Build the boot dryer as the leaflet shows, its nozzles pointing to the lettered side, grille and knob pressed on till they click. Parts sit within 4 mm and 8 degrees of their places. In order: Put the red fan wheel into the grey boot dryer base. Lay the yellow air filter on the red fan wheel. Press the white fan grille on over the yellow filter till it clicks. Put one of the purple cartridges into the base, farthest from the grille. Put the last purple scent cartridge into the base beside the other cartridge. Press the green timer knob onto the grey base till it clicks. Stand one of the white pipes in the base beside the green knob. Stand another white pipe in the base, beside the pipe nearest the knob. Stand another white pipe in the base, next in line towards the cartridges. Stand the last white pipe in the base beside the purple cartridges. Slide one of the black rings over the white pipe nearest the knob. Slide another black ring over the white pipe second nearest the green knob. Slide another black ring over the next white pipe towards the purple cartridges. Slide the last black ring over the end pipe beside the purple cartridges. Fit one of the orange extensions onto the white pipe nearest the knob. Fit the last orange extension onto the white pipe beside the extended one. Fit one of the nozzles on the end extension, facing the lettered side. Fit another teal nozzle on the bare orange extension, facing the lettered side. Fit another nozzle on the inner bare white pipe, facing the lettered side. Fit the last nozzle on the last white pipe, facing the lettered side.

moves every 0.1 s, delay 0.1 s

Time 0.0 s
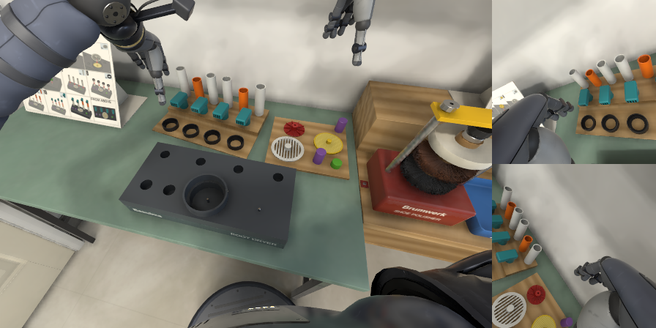C553 R550544357500600500481500598096t515488623i521606624m504606625r487607622l472604602e610494275 L454566358500600500519500402096t515512623i521394624m504394625r487393622l472396602e396548292 E488553

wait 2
Li501500500r500511501l500502501
Li502500500m501500500r500542494l502524507
Li502500500m502500500r502563467l506554496
Lr503550448l507561468
Ll505538455
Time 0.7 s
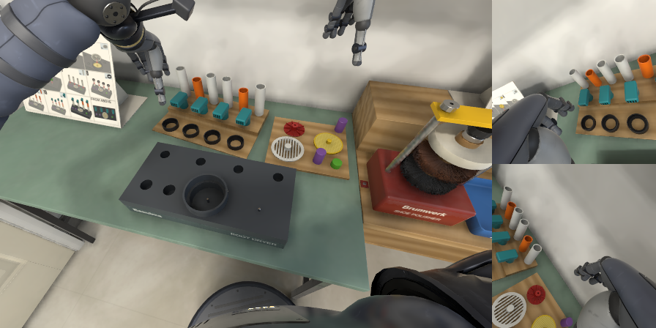C553 R550544357500600500481500598096t515488623i521606624m504606625r487607622l472604602e610494275 L454566358500600500519500402096t515512623i523395624m505394625r488438613l474424609e396548291 E488553

Ll501510466
Ll500499484
Lr500499495
R499496497500499500500 L497497496l501500497
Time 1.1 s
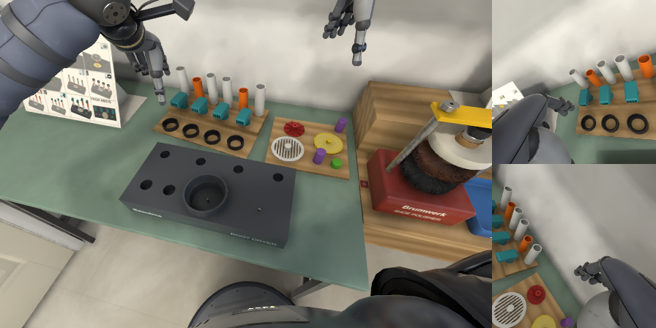C553 R550544357500600500481500598096t515488623i521606624m504606625r487607622l472604602e610494275 L454566358500600500519500402096t515512623i523394624m506394625r490461571l478461563e396548292 E488553

R499489493500498500500 L492493491r500500498
R497480484500495500500 L483490480500501500500r500500499
R495472472500493500500 L473491468500502500500
R494469465500491500500 L465492461500502500500
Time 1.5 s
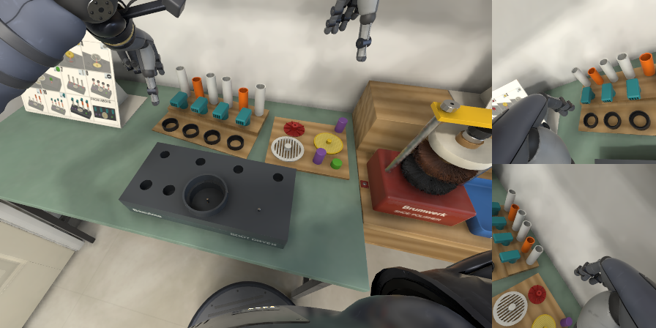C553 R549540354500600500477500597096t515488623i521606624m504606625r487607622l472604602e611494272 L451563354500600500518500402096t515512623i523394624m506394625r490460567l479461560e393548288 E488553

R493471463500491500500 L463493458500502500500
R495480471499493500500 L463494458499502500500
R497491483499496500500 L464496459499502500500
R499499493499498500500 L463497459499502500500e470499450
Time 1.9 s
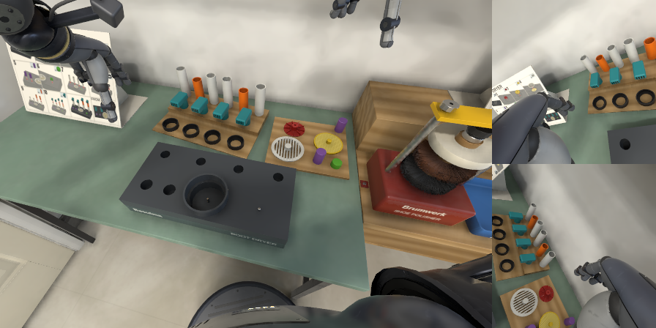C553 R546529341500600500466499594096t515488623i521606624m504606625r487607622l472604602e615495266 L435560337500600501515501401096t515512623i523394624m506394625r490460566l479461560e378549274 E488553

L463497459499502500500
L463497458499502500500
R500500499 L464497458499502500500
L463497458500502500500
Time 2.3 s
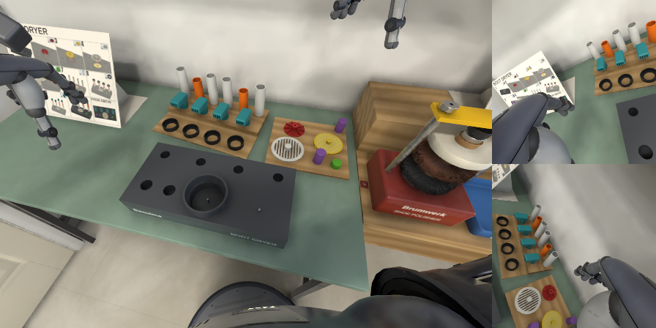C553 R546529338500600500464500593096t515488623i521606624m504606625r487607622l472604602e616496265 L420560320500600501513501401096t515512623i523394624m506394625r490460566l479461560e366550251 E488553

L463497459500502500500
L464497458499502500500
L464498458
L464498459500502500500e514486423
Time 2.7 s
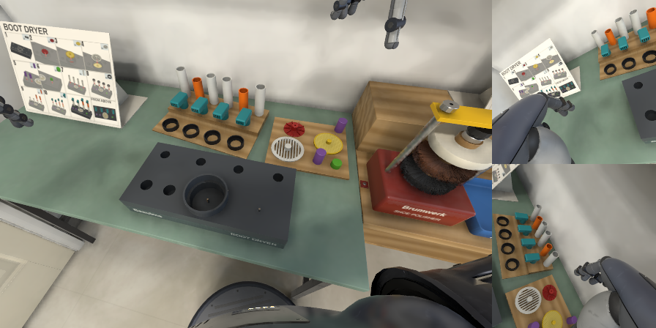C553 R546529338500600500464500593096t515488623i521606624m504606625r487607622l472604602e616496265 L404558302500600500510501400096t515512623i523394624m506394625r490460566l479461560e362547221 E488553

L463498459500502500500e521489428
L463498458500502499500e525495437
L463499458e527499445
L463500459500502500500e528499453
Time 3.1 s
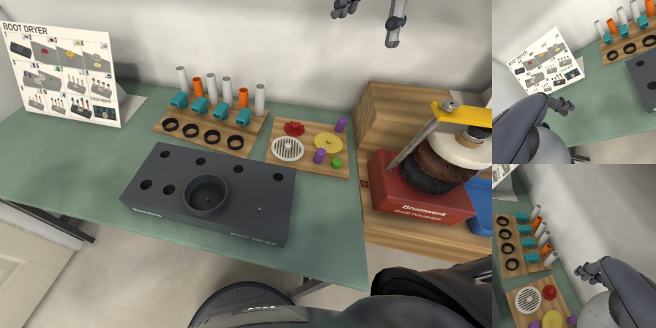C553 R546528338500600500464500593096t515488623i521606624m504606625r487607622l472604602e616495265 L388557284500600500507500400096t515512623i523394624m506394625r490460566l479461560e370542190 E488553

L463501459e526503462
L464500459499502500500
L464501459499502500500
L463502459500502500500
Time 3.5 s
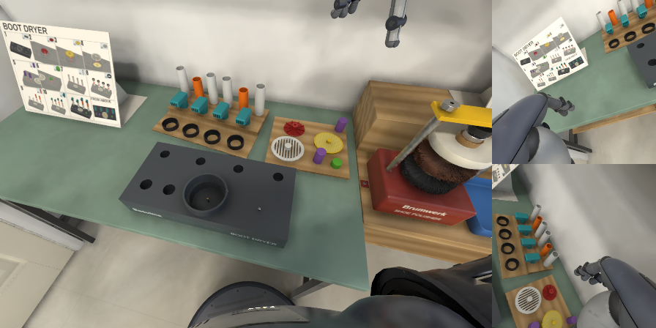C553 R546528338500600500464500593096t515488623i521606624m504606625r487607622l472604602e616495265 L372557267500600500505500400096t515512623i523394624m506394625r490460566l479461560e381543172 E488553

L464504459
L471506466499501501500
L480508478499501501500
L490506490499501500500
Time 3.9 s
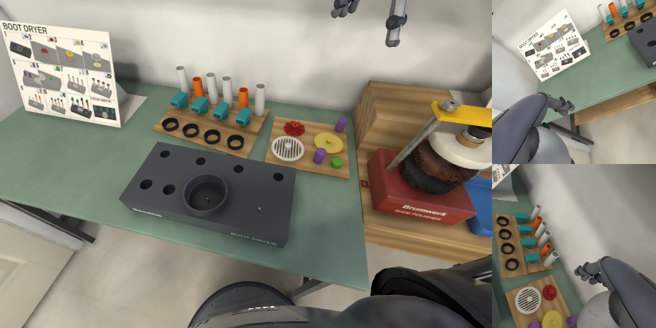C553 R546528338500600500464500593096t515488623i521606624m504606625r487607622l472604602e616495265 L358559251500600501503501400096t515512623i523394624m506394625r490460566l479461560e388546164 E488553

L496503497
hold
R500500500
hold
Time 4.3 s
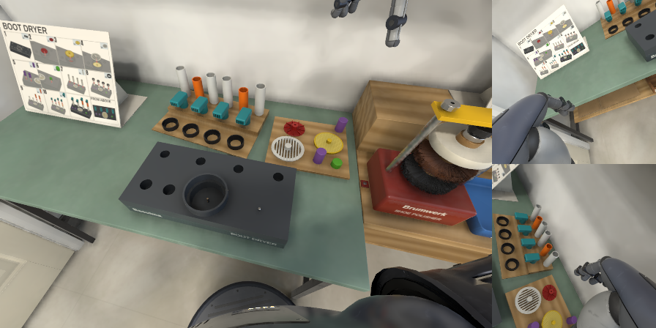C553 R546528338500600500464500593096t515488623i521606624m504606625r487607622l472604602e616495265 L355561248500600500502500400096t515512623i523394624m506394625r490460566l479461560e389547163 E488553

B500500497
B499500489
B498500478
L501499500 B497500466
R502500499 B496500456
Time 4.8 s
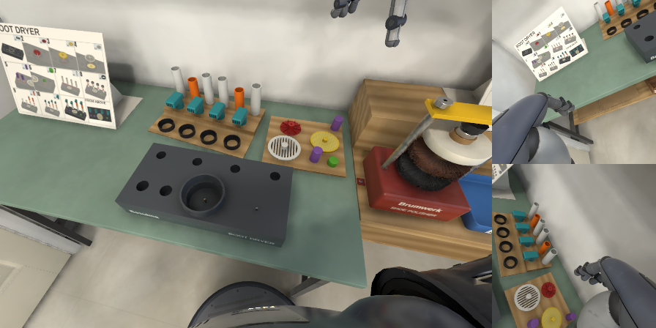C553 R546528338500600500464500593096t515488623i521606624m504606625r487607622l472604602e616495265 L355561248500600500502500400096t515512623i523394624m506394625r490460566l479461560e389547163 E488553

L501500501 B495500447
L501500501 B494500439
B493500432
B493500426
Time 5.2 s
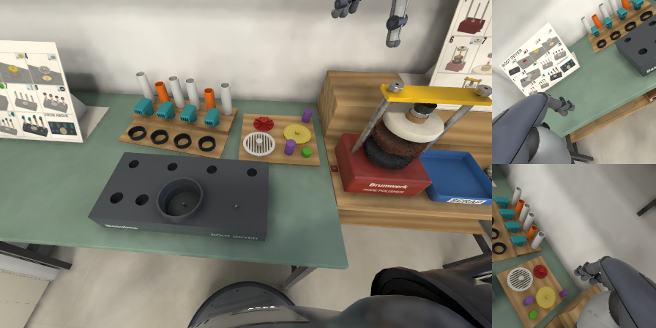C553 R546528338500600500464500593096t515488623i521606624m504606625r487607622l472604602e616495265 L355561248500600500502500400096t515512623i523394624m506394625r490460566l479461560e389547163 E488553

R501499499 L500500500 B493501422
R501500500 L500500501 B493501419
B492501419
B492501420
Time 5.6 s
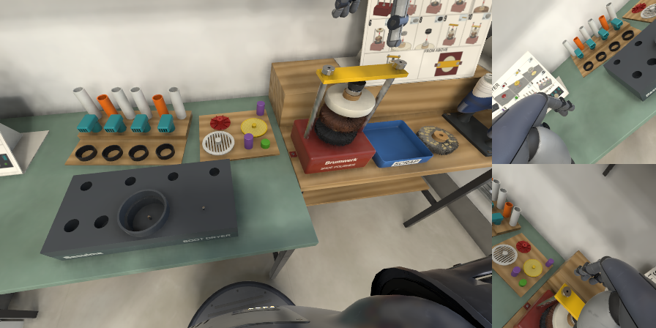C553 R546528338500600500464500593096t515488623i521606624m504606625r487607622l472604602e616496265 L355561248500600500502500400096t515512623i523394624m506394625r490460566l479461560e389547164 E488553

B493501422
B493501426
L500500500 B494501432
B494500438
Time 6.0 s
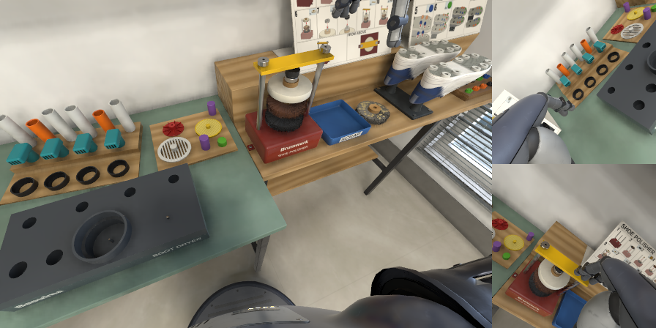C553 R546528338500600500464500593096t515488623i521606624m504606625r487607622l472604602e616496265 L355561248500600500502500400096t515512623i523394624m506394625r490460566l479461560e389547164 E488553

B495500446
L500500499 B496500455
R499499500 B497500465
B498500476
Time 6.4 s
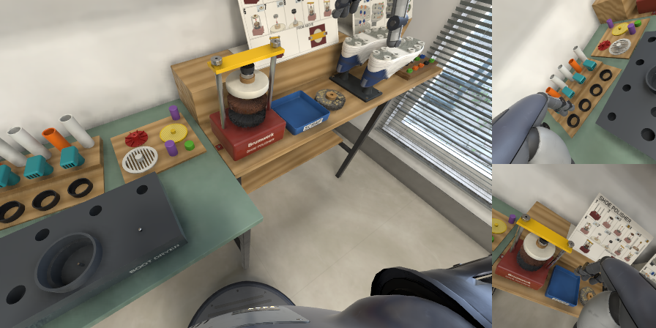C553 R546528338500600500464500593096t515488623i521606624m504606625r487607622l472604602e616496265 L355561248500600500502500400096t515512623i523394624m506394625r490460566l479461560e389547164 E488553

L499500499 B499500487
R498500500
hold
hold
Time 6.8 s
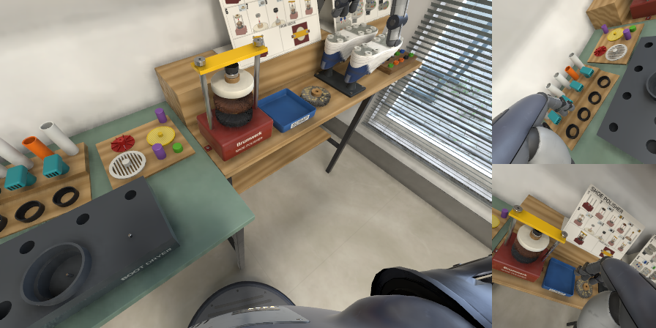C553 R546528338500600500464500593096t515488623i521606624m504606625r487607622l472604602e616495265 L355561248500600500502500400096t515512623i523394624m506394625r490460566l479461560e389547163 E488553

hold
hold
E507499
E529496
E561492
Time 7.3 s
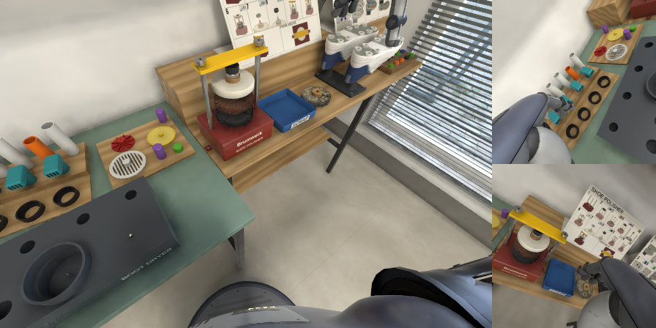C553 R546528338500600500465500594096t515488623i521606624m504606625r487607622l472604602e616495264 L355561248500600500501500400096t515512623i523394624m506394625r490460566l479461560e389547164 E489553

E596488
E624485
E640483
E642483
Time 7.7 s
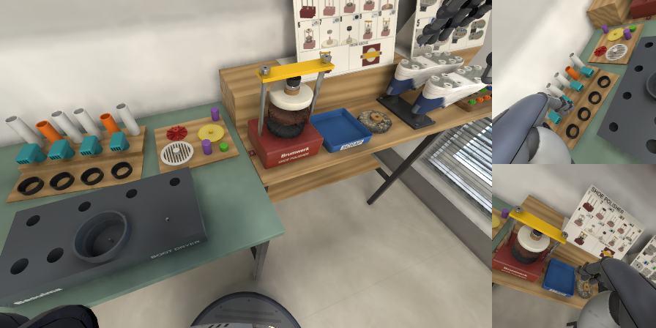C550 R579529316500600500498500600096t515488623i521606624m504606625r487607622l472604602e621496224 L369561295500600500468500405096t515512623i523394624m506394625r490460566l479461560e373548204 E508551

E631484
E606487
E571491
hold
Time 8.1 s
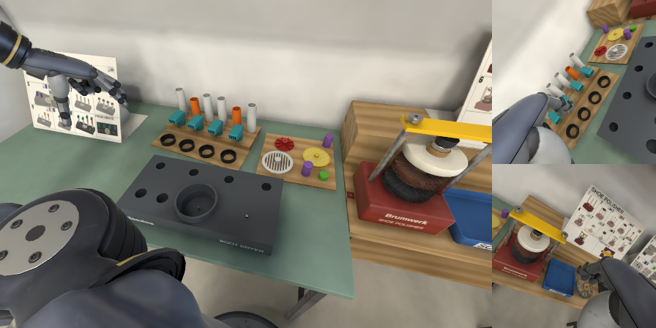C546 R614530259500600500552500585096t515488623i521606624m504606625r487607622l472604602e599498159 L425563355500600500422500437096t515512623i523394624m506394625r490460566l479461560e379549276 E541547

hold
hold
hold
hold
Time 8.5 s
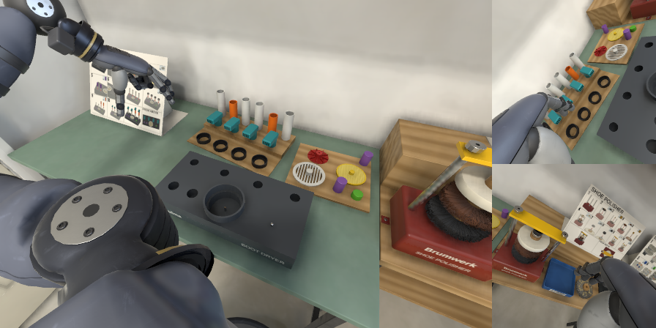C545 R617531244500600500563500578096t515488623i521606624m504606625r487607622l472604602e589498147 L442563363500600500415500448096t515512623i523394624m506394625r490460566l479461560e387550291 E548546

hold
L501499500t500499500i501502501m500501500
L507494501500502500500t500491501i500512501m500509500
L516489503500504500500t500488501i500514501m500512500
L532490507500506500500t500486501i500511500m500512500
L547495510500508500500t500489500i500510499m500512500
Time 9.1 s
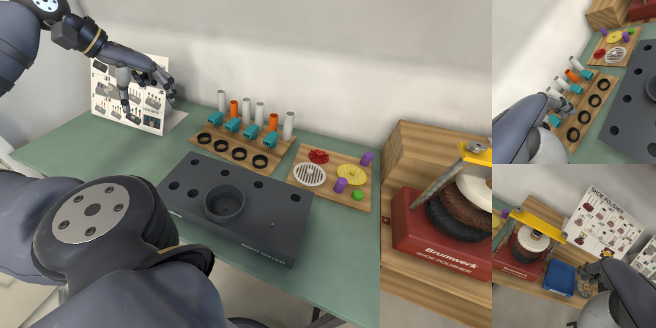C545 R617531244500600500563500578096t515488623i521606624m504606625r487607622l472604602e589498147 L445561364500600500413500451085t515504624i523406626m506402625r490460566l479461560e388549294 E548546

L554500511500510500500t500490500i500511500m500512500
L556503511500511500500t500488500i500512500m500512500
L555506511500510500500t500488500i500512500m500512500
L555508511500510500500t500489500i500505500m500511500
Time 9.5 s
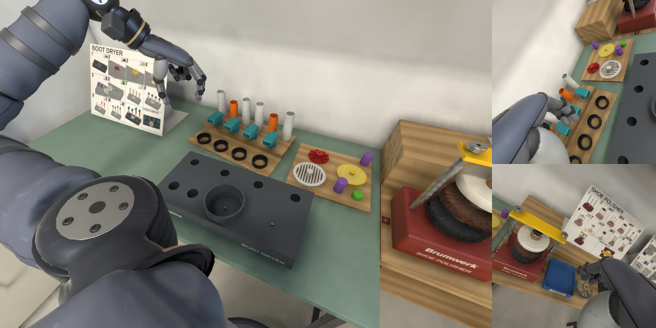C545 R617531244500600500563500578096t515488623i521606624m504606625r487607622l472604602e589498147 L467560368500600500407499463057t515490624i523419625m506417625r490460566l479461560e394546311 E548546

L554510511500510499500t500492500i500505500m500505500
L554511511500510499500t500498500m500504500
L554513511501510499500t500501500i500501500m500501500
L554514511501510500500t500494499i500504499m500505499r500500499l500499499
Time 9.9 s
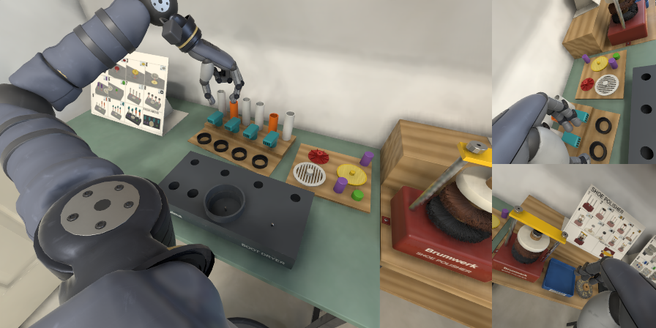C545 R617531244500600500563500578096t515488623i521606624m504606625r487607622l472604602e589498147 L490564372500600499403499477037t515479625i523427625m506427625r490460566l479461560e406547329 E548546

L553515511500510500500t500498500i500501500m500501500r499500500l500499500
L553517510500510499500t500494499i500503500m500503499r500500499l500500499
L552519510500510499500t500502500i500499500m500498500r500500501l500500501
L551520510501510500500i500499500e544508524
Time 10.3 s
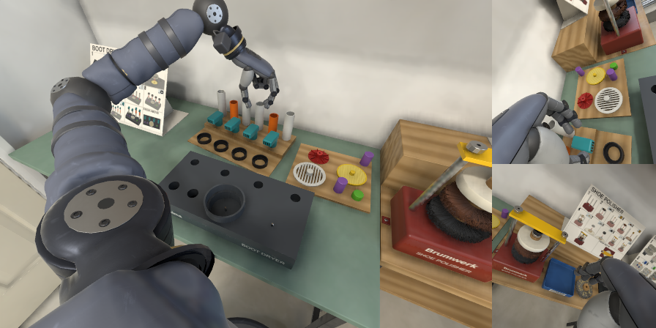C545 R617531244500600500563500578096t515488623i521606624m504606625r487607622l472604602e589498147 L513571377500600499400500492032t515476624i523429625m506430625r490460566l479461559e424551344 E548546

L551521510501510500500e545507520
L550522511501510499500
L549526510500510499500r500500499
L548528510500510499500
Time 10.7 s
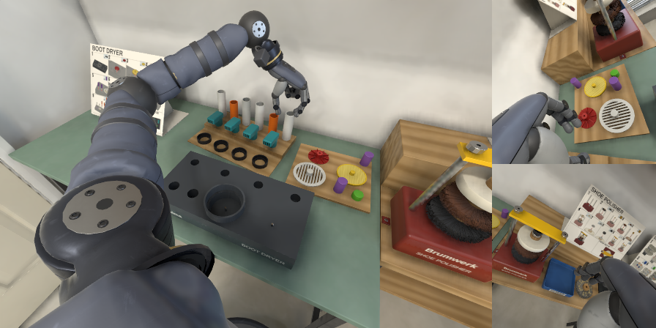C545 R617531244500600500563500578096t515488623i521606624m504606625r487607622l472604602e589498147 L535580381500600499400500507035t515478624i523428625m506428625r490460567l479461560e444555353 E548546

L546530509501510500500
L544533509501510500500
L540538508501510499500
L536542507500510499500
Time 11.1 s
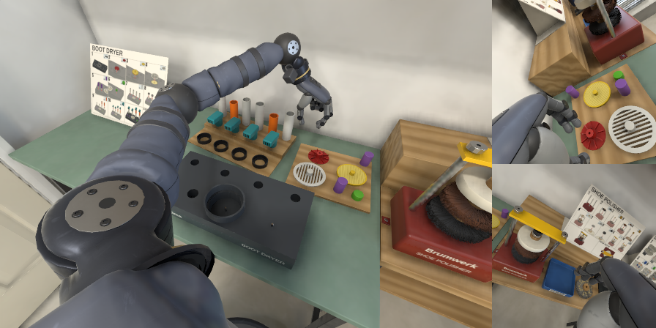C545 R617531244500600500563500578096t515488623i521606624m504606625r487607622l472604602e589498147 L555593385499600499403500522035t515478624i523428625m506428625r490460566l479461560e465560356 E548546

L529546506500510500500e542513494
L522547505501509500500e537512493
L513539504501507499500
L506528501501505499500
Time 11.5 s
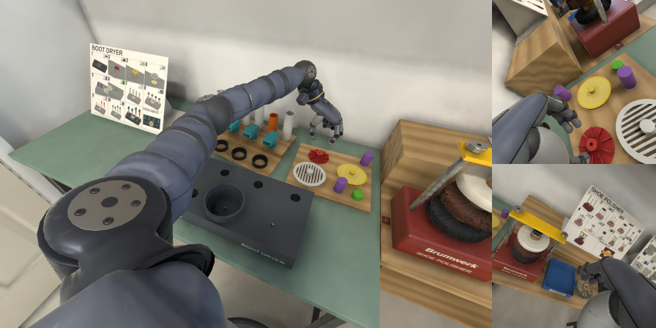C545 R617531244500600500563500578096t515488623i521606624m504606625r487607622l472604602e588498147 L568612387499600499407500536035t515478624i523428625m506428625r490460566l479461560e484566353 E548546

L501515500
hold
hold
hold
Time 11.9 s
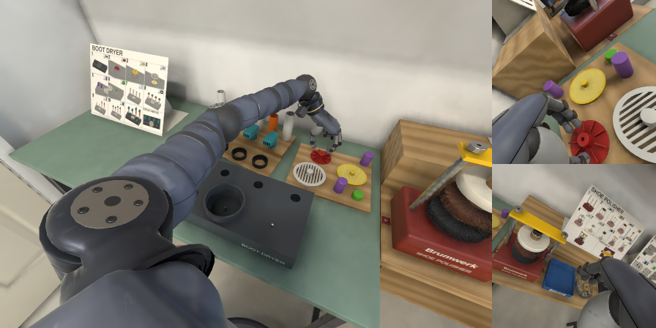C545 R617531244500600500563500578096t515488623i521606624m504606625r487607622l472604602e589498147 L570620388500600500409500541035t515478624i523428625m506428625r490460566l479461560e488569352 E548546

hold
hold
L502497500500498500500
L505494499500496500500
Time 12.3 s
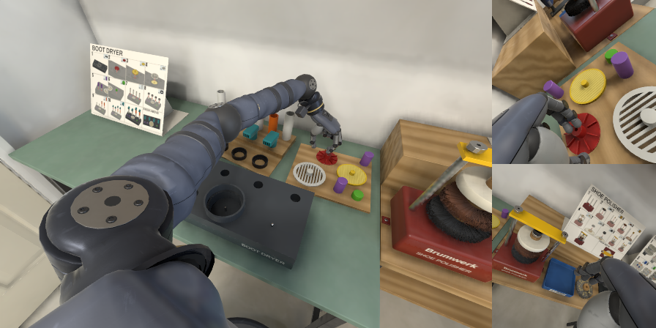C545 R617531244500600500563500578096t515488623i521606624m504606625r487607622l472604602e589498147 L570619388500600500408500540035t515478624i523428625m506428625r490460566l479461560e488569352 E548546

L513495498500492500500
L518498498500488500500
L516502498500490500500
L509505499500493500500
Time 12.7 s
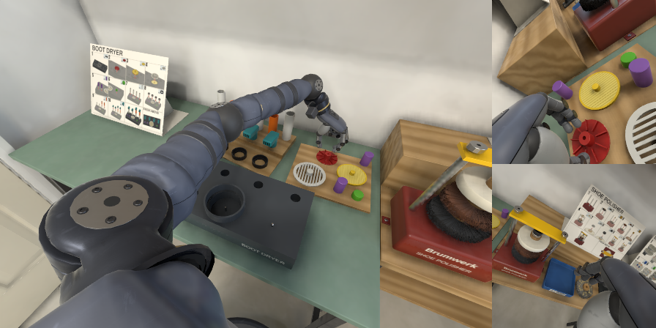C545 R617531244500600500563500578096t515488623i521606624m504606625r487607622l472604602e589498147 L575618387500600500404500528035t515478624i523428625m506428625r490460566l479461560e489569352 E548546

L503505500
hold
hold
hold
L499506499t500496500i500504500m500503500
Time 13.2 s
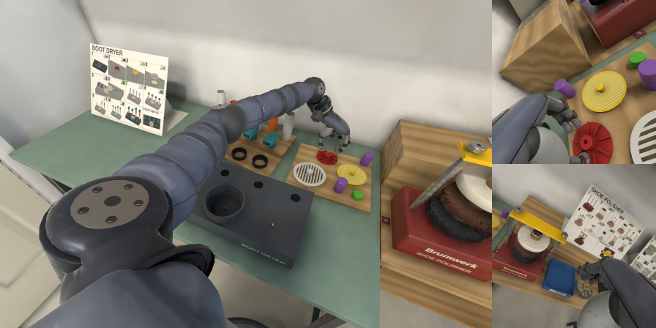C545 R617531244500600500563500578096t515488623i521606624m504606625r487607622l472604602e589498147 L577619387500600500403500524035t515478624i523428625m506428625r490460566l479461560e489570351 E548546

L499513498m500504500
L499516499t500496500i500504500m500504500
L500513500t500497500i500504500m500504500
L500507500t500497500i500504500m500504500
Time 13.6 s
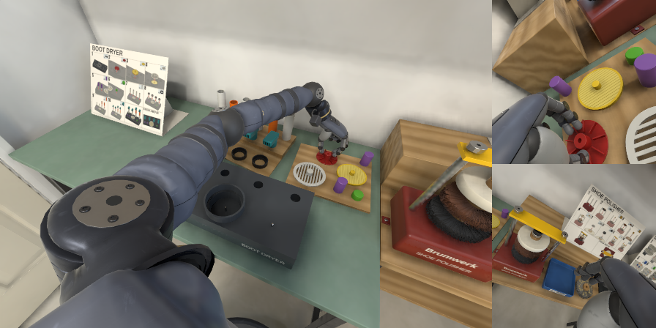C545 R617531244500600500563500578096t515488623i521606624m504606625r487607622l472604602e589498147 L576624386500600500403500524028t515475624i523432625m506432625r490460566l479461560e489572351 E548546

Lt500497500i500504500m501504500
Lt500497500i500504500m501504500
Lt500497500i500505500m500504500
Lt500496500i500505500m500504500
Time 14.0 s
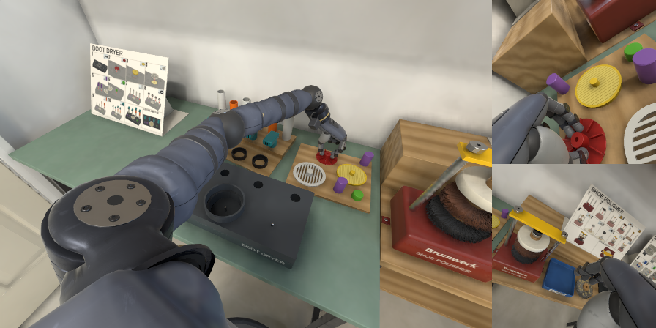C545 R617531244500600500563500578096t515488623i521606624m504606625r487607622l472604602e589498147 L576626386500600500403500524020t515471624i523437625m507436625r490460566l479461560e489573350 E548546

Lt500501500i500503500m500504500
Lt500499500i500501500m499500500
L500501500t500491498i499504499m500503499r500500499l500500499
Lt501482495i499507497m500506497r500500497l500500497
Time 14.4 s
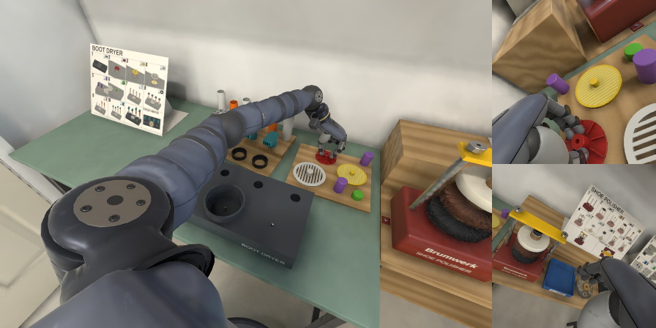C545 R617531244500600500563500578096t515488623i521606624m504606625r487607622l472604602e589498147 L576625386500600500403500524017t515472625i524440626m506439625r490460566l479461560e489572350 E548546

Lt502478492i498510496m500509496l501500497
Lr500500497
Lt502479493i498511496m499510496r500500497l501499497
L500495500
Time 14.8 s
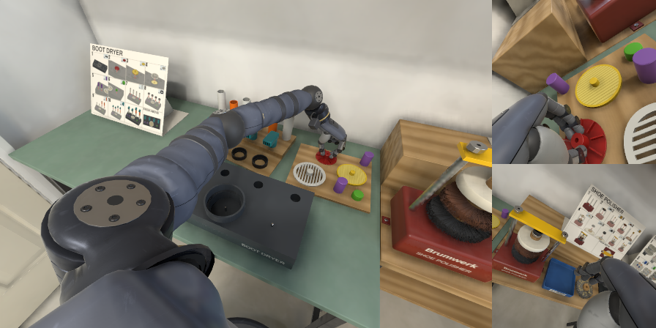C545 R617531244500600500563500578096t515488623i521606624m504606625r487607622l472604602e589498147 L576626386500600500403500524013t515468624i523440625m507440625r490460563l479461557e489573350 E548546

L499486499500501500500r500500497l500500498
L492475495500503500500r500500497l500500498
L481466487500507500500e473485510
L470463480500510500500t503480493r500499498l500499498e462487510
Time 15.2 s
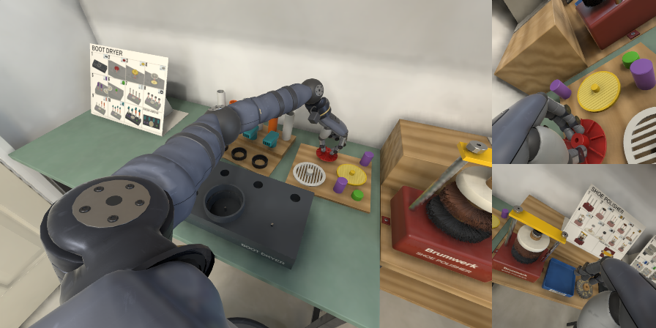C545 R617531244499600500563500578096t515488623i521606624m504606625r487607622l472604602e588498147 L574619385500600500404500527013t515468624i524441625m506440625r490460559l479460554e487571351 E548546

L463465476500511500500e458489508
L461468474499511500500e458490505
L460470473499511500500r499499499l500499499
L459472471499512501500
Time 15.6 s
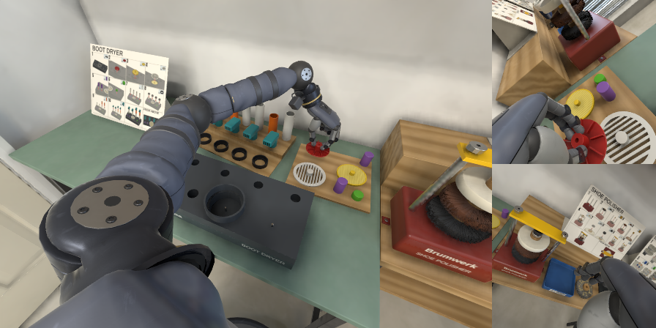C545 R617531244500600500563500578096t515488623i521606624m504606625r487607622l472604602e589498147 L559604375500600500409500542013t515468624i524440625m506440625r490459557l479459552e470566355 E548546

L458473471499512501500
L458475471499512500500r500499499l500500499
L457477471499511500500
L456478470499511501500
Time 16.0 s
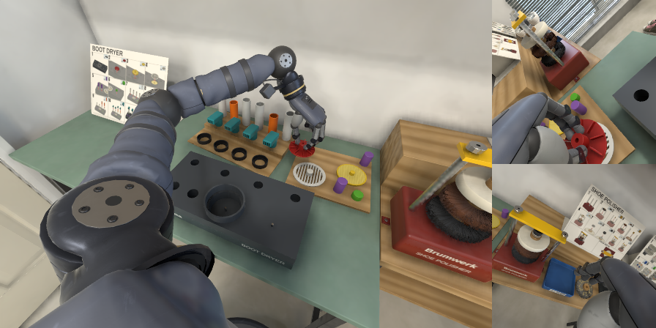C545 R617531244499600500563500578096t515488623i521606624m504606625r487607622l472604602e589498147 L541593363500600500418500557013t516469624i524440625m506440625r490458556l478458551e453562354 E548546

L456479470499512501500
L456481469499512500500
L455484469499512500500
L454487468499511501500
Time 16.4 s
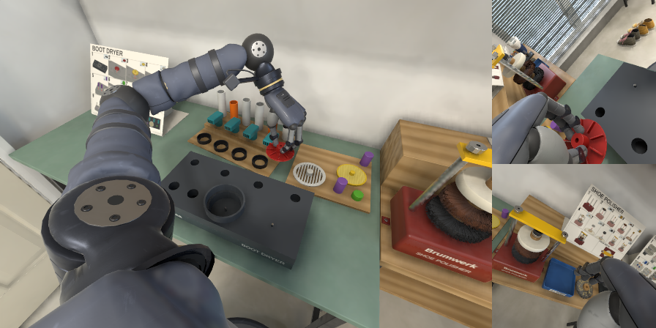C545 R617531244499600500563500578096t515488623i521606624m504606625r487607622l472604602e589498147 L522585350500600500428500570013t516468624i524440625m506440625r490458556l478458551e436558350 E548546

L454490468499511501500
L454496468499512500500
L454503468499512500500
L457514470499511500500e463483469
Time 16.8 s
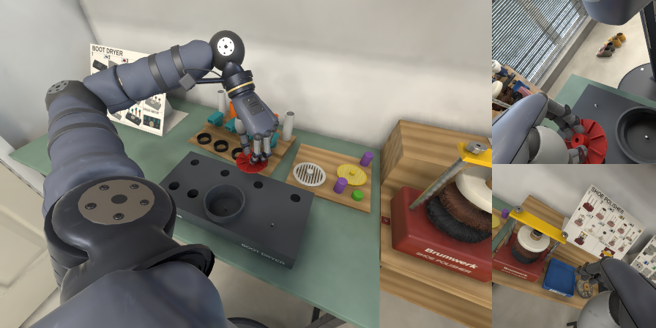C545 R617531244499600500563500578096t515488623i521606624m504606625r487607622l472604602e589498147 L503582337500600501441500581013t516468624i524441625m506440625r490458556l478458551e419551341 E548546

L462527474499511500500
L472539482499511500500
L484549490499510501500
L494547496500507501500
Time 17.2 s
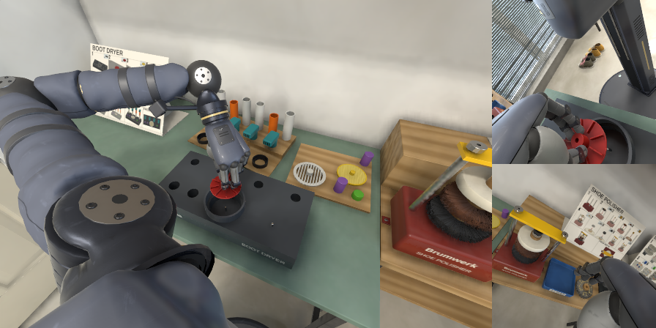C545 R617530244500600500563500578096t515488623i521606624m504606625r487607622l472604602e589498147 L489595327500600500454500589013t516469624i524440625m506440625r490458556l478458551e406544329 E548546

L498537498500503500500
L500522499
hold
L500501500
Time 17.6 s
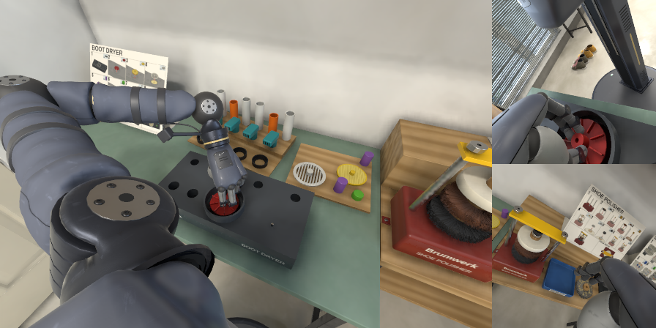C545 R617530244500600500563500578096t515488623i521606624m504606625r487607622l472604602e589498147 L488609326500600500458500591013t516468624i524440625m506440625r490458556l478458551e407544330 E548546

hold
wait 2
L499500500
L498500501501500497500
L497501501502500494500
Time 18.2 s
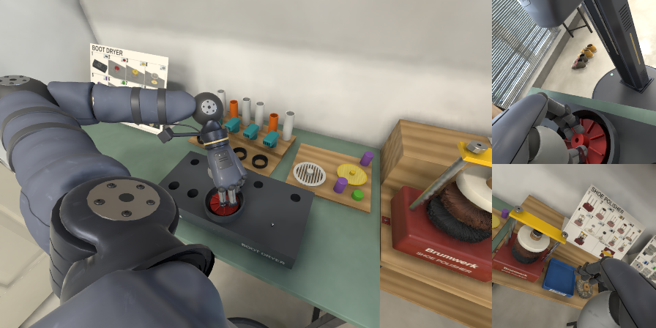C545 R617531244500600500563500578096t515488623i521606624m504606625r487607622l472604602e589498147 L488609326500600500458500591013t516468624i524440625m506440625r490458556l478458551e407544330 E548546

L497503501
L499505500500500498500
L500506500
L500506500
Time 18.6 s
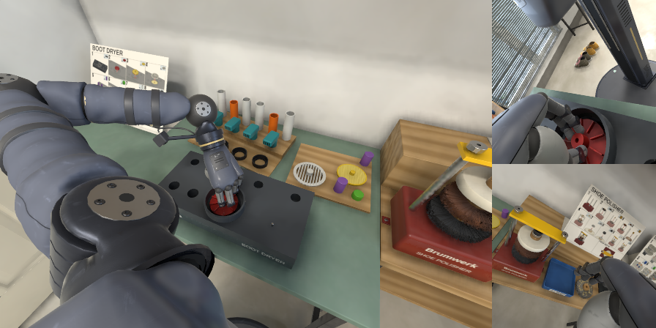C545 R617530244500600500563500578096t515488623i521606624m504606625r487607622l472604602e589498147 L487610327506600502458501591013t516468624i524440625m506440625r490458556l478458551e405543328 E548546

L500505500
L500505499
L500506500
L500506500
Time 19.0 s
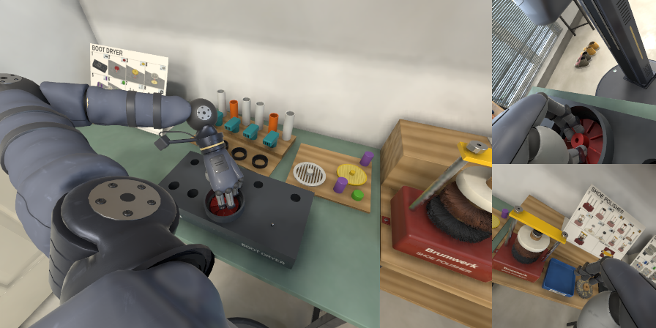C545 R617531244500600500563500578096t515488623i521606624m504606625r487607622l472604602e589498147 L487612327506600501458501591013t516468624i524440625m506440625r490458556l478458551e406543328 E548546

L500506500
L500506500
L500500500
hold
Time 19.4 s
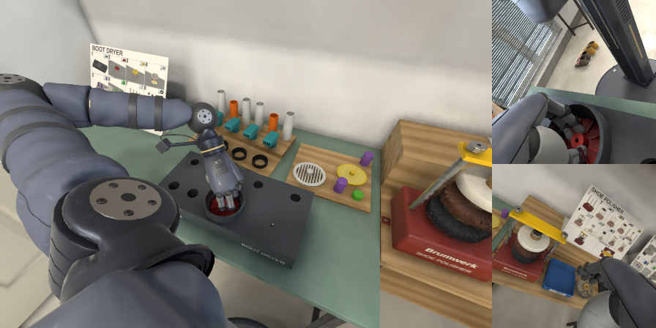C545 R617531244500600500563500578096t515488623i521606624m504606625r487607622l472604602e589498147 L487614327506600501458501591013t516469624i524441625m506441625r490458556l478458551e406543329 E548546

hold
hold
hold
hold
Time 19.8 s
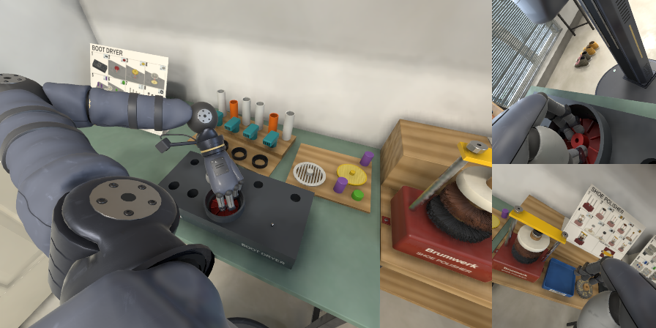C545 R617531244500600500563500578096t515488623i521606624m504606625r487607622l472604602e589498147 L487614327506600501458501591013t516469624i524441625m506441625r490458556l478458551e406543328 E548546

L500499500
L500490500
L500482500
L500485500
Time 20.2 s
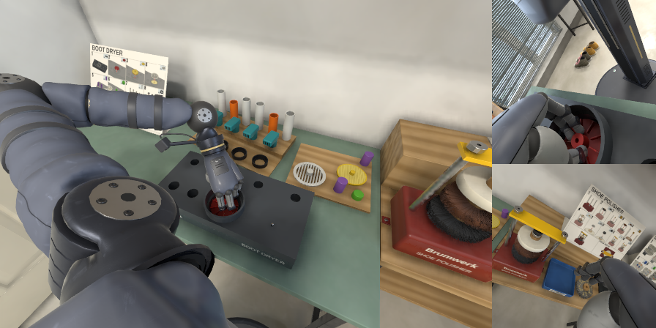C545 R617531244500600500563500578096t515488623i521606624m504606625r487607622l472604602e589498147 L487612327506600501458501591013t516469624i524441625m506441625r490458556l478458551e406543328 E548546

hold
hold
hold
L501501499500500502500
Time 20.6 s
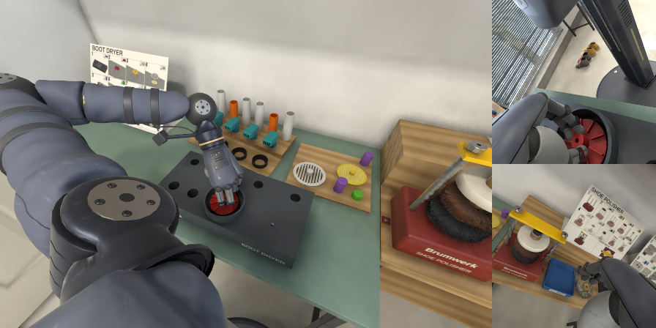C545 R617531244500600500563500578096t515488623i521606624m504606625r487607622l472604602e589498147 L487609327506600501458501591013t516469624i524441625m506441625r490458556l478458551e405542327 E548546

L503503499500500505500
L504504499500500506500
L503505500
L501505500t501479493r500499500
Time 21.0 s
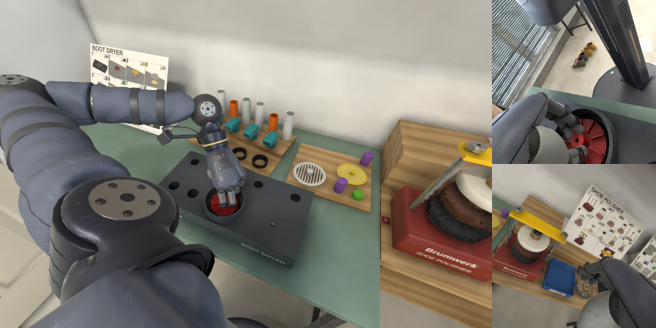C545 R617530244500600500563500578096t515488623i521606624m504606625r487607622l472604602e589498147 L488610327500600501458499591013t516469624i524441625m506441625r490458556l478458551e407544330 E548546

L499506499
L499506499
L500506500
L501505500
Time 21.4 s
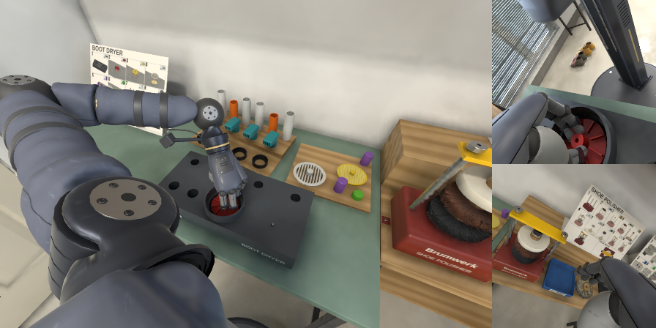C545 R617530244500600500563500578096t515488623i521606624m504606625r487607622l472604602e589498147 L488612326499600501458499591013t515469624i524441625m506440625r490457556l478458551e408545331 E548546

L500505500
L500506500
L500506500
L500506500
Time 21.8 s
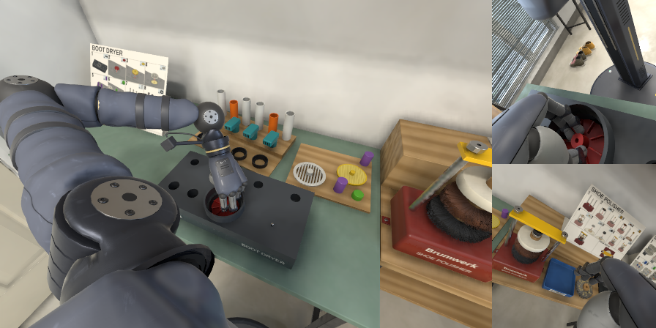C545 R617531244500600500563500578096t515488623i521606624m504606625r487607622l472604602e589498147 L488615326499600501458498591013t515469624i524441625m506440625r490457556l478458551e408545331 E548546

L500505500
L500505500
L500507499
L500500500500500500500
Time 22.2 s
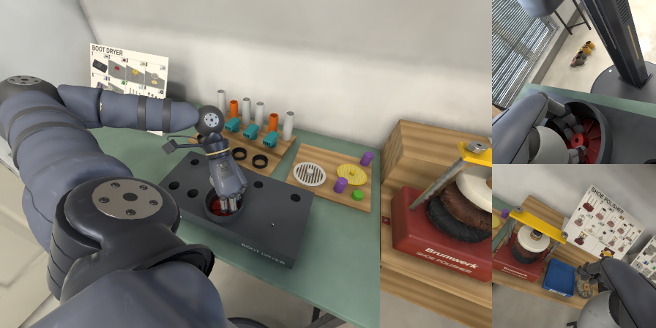C545 R617530244500600500563500578096t515488623i521606624m504606625r487607622l472604602e589498147 L488617327500600501458499591013t515469624i524441625m506441625r490457556l478458551e409545332 E548546

hold
hold
L500499499501500501500
hold
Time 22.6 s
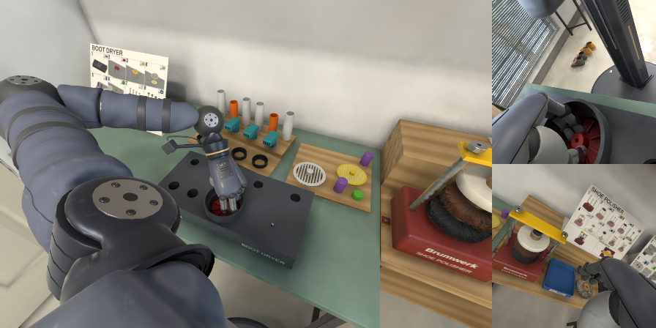C545 R617531244499600500563500578096t515488623i521606624m504606625r487607622l472604602e589498147 L488617327500600500458500591013t515469624i524441625m506440625r490457556l478458551e408545331 E548546

hold
L501498500
L501486499
L500475499
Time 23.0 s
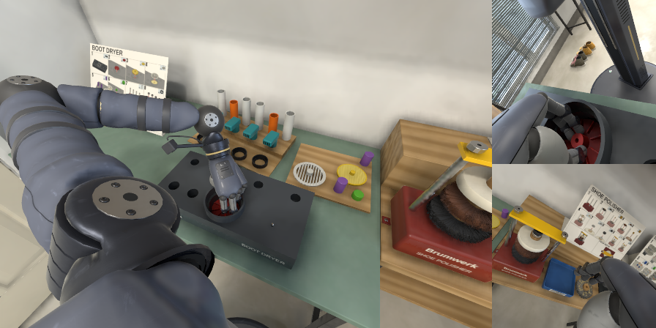C545 R617530244500600500563500578096t515488623i521606624m504606625r487607622l472604602e589498147 L488616326500600501458499591013t515469624i524441625m506440625r490457556l478458551e409545331 E548546

L499480500
hold
hold
hold
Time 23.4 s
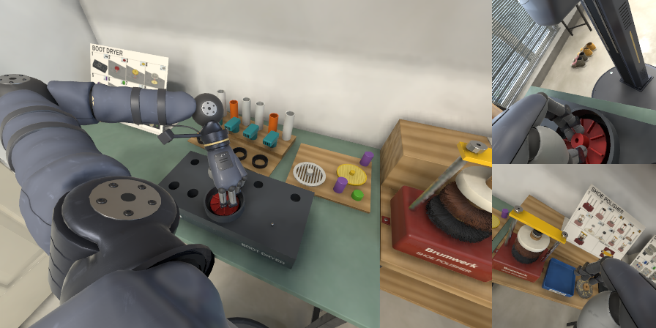C545 R617530244500600500563500578096t515488623i521606624m504606625r487607622l472604602e589498147 L488609326500600501458499591013t515469624i524441625m506440625r490457556l478458551e407544330 E548546

hold
hold
L500501500500500498500
L499503501499500496500
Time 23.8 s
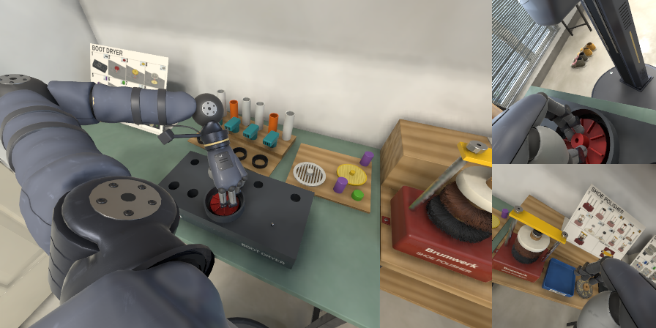C545 R617531244500600500563500578096t515488623i521606624m504606625r487607622l472604602e589498147 L488609326500600501458499591013t515469624i524441625m506440625r490457556l478458551e407544330 E548546

L499504501499500496500
L500505500
L500506499
L500506500
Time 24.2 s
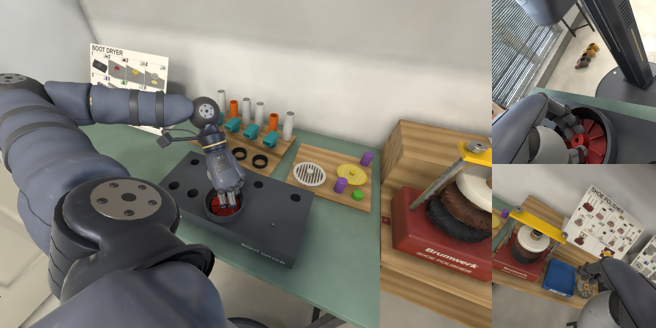C545 R617530244500600500563500578096t515488623i521606624m504606625r487607622l472604602e589498147 L488611327504600500458502591013t515469624i524441625m506440625r490457556l478458551e407543329 E548546

L500506500t503479493m500510495
L500505500
L500505500
L500506500
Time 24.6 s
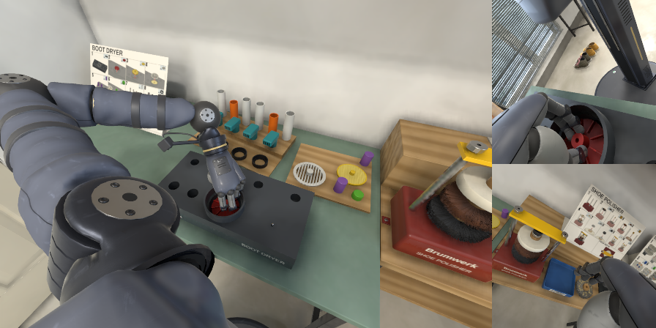C545 R617530244500600500563500578096t515488623i521606624m504606625r487607622l472604602e589498147 L488614327504600500458502591013t516469624i524441625m506441625r490457556l478458551e407544330 E548546

L500506500
L500506500
L500506500
L500505500
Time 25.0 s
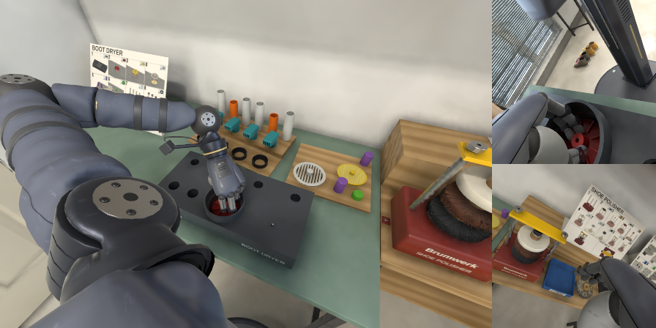C545 R617531244500600500563500578096t515488623i521606624m504606625r487607622l472604602e589498147 L488616327504600500458502591013t516469624i524441625m506441625r490457556l478458551e407544330 E548546

L500505500
L500505500
hold
hold
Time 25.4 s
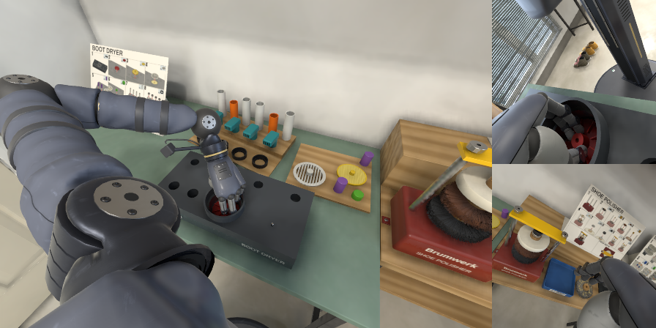C545 R617531244500600500563500578096t515488623i521606624m504606625r487607622l472604602e589498147 L488618327504600500458502591013t516469624i524441625m506441625r490457556l478458551e408544331 E548546

hold
Lt501487496i499506498m499506497
L500501500t500498500i500501500m500501500
Lt500501500i500499500m500499500
Lt500503500i500498500m500498500
L500500500t500504500i500496500m500496500
L500497499t500506500i500493500m500492499r500501501l500501501
L500488499t500507500i500493500m500491499r500500503
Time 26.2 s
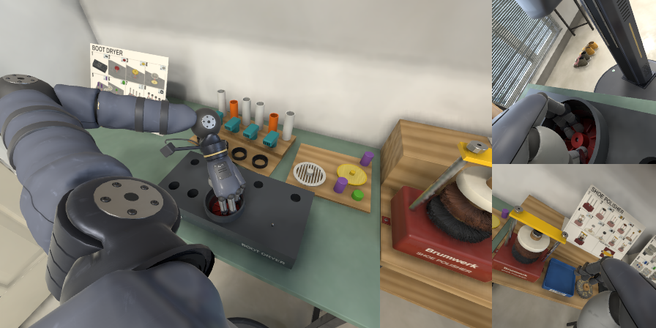C545 R617530244500600500563500578096t515488623i521606624m504606625r487607622l472604602e589498147 L488618327504600500458502591019t516471624i524437625m506438626r490457556l478458551e408544331 E548546

L501477498t500503500m500491499r500501504l501502505
L502467499i500499500m500495500r500503505l501501504
L506464502500499501500t500499500m500500501r500502506
L521472508500496501500m500502501l500500502
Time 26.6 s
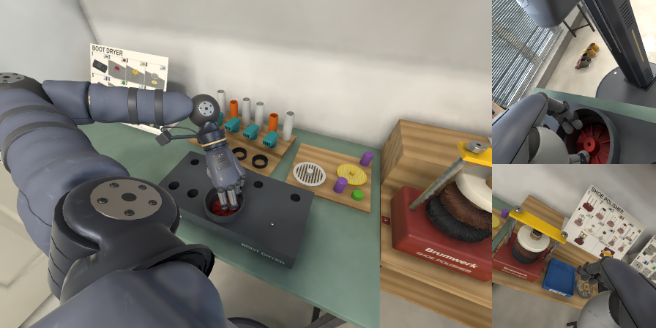C545 R617531244500600500563500578096t515488623i521606624m504606625r487607622l472604602e589498147 L488607327504600500458501591031t516476624i524432625m506429625r490460561l478460555e406543329 E548546

L538485515500493501500r500499503
L549495519500491501500t499499500r500500502l500500502
L553500520499490500500m500501500
L554503520500490500500l500500502
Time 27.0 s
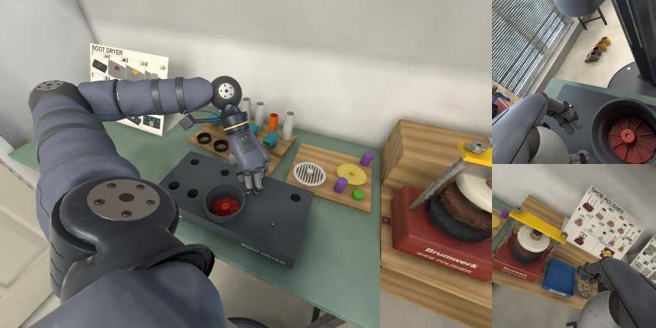C545 R617530244500600500563500578096t515488623i521606624m504606625r487607622l472604602e589498147 L504601333502600500448501586029t515475624i524432625m506431626r490460566l478460557e415550338 E548546

L553505520500490500500e543523525
L553506520500490500500l501500501e546517522
L553507520501490500500e545516518
L553508520501490500500e547515515
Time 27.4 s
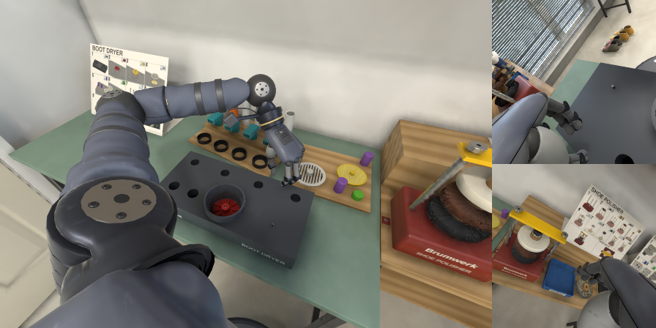C545 R617531244500600500563500578096t515488623i521606624m504606625r487607622l472604602e589498147 L527603341502600499437501577028t515475624i524432625m506432625r490460566l479460559e434560349 E548546

L553509521500490500500
L553510521500490500500l500501501
L553512520501490500500
L552512520501490500500
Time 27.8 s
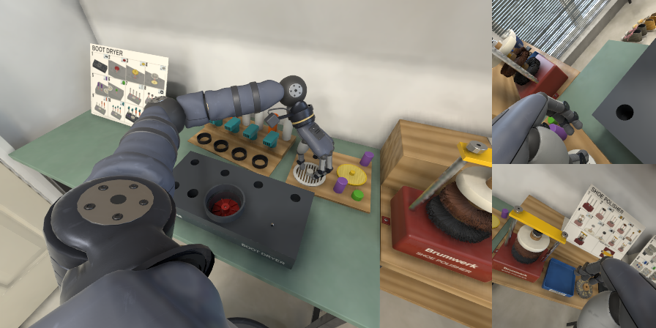C545 R617531244500600500563500578096t515488623i521606624m504606625r487607622l472604602e589498147 L550607349501600499426501567028t515475624i524432625m506432625r490460566l479461560e454566354 E548546

L552512520501490500500
L552513520501490500500e549502498
L552514521501490500500
L551515521501490500500
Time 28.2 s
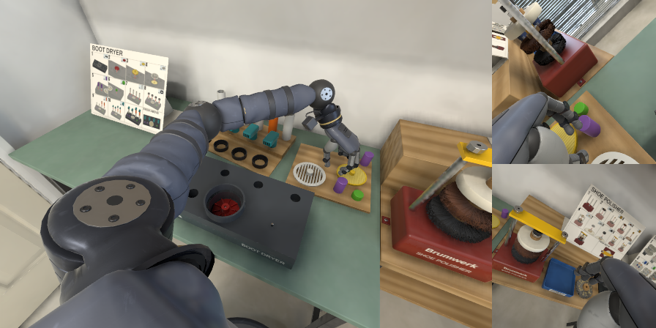C545 R617531244500600500563500578096t515488623i521606624m504606625r487607622l472604602e589498147 L572612357500600499417501556028t515475624i524432625m506432625r490460566l479461560e476569354 E548546

L548517519501491500500
L536517515501493500500
L523515510501495500500
L510509506
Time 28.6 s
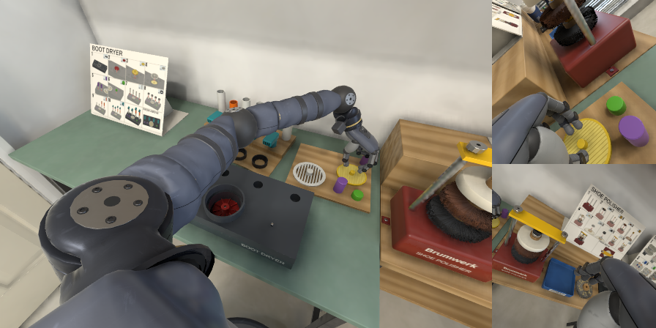C545 R617531244500600500563500578096t515488623i521606624m504606625r487607622l472604602e588498147 L590619364499600498411500546028t515475624i524432625m506432625r490460566l479461560e496570349 E548546

hold
hold
hold
L499507500501499499500t500497500i500504500m500505500
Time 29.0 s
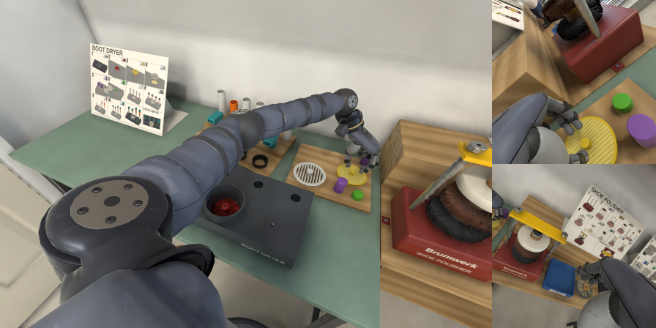C545 R617531244500600500563500578096t515488623i521606624m504606625r487607622l472604602e589498147 L592620365499600499411500545028t515475624i524432625m506432625r490460566l479461560e500571347 E548546

L498512500t500496500i500505500
L498514501t500496500i500505500m500506500
L499511501501500500500t500496500i500505500m500506500
L500507500t500497500i500505500m500506500
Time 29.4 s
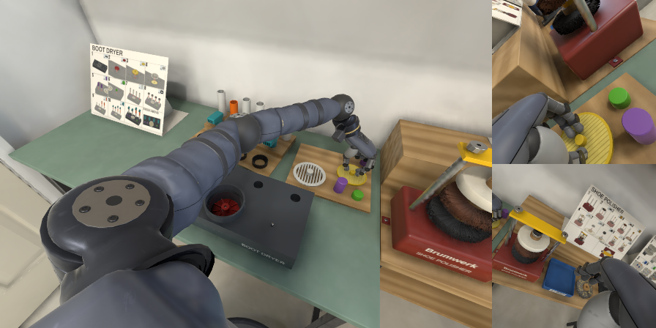C545 R617531244500600500563500578096t515488623i521606624m504606625r487607622l472604602e589498147 L591625365500600500410500544018t515471624i524437625m506438626r490460566l479461560e499573347 E548546

Lt500497500i500505500m500506500
Lt500497500i500505500m500506499
Lt500496500i499505500m500506499
Lt500501500i499506500m500501500
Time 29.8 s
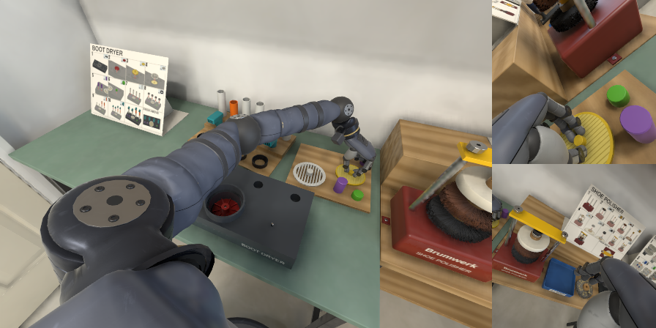C545 R617531244500600500563500578096t515488623i521606624m504606625r487607622l472604602e589498147 L591626365500600501410500544010t515468624i524443626m506444626r490460566l479461560e499574347 E548546

Lt501492498i499503498m500503498r500500499l500499499
L500500500t502484495i498506497m499507496r500500497l501500497
Lt502483494l501500497
L500498500t501485495r500500497l501500497
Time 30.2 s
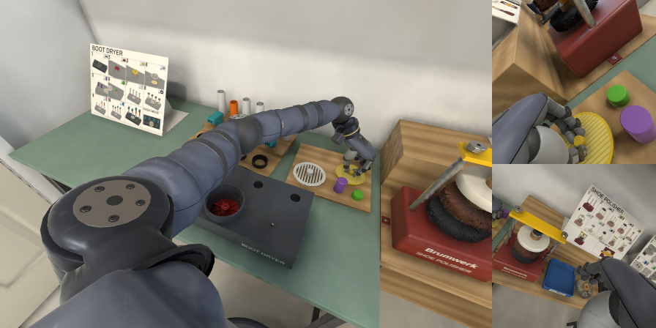C545 R617531244500600500563500578096t515488623i521606624m504606625r487607622l472604602e589498147 L591626365500600501410500544007t515467624i524444625m506446625r490460564l479461558e499574347 E548546

L500491500i499508497m500507497r500500497l501500497
L499480500i499509497r500500497
L495466498500501500500r500500497l500500498e491483508
L489456496e484479511
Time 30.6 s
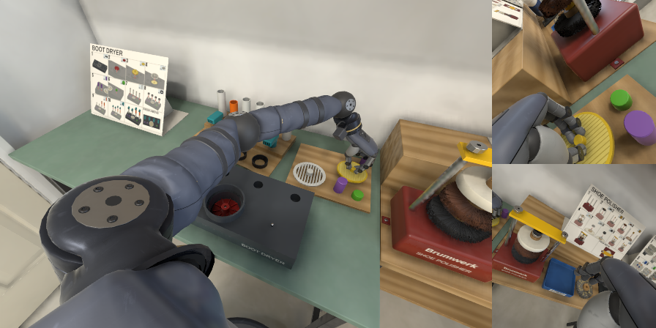C545 R617531244499600500563500578096t515488623i521606624m504606625r487607622l472604602e588498147 L591620365500600501410500544007t515466624i524444626m506446625r490460561l480461555e498572347 E548546

L478456491500502500500t501485496r500499497l500499498e472482513
L468462488t501484495
L460469485499502500500t502483494i497509496m499508496l500499498
L456474484499502500500t502481493i497511496m499510495r499499499l500499499
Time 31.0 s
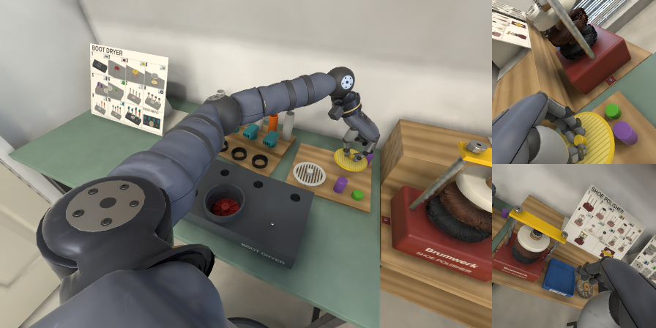C545 R617531244499600500563500578096t515488623i521606624m504606625r487607622l472604602e589498147 L580603361500600501411500546007t515466624i524444626m506445625r491459558l479460552e487565353 E548546

L454479483499502500500t502480493
L453483482499502500500r499499499l500499499
L451486481499502501500r500499499e452492500
L451489481499502501500e452491497
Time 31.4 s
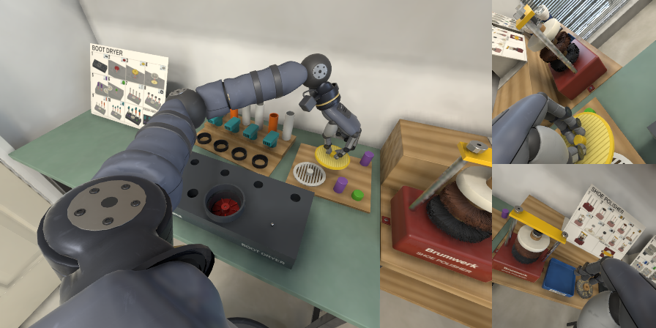C545 R617530244499600500563500578096t515488623i521606624m504606625r487607622l472604602e589498147 L561595354501600501413500548006t515466624i524444626m506446625r490459557l478459551e467563356 E548546

L451490481499502500500e450493493
L450493481499502500500e452492490
L450494481500502501500
L450496481500502501500
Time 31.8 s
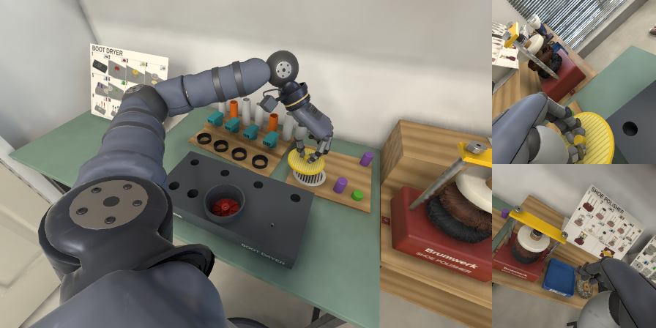C545 R617531244499600500563500578096t515488623i521606624m504606625r487607622l472604602e589498147 L540591346501600501414500551006t515466624i524444626m506446625r490458556l478459551e446559353 E548546

L450498481499502500500
L450500481499503500500
L450502481
L450504481499502501500
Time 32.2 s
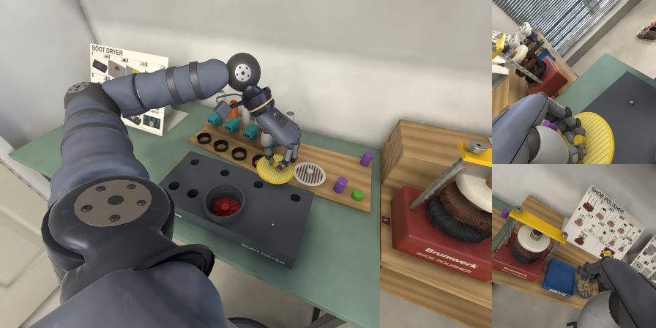C545 R617531244499600500563500578096t515488623i521606624m504606625r487607622l472604602e589498147 L518590338501600501416500554006t515466624i524444626m506446625r490458556l478459551e424554344 E548546

L451507481499502501500
L452510482499502500500e460480457
L454517483499502500500
L459522485500502500500
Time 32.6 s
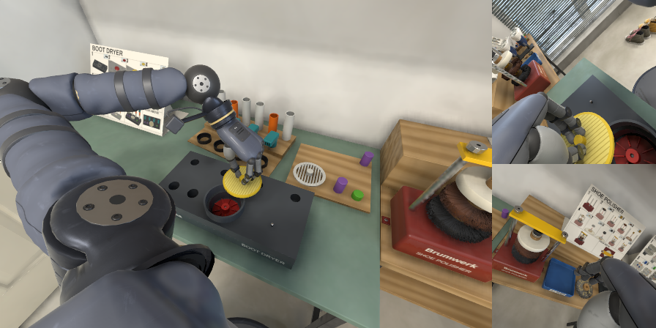C545 R617531244499600500563500578096t515488623i521606624m504606625r487607622l472604602e589498147 L498594331501600501417500556006t515466624i524444626m506446625r490458556l478459551e405544328 E548546

L473524490
L487520495
L496512499
hold
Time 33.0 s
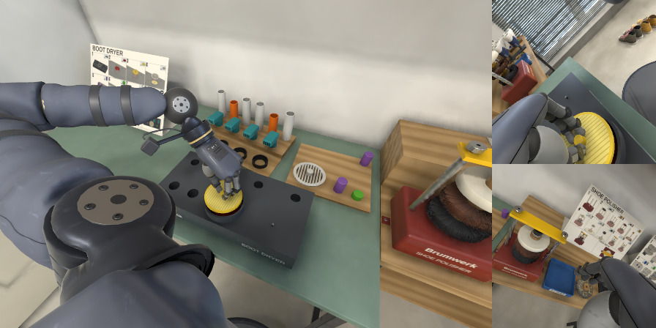C545 R617531244500600500563500578096t515488623i521606624m504606625r487607622l472604602e589498147 L488603327501600501418500557006t515466624i524444626m506446625r490458556l478459551e397539316 E548546

hold
hold
L500501500499501499500
L501504501498501498500
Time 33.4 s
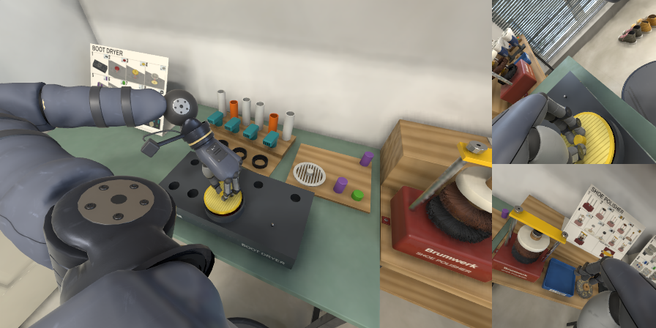C545 R617531244500600500563500578096t515488623i521606624m504606625r487607622l472604602e589498147 L488603327501600501418500557006t515466624i524444626m506446625r490458556l478459551e397539316 E548546

L501505501498500497500
L501506500
L500505500
L500505499
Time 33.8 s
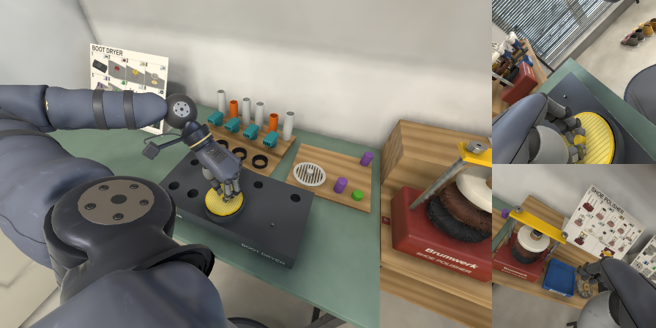C545 R617531244500600500563500578096t515488623i521606624m504606625r487607622l472604602e589498147 L488606327504600498418504557006t515466624i524444626m506446625r490458556l478459551e397540316 E548546

L500506499i497512495m500509496r500499499
L500506500
L500506500
L500505500
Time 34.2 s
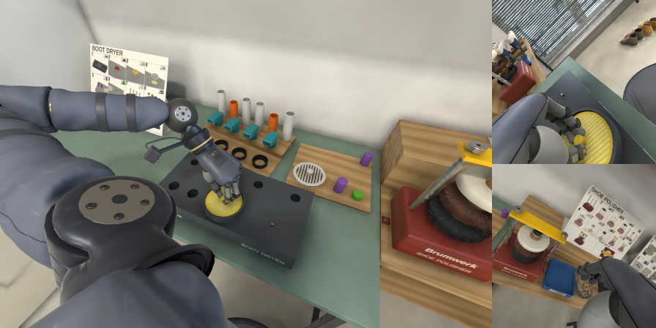C545 R617531244500600500563500578096t515488623i521606624m504606625r487607622l472604602e589498147 L488608327504600498418504557006t515466624i524444626m507446626r490457556l478458551e398540317 E548546

L500505500
L500506500
L500506500
L500505500
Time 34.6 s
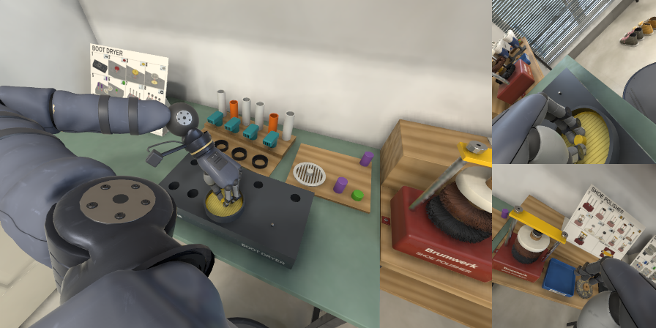C545 R617531244500600500563500578096t515488623i521606624m504606625r487607622l472604602e589498147 L488611327504600498418504557006t515466624i524444626m507446626r490457556l478458551e398540317 E548546

L500503500
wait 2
Lt501481493i498511495
Lt501491497i499505498m499504498
L500501500t500501500i499500500m500499500
Lt500502500i499498500m500498500
Lt500503500i500497500m500497500
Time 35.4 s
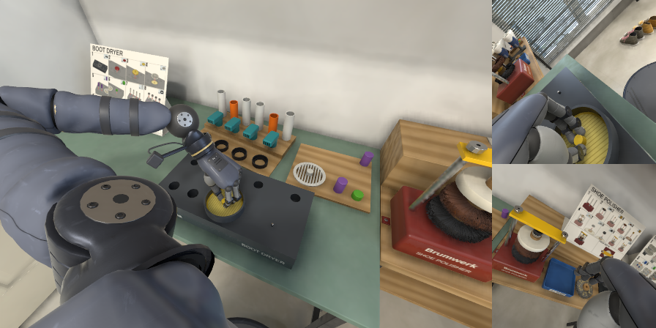C545 R617531244500600500563500578096t515488623i521606624m504606625r487607622l472604602e589498147 L488611327504600499418504557008t515467624i524443626m506445626r490457556l478458551e398540318 E548546

L500499500t500504500i500497500m500496500
L500497500t500509500i500490500m500487500r500501502l500501501
L500489500t500512500i500488500m500486500r500501503l500501503
L503482502500501500500t500506501r500502507l501502506
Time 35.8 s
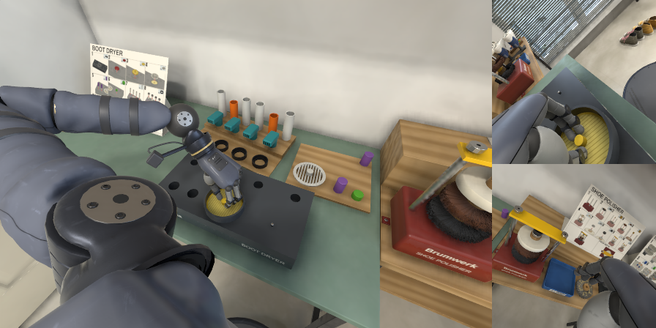C545 R617531244500600500563500578096t515488623i521606624m504606625r487607622l472604602e589498147 L488611327504600499418504557019t515472624i524438626m507439626r490458556l478459551e398540318 E548546

L515480509500504500500l500500504
L529483517500506500500t500499500r500501503l500500502
L540490523500508501500r500500502l500500502
L545496527500509501500r500500502
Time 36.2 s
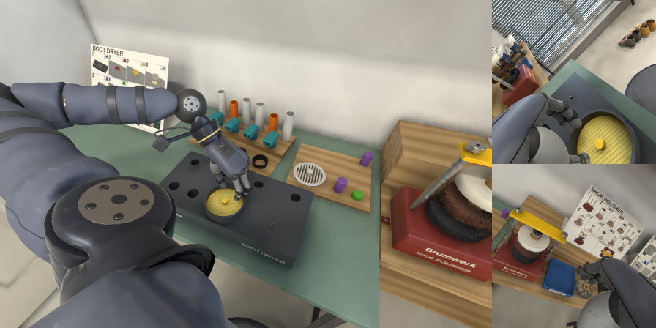C545 R617531244500600500563500578096t515488623i521606624m504606625r487607622l472604602e589498147 L494603331504600499421504561035t515478625i524428626m507428626r490460562l478460556e402543324 E548546

L547501527500509501500
L547503527500508501500r500500502l500500502
L547506527501508501500r500500502
L547508527501509500500
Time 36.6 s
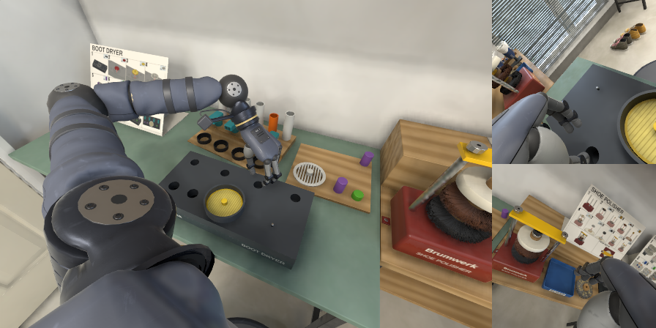C545 R617531244500600500563500578096t515488623i521606624m504606625r487607622l472604602e589498147 L514603342502600497430503571034t515478624i524428626m507428626r490460565l478460558e422554343 E548546

L547510526501509500500l501501501e556515523
L546511527501508500500
L545513526501508500500
L544516525501509500500
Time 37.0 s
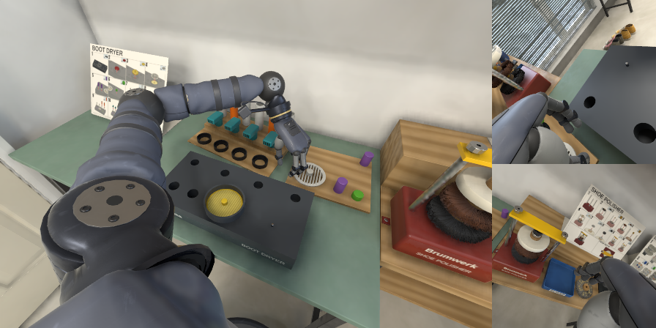C545 R617531244500600500563500578096t515488623i521606624m504606625r487607622l472604602e589498147 L534607353501600498439502579034t515478624i524428626m507428626r490460566l479461560e447562353 E548546

L543519525502509500500
L539522523502508501500
L527523516501506501500
L515520509501504500500
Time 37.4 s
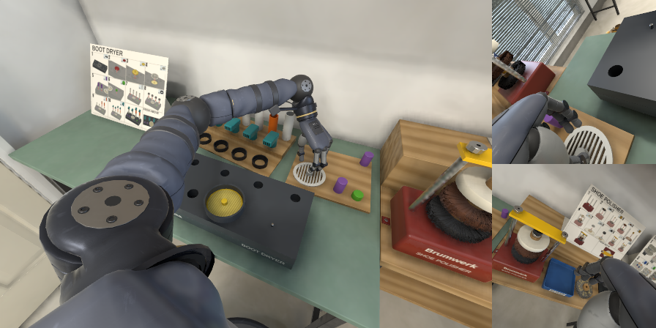C545 R617531244500600500563500578096t515488623i521606624m504606625r487607622l472604602e589498147 L552615363499600498450501586034t515478624i524428626m507428626r490460566l479461560e472567355 E548546

L504512504e508501499
L500504501501501499500
hold
hold
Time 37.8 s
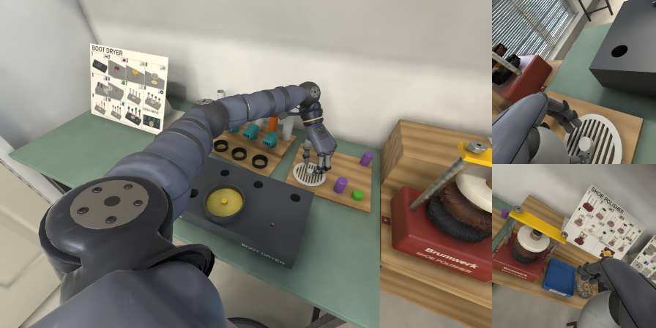C545 R617531244500600500563500578096t515488623i521606624m504606625r487607622l472604602e589498147 L556620366499600499453501588034t515478624i524428626m507428626r490460566l479461560e479568354 E548546

L499506501t500496500i500505500m500505500
L499512502501500500500t500495500i500506500m500506500
L499514502i500506500m500506500
L499511501t500496500i500506500m500506500
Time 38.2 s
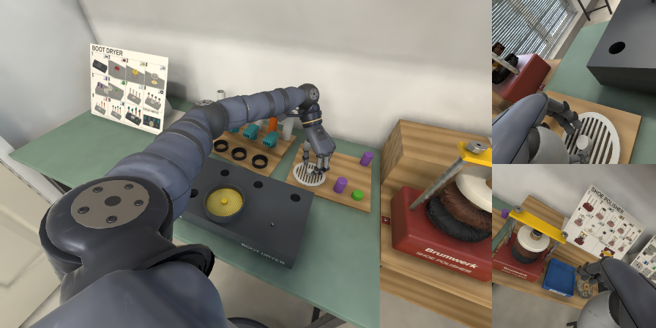C545 R617531244500600500563500578096t515488623i521606624m504606625r487607622l472604602e589498147 L556622366500600500453500588028t515475624i524432626m507432626r490460566l479461560e479569354 E548546

L500507500t500496500i500506500m500506500
Lt500496500i500506500m500506500
Lt500496500i500507499m500506499
Lt500497499i499503499m500502499
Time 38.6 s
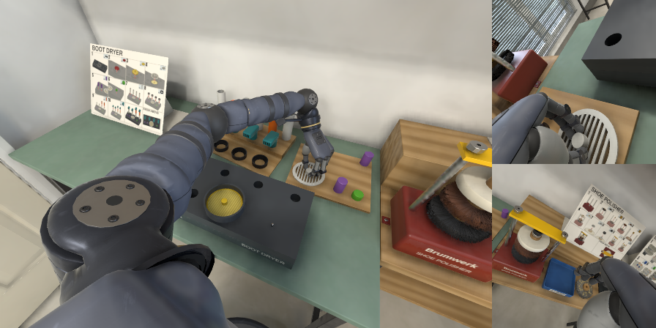C545 R617531244500600500563500578096t515488623i521606624m504606625r487607622l472604602e589498147 L556626366500600500454500589017t515471624i524439626m507439626r490460566l479461560e479570353 E548546

Lt501488497i499505498m499505498r500500498l500499498
Lt502480493i498508497m499508496r500500497l500500497
Lt502478492i498510496m499509495l501500497
Li498512496m500511495r500500497l501500497
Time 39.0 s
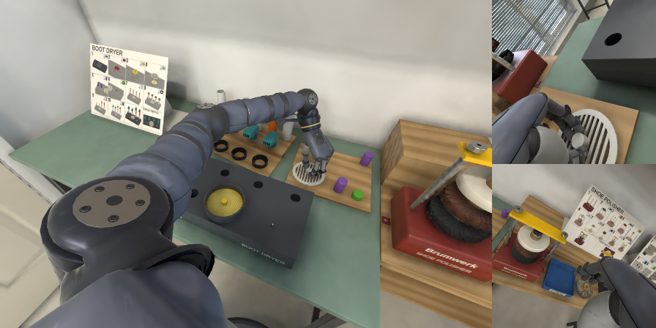C545 R617531244500600500563500578096t515488623i521606624m504606625r487607622l472604602e589498147 L556626366500600500454500589014t515469624i524440626m506441625r490460564l479461558e479570353 E548546

L500498500t502480493r500500497
L500490500r500500497l500500498
L497480498r500500497l500500498
L488469492
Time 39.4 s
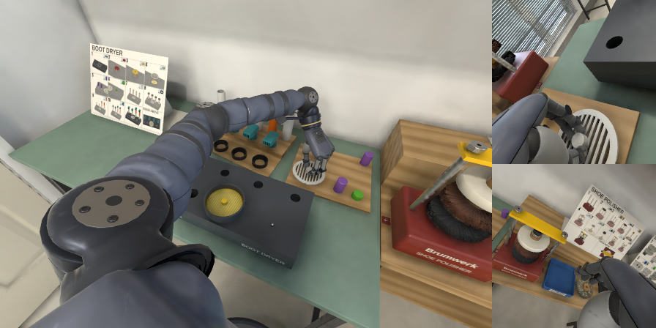C545 R617531244499600500563500578096t515488623i521606624m504606625r487607622l472604602e589498147 L555623366500600500453500589013t515469624i525441626m507441625r491460561l479461555e479570353 E548546

L476463486t502479493r500499497l500499498
L466466481e457485504
L459473477499501500500e452485501
L456480474r499499499l500499499
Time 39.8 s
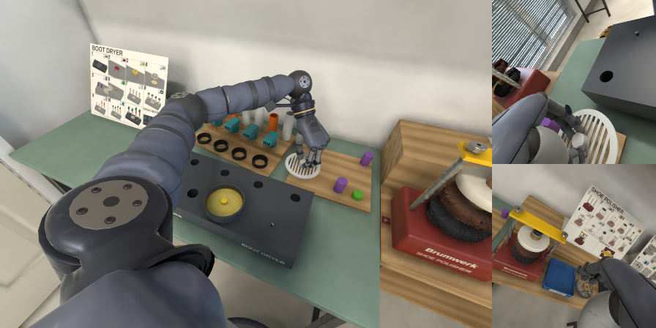C545 R617531244499600500563500578096t515488623i521606624m504606625r487607622l472604602e589498147 L545609360500600501454499589013t515469624i525441626m507441625r491459558l479460552e466564355 E548546

L455484473499501500500
L454487473
L453489472499501500500r500499499l500499499
L453492472
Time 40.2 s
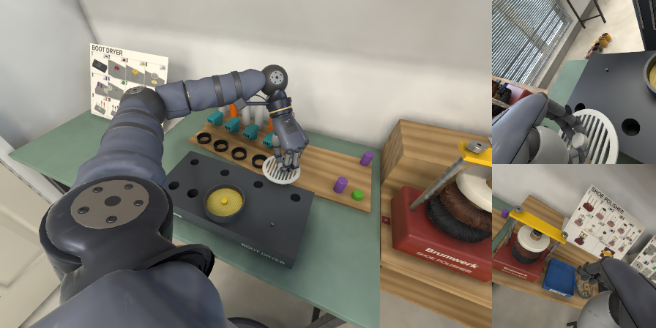C545 R617530244499600500563500578096t515488623i521606624m504606625r487607622l472604602e589498147 L525602349501600500455500589013t515469624i525441626m507441625r490458557l478459552e445560353 E548546

L453493472499501501500
L452495472499501501500
L452497472499501500500
L453500473499501500500
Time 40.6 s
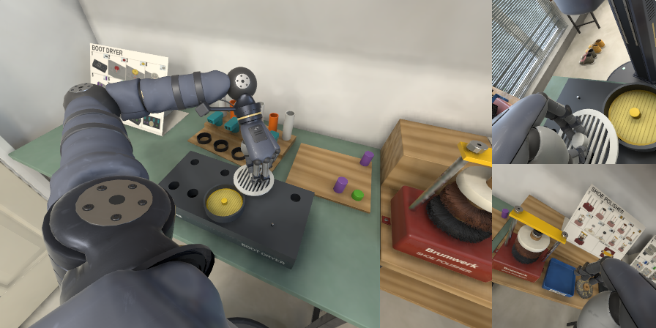C545 R617530244499600500563500578096t515488623i521606624m504606625r487607622l472604602e589498147 L505600337500600500456500590013t515469624i525441626m507441625r490458556l478458551e424554344 E548546

L456503474
L468506481
L481508489
L491507495
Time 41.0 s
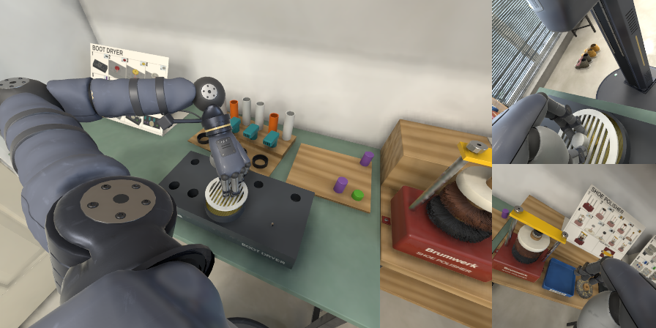C545 R617530244500600500563500578096t515488623i521606624m504606625r487607622l472604602e589498147 L489601328500600500456500590013t515469624i525441626m507441625r490458556l478458551e408546331 E548546

hold
hold
hold
hold
L502502500499500500500
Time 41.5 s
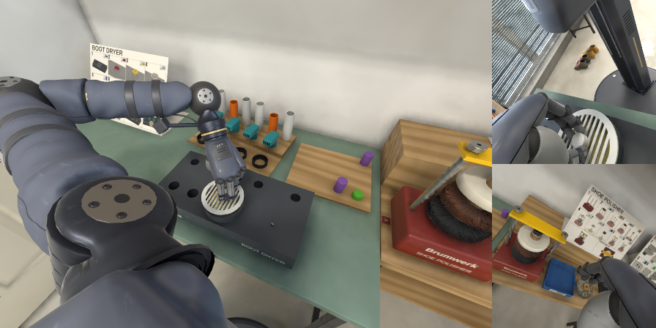C545 R617530244500600500563500578096t515488623i521606624m504606625r487607622l472604602e589498147 L487603327500600499457501590013t515469624i525441626m507441625r490458556l478458551e406544329 E548546

L503504499498500500500
L502505499
L501505500499500499500
L500505500
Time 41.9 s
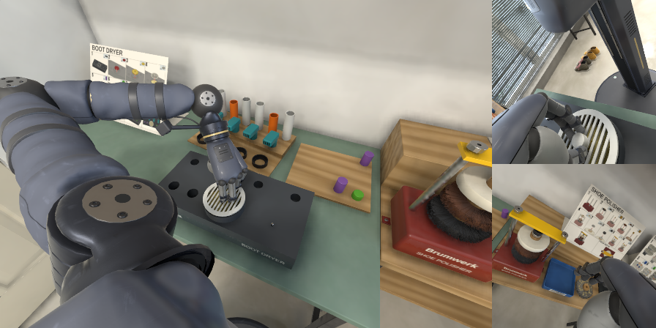C545 R617530244500600500563500578096t515488623i521606624m504606625r487607622l472604602e589498147 L488604327500600497457502590013t515469624i525441626m507441625r490458556l478458551e407545330 E548546

L500504500
L500502500
Lt503479493r500499500
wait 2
L500503500
L500505500
L500509500
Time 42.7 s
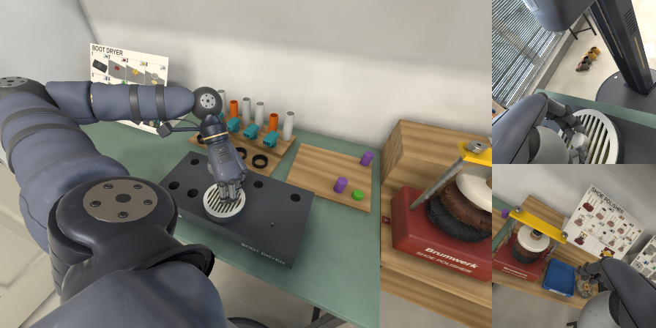C545 R617530244500600500563500578096t515488623i521606624m504606625r487607622l472604602e589498147 L488605327501600497457503590013t515469624i525441626m507441625r490457556l478458551e407545330 E548546

L500513500
L500515500
L500515501
L500511501
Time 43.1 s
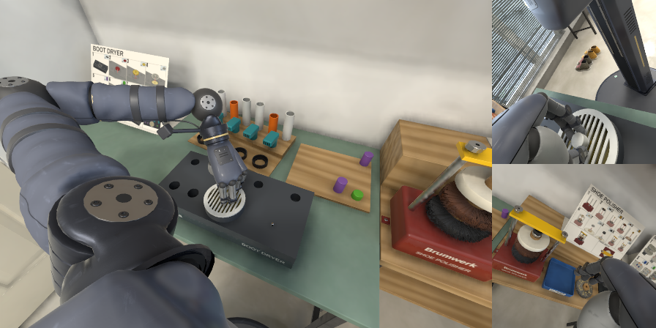C545 R617531244500600500563500578096t515488623i521606624m504606625r487607622l472604602e589498148 L488606327501600498456502590013t515469624i525441625m507441625r490457556l478458551e407545331 E548546

L500505501
L500500501
L500497501
L500496500
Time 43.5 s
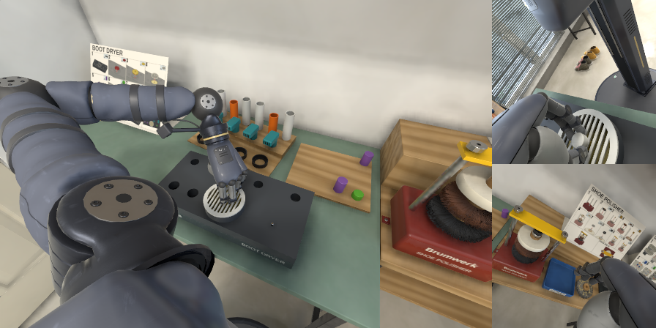C545 R617530244499600500563500578096t515488623i521606624m504606625r487607622l472604602e589498147 L488605327501600497457503590013t516469624i525441626m507441625r490457556l478458551e407545330 E548546

L500496500500500500500
hold
Lt502480493
Lt501481494
L501498500t501491497i498506498m499505497
L501499500t501500500i500499500m500499500
Lt500501500i500498500m500498500
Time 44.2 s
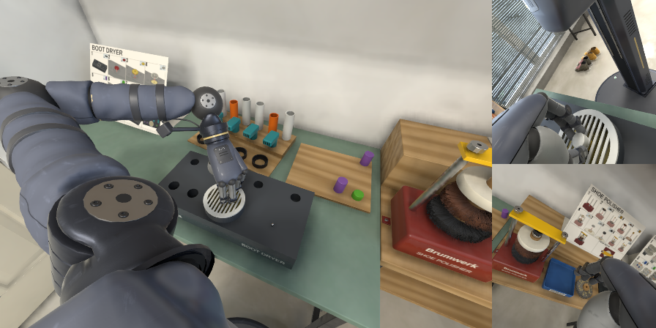C545 R617530244500600500563500578096t515488623i521606624m504606625r487607622l472604602e589498147 L488605327501600497457503590014t516470624i525440626m507440626r490457556l478458551e407545330 E548546

Lt500502500i500497500m500497500
L500499500t500503500i500497500m500496500
L500498500t500508500i500490500m500490500r500501502l500501502
L499492500t499512500i499486500m500486500r500503504l500501503e499503499
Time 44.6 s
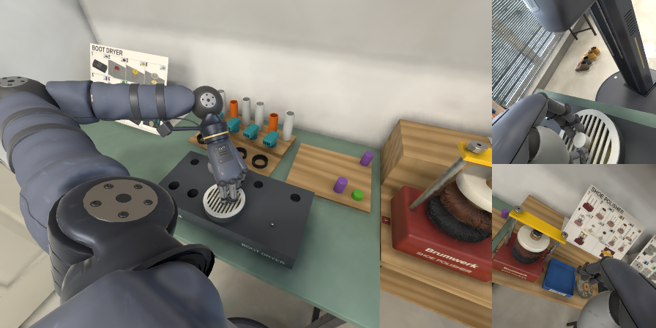C545 R617530244500600500563500578096t515488623i521606624m504606625r487607622l472604602e589498147 L488605327501600497457503590022t516473624i525436626m507436626r490457556l478458551e407545330 E548546

L499483500t499509500i499489499r500502506l501502506e498504498
L506477501l500501504
L515476503t500501500m499499500l500500503
L529482508r500500502l500500502
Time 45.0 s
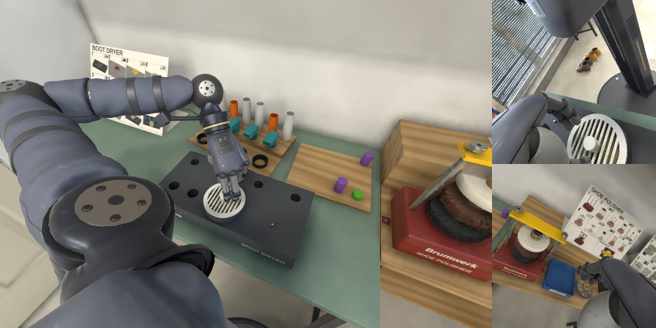C545 R617530244500600500563500578096t515488623i521606624m504606625r487607622l472604602e589498147 L490597327501600497457503590044t515483624i524424625m507423626r490459562l478460556e407546330 E548546

L543492512r500500502
L552500514r500500502
L555504515501500500500r500500502l501500501
L555506514
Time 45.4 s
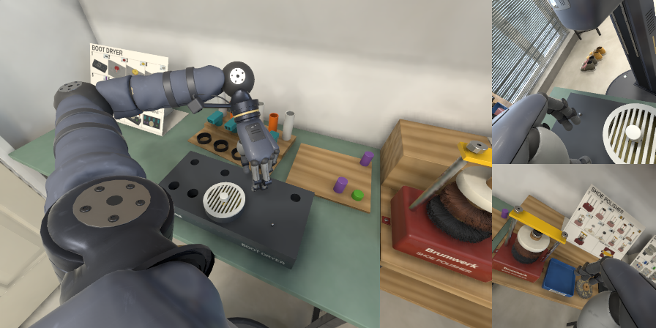C545 R617530244500600500563500578096t515488623i521606624m504606625r487607622l472604602e589498147 L508594332500600497457503590044t515483624i524423625m506424626r490459565l478460558e421553342 E548546

L554508514
L553510514l500501501e551511518
L553511515
L553512515
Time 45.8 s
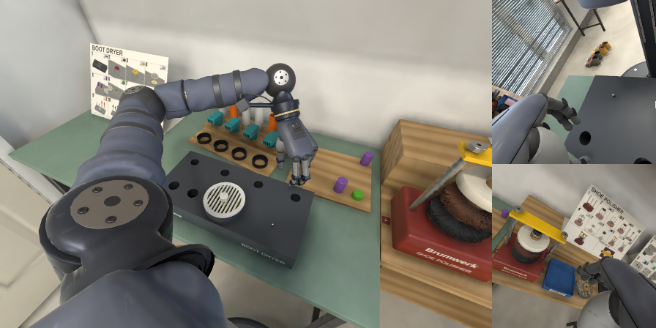C545 R617530244500600500563500578096t515488623i521606624m504606625r487607622l472604602e589498147 L531598338500600497457502590044t515483624i524423625m506424626r490460566l479461559e444560353 E548546

L553514514501500500500
L553515514
L552515514502499499500
L551517515e552503496
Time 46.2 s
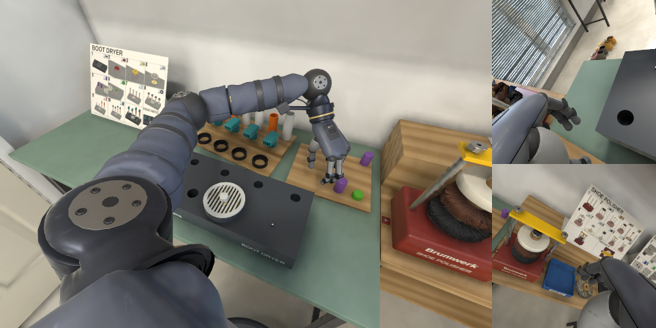C545 R617530244500600500563500578096t515488623i521606624m504606625r487607622l472604602e588498147 L554603344499600498457502590044t515483624i524423625m506424626r490460566l479461560e468564355 E548546

L550518514
L541518512
L528518508
L514513505
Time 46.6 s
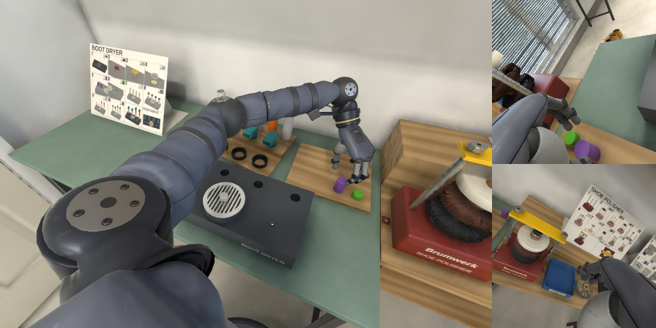C545 R617530244500600500563500578096t515488623i521606624m504606625r487607622l472604602e588498147 L573610348500600498456501590044t515483624i524423625m506424626r490460566l479461560e489566352 E548546

L504506503
L500502501501500500500
hold
L500500500t500499500m500502499
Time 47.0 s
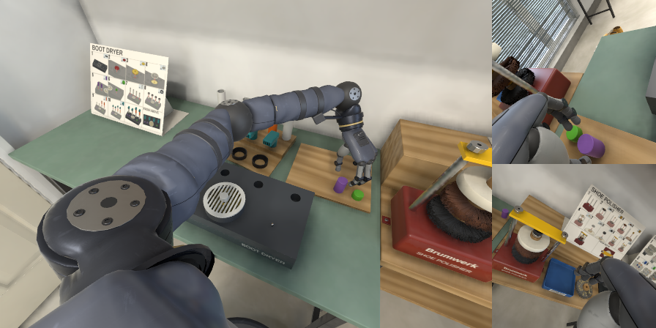C545 R617530244500600500563500578096t515488623i521606624m504606625r487607622l472604602e589498147 L576613349500600499456501590044t515483624i524423625m506424626r490460566l479461560e494567350 E548546

L499504501t500495500i500505500m500506499
L497511502m500505500
L497516502t500495500m500504500
L498516501501500500500t500496500i500504500m500504500
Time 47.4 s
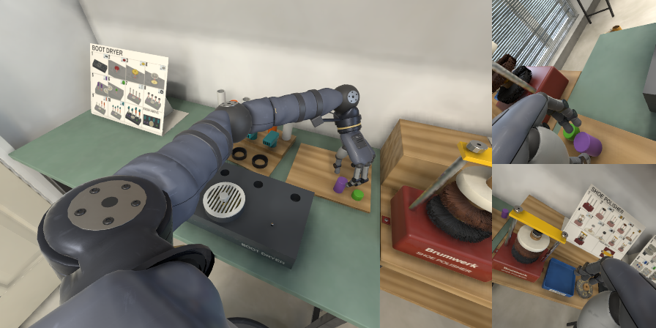C545 R617530244500600500563500578096t515488623i521606624m504606625r487607622l472604602e589498147 L575616350500600499456500590035t515479624i524428625m506429625r490460566l479461560e494568350 E548546

L500511500t500496500i500504500m500505500
Lt500496500i500504500
Lt500496500i500504500m500505500
L500500500t500501500i500504500m501500500
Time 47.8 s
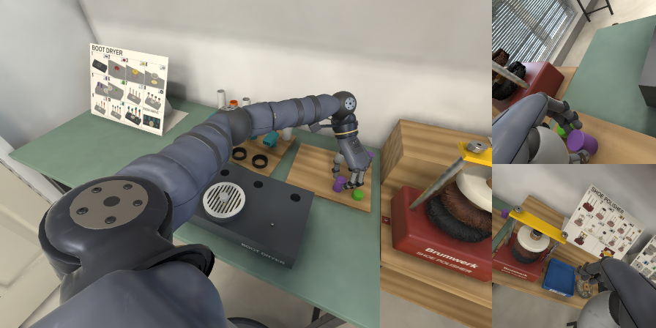C545 R617530244499600500563500578096t515488623i521606624m504606625r487607622l472604602e588498147 L575620350500600500456500590027t515475624i524432625m506433625r490460566l479461560e493570350 E548546

Lt500501500i500504500
Li500504500m500499500
Lt500494499i499501500m499503499
Lt501486497i499503499m499507498r500500498l500499498
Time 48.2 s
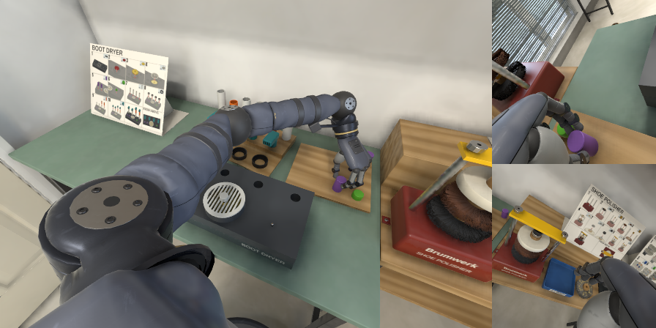C545 R617530244500600500563500578096t515488623i521606624m504606625r487607622l472604602e589498147 L575620350500600500456500590027t515476625i524436625m507433625r490460566l479461560e493570350 E548546

Lt501486497i499504499r500500497l501500497
Lt501487497i499506498l501500497
Lt501486496m500507497r500500497l501499497
L499494500i499507498r500500497l501500498
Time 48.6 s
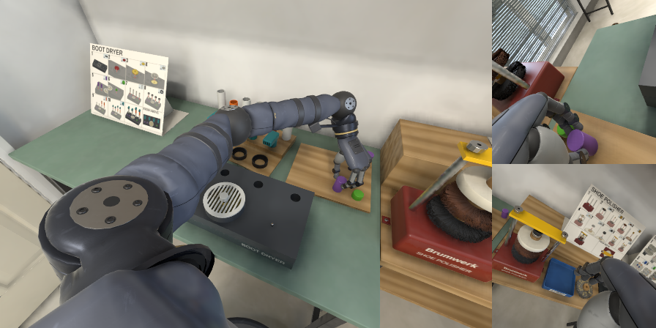C545 R617530244500600500563500578096t515488623i521606624m504606625r487607622l472604602e589498147 L575620350500600500456500590023t515473624i524435625m506435625r490460563l479461557e493570350 E548546

L499486500t501485496m500508497l500500498
L489478499500501500500i499508498r500500497l500500498e488489506
L473475498500502500500e472488510
L459475498500502500500r500499497l500499498e457491511
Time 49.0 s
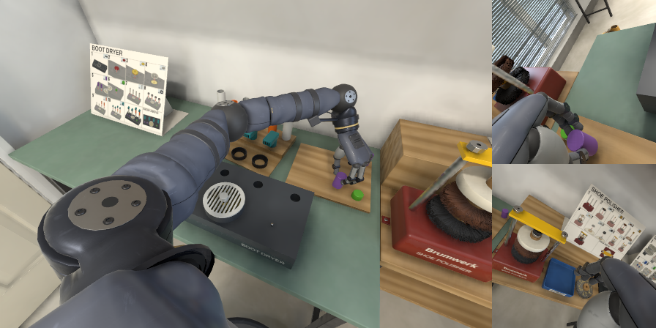C545 R617531244499600500563500578096t515488623i521606624m504606625r487607622l472604602e588498147 L571614350500600501457499590023t515473624i524435625m506435625r490460559l479460554e491568351 E548546

L451479497499502500500t501483495m500509497l500499498e451494509
L448483497499502500500t501481495i499509497m500510497e448494506
L447484497499502500500t501479494i498510497r499499499l500499499e449492503
L447485497499503500500m499511496l500499499
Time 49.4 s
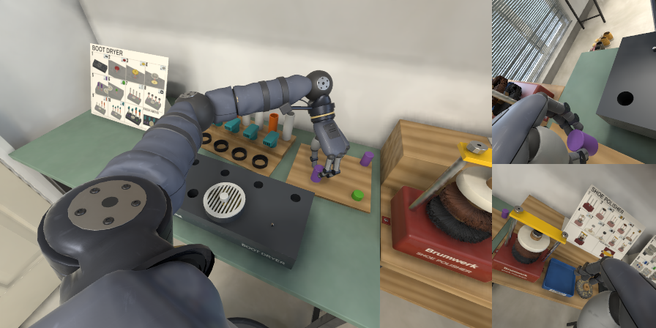C545 R617531244499600500563500578096t515488623i521606624m504606625r487607622l472604602e589498147 L551605349500600501460500592022t515473624i524436625m506435625r491459557l479459552e472564355 E548546

L446487497500503501500r499499499
L445489496500503501500i499510497r500499499
L446489496
L446490497499502500500
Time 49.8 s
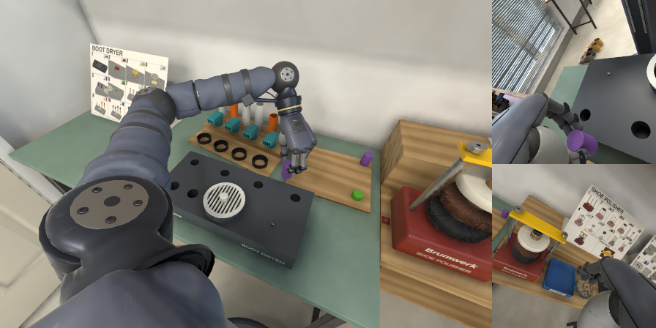C545 R617531244499600500563500578096t515488623i521606624m504606625r487607622l472604602e589498147 L528600347500600501463499593022t515473624i524436625m505435625r490458556l478458551e450561354 E548546

L445491497499503501500
L445492497499503501500
L445493497
L445494497499502500500
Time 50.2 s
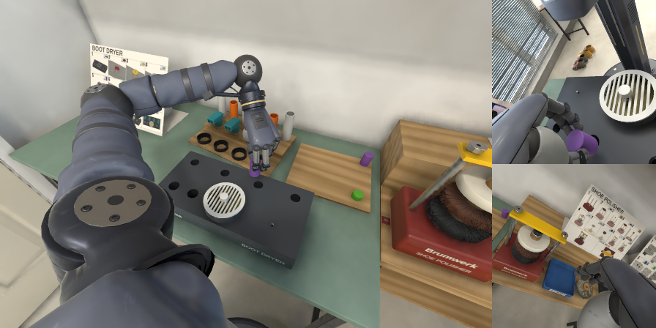C545 R617531244499600500563500578096t515488623i521606624m504606625r487607622l472604602e589498147 L505596346500600501466500594022t515473624i524436625m505435625r490458556l478458551e429556347 E548546

L445495496500503500500
L445496496500503501500
L445497496499503501500e467485468
L446500497
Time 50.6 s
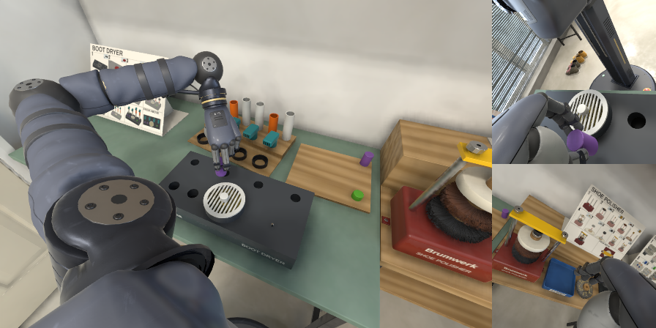C545 R617531244499600500563500578096t515488623i521606624m504606625r487607622l472604602e589498147 L482594345500600501470499595022t515473624i524436625m505435625r490458556l478458551e411548334 E548546

L446502497500502500500
L446507497500503501500
L448513497500503501500
L461518498
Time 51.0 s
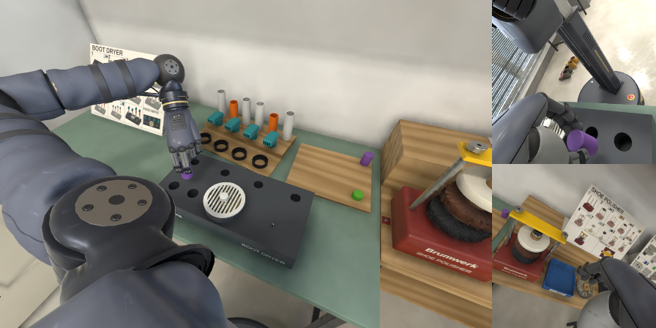C545 R617530244499600500563500578096t515488623i521606624m504606625r487607622l472604602e589498147 L459596344500600500473500596022t515473624i524436625m505435625r490458556l478458551e399541319 E548546

L477520499500501500500
L491515500
L498507500
hold
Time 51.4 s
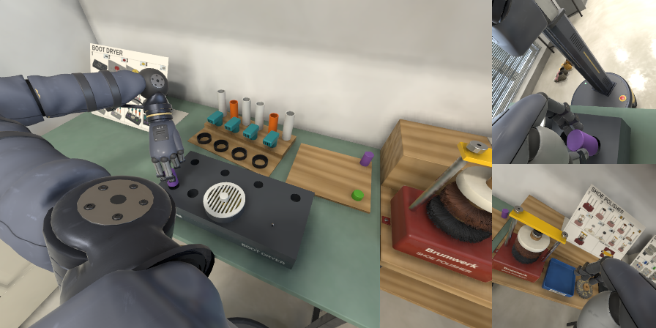C545 R617530244500600500563500578096t515488623i521606624m504606625r487607622l472604602e589498147 L450603343501600500475500597022t515473624i524436625m505435625r490458556l478458551e396538313 E548546

hold
hold
L500501499499500500500
L500503499498500499500
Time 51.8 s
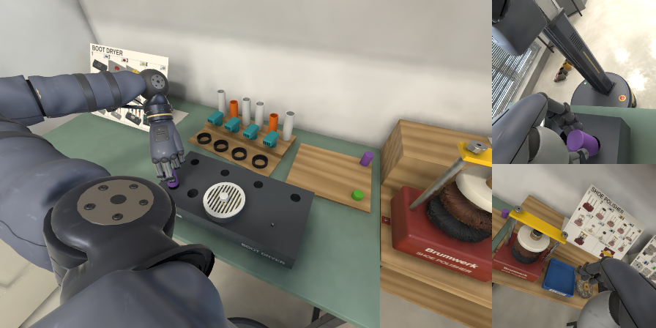C545 R617531244500600500563500578096t515488623i521606624m504606625r487607622l472604602e589498147 L450603343500600500475500597022t515473624i524436625m505435625r490458556l478458551e396538313 E548546

L500505499
L500506499
L500506499500500499500
L500505500
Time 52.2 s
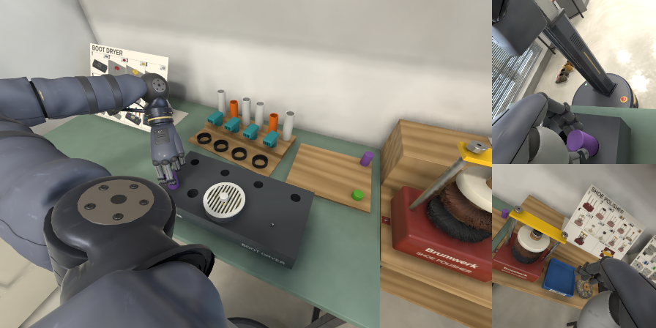C545 R617531244500600500563500578096t515488623i521606624m504606625r487607622l472604602e589498147 L450605343501600498475502597022t515473624i524436625m505435625r490458556l478458551e396539313 E548546

L499505500500500500500
L499506500
L500506500
L500505500
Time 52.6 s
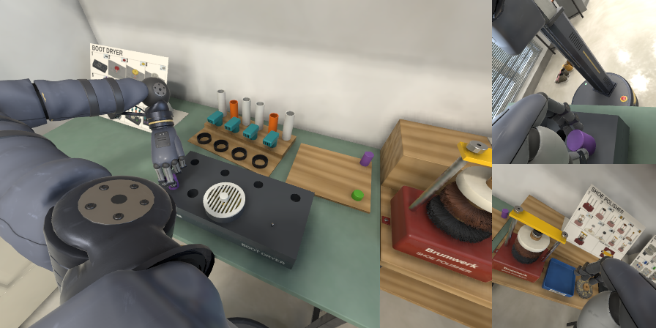C545 R617531244500600500563500578096t515488623i521606624m504606625r487607622l472604602e589498147 L450608343502600498475502597022t515473624i524436625m505435625r490458556l478458551e396539314 E548546

L500505500
L500506500
L500506500
L500505500
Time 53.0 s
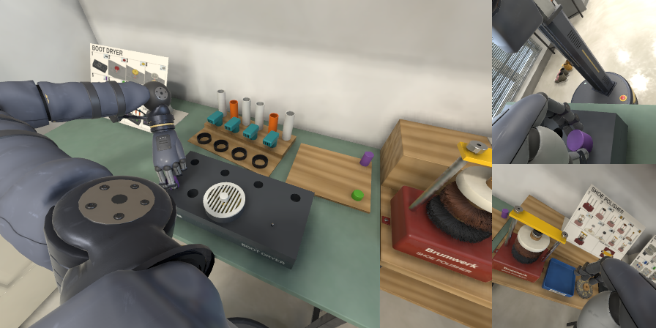C545 R617531244500600500563500578096t515488623i521606624m504606625r487607622l472604602e589498147 L450610343502600498475502597022t515473624i524436625m505435625r490458556l478458551e396539314 E548546

L500505500
L500506499
Lt500480494i498510497r500499500
L501501500
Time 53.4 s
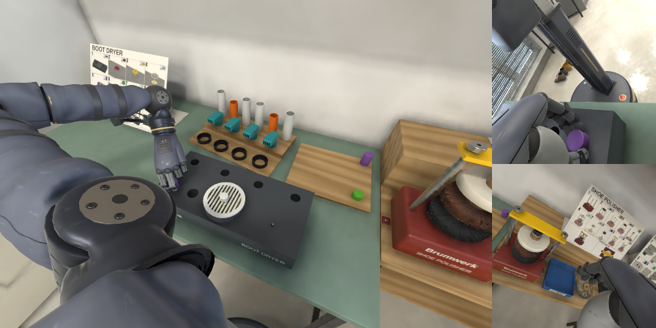C545 R617531244500600500563500578096t515488623i521606624m504606625r487607622l472604602e589498147 L449613343502600498475502597022t515473624i524436625m505435625r490458556l478458551e397539315 E548546

hold
L500501500
Lt500482495i499509497m500510496
Lt500492498i499504499m500505498
L500500500t500501500i500499500m500499500
Lt500502500i500498500m500498500
Lt500502500i500497500m500497500
L500499500t500503500i500496500m500496500
L500497500t500508500i500491500m500491500r500501502l500501501
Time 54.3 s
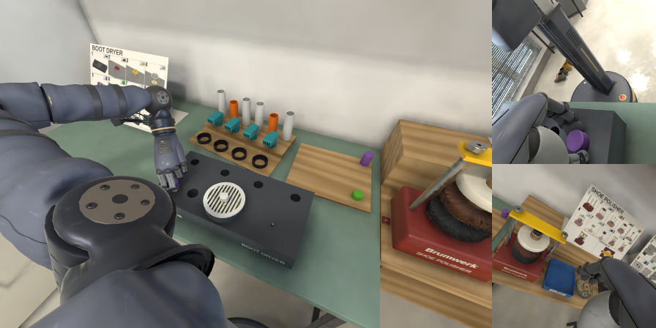C545 R617531244500600500563500578096t515488623i521606624m504606625r487607622l472604602e589498147 L450613343502600498475502597027t515475624i524434625m505433625r490457556l478458551e397539315 E548546

L500490500i500492500r500502506l501502505e498503497
L500482500i500494500m501495500r500501504l500501504
L505480501500498500500r500503504l500501502
L513482503500496500500r500502504l501502503
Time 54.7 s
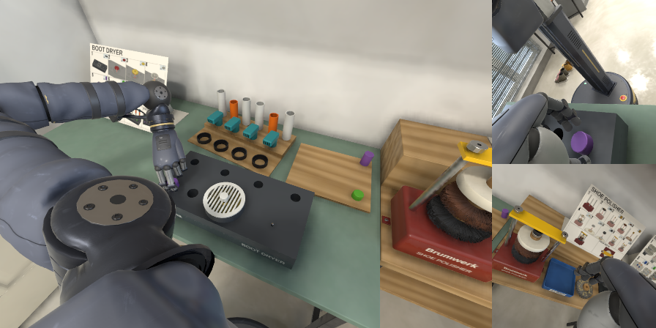C545 R617530244500600500563500578096t515488623i521606624m504606625r487607622l472604602e589498147 L450608343502600498475502597043t514482624i524425625m506424625r490459561l479460555e396540314 E548546

L528487507500491500500
L543492510500486500500
L552495512500484500500r500499502l500500501
L554497513500483500500
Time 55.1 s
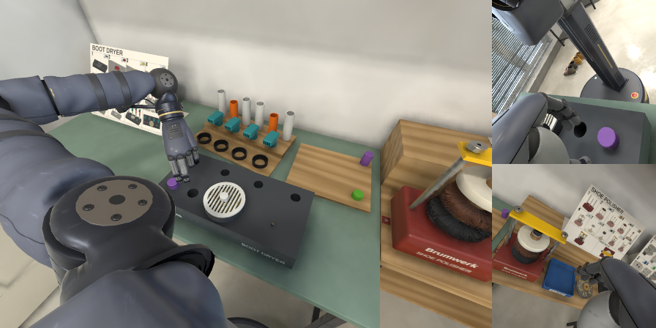C545 R617530244500600500563500578096t515488623i521606624m504606625r487607622l472604602e589498147 L461602345502600499463502593044t514483624i524424625m506424625r490461564l479462558e399541319 E548546

L555498513500482500500l500499501
L555499513500482500500
L555500513500482500500l500499501
L555500513500482500500
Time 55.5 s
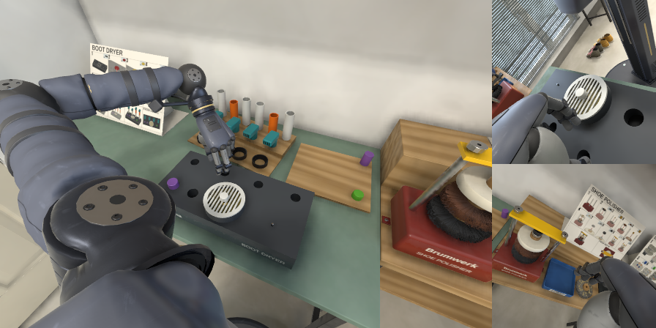C545 R617530244500600500563500578096t515488623i521606624m504606625r487607622l472604602e589498147 L484601351501600499441502580044t514483624i524424625m506424625r490460566l479461559e407546330 E548546

L555500513500483500500l500500501
L555500513501483500500
L556501513501482500500
L556502513501482499500e533510521
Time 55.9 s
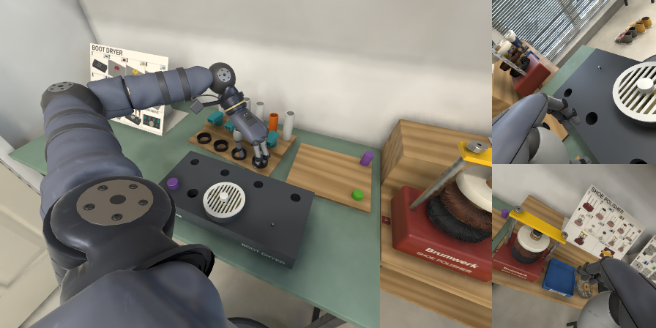C545 R617530244500600500563500578096t515488623i521606624m504606625r487607622l472604602e589498147 L507601356501600498422501563044t514483624i524424625m506424625r490460566l479461560e420552341 E548546

L555502513501482499500
L555502514501482500500
L555503514501482500500
L555503514501482500500
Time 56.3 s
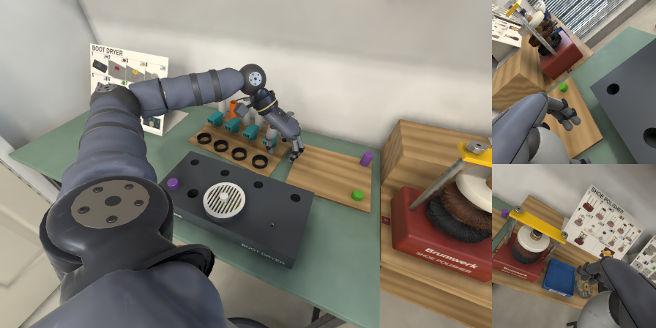C545 R617531244500600500563500578096t515488623i521606624m504606625r487607622l472604602e589498147 L531602361501600499409501541044t514483624i524424625m506424625r490460566l479461560e435557350 E548546

L555503513501483500500
L555503513501483500500e545502510
L555504513501482500500e547498508
L555505514502482500500
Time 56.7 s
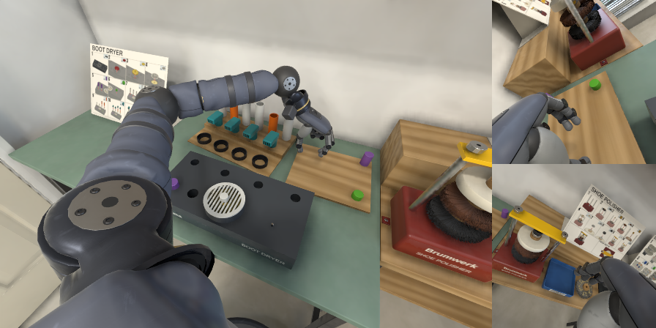C545 R617531244500600500563500578096t515488623i521606624m504606625r487607622l472604602e589498147 L554604366500600498401501516044t514483624i524424625m506424625r490460566l479461560e454560355 E548546

L555506514502482500500
L555506514501482500500
L555507513501482500500
L555508513501482500500
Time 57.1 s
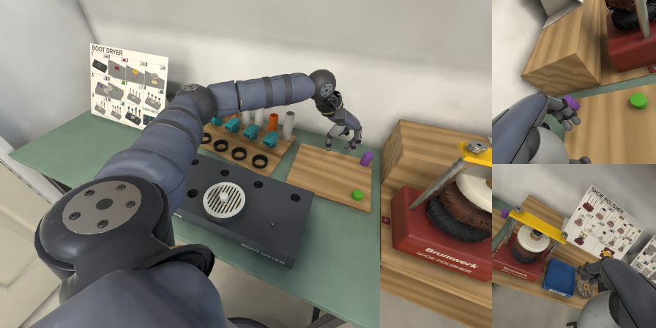C545 R617530244500600500563500578096t515488623i521606624m504606625r487607622l472604602e589498147 L578605372500600499400500490044t514483624i524424625m506424625r490460566l479461560e476560355 E548546

L554510514502482500500
L552513514502483501500
L541515511502486501500
L527516507502490500500
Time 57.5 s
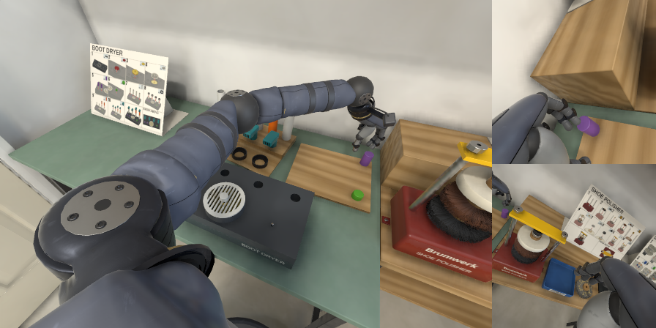C545 R617531244500600500563500578096t515488623i521606624m504606625r487607622l472604602e589498147 L601609377500600499406499465044t514483624i524424625m506424625r490460566l479461560e501561349 E548546

L512512504501494499500
L503506503
L499501502501499500500
hold
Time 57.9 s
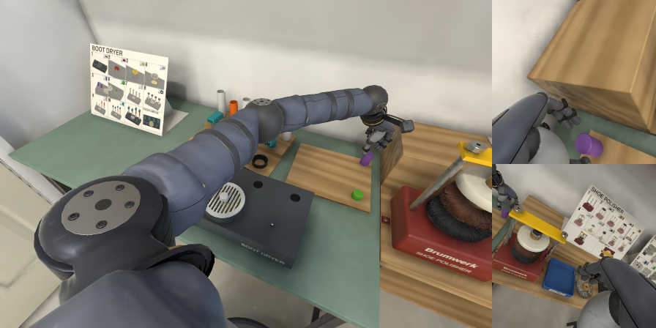C545 R617531244500600500563500578096t515488623i521606624m504606625r487607622l472604602e588498147 L608614379500600499410500456044t514483624i524424625m506424625r490460566l479461560e510562343 E548546

L500500500
Lt501498500i500501500m500502500
L500505500t501495500i500505500m500505500
L499511500m500505500e501501500
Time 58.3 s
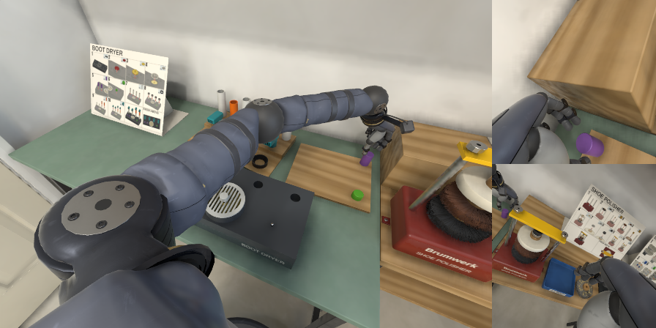C545 R617531244499600500563500578096t515488623i521606624m504606625r487607622l472604602e588498147 L608614379500600500410500456044t515483624i524424625m506424625r490460566l479461560e510562343 E548546

L499514500t500495500i500505500m500505500
L500512501t500496500i500505500m500505500
L500509500t500496500m500505500
Lt500496500i500504500m500505500
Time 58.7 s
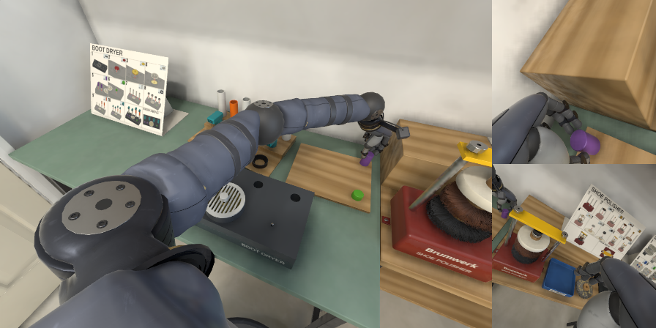C545 R617531244500600500563500578096t515488623i521606624m504606625r487607622l472604602e589498147 L608619379500600500410500456031t515477624i524430625m506431625r490460566l479461560e511564343 E548546

Lt500496500i500505500m500505500
Lt500501500m500506500
Lt500495499i499502500m500503499
Lt501485496i499504498m500505497r500500498l500500498
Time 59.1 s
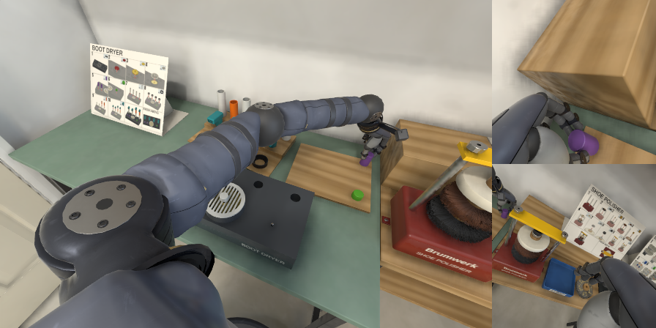C545 R617530244500600500563500578096t515488623i521606624m504606625r487607622l472604602e589498147 L608620379500600500410500456025t515476625i524435626m506436626r490460566l479461560e511564343 E548546

Lt502477493i499507497m500507496r500500497l501500497
Lt502478493i499509497m499509496
Li499510497m499511496r500500497l501499497
Lt501480494r500500497
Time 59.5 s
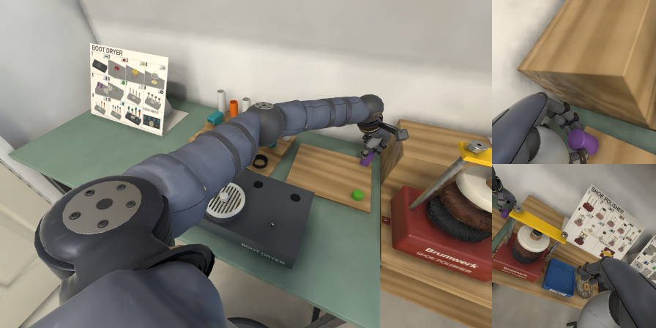C545 R617530244500600500563500578096t515488623i521606624m504606625r487607622l472604602e589498147 L608620379500600500410500456023t516473624i524434625m506435625r490460563l479461557e511564343 E548546

Ll500500498
L495496498500503500500r500500497l500500498
L488490496500506500500
L475484493500510500500r500499497l500499498
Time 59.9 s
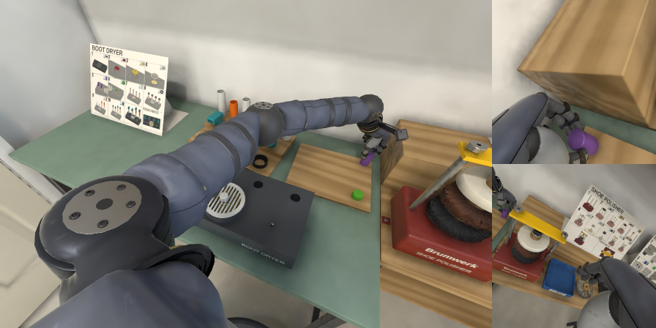C545 R617531244499600500563500578096t515488623i521606624m504606625r487607622l472604602e588498147 L607620378500600500409500458022t516473624i524435625m506436625r490460560l479460554e509564344 E548546

L461481489500515500500
L452480487500518500500
L450481485499519500500r499499499l500499499
L450483484499520500500e449494512
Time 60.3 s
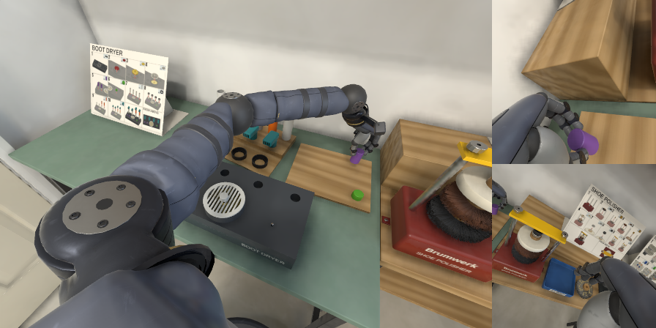C545 R617530244499600500563500578096t515488623i521606624m504606625r487607622l472604602e589498147 L593612374500600501403500476022t516473624i524435625m506436625r491459558l479459552e491563352 E548546

L450484484499520500500
L449485484499520500500r500499499l500499499
L449486484499519501500
L449486485499519501500
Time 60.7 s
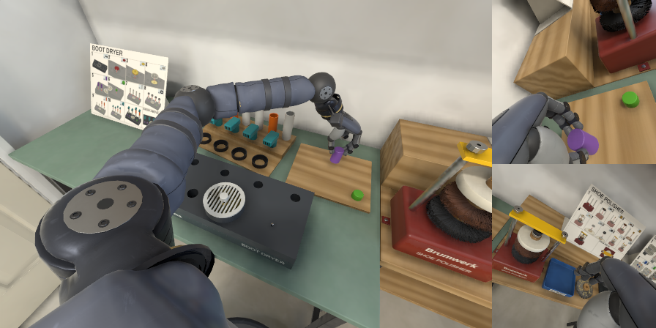C545 R617531244499600500563500578096t515488623i521606624m504606625r487607622l472604602e589498147 L572605368501600501400501504022t515473624i524435625m506436625r490458557l478458551e469561356 E548546

L449486485499520500500
L449487484499520500500
L448487484499520501500e460492492
L448488484499520501500e463489491
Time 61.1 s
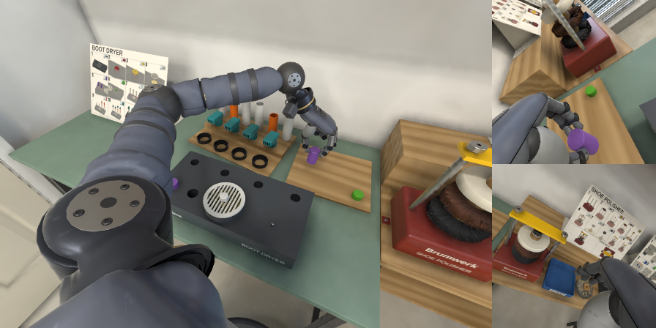C545 R617531244499600500563500578096t515488623i521606624m504606625r487607622l472604602e589498147 L550600362501600501405501532022t515473624i524435625m506436625r490458556l478458551e451559354 E548546

L449489484499519500500
L449490484499519500500
L448490485499520501500
L448490485499520501500
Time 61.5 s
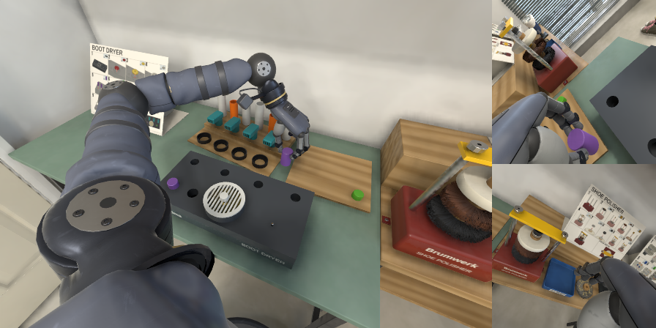C545 R617530244499600500563500578096t515488623i521606624m504606625r487607622l472604602e589498147 L528595355501600501418500557022t515473624i524435625m506436625r490458556l478458551e435555350 E548546

L448492484499519501500
L448493484499519500500
L447494484499520500500
L447496484499520501500
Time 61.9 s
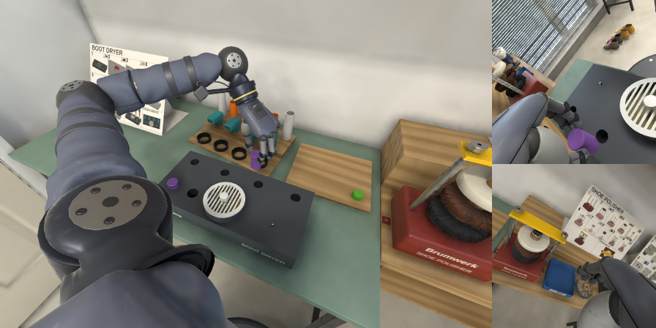C545 R617530244499600500563500578096t515488623i521606624m504606625r487607622l472604602e589498147 L506591349501600501437500577022t515473624i524435625m506436625r490458556l478458551e421552342 E548546

L448499484499520501500
L448502485499519501500
L448505485500519500500
L450512485500519500500
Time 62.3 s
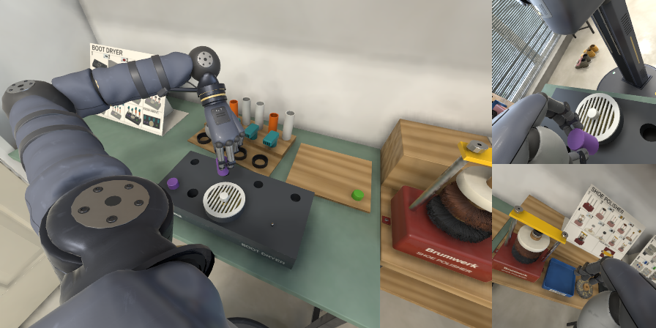C545 R617530244499600500563500578096t515488623i521606624m504606625r487607622l472604602e589498147 L484591342501600500461500592022t515473624i524435625m506436625r490458556l478458551e408547331 E548546

L455521486499519501500e481493476
L468525490499516501500
L484524496499512501500
L494517499499507501500
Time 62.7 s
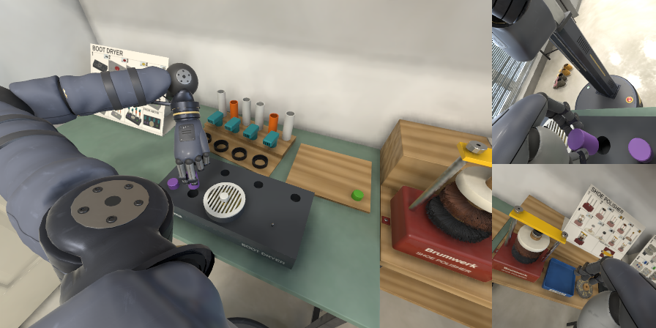C545 R617531244500600500563500578096t515488623i521606624m504606625r487607622l472604602e589498147 L466599337501600500486500599022t515473624i524435625m506436625r490458556l478458551e400544322 E548546

L499507500
hold
hold
L500501500
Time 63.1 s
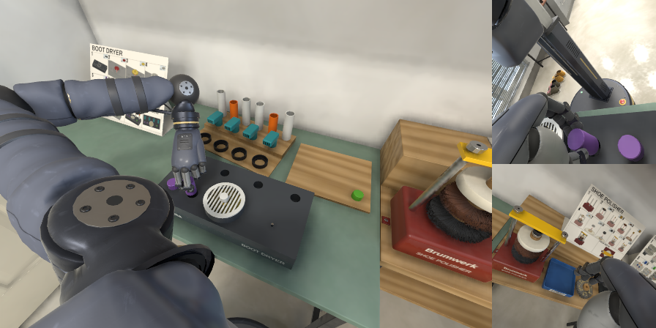C545 R617531244500600500563500578096t515488623i521606624m504606625r487607622l472604602e589498147 L464603336500600499492501600022t515473624i524435625m506436625r490458556l478458551e401544322 E548546

L501503500
L501505500499500499500
L501505500
L500505500
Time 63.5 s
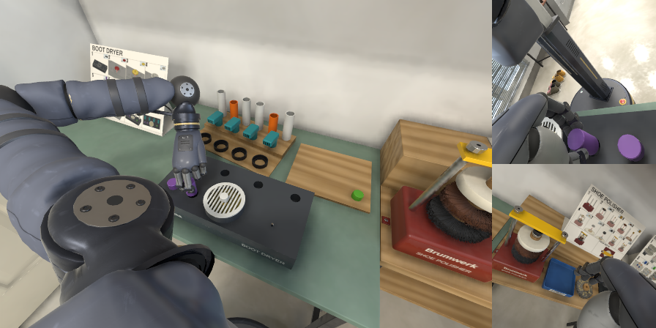C545 R617531244500600500563500578096t515488623i521606624m504606625r487607622l472604602e589498147 L465604336501600499492501600022t515473624i524435625m506436625r490458556l478458551e401544322 E548546

L500506500
L500506500
L500506500
L500505500
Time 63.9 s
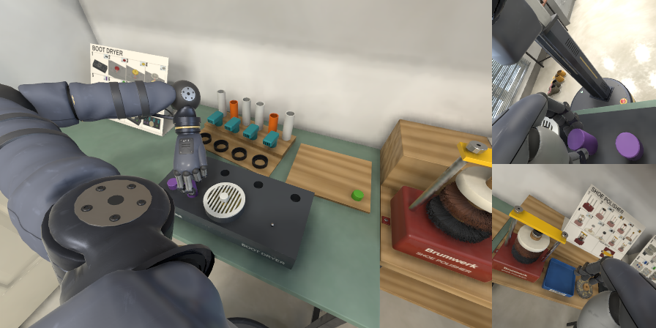C545 R617531244500600500563500578096t515488623i521606624m504606625r487607622l472604602e589498147 L465607336501600498492502600022t515473624i524435625m506436625r490458556l478458551e401544323 E548546

L500505500
L500506500
L500506500
L500506500
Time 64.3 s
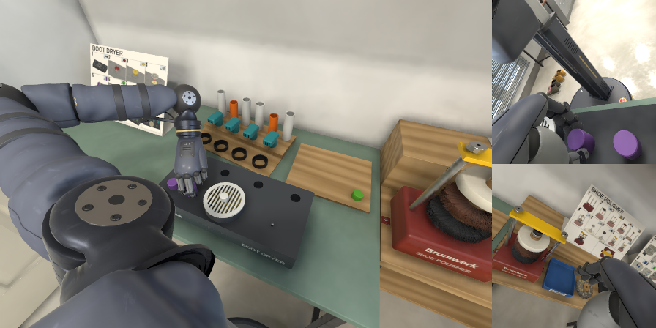C545 R617531244500600500563500578096t515488623i521606624m504606625r487607622l472604602e589498147 L465609336501600498492502600022t515473624i524435625m506436625r490458556l478458551e402544323 E548546

L500505500
L500505500
L500506500
L500506500
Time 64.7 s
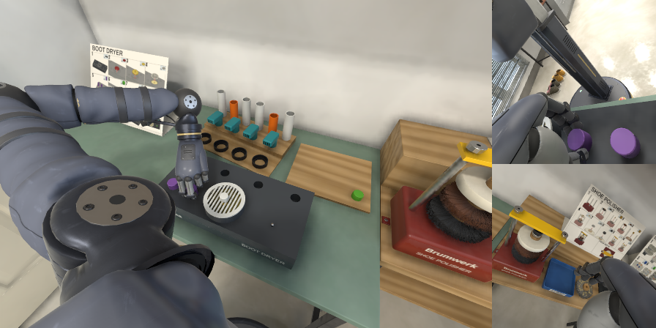C545 R617531244500600500563500578096t515488623i521606624m504606625r487607622l472604602e589498147 L465612336501600498493502600022t515473624i524435625m506436625r490458556l478458551e402544324 E548546

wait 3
Lt501484496i498509498m500509496
L500500500t500494499i499503500m500504499
Lt500501500i500499500m500499500
Lt500502500i500498500m500498500
L500499500t500503500i500497500m500497500
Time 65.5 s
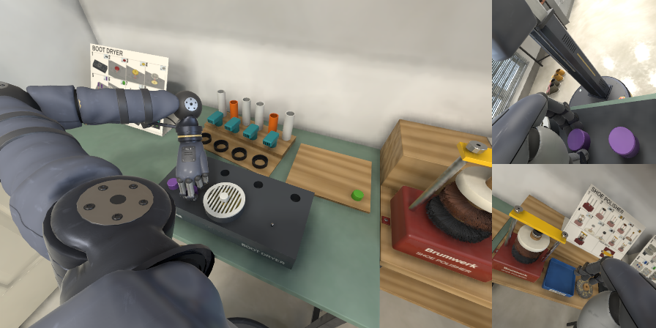C545 R617531244500600500563500578096t515488623i521606624m504606625r487607622l472604602e589498147 L465613336501600499492501600025t515474624i524434625m506435626r490458556l478458551e402544324 E548546

L500496500t500503500i500496500m500496500
L500488500t500509500i500491500m500489500r500502503l500500502
L501480500t500507500r500502506l501502505
L509472500500498500500r500502506l501503506
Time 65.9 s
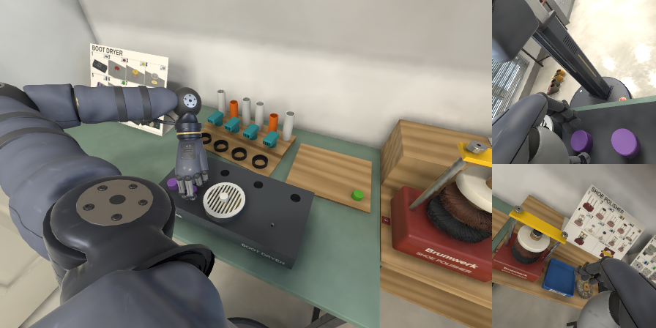C545 R617531244500600500563500578096t515488623i521606624m504606625r487607622l472604602e589498147 L465610336501600499492501600039t515481624i524426625m506426626r490459558l478458552e402544323 E548546

L520469501500497500500i500498500r500500503l500501503
L536476502500497500500r500500502l500500502
L548487503500496500500r500500502l500500502
L555495504500495500500
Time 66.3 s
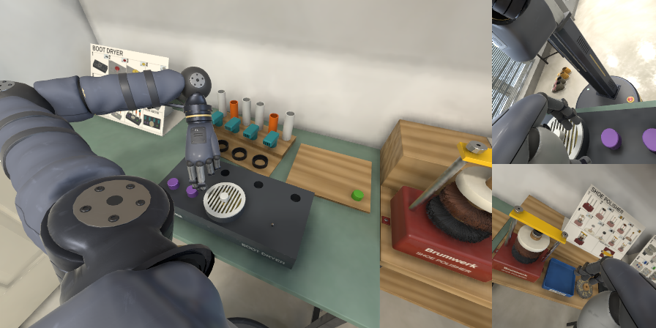C545 R617531244500600500563500578096t515488623i521606624m504606625r487607622l472604602e589498147 L476599337501600499488501599046t515483624i524423625m506422626r490460563l478460557e405545328 E548546

L555500504500495500500r500500502
L555503503500495500500r500500502l500500501
L555505503500495500500
L555506503500495500500
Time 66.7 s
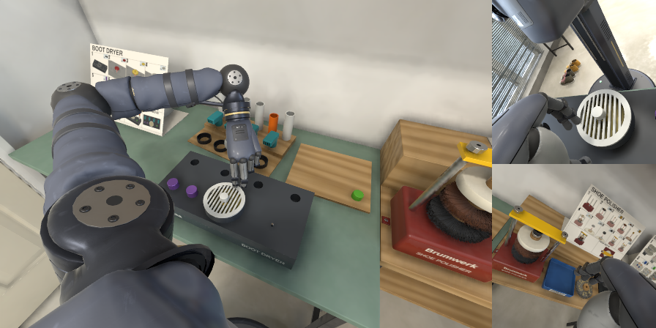C545 R617531244500600500563500578096t515488623i521606624m504606625r487607622l472604602e589498147 L499599338501600499481502598046t515484624i524423625m506422626r490460566l478460559e421552342 E548546

L555507504501496499500l501501501e545510522
L554508504501496499500
L554509503501495500500
L554511503501495500500
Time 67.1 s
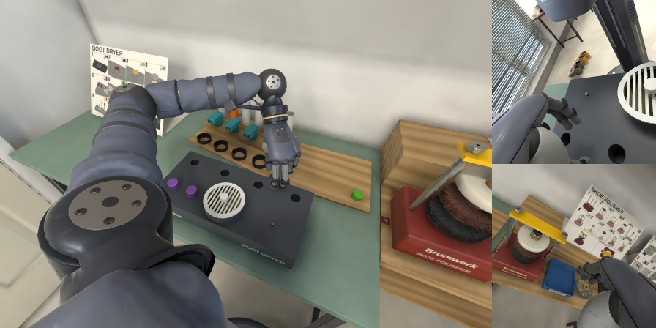C545 R617531244500600500563500578096t515488623i521606624m504606625r487607622l472604602e589498147 L522602339500600499475501597046t515484624i524423625m506422626r490460566l479461560e440558352 E548546

L554511504501495499500
L553512504500495499500
L553513504500495499500e548506503
L553513503501496500500e549504500
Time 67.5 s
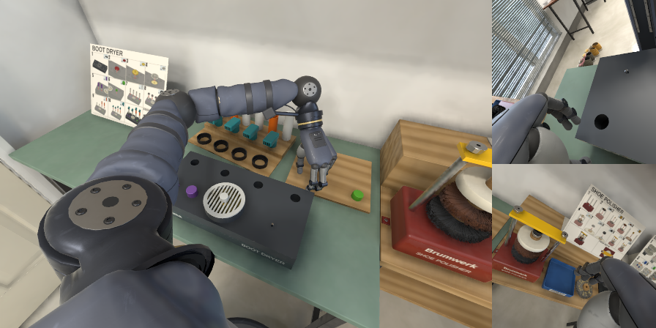C545 R617531244500600500563500578096t515488623i521606624m504606625r487607622l472604602e589498147 L546607340500600498468502595046t515484624i524423625m506422626r490460566l479461560e461563355 E548546

L553513504501496500500e549506496
L553515504501495500500e549506493
L552517504501495499500e549505490
L552518504501495499500
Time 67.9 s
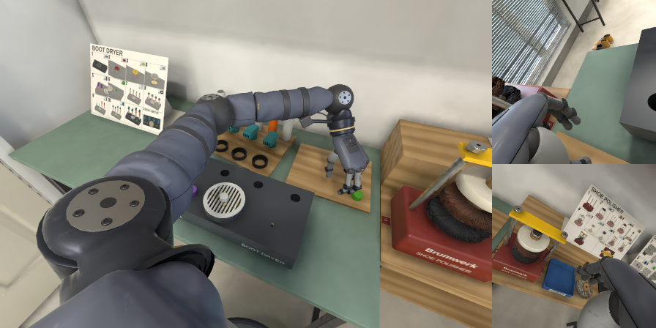C545 R617531244500600500563500578096t515488623i521606624m504606625r487607622l472604602e589498147 L568612341499600499461501592046t515484624i524423625m506422626r490460566l479461560e483565354 E548546

L549518504501496499500
L536518503501497500500
L522515502501498500500
L509509502
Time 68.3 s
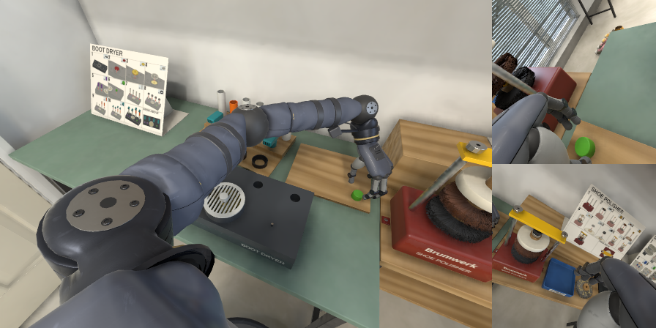C545 R617531244500600500563500578096t515488623i521606624m504606625r487607622l472604602e588498147 L586619342499600499456501590046t515484624i524423625m506422626r490460566l479461560e503567347 E548546

hold
L499501502501500499500
hold
L500501500t500496500i500504500m500505500
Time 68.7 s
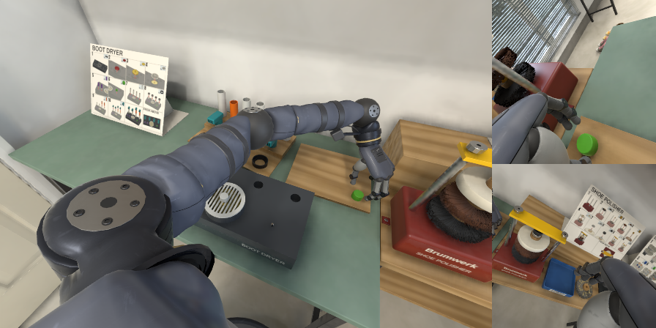C545 R617531244500600500563500578096t515488623i521606624m504606625r487607622l472604602e589498147 L588621343500600500456500590046t515484624i524423625m506422626r490460566l479461560e506568345 E548546

L499506501t500495500i500505500
L498512502i500505500m500505500
L499515502t500496500i500505500m500505500
L500513501t500497500i500505500m500505500
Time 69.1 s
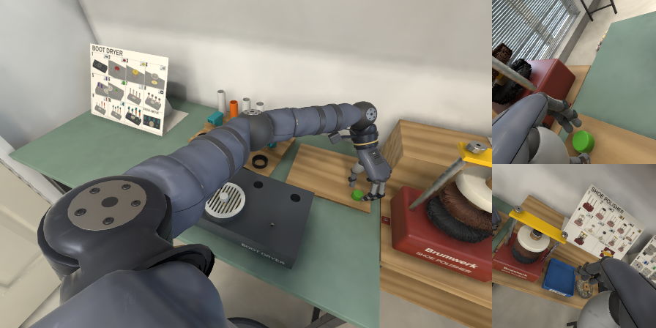C545 R617531244500600500563500578096t515488623i521606624m504606625r487607622l472604602e589498147 L587624343500600500456500590036t515479624i524428625m506428626r490460566l479461560e505570345 E548546

L500507500t500497500i500505500m500505500
Lt500497500i500505500m500506500
Lt500496500i500505500m500506500
Lt500501500i500505500m500503500
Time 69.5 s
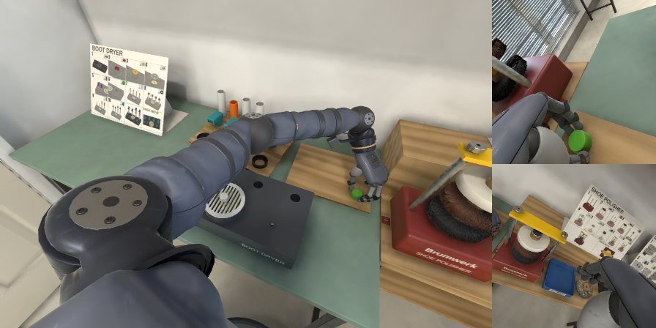C545 R617531244500600500563500578096t515488623i521606624m504606625r487607622l472604602e589498147 L587627343500600500456500590027t515476624i524434626m506434626r490460566l479461560e506571344 E548546

Lt500496499i499502499m500502498
Lt501487497i499504498m500505497r500499498l500500498
Lt502478494i498507497m500508496r500500497l500500497
Lt502478494i499509498m500509497r500500497l501500497
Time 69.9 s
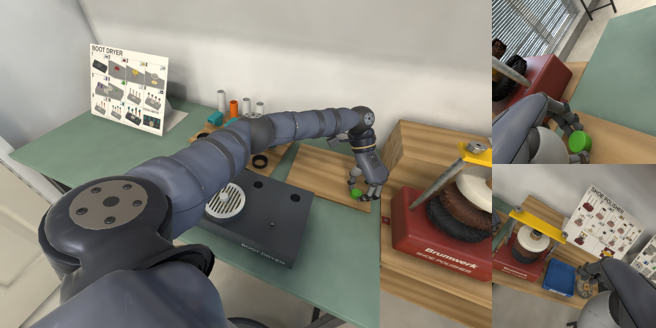C545 R617531244500600500563500578096t515488623i521606624m504606625r487607622l472604602e589498147 L587627343500600500456500590025t515475624i524436625m506436625r490460565l479461559e506571344 E548546

Li498511497m500510496r500500497l501499497
Lr500500497
L500499500r500500497l500500498
L500492500t501480494r500500497l500500498
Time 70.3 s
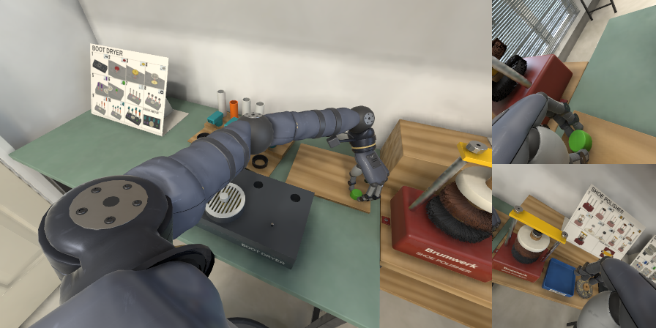C545 R617531244500600500563500578096t515488623i521606624m504606625r487607622l472604602e589498147 L587627343500600500456500590023t516474624i524436625m506436625r490460561l479460555e506571344 E548546

L497483498
L486476493r500499497l500499498e478488513
L473473487
L462475483
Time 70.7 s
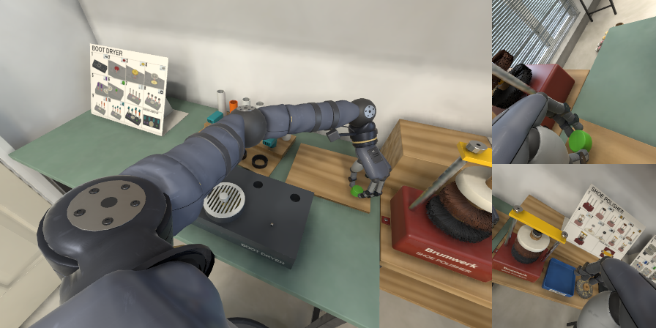C545 R617531244499600500563500578096t515488623i521606624m504606625r487607622l472604602e588498147 L583619341500600500456500590023t515474624i524436625m506436625r490459558l479460553e502568347 E548546

L456479480r499499499l500499499
L454484479500501500500
L453487478e452493509
L453489478m499510497r500499499l500499499e453492506
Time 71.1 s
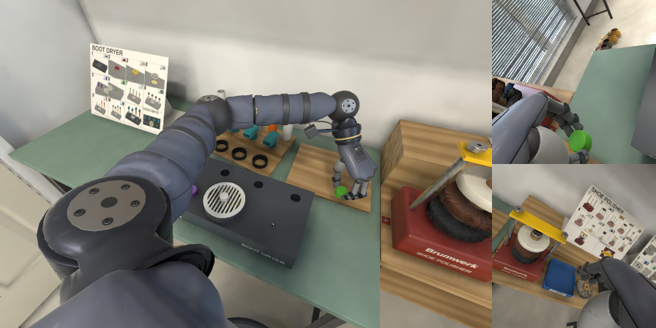C545 R617530244499600500563500578096t515488623i521606624m504606625r487607622l472604602e589498147 L565611333501600501457500590023t515474624i524436625m506436625r490458557l478459552e482566354 E548546

L453490478e454492503
L452491478
L452492478
L452494478499501501500
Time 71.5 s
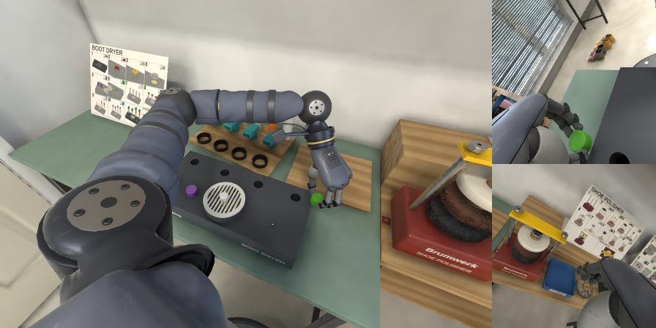C545 R617530244499600500563500578096t515488623i521606624m504606625r487607622l472604602e589498147 L545607324501600501457500590023t515474624i523436625m505436626r490458556l478458551e462562355 E548546

L452495478
L453498478
L456501479
L467504485500501500500
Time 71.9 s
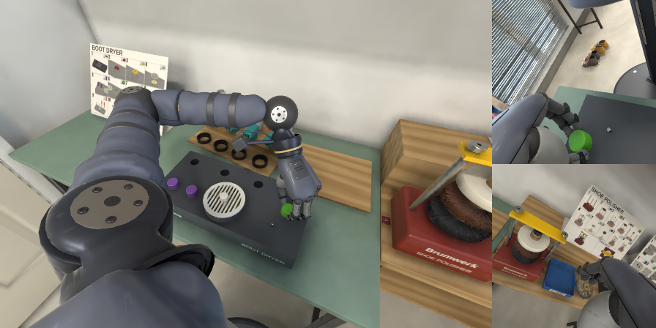C545 R617530244499600500563500578096t515488623i521606624m504606625r487607622l472604602e589498147 L525605315501600501457500590023t515474624i523436625m505436626r490458556l478458551e442560352 E548546

L481507491
L492506496
hold
hold
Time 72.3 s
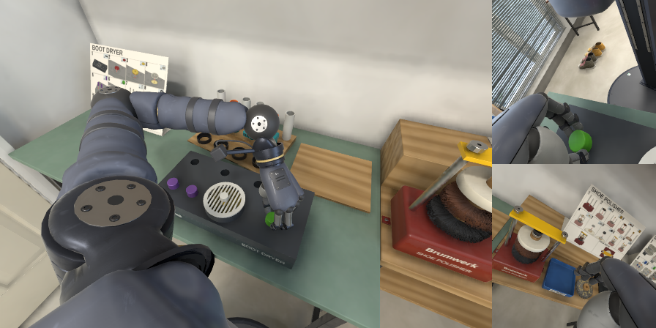C545 R617530244499600500563500578096t515488623i521606624m504606625r487607622l472604602e589498147 L517607311501600501458500591023t515474624i523436625m505436626r490458556l478458551e433558348 E548546

hold
hold
L501501499499500500500
L502503498
L502505498
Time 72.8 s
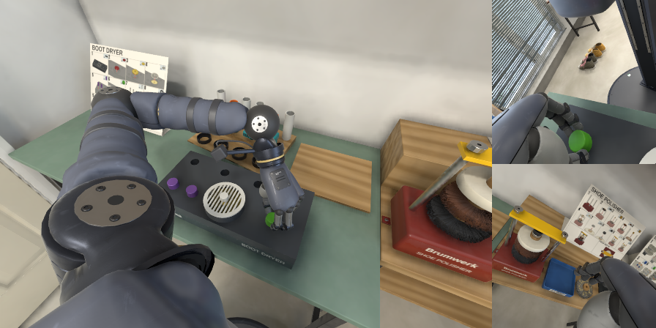C545 R617530244500600500563500578096t515488623i521606624m504606625r487607622l472604602e589498147 L518608311501600500458501591023t515474624i523436625m505436626r490458556l478458551e433558349 E548546

L501506499
L500506500
L500506500
L500506500
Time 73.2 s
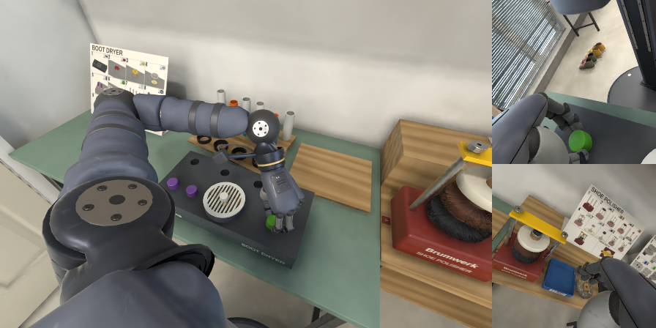C545 R617530244500600500563500578096t515488623i521606624m504606625r487607622l472604602e589498147 L518610311501600500458501591023t515474624i523436625m505436626r490458556l478458551e434559349 E548546

hold
hold
L500504500
L500506500t500480495i499511497r500499500
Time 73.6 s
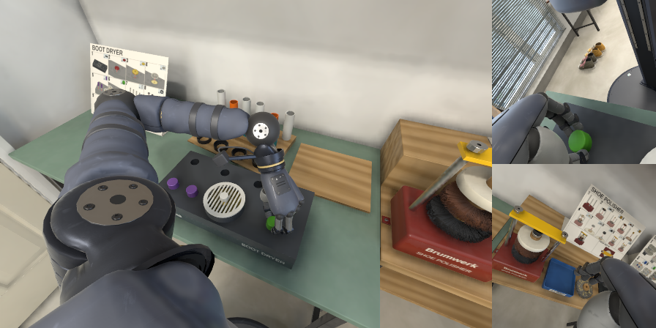C545 R617530244500600500563500578096t515488623i521606624m504606625r487607622l472604602e589498147 L518611311501600500458501591023t515474624i523436625m505436625r490458556l478458551e434559349 E548546

L500509500
L500511501
L500512501t502479494i498509497m500509496
L500510501
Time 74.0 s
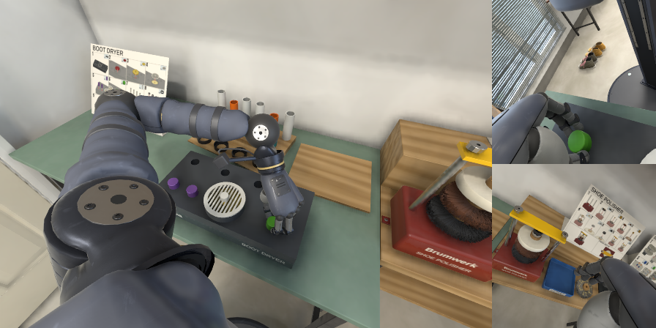C545 R617530244500600500563500578096t515488623i521606624m504606625r487607622l472604602e589498147 L518612311501600500458501591023t515475624i524437625m505437625r490457556l478458551e434560349 E548546

L500506501
L499499501
L499495501
L500493501
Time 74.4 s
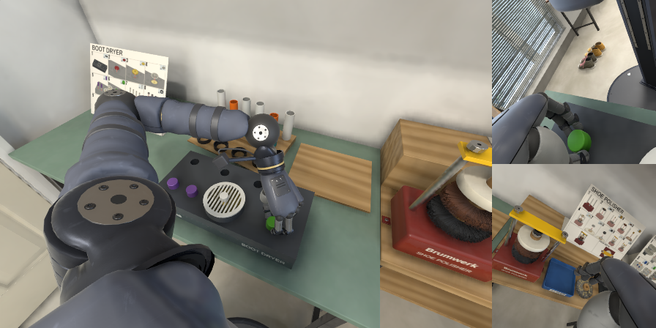C545 R617530244499600500563500578096t515488623i521606624m504606625r487607622l472604602e588498147 L518612311501600500458500591024t516475624i524435625m505436625r490457556l478458551e434560349 E548546

L500494500
L500495500t501481494i499512496m501511495
hold
hold
R496495503 L500498500t501486496i498509497m500508496
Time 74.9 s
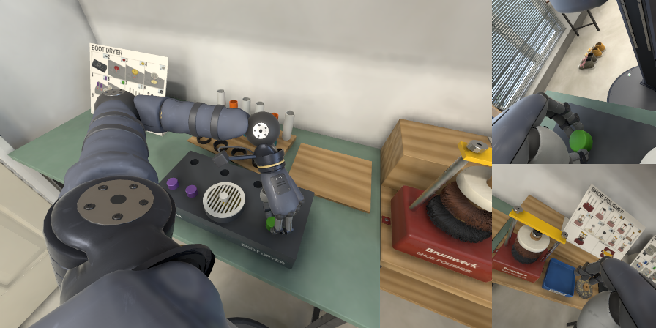C545 R617530244499600500563500578096t515488623i521606624m504606625r487607622l472604602e588498147 L518611311501600500458501591023t516474624i525436625m506436625r490457556l478458551e433559349 E548546

R491491508 Lt500495499i499503499m499503499
R482492519 L499498500t500501500i500499500m499499500
R476498527 Lt500502500i500498500m500497500
R479506524 L499498500t500503500i500496500m500496500
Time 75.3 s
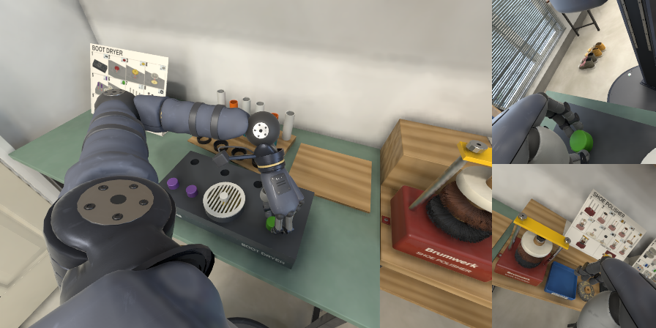C545 R612528250500600500563500578096t515488623i521606624m504606625r487607622l472604602e587494150 L518611311501600500458501591026t516476624i525434625m506435625r490457556l478458551e434559349 E548546

R487510514 L500496500t500504500i500495500m500496500e500494501
R495507505 L500486499i500493500m500493500r500502503l501502502e500494500
L501475499t499503500r500503504l501503504e499492501
L500471499i499497500r500502506l500501504e500494501
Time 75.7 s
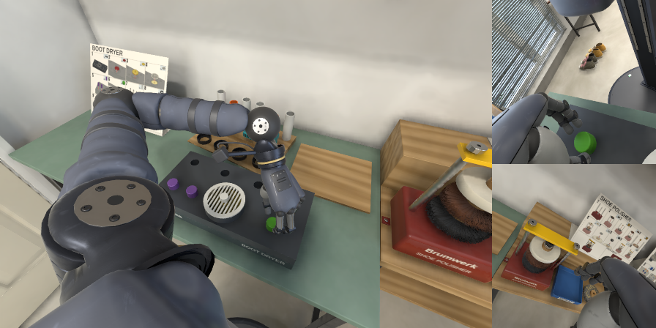C545 R607531255500600500563500578096t515488623i521606624m504606625r487607622l472604602e585490156 L518607311501600500458501591036t516479624i524428625m506429625r490458558l478459552e433559349 E548546

L500469500l500501503e501493502
L499469500e503494501
R500500500 L500471500r500500502l500500502e502494502
L500482500r500500502l500500502e503497501
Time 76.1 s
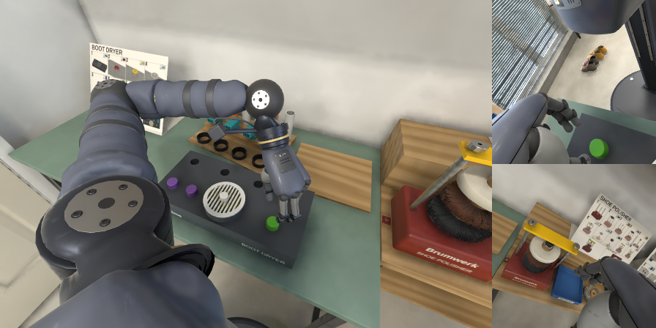C545 R607530255500600500563500578096t515488623i521606624m504606625r487607622l472604602e585490155 L518593311501600500458501591039t515481624i524426625m506426625r490460562l478461556e434555349 E548546

L500494500r500500502e501498501
Lr500500502l500500502
Lr500500502l501500502
hold
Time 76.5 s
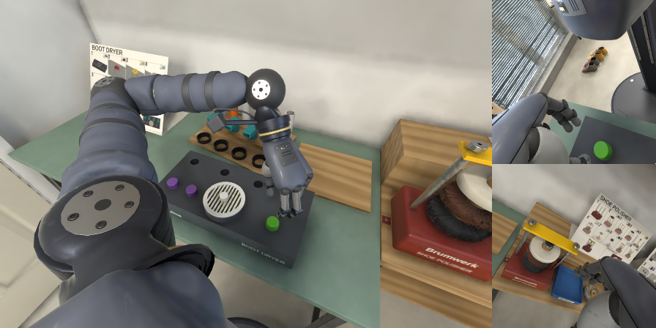C545 R607530255499600500563500578096t515488623i521606624m504606625r487607622l472604602e585489155 L518590311501600500458501591039t515481624i524426625m506426625r490460565l478460558e434553349 E548546

B499500500
B491500500
B476500500
B460500500
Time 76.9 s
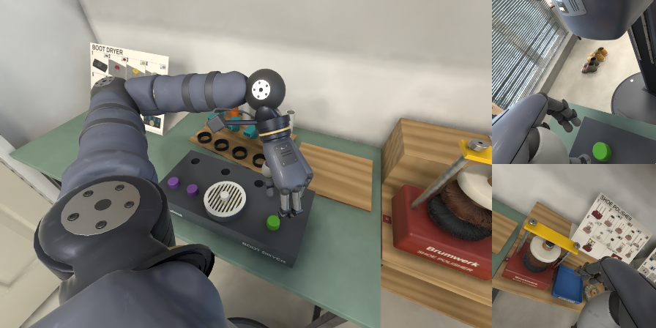C546 R607531255499600500563501578096t515488623i521606624m504606625r487607622l472604602e585489155 L518590311500600499458501591039t515481624i524426625m506426625r490460566l479461559e434553349 E548546

R494497495 B451500499
B450500499
B458500499
B471500500
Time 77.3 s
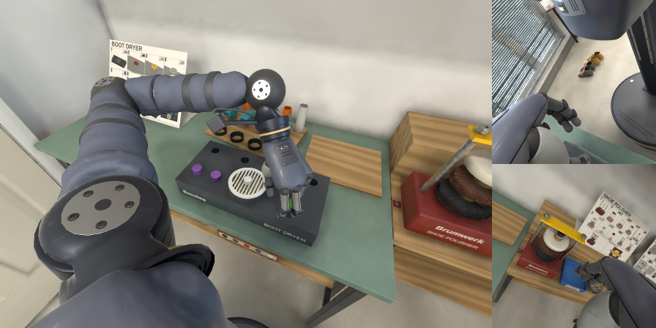C545 R607530255500600500563500578096t515488623i521606624m504606625r487607622l472604602e588489158 L518590311501600500458500591039t515481624i524426625m506426625r490460566l479461559e437553352 E548546

hold
B498500506
B501500515
B500500526
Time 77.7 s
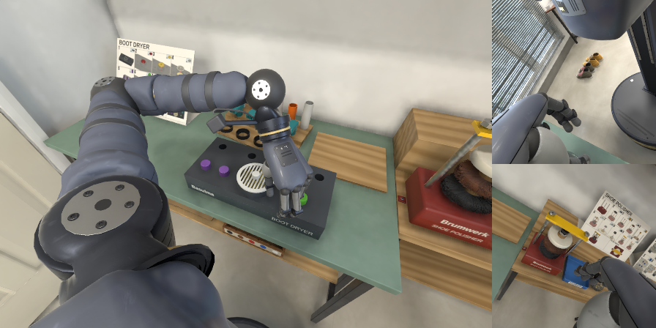C545 R607531255500600500563500578096t515488623i521606624m504606625r487607622l472604602e585489155 L518590311501600500458500591039t515481624i524426625m506426625r490460566l479461559e435553350 E548546

B500500536
R497499500 B500500545
L499500501 B500500553
B500500561
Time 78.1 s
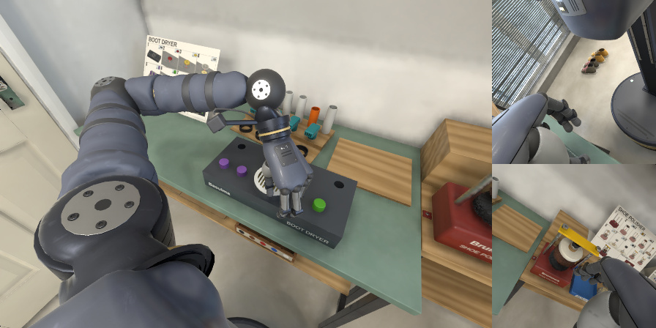C545 R607530255500600500563500578096t515488623i521606624m504606625r487607622l472604602e584489154 L518590311501600500458500591039t515481624i524426625m506426625r490460566l479461559e437553351 E548546

R500500501 B500500568
R499499500500499499500 B500500573
B500500577
R500500500500500500500 B500500580
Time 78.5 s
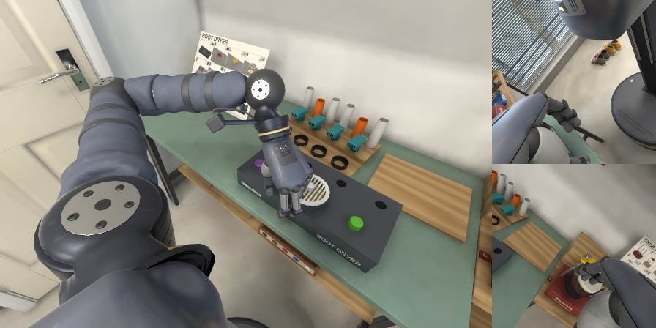C545 R607530255500600500562500579096t515488623i521606624m504606625r487607622l472604602e583489153 L518590311501600500458501591039t515481624i524426625m506426625r490460566l479461559e438553351 E548546

R500500500 B500500582
B500500582
L499500500500499500500 B500500581
B500500579
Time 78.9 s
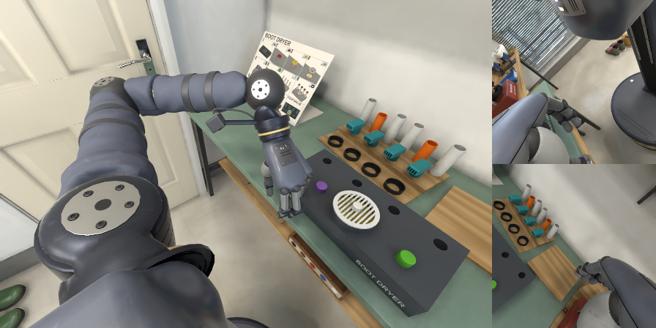C545 R607530255500600500562500578096t515488623i521606624m504606625r487607622l472604602e583489153 L518590311501600500458501591039t515481624i524426625m506426625r490460566l479461559e438553351 E548546

L499500499500500500500 B500500576
L500500499 B500500571
B500500564
B500500557
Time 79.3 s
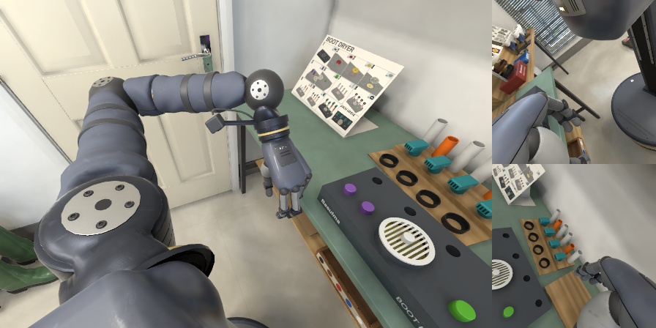C545 R607530255500600500562500578096t515488623i521606624m504606625r487607622l472604602e584489153 L518590311501600499458501591039t515481624i524426625m506426625r490460566l479461559e437553350 E548546

B500500549
B500500541
L501499500 B500500531
R501500499 B500500521
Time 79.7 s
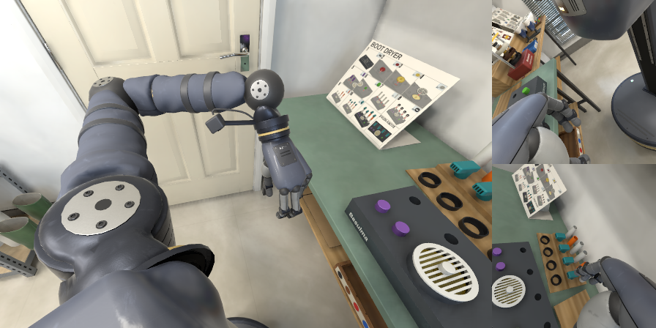C545 R607530255500600500562500578096t515488623i521606624m504606625r487607622l472604602e585489155 L518590311501600499458501591039t515481624i524426625m506426625r490460566l479461559e436553350 E548546

L501500499 B500500511
R501500498 L501500499 B504500503
B515500499
B529500499
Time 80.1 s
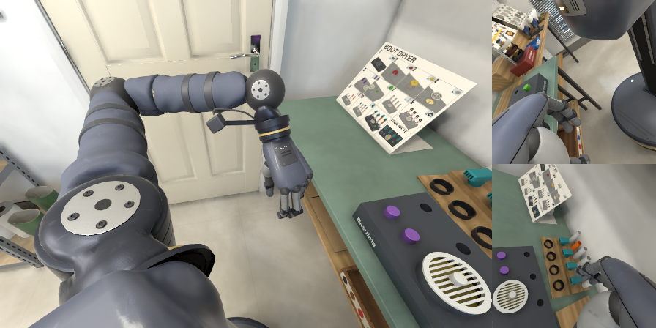C545 R607530255500600500562500578096t515488623i521606624m504606625r487607622l472604602e586489156 L518590311501600500458501591039t515481624i524426625m506426625r490460566l479461559e434553349 E548546

B543500499
B553500499
B559500499
B561500499
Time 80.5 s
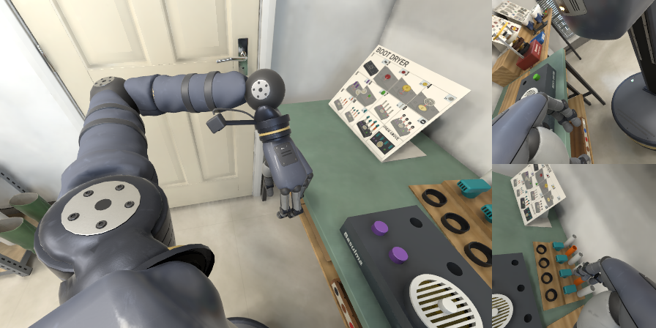C545 R607530255500600500562500578096t515488623i521606624m504606625r487607622l472604602e583489153 L518590311501600500458501591039t515481624i524426625m506426625r490460566l479461559e432553347 E548546

B559500499
B552500499
B542500499
B530500499
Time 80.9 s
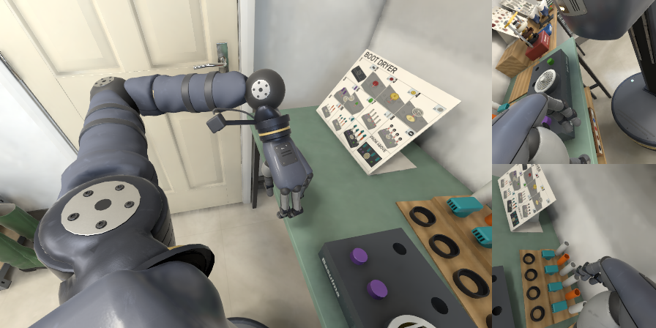C546 R607531255500600500562501578096t515488623i521606624m504606625r487607622l472604602e583489153 L518590311500600499458501591039t515481624i524426625m506426625r490460566l479461559e432553347 E548546

B516500500
B504500497
B499500489
B499500478
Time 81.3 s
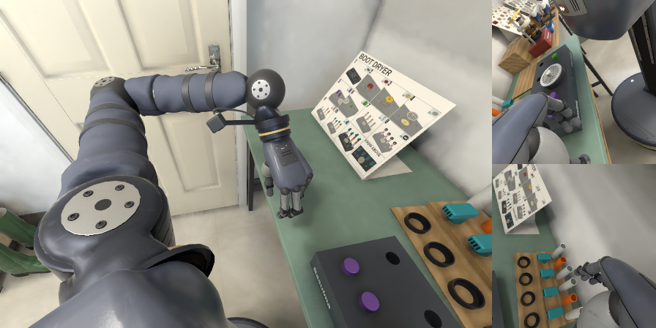C545 R607530255500600500562500578096t515488623i521606624m504606625r487607622l472604602e586489156 L518590311500600499458501591039t515481624i524426625m506426625r490460566l479461559e434553349 E548546

R501500499 B500500468
L503501500500501500500 B500500458
R501501499500501500500 B500500449
B500500441
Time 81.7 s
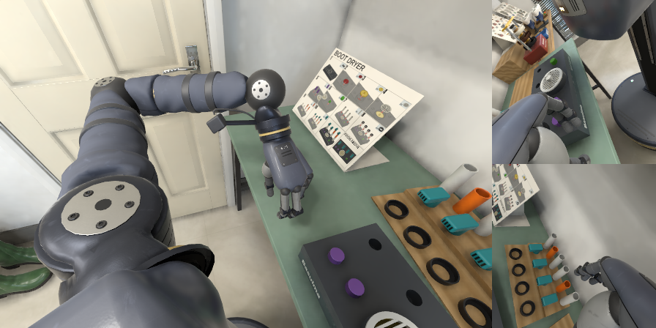C545 R607530255500600500562500578096t515488623i521606624m504606625r487607622l472604602e586489157 L518590311501600499458501591039t515481624i524426625m506426625r490460566l479461559e432553348 E548546

R499499498 B500500434
B500500428
R501500500 L501500500 B500500424
B500500421
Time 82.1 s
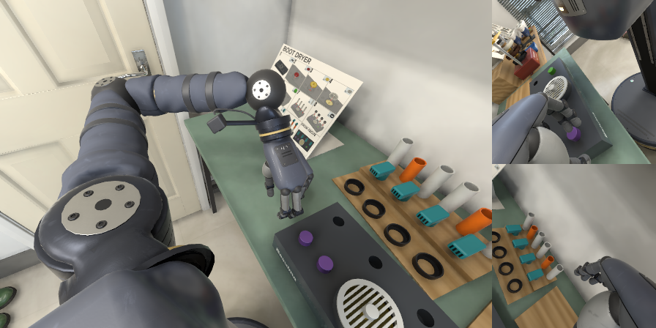C545 R607530255500600500563500578096t515488623i521606624m504606625r487607622l472604602e587489158 L518590311501600500458501591039t515481624i524426625m506426625r490460566l479461559e431553348 E548546

R500500499 B500500419
B500500418
B500500418
B500500420
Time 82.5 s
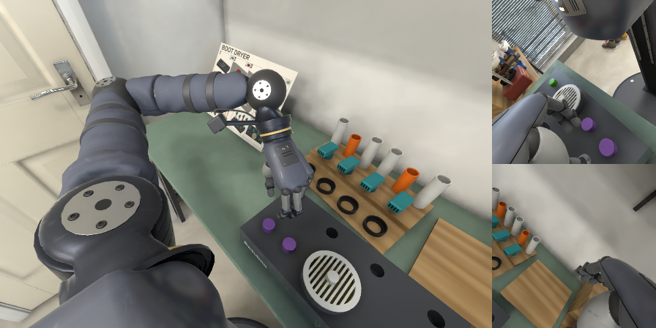C545 R607530255500600500563500578096t515488623i521606624m504606625r487607622l472604602e587489158 L518590311501600500458501591039t515481624i524426625m506426625r490460566l479461559e431553348 E548546

B500500424
B500500430
B500500436
B500500442
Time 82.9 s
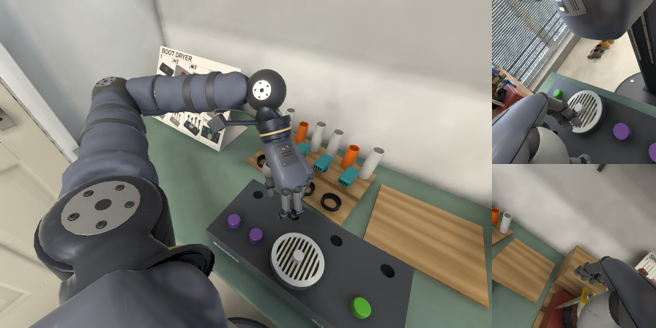C545 R607530255500600500563500578096t515488623i521606624m504606625r487607622l472604602e587490157 L518590311501600500458501591039t515481624i524426625m506426625r490460566l479461559e432553348 E548546

B500500450
R500500501 B500500460
B500500470
L499500501 B500500480
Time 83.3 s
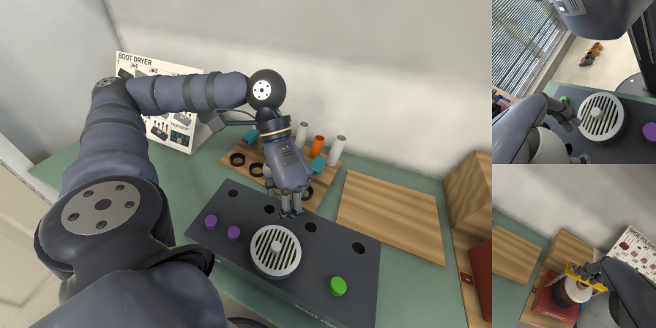C545 R607531255500600500563500578096t515488623i521606624m504606625r487607622l472604602e586490156 L518590311501600500458501591039t515481624i524426625m506426625r490460566l479461559e433553349 E548546

R499499501 B500500490
hold
R499500501 L499500500
hold
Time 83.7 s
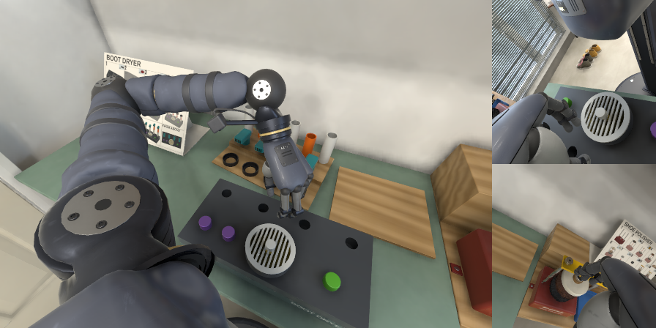C545 R607530255500600500563500578096t515488623i521606624m504606625r487607622l472604602e585489155 L518590311501600500458501591039t515481624i524426625m506426625r490460566l479461559e435553350 E548546

hold
L504495505500499500500t500502500i500498500m500498500
L509491512500497500500t500504500i500496500m500496500
L518492524500494500500
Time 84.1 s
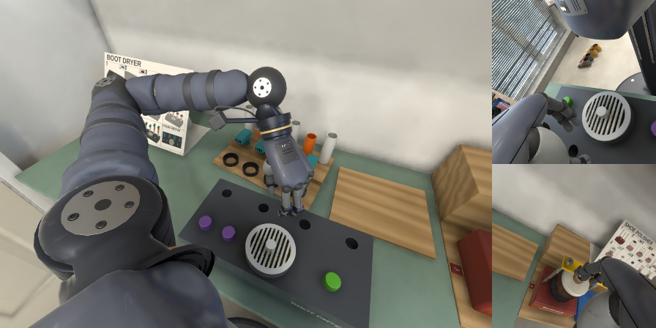C545 R607530255500600500563500578096t515488623i521606624m504606625r487607622l472604602e585489156 L519589312501600500457501591041t515481624i524425625m506425625r490460566l479461559e435553350 E548546

L527494535500492500500
L532497541500490500500
L533499542500490500500
L532500542501490500500e524500507
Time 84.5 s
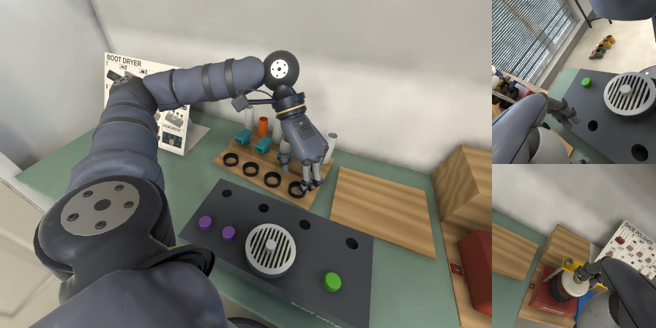C545 R607530255500600500563500578096t515488623i521606624m504606625r487607622l472604602e585489155 L531587327501600499446501584047t515484624i524422625m506422625r490460566l479461559e442554352 E548546

L532501542501490500500e527497507
L532501542501490500500
L532502543501490500500
L533503543501490500500
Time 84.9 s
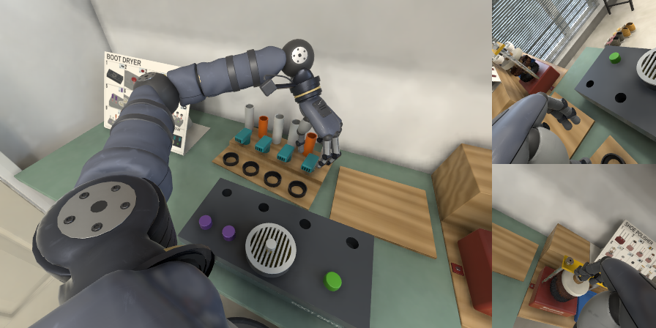C545 R607530255500600500563500578096t515488623i521606624m504606625r487607622l472604602e585489156 L544587345500600499435501576047t515484624i524422625m506422625r490460566l479461559e453553355 E548546

L533505542501490500500
L532506542501490500500
L532506542501490500500e537499500
L532508542501490500500e538495498
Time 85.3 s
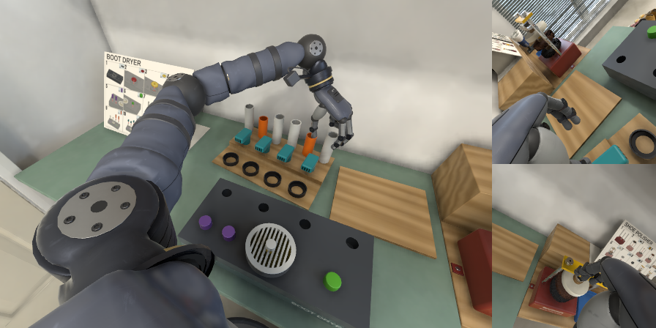C545 R607530255500600500563500578096t515488623i521606624m504606625r487607622l472604602e585489156 L558589363500600499425500566047t515484624i524422625m506422625r490460566l479461559e468555356 E548546

L530510539501491499500
L522511529501493499500
L513511517501495500500
L506507508
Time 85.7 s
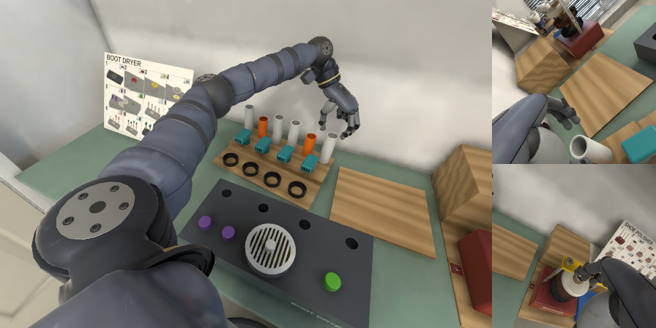C545 R607530255500600500563500578096t515488623i521606624m504606625r487607622l472604602e585489155 L569593377500600499417500556047t515484624i524422625m506422625r490460566l479461559e483554355 E548546

hold
hold
hold
L499506500501500499500t500494500i500505500m500505500
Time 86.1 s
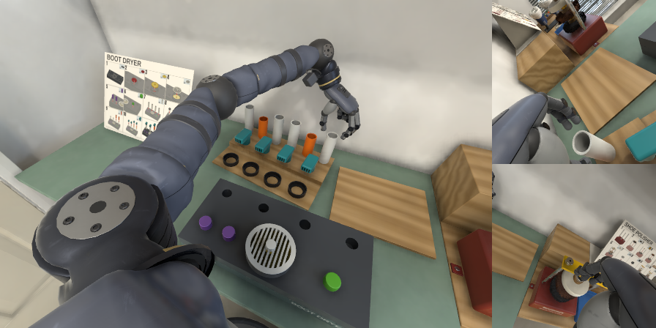C545 R607530255500600500563500578096t515488623i521606624m504606625r487607622l472604602e585489156 L570595378500600500417500555047t515484624i524422625m506422625r490460566l479461559e486555354 E548546

L499512501
L499515501i500505500m500505500
L500513500t500496500i500505500m500505500
Lt500497500i500505500m500505500
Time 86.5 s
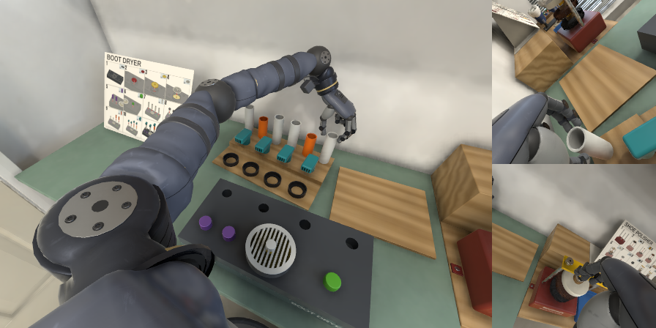C545 R607530255500600500563500578096t515488623i521606624m504606625r487607622l472604602e585489155 L570599378500600500417500555036t515479624i524428625m506428625r490460566l479461559e485557354 E548546

L500502500t500497500i500505500m500505500
Lt500499500i500505500m500505500
Li500501500m500501500
Lt501490498i500503499m500503498r500500499l500500499
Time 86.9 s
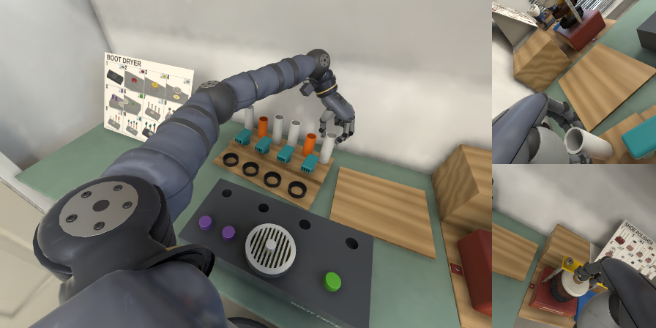C545 R607530255500600500563500578096t515488623i521606624m504606625r487607622l472604602e585489156 L570600378501600501417500555030t515478624i524433626m506433626r490460566l479461559e484558354 E548546

Lt502482496i499506498m500506497r500500497l500500497
Lt502478494i499509497m500509496
Li499510497r500500497l501500497
L500498499t501479494i499511497m500511496r500500497l501499498
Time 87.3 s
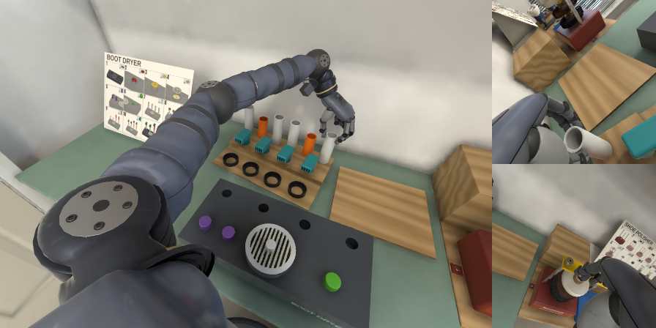C545 R607530255500600500563500578096t515488623i521606624m504606625r487607622l472604602e585489155 L570600378500600501417500555028t515475624i524432625m506433625r490460563l479460557e484558354 E548546

L500491500r500500497l501499498
L500481500r500500497l500500498
L500467500
L500458498t502479494m499510497r500499497l500500498
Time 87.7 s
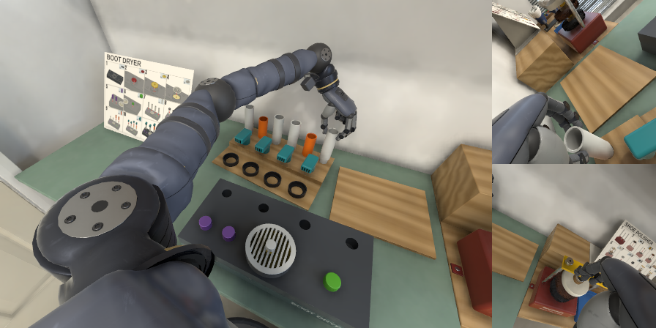C545 R607530255500600500563500578096t515488623i521606624m504606625r487607622l472604602e585489155 L570595378500600501417500555027t515475624i524433625m506433625r490460560l479460554e484556354 E548546

L500465493e499483501
L499478484e491489501
L498487470500499500500r499499498l500499499e483495504
L498490457500498500500e478500504
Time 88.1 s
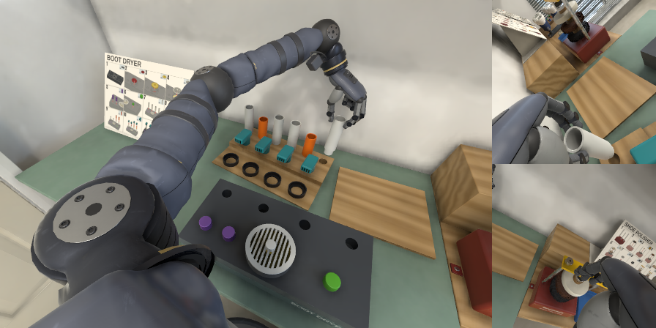C545 R607530255500600500563500578096t515488623i521606624m504606625r487607622l472604602e585489156 L570582374501600501417500555027t515475624i524433625m506433625r490459558l479460552e484550355 E548546

L497489450500498500500e478498503
L496489449500497500500e481496502
L496489448r500498499l500499499e484494501
L496490449499498500500
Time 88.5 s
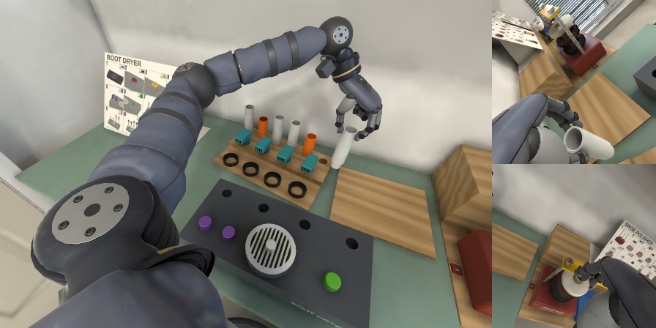C545 R607530255500600500563500578096t515488623i521606624m504606625r487607622l472604602e585489156 L568578353501600502415500552027t515475624i524433625m506433625r490458556l478459552e474549356 E548546

L496489449499498500500
L495490449499498500500
L495492448499497500500
L495494448
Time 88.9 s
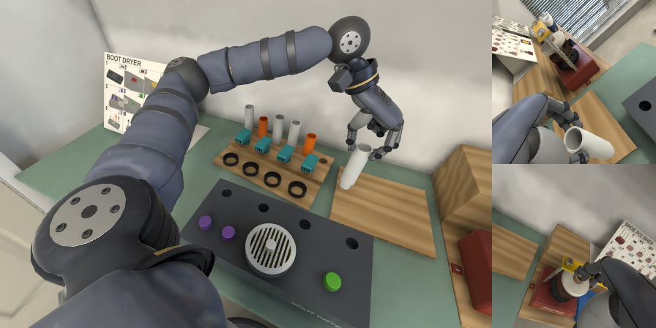C545 R607530255500600500563500578096t515488623i521606624m504606625r487607622l472604602e585489156 L566574331501600501413500549027t515475624i524433625m506433625r490457556l478458551e471546356 E548546

L494497448500498501500
L494501449500498500500e508492499
L495511452499497500500e509494499
L496521459
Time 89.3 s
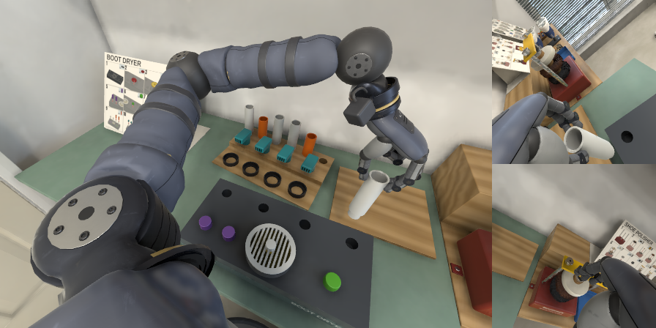C545 R607530255500600500563500578096t515488623i521606624m504606625r487607622l472604602e585489156 L564574309501600501411500546027t515475624i524433625m506433625r490457556l478458551e473544356 E548546

L497523474500499500500
L498520489500499500500
L499512498
hold
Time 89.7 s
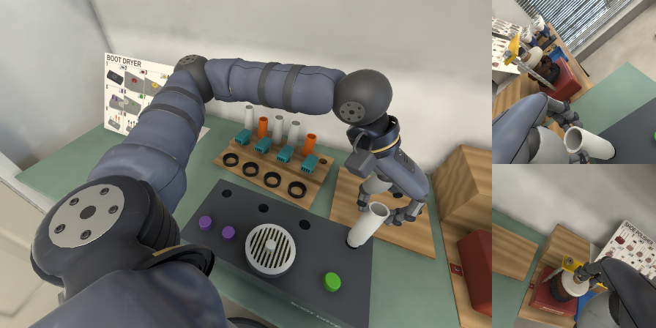C545 R607531255500600500563500578096t515488623i521606624m504606625r487607622l472604602e585489156 L562583299500600501410500544027t515475624i524433625m506433625r490457556l478458551e476545356 E548546

L500500500
hold
hold
hold
L500501500
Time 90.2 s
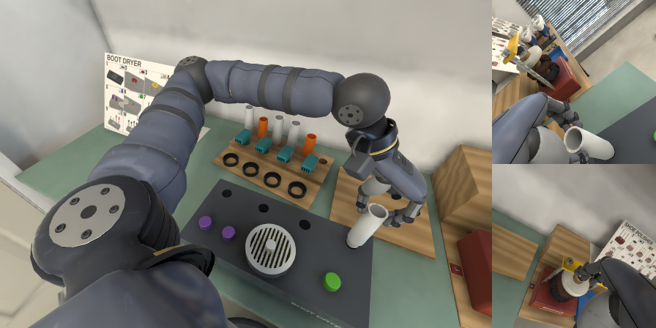C545 R607531255500600500563500578096t515488623i521606624m504606625r487607622l472604602e585489156 L562583299500600501410500544027t515475624i524433625m506433625r490457556l478458551e476546356 E548546

L501503499501500500500
L502505499
L501505499501500500500
L500505499
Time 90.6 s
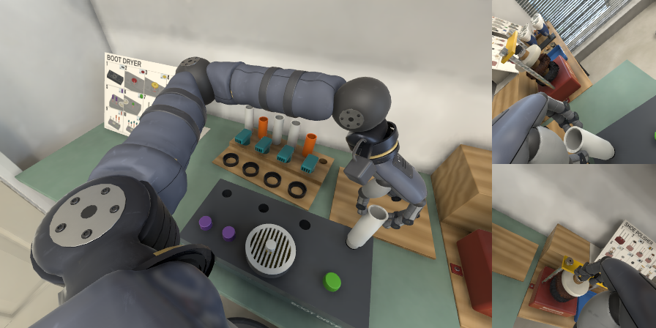C545 R607531255500600500563500578096t515488623i521606624m504606625r487607622l472604602e585489156 L563585299500600502410499544027t515475624i524433625m506433625r490457556l478458551e477546356 E548546

L499505500
L500506500
L500506500
L500506500
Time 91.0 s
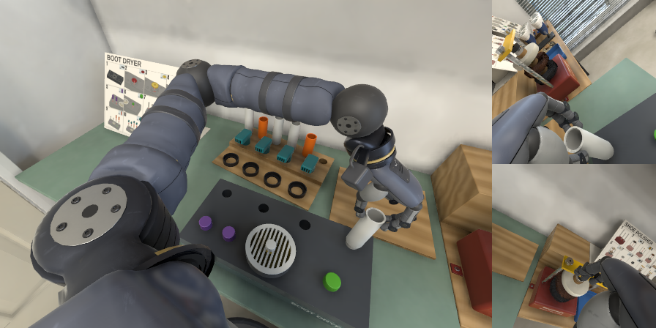C545 R607531255500600500563500578096t515488623i521606624m504606625r487607622l472604602e585489155 L563587299500600502410499544027t515475624i524433625m506433625r490457556l478458551e477547356 E548546

L500506500t503479494i498511497
L500506500
L500505500
L500505500
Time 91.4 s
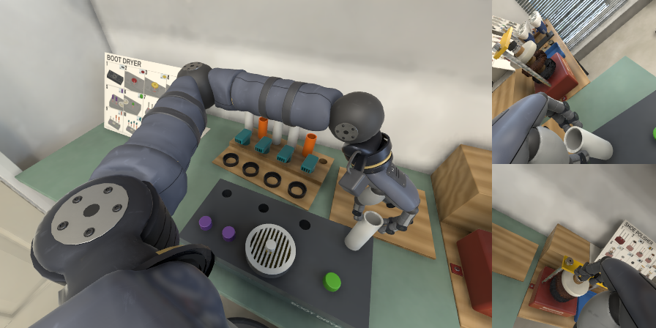C545 R607531255500600500563500578096t515488623i521606624m504606625r487607622l472604602e585489155 L563590299500600502410499544027t516475624i524433625m506433625r490457556l478458551e477549356 E548546

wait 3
Lt502483496i498509498m500508497
L500501500t501493499i499503499m500503499
Lt500501500i500499500m500499500
Lt500502500i501498500m500498500
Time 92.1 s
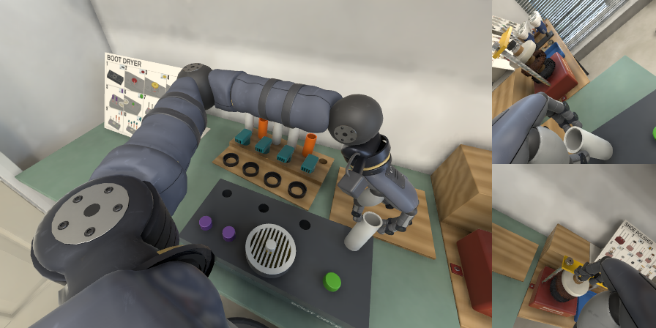C545 R607531255500600500563500578096t515488623i521606624m504606625r487607622l472604602e585489156 L563590299500600502410499544029t516477624i523432625m506432625r490457556l478458551e477549356 E548546

L500499500t500503500i500497500m500497500
L500496500t500503500i500496500m500496500
L500489500t500507500i500492500m500492500r500501502l500501501
L499482503500499500500t500505500r500502506l501503503
L497475515500497500500r500502504l500501504
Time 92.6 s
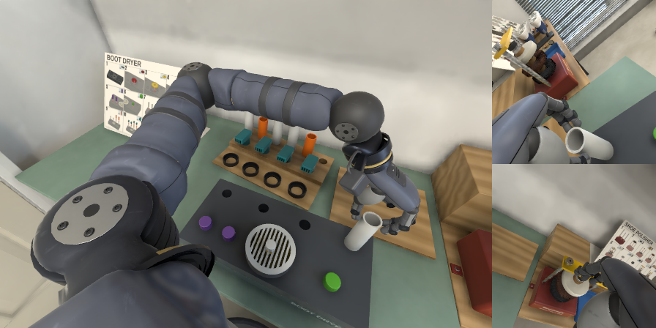C545 R607531255500600500563500578096t515488623i521606624m504606625r487607622l472604602e585489155 L563588299500600502410499544039t516481624i524427625m506427625r490457556l478458551e477548356 E548546

L494474528500496500500r500502506l500501503
L491480540500495500500m501499500r500501505e473494501
L490489548499494500500t499500500r500501505l501502503e471499500
L490496551499494500500r500500502l501502503e472501499
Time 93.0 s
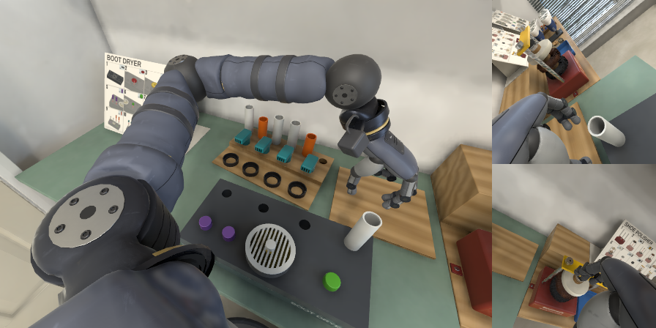C545 R607531255500600500563500578096t515488623i521606624m504606625r487607622l472604602e585489156 L561579310500600502408499539046t516484624i524422625m506423625r490460563l478460555e470545356 E548546

L490500551500495500500r500500501l501501503
L490503551500495500500
L489505551500494500500
L489507551500494500500l500499501
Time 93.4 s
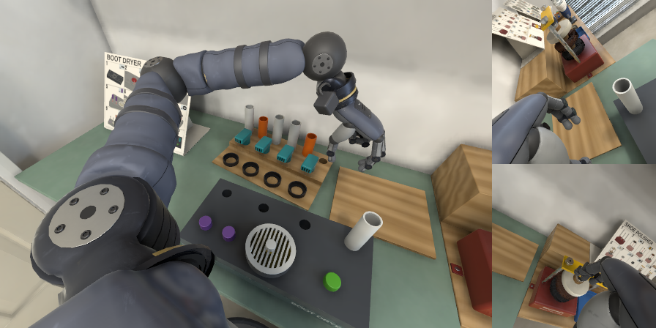C545 R607530255500600500563500578096t515488623i521606624m504606625r487607622l472604602e585489156 L557578332500600501405500532047t515484624i524422625m507422625r490460566l479462558e458547356 E548546

L489507551500494500500
L490508551500494500500
L490510550500494500500e492502498
L490511550501495500500
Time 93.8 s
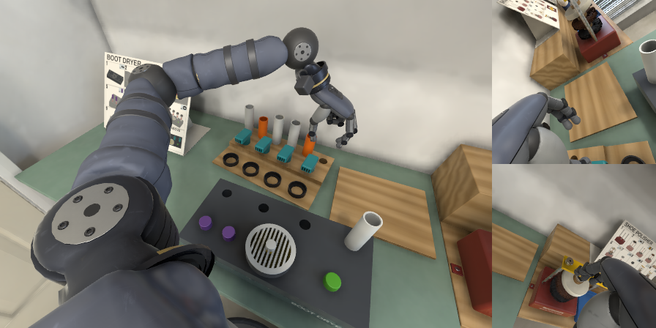C545 R607530255500600500563500578096t515488623i521606624m504606625r487607622l472604602e585489155 L552581353500600500403500523047t515484624i524422625m507422625r490460566l479461559e452549355 E548546

L490511550501495500500
L490513549500494500500
L490514549500494500500
L491515548500494500500
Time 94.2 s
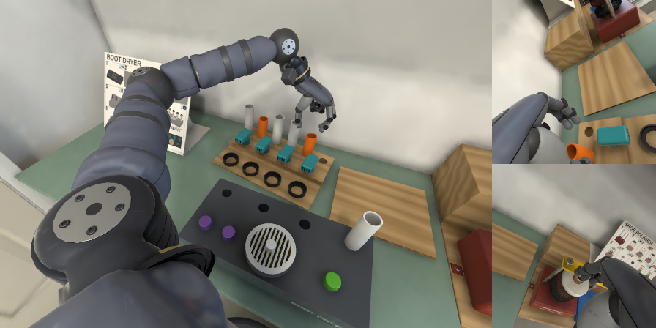C545 R607530255500600500563500578096t515488623i521606624m504606625r487607622l472604602e585489156 L548586375500600500401500515047t515484624i524422625m507422625r490460566l479461559e451551355 E548546

L491517545500495500500
L493517533501496500500
L496514519501497500500e504500501
L498507508e502497501
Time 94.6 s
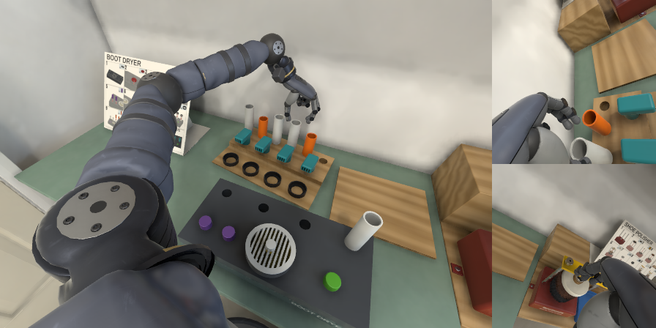C545 R607530255500600500563500578096t515488623i521606624m504606625r487607622l472604602e585489155 L545593393500600499400500508047t515484624i524422625m507422625r490460566l479461559e455554355 E548546

Le500500500
L500500500
hold
L500501500t500496500i500504500m500504500
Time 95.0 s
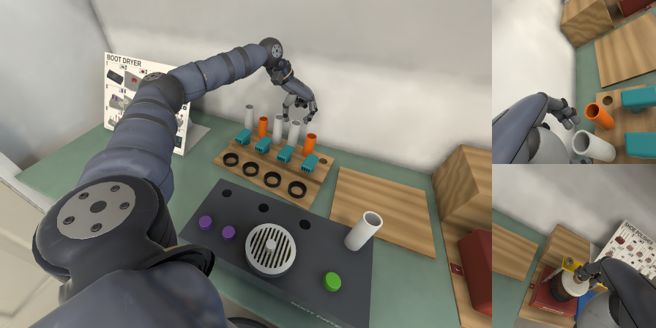C545 R607530255500600500563500578096t515488623i521606624m504606625r487607622l472604602e585489156 L544595395500600500400500507047t515484624i524422625m507422625r490460566l479461559e456554356 E548546

L500506500500500501500t500495500i500505500m500505500
L500511500t500495500m500505500
L500513500t500496500i500504500m500505500
L500512500t500496500i500504500m500505500
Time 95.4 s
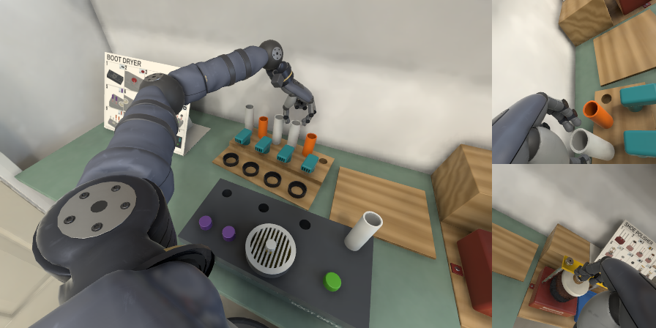C545 R607530255500600500563500578096t515488623i521606624m504606625r487607622l472604602e585489156 L544597396499600500400499506038t515480624i524427625m507427625r490460566l479461559e456554356 E548546

L500507500t500496500i500504500m500505500
Lt500496500i500504500m500505500
Lt500501500i500504500m499500500
Lt501495499i499501500m500502499
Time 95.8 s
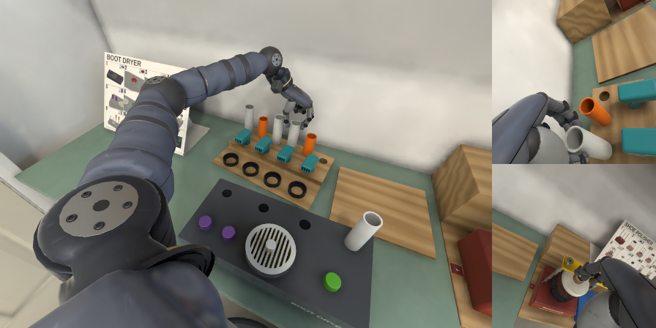C545 R607530255500600500563500578096t515488623i521606624m504606625r487607622l472604602e585489155 L544601396500600500400500506030t515477625i524431625m507432625r490460566l479461559e456556355 E548546

Lt501486497i499504499m500505498r500500498l500500498
Lt502478494i499508498m500509497r500500497l501500497
Lt502479494i499510497m499510496r500500497
Lt502479494i499511497m499511496r500500497l501499497
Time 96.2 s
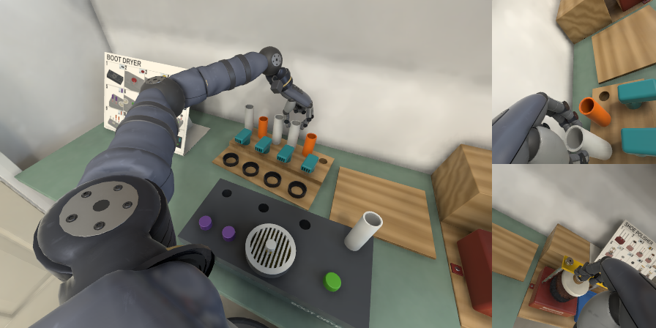C545 R607530255500600500563500578096t515488623i521606624m504606625r487607622l472604602e585489155 L544601395500600500400500506028t515475624i524431625m507432625r490460564l479461557e456556355 E548546

L500498500r500500497
L500491500r500500497l500500498
L500480500r500500497l500500498
L500466499
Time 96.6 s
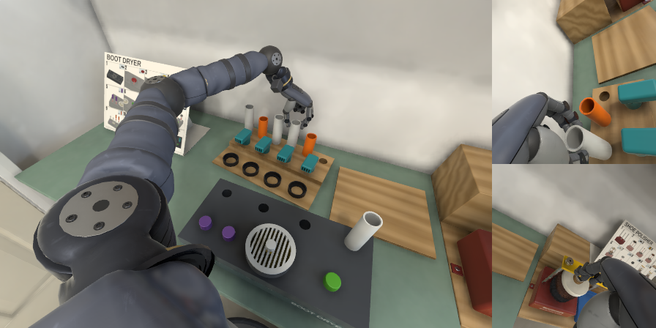C545 R607530255500600500563500578096t515488623i521606624m504606625r487607622l472604602e585489155 L544599395499600500400499506027t515474624i524432625m506433625r490460560l479460554e456555355 E548546

L500454498t501479494i498511497r500499497l500499498
L500452491500503500500e502482500
L499458482500506500500e498484499
L498469468500508500500m500510497r500499499l500499499e490489498
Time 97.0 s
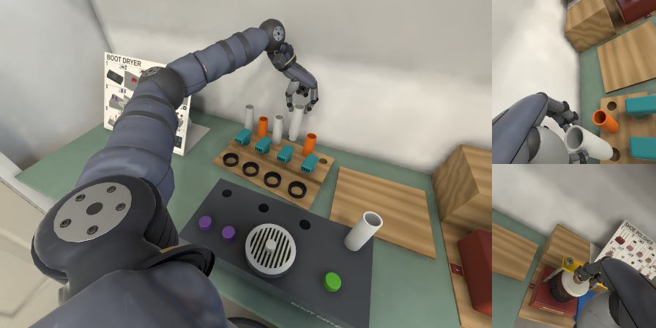C545 R607531255500600500563500578096t515488623i521606624m504606625r487607622l472604602e585489155 L544583394500600500400500508027t515474624i524432625m506433625r490459557l479459552e456550356 E548546

L497480456500509501500
L496487450500509500500
L496494448500509500500r499498499
L496498447499510500500
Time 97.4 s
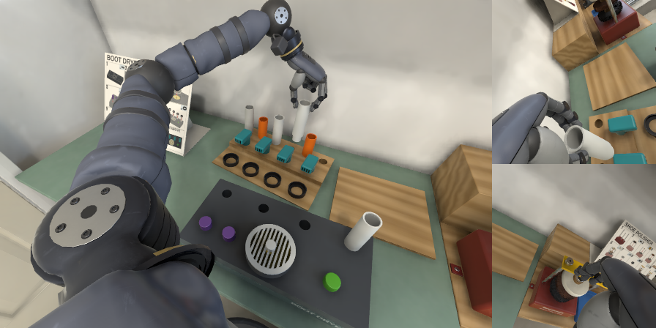C545 R607531255500600500563500578096t515488623i521606624m504606625r487607622l472604602e585489155 L543573377500600501402499520027t515474624i524432625m506433625r490458556l478458551e451547355 E548546

L497501447499510500500
L497503447499510500500
L497504447499509500500e491499497
L496506448499509501500
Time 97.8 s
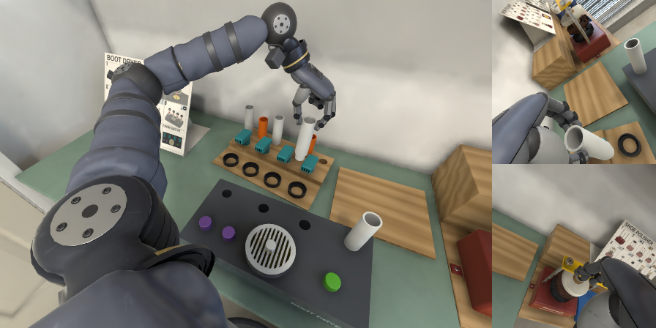C545 R607531255500600500563500578096t515488623i521606624m504606625r487607622l472604602e585489155 L541573355500600501406499534027t515474624i524432625m506433625r490457556l478458551e445548353 E548546

L496506448499510500500
L497508448499510500500
L497510449499509500500
L497512450499509500500
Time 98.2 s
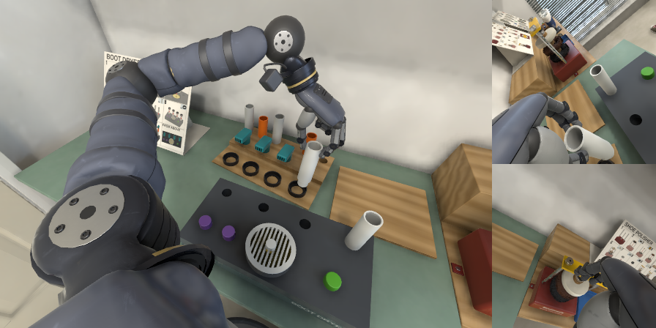C545 R607530255500600500563500578096t515488623i521606624m504606625r487607622l472604602e585489156 L539575333500600501412499547027t515474624i524432625m506433625r490457556l478458551e444547353 E548546

L497514453499509500500
L498515465500507500500
L499513479500505500500
L499508491
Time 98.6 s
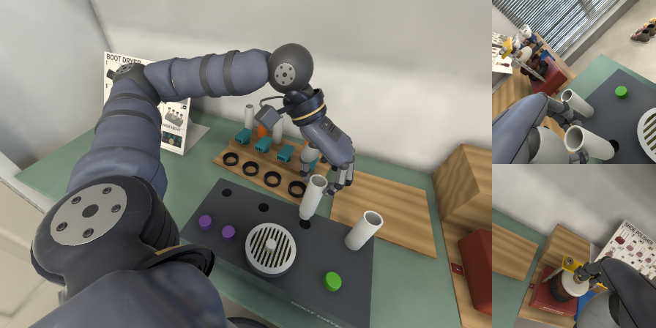C545 R607530255500600500563500578096t515488623i521606624m504606625r487607622l472604602e585489156 L538581314499600501418499557027t515474624i524432625m506433625r490457556l478458551e446548354 E548546

hold
hold
hold
hold
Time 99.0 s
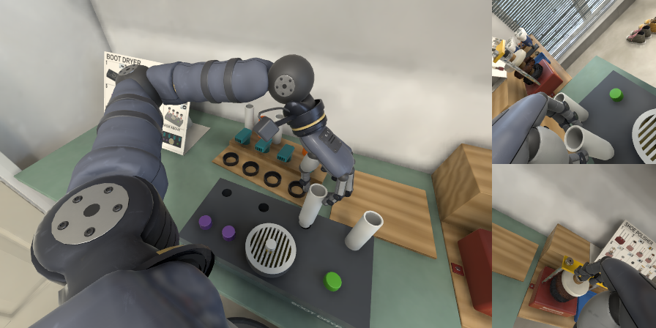C545 R607530255500600500563500578096t515488623i521606624m504606625r487607622l472604602e585489156 L538583311499600501419499559027t515474624i524432625m506433625r490457556l478458551e447549354 E548546

L501501501499500500500
L502503501
L501505501499500499500
L500505500
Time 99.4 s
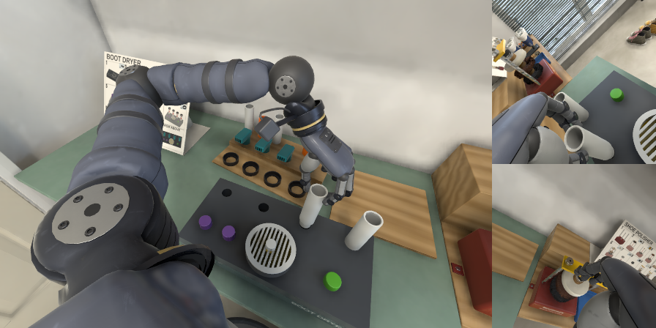C545 R607530255500600500563500578096t515488623i521606624m504606625r487607622l472604602e585489156 L538583312500600500419500559027t515474624i524432625m506433625r490457556l478458551e447549354 E548546

L500505500
L500506500e498499500
L500506500e499497499
L500506500e499500500
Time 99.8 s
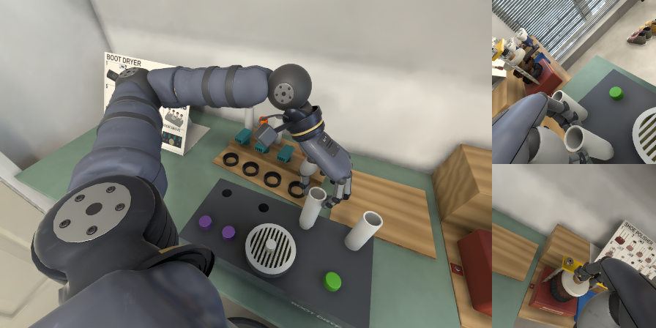C545 R607530255500600500563500578096t515488623i521606624m504606625r487607622l472604602e585490156 L538587312500600499419501559027t515474624i524432625m506433625r490457556l478458551e446551354 E548546

L500505500
L500505500t500480494i499511497
L500506500
L500506499
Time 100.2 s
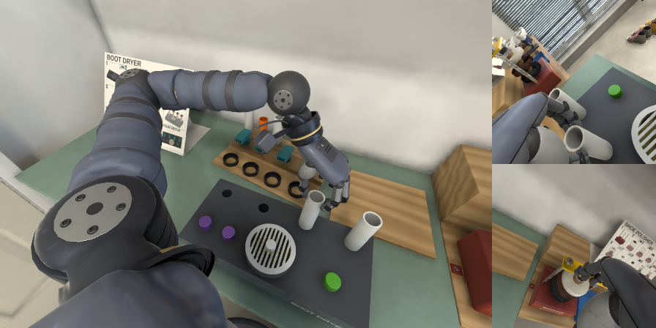C545 R607530255500600500563500578096t515488623i521606624m504606625r487607622l472604602e585489155 L538589312500600499419501559027t514474624i524432625m506433625r490457556l478458551e446551354 E548546

L500504500
L500502500
hold
hold
hold
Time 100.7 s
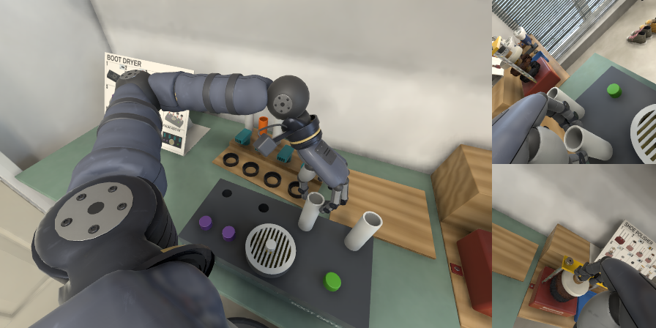C545 R607530255500600500563500578096t515488623i521606624m504606625r487607622l472604602e585489156 L538590312500600499419501559027t514474624i524432625m506433625r490457556l478458551e446552354 E548546

Lt501490498i499505499m500506498
L500500500t500501500i500501500m500501500
Lt500501500i500498500m500498500
L500500501t500502500i500497500m500497500
L500499501t500503500i500496500m500496500
L500496500t500507500i500492500m500492500r500501502l500501501
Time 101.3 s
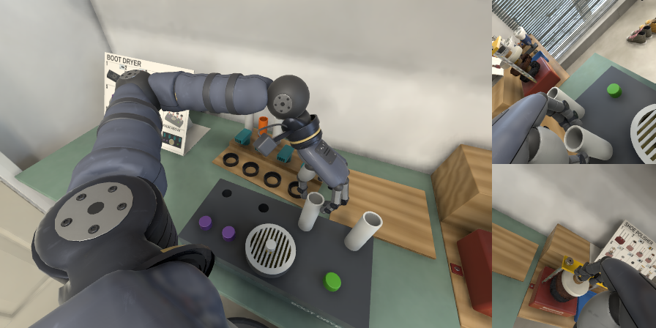C545 R607530255500600500563500578096t515488623i521606624m504606625r487607622l472604602e585489156 L538590312500600499419501559032t514477624i524429625m506430625r490457556l478458551e446552354 E548546

L500488500t501507500i500494500r501503503l501503503
L499480503500499500500m500495500r500501505l501502505
L498474516500498500500t501502500i500499500r500501503l500501503
L497473532500497500500r500499505l500500502
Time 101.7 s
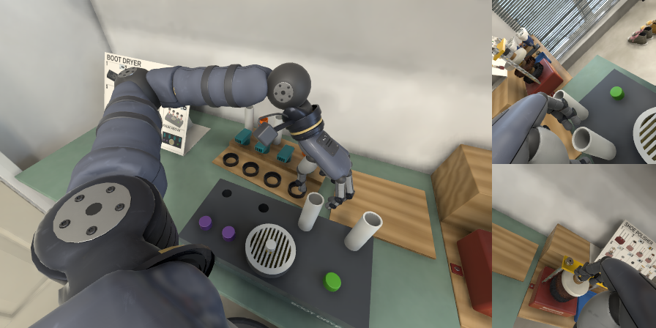C545 R607530255500600500563500578096t515488623i521606624m504606625r487607622l472604602e585489156 L538584313500600499419501558046t515484624i524423625m506423625r490459560l479461555e446550354 E548546

L496481545500497501500l500500502
L496491552500497501500
L496498555500497500500r500500502l501500502
L495502555501497500500e495500498
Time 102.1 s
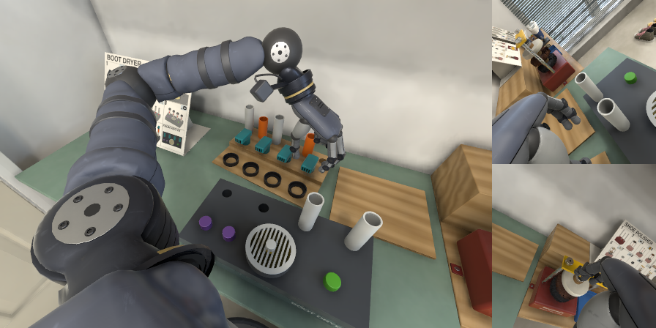C545 R607530255500600500563500578096t515488623i521606624m504606625r487607622l472604602e585489155 L537577333500600499416501554047t515484624i524423625m506422625r490458564l478461557e442549352 E548546

L495505554501496500500r500501501l500500502e499499499
L496506554501496500500r500501501l500500502e503501501
L496508554501497500500e506503502
L496510554501497500500e509502503
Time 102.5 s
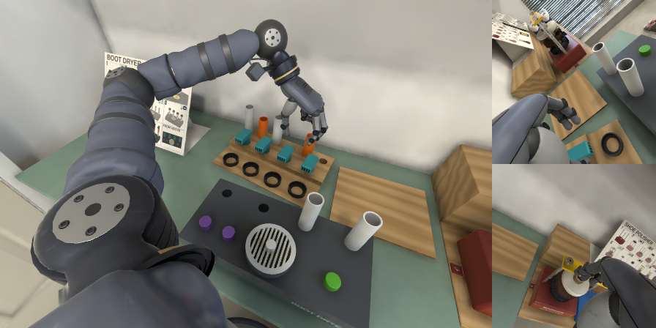C545 R607530255500600500563500578096t515488623i521606624m504606625r487607622l472604602e585489156 L535579356500600499413500550047t515484624i524423625m506422625r490459566l479461559e441550352 E548546

L495511553501496501500e511502503
L495512553501496501500e515502504
L496513553501497500500e519502505
L496515553501497500500
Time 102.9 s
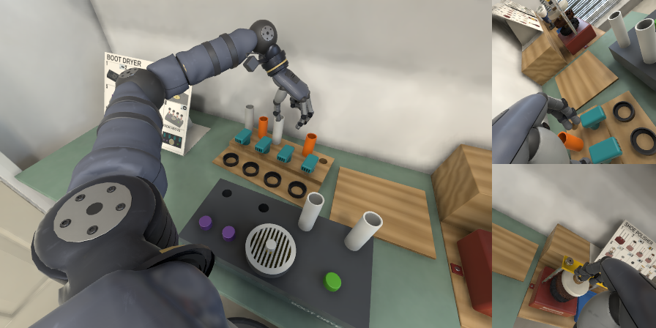C545 R607530255500600500563500578096t515488623i521606624m504606625r487607622l472604602e585489156 L533584379500600500411500545047t515484624i524423625m506422625r490460566l479461560e446551354 E548546

L496517552501496500500
L496518548501496500500
L498517536
L499515522501499500500
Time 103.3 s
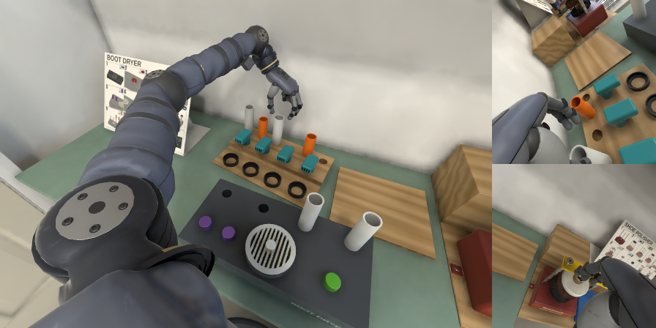C545 R607531255500600500563500578096t515488623i521606624m504606625r487607622l472604602e585489155 L531592400500600500409500541047t515484624i524423625m506422625r490460566l479461560e457552356 E548546

L500509510501499500500
hold
hold
hold
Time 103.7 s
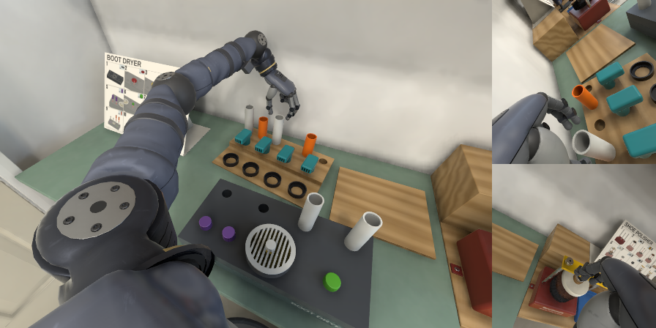C545 R607531255500600500563500578096t515488623i521606624m504606625r487607622l472604602e585489155 L531595404500600500408500540047t515484624i524423625m506422625r490460566l479461560e462554356 E548546

hold
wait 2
L501499500
hold
hold
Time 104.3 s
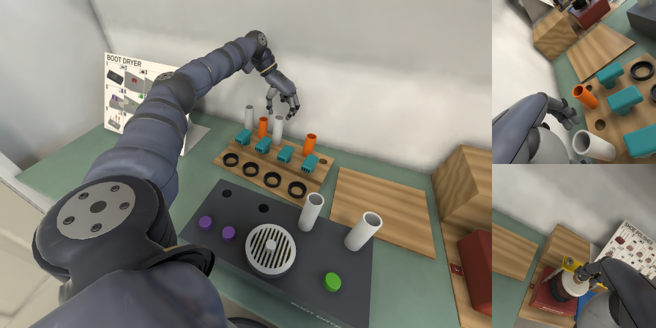C545 R607531255500600500563500578096t515488623i521606624m504606625r487607622l472604602e585489155 L532595404500600500408500540047t515484624i524423625m506422625r490460566l479461560e462554356 E548546

hold
L499506500t500495500i500505500m500505500
L499512500
L499515500t500495500i500505500m500505500
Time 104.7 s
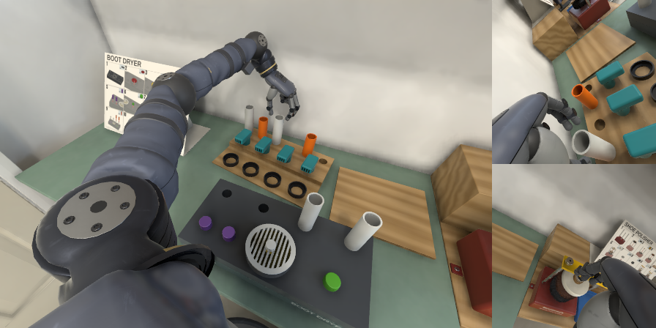C545 R607531255500600500563500578096t515488623i521606624m504606625r487607622l472604602e585489156 L532597404500600500408500540042t515482624i524425625m506425625r490460566l479461560e462554356 E548546

L499513500t500496500i500505500m500505500
Lt500496500i500505500m500505500
L500502499t500496500i500505500m500505500
Lt500496500i500505500m500505500
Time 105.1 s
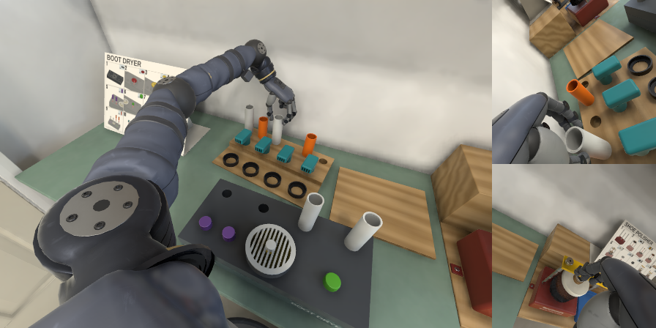C545 R607531255500600500563500578096t515488623i521606624m504606625r487607622l472604602e585489155 L531601404500600500408500540031t515477624i524431625m506431626r490460566l479461560e462556356 E548546

Lt500499500i500501500m500501500
Lt501491498i499503499m500504498r500500499l500500499
Lt501483496i499507498m500507497r500500497l501500497
Lt502478494i498510497m500510496
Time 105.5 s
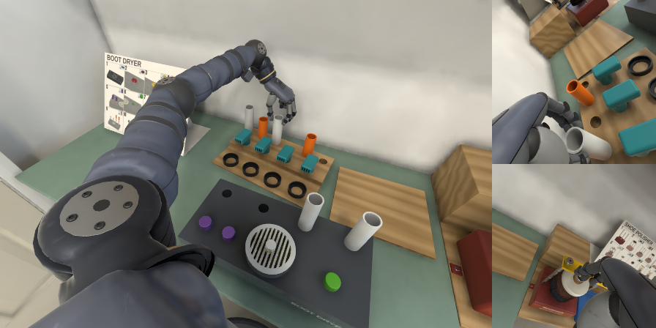C545 R607531255500600500563500578096t515488623i521606624m504606625r487607622l472604602e585489155 L531601404500600500408500540029t515476624i524433625m506433625r490459565l479461559e462556356 E548546

Lr500500497l501499497
L500498500t502479494i498511497m500511496r500500497l501500497
L500491500l500500498
L500480500r500500497l500500498
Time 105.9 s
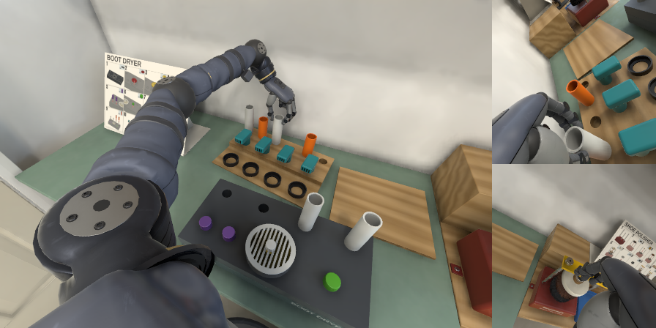C545 R607531255500600500563500578096t515488623i521606624m504606625r487607622l472604602e585489155 L531600404500600500408500540027t515475624i524433625m506433625r490460561l479461555e462556356 E548546

Re499500500 L500466500e503483501
L500454498m499511496r500499497l500499498
L498451491500502500500
L496456482500504500500
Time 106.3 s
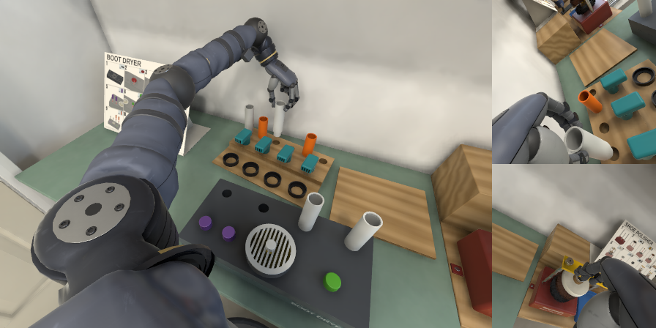C545 R607530255500600500563500578096t515488623i521606624m504606625r487607622l472604602e585489155 L531585403500600501409500540027t515475624i524433625m506433625r491459558l479460553e462550356 E548546

L493467469500506501500r499499498l500499499
L490477458499507501500
L489486451499507500500
L489491449499506500500e465500492
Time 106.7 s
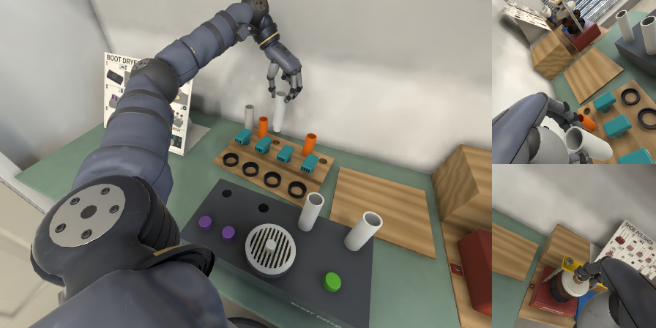C545 R607530255500600500563500578096t515488623i521606624m504606625r487607622l472604602e585489155 L528572389499600501412499548027t515475624i524433625m506433625r490458556l478459552e454547355 E548546

L489495448499506500500
L488498448499506500500
L489501448499507500500
L489503448499507500500
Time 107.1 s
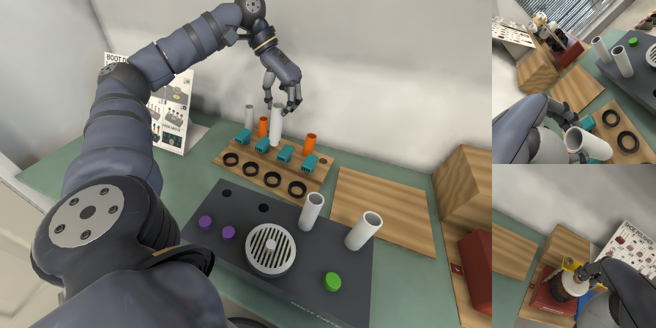C545 R607530255500600500563500578096t515488623i521606624m504606625r487607622l472604602e585489156 L523570368499600501417499556027t515475624i524433625m506433625r490458556l478459552e440547352 E548546

L489505448499507500500
L489507448499507500500
L489509449499506500500
L489511450499506500500
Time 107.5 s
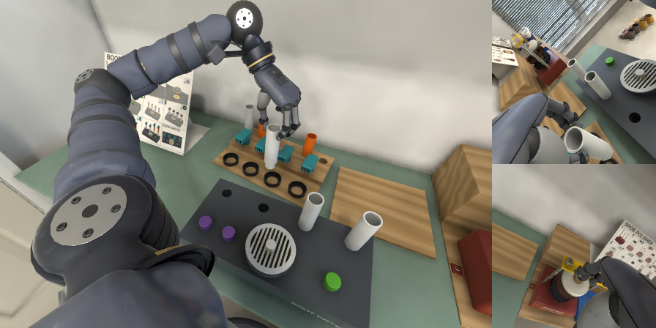C545 R607530255500600500563500578096t515488623i521606624m504606625r487607622l472604602e585489156 L518572346499600501423498564027t515475624i524433625m506433625r490458556l478459552e430548348 E548546

L489516451498507500500
L490519455498506500500
L493520469499505500500
L497518483
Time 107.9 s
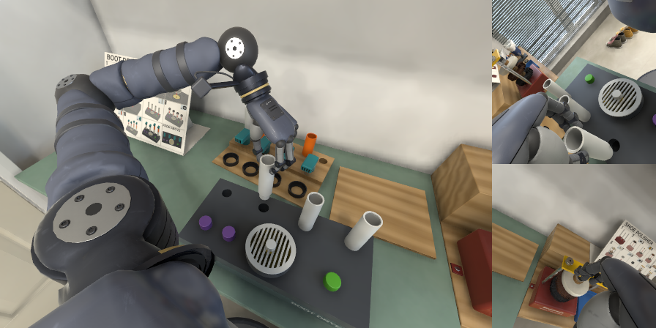C545 R607530255500600500563500578096t515488623i521606624m504606625r487607622l472604602e585489156 L513579326499600500429499571027t515475624i524433625m506433625r490458556l478459552e423549344 E548546

L499511494
hold
L500500500
hold
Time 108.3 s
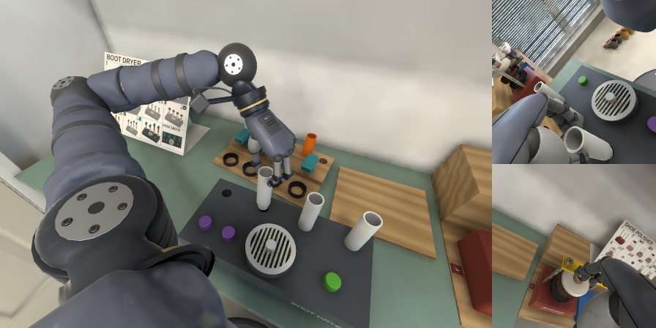C545 R607530255500600500563500578096t515488623i521606624m504606625r487607622l472604602e585489155 L513583324499600500430499572027t515475624i524433625m506433625r490458556l478459552e422550342 E548546

L501500499500501500500
L502502499
L502504500499500501500
L502505500
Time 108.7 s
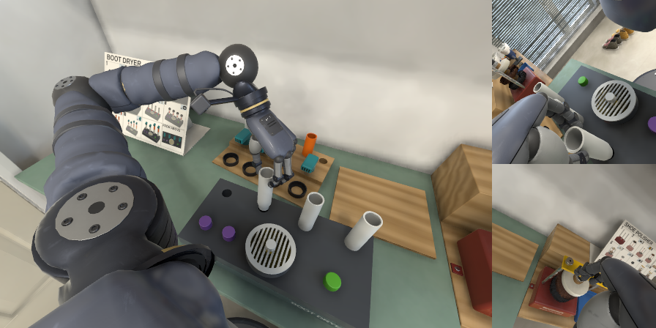C545 R607530255500600500563500578096t515488623i521606624m504606625r487607622l472604602e585489156 L513584323499600500431499572027t515475624i524433625m506433625r490458556l478459552e422550343 E548546

L501505500
L500505500t501479494i499511497r500499499l500499499
L500505500
L500506499
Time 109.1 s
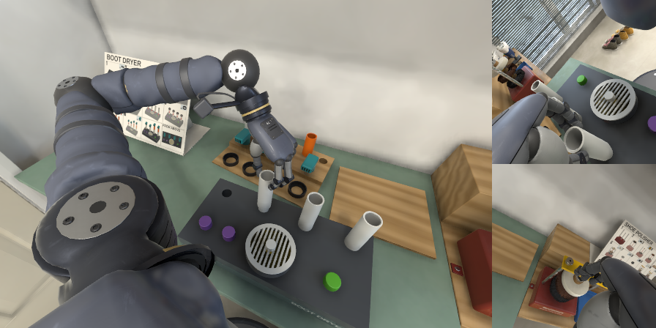C545 R607530255500600500563500578096t515488623i521606624m504606625r487607622l472604602e585489156 L514586323498600499431499572027t515475624i524434625m506433625r490458556l478458551e423550343 E548546

L500506499
L500506500
L500505500
L500505500
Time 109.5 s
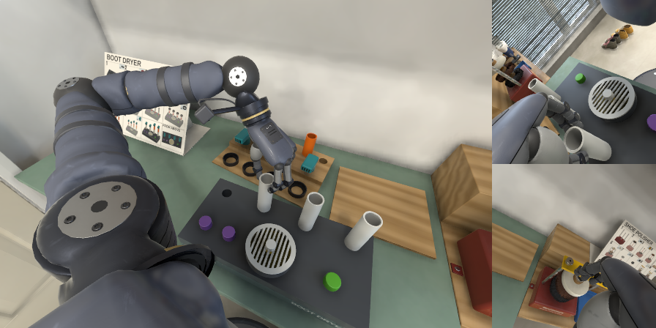C545 R607530255500600500563500578096t515488623i521606624m504606625r487607622l472604602e585489156 L514588323498600499431499572027t514475624i524434625m506433625r490457556l478458551e422551343 E548546

L500506500
L500505500
hold
hold
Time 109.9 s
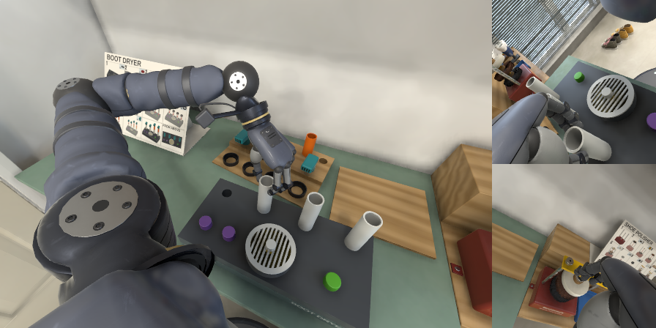C545 R607530255500600500563500578096t515488623i521606624m504606625r487607622l472604602e585489156 L514590323498600499431499572026t514475624i524434625m506433625r490457556l478458551e422551343 E548546

Lt501488497i499506498m500506498
L500500500t500499500i500501500m500501500
Lt500501500i500499500m500499500
Lt500502500i500497500m500497500
L500499500t500503500i500496500m500496500
L500496500t500506500i500492500m500492500r500501502l500501501
L500487500t501507500i500492500m500492500r500501504l500501503
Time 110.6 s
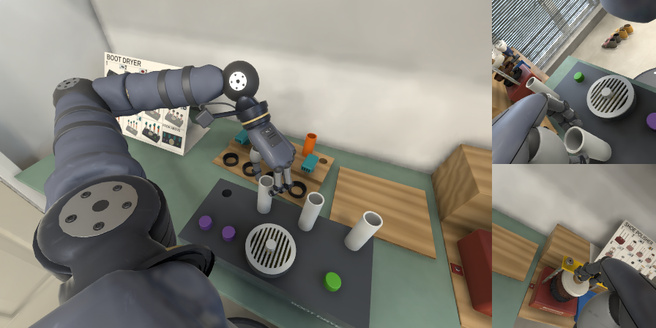C545 R607530255500600500563500578096t515488623i521606624m504606625r487607622l472604602e585489156 L514590323498600499431499572034t514479624i525430625m506429625r490457556l478458551e422551343 E548546

L500478501500499500500t501504500i499494500r500502507l500501504
L500465503500493500500l501502506
L499456507500487500500r500500503
L498456516500483500500r500500502l500500502
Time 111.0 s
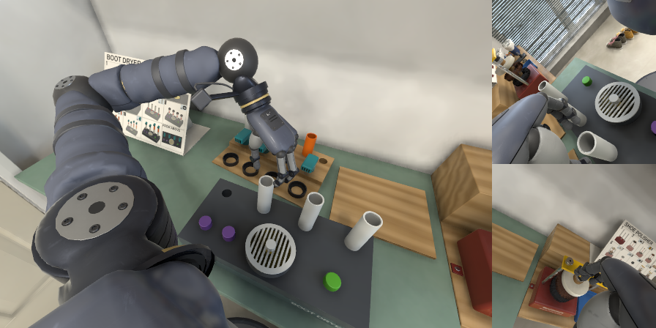C545 R607530255500600500563500578096t515488623i521606624m504606625r487607622l472604602e585489155 L514578324498600499426499567047t515484624i524423625m506422625r490460562l478460556e422550343 E548546

L497461526500481500500r500500502l500500502
L497471537501481500500r500500502
L496480544501481500500r500500502l501501502
L496490548500481500500
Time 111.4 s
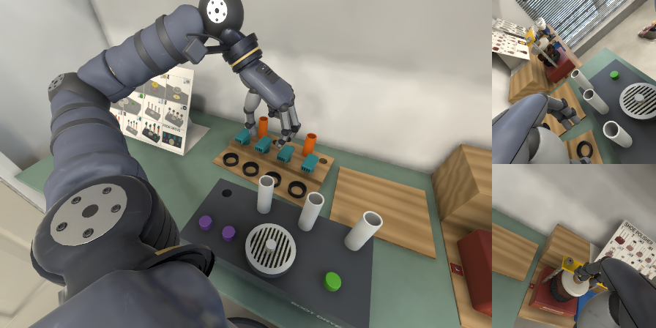C545 R607530255500600500563500578096t515488623i521606624m504606625r487607622l472604602e585489156 L513564337499600500411499545047t515484624i524423625m506422625r490459565l478460559e422548343 E548546

L496497549500481500500
L495503549501481501500
L495506549501481500500
L496509549501480500500
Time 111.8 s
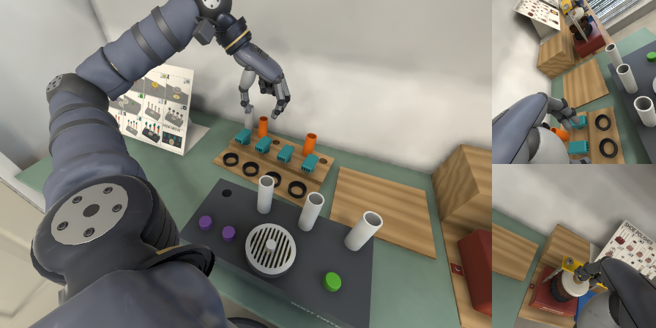C545 R607530255500600500563500578096t515488623i521606624m504606625r487607622l472604602e585489156 L511563358499600499402499518047t515484624i524423625m506422625r490460566l479461560e421548342 E548546

L496512548501480500500
L496515547501481500500e501499500
L496516547501481500500e503499501
L496518546501481500500e505500502
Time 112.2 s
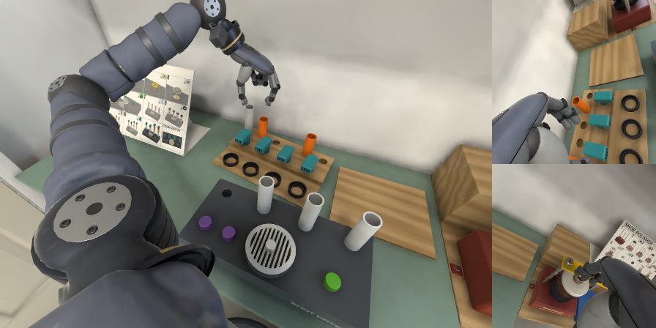C545 R607531255500600500563500578096t515488623i521606624m504606625r487607622l472604602e585489155 L509568378500600499401499489047t515484624i524423625m506422625r490460566l479461560e421549342 E548546

L496520546501481500500e506502503
L497521545502481500500e508501504
L497522545502480500500e509502505
L496524544501480500500e511502506
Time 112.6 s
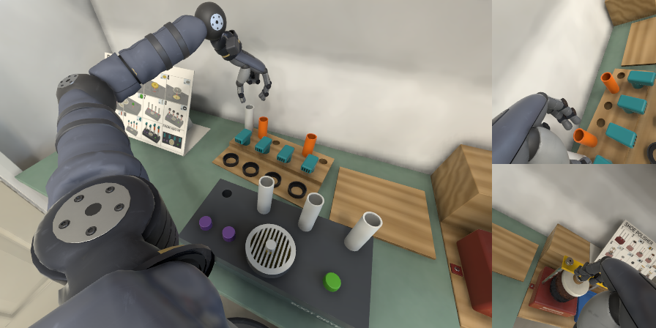C545 R607531255500600500563500578096t515488623i521606624m504606625r487607622l472604602e585489155 L508576398500600499408499462047t515484624i524423625m506422625r490460566l479461560e424549344 E548546

L497526542501481500500e512502507
L497529540502481500500
L498530536502482500500
L498527526501485500500
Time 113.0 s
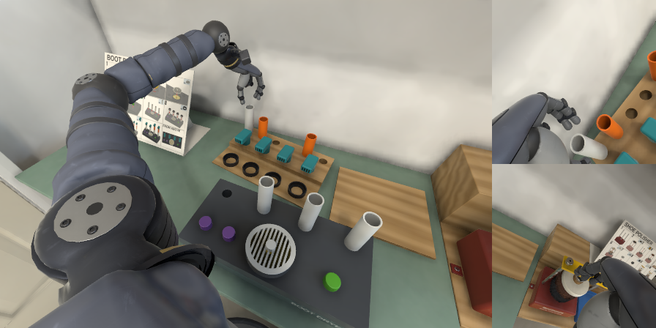C545 R607531255500600500563500578096t515488623i521606624m504606625r487607622l472604602e585489155 L506588415500600500422500437047t515484624i524423625m506422625r490460566l479461560e429550347 E548546

L500522514501490500500
L500513505
L501504501501499500500
hold
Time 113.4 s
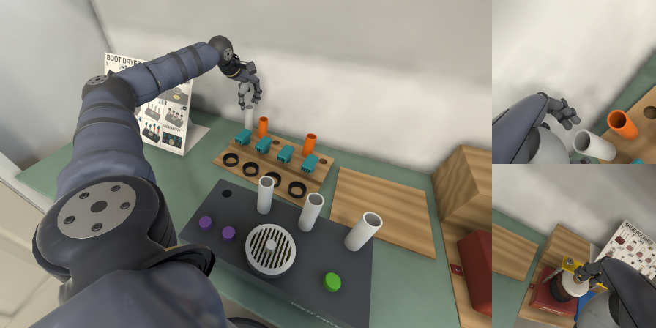C545 R607531255500600500563500578096t515488623i521606624m504606625r487607622l472604602e585489155 L505595421500600500431500428047t515484624i524423625m506422625r490460566l479461560e432552348 E548546

hold
L501506499t500496500i500504500m500504500
L501512499t500495500i500505500m500505500
L501514500t500495500i500505500m500505500
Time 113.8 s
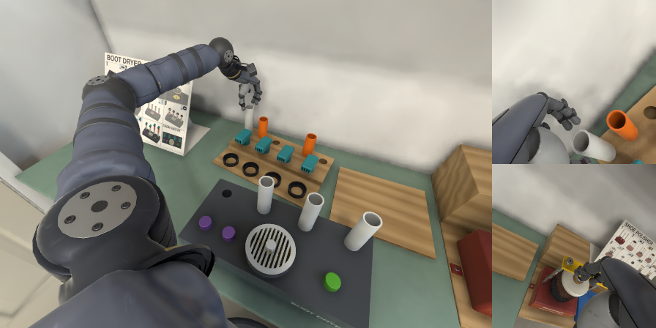C545 R607531255500600500563500578096t515488623i521606624m504606625r487607622l472604602e585489156 L506597421500600501431500428043t515482624i524425625m506424625r490460566l479461560e432552348 E548546

L500512500t500496500i500505500m501505500
L500508500t500496500i500505500m501505500
Lt500496500i500505500m500505500
Lt500496500i500505500m500505500
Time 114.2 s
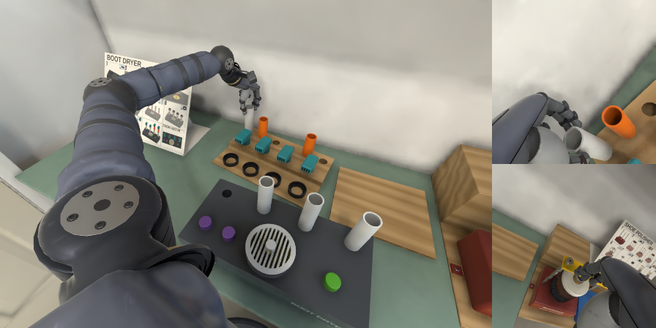C545 R607531255500600500563500578096t515488623i521606624m504606625r487607622l472604602e585489155 L506601421500600501431500428032t515477624i524431625m507431625r490460566l479461560e432553348 E548546

Lt500500499i500501500m500501500
Lt501492498i499503499m500503498r500500499l500500499
Lt501483496i499506498m499507497r500500497l500500497
Lt502478494i499510497m499510496l501500497
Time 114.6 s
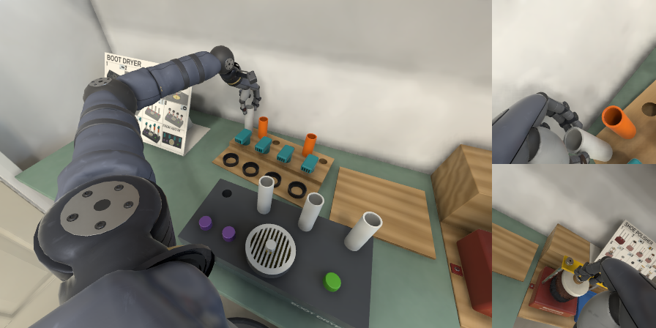C545 R607531255500600500563500578096t515488623i521606624m504606625r487607622l472604602e585489155 L506601421500600501431500428029t515476624i523432625m506432625r490460565l479461559e432553348 E548546

Lr500500497
L500498499i499511497r500500497l501499497
L500490500
L500479500m500510496r500500497l500500498
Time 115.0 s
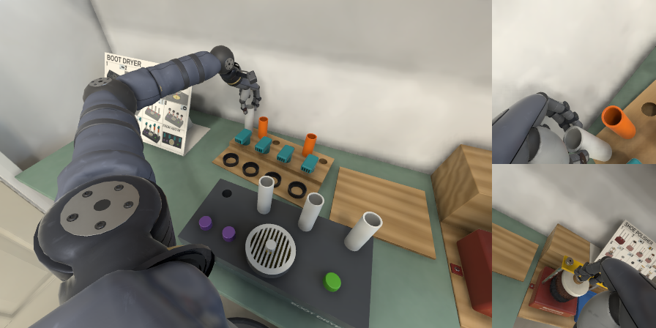C545 R607531255500600500563500578096t515488623i521606624m504606625r487607622l472604602e585489155 L506600421500600501431500428027t516475624i524433625m506433625r490460561l479460555e432553348 E548546

L500464500r500499497l500500498
L500455498500501500500
L499460492500506500500
L498472484500511501500t501480495m500510497r500499498l500499498
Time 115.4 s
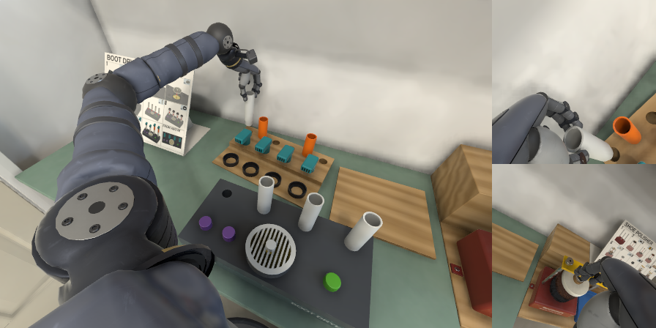C545 R607531255500600500563500578096t515488623i521606624m504606625r487607622l472604602e585489155 L506585421500600501430501429027t516475624i524433625m506433625r490459558l479460553e432551349 E548546

L495481478499515501500
L494485473499518500500
L493487470500519500500r499499499l500499499
L494488469500519500500
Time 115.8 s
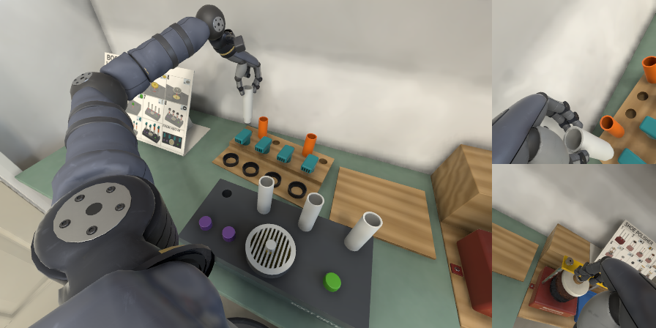C545 R607531255500600500563500578096t515488623i521606624m504606625r487607622l472604602e585489155 L504577411500600501415500447027t515475624i524433625m506433625r490458556l478459551e429550347 E548546

L494489469499519500500
L494490469499519500500
L494491469499519500500
L494492469499519500500
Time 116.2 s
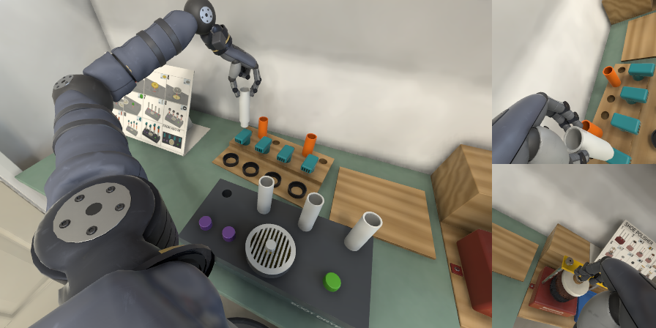C545 R607531255500600500563500578096t515488623i521606624m504606625r487607622l472604602e585489155 L501573398500600501404500472027t515475624i524433625m506433625r490457556l478458551e423549343 E548546

L494492469499519500500
L494492469499518500500
L494493469499518500500
L494494468499519500500
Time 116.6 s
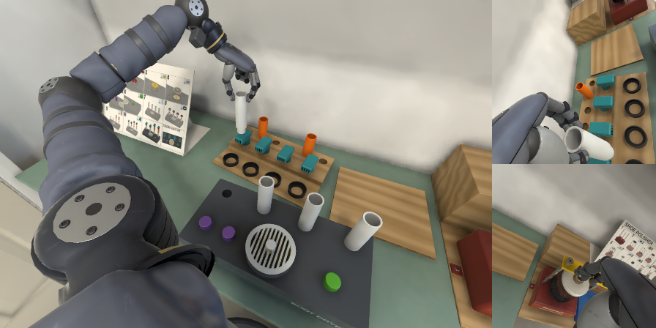C545 R607531255500600500563500578096t515488623i521606624m504606625r487607622l472604602e585489156 L498570384499600501400499499027t515475624i524433625m506433625r490457556l478458551e418549340 E548546

L494495468500519500500
L493496468500519500500
L494497468499519500500
L494497468499519500500
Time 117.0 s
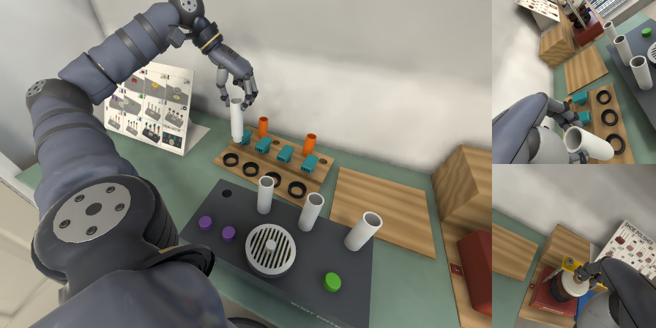C545 R607531255500600500563500578096t515488623i521606624m504606625r487607622l472604602e585489156 L496568371500600501404499528027t515475624i524433625m506433625r490457556l478458551e415549338 E548546

L494498468499518500500
L493500468499518500500
L493502468499519500500e495503497
L494503468499519501500e496503497
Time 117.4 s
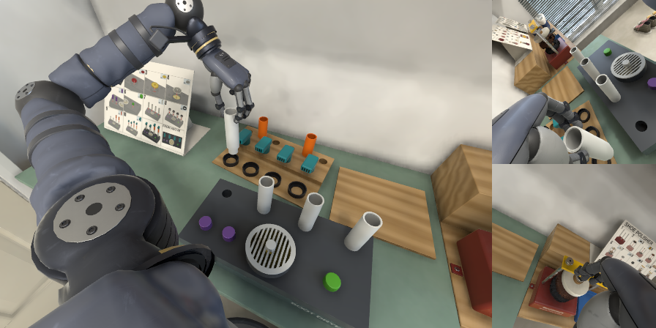C545 R607531255500600500563500578096t515488623i521606624m504606625r487607622l472604602e585489156 L493567357500600501415500552027t515475624i524433625m506433625r490457556l478458551e412549335 E548546

L494505469499519501500e496502497
L494509470499519500500e495501496
L494513471500518500500e495502496
L495517474500518500500
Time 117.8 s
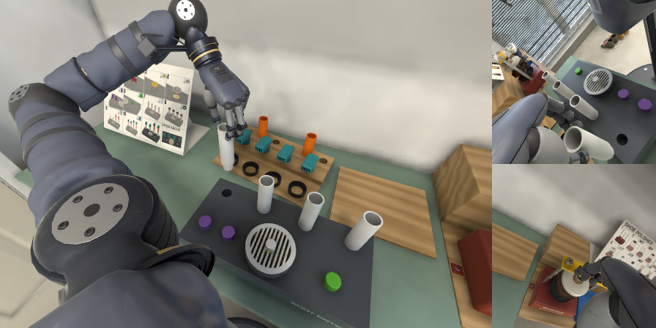C545 R607530255500600500563500578096t515488623i521606624m504606625r487607622l472604602e585489156 L490570344500600501433499574027t515475624i524433625m506433625r490457556l478458551e410549334 E548546

L496522479499519500500
L497526485499518500500
L499523492500513500500
L500517497500508500500
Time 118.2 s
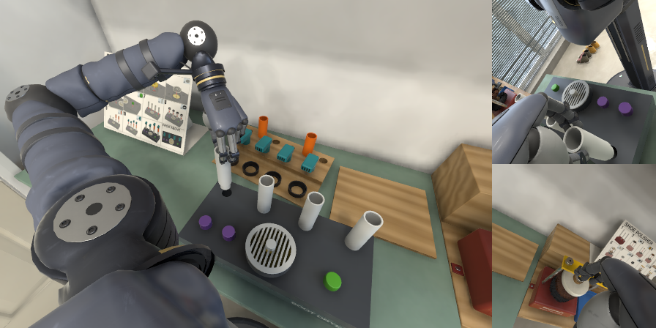C545 R607530255500600500563500578096t515488623i521606624m504606625r487607622l472604602e585489156 L488579336500600501455500589027t515475624i524433625m506433625r490457556l478458551e410549333 E548546

L500509499500505500500t500480494i498511497r500499500
hold
hold
L500499500
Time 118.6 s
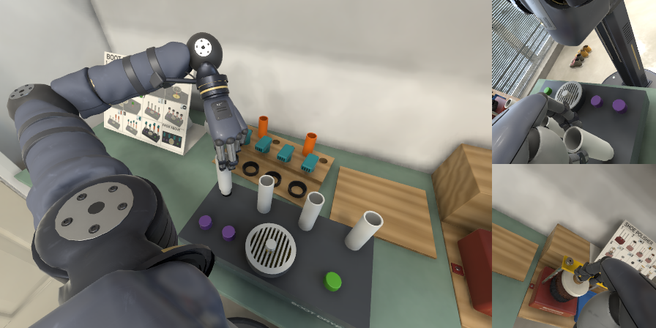C545 R607530255500600500563500578096t515488623i521606624m504606625r487607622l472604602e585489156 L488583335500600501460499592027t514475624i524433625m506433625r490457556l478458551e410549333 E548546

hold
L501501501499500500500
L501503501
L501505500
L500506500500500499500
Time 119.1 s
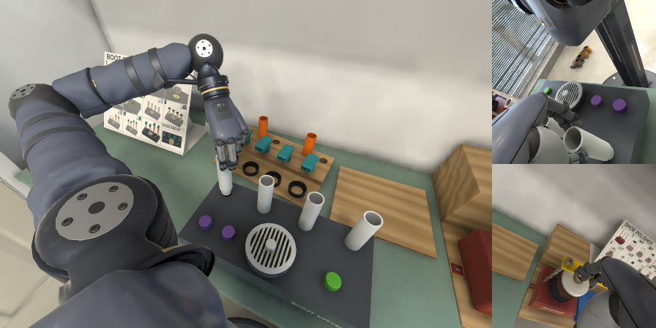C545 R607530255500600500563500578096t515488623i521606624m504606625r487607622l472604602e585489156 L489583336500600500460500592027t514475624i524433625m506433625r490457556l478458551e410549334 E548546

L499506500
L499505500
L500505500
L501506500
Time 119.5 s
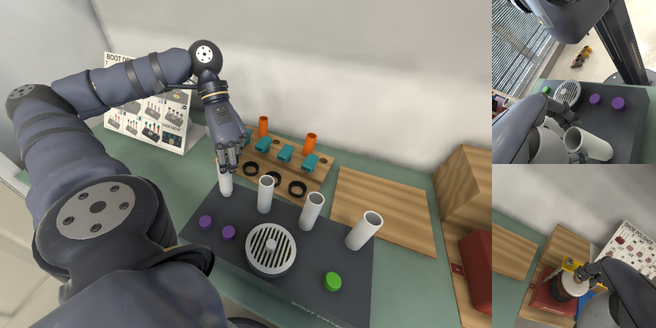C545 R607530255500600500563500578096t515488623i521606624m504606625r487607622l472604602e585489156 L489586336501600500460501592027t514475624i524433625m506433625r490457556l478458551e410549333 E548546

L500506500
L500505499
L500505499
L500506500
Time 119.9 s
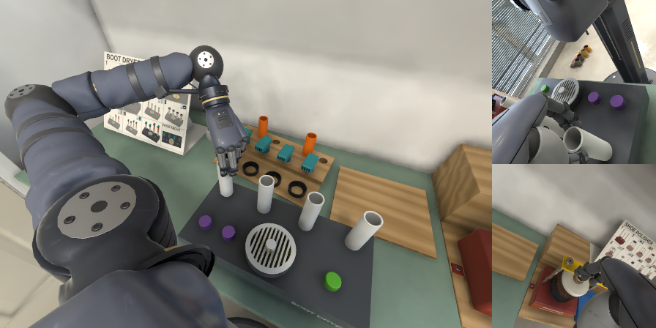C545 R607530255500600500563500578096t515488623i521606624m504606625r487607622l472604602e585489156 L489588335501600500460501592027t514475624i524433625m506433625r490457556l478458551e410549333 E548546

L500504500t503480494i498511497m500510496
L500502500
hold
hold
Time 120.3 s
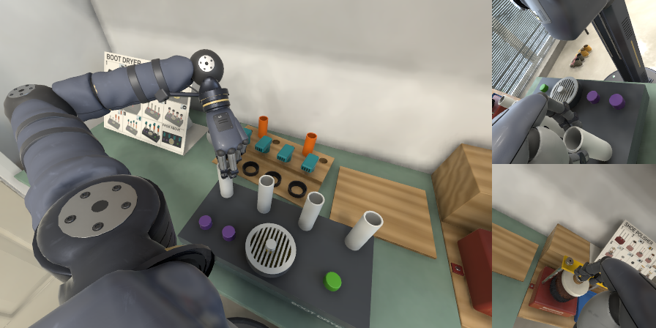C545 R607530255500600500563500578096t515488623i521606624m504606625r487607622l472604602e585489156 L489590336501600500460501592027t515475624i524433625m506433625r490457556l478458551e409549333 E548546

L500500500t501485496i498508498m500507498
L500499500t500495499i499503499m500503499
Lt500501500i500499500m500499500
Lt500502500i501498500m500498500
L500498500t500503500i500497500m500497500
L500496500t500503500i500496500m500496500
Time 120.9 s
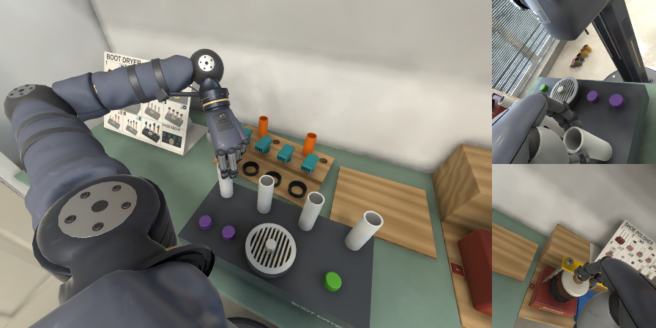C545 R607530255500600500563500578096t515488623i521606624m504606625r487607622l472604602e585489156 L489590335501600500460501592031t515477624i524431625m506431625r490457556l478458551e409549333 E548546

L500489500t500511500i500488500m500488500r500502503l500501504
L502481501t500516500i500483500m500482500r500501503l500501503
L513473503i500486500m500486500r500502506l501502505
L526472506r500501504l500500503
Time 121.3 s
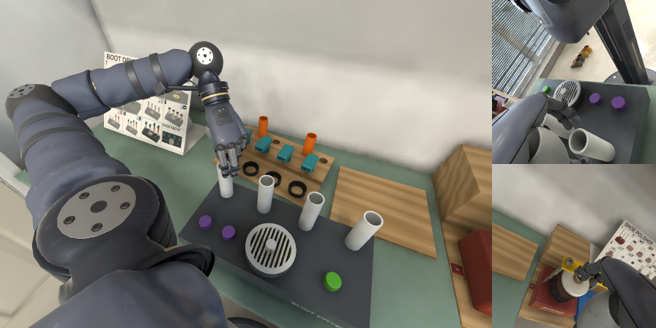C545 R607530255500600500563500578096t515488623i521606624m504606625r487607622l472604602e585489156 L489585336501600500460501592053t515487624i524419625m506419626r490458558l478459553e410549333 E548546

L539482510r500500502l500499503e537498529
Re501498500 L548497513r500500502l500500502e541495529
L550509513r500500502
L548516513r500500502
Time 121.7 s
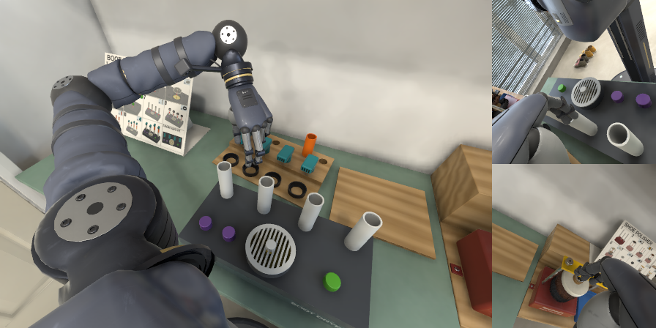C545 R607531255500600500563500578096t515488623i521606624m504606625r487607622l472604602e585489155 L504579339501600499460501592068t515495624i524412625m506412625r490459562l478459557e424549344 E548546

L546523511501501497500r500500502l501500501
L543528511502502494500
L540533510503503493500
L537537510504504492500r500501501l500501501
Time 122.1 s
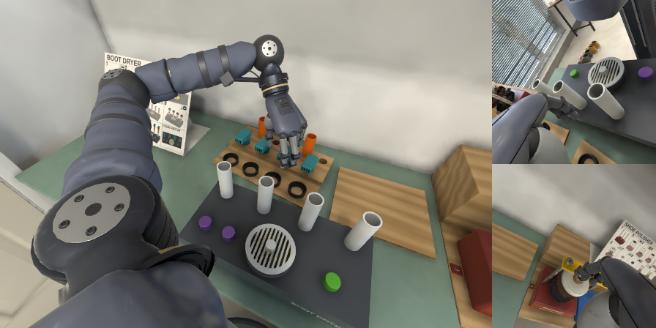C545 R607531255500600500563500578096t515488623i521606624m504606625r487607622l472604602e585489156 L524587344504600500462501592068t515495624i524412625m506412625r490459565l479460558e440551352 E548546

L532541508504504492500
L526545507504504492500e515514503
L519549505504504491500e508513501
L512549504503504492500
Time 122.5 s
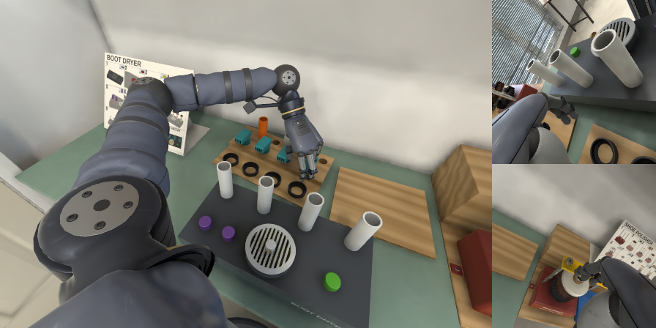C545 R607531255500600500563500578096t515488623i521606624m504606625r487607622l472604602e585489155 L538604348514599504467501594068t515495624i524412625m506412625r490460566l478461559e450556354 E548546

L505540502502503494500
L501528501
L499514500
hold
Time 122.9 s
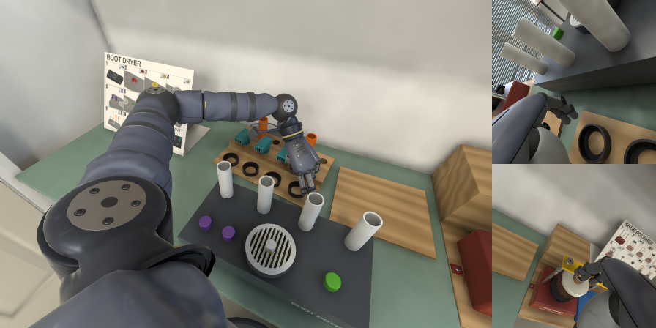C545 R607530255500600500563500578096t515488623i521606624m504606625r487607622l472604602e585489155 L542620349523597506471501596068t515495624i524412625m506412625r490460566l478461559e452562354 E548546

hold
hold
L499506501501500500500t500494500i500505500m500505500
L499513501
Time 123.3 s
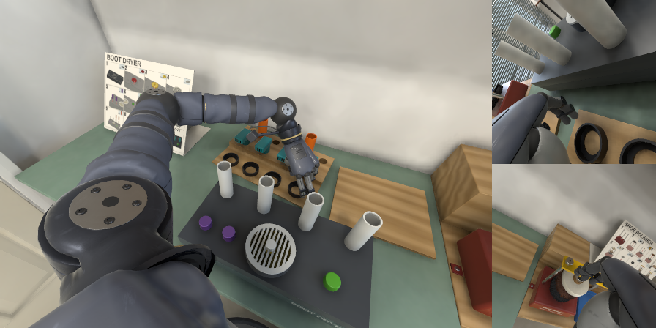C545 R607530255500600500563500578096t515488623i521606624m504606625r487607622l472604602e585489156 L542622349523597507471500596068t515495624i524412625m506412625r490460566l478461559e452562354 E548546

L499515500i500505500m500505500
L499513500t500495500i500505500m500505500
L500508500i500505500m500505500
Lt500496500i500505500m500505500
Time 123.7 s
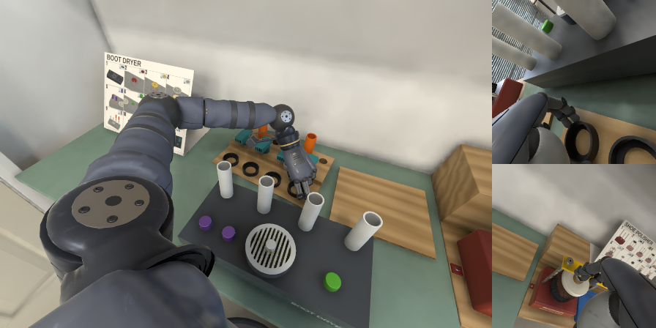C545 R607530255500600500563500578096t515488623i521606624m504606625r487607622l472604602e585489156 L542627349523597507471500596054t515488624i524419625m506419626r490460566l478461559e452564354 E548546

Lt500499500i500501500m500501500
Lt501494500i500502500m500502499r500500499l501500499
Lt501489499i499503500m500504499r500500497l501500497
Lt501487499i499505500m500505499
Lt501487499i499506499m500506499r500500497l501500497
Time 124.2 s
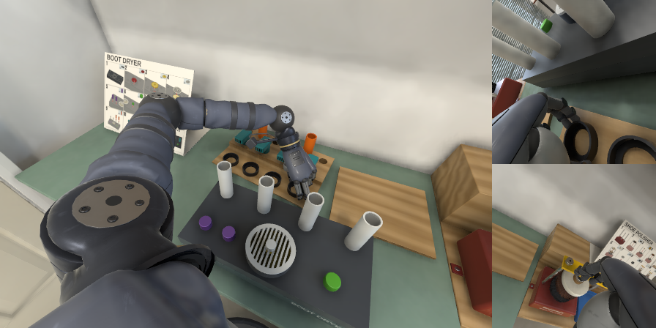C545 R607530255500600500563500578096t515488623i521606624m504606625r487607622l472604602e585489156 L542628349523597507471500596052t515487624i524420626m506420625r490460564l479461558e452564354 E548546

Li500507499m500507499r500500497l501499497
L500498500
L500491499500501500500r500500497l500500498
L501482497500502499500m500506499r500499497l500500498
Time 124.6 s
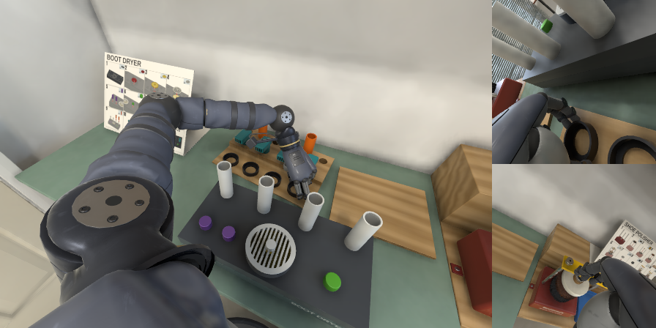C545 R607530255500600500563500578096t515488623i521606624m504606625r487607622l472604602e585489156 L542627349523597507471500596051t515487624i524421625m506421625r490460561l479460554e452564354 E548546

L504470491500503499500e501487502
L506460484500503500500
L509456478500503501500t500487499r500499498l500499499
L511457474500504501500
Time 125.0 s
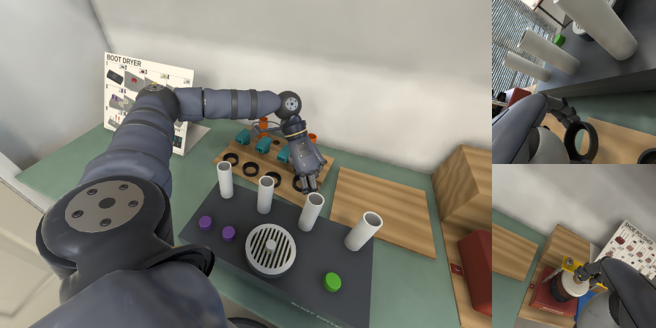C545 R607530255500600500563500578096t515488623i521606624m504606625r487607622l472604602e585489155 L544613344524597507475500597051t515487624i524421625m506421625r490459558l479460553e452560355 E548546

L513459471500505500500
L513461469500504500500r499499499l500499499
L513463468499504500500
L515464466499504500500e521485503
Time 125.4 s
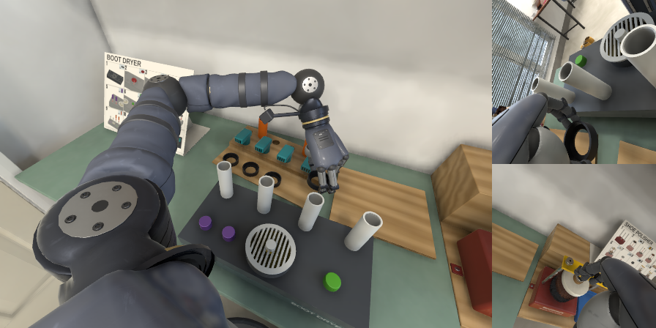C545 R607530255500600500563500578096t515488623i521606624m504606625r487607622l472604602e585489155 L549596332524597505481499598051t515487625i524421625m506420625r490458556l478459551e457555356 E548546

L515467464500504500500
L516469462500504500500
L517472461500504500500
L517476460500504500500e532486498
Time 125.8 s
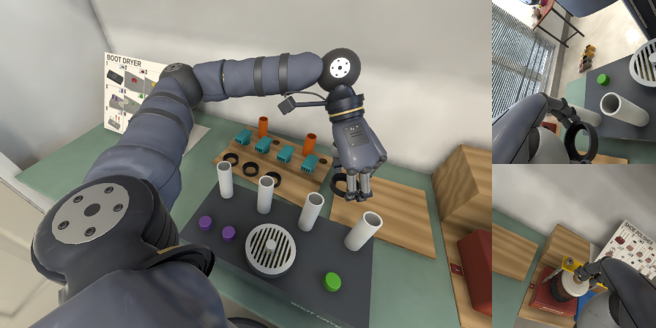C545 R607530255500600500563500578096t515488623i521606624m504606625r487607622l472604602e585489156 L555582316524597504487499599051t515487625i524421625m506420625r490458556l478458551e467549356 E548546

L516488462499504500500e530490497
L514500466499503500500e525496497
L509511478499502499500
L504515490500502499500
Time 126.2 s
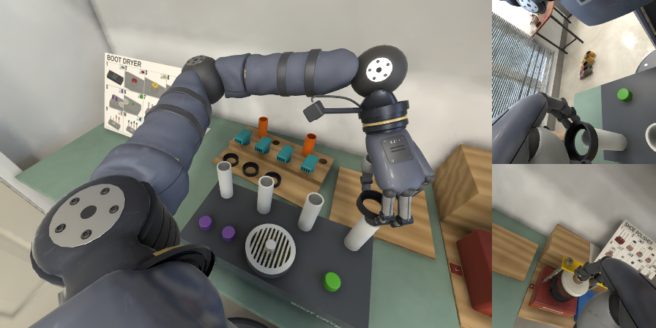C545 R607531255500600500563500578096t515488623i521606624m504606625r487607622l472604602e585489156 L561579301524597502492499600051t515487625i524421625m506420625r490458556l478458551e480545355 E548546

L500511498
hold
hold
hold
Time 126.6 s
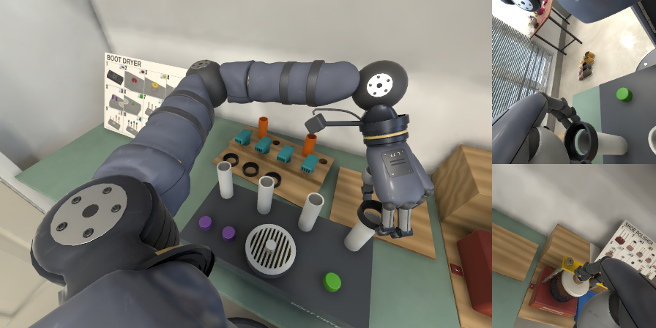C545 R607531255500600500563500578096t515488623i521606624m504606625r487607622l472604602e585489155 L562582299524597502493500600051t515487625i524421625m506420625r490458556l478458551e482547355 E548546

L501503499
L502505499
L501508499
L500511500500500501500t502487499r500499499
L501513500500500508500
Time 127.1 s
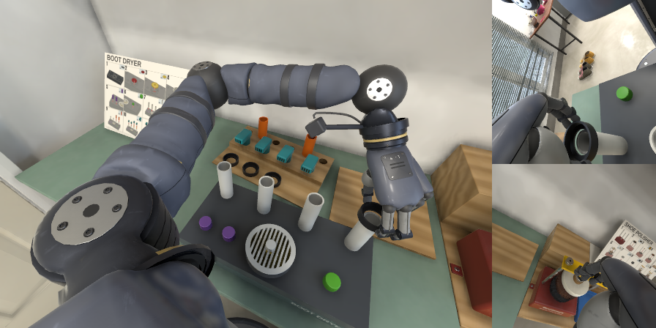C545 R607531255500600500563500578096t515488623i521606624m504606625r487607622l472604602e585489155 L562584299524597502493500600051t515487625i524421625m506420625r490458556l478458551e482548355 E548546

L503513500499500515500
L505514500499500519500
L505515500499500520500
Re500501500 L504515500499500519500e528500491
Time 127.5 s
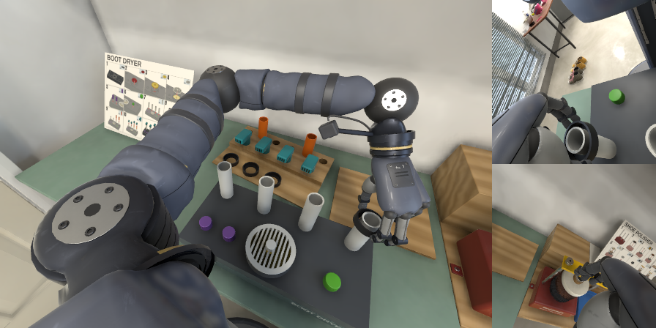C545 R607531255500600500563500578096t515488623i521606624m504606625r487607622l472604602e585489155 L563590299506600501493499600051t516487625i524421625m506421625r490457556l478458551e490550353 E548546

L504515501499500519500e527502490
L504515501499500519500e528504489
L504516500499499519500e529508487
L504517500499499519500e528510486
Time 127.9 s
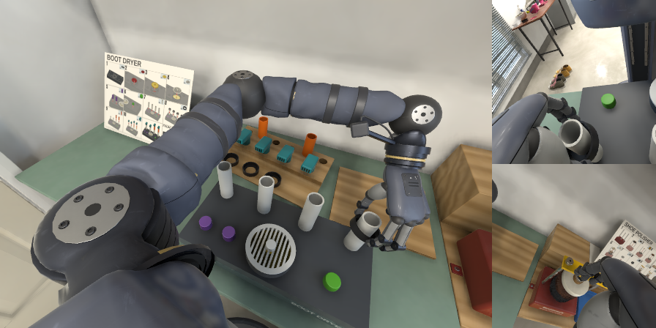C545 R607531255500600500563500578096t515488623i521606624m504606625r487607622l472604602e585489156 L564597299478598499494499600051t515487625i524421625m506421625r490457556l478458551e502551349 E548546

L503518500499500518500e524511486
L502523500499500511500e516513490
L500527500e508514495
L499524500500500501500t500487498e502511498
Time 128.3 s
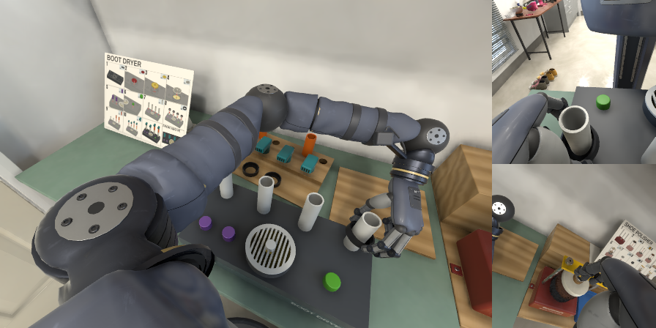C545 R607531255500600500563500578096t515488623i521606624m504606625r487607622l472604602e585489156 L564604299455589498493499600051t516487625i524421625m506421625r490457556l478458551e511556344 E548546

L499517500e500506499
L500509500
L500504500
hold
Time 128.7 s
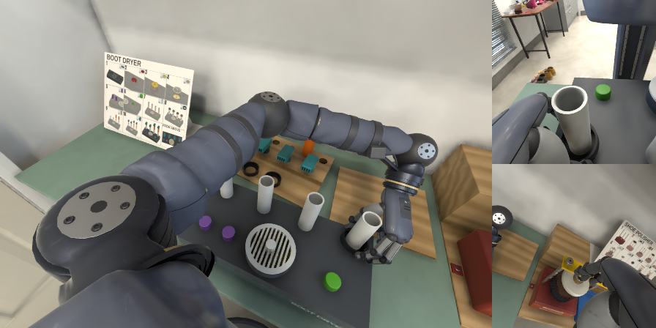C545 R607530255500600500563500578096t515488623i521606624m504606625r487607622l472604602e585489156 L564611299454589498493499600051t516487624i524421625m506421625r490457556l478458551e512558343 E548546

hold
L500501500t499491499i499505500m500503500
L500500501t500497500i500502500m500501500
Lt500501500i500499500m500499500
Lt500502500i500498500m500498500
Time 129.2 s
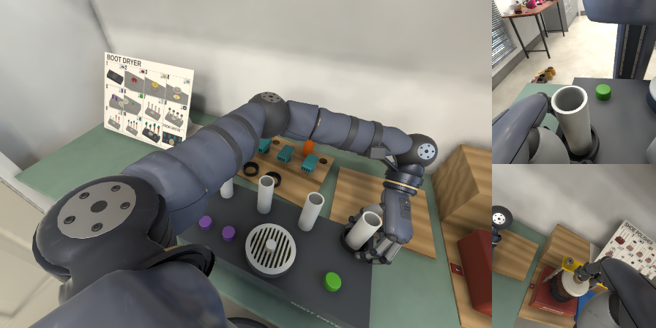C545 R607530255500600500563500578096t515488623i521606624m504606625r487607622l472604602e585489156 L564611299455589498493499600051t516487624i524421626m506421625r490457556l478458551e512558343 E548546

L500499500t500503500i500496500m500497500
L500496500t500504500i500496500m500495500
L500488500t500506500i500493500m500492500r500502504l500501504
L500478500i499495500r500501503l500501503
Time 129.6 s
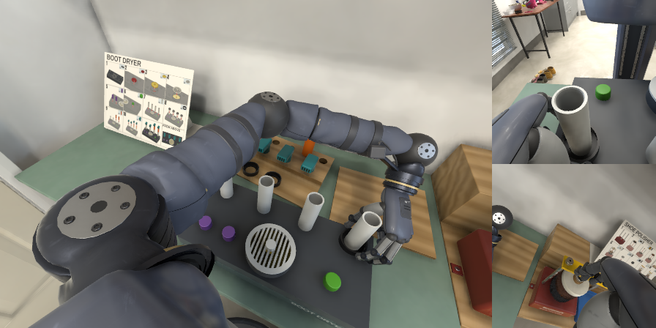C545 R607530255500600500563500578096t515488623i521606624m504606625r487607622l472604602e585489156 L564611299455589498493499600058t516491624i525417626m506418625r490457556l478458551e512558343 E548546

L500463500t499502500r500502506l501502506
L500451499r500501504l501501503e499475502
L500446499l500500503e500471500
L499448501r500500502l500500502e497472500
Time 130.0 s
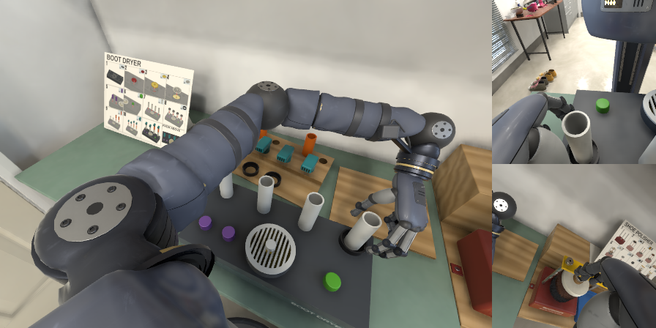C545 R607531255500600500563500578096t515488623i521606624m504606625r487607622l472604602e585489155 L564597299455589498493499600068t515495624i524412626m506412625r490460562l478461556e512552343 E548546

L494458508500499497500r500500502
L488470517501499494500m500500501r500500502
L478486530501498492500r500500502l501500501
L471498540502497490500r500500502e451499521
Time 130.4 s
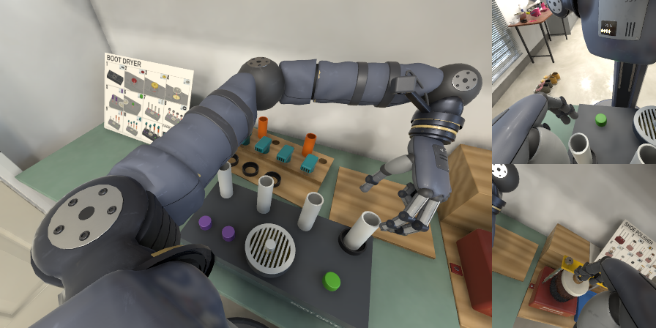C545 R607531255500600500563500578096t515488623i521606624m504606625r487607622l472604602e585489156 L562579303459591498492499600068t515495624i524412626m506411625r490460564l478461558e507542346 E548546

L467507545502496489500e446502520
L468512545502496488500
L469516543502496488500
L470519542502497488500
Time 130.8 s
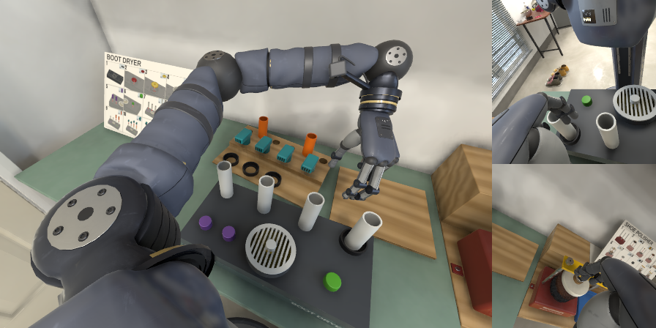C545 R607530255500600500563500578096t515488623i521606624m504606625r487607622l472604602e585489155 L550580321475597499487498599068t515495624i524412626m506412626r490460566l479461559e485543354 E548546

L470522541502497489500e451512504
L470524541502496488500e450509500
L471528539503496488500
L472531537503497488500
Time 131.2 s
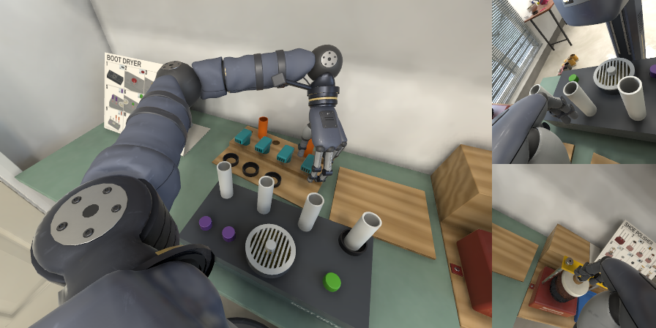C545 R607530255500600500563500578096t515488623i521606624m504606625r487607622l472604602e585489155 L538590339492600500481498598068t515495624i524412626m506412626r490460566l479461559e463548356 E548546

L475535534502497488500
L477539531502496488500
L481544526503496489500
L485545520503497489500e477508492
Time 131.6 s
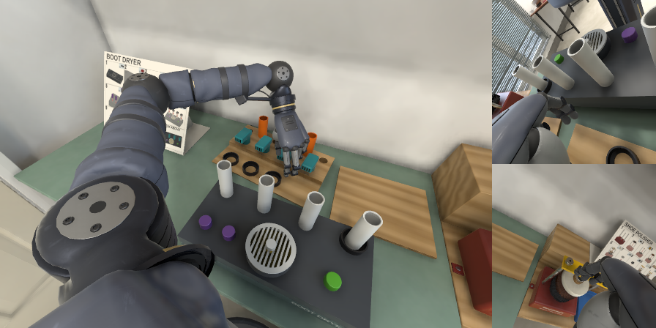C545 R607530255500600500563500578096t515488623i521606624m504606625r487607622l472604602e585489156 L528604354510599503475499597068t515495624i524412626m506412626r490460566l479461559e446554354 E548546

L490538511502497491500
L495527505501498494500
L499515501
hold
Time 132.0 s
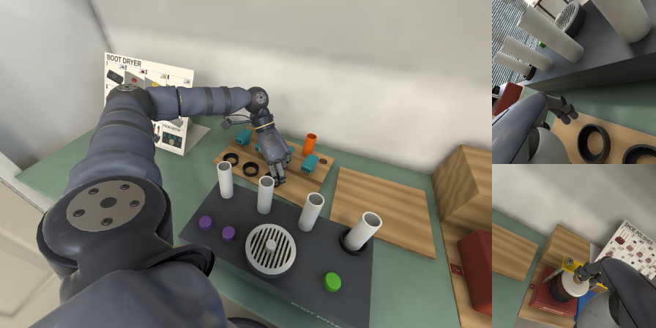C545 R607530255500600500563500578096t515488623i521606624m504606625r487607622l472604602e585489155 L524621359522597507471500596068t515495624i524412626m506412626r490460566l479461559e439558351 E548546

hold
hold
hold
hold
L499506499500500499500t500495500i500504500m500505500
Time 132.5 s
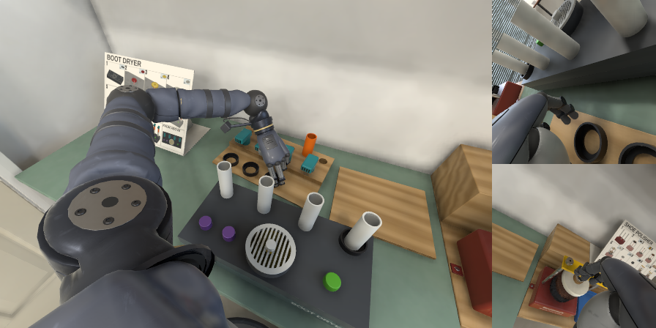C545 R607530255500600500563500578096t515488623i521606624m504606625r487607622l472604602e585489156 L524622360523597507471500596068t515495624i524412626m506412626r490460566l479461559e439559351 E548546

L498512499
L498514500t500495500i500504500m500505500
L500512500t500496500i500505500m500505500
L500508500t500496500m500505500
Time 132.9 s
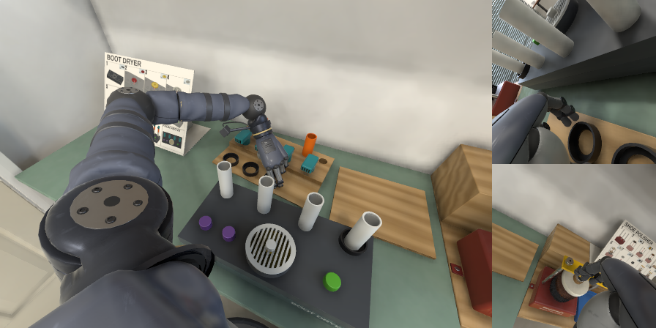C545 R607530255500600500563500578096t515488623i521606624m504606625r487607622l472604602e585489156 L523626359524597507471500596059t515490624i524416626m506416626r490460566l479461559e439560351 E548546

Lt500496500i500505500m500506500
Lt500501500i500505500m500500499
Li500501500
Lt500495500i500501500m500503499
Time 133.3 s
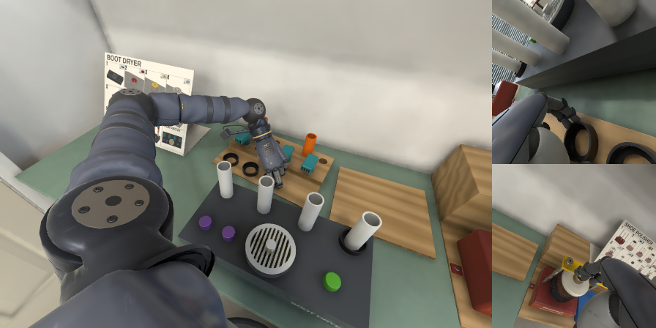C545 R607530255500600500563500578096t515488623i521606624m504606625r487607622l472604602e585489156 L523628359524597507471500596054t515490624i524421626m506420625r490460566l479461559e439560351 E548546

Lt501489499i500502499m500506499r500500497l500500498
Lt501486499i500505499m500507499
Lr500500497l501500497
Li499506500m500507499r500500497
Ll501499498
L500498500r500500497l500500498
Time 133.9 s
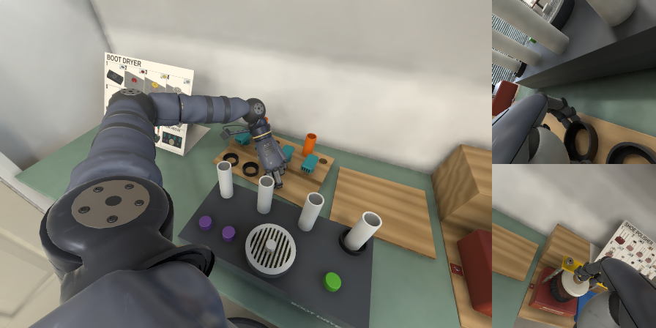C545 R607530255500600500563500578096t515488623i521606624m504606625r487607622l472604602e585489156 L523628359524597507471500596051t515487624i524421625m506421625r490460562l479460556e439560351 E548546

L500489500
L501478498r500499497l500500498
L503463491
L505453484500501500500r500499498l500499498
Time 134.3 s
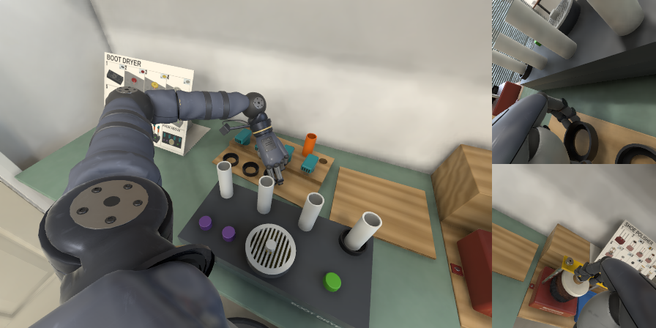C545 R607530255500600500563500578096t515488623i521606624m504606625r487607622l472604602e585489155 L523621359524597507471500596051t515487624i524421626m506421625r490459559l479460553e438559351 E548546

L507450476
L509452470500501500500r500499498l500499498e497487500
L510455466500501500500e501487501
L511457464500502500500
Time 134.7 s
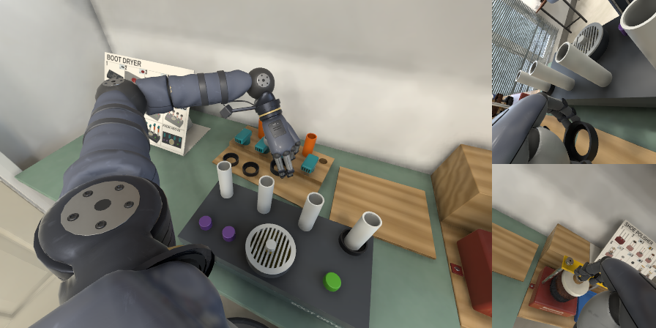C545 R607530255500600500563500578096t515488623i521606624m504606625r487607622l472604602e585489156 L527600348524597507473500596051t515487624i524421626m506421625r490458557l478459551e436554350 E548546

L512460461r499498499l500499500
L513463459499501500500
L513466457499501500500
L514471455
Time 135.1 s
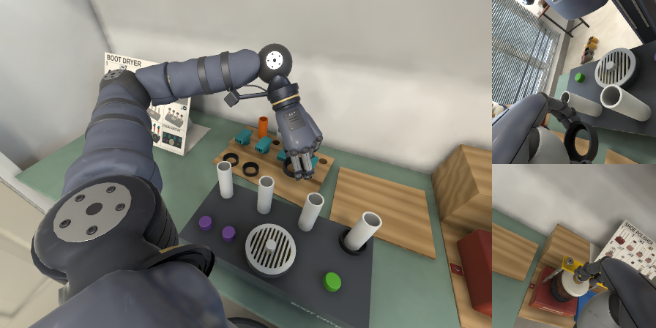C545 R607530255500600500563500578096t515488623i521606624m504606625r487607622l472604602e585489156 L531584331524597507474500597051t515487624i524421626m506421625r490457556l478458551e439550351 E548546

L514482455500501500500e521491506
L512495458e520493505
L508508472499501500500e512498503
L504516487
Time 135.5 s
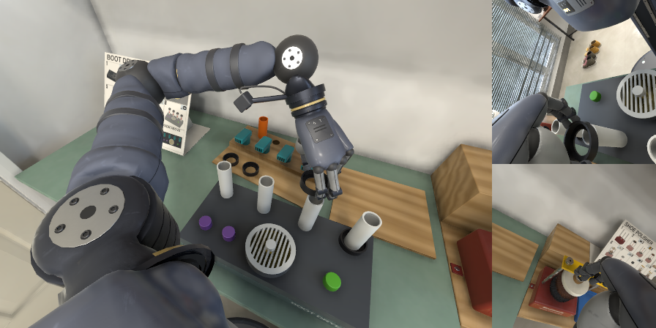C545 R607530255500600500563500578096t515488623i521606624m504606625r487607622l472604602e585489156 L537578313524597507476499597051t515487624i524421626m506421625r490457556l478458551e448547354 E548546

L501513497
hold
hold
L500500500
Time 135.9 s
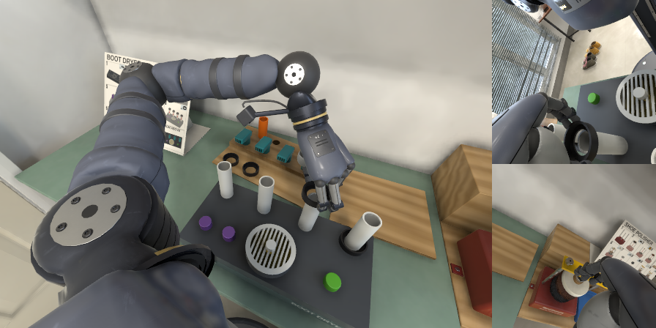C545 R607530255500600500563500578096t515488623i521606624m504606625r487607622l472604602e585489155 L537582311524597506476500597051t515487624i524421626m506421625r490457556l478458551e449548354 E548546

hold
L501502499
L502505498
L501508499
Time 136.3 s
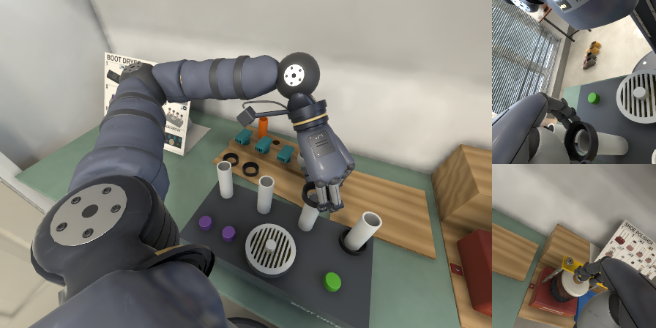C545 R607530255500600500563500578096t515488623i521606624m504606625r487607622l472604602e585489155 L538583311524597506476500597051t515487624i524421626m506421625r490457556l478458551e449548354 E548546

L501511500500500502500
L502513500498500508500
L503513501496500515500
L504514501495500518500
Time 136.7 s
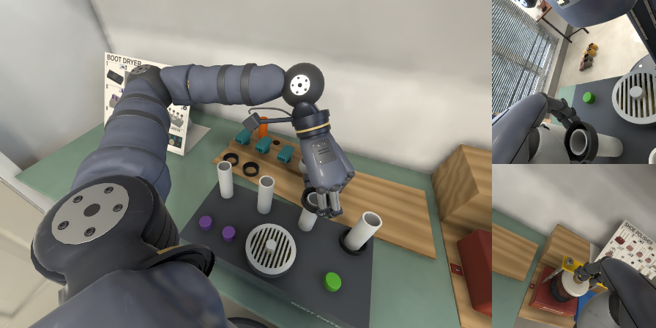C545 R607530255500600500563500578096t515488623i521606624m504606625r487607622l472604602e585489156 L538588311516599504476500597051t515487624i524421626m506421625r490457556l478458551e452549355 E548546

L505515501495500519500
L504515501495500519500
L504515501496500518500
L504515501496500518500e530503500
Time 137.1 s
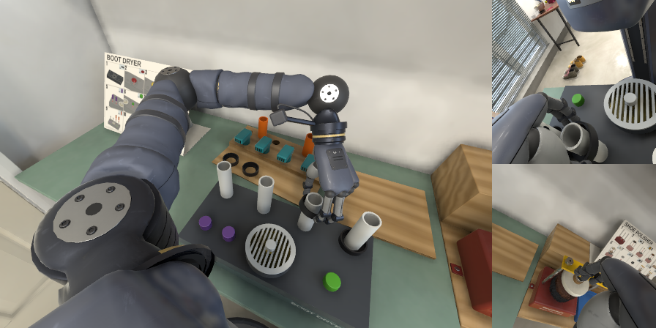C545 R607530255500600500563500578096t515488623i521606624m504606625r487607622l472604602e585489156 L539594311488599497476500597051t515487624i524421626m506421625r490457556l478458551e464551356 E548546

L504516501495500519500e530503499
L504517501495500519500
L503518501496500517500
L502523500498500511500
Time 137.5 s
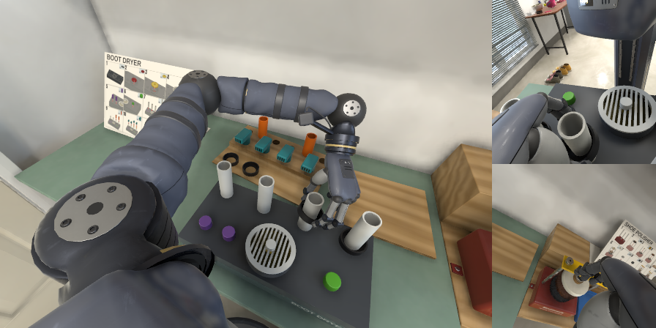C545 R607530255500600500563500578096t515488623i521606624m504606625r487607622l472604602e585489156 L539600311462592490476501597051t515487624i524421626m506422625r490457556l478458551e477553356 E548546

L500527500
L499524500
L499517500
L500509500
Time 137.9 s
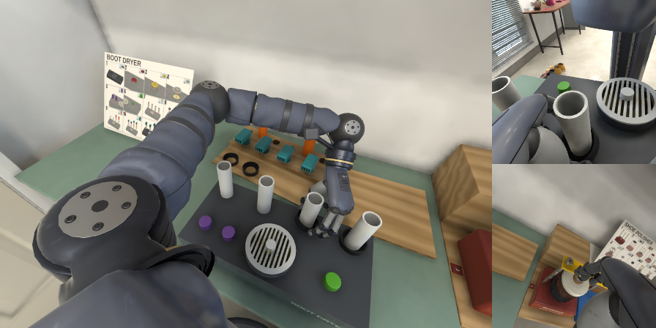C545 R607530255500600500563500578096t515488623i521606624m504606625r487607622l472604602e585489156 L539610311456589489476500597051t515487624i524421626m506422625r490457556l478458551e481558355 E548546

hold
hold
Lt500491499i500504499m500504499
L500500500t500497500i500501500m500501500
Lt500501500i500499500m500499500
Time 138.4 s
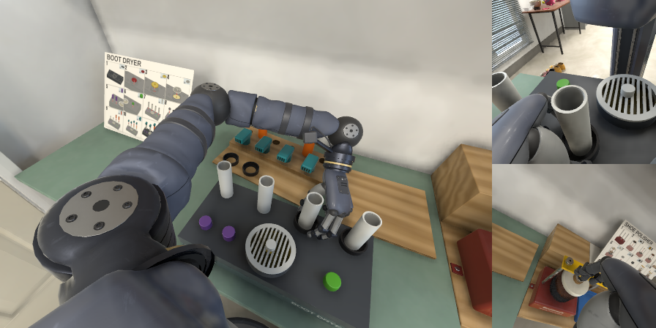C545 R607530255500600500563500578096t515488623i521606624m504606625r487607622l472604602e585489156 L539611311456589489476500597050t515487624i524421625m507422624r490457556l478458551e482559355 E548546

Lt500502500i500498500m500498500
L500498500t500503500i500496500m500496500
L500495500t500504500i500495500m500495500
L500487500t500506500i500492500m500492501r500502504l501502503e499490501
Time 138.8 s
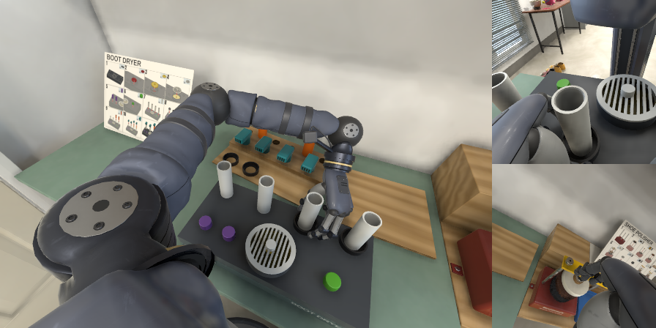C545 R607530255500600500563500578096t515488623i521606624m504606625r487607622l472604602e585489156 L539611311456589489476500597057t515490624i524418626m507419624r490457556l478458551e481559355 E548546

L500477500t500504500r500501503l500501503
L500461500i500497500r500502507l500501504
L500449500r500501504
L500444500r500500504l501502504e500476500
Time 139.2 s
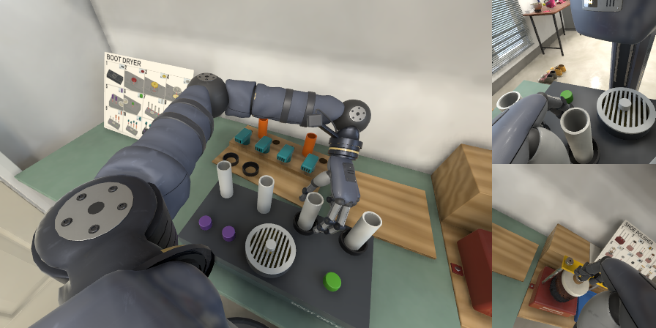C545 R607530255500600500563500578096t515488623i521606624m504606625r487607622l472604602e585489156 L539598311456589489476500597068t515495625i524412626m507412625r490459561l478459555e481554355 E548546

L499446501r500500502e500475499
L494456509501499497500r500500502l501501503e488481501
L487471520502498493500r500500502e475488502
L479493533503497490500r500500502e462498503
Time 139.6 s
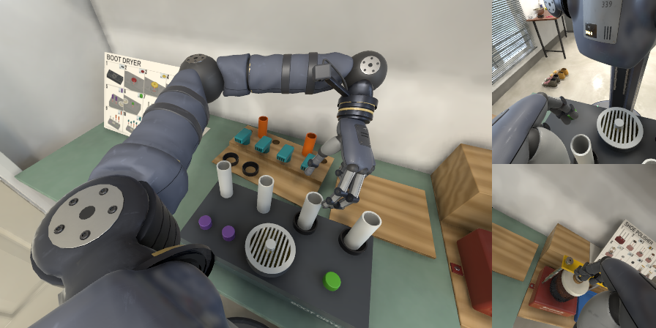C545 R607531255500600500563500578096t515488623i521606624m504606625r487607622l472604602e585490156 L538579314460591490475500597068t515495624i524412626m507412625r490459564l479461559e479546356 E548546

L473512542504496488500r500501501e452506501
L473522545505496487500
L473527543505496488500
L474529541505496488500
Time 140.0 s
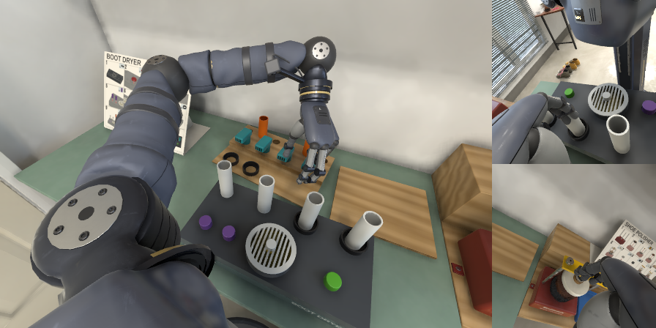C545 R607530255500600500563500578096t515488623i521606624m504606625r487607622l472604602e585489155 L528583331477597494469499595068t515495624i524412626m507412625r490460566l479461559e460545356 E548546

L475532540505496488500
L476534540506496488500
L476534540506496487500e464506488
L476535538505496487500e467503487
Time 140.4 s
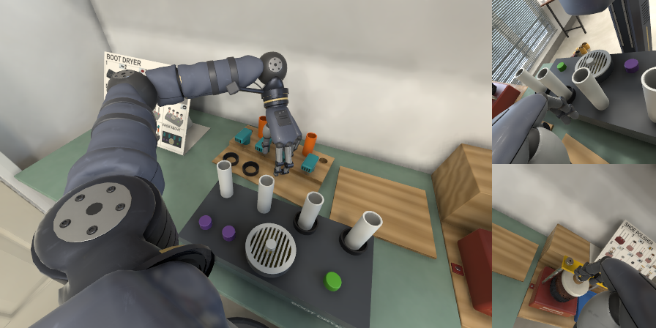C545 R607530255500600500563500578096t515488623i521606624m504606625r487607622l472604602e585489156 L518597349495600500463498593068t515495624i524412626m507412625r490460566l479461559e442551352 E548546

L476536537505496487500
L477538536505496488500
L478538534505496488500
L484532525505497490500
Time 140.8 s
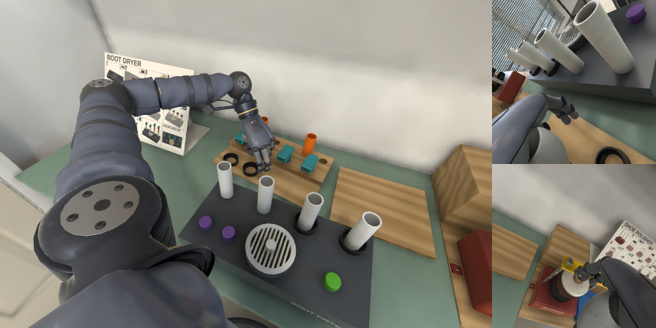C545 R607530255500600500563500578096t515488623i521606624m504606625r487607622l472604602e585489156 L509613365513599507457500590068t515495624i524412626m507412625r490460566l479461559e430554348 E548546

L491524515503498494500
L496513506502499497500
hold
hold
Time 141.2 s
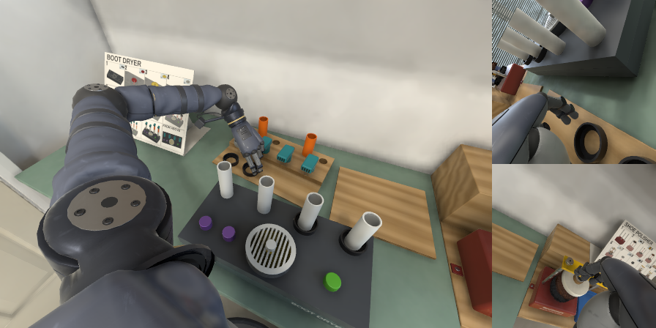C545 R607530255500600500563500578096t515488623i521606624m504606625r487607622l472604602e585489155 L506622371522597511455500589068t515495624i524412626m507412625r490460566l479461559e427555345 E548546

hold
L500506500t500496500i500503500m500504500
L500512500t500495500i500504500m500505500
L500514500i500504500m500505500
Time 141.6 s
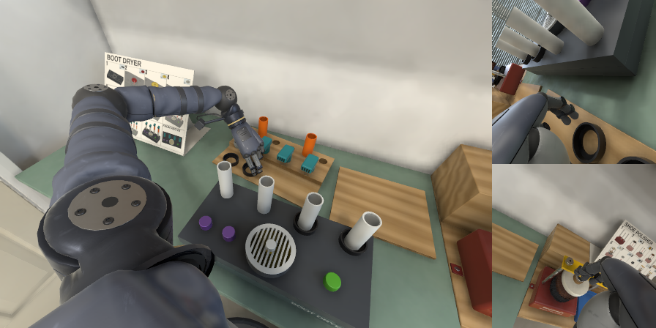C545 R607530255500600500563500578096t515488623i521606624m504606625r487607622l472604602e585489156 L506624371521597511455500589064t515493624i524413626m507414625r490460566l479461559e427555346 E548546

L500512500t500496500i500504500m500505500
L500507500t500496500i500504500m500505500
L500502500t500496500i500505500m500505500
Lt500501500i500505500m500501500
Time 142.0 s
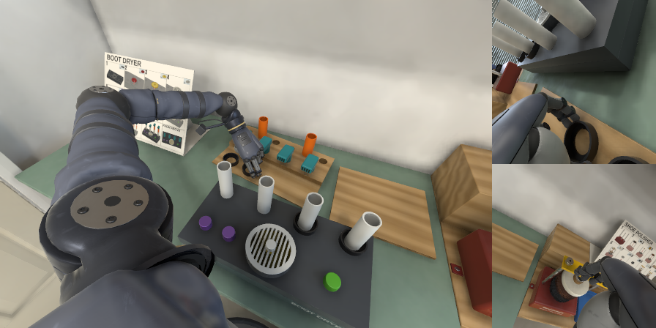C545 R607530255500600500563500578096t515488623i521606624m504606625r487607622l472604602e585489155 L506628371521597511455500589055t515489624i524419626m507420626r490460566l479461559e428556346 E548546

Li500505500
Lt500498500i500501500m500502500
Lt500492499i499501499m500504499r500500499
Lt501487499i499503499m500505499r500500497l501500497
Lt501487499i499505499m500506498
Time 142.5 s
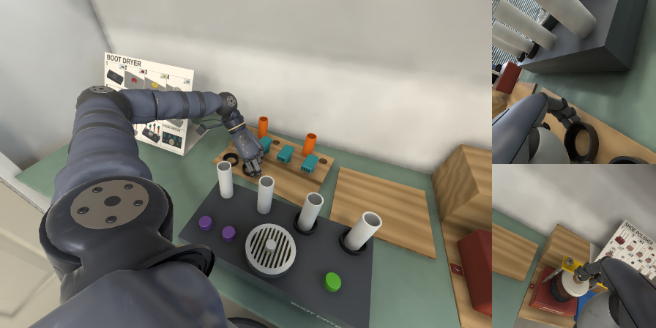C545 R607530255500600500563500578096t515488623i521606624m504606625r487607622l472604602e585489155 L506628371521597511455500589052t515489624i524421625m507421625r490460565l479461559e428556346 E548546

Lt500487499i500506500m500507499r500500497
Lr500500497l501500498
L500498500l501500498
L500490499r500500497l500500498
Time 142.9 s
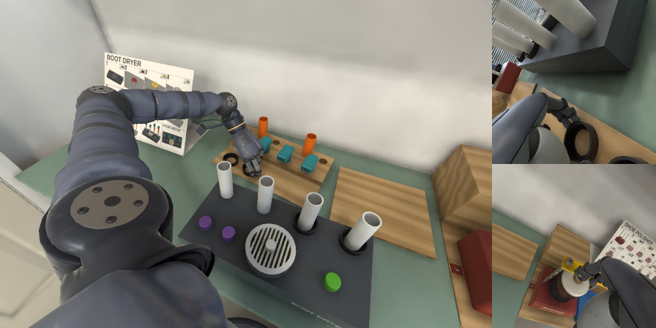C545 R607530255500600500563500578096t515488623i521606624m504606625r487607622l472604602e585489156 L506628371521597511455500589051t515488624i524422626m507421626r490460561l479461555e428556346 E548546

L500478497500501500500i499506499l500500498
L501463492t501488499r500499497l500499498
L502452486
L503448479499501500500
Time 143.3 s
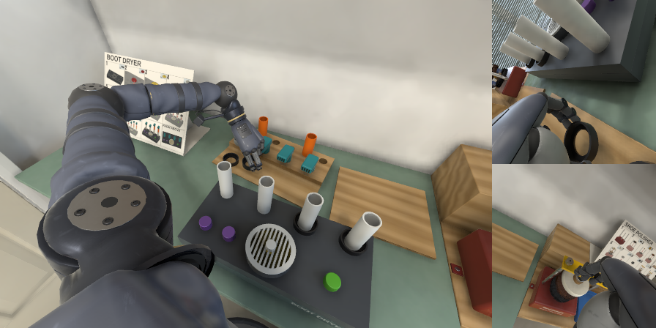C545 R607530255500600500563500578096t515488623i521606624m504606625r487607622l472604602e585489155 L506616369522597511456500590051t515488624i524422625m507421626r490460558l479460553e425555345 E548546

L504450473t501487499r500499498l500499499
L505453469500501500500
L506456466500501500500
L506459462499502500500r500498499l500499499
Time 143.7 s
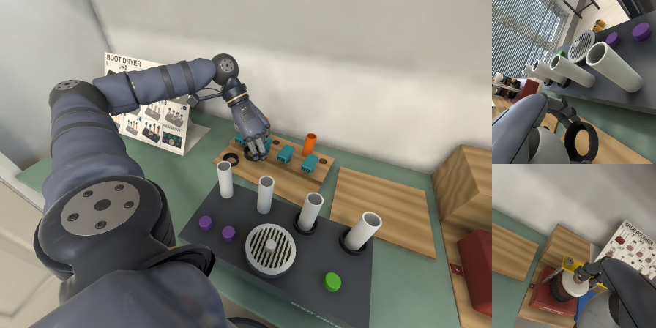C545 R607530255500600500563500578096t515488623i521606624m504606625r487607622l472604602e585489156 L508595357522597511457499590051t515488624i524422625m507422626r490459557l478459552e420551342 E548546

L507462459
L507466455
L507472453500501500500
L507485453
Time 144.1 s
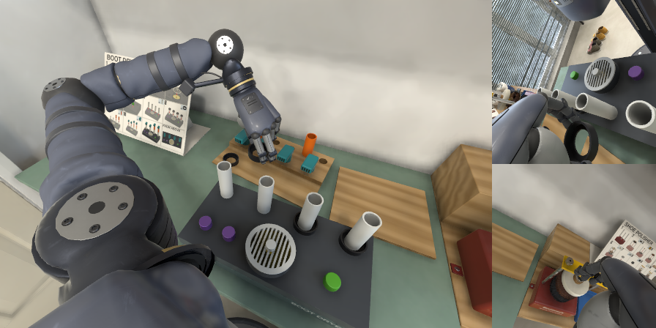C545 R607530255500600500563500578096t515488623i521606624m504606625r487607622l472604602e585489156 L510579339522597510458500591051t515488624i524422625m507422626r490457556l478458551e419550341 E548546

L507498457499501500500
L505510471
L503517486499501500500
L501514496
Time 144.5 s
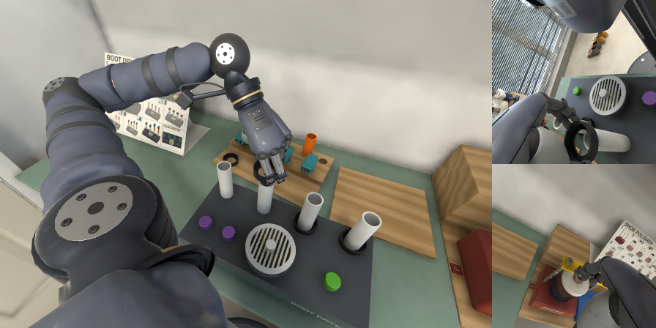C545 R607530255500600500563500578096t515488623i521606624m504606625r487607622l472604602e585489156 L513580324522597510459500591051t515488624i524422625m507422626r490457556l478458551e419550341 E548546

hold
hold
hold
L500502499500500499500
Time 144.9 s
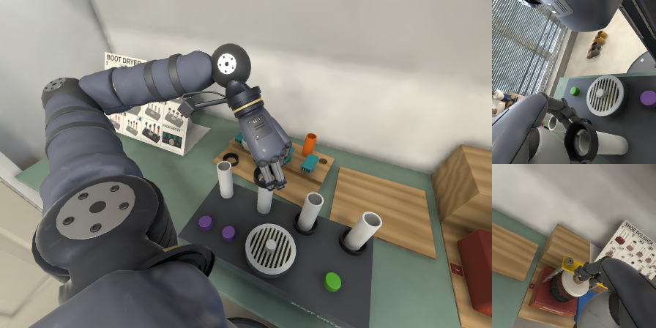C545 R607530255500600500563500578096t515488623i521606624m504606625r487607622l472604602e585489156 L513582323522597510460500592051t515488624i524422625m507422626r490457556l478458551e419550341 E548546

L500505498501500498500
L500508499
L500510499500500500500
L501512500497500506500
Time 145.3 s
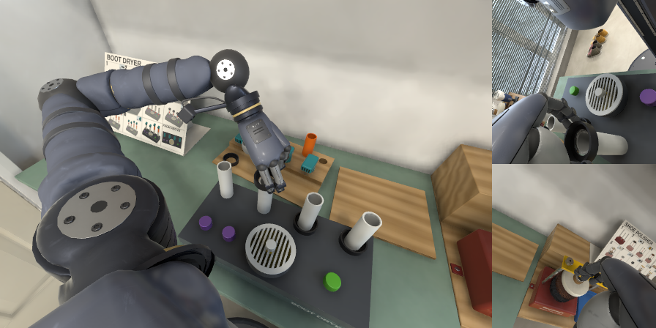C545 R607530255500600500563500578096t515488623i521606624m504606625r487607622l472604602e585489156 L513585323524597510460500592051t515488624i524422625m507422626r490457556l478458551e418550340 E548546

L503512501495500512500
Re500500500 L504512502493500515500e525500517
L504512502493500515500
L503511502494500515500
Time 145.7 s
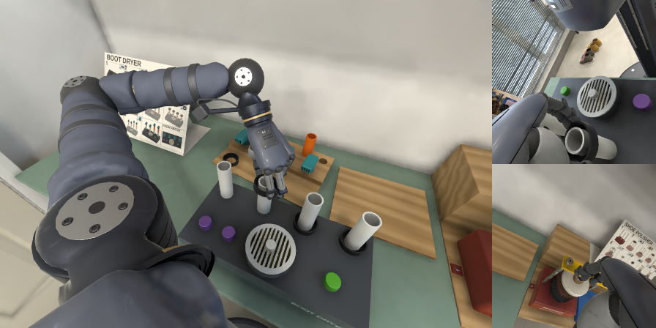C545 R607530255500600500563500578096t515488623i521606624m504606625r487607622l472604602e585489155 L513590323507600502460501592051t515488624i524422625m507422626r490457556l478458551e424551344 E548546

L503512501494500515500
L503513501494500515500
L503514501493500515500
L503514501493500515500
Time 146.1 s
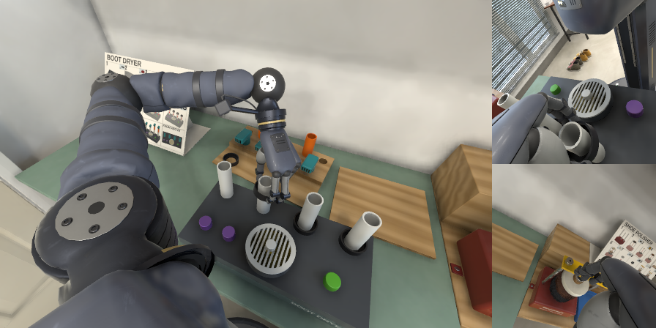C545 R607530255500600500563500578096t515488623i521606624m504606625r487607622l472604602e585489156 L514595323485599493460500592051t515488624i524422625m507422625r490457556l478458551e435552350 E548546

L503514501493500515500
L503513501494500515500
L503515501494500514500
L501521501496500509500
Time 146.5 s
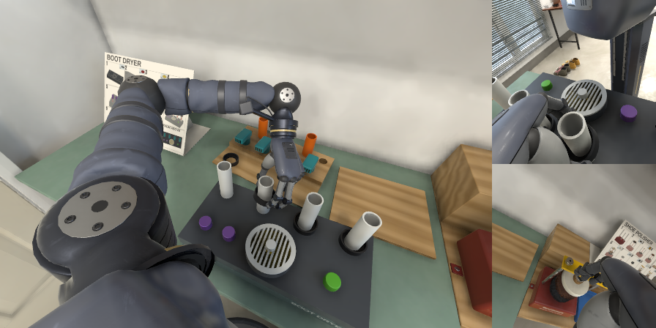C545 R607530255500600500563500578096t515488623i521606624m504606625r487607622l472604602e585489156 L514601324463592484460500592051t515488624i524422625m507422625r490457556l478458551e446554353 E548546

L500526500
L499524500e502505500
L499518500e501503500
L500509500e501502500
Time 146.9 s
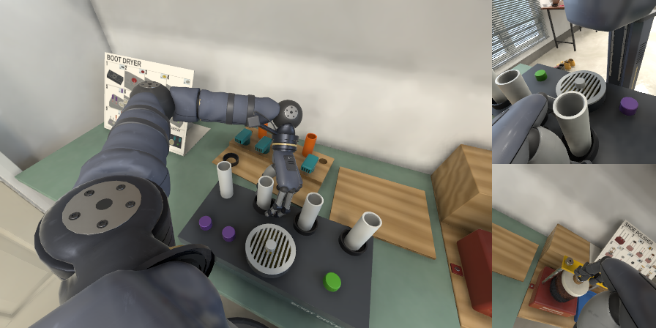C545 R607530255500600500563500578096t515488623i521606624m504606625r487607622l472604602e585489155 L514610324458589482460500592051t516488624i524422625m507422625r490457556l478458551e450558354 E548546

Le500501500
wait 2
Lt500494500i500502500m499503500
L501500500t500501500i500501500m500501500
Lt500501500i500498500m500498500
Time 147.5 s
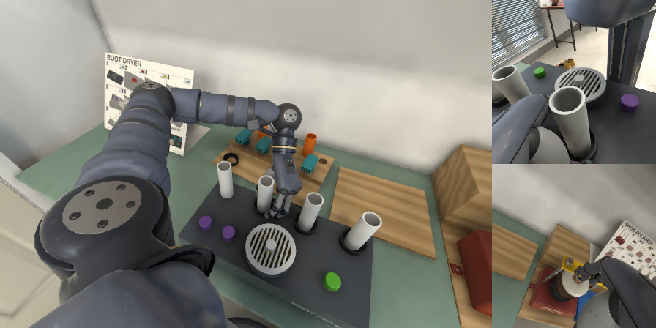C545 R607530255500600500563500578096t515488623i521606624m504606625r487607622l472604602e585489156 L514612324459589482460500592051t516488624i524422625m507422625r490457556l478458551e450558354 E548546

L501499500t500502500i500497500m500497500
L500498500t500503500i500496500m500495500
L500495500t500507500i500491500m500491500r500501502l500501501
L500488500t499504500r500503503l501503503
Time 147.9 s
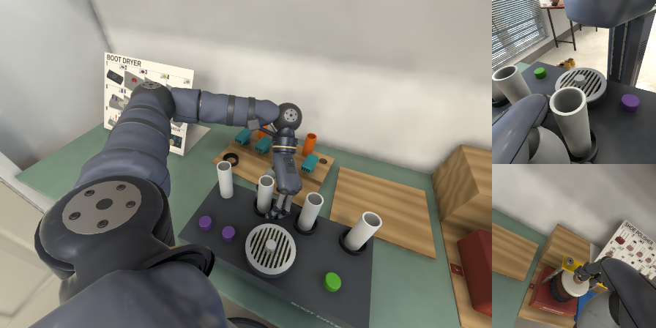C545 R607530255500600500563500578096t515488623i521606624m504606625r487607622l472604602e585489155 L514611323459589482460500592057t516491625i524419625m507419625r490457556l478458551e450558354 E548546

L500480500r500502506l500501504
L499466500r500501504l500501503
L499455500l500499504
L500448500r500500502l501501504e500483501
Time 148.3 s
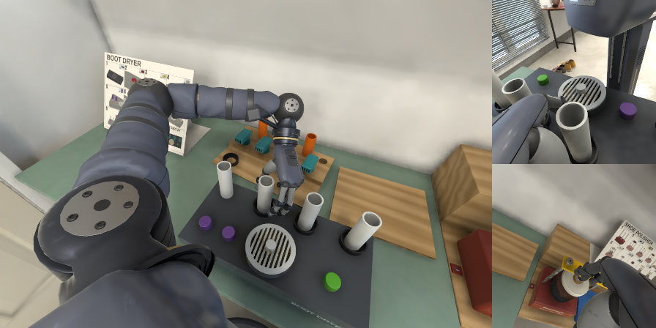C545 R607530255500600500563500578096t515488623i521606624m504606625r487607622l472604602e585489155 L514603324459589482460500591069t515495625i524412625m507412625r490460561l478460555e449556354 E548546

L500448500l501501504e502483500
L498454504500501499500r500500502e501486500
L495464511501503497500r500500502e497488499
L488482525501504495500
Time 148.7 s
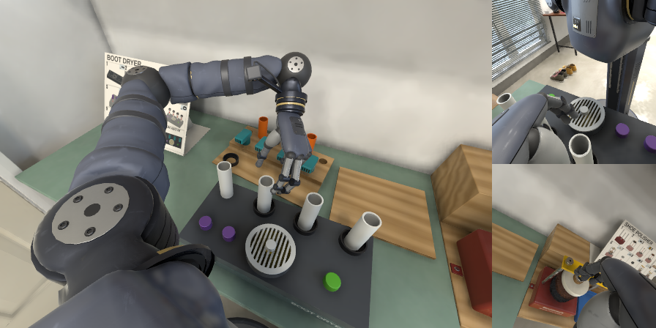C545 R607531255500600500563500578096t515488623i521606624m504606625r487607622l472604602e585489156 L514582324460590482460500592069t515495625i524412625m507411625r490460563l479461559e449549354 E548546

L483499537502504493500r500500502
L480514542502505492500
L479522543502506492500
L480526542503506492500
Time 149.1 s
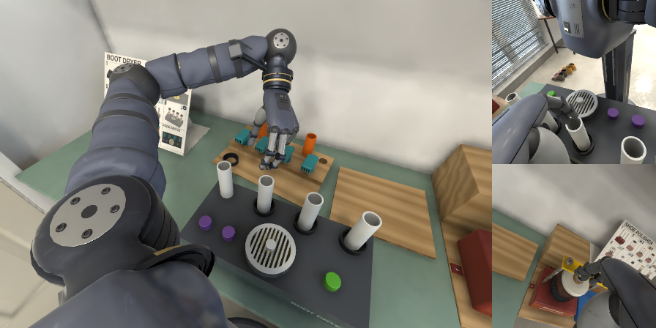C545 R607530255500600500563500578096t515488623i521606624m504606625r487607622l472604602e585489156 L508579338468594487466502594069t515495625i524412625m507411625r491460566l479461560e444549353 E548546

L481527540503505492500
L482529539503505492500
L482531538503506492500
L482532538503506492500e495504498
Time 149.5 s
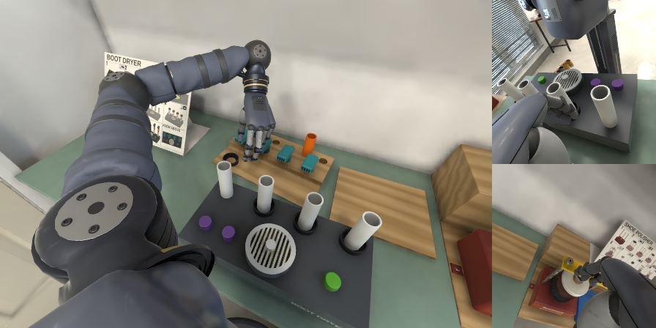C545 R607530255500600500563500578096t515488623i521606624m504606625r487607622l472604602e585489156 L500591356479597492473502596069t515495625i524412625m507411625r491460566l479461560e438552351 E548546

L482532537503505492500e497502499
L483533536503505492500
L484534535504506492500
L486535532503506492500
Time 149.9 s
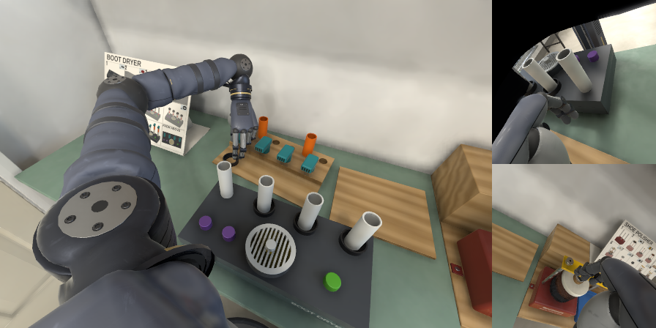C545 R607530255500600500563500578096t515488623i521606624m504606625r487607622l472604602e585489156 L493605372490599496481502598069t515495625i524412625m507411625r491460566l479461560e437554351 E548546

L487533526503505493500
L492528515502503496500
L498520505501501498500
L501511500
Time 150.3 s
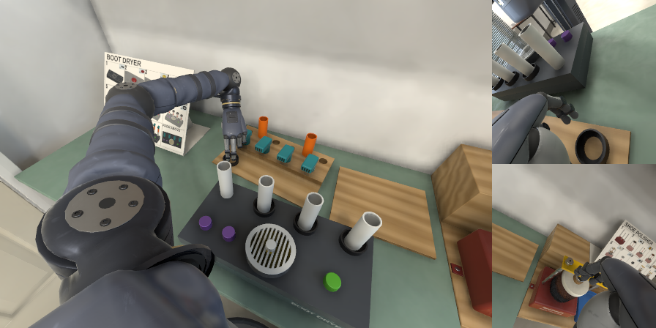C545 R607530255500600500563500578096t515488623i521606624m504606625r487607622l472604602e585489155 L488619383499600499488500599069t515495625i524412625m507411625r491460566l479461560e440557351 E548546

L500503500501500500500
hold
hold
L499506500t500496500i500504500m500504500
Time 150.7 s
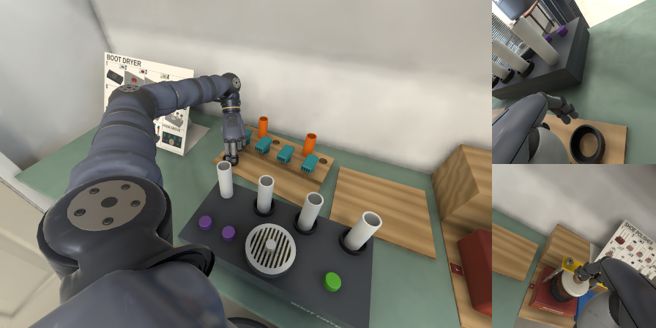C545 R607530255500600500563500578096t515488623i521606624m504606625r487607622l472604602e585489156 L489621383500600500488500599069t515495625i524412625m507411625r491460566l479461560e440558351 E548546

L499513500i500505500m500505500
L499515500t500496500i500505500m500505500
L500513500t500496500i500505500m500505500
L500508500t500496500i500505500m500505500
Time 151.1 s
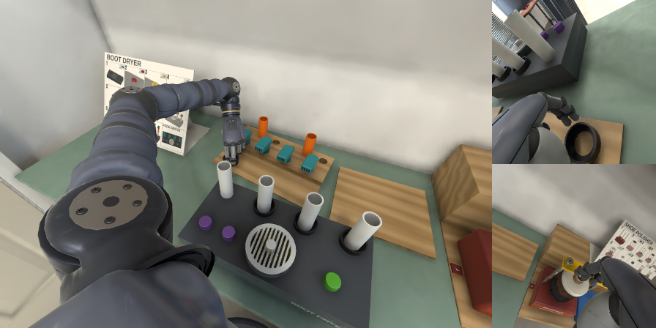C545 R607530255500600500563500578096t515488623i521606624m504606625r487607622l472604602e585489156 L488626383500600500488500599060t515492625i524416625m507416625r491460566l479461560e440560351 E548546

Lt500496500i500505500m500505500
Lt500496500i500505500m500505500
Lt500501500i500505500m499500500
Lt500498500i500501500m500501500
Lt500493499i499501499m500503499r499500499l500500499
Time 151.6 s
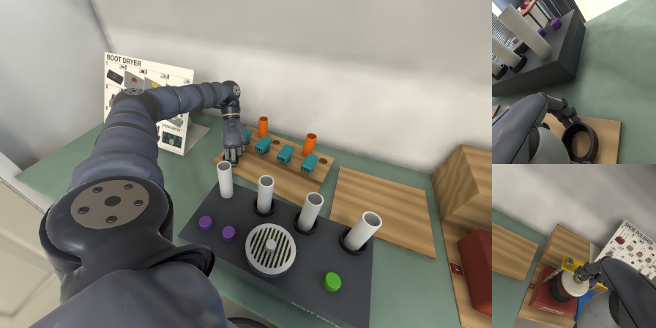C545 R607530255500600500563500578096t515488623i521606624m504606625r487607622l472604602e585489156 L488628384500600500488500599053t515489625i524423625m507421626r491460566l479461560e441560351 E548546

Lt501487499i499503500m500505499r500500497l500500497
Li499505500m500506499r500500497l501500497
Lt500488499i500507500m500507499r500500497
Lt500488499r500500497l501499497
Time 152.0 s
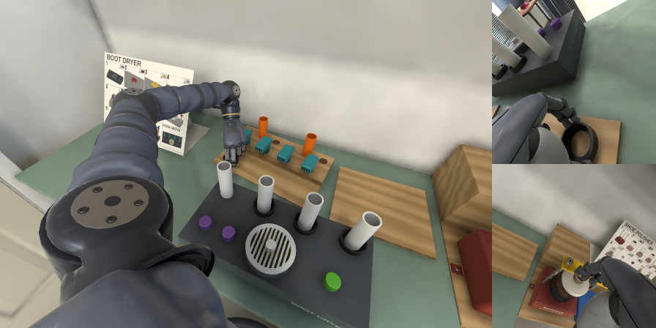C545 R607530255500600500563500578096t515488623i521606624m504606625r487607622l472604602e585489156 L488628383500600500488500599051t515487624i524422626m506421625r490460563l479461557e441560351 E548546

L500498500
L500489499500499500500i499506499r500500497l500500498
L500478497500498500500r500500497l500500498
L500463492500496500500
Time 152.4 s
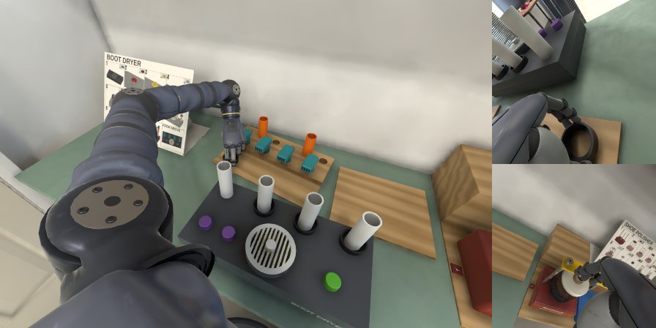C545 R607530255500600500563500578096t515488623i521606624m504606625r487607622l472604602e585489155 L488626383500600500488500599050t515488624i524423626m507422626r490460560l479460554e440560351 E548546

L500452486500495500500e481484494
L500449479500494500500r499499498l500499499e477483491
L500450473499494500500
L500453469499494500500
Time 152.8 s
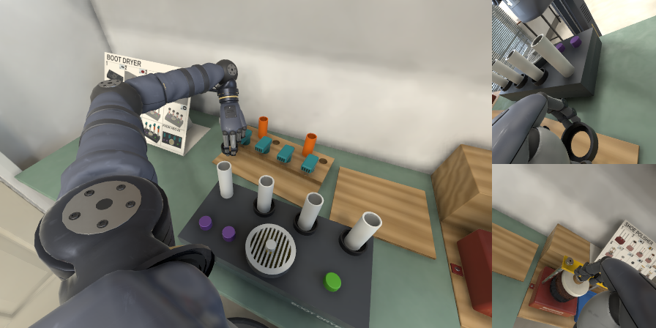C545 R607530255500600500563500578096t515488623i521606624m504606625r487607622l472604602e585489156 L488608378500600501481499598050t515488624i524423626m507422626r490460558l479460552e432554349 E548546

L501456466499494500500r500498499l500499499
L501459462499494500500
L500462458499494500500
L500466455499493500500
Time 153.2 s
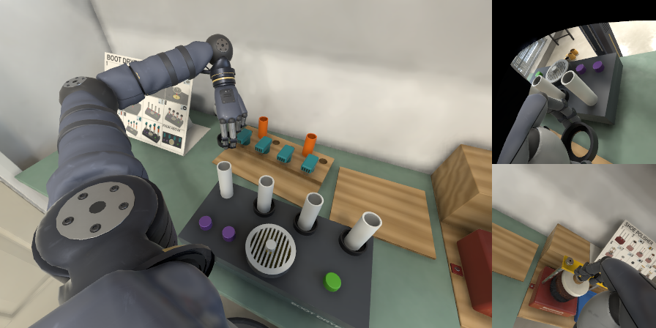C545 R607531255500600500563500578096t515488623i521606624m504606625r487607622l472604602e585489155 L488589363500600501472499596050t515488624i524423626m507422626r490458556l478459551e423551343 E548546

L501471453499493500500
L501484453499494500500
L501497456499495499500
L501510470499496499500
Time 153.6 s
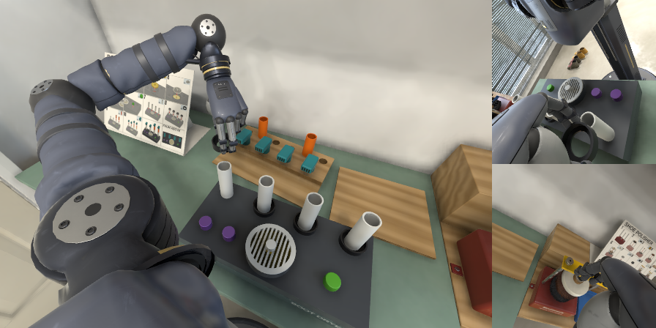C545 R607530255500600500563500578096t515488623i521606624m504606625r487607622l472604602e585489156 L488577344499600501463499593050t515488624i524423626m507422626r490458556l478459551e415550337 E548546

L500517486499497500500
L500514497
hold
hold
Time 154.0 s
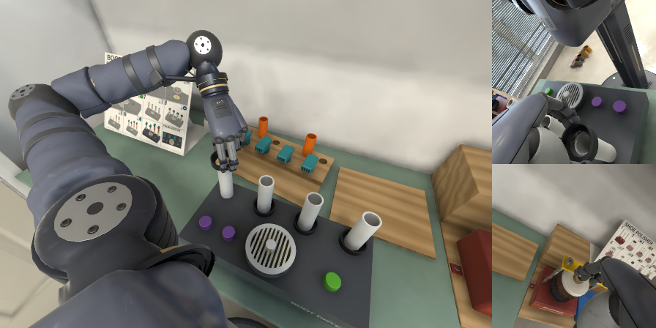C545 R607530255500600500563500578096t515488623i521606624m504606625r487607622l472604602e585489156 L488582336499600500460500591050t515488624i524423626m507422626r490458556l478459551e410549334 E548546

hold
L501502498500500499500
L501505497499500498500
L501508498
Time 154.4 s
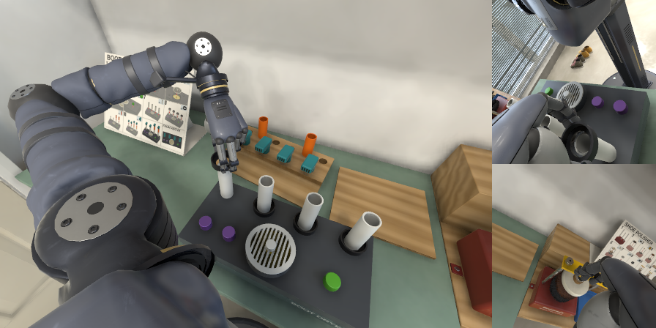C545 R607530255500600500563500578096t515488623i521606624m504606625r487607622l472604602e585489156 L488583336500600500459500591050t515488624i524423626m507422626r490458556l478459551e410550333 E548546

L500511499499500501500
L501515500498500506500
L503517501495500511500
L504518502494500514500
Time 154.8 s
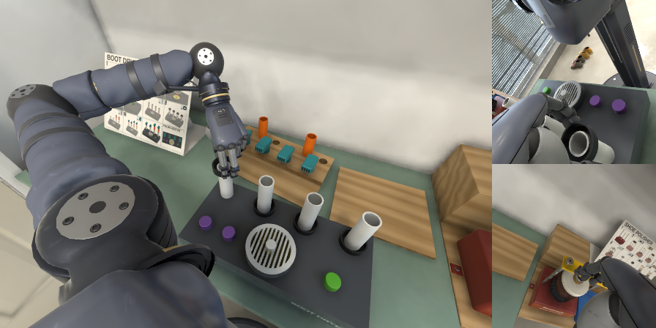C545 R607530255500600500563500578096t515488623i521606624m504606625r487607622l472604602e585489156 L489587335498600498459501591050t515488624i524423626m507422626r490458556l478459551e411550334 E548546

L503519502493500515500
L503519501493500515500
L503519501494500515500
L503519501494501514500
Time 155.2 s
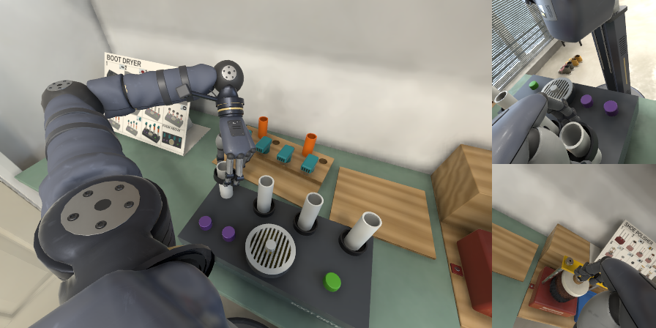C545 R607530255500600500563500578096t515488623i521606624m504606625r487607622l472604602e585489155 L489595335477596488459502591050t515488624i524423626m507422625r490458556l478459551e420551341 E548546

L503520501494501513500
L502525501496500509500e514504509
L500527500
L499523500
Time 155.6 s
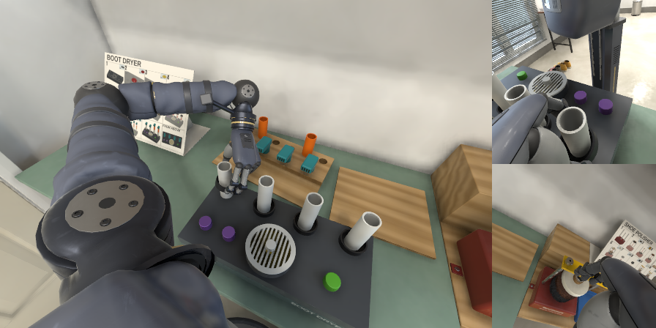C545 R607531255500600500563500578096t515488623i521606624m504606625r487607622l472604602e585489155 L490604335459589481459502591050t515488624i524423626m507422625r490458556l478459551e428554346 E548546

L499517499
L500509500
L500504500
hold
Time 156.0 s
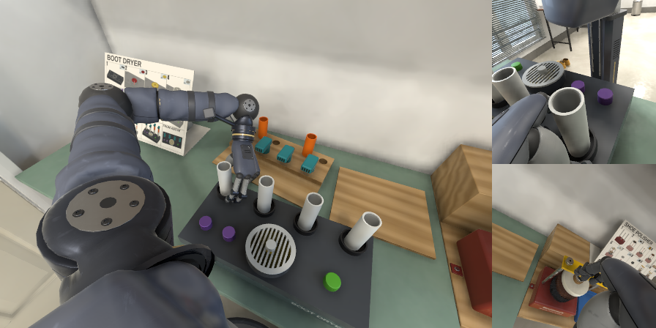C545 R607531255500600500563500578096t515488623i521606624m504606625r487607622l472604602e585489156 L489612335459589481459501591050t515488624i524423626m507422625r490458556l478459551e429555347 E548546

L500500500
R500500500 L501500500t501490499i500504499m499505499
L501499500t500497500i500501500m500502500
L500499500t500501500i500499500m500499500
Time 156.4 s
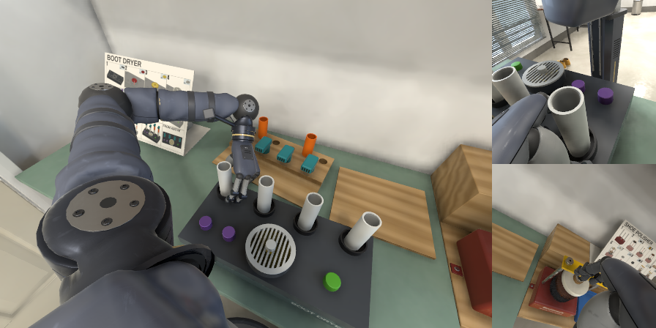C545 R607531255500600500563500578096t515488623i521606624m504606625r487607622l472604602e585489156 L490612335459589481459501591050t516488624i524423625m506422625r490458556l478459551e429555347 E548546

Lt499502500i500498500m500498500
Lt500503500i500497500m500497500
L500498500t500504500i500496500m500496500
L500496500t500504500i500493500m500494500r500500503l500500503
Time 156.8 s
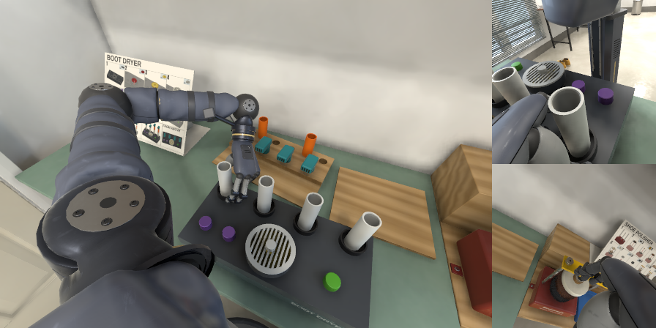C545 R607531255500600500563500578096t515488623i521606624m504606625r487607622l472604602e585489155 L489612335459589481459501591055t516490624i524421625m506420625r490458556l478459551e429555347 E548546

L500489500t499501500r500501504l500501503
L500480500i499497500r500502507l501502506
L501466500501499499500
L502455502502497499500r500499503l500500503
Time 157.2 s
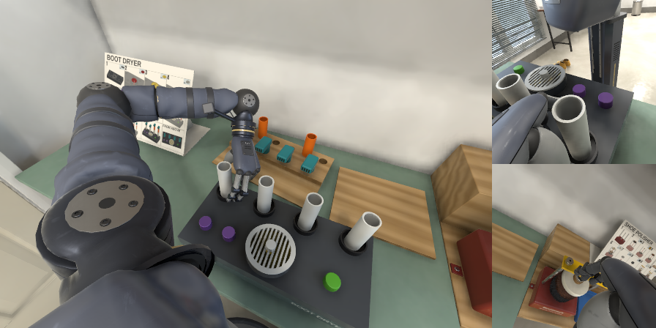C545 R607531255500600500563500578096t515488623i521606624m504606625r487607622l472604602e585489155 L490607335459589481459501591064t515493624i524414626m506414625r490459561l478460555e428555346 E548546

L510453508503493497500r500500502l500500502
L520459515504490496500r500500502
L530470524505489496500
Re499500500 L536482529505489495500r500501501l500500501e523494512
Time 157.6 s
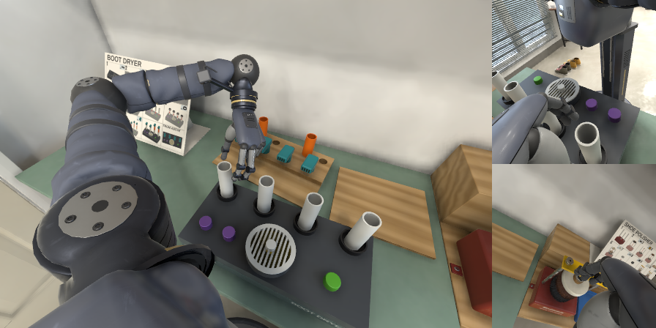C545 R607531255500600500563500578096t515488623i521606624m504606625r487607622l472604602e585489156 L494588339465592481451499587064t515493624i523414626m506414625r490459565l478461559e428552347 E548546

L540492531505489495500
L541498532506488495500
L541503531506488495500
L540506532506489495500
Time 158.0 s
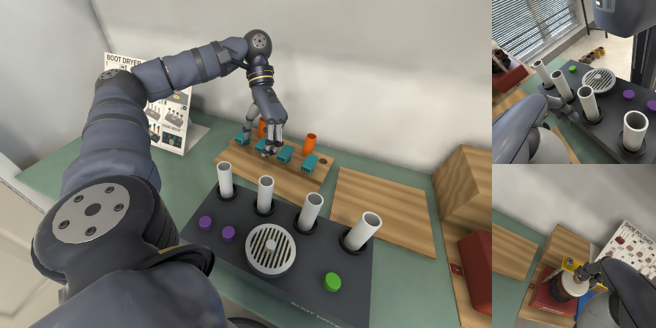C545 R607530255500600500563500578096t515488623i521606624m504606625r487607622l472604602e585489155 L511583351475595483437497578064t515493624i523414626m506414625r490460566l478461559e439550351 E548546

L540509532506489495500
L541512531507489494500e526500507
L540514531507488494500e525500506
L539515531507488494500e526502505
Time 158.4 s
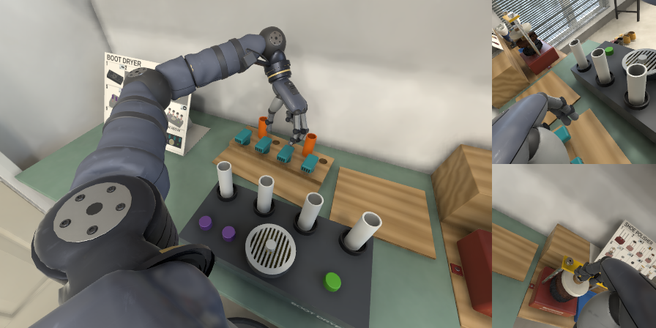C545 R607531255500600500563500578096t515488623i521606624m504606625r487607622l472604602e585489155 L528587365484598487425496566064t515493624i523414626m506414625r490460566l478461560e451551355 E548546

L539517531506489495500e527503504
L539519530506489495500
L538522529507488495500
L535523527507489495500
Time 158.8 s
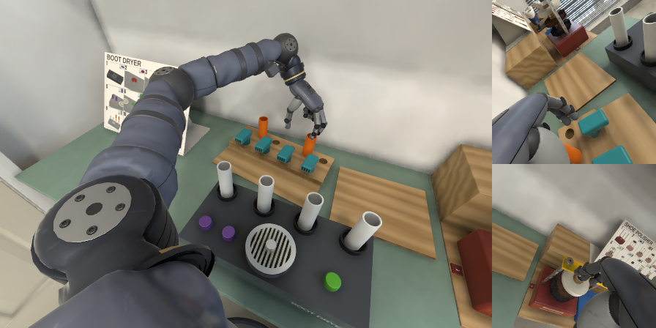C545 R607530255500600500563500578096t515488623i521606624m504606625r487607622l472604602e585489155 L545593378493600493415498552064t515493624i523414626m506414625r490460566l478461560e463551356 E548546

L525521520505492495500
L515518512504495497500
L506511506502497498500
hold
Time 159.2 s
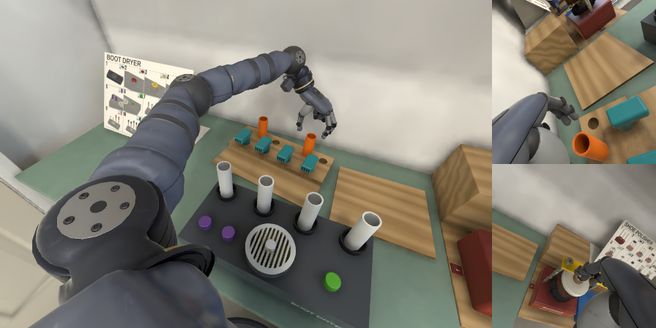C545 R607530255500600500563500578096t515488623i521606624m504606625r487607622l472604602e585489155 L557601386499600499409500541064t515493624i523414626m506414625r490460566l478461560e471555356 E548546

L500501500
L500500500501500500500
L500500500
L500501500t500496500i500504500m500504500
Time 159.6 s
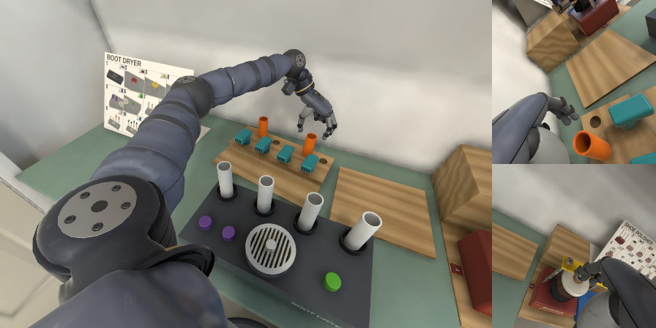C545 R607530255500600500563500578096t515488623i521606624m504606625r487607622l472604602e585489155 L558602387500600500408500540064t515493624i523414626m506414625r490460566l478461560e471556356 E548546

L499507500t500495500m500505500
L499513500i500504500m500505500
L499515500t500496500i500505500m500505500
L500513500t500496500i500505500m500505500
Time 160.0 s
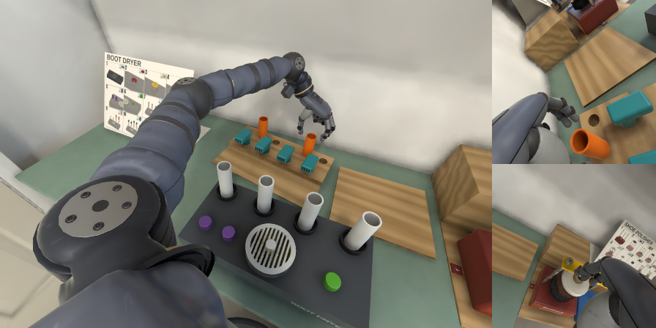C545 R607530255500600500563500578096t515488623i521606624m504606625r487607622l472604602e585489156 L557605387500600500408500540055t515489625i523418626m506418625r490460566l478461560e471557356 E548546

L500507500t500496500i500505500m500505500
L500502499t500496500i500505500m500505500
Lt500496500i500505500m500505500
Lt500496500i500505500m500505500
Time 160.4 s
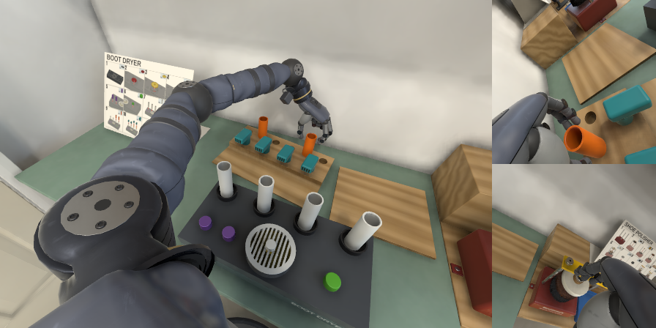C545 R607530255500600500563500578096t515488623i521606624m504606625r487607622l472604602e585489155 L557608387500600500408500540045t515484625i523424626m506425625r490460566l478461560e471559356 E548546

L500500500500500501500t500496500i500505500m500505500
Lt500495500i500506500m500505500
L500500500t500495500i500506500m500505500
Lt500495500i500506500m500505500
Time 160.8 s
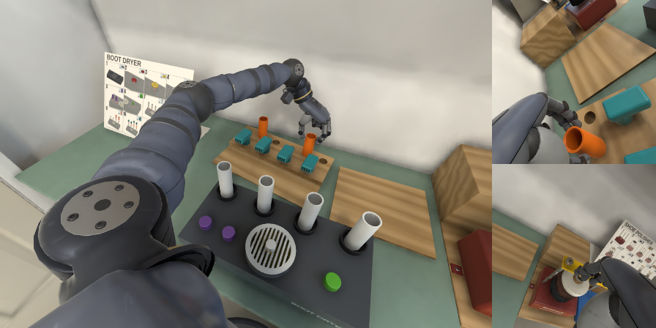C545 R607530255500600500563500578096t515488623i521606624m504606625r487607622l472604602e585489155 L557608387499600500408499540033t515479625i523431626m506431625r490460566l478461560e471558356 E548546

Lt500499500i500501500m500501500
Lt501490498i500504499m500503499r500500499l501500499
Lt501482496i499507498m500507497r500500497l501500497
Lt502477494i499511497m500510496
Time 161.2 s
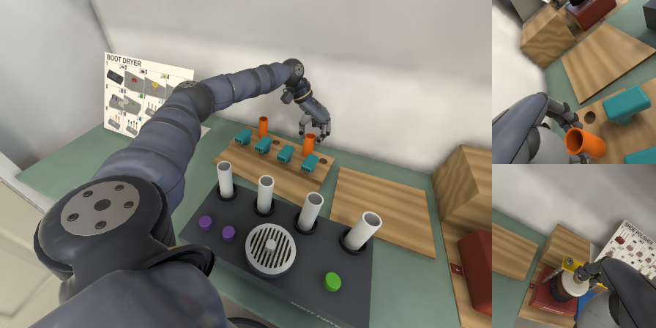C545 R607530255500600500563500578096t515488623i521606624m504606625r487607622l472604602e585489155 L557608387499600501408499540030t515478625i524433626m506433626r490460566l478461559e471558356 E548546

Lt502479494r500500497l501500497
Lt502478494i498513496m499512496r500500497l500500498
Ll500500498
Lr500500497l500500498
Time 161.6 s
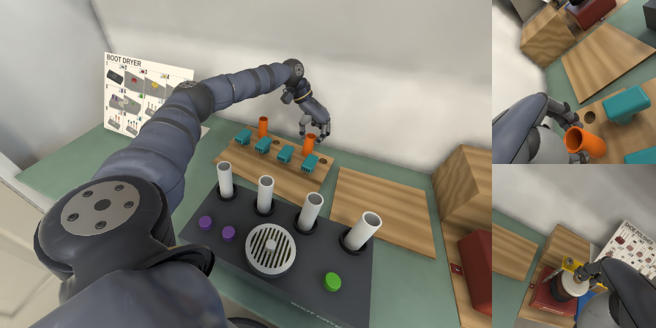C545 R607530255500600500563500578096t515488623i521606624m504606625r487607622l472604602e585489155 L557608387499600500408499540027t515475624i524434626m506433625r490460562l479460556e471558356 E548546

L500498500
L500490500r500499497l500499498
L500478500e500489501
L500463500e499480501
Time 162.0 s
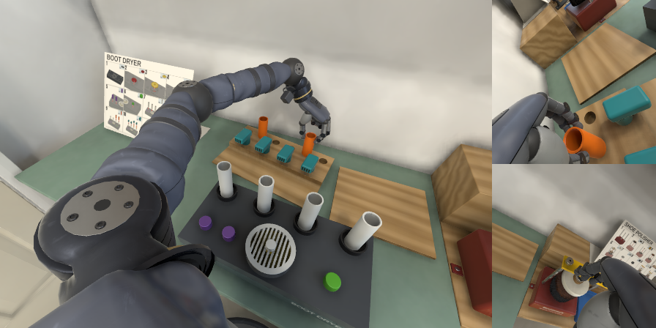C545 R607530255500600500563500578096t515488623i521606624m504606625r487607622l472604602e585489155 L557607387499600500408499540027t515476624i524434626m505434625r490460559l479460553e471558356 E548546

L500453497r499499499l500499498
L501453488
L502459477500501500500
L502467465r500498499
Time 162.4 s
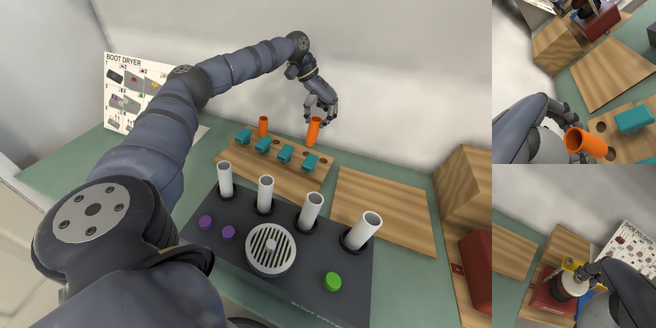C545 R607530255500600500563500578096t515488623i521606624m504606625r487607622l472604602e585489156 L557589385500600501408499540027t515476624i524434626m505434625r490459557l478459551e470549356 E548546

L503471456
L503474451
L503476449499501500500e490488499
L503479448
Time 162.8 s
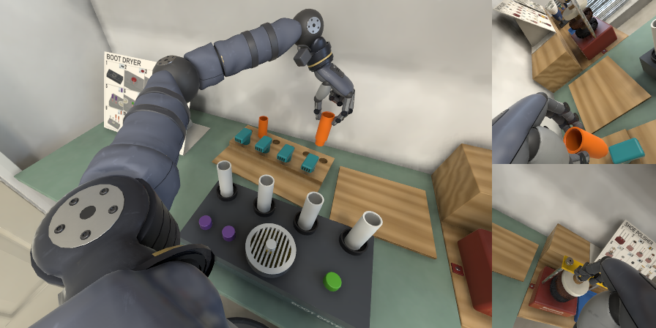C545 R607530255500600500563500578096t515488623i521606624m504606625r487607622l472604602e585489156 L558576368500600501409499541027t515476624i524434626m505434625r490457556l478459551e465545356 E548546

R500500500 L504480447
L504482447500501500500
L504482448
L504484447499501500500e507486498
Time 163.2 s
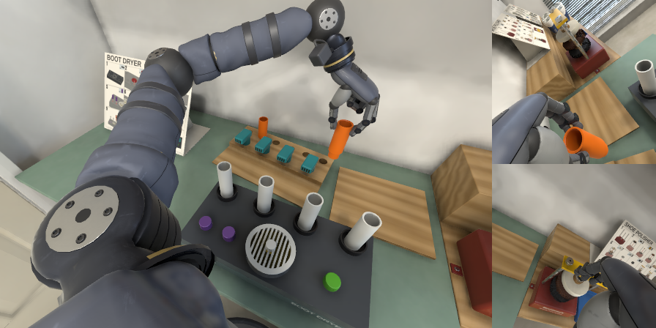C545 R607531255500600500563500578096t515488623i521606624m504606625r487607622l472604602e585489155 L560568345500600501409499542027t515476624i524434626m505434625r490457556l478459551e463542356 E548546

L504485446499501500500e510485498
L504487446
L504488446
L504493446499501500500
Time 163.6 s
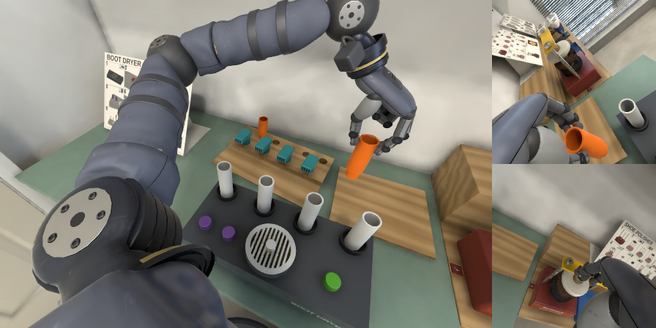C545 R607530255500600500563500578096t515488623i521606624m504606625r487607622l472604602e585489156 L561562322500600501410499543027t515476624i524434626m505434625r490457556l478459551e467536355 E548546

L504498448
L503506462
L501511478e508496498
L500508492
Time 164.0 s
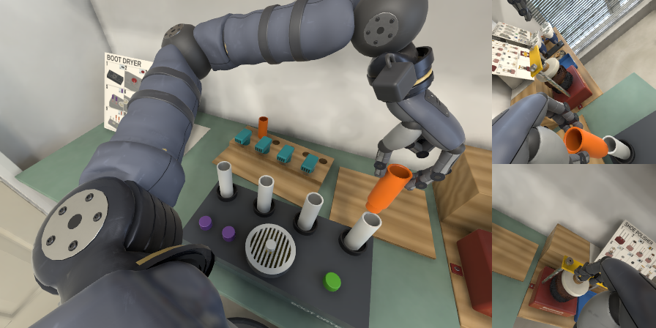C545 R607531255500600500563500578096t515488623i521606624m504606625r487607622l472604602e585489156 L562561302500600500410499544027t515476624i524434626m505434625r490457556l478459551e475532354 E548546

L499503499500500500500
hold
L500500500
hold
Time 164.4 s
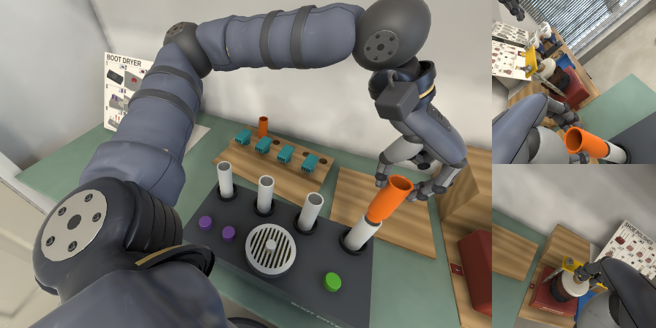C545 R607530255500600500563500578096t515488623i521606624m504606625r487607622l472604602e585489155 L562563299499600500410499544027t515476624i524434626m505434625r490457556l478459551e476531353 E548546

L501502499500501501500
L501504499501500502500
L501506499
L500505499
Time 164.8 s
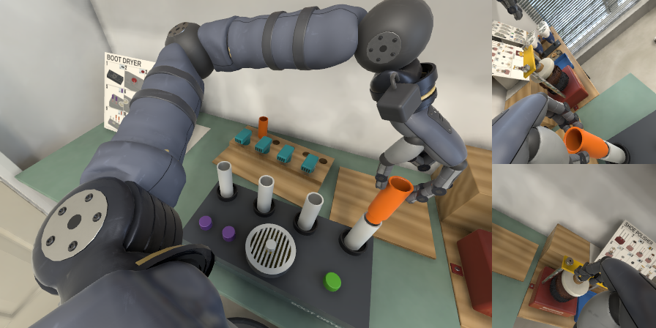C545 R607530255500600500563500578096t515488623i521606624m504606625r487607622l472604602e585489155 L563564299498600501410498544027t515476624i524434626m505434625r490457556l478459551e477531353 E548546

L500506499
L500505500
L500506500
L500506500
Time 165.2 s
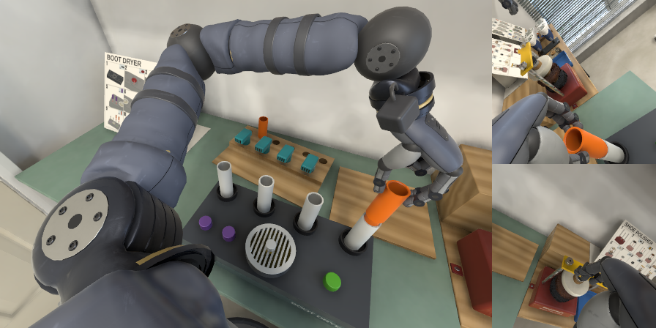C545 R607530255500600500563500578096t515488623i521606624m504606625r487607622l472604602e585489156 L563567299497600501410497544027t515476624i524434626m505434625r490457556l478459551e477532354 E548546

L500506500
L500505500
L499505500
L499506500
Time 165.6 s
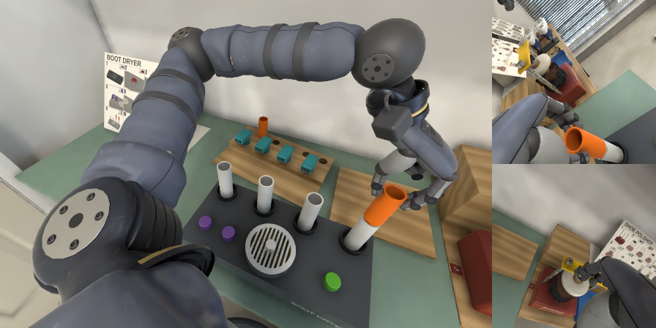C545 R607530255500600500563500578096t515488623i521606624m504606625r487607622l472604602e585489156 L563569299498600501410497544027t515476624i524434626m505434625r490457556l478459551e477533354 E548546

L500505500
L500503500
hold
hold
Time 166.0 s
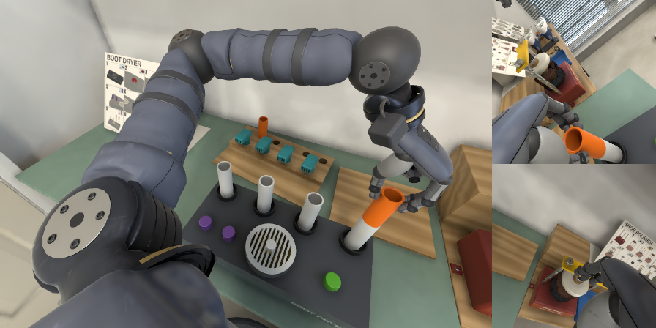C545 R607530255500600500563500578096t515488623i521606624m504606625r487607622l472604602e585489156 L563571299498600501410498544026t515476624i524434625m505434625r490457556l478459551e477534354 E548546

Lt501484496i499509498m501508497
L500501500t500495499i500503499m500502499
Lt500501500i500499500m500499500
L500501500t500502500i500497500m499498500
L500499500t500503500i500496500m500497500
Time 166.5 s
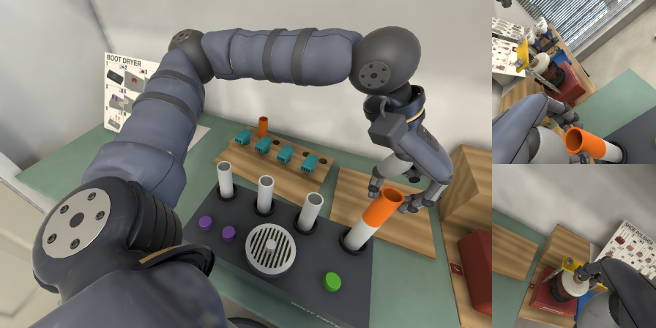C545 R607530255500600500563500578096t515488623i521606624m504606625r487607622l472604602e585489156 L563571299498600501410498544030t515478625i524433626m506433626r490457556l478459551e477534354 E548546

L500496500t500504500i500495500m500495500
L500488500t500508500i500491500m500490500r500502504l501502503
L500478500t500505500m500492500r500501504l500502505
L499466502t500502500r500502507l500501504
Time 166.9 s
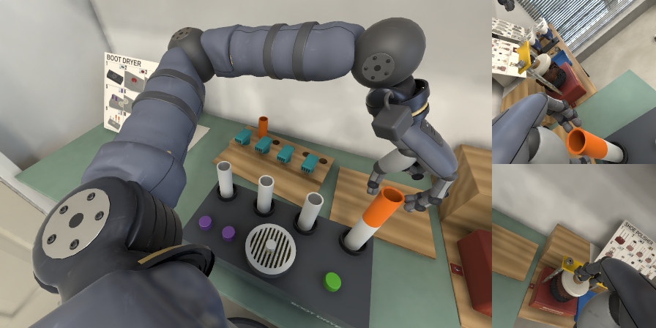C545 R607530255500600500563500578096t515488623i521606624m504606625r487607622l472604602e585489155 L563567299498600501410497544044t515484625i524425626m506425626r490459558l479460552e477533354 E548546

L498460506m501499500l500501505e498481495
L492468520r500501505
L485483536r500500502l501500503
L481497547r500500502
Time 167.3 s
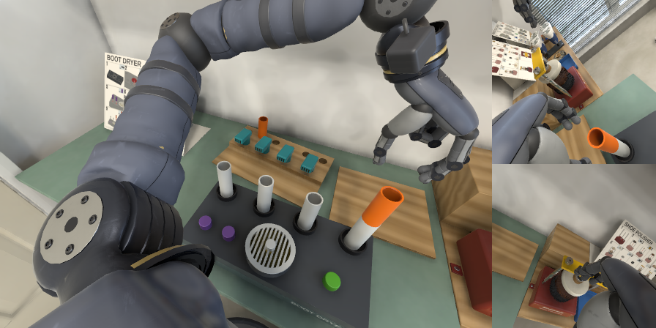C545 R607530255500600500563500578096t515488623i521606624m504606625r487607622l472604602e585489156 L560554305498600501410497544047t515484625i524422626m506422626r490460565l478461558e475528353 E548546

L479506551
L479512551l500500501
L480513549e471515501
L481515548e474511499
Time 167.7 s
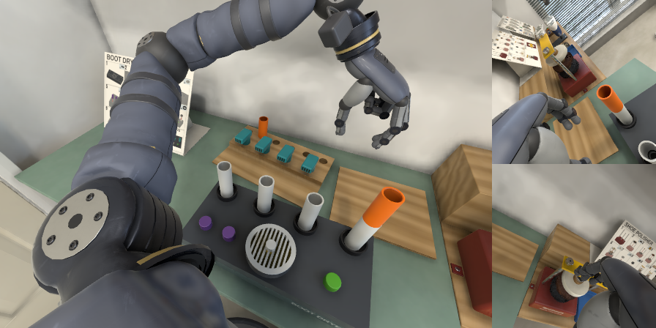C545 R607530255500600500563500578096t515488623i521606624m504606625r487607622l472604602e585489155 L552556326498600501410498544047t515484625i524422626m506422626r490460566l479461559e462535355 E548546

L481517549
L480519549
L480519549
L481520548501499500500
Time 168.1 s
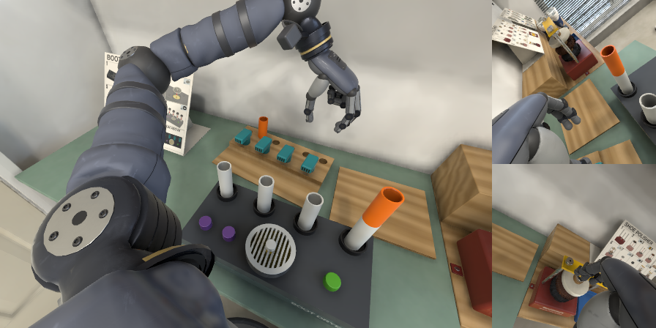C545 R607530255500600500563500578096t515488623i521606624m504606625r487607622l472604602e585489155 L544564347498600501410498544047t515484625i524422626m506422626r490460566l479461560e452541354 E548546

L481520547501497500500
L481521547500496500500
L481521547500495499500e491505498
L482523547501495499500e492505498
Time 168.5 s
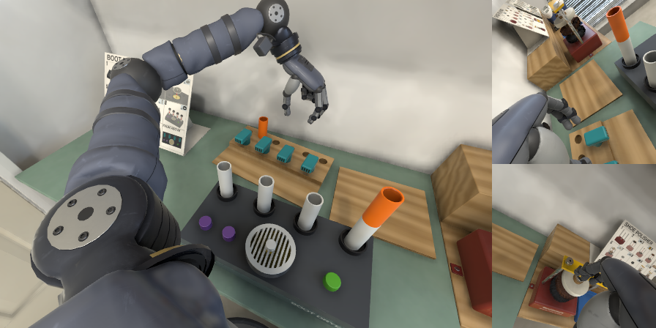C545 R607530255500600500563500578096t515488623i521606624m504606625r487607622l472604602e585489156 L536573368498600500408498540047t515484625i524422626m506422626r490460566l479461560e446546353 E548546

L482523547501495500500e497505499
L481525546500496500500
L482525546500496500500
L482526545500495500500
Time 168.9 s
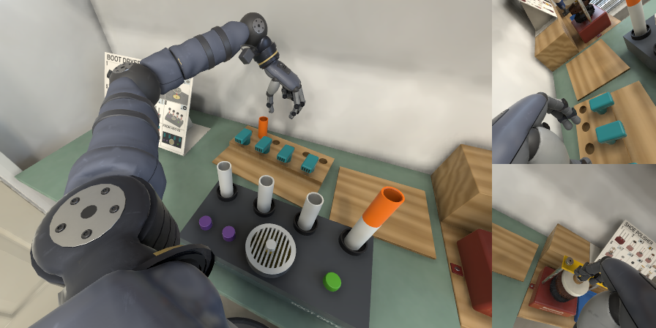C545 R607530255500600500563500578096t515488623i521606624m504606625r487607622l472604602e585489156 L528583388499600500406499534047t515484625i524422626m506422626r490460566l479461560e445548353 E548546

L482527544501495499500
L483529542501495499500
L485531539501496500500
L490528528501497500500
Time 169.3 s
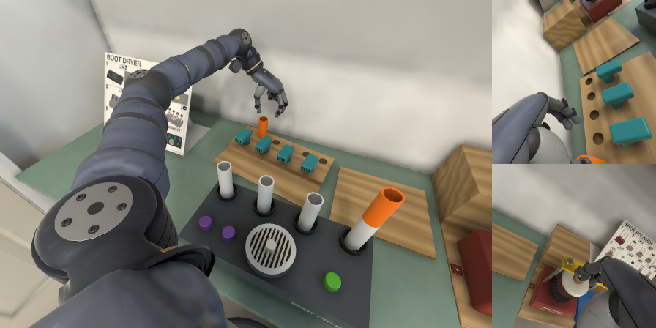C545 R607530255500600500563500578096t515488623i521606624m504606625r487607622l472604602e585489156 L521595406500600500404500527047t515484625i524422626m506422626r490460566l479461560e450552354 E548546

L494522516501498500500
L498511506
L500503501
hold
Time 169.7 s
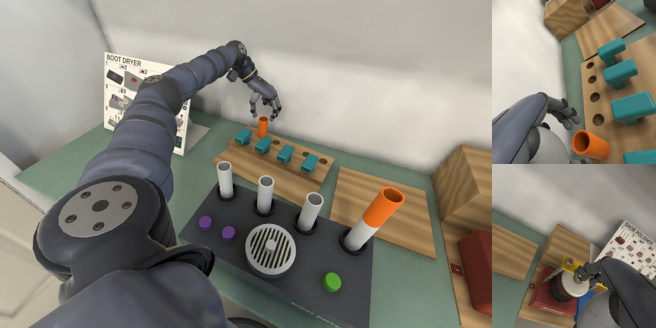C545 R607530255500600500563500578096t515488623i521606624m504606625r487607622l472604602e585489155 L519603412500600500403500525047t515484625i524422626m506422626r490460566l479461560e455555355 E548546

hold
L499506501499499500500t500495500i500505500m500505500e500499499
L499511501i500506500e501500500
L499513501t500495500i500506500m500506500
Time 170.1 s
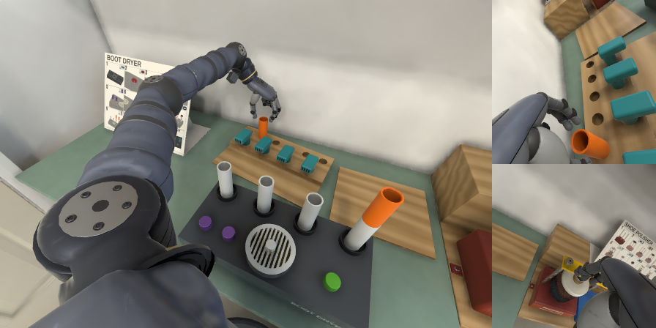C545 R607531255500600500563500578096t515488623i521606624m504606625r487607622l472604602e585489156 L518605413500600500403500524042t515482625i524425626m506425626r490460566l479461560e455555355 E548546

L500511500t500495500i500506500m500506500
L500506500t500495500i500506500m500506500
Lt500495500i500506500m500506500
Lt500499500i499502500m500501500
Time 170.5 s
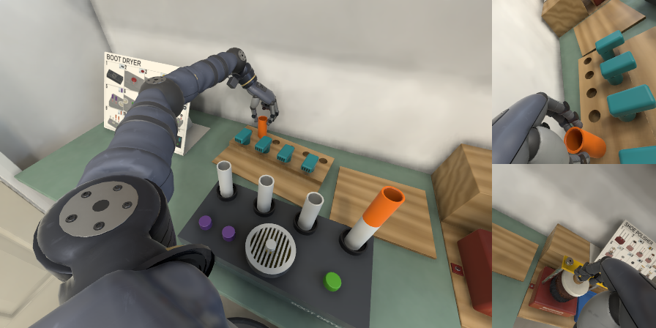C545 R607530255500600500563500578096t515488623i521606624m504606625r487607622l472604602e585489156 L518608413500600500403500524030t515477625i524432626m506432626r490460566l479461560e455556355 E548546

Lt501491498i499504499m500504498r500500499l500500499
L500501500t501482496i499507498m500507497r500500497l501500497
Lt502477493i499511497m499510496
Lr500500497l501499497
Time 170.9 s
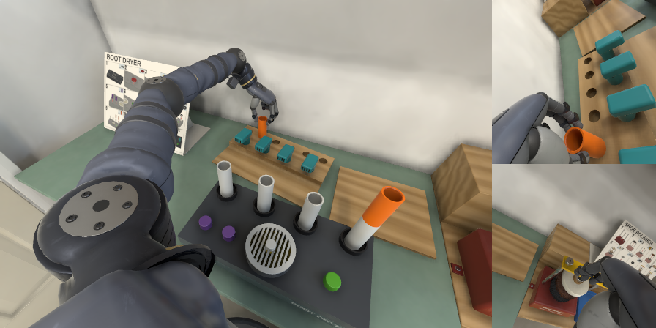C545 R607530255500600500563500578096t515488623i521606624m504606625r487607622l472604602e585489156 L518608413500600500403500524027t515476625i524433626m507433625r490460564l479461558e455556355 E548546

Lt502478493i498513496m499512496r500500497l501500497
L500498500m500512496r500500497l500500498
L500491500r500500497l500500498
L500480500
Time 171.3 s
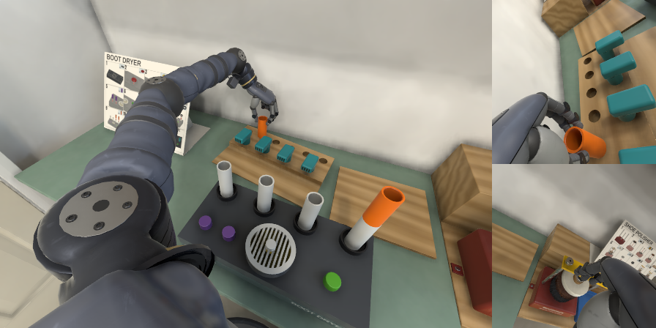C545 R607530255500600500563500578096t515488623i521606624m504606625r487607622l472604602e585489155 L518607413500600500403500524026t515475624i524434625m506434625r490460561l479461555e455556355 E548546

L500465499i498512497m500511496r500499497l500499498
L501454498
L502454491
L504461481500501500500t501478494r500499498l500499498
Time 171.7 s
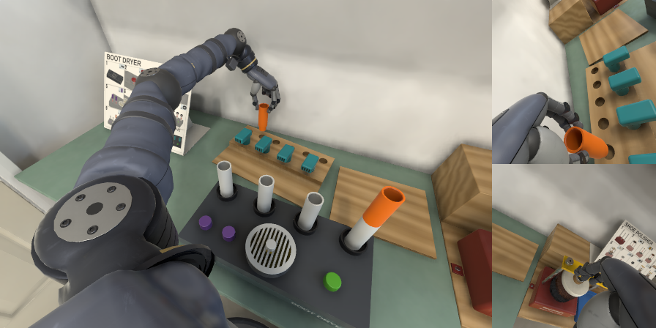C545 R607530255500600500563500578096t515488623i521606624m504606625r487607622l472604602e585489156 L519592412500600500403500524026t515475624i524434626m506434625r490459558l479460553e455551355 E548546

L506467469500502500500e477488495
L508471459500503500500
L509474454499503500500r499498499
L509476452499503500500
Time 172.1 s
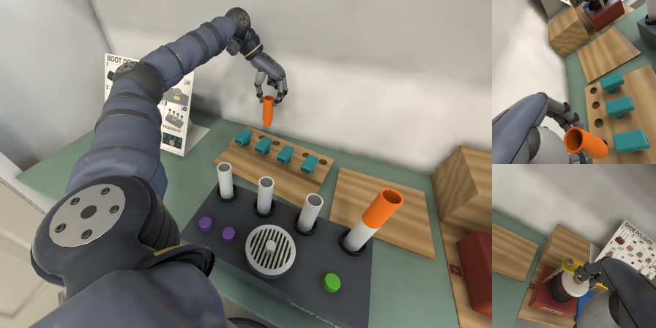C545 R607531255500600500563500578096t515488623i521606624m504606625r487607622l472604602e585489155 L521580398500600501404500527027t515475624i524434626m506434625r490458556l478459551e446548354 E548546

L510478452499503500500
L510479452499503500500
L510480451499503500500
L510481450499503500500
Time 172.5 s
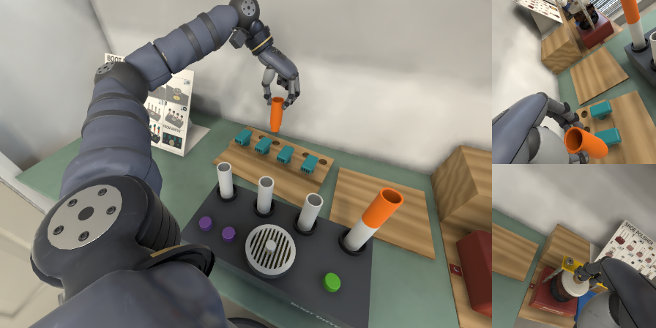C545 R607531255500600500563500578096t515488623i521606624m504606625r487607622l472604602e585489155 L525570378500600500405500531027t515475624i524434626m506434625r490457556l478459551e439547351 E548546

L510483450499503500500
L510484450499503500500e497494498
L511485450499503500500e500491499
L511485449499503500500e504494501
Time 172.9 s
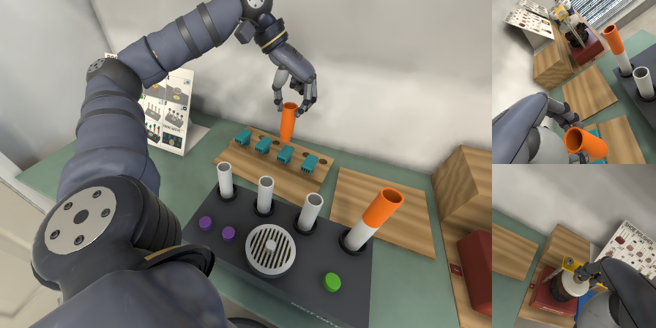C545 R607531255500600500563500578096t515488623i521606624m504606625r487607622l472604602e585489155 L529562356500600500406500535027t515475624i524434626m506434625r490457556l478459551e437544350 E548546

L510487448500503500500e507494502
L510490449500503500500e510494503
L511492449499503500500e512490503
L511495448499503500500e516491504
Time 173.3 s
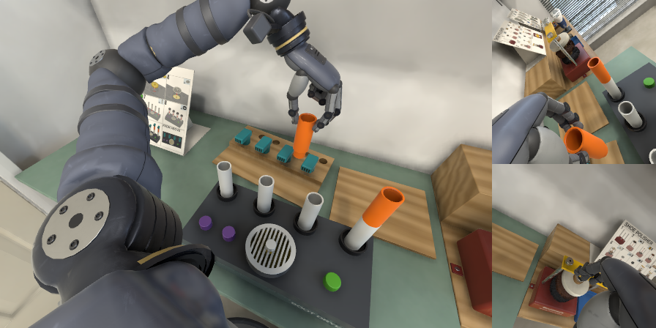C545 R607530255500600500563500578096t515488623i521606624m504606625r487607622l472604602e585489156 L533557334499600500408499539027t515475624i524434626m506434625r490457556l478459551e440541351 E548546

L510502449499503500500e516493504
L509510454499503500500e515496504
L506515469t503477493i498512496e509498502
L503517485500502500500
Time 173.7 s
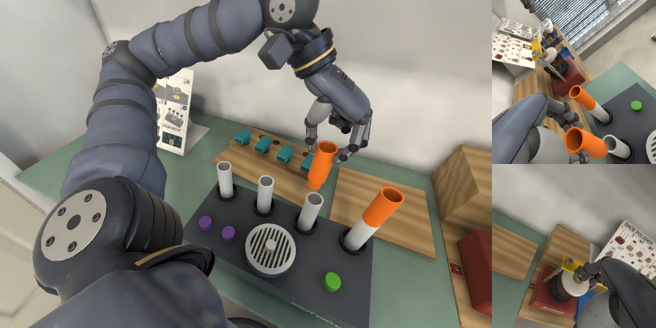C545 R607530255500600500563500578096t515488623i521606624m504606625r487607622l472604602e585489156 L537559314499600500410499543027t515475624i524434626m506434625r490457556l478459551e446538353 E548546

L501511495
L500504499
hold
hold
L500500500
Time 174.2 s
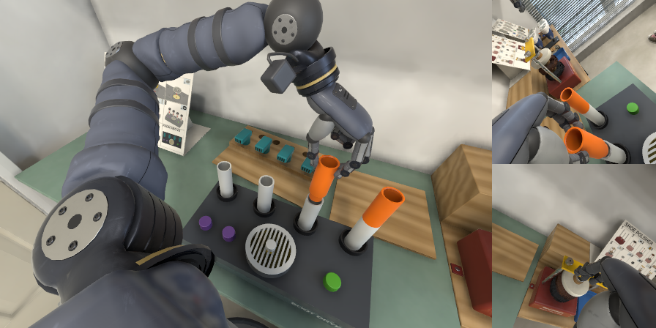C545 R607530255500600500563500578096t515488623i521606624m504606625r487607622l472604602e585489156 L538563311499600500410499544026t515475624i524434625m506434625r490457556l478459551e447538353 E548546

L500502499
L501504499501500500500
L501505499
L500506499
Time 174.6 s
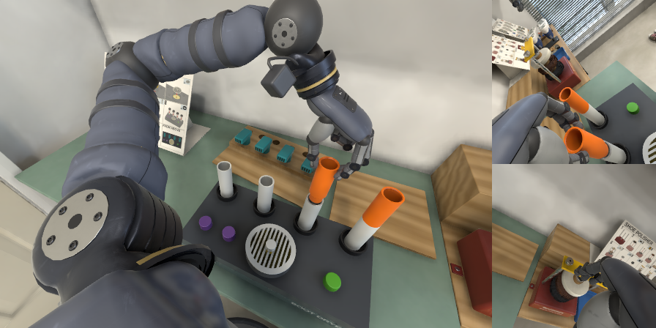C545 R607530255500600500563500578096t515488623i521606624m504606625r487607622l472604602e585489155 L538564311499600501410499544026t515475624i524434625m506434625r490457556l478459551e448538353 E548546

L500506500
L500506500
L500506500
L500506500
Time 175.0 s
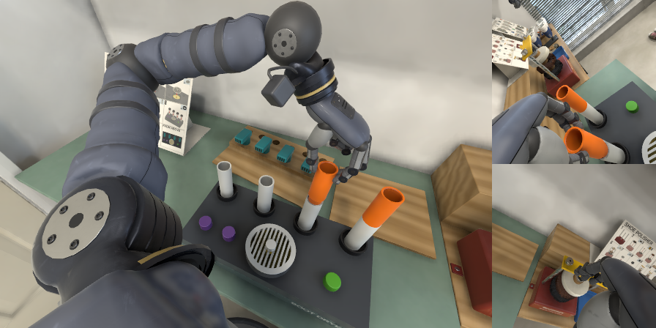C545 R607530255500600500563500578096t515488623i521606624m504606625r487607622l472604602e585489155 L538567311499600501410499544026t515475624i524434625m506434625r490457556l478459551e447539353 E548546

L500505500
L500505500
L500506500
L500506500
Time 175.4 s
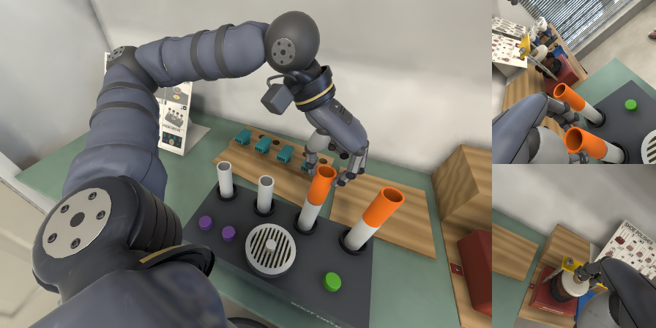C545 R607530255500600500563500578096t515488623i521606624m504606625r487607622l472604602e585489156 L538569311499600501410499544026t515475624i524434625m506434625r490457556l478459551e447540353 E548546

L499504500
hold
L500502500
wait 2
L500501500t501489497i499506498m500505498
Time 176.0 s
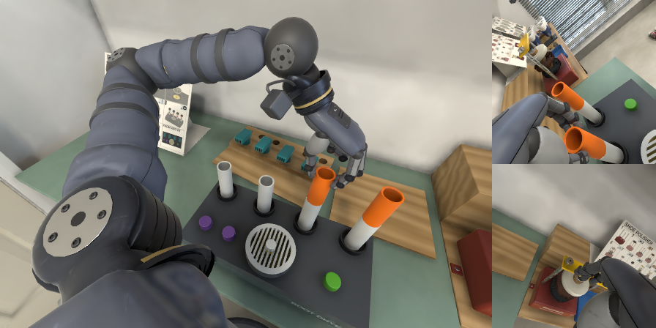C545 R607530255500600500563500578096t515488623i521606624m504606625r487607622l472604602e585489156 L538570311499600501410499544027t515476624i524434625m506433625r490457556l478459551e447541353 E548546

Lt500499500i500500501m500501500
Lt500501500i500498500m500498500
L500500500t500502500i500497500m500497500
L499499500t500503500i500496500m500496500
L500496500t500507500i500491500m500492500r500501502l500501501
L500488500t500509500i499490500m500490500r501503503l501502505
L500480500t500506500r500501505l500501504
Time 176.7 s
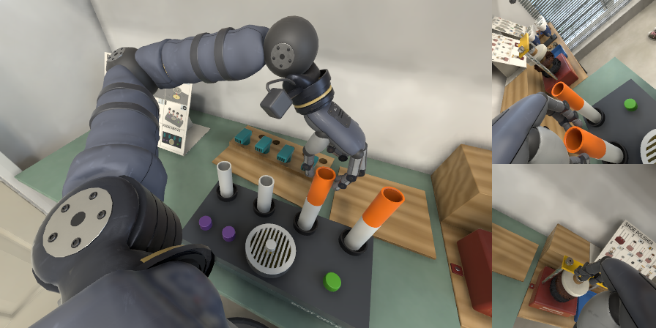C545 R607530255500600500563500578096t515488623i521606624m504606625r487607622l472604602e585489155 L538570311499600501410499544037t515480624i525428626m506428625r490457556l478459551e447541353 E548546

L500470500r500501503l500501503
L501466502r500499505l500501504
L504479512r500501505l501501504
L507498524500501500500r500501505e500500500
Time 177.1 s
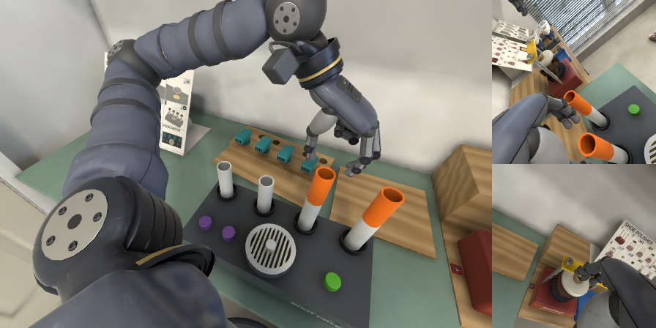C545 R607530255500600500563500578096t515488623i521606624m504606625r487607622l472604602e585489156 L538558312499600501410499544051t515486624i524421626m506420625r490459561l478461556e449537353 E548546

L509517534500502500500r500500502
L510527540500503500500r500500501l500500501
L511533541500503500500
L511535540500503500500
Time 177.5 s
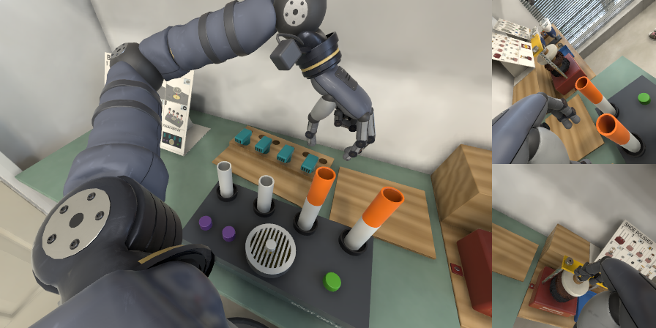C545 R607530255500600500563500578096t515488623i521606624m504606625r487607622l472604602e585489156 L542563324499600500411499546051t515486624i524421626m506420625r490460566l479461559e449540354 E548546

L511536538
L510537537501502499500
L510537537501503499500e507511502
L510538536500503500500e509509502
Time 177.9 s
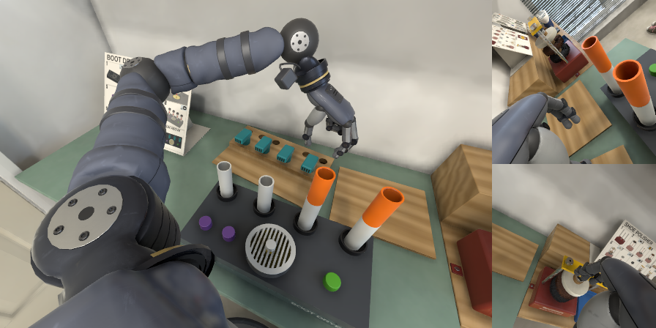C545 R607530255500600500563500578096t515488623i521606624m504606625r487607622l472604602e585489156 L547578341499600500413499549051t515486624i524421626m506420625r490460566l478461560e450547355 E548546

L510538535500502500500
L510539535500502499500
L510539533500502499500
L508539530501502500500
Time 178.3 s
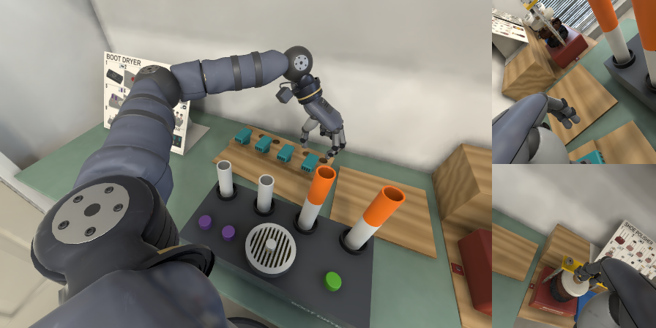C545 R607530255500600500563500578096t515488623i521606624m504606625r487607622l472604602e585489156 L551594356499600500415500553051t515486624i524421626m506420625r490460566l478461560e456551356 E548546

L506532522501502500500
L504522513
L502511505
L500503501
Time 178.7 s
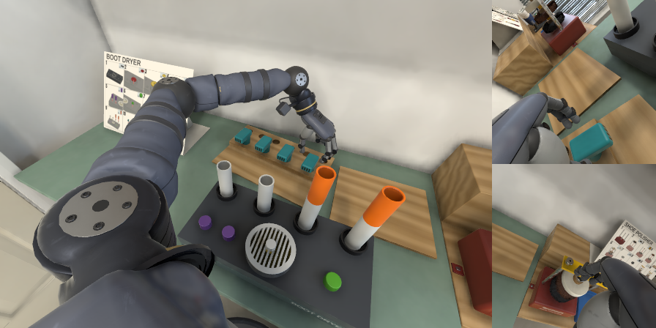C545 R607530255500600500563500578096t515488623i521606624m504606625r487607622l472604602e585489155 L554608366499600500417500555051t515486624i524421626m506420625r490460566l478461560e462557356 E548546

hold
hold
L500506500500501500500t500496500i500505500m500504500
L500512500t500495500m500505500
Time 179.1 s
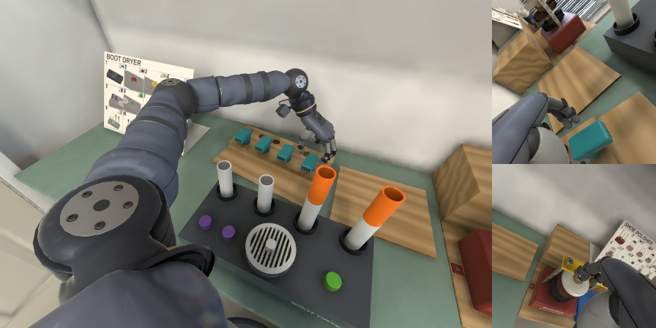C545 R607530255500600500563500578096t515488623i521606624m504606625r487607622l472604602e585489156 L554609366500600500417500555051t515486624i524421626m506420625r490460566l478461560e462557356 E548546

L499514500t500495500i500506500m500505500
L499512500t500496500i500506500m500505500
L499507500t500496500i500506500m500505500
Lt500496500i500506500m500505500
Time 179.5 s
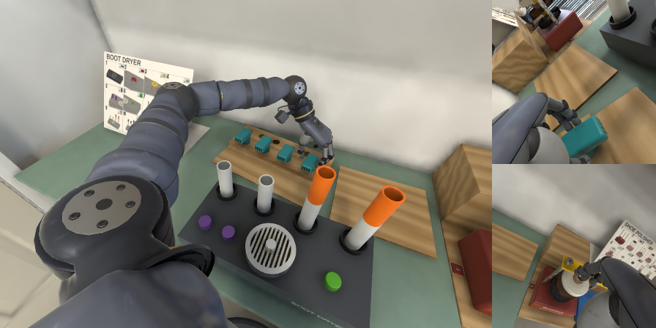C545 R607530255500600500563500578096t515488623i521606624m504606625r487607622l472604602e585489156 L554614366500600500417500556039t515481624i524427626m506426625r490460566l478461560e462559356 E548546

L500500500t500496500i500506500m500505500
Lt500501500i500501500m500505500
Lt500495499i500504499m500502499
Lt501486497i499507498m500504498r500500498l501499498
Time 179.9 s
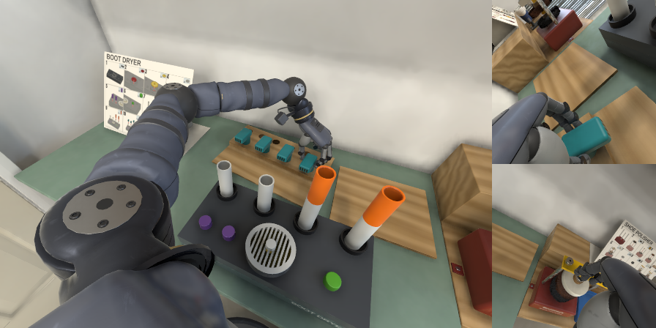C545 R607530255500600500563500578096t515488623i521606624m504606625r487607622l472604602e585489156 L554614366500600500417500556034t515480625i524432626m506431626r490460566l478461560e462560356 E548546

Lt502477495i499511497m500507497r500500497
Lt502477494m499509496r500500497l501499497
L500498500t502477494i498513496m499511496r500500497
L500491500r500500497l500500498e499494500
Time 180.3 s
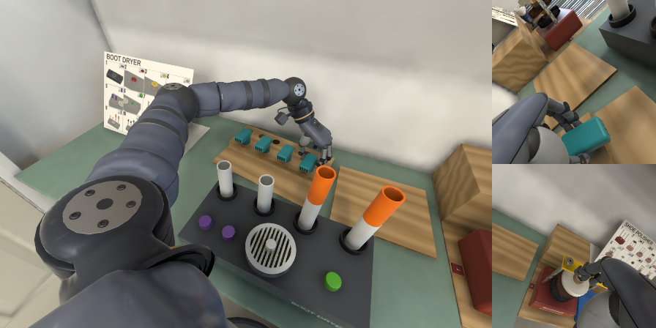C545 R607530255500600500563500578096t515488623i521606624m504606625r487607622l472604602e585489156 L554614366500600500417500556031t515478624i524433626m507431625r490460563l479460557e462560356 E548546

L500480500r500500497l500500498e500488501
L500464500m500510497r500500497l500500498
L500452499
L501446495t503477494r500499497l500499498
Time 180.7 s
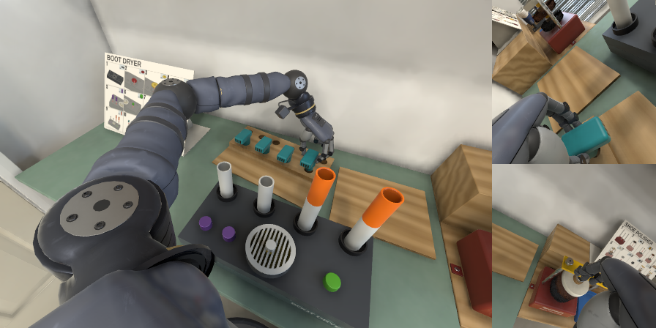C545 R607531255500600500563500578096t515488623i521606624m504606625r487607622l472604602e585489155 L554607367500600500417500556031t514478624i524433626m506432625r490460560l479460554e462556356 E548546

L501447490500499500500
L502450483500498501500e498480499
L503453475500498501500r499499499l500499498e499479499
L504457468500498500500
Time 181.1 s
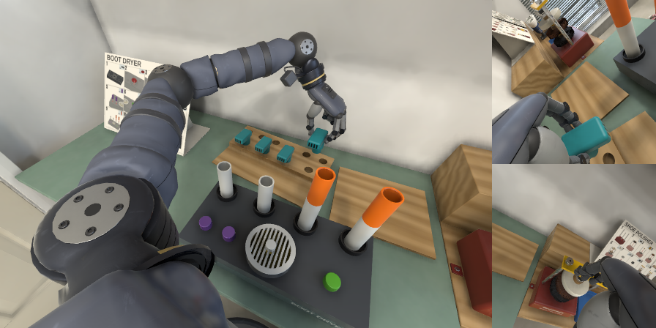C545 R607530255500600500563500578096t515488623i521606624m504606625r487607622l472604602e585489155 L554585363500600501416499554031t515478624i524433626m507432625r490459557l478459553e461548356 E548546

L504460464500498500500
L504463461499498500500r500499499
L505466459499498500500
L505469457500498500500
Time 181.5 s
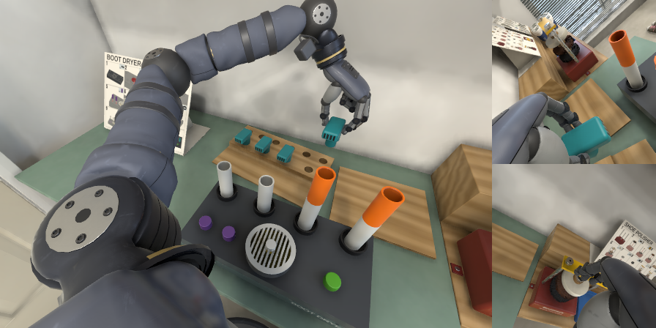C545 R607530255500600500563500578096t515488623i521606624m504606625r487607622l472604602e585489156 L556567348500600501414499552031t515478624i524433626m507432625r490458556l478458551e462541356 E548546

L506471455500498500500e508480497
L506473453500498500500
L505476452499497500500
L505479451
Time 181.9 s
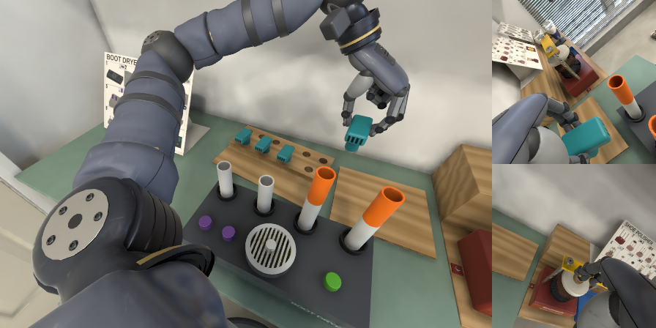C545 R607530255500600500563500578096t515488623i521606624m504606625r487607622l472604602e585489156 L558554329500600501413499549031t515478624i524433626m507432625r490458556l478458551e465533355 E548546

L506482450500498500500
L506487449500498500500
L506493452500498499500e517481493
L504503466
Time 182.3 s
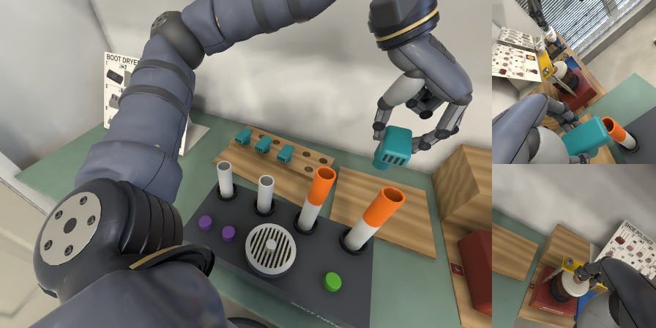C545 R607530255500600500563500578096t515488623i521606624m504606625r487607622l472604602e585489156 L560547307500600501411499546031t515478624i524433626m507432625r490458556l478458551e473526352 E548546

L502510481499499500500
L500509493
hold
hold
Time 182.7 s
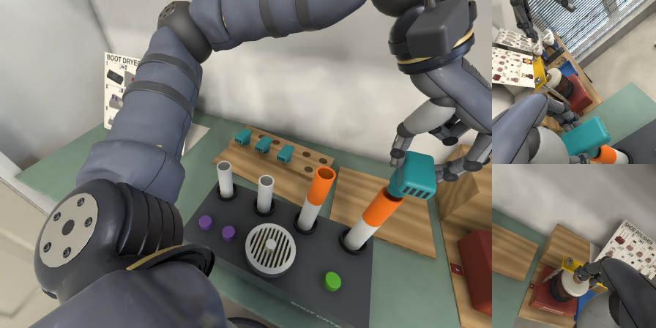C545 R607530255500600500563500578096t515488623i521606624m504606625r487607622l472604602e585489156 L561549297500600500411500545031t515478624i524433626m507432625r490458556l478458551e476524351 E548546

hold
hold
hold
L501501501500499501500
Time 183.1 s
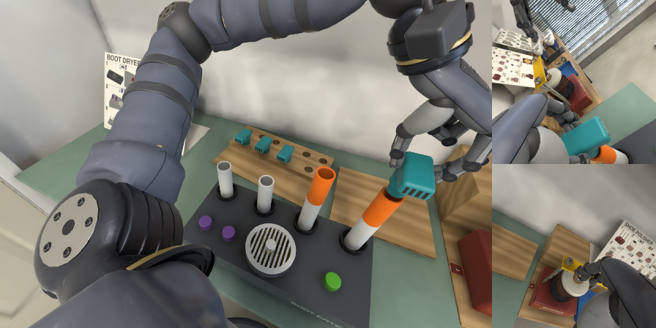C545 R607530255500600500563500578096t515488623i521606624m504606625r487607622l472604602e585489156 L561549297500600500411500545031t515478624i524433626m507432625r490458556l478458551e476524351 E548546

L503502501499497504500
L505503501498496506500
L504504501498498505500
L502506500499499502500
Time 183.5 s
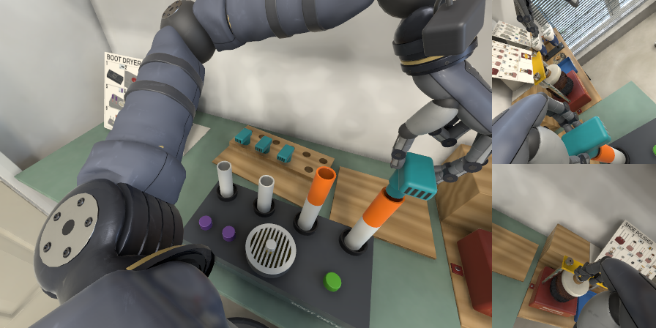C545 R607530255500600500563500578096t515488623i521606624m504606625r487607622l472604602e585489156 L562550298495600498409496542031t515478624i524433626m507432625r490458556l478458551e478523351 E548546

L500506500
L499506500
L499505500
L500505500
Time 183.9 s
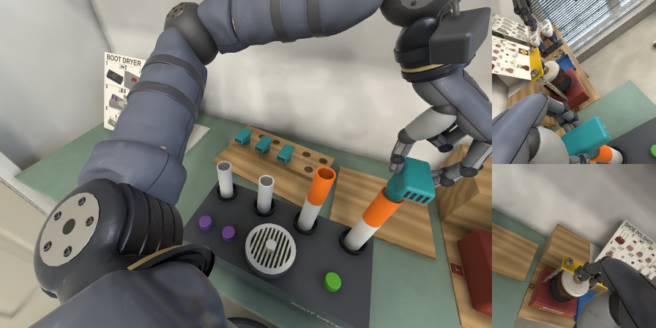C545 R607530255500600500563500578096t515488623i521606624m504606625r487607622l472604602e585489155 L563553298493600497409495541031t515478624i524433626m507432625r490458556l478458551e479524351 E548546

L500506500
L500506500
L500506500
L500506500
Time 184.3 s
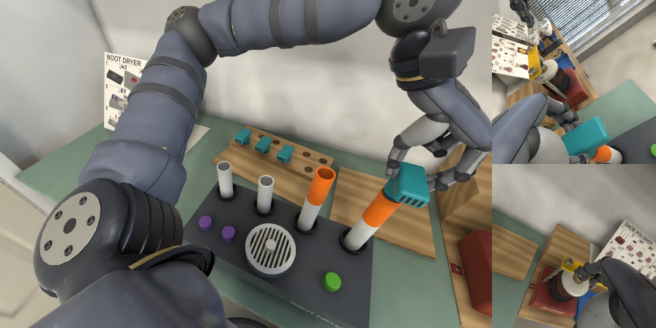C545 R607530255500600500563500578096t515488623i521606624m504606625r487607622l472604602e585489156 L562555298493600497409495541031t515478624i524433626m507432625r490458556l478458551e479525351 E548546

L500505500
hold
hold
Lt502485497i499508498m499507498
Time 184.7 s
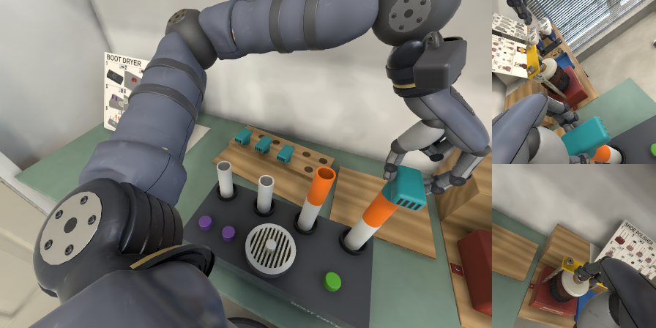C545 R607530255500600500563500578096t515488623i521606624m504606625r487607622l472604602e585489156 L563557298493600497409495541031t515478624i524433626m506432625r490458556l478458551e479526352 E548546

L500500500t500496500i500502500m500502500
Lt500501500i500499500m500499500
Lt500502500i500498500m500498500
L500499500t500503500i500497500m500496500
L500496500t500504500i500493500m500494500r500500501l500500501
L500487500t500507500i500490500m500491500r500500503l500501504
L499478500t500504500r500501503l500501503
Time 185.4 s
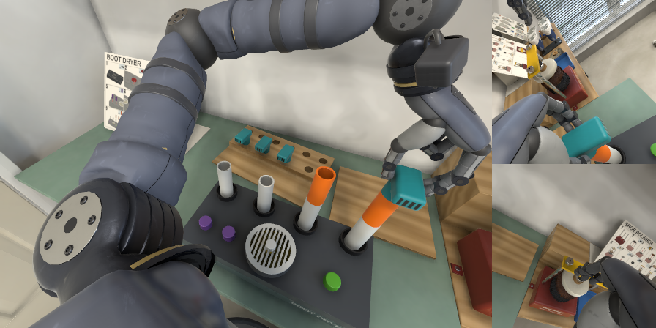C545 R607530255500600500563500578096t515488623i521606624m504606625r487607622l472604602e585489156 L563556298493600497409495541040t515482625i524428626m506427626r490458556l478458551e479526352 E548546

L499469500500501500500r500502507l501502505e501485495
L499467503l500501503e500485495
L494481516500503499500r500500504l500500503e491499501
L489500530501506498500r500500502l500500502e481513507
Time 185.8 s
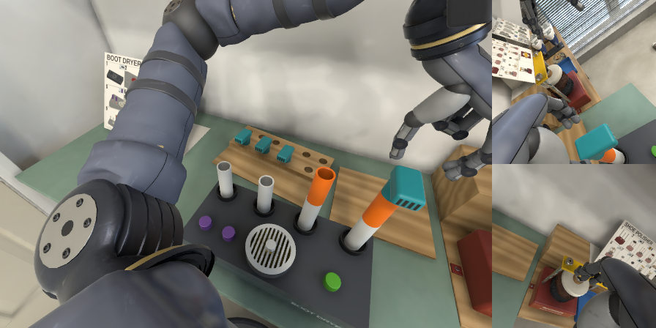C545 R607530255500600500563500578096t515488623i521606624m504606625r487607622l472604602e585489156 L562545298493600497409495541051t514486625i524420626m506420626r490460563l478460556e479521350 E548546

L486515541501507497500r500500502
L484524545501508496500l501500501
L484529546501508497500l501500501
L484531544501507498500
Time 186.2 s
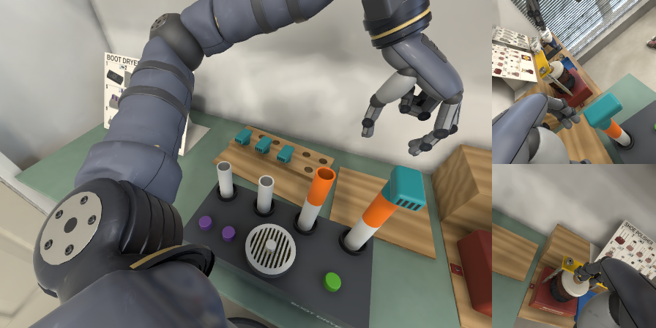C545 R607530255500600500563500578096t515488623i521606624m504606625r487607622l472604602e585489155 L557549314498600499414498550051t514486625i524420626m506420626r490460566l478460558e469530353 E548546

L485532543e473523503
L486532543500501499500e474517500
L486533543
L486534542
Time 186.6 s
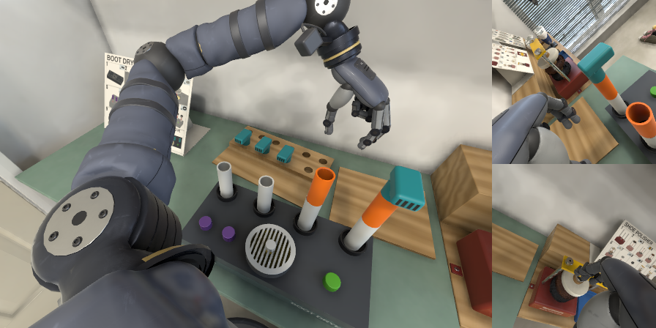C545 R607530255500600500563500578096t515488623i521606624m504606625r487607622l472604602e585489155 L551563333500600500417500556051t514486625i524420626m506420626r490460566l479460559e458540355 E548546

L486534541
L486535541
L486536540
L486537540
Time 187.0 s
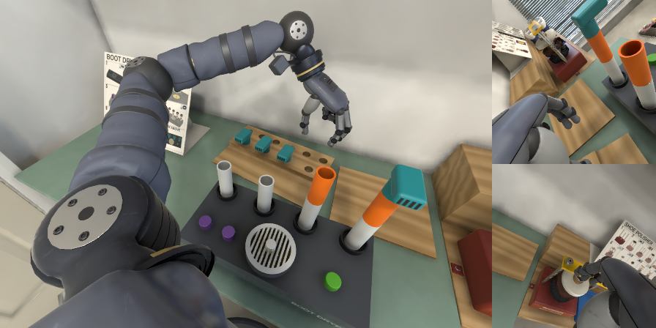C545 R607530255500600500563500578096t515488623i521606624m504606625r487607622l472604602e585489156 L545577351500600499417501556051t514486625i524420626m506420626r490460566l479460559e451546355 E548546

L487537539e495510499
L488538538e499508500
L488540536
L489541532
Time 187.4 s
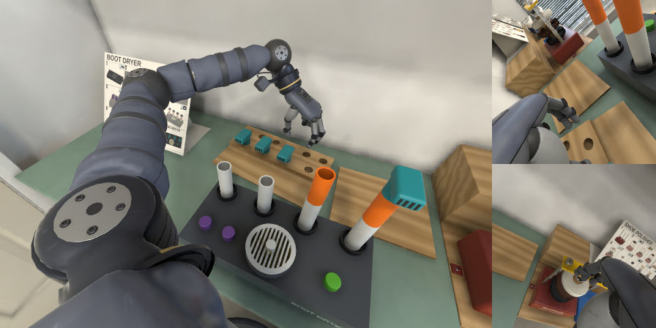C545 R607530255500600500563500578096t515488623i521606624m504606625r487607622l472604602e585489155 L540593367500600499417501556051t514486625i524420626m506420626r490460566l479460559e449551354 E548546

L493533523
L496524513
L498513504
hold
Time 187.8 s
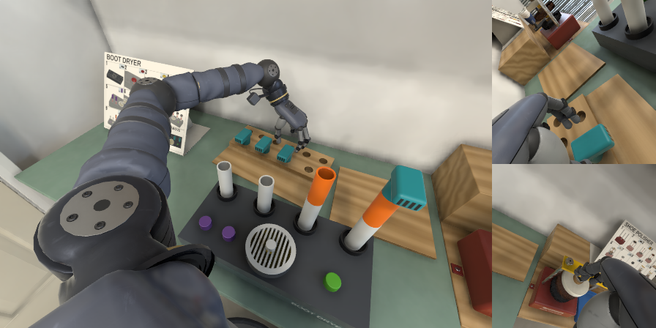C545 R607530255500600500563500578096t515488623i521606624m504606625r487607622l472604602e585489155 L536608378500600499417500556051t514486625i524420626m506420626r490460566l479460559e451556354 E548546

hold
L500499500
L500501501t501495500i500505500m500505500
L500506501
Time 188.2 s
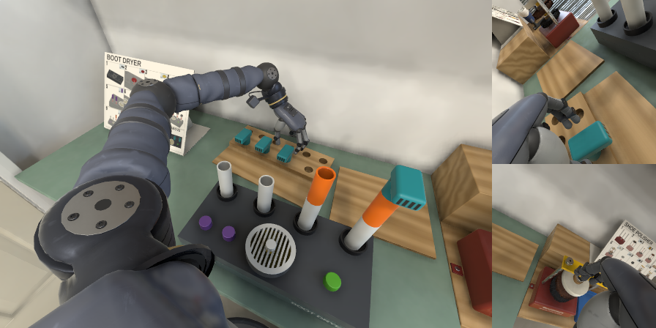C545 R607530255500600500563500578096t515488623i521606624m504606625r487607622l472604602e585489156 L536609378500600500417500556051t515486625i524421626m506421626r490460566l479460559e451557354 E548546

L501511501t500495500i500506500m500506500
L501513501t500495500i500506500m500506500
L500512500501500500500t500495500i500507500m500506500
L499508500t500495500i500507500m500506500
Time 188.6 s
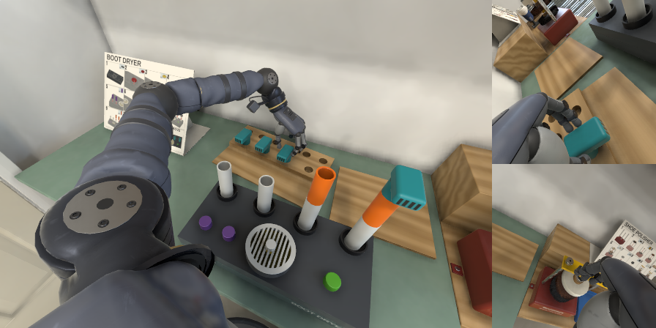C545 R607530255500600500563500578096t515488623i521606624m504606625r487607622l472604602e585489156 L536613378500600500417500556036t515480625i524429626m506429626r490460566l479460559e451558354 E548546

Lt500500499i500504500m500506500
L500500500t500492498i499505498m500503498r500500499
Lt501483496i499508497m500506497r500500497l500500498
Lt502475494i499510497m499508496
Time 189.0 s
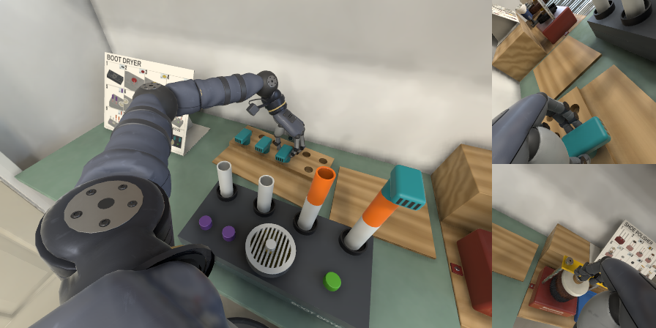C545 R607530255500600500563500578096t515488623i521606624m504606625r487607622l472604602e585489156 L536615379500600501417500556032t515479624i524432625m506432625r490460565l479460559e451559355 E548546

Lt502477494r500500497l501500497
Lm499509497r500500497
Li498511497l501499498
L500498500m500510497r500500497l500500498
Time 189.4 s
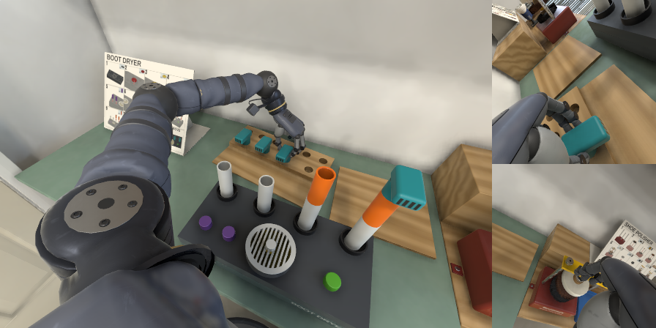C545 R607530255500600500563500578096t515488623i521606624m504606625r487607622l472604602e585489156 L536615379500600501417500556031t515477624i524432625m506431625r490460562l479460556e451559354 E548546

L500491500
L500480500r500499497l500500498
L500465499e499487501
L500453498e499482501
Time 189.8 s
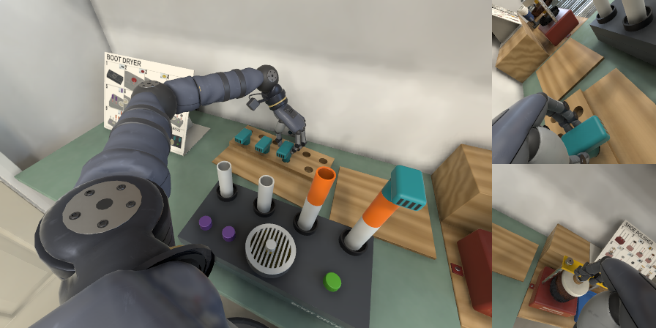C545 R607530255500600500563500578096t515488623i521606624m504606625r487607622l472604602e585489155 L536609378500600501417500556031t515477624i523432625m506431625r490459558l479460553e451558354 E548546

L500447496r500499498l500499498e499481501
L500447492500499500500
L500450483499498500500
L500453475499497501500r499499499l500499499
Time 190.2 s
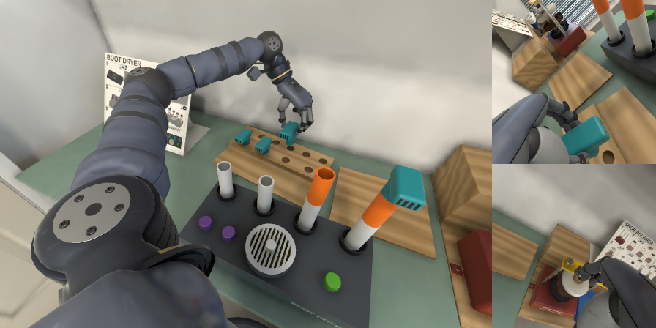C545 R607531255500600500563500578096t515488623i521606624m504606625r487607622l472604602e585489156 L536587376500600501416500555031t515477624i523432625m506431625r490458556l478459551e450550355 E548546

L500457469
L501460465500498500500
L501463461500498500500
L500466459500498500500e493488497
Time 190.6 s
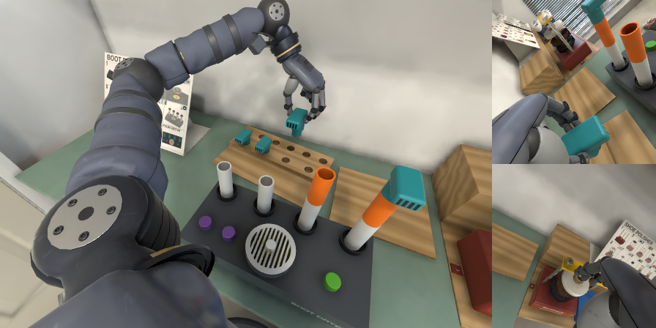C545 R607530255500600500563500578096t515488623i521606624m504606625r487607622l472604602e585489156 L536569362500600501414500552031t515477624i523432625m506431625r490458556l478458551e447546354 E548546

L500469457500498500500e494487497
L501471455499498500500
L501473453499498500500
L501476452499498500500
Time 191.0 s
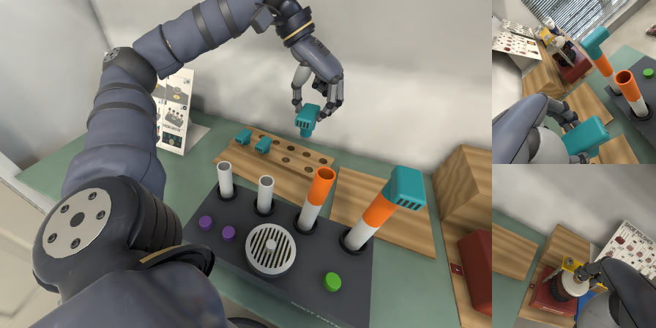C545 R607530255500600500563500578096t515488623i521606624m504606625r487607622l472604602e585489156 L537556344500600501413500549031t515477624i523432625m506431625r490458556l478458551e445541353 E548546

L501479451500498500500
L501481450500498500500
L501487449499498500500e508485499
L500494452499498500500
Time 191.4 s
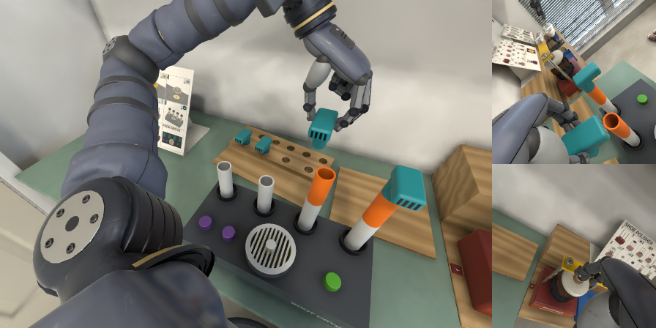C545 R607530255500600500563500578096t515488623i521606624m504606625r487607622l472604602e585489156 L537547322500600501411500546031t515477624i523432625m506431625r490458556l478458551e448536353 E548546

L500503466
L500510482500499500500
L500509493
hold
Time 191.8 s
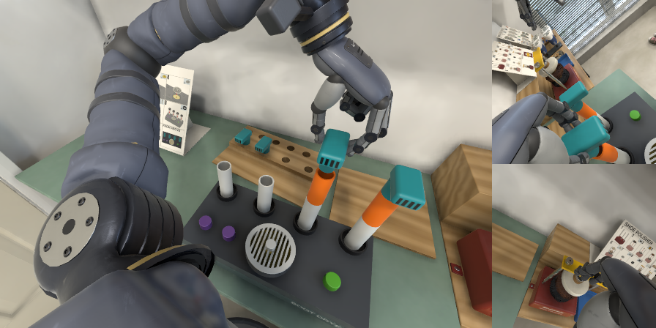C545 R607530255500600500563500578096t515488623i521606624m504606625r487607622l472604602e585489156 L536549310500600501410499544031t515477624i523432625m506431625r490458556l478458551e450532353 E548546

hold
hold
L501500500499500500500
L502501501499500502500
L504503501499500504500
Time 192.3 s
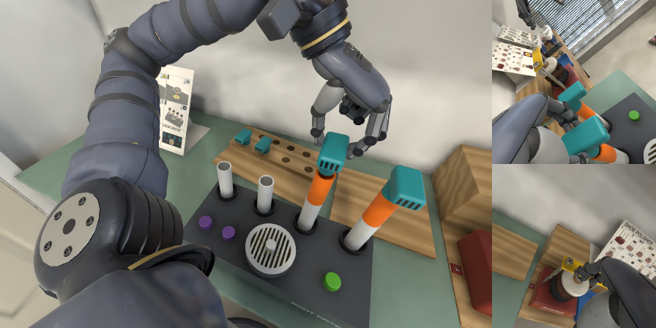C545 R607530255500600500563500578096t515488623i521606624m504606625r487607622l472604602e585489156 L537550310500600500410500544031t515477624i523432625m506431625r490458556l478458551e450533353 E548546

L504504500499499504500
L502505500
L500506500500500500500
L499506500
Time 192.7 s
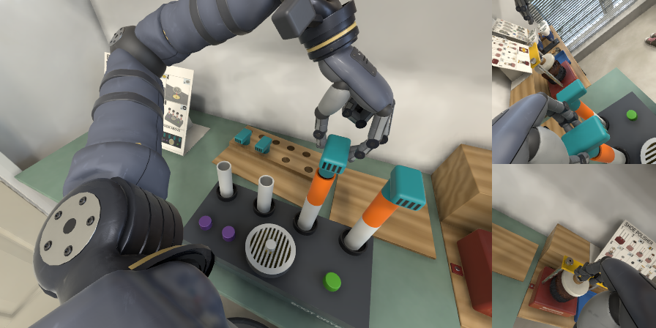C545 R607530255500600500563500578096t515488623i521606624m504606625r487607622l472604602e585489156 L538551310495600499410496544031t515477624i523432625m506431625r490458556l478458551e452532353 E548546

L500505500
L501505500
L500506500
L500506500
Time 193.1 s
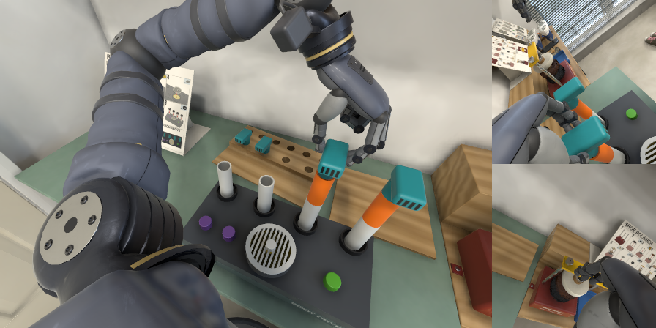C545 R607530255500600500563500578096t515488623i521606624m504606625r487607622l472604602e585489155 L538554310496600499410496544031t515477624i523432625m506431625r490458556l478458551e452534353 E548546

L500505500
L500505500
L500506500
hold
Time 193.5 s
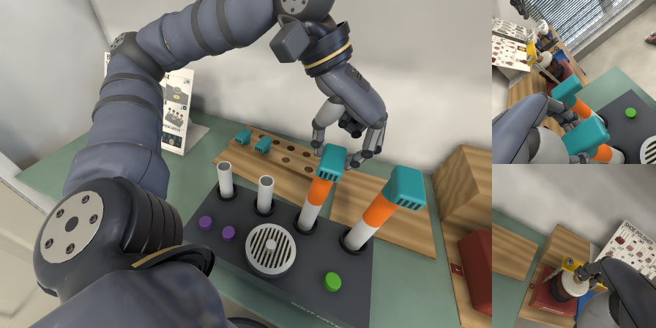C545 R607530255500600500563500578096t515488623i521606624m504606625r487607622l472604602e585489156 L538556310496600499410497544031t515477624i523432625m506431625r490458556l478458551e451535353 E548546

hold
Lt502483496i499509498m500508497
L500500500t501494499i500504499m500503499
Lt500501500i500499500m500499500
Lt500502500i500498500m500498500
L500499500t500503500i500497500m500497500
L500496500t500503500i500496500m500496500
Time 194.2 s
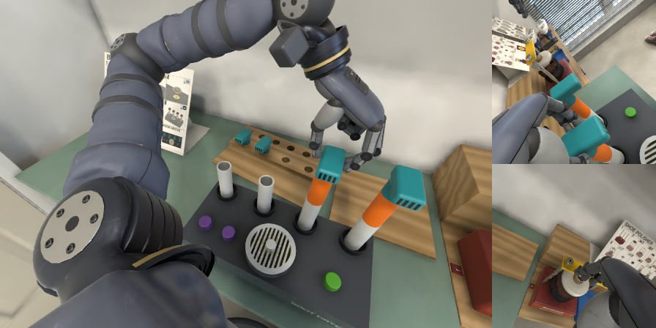C545 R607530255500600500563500578096t515488623i521606624m504606625r487607622l472604602e585489156 L538557310496600499410496544035t515480624i524430626m506429625r490458556l478458551e451535353 E548546

L500488500t500507500i500491500m500491500r500502503l500501501
L499481501t500505500r500502506l501502505
L498474506499501500500r500501505l500502504
L496472515498502501500r500500503l501501506e500491498
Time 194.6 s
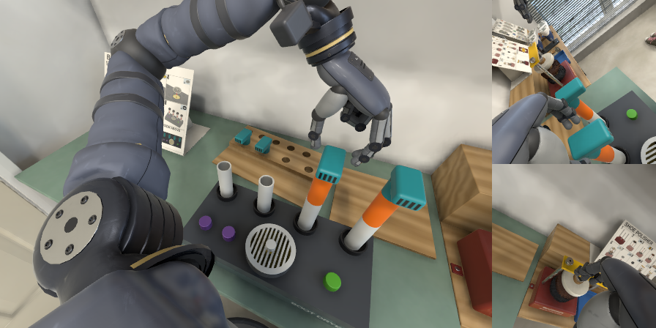C545 R607530255500600500563500578096t515488623i521606624m504606625r487607622l472604602e585489156 L538551310496600499410497544050t515485624i524421626m506421625r490460560l478460554e452533353 E548546

L493485530497502501500r500500502
L490501543496503501500r500500502l501501504
L488515549495503502500r500500502l500500502
L488520549495503502500r500500502l500500501
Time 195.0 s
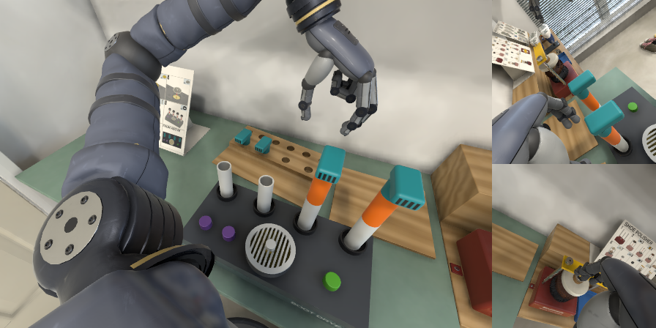C545 R607530255500600500563500578096t515488623i521606624m504606625r487607622l472604602e585489156 L534547324494600494412498548051t515486624i524420625m506420625r490459563l479461559e449534353 E548546

L489524547496503502500r500500502
L489526545496504502500r500500502
L490528545496504502500e496510500
L490530544496503501500e497508500
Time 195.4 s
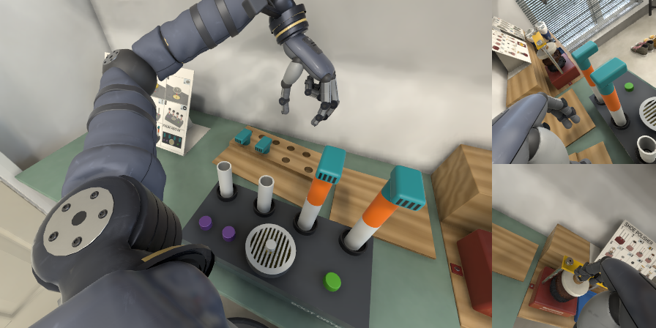C545 R607530255500600500563500578096t515488623i521606624m504606625r487607622l472604602e585489156 L530557344491599487415499552051t515486624i524420625m506420625r490460566l478461559e445542353 E548546

L490531543497503501500
L490531542498502501500
L490532541499501501500
L490534540
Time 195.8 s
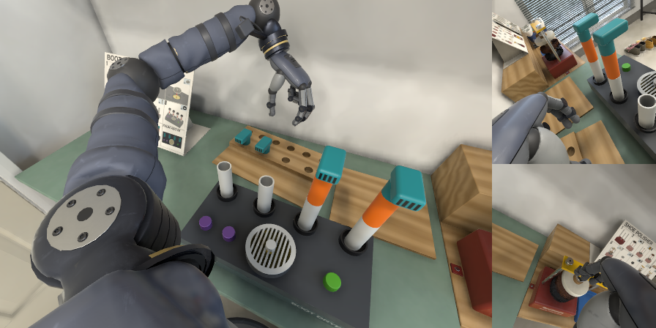C545 R607530255500600500563500578096t515488623i521606624m504606625r487607622l472604602e585489155 L526571362489598483417500555051t515486624i524420625m506420625r490459566l478461559e445545353 E548546

L490536538
L491536537
L492538535
L492540533e515508504
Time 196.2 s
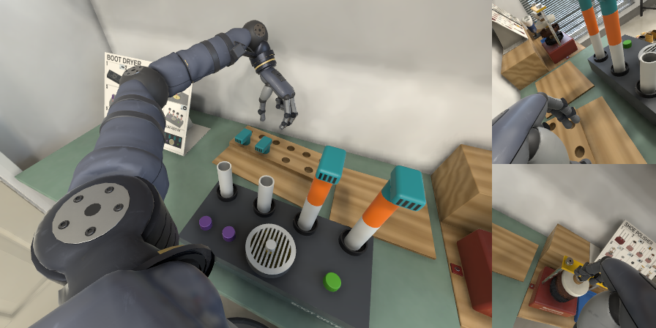C545 R607530255500600500563500578096t515488623i521606624m504606625r487607622l472604602e585489155 L522586379489598482417500555051t515486624i524420625m506420625r490459566l478461559e448550354 E548546

L493543528e515510503
L495543523e515512502
L497537513
L499525504
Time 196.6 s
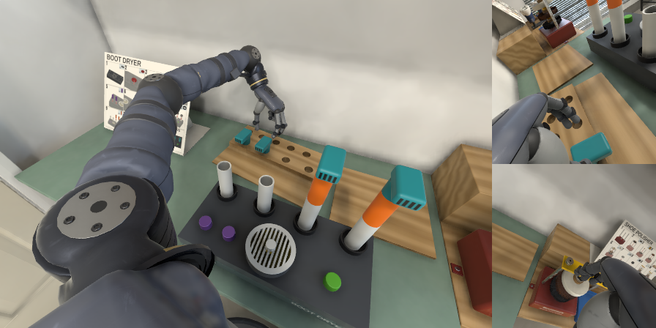C545 R607530255500600500563500578096t515488623i521606624m504606625r487607622l472604602e585489155 L519604390488598482417500555051t515486624i524420625m506420625r490459566l478461559e455554355 E548546

L500513500
hold
hold
hold
L500506500t500496500i500504500m500504500
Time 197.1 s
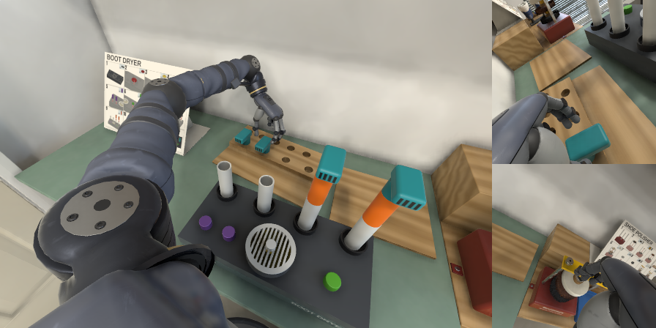C545 R607530255500600500563500578096t515488623i521606624m504606625r487607622l472604602e585489156 L519609390488598483417500555051t515486624i524420625m506420625r490459566l478461559e456557355 E548546

L500512501t500495500i500505500m500505500
L500514501500500501500t500495500i500505500m500505500
L500512500t500496500i500505500m500505500
L500508500t500496500i500505500m500505500
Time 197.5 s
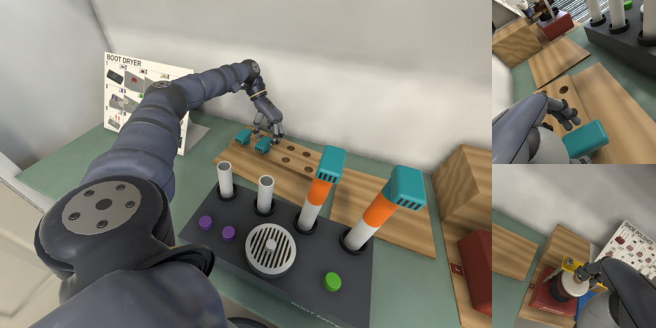C545 R607530255500600500563500578096t515488623i521606624m504606625r487607622l472604602e585489156 L519613390488598483417499555042t515482624i524425626m506425625r490459566l478461559e457558355 E548546

Li500505500m500505500
Lt500496500i500506500m500505500
Lt500501500i500506500m500505500
Lt500495499i500502499m500502499
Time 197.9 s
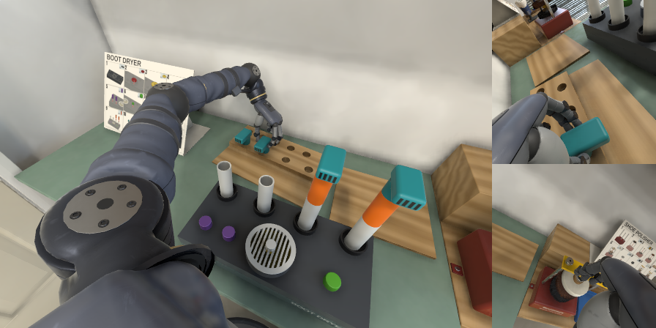C545 R607530255500600500563500578096t515488623i521606624m504606625r487607622l472604602e585489156 L519615390488598483417499555034t515479624i524430626m506430626r490459566l478461559e458559355 E548546

Lt501486497i499505498m500505498r500500498l501500498
L499500500t502477495i499507498m499507497r500500497
Lt502478495i499509498m499509497l501500497
L500498500t502478494i499511497m499511496r500500497
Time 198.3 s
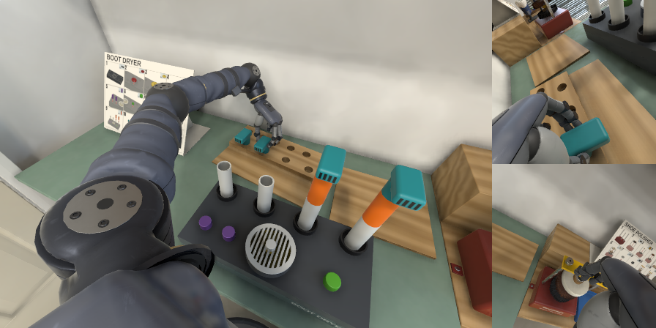C545 R607530255500600500563500578096t515488623i521606624m504606625r487607622l472604602e585489155 L519615390488598483417499555031t515477624i524431625m506431625r490460564l479461558e457559355 E548546

L500490500t502479495i498512497r500500497l501500498
L500480500m500511496l500500498
L500466500r500500497l500500498
L500454498e495480500
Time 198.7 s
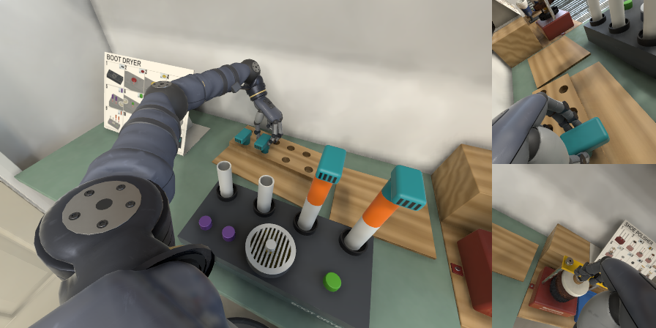C545 R607530255500600500563500578096t515488623i521606624m504606625r487607622l472604602e585489155 L519611391488598483417499555031t515477624i523431625m506431625r490460561l479461555e457558355 E548546

L500453490t502479494r500499497l500499498
L498457481500499500500
L497463470500498500500
L496467462499497500500r500499498l500499498
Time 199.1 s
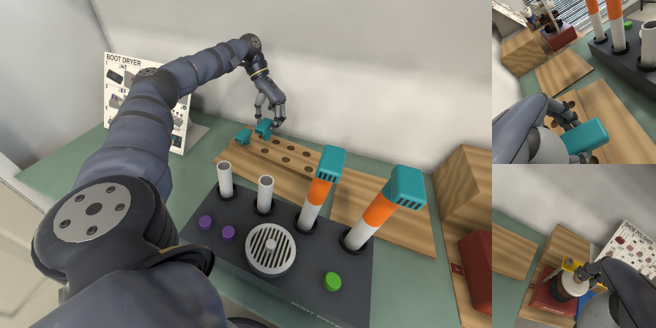C545 R607530255500600500563500578096t515488623i521606624m504606625r487607622l472604602e585489156 L518592387488598483416499555031t515477624i523431625m506431625r490459558l478460553e452551355 E548546

L496472456499498500500
L496474454499498500500
L496476452499497500500r499498499l500499500
L496477452499497499500
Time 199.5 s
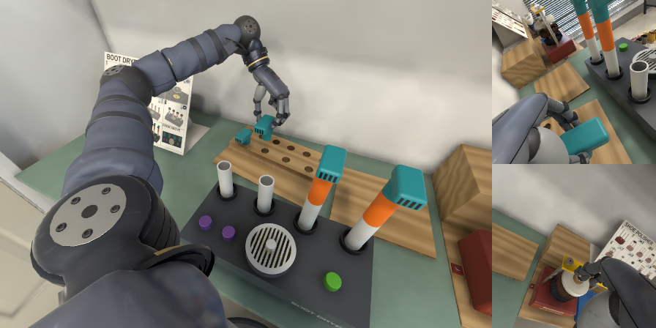C545 R607530255500600500563500578096t515488623i521606624m504606625r487607622l472604602e585489156 L517580369488598483415499552031t515477624i523431625m506431625r490458556l478459551e439548351 E548546

L495479451499498500500
L496480450499498500500
L496483449499497500500
L496486449499497500500
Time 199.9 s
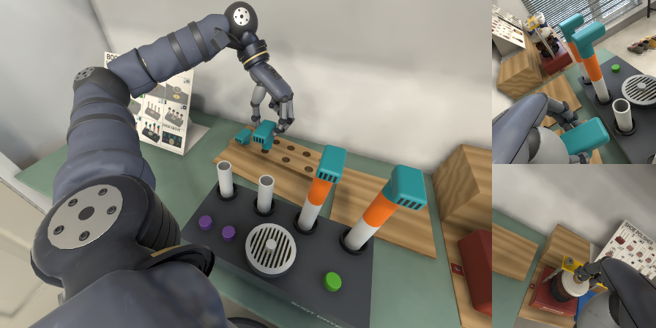C545 R607530255500600500563500578096t515488623i521606624m504606625r487607622l472604602e585489156 L515570348489598483413499549031t515477624i523431625m506431625r489457556l478458551e430548347 E548546

L496490450499497499500
L496496453
L497504466499498500500
L498510481
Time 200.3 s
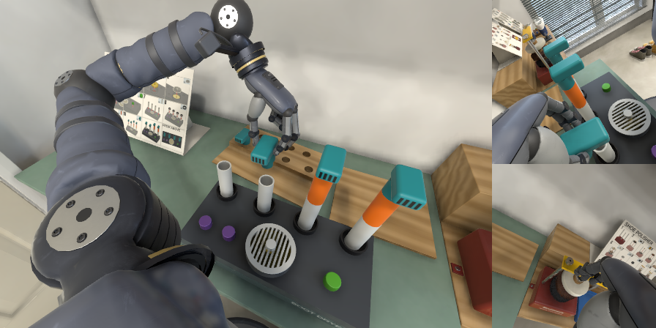C545 R607530255500600500563500578096t515488623i521606624m504606625r487607622l472604602e585489156 L513566327491598482411500545031t515477624i523431625m506431625r489457556l478458551e424548344 E548546

L499509493
hold
hold
hold
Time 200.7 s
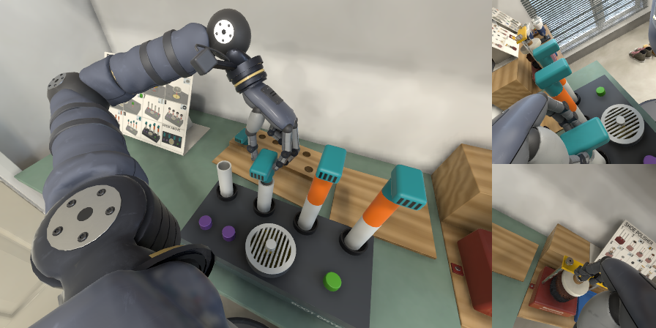C545 R607530255500600500563500578096t515488623i521606624m504606625r487607622l472604602e585489156 L512569322490598481410500544031t515477624i523431625m506431625r489457556l478458551e422548342 E548546

L501500500
L502502501500500502500
L504503502499501503500
L504504501499501504500
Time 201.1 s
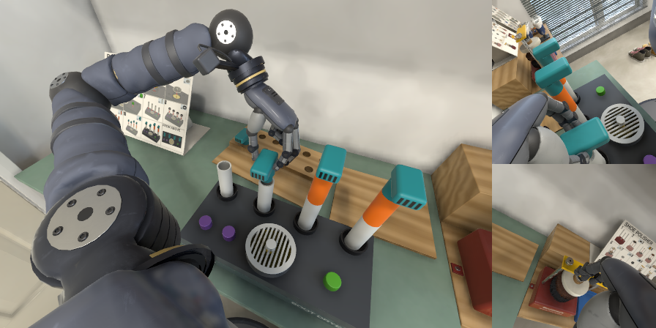C545 R607530255500600500563500578096t515488623i521606624m504606625r487607622l472604602e585489156 L513570322489597481410498544031t515477624i523431625m506431625r489457556l478458551e422548343 E548546

L503505500
L501505500
L499505500
L499506500
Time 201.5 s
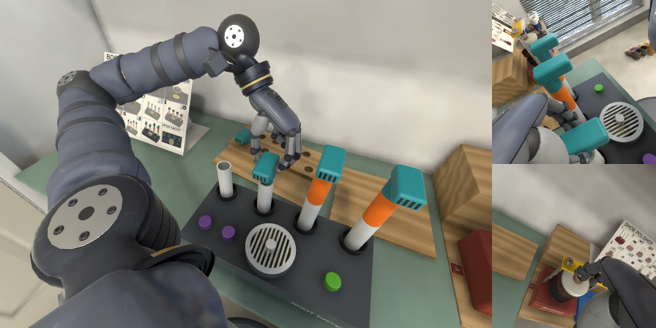C545 R607530255500600500563500578096t515488623i521606624m504606625r487607622l472604602e585489156 L513572322486597480411496545031t515477624i523431625m506431625r489457556l478458551e425548344 E548546

L500506500
L500506500
L500506500
L500505500
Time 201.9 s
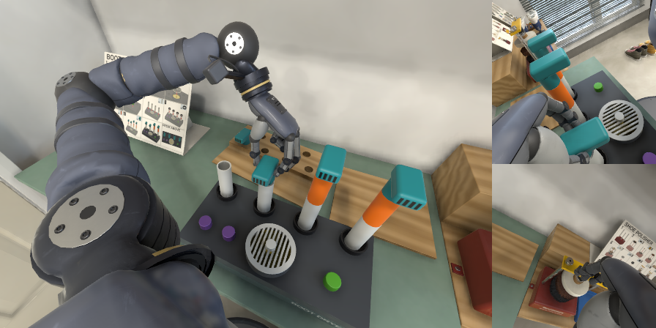C545 R607530255500600500563500578096t515488623i521606624m504606625r487607622l472604602e585489156 L513575322486597480411496545031t515477624i523431625m506431625r489457556l478458551e424549344 E548546

L500505500
L500506500
hold
L500501500
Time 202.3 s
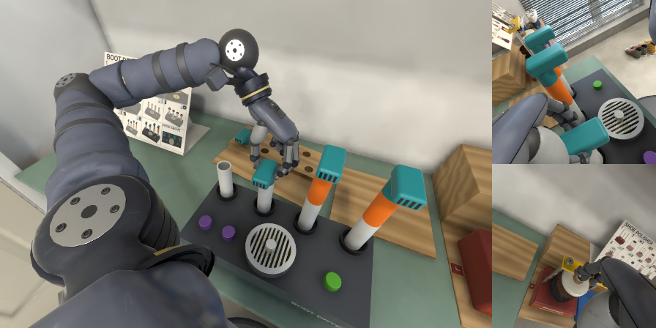C545 R607530255500600500563500578096t515488623i521606624m504606625r487607622l472604602e585489156 L513577322486597480411496545031t515477624i523431625m506431625r489457556l478458551e423549344 E548546

L500501500
hold
Lt501481495i500510498m500509497
Lt500491498i500505499m500504499
L500500500t500501500i499500500m500499500
Lt500502500i499498500m500498500
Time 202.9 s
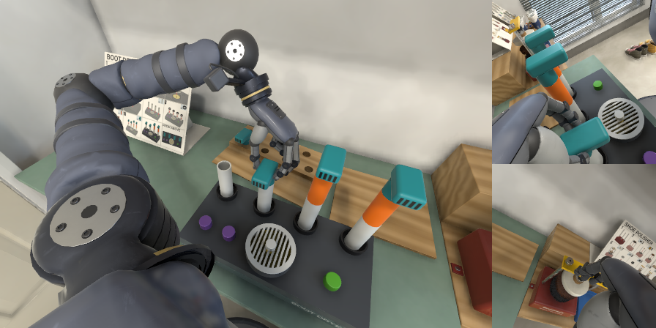C545 R607530255500600500563500578096t515488623i521606624m504606625r487607622l472604602e585489156 L513577322486597480411496545032t515478624i524431625m506431625r489457556l478458551e423549344 E548546

Lt500502500i499497500m500497500
L500499500t500503500i500496500m500496500
L500497500t500508500i500491500m500492500r500501502l500501501
L500490501t500506500m500493500r500502506l501502505e501495499
L499483502r500501504l501503505
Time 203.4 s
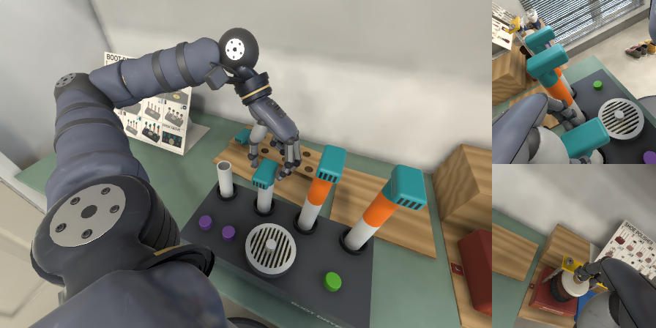C545 R607530255500600500563500578096t515488623i521606624m504606625r487607622l472604602e585489156 L513576322486597480411496545046t515484624i523423626m507423625r490458557l478458552e423549344 E548546

L498478513r501503504l500501504
L496476527i501500500m500499500r501502504l500500503
L494485540
L492499548r500500502
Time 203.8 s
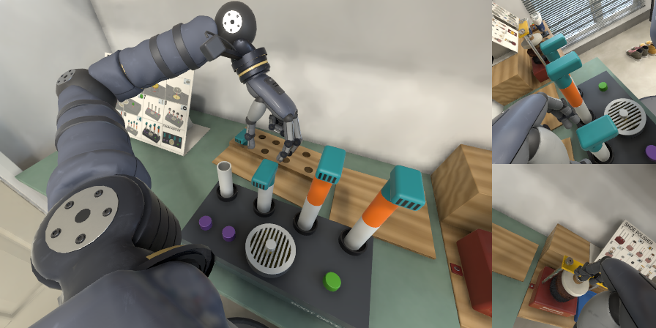C545 R607531255500600500563500578096t515488623i521606624m504606625r487607622l472604602e585489156 L512567331486597480411496545051t515486624i524420626m507420625r490461563l478460557e425547345 E548546

L491511551r500499502l501501502
L492517550
L492522548501501500500
L492525547502501499500
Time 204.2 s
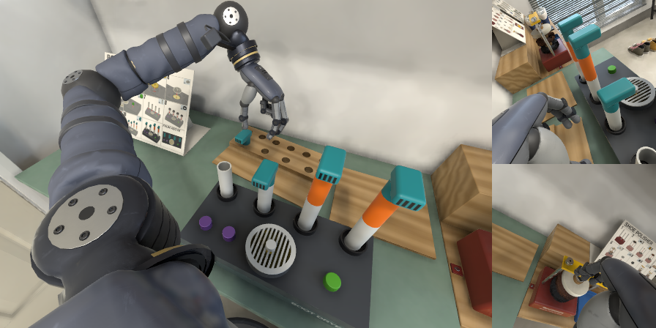C545 R607530255500600500563500578096t515488623i521606624m504606625r487607622l472604602e585489155 L509572352486597480411497545051t515486624i524420626m507420625r491460565l479461559e426548345 E548546

L492526546504502497500
L492527545506503496500
L492528544506504496500
Re500500501 L492530543506504496500e510501505
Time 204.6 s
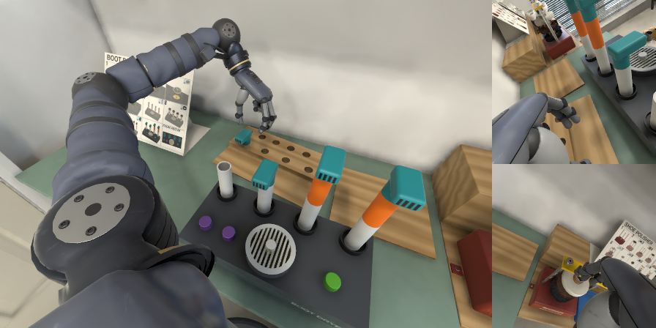C545 R607530255500600500563500578096t515488623i521606624m504606625r487607622l472604602e585489155 L506584371490598485412498548051t515486624i524420626m507420625r491460566l479461560e429550347 E548546

L493531542506503496500
L493531542507503496500
L493533540507504496500
L493534539506504496500
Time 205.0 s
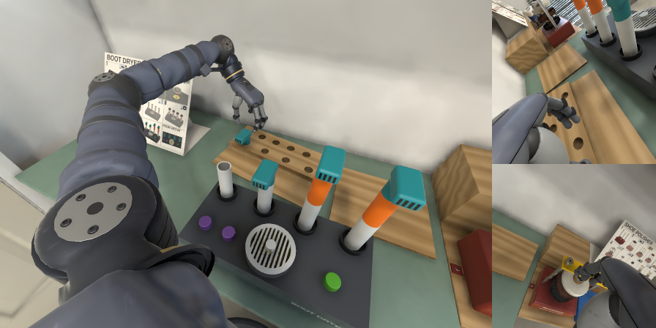C545 R607530255500600500563500578096t515488623i521606624m504606625r487607622l472604602e585489156 L503597390495600494415499552051t515486624i524420626m507420625r491460566l479461560e434551350 E548546

L495530530505503496500
L497523519504502497500
L498513509
hold
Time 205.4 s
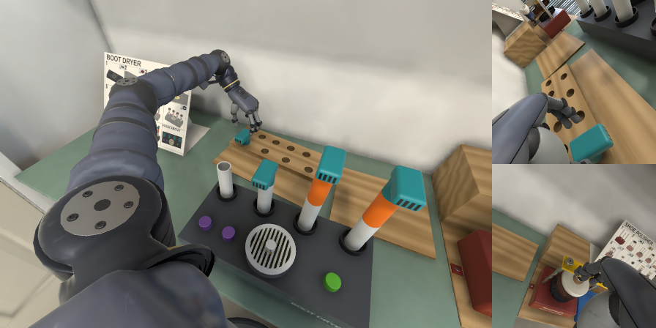C545 R607530255500600500563500578096t515488623i521606624m504606625r487607622l472604602e585489155 L501608401500600500417500556051t515486624i524420626m507420625r491460566l479461560e442555352 E548546

L500501500
hold
Lt500498500i500502500m500502500
L500504500t500495500i500505500m500505500
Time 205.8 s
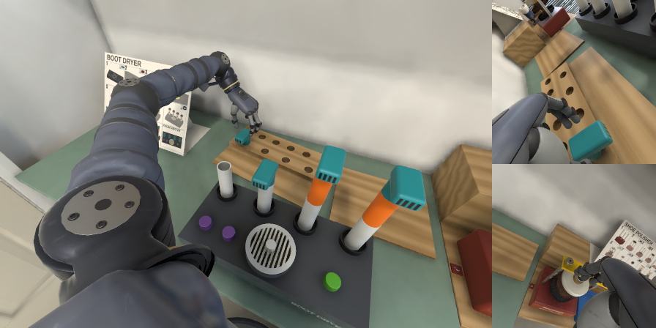C545 R607530255500600500563500578096t515488623i521606624m504606625r487607622l472604602e585489156 L501609402500600500417500556051t515486624i524421626m507420625r491460566l479461560e442556352 E548546

L500510500i500505500m500505500
L500514500t500495500i500506500m500505500
L500514501t500496500i500506500m500505500
L500509500t500496500i500506500m500505500
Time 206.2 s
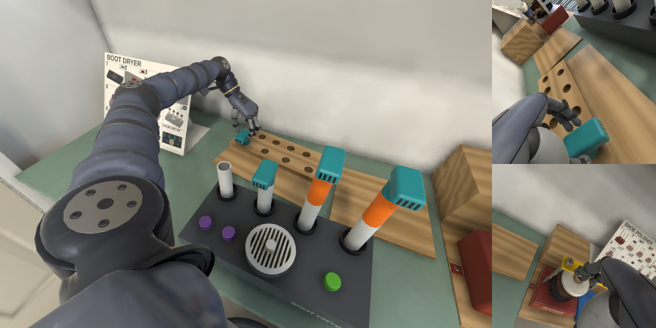C545 R607530255500600500563500578096t515488623i521606624m504606625r487607622l472604602e585489156 L501614402500600500417500556039t515481624i524427626m507426625r491460566l479461560e443557352 E548546

L500503500t500496500i500506500m500505500
Lt500501500i500503500m500505500
Lt500498500m500501500
Lt501489498i499505498m500503498r499500499l500500499
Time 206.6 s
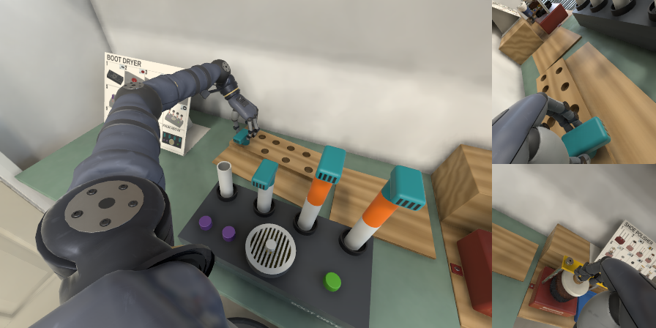C545 R607530255500600500563500578096t515488623i521606624m504606625r487607622l472604602e585489156 L501615402500600500417500556034t515481624i524432626m507431626r491460566l479461560e443558353 E548546

Lt502480495i499508497m499506497r500500497l500500497
Lt502477494i498510497m499509496r500500497l501500497
Lt502479495i498511497r500500497
Li498512497m500510497r500500497l501499497
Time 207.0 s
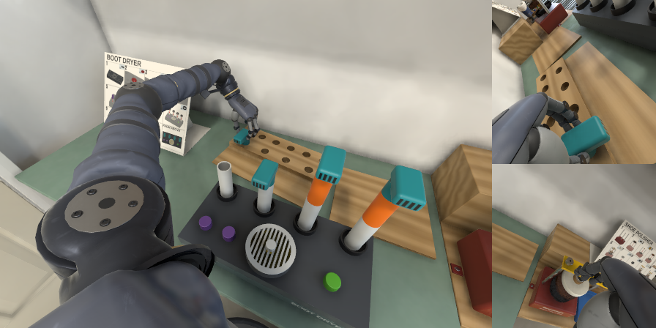C545 R607530255500600500563500578096t515488623i521606624m504606625r487607622l472604602e585489155 L501615402500600500417500556031t515477624i524432625m506431625r490460563l479461557e443558352 E548546

L500493500
L500484500r500500497l500500498
L500469500r500500497l500500498
L500456499e497483501
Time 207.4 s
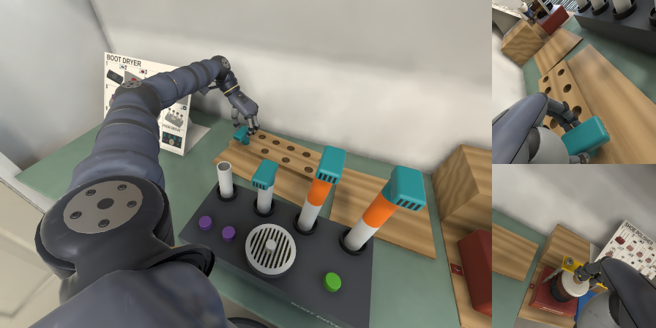C545 R607530255500600500563500578096t515488623i521606624m504606625r487607622l472604602e585489155 L501611402500600500417500556031t515478624i523432625m506431625r491460559l479460554e443557352 E548546

L499453493500499501500
L497456484500498501500r499499499l500499499
L495462473500498500500
L493466464500498500500
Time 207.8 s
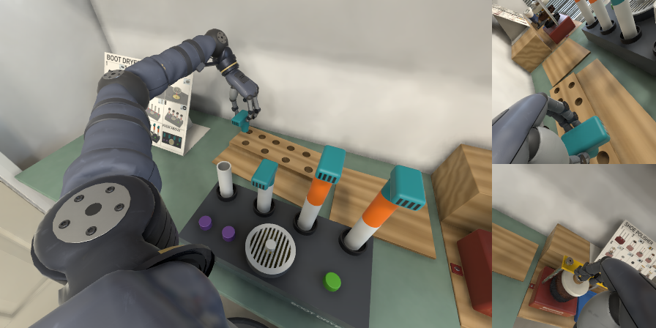C545 R607530255500600500563500578096t515488623i521606624m504606625r487607622l472604602e585489156 L500592398500600501416499554031t515478624i523432625m506431625r490459558l479460552e438551351 E548546

L492470457500498500500t501479494r500499499l500499499
L491473454499497500500
L491475453499497500500
L491477452499498500500r500498499
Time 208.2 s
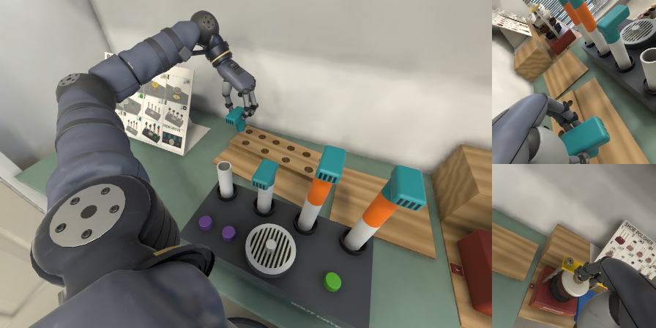C545 R607530255500600500563500578096t515488623i521606624m504606625r487607622l472604602e585489156 L496579380499600501414499551031t514477624i523432625m506431625r490458557l478459551e424549344 E548546

L491479451499498500500
L491480451499497500500
L491483450499497500500
L491485449499498499500
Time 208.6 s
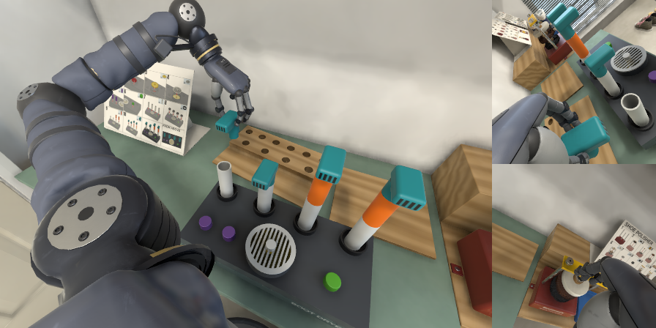C545 R607530255500600500563500578096t515488623i521606624m504606625r487607622l472604602e585489156 L492571359499600501412499548031t514477624i523432625m506431625r490457556l478458551e412550335 E548546

L491488449499498499500
L491493450499498500500e483508478
L493502461499498500500e485508481
L496510477e490507486
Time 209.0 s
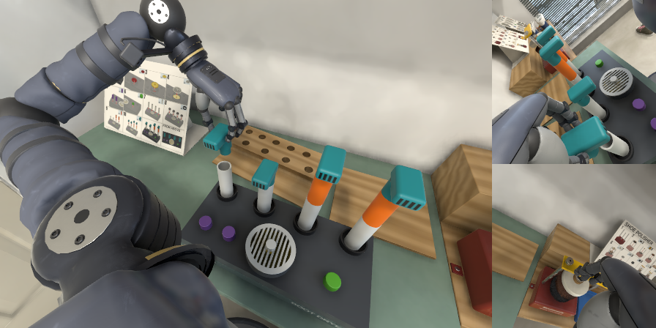C545 R607530255500600500563500578096t515488623i521606624m504606625r487607622l472604602e585489156 L488567338500600501411499545031t514477624i523432625m506431625r490457556l478458551e404552326 E548546

L499510490e494503492
hold
L500501500499500500500
hold
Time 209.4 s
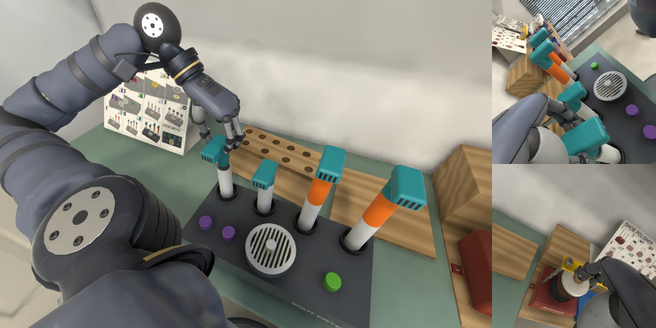C545 R607530255500600500563500578096t515488623i521606624m504606625r487607622l472604602e585489155 L488570334500600501410500544031t514477624i523432625m506431625r490457556l478458551e400553322 E548546

hold
hold
L501500500499499501500
L503502500498498502500
L504504500498496503500
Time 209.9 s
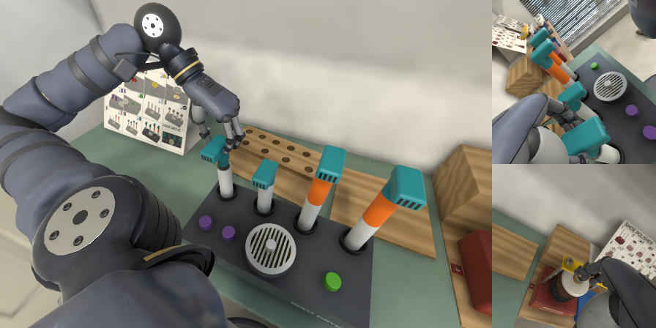C545 R607530255500600500563500578096t515488623i521606624m504606625r487607622l472604602e585489156 L488570334499600500410500544031t514477624i523432625m506431625r490457556l478458551e401553322 E548546

L503505501
L501505500500499501500
L500505500
L499505500
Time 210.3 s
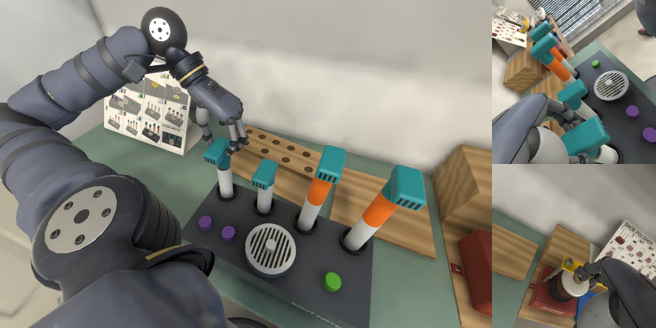C545 R607530255500600500563500578096t515488623i521606624m504606625r487607622l472604602e585489156 L489572334496600498409498540031t514477624i523432625m506431625r490457556l478458551e401553323 E548546

L500506500
L500506500
L500506500
L500506500
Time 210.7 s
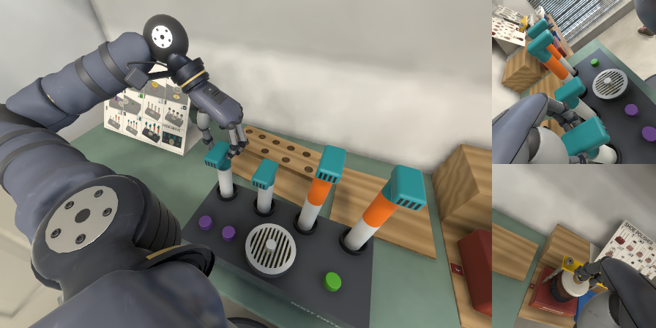C545 R607530255500600500563500578096t515488623i521606624m504606625r487607622l472604602e585489156 L489574334496600498409498540031t514477624i523432625m506431625r490457556l478458551e400553322 E548546

L500505500
L500505500
L500505499
hold
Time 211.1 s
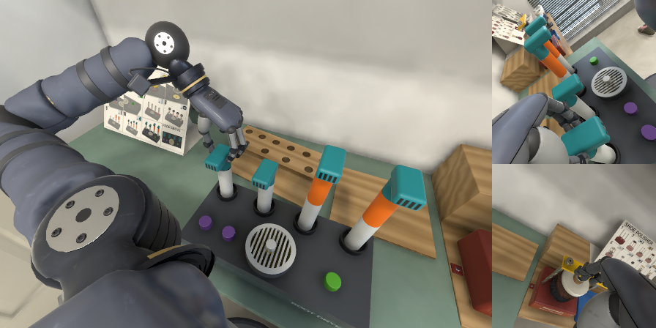C545 R607530255500600500563500578096t515488623i521606624m504606625r487607622l472604602e585489156 L489577334496600498409498540031t514477624i523432625m506431625r490457556l478458551e400553321 E548546

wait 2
Lt502481496i500510498m499509497
L500500500t501491499i500504499m500504499
Lt500501500i499500500m500499500
Lt500501500i499498500m500498500
L500499500t500502500i500497500m500497500
L500496500t500503500i500496500m500496500
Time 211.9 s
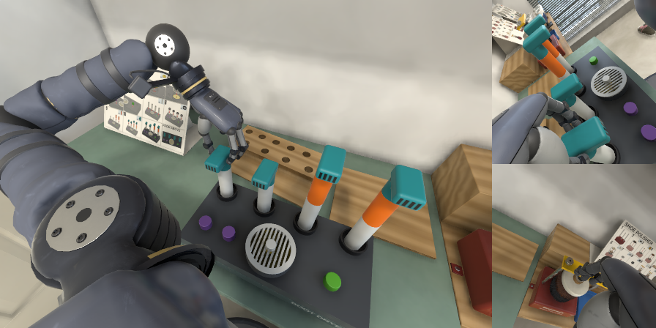C545 R607530255500600500563500578096t515488623i521606624m504606625r487607622l472604602e585489156 L489577334496600498409498540034t514479624i523431625m506430625r490457556l478458551e400553321 E548546

L500490500t500509500i500490500m500491500r500501502l500501502
L500482500t501508500i500489500m500490500r500502506l500501503
L502470499r500501504l501503504
L504459496r500503504l501501505
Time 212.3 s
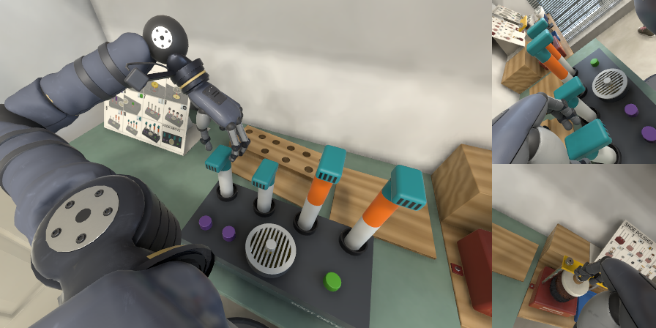C545 R607530255500600500563500578096t515488623i521606624m504606625r487607622l472604602e585489156 L489573334497600498409498540050t514487624i523421625m506421625r490458558l478459553e401553322 E548546

L510456489r500502504
L516459482l500500503
L521468476499500501500
L523477474r500500502l500500502
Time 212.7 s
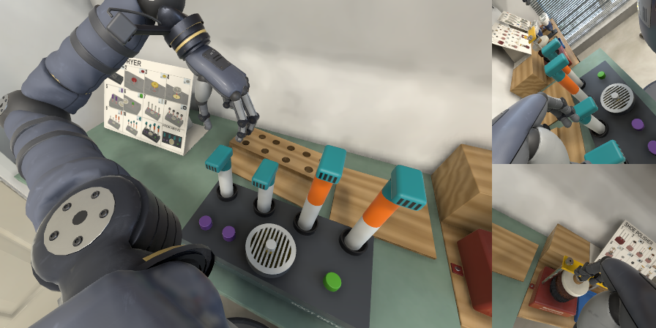C545 R607530255500600500563500578096t515488623i521606624m504606625r487607622l472604602e585489156 L492555330497600498409498540056t515489624i523418625m506418625r490461564l479461558e409550332 E548546

L518489480
L511498488r500499501
L504502495
hold
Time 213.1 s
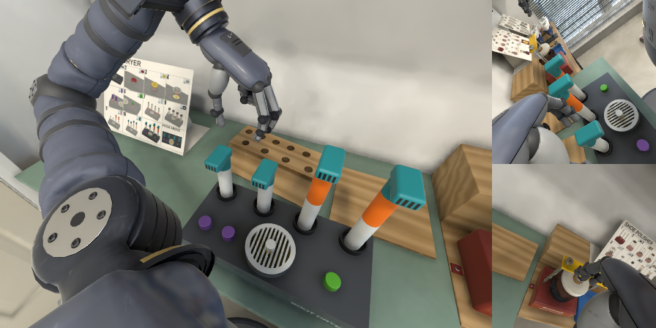C545 R607530255500600500563500578096t515488623i521606624m504606625r487607622l472604602e584489156 L500549321496600497408497540056t515489624i523418625m506418625r490460566l478461560e417547339 E548546

hold
hold
hold
hold
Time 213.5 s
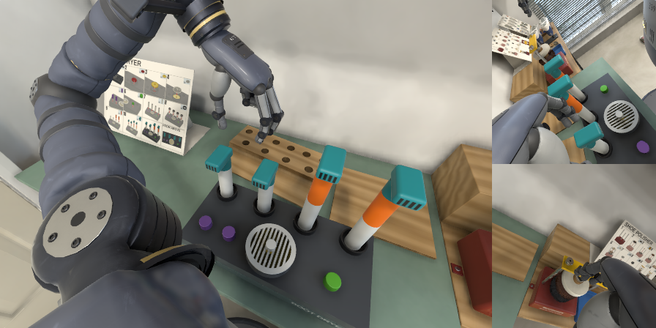C545 R607530255500600500563500578096t515488623i521606624m504606625r487607622l472604602e585489156 L500550321496600497408497540056t515489624i523418625m506418625r490460566l478461560e417547339 E548546

hold
hold
hold
hold
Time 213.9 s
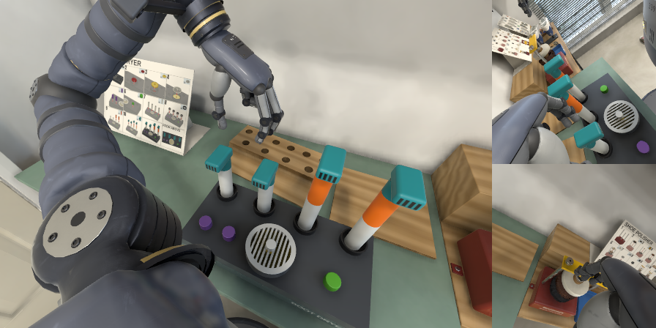C545 R607530255500600500563500578096t515488623i521606624m504606625r487607622l472604602e585489156 L500550321496600497409497540056t515489624i523418625m506418625r490460566l478461560e417547339 E548546

hold
hold
hold
hold
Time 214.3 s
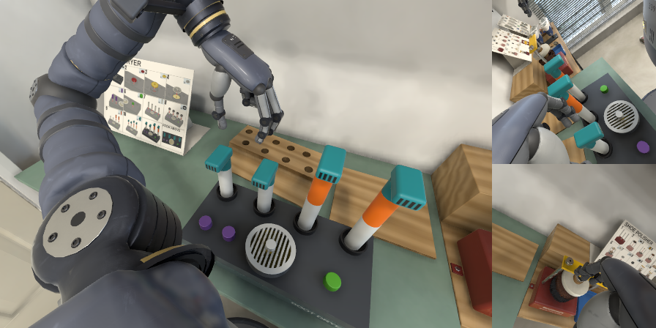C545 R607530255500600500563500578096t515488623i521606624m504606625r487607622l472604602e585489156 L500550321496600497409497540056t515489624i523418625m506418625r490460566l478461560e417547339 E548546

done
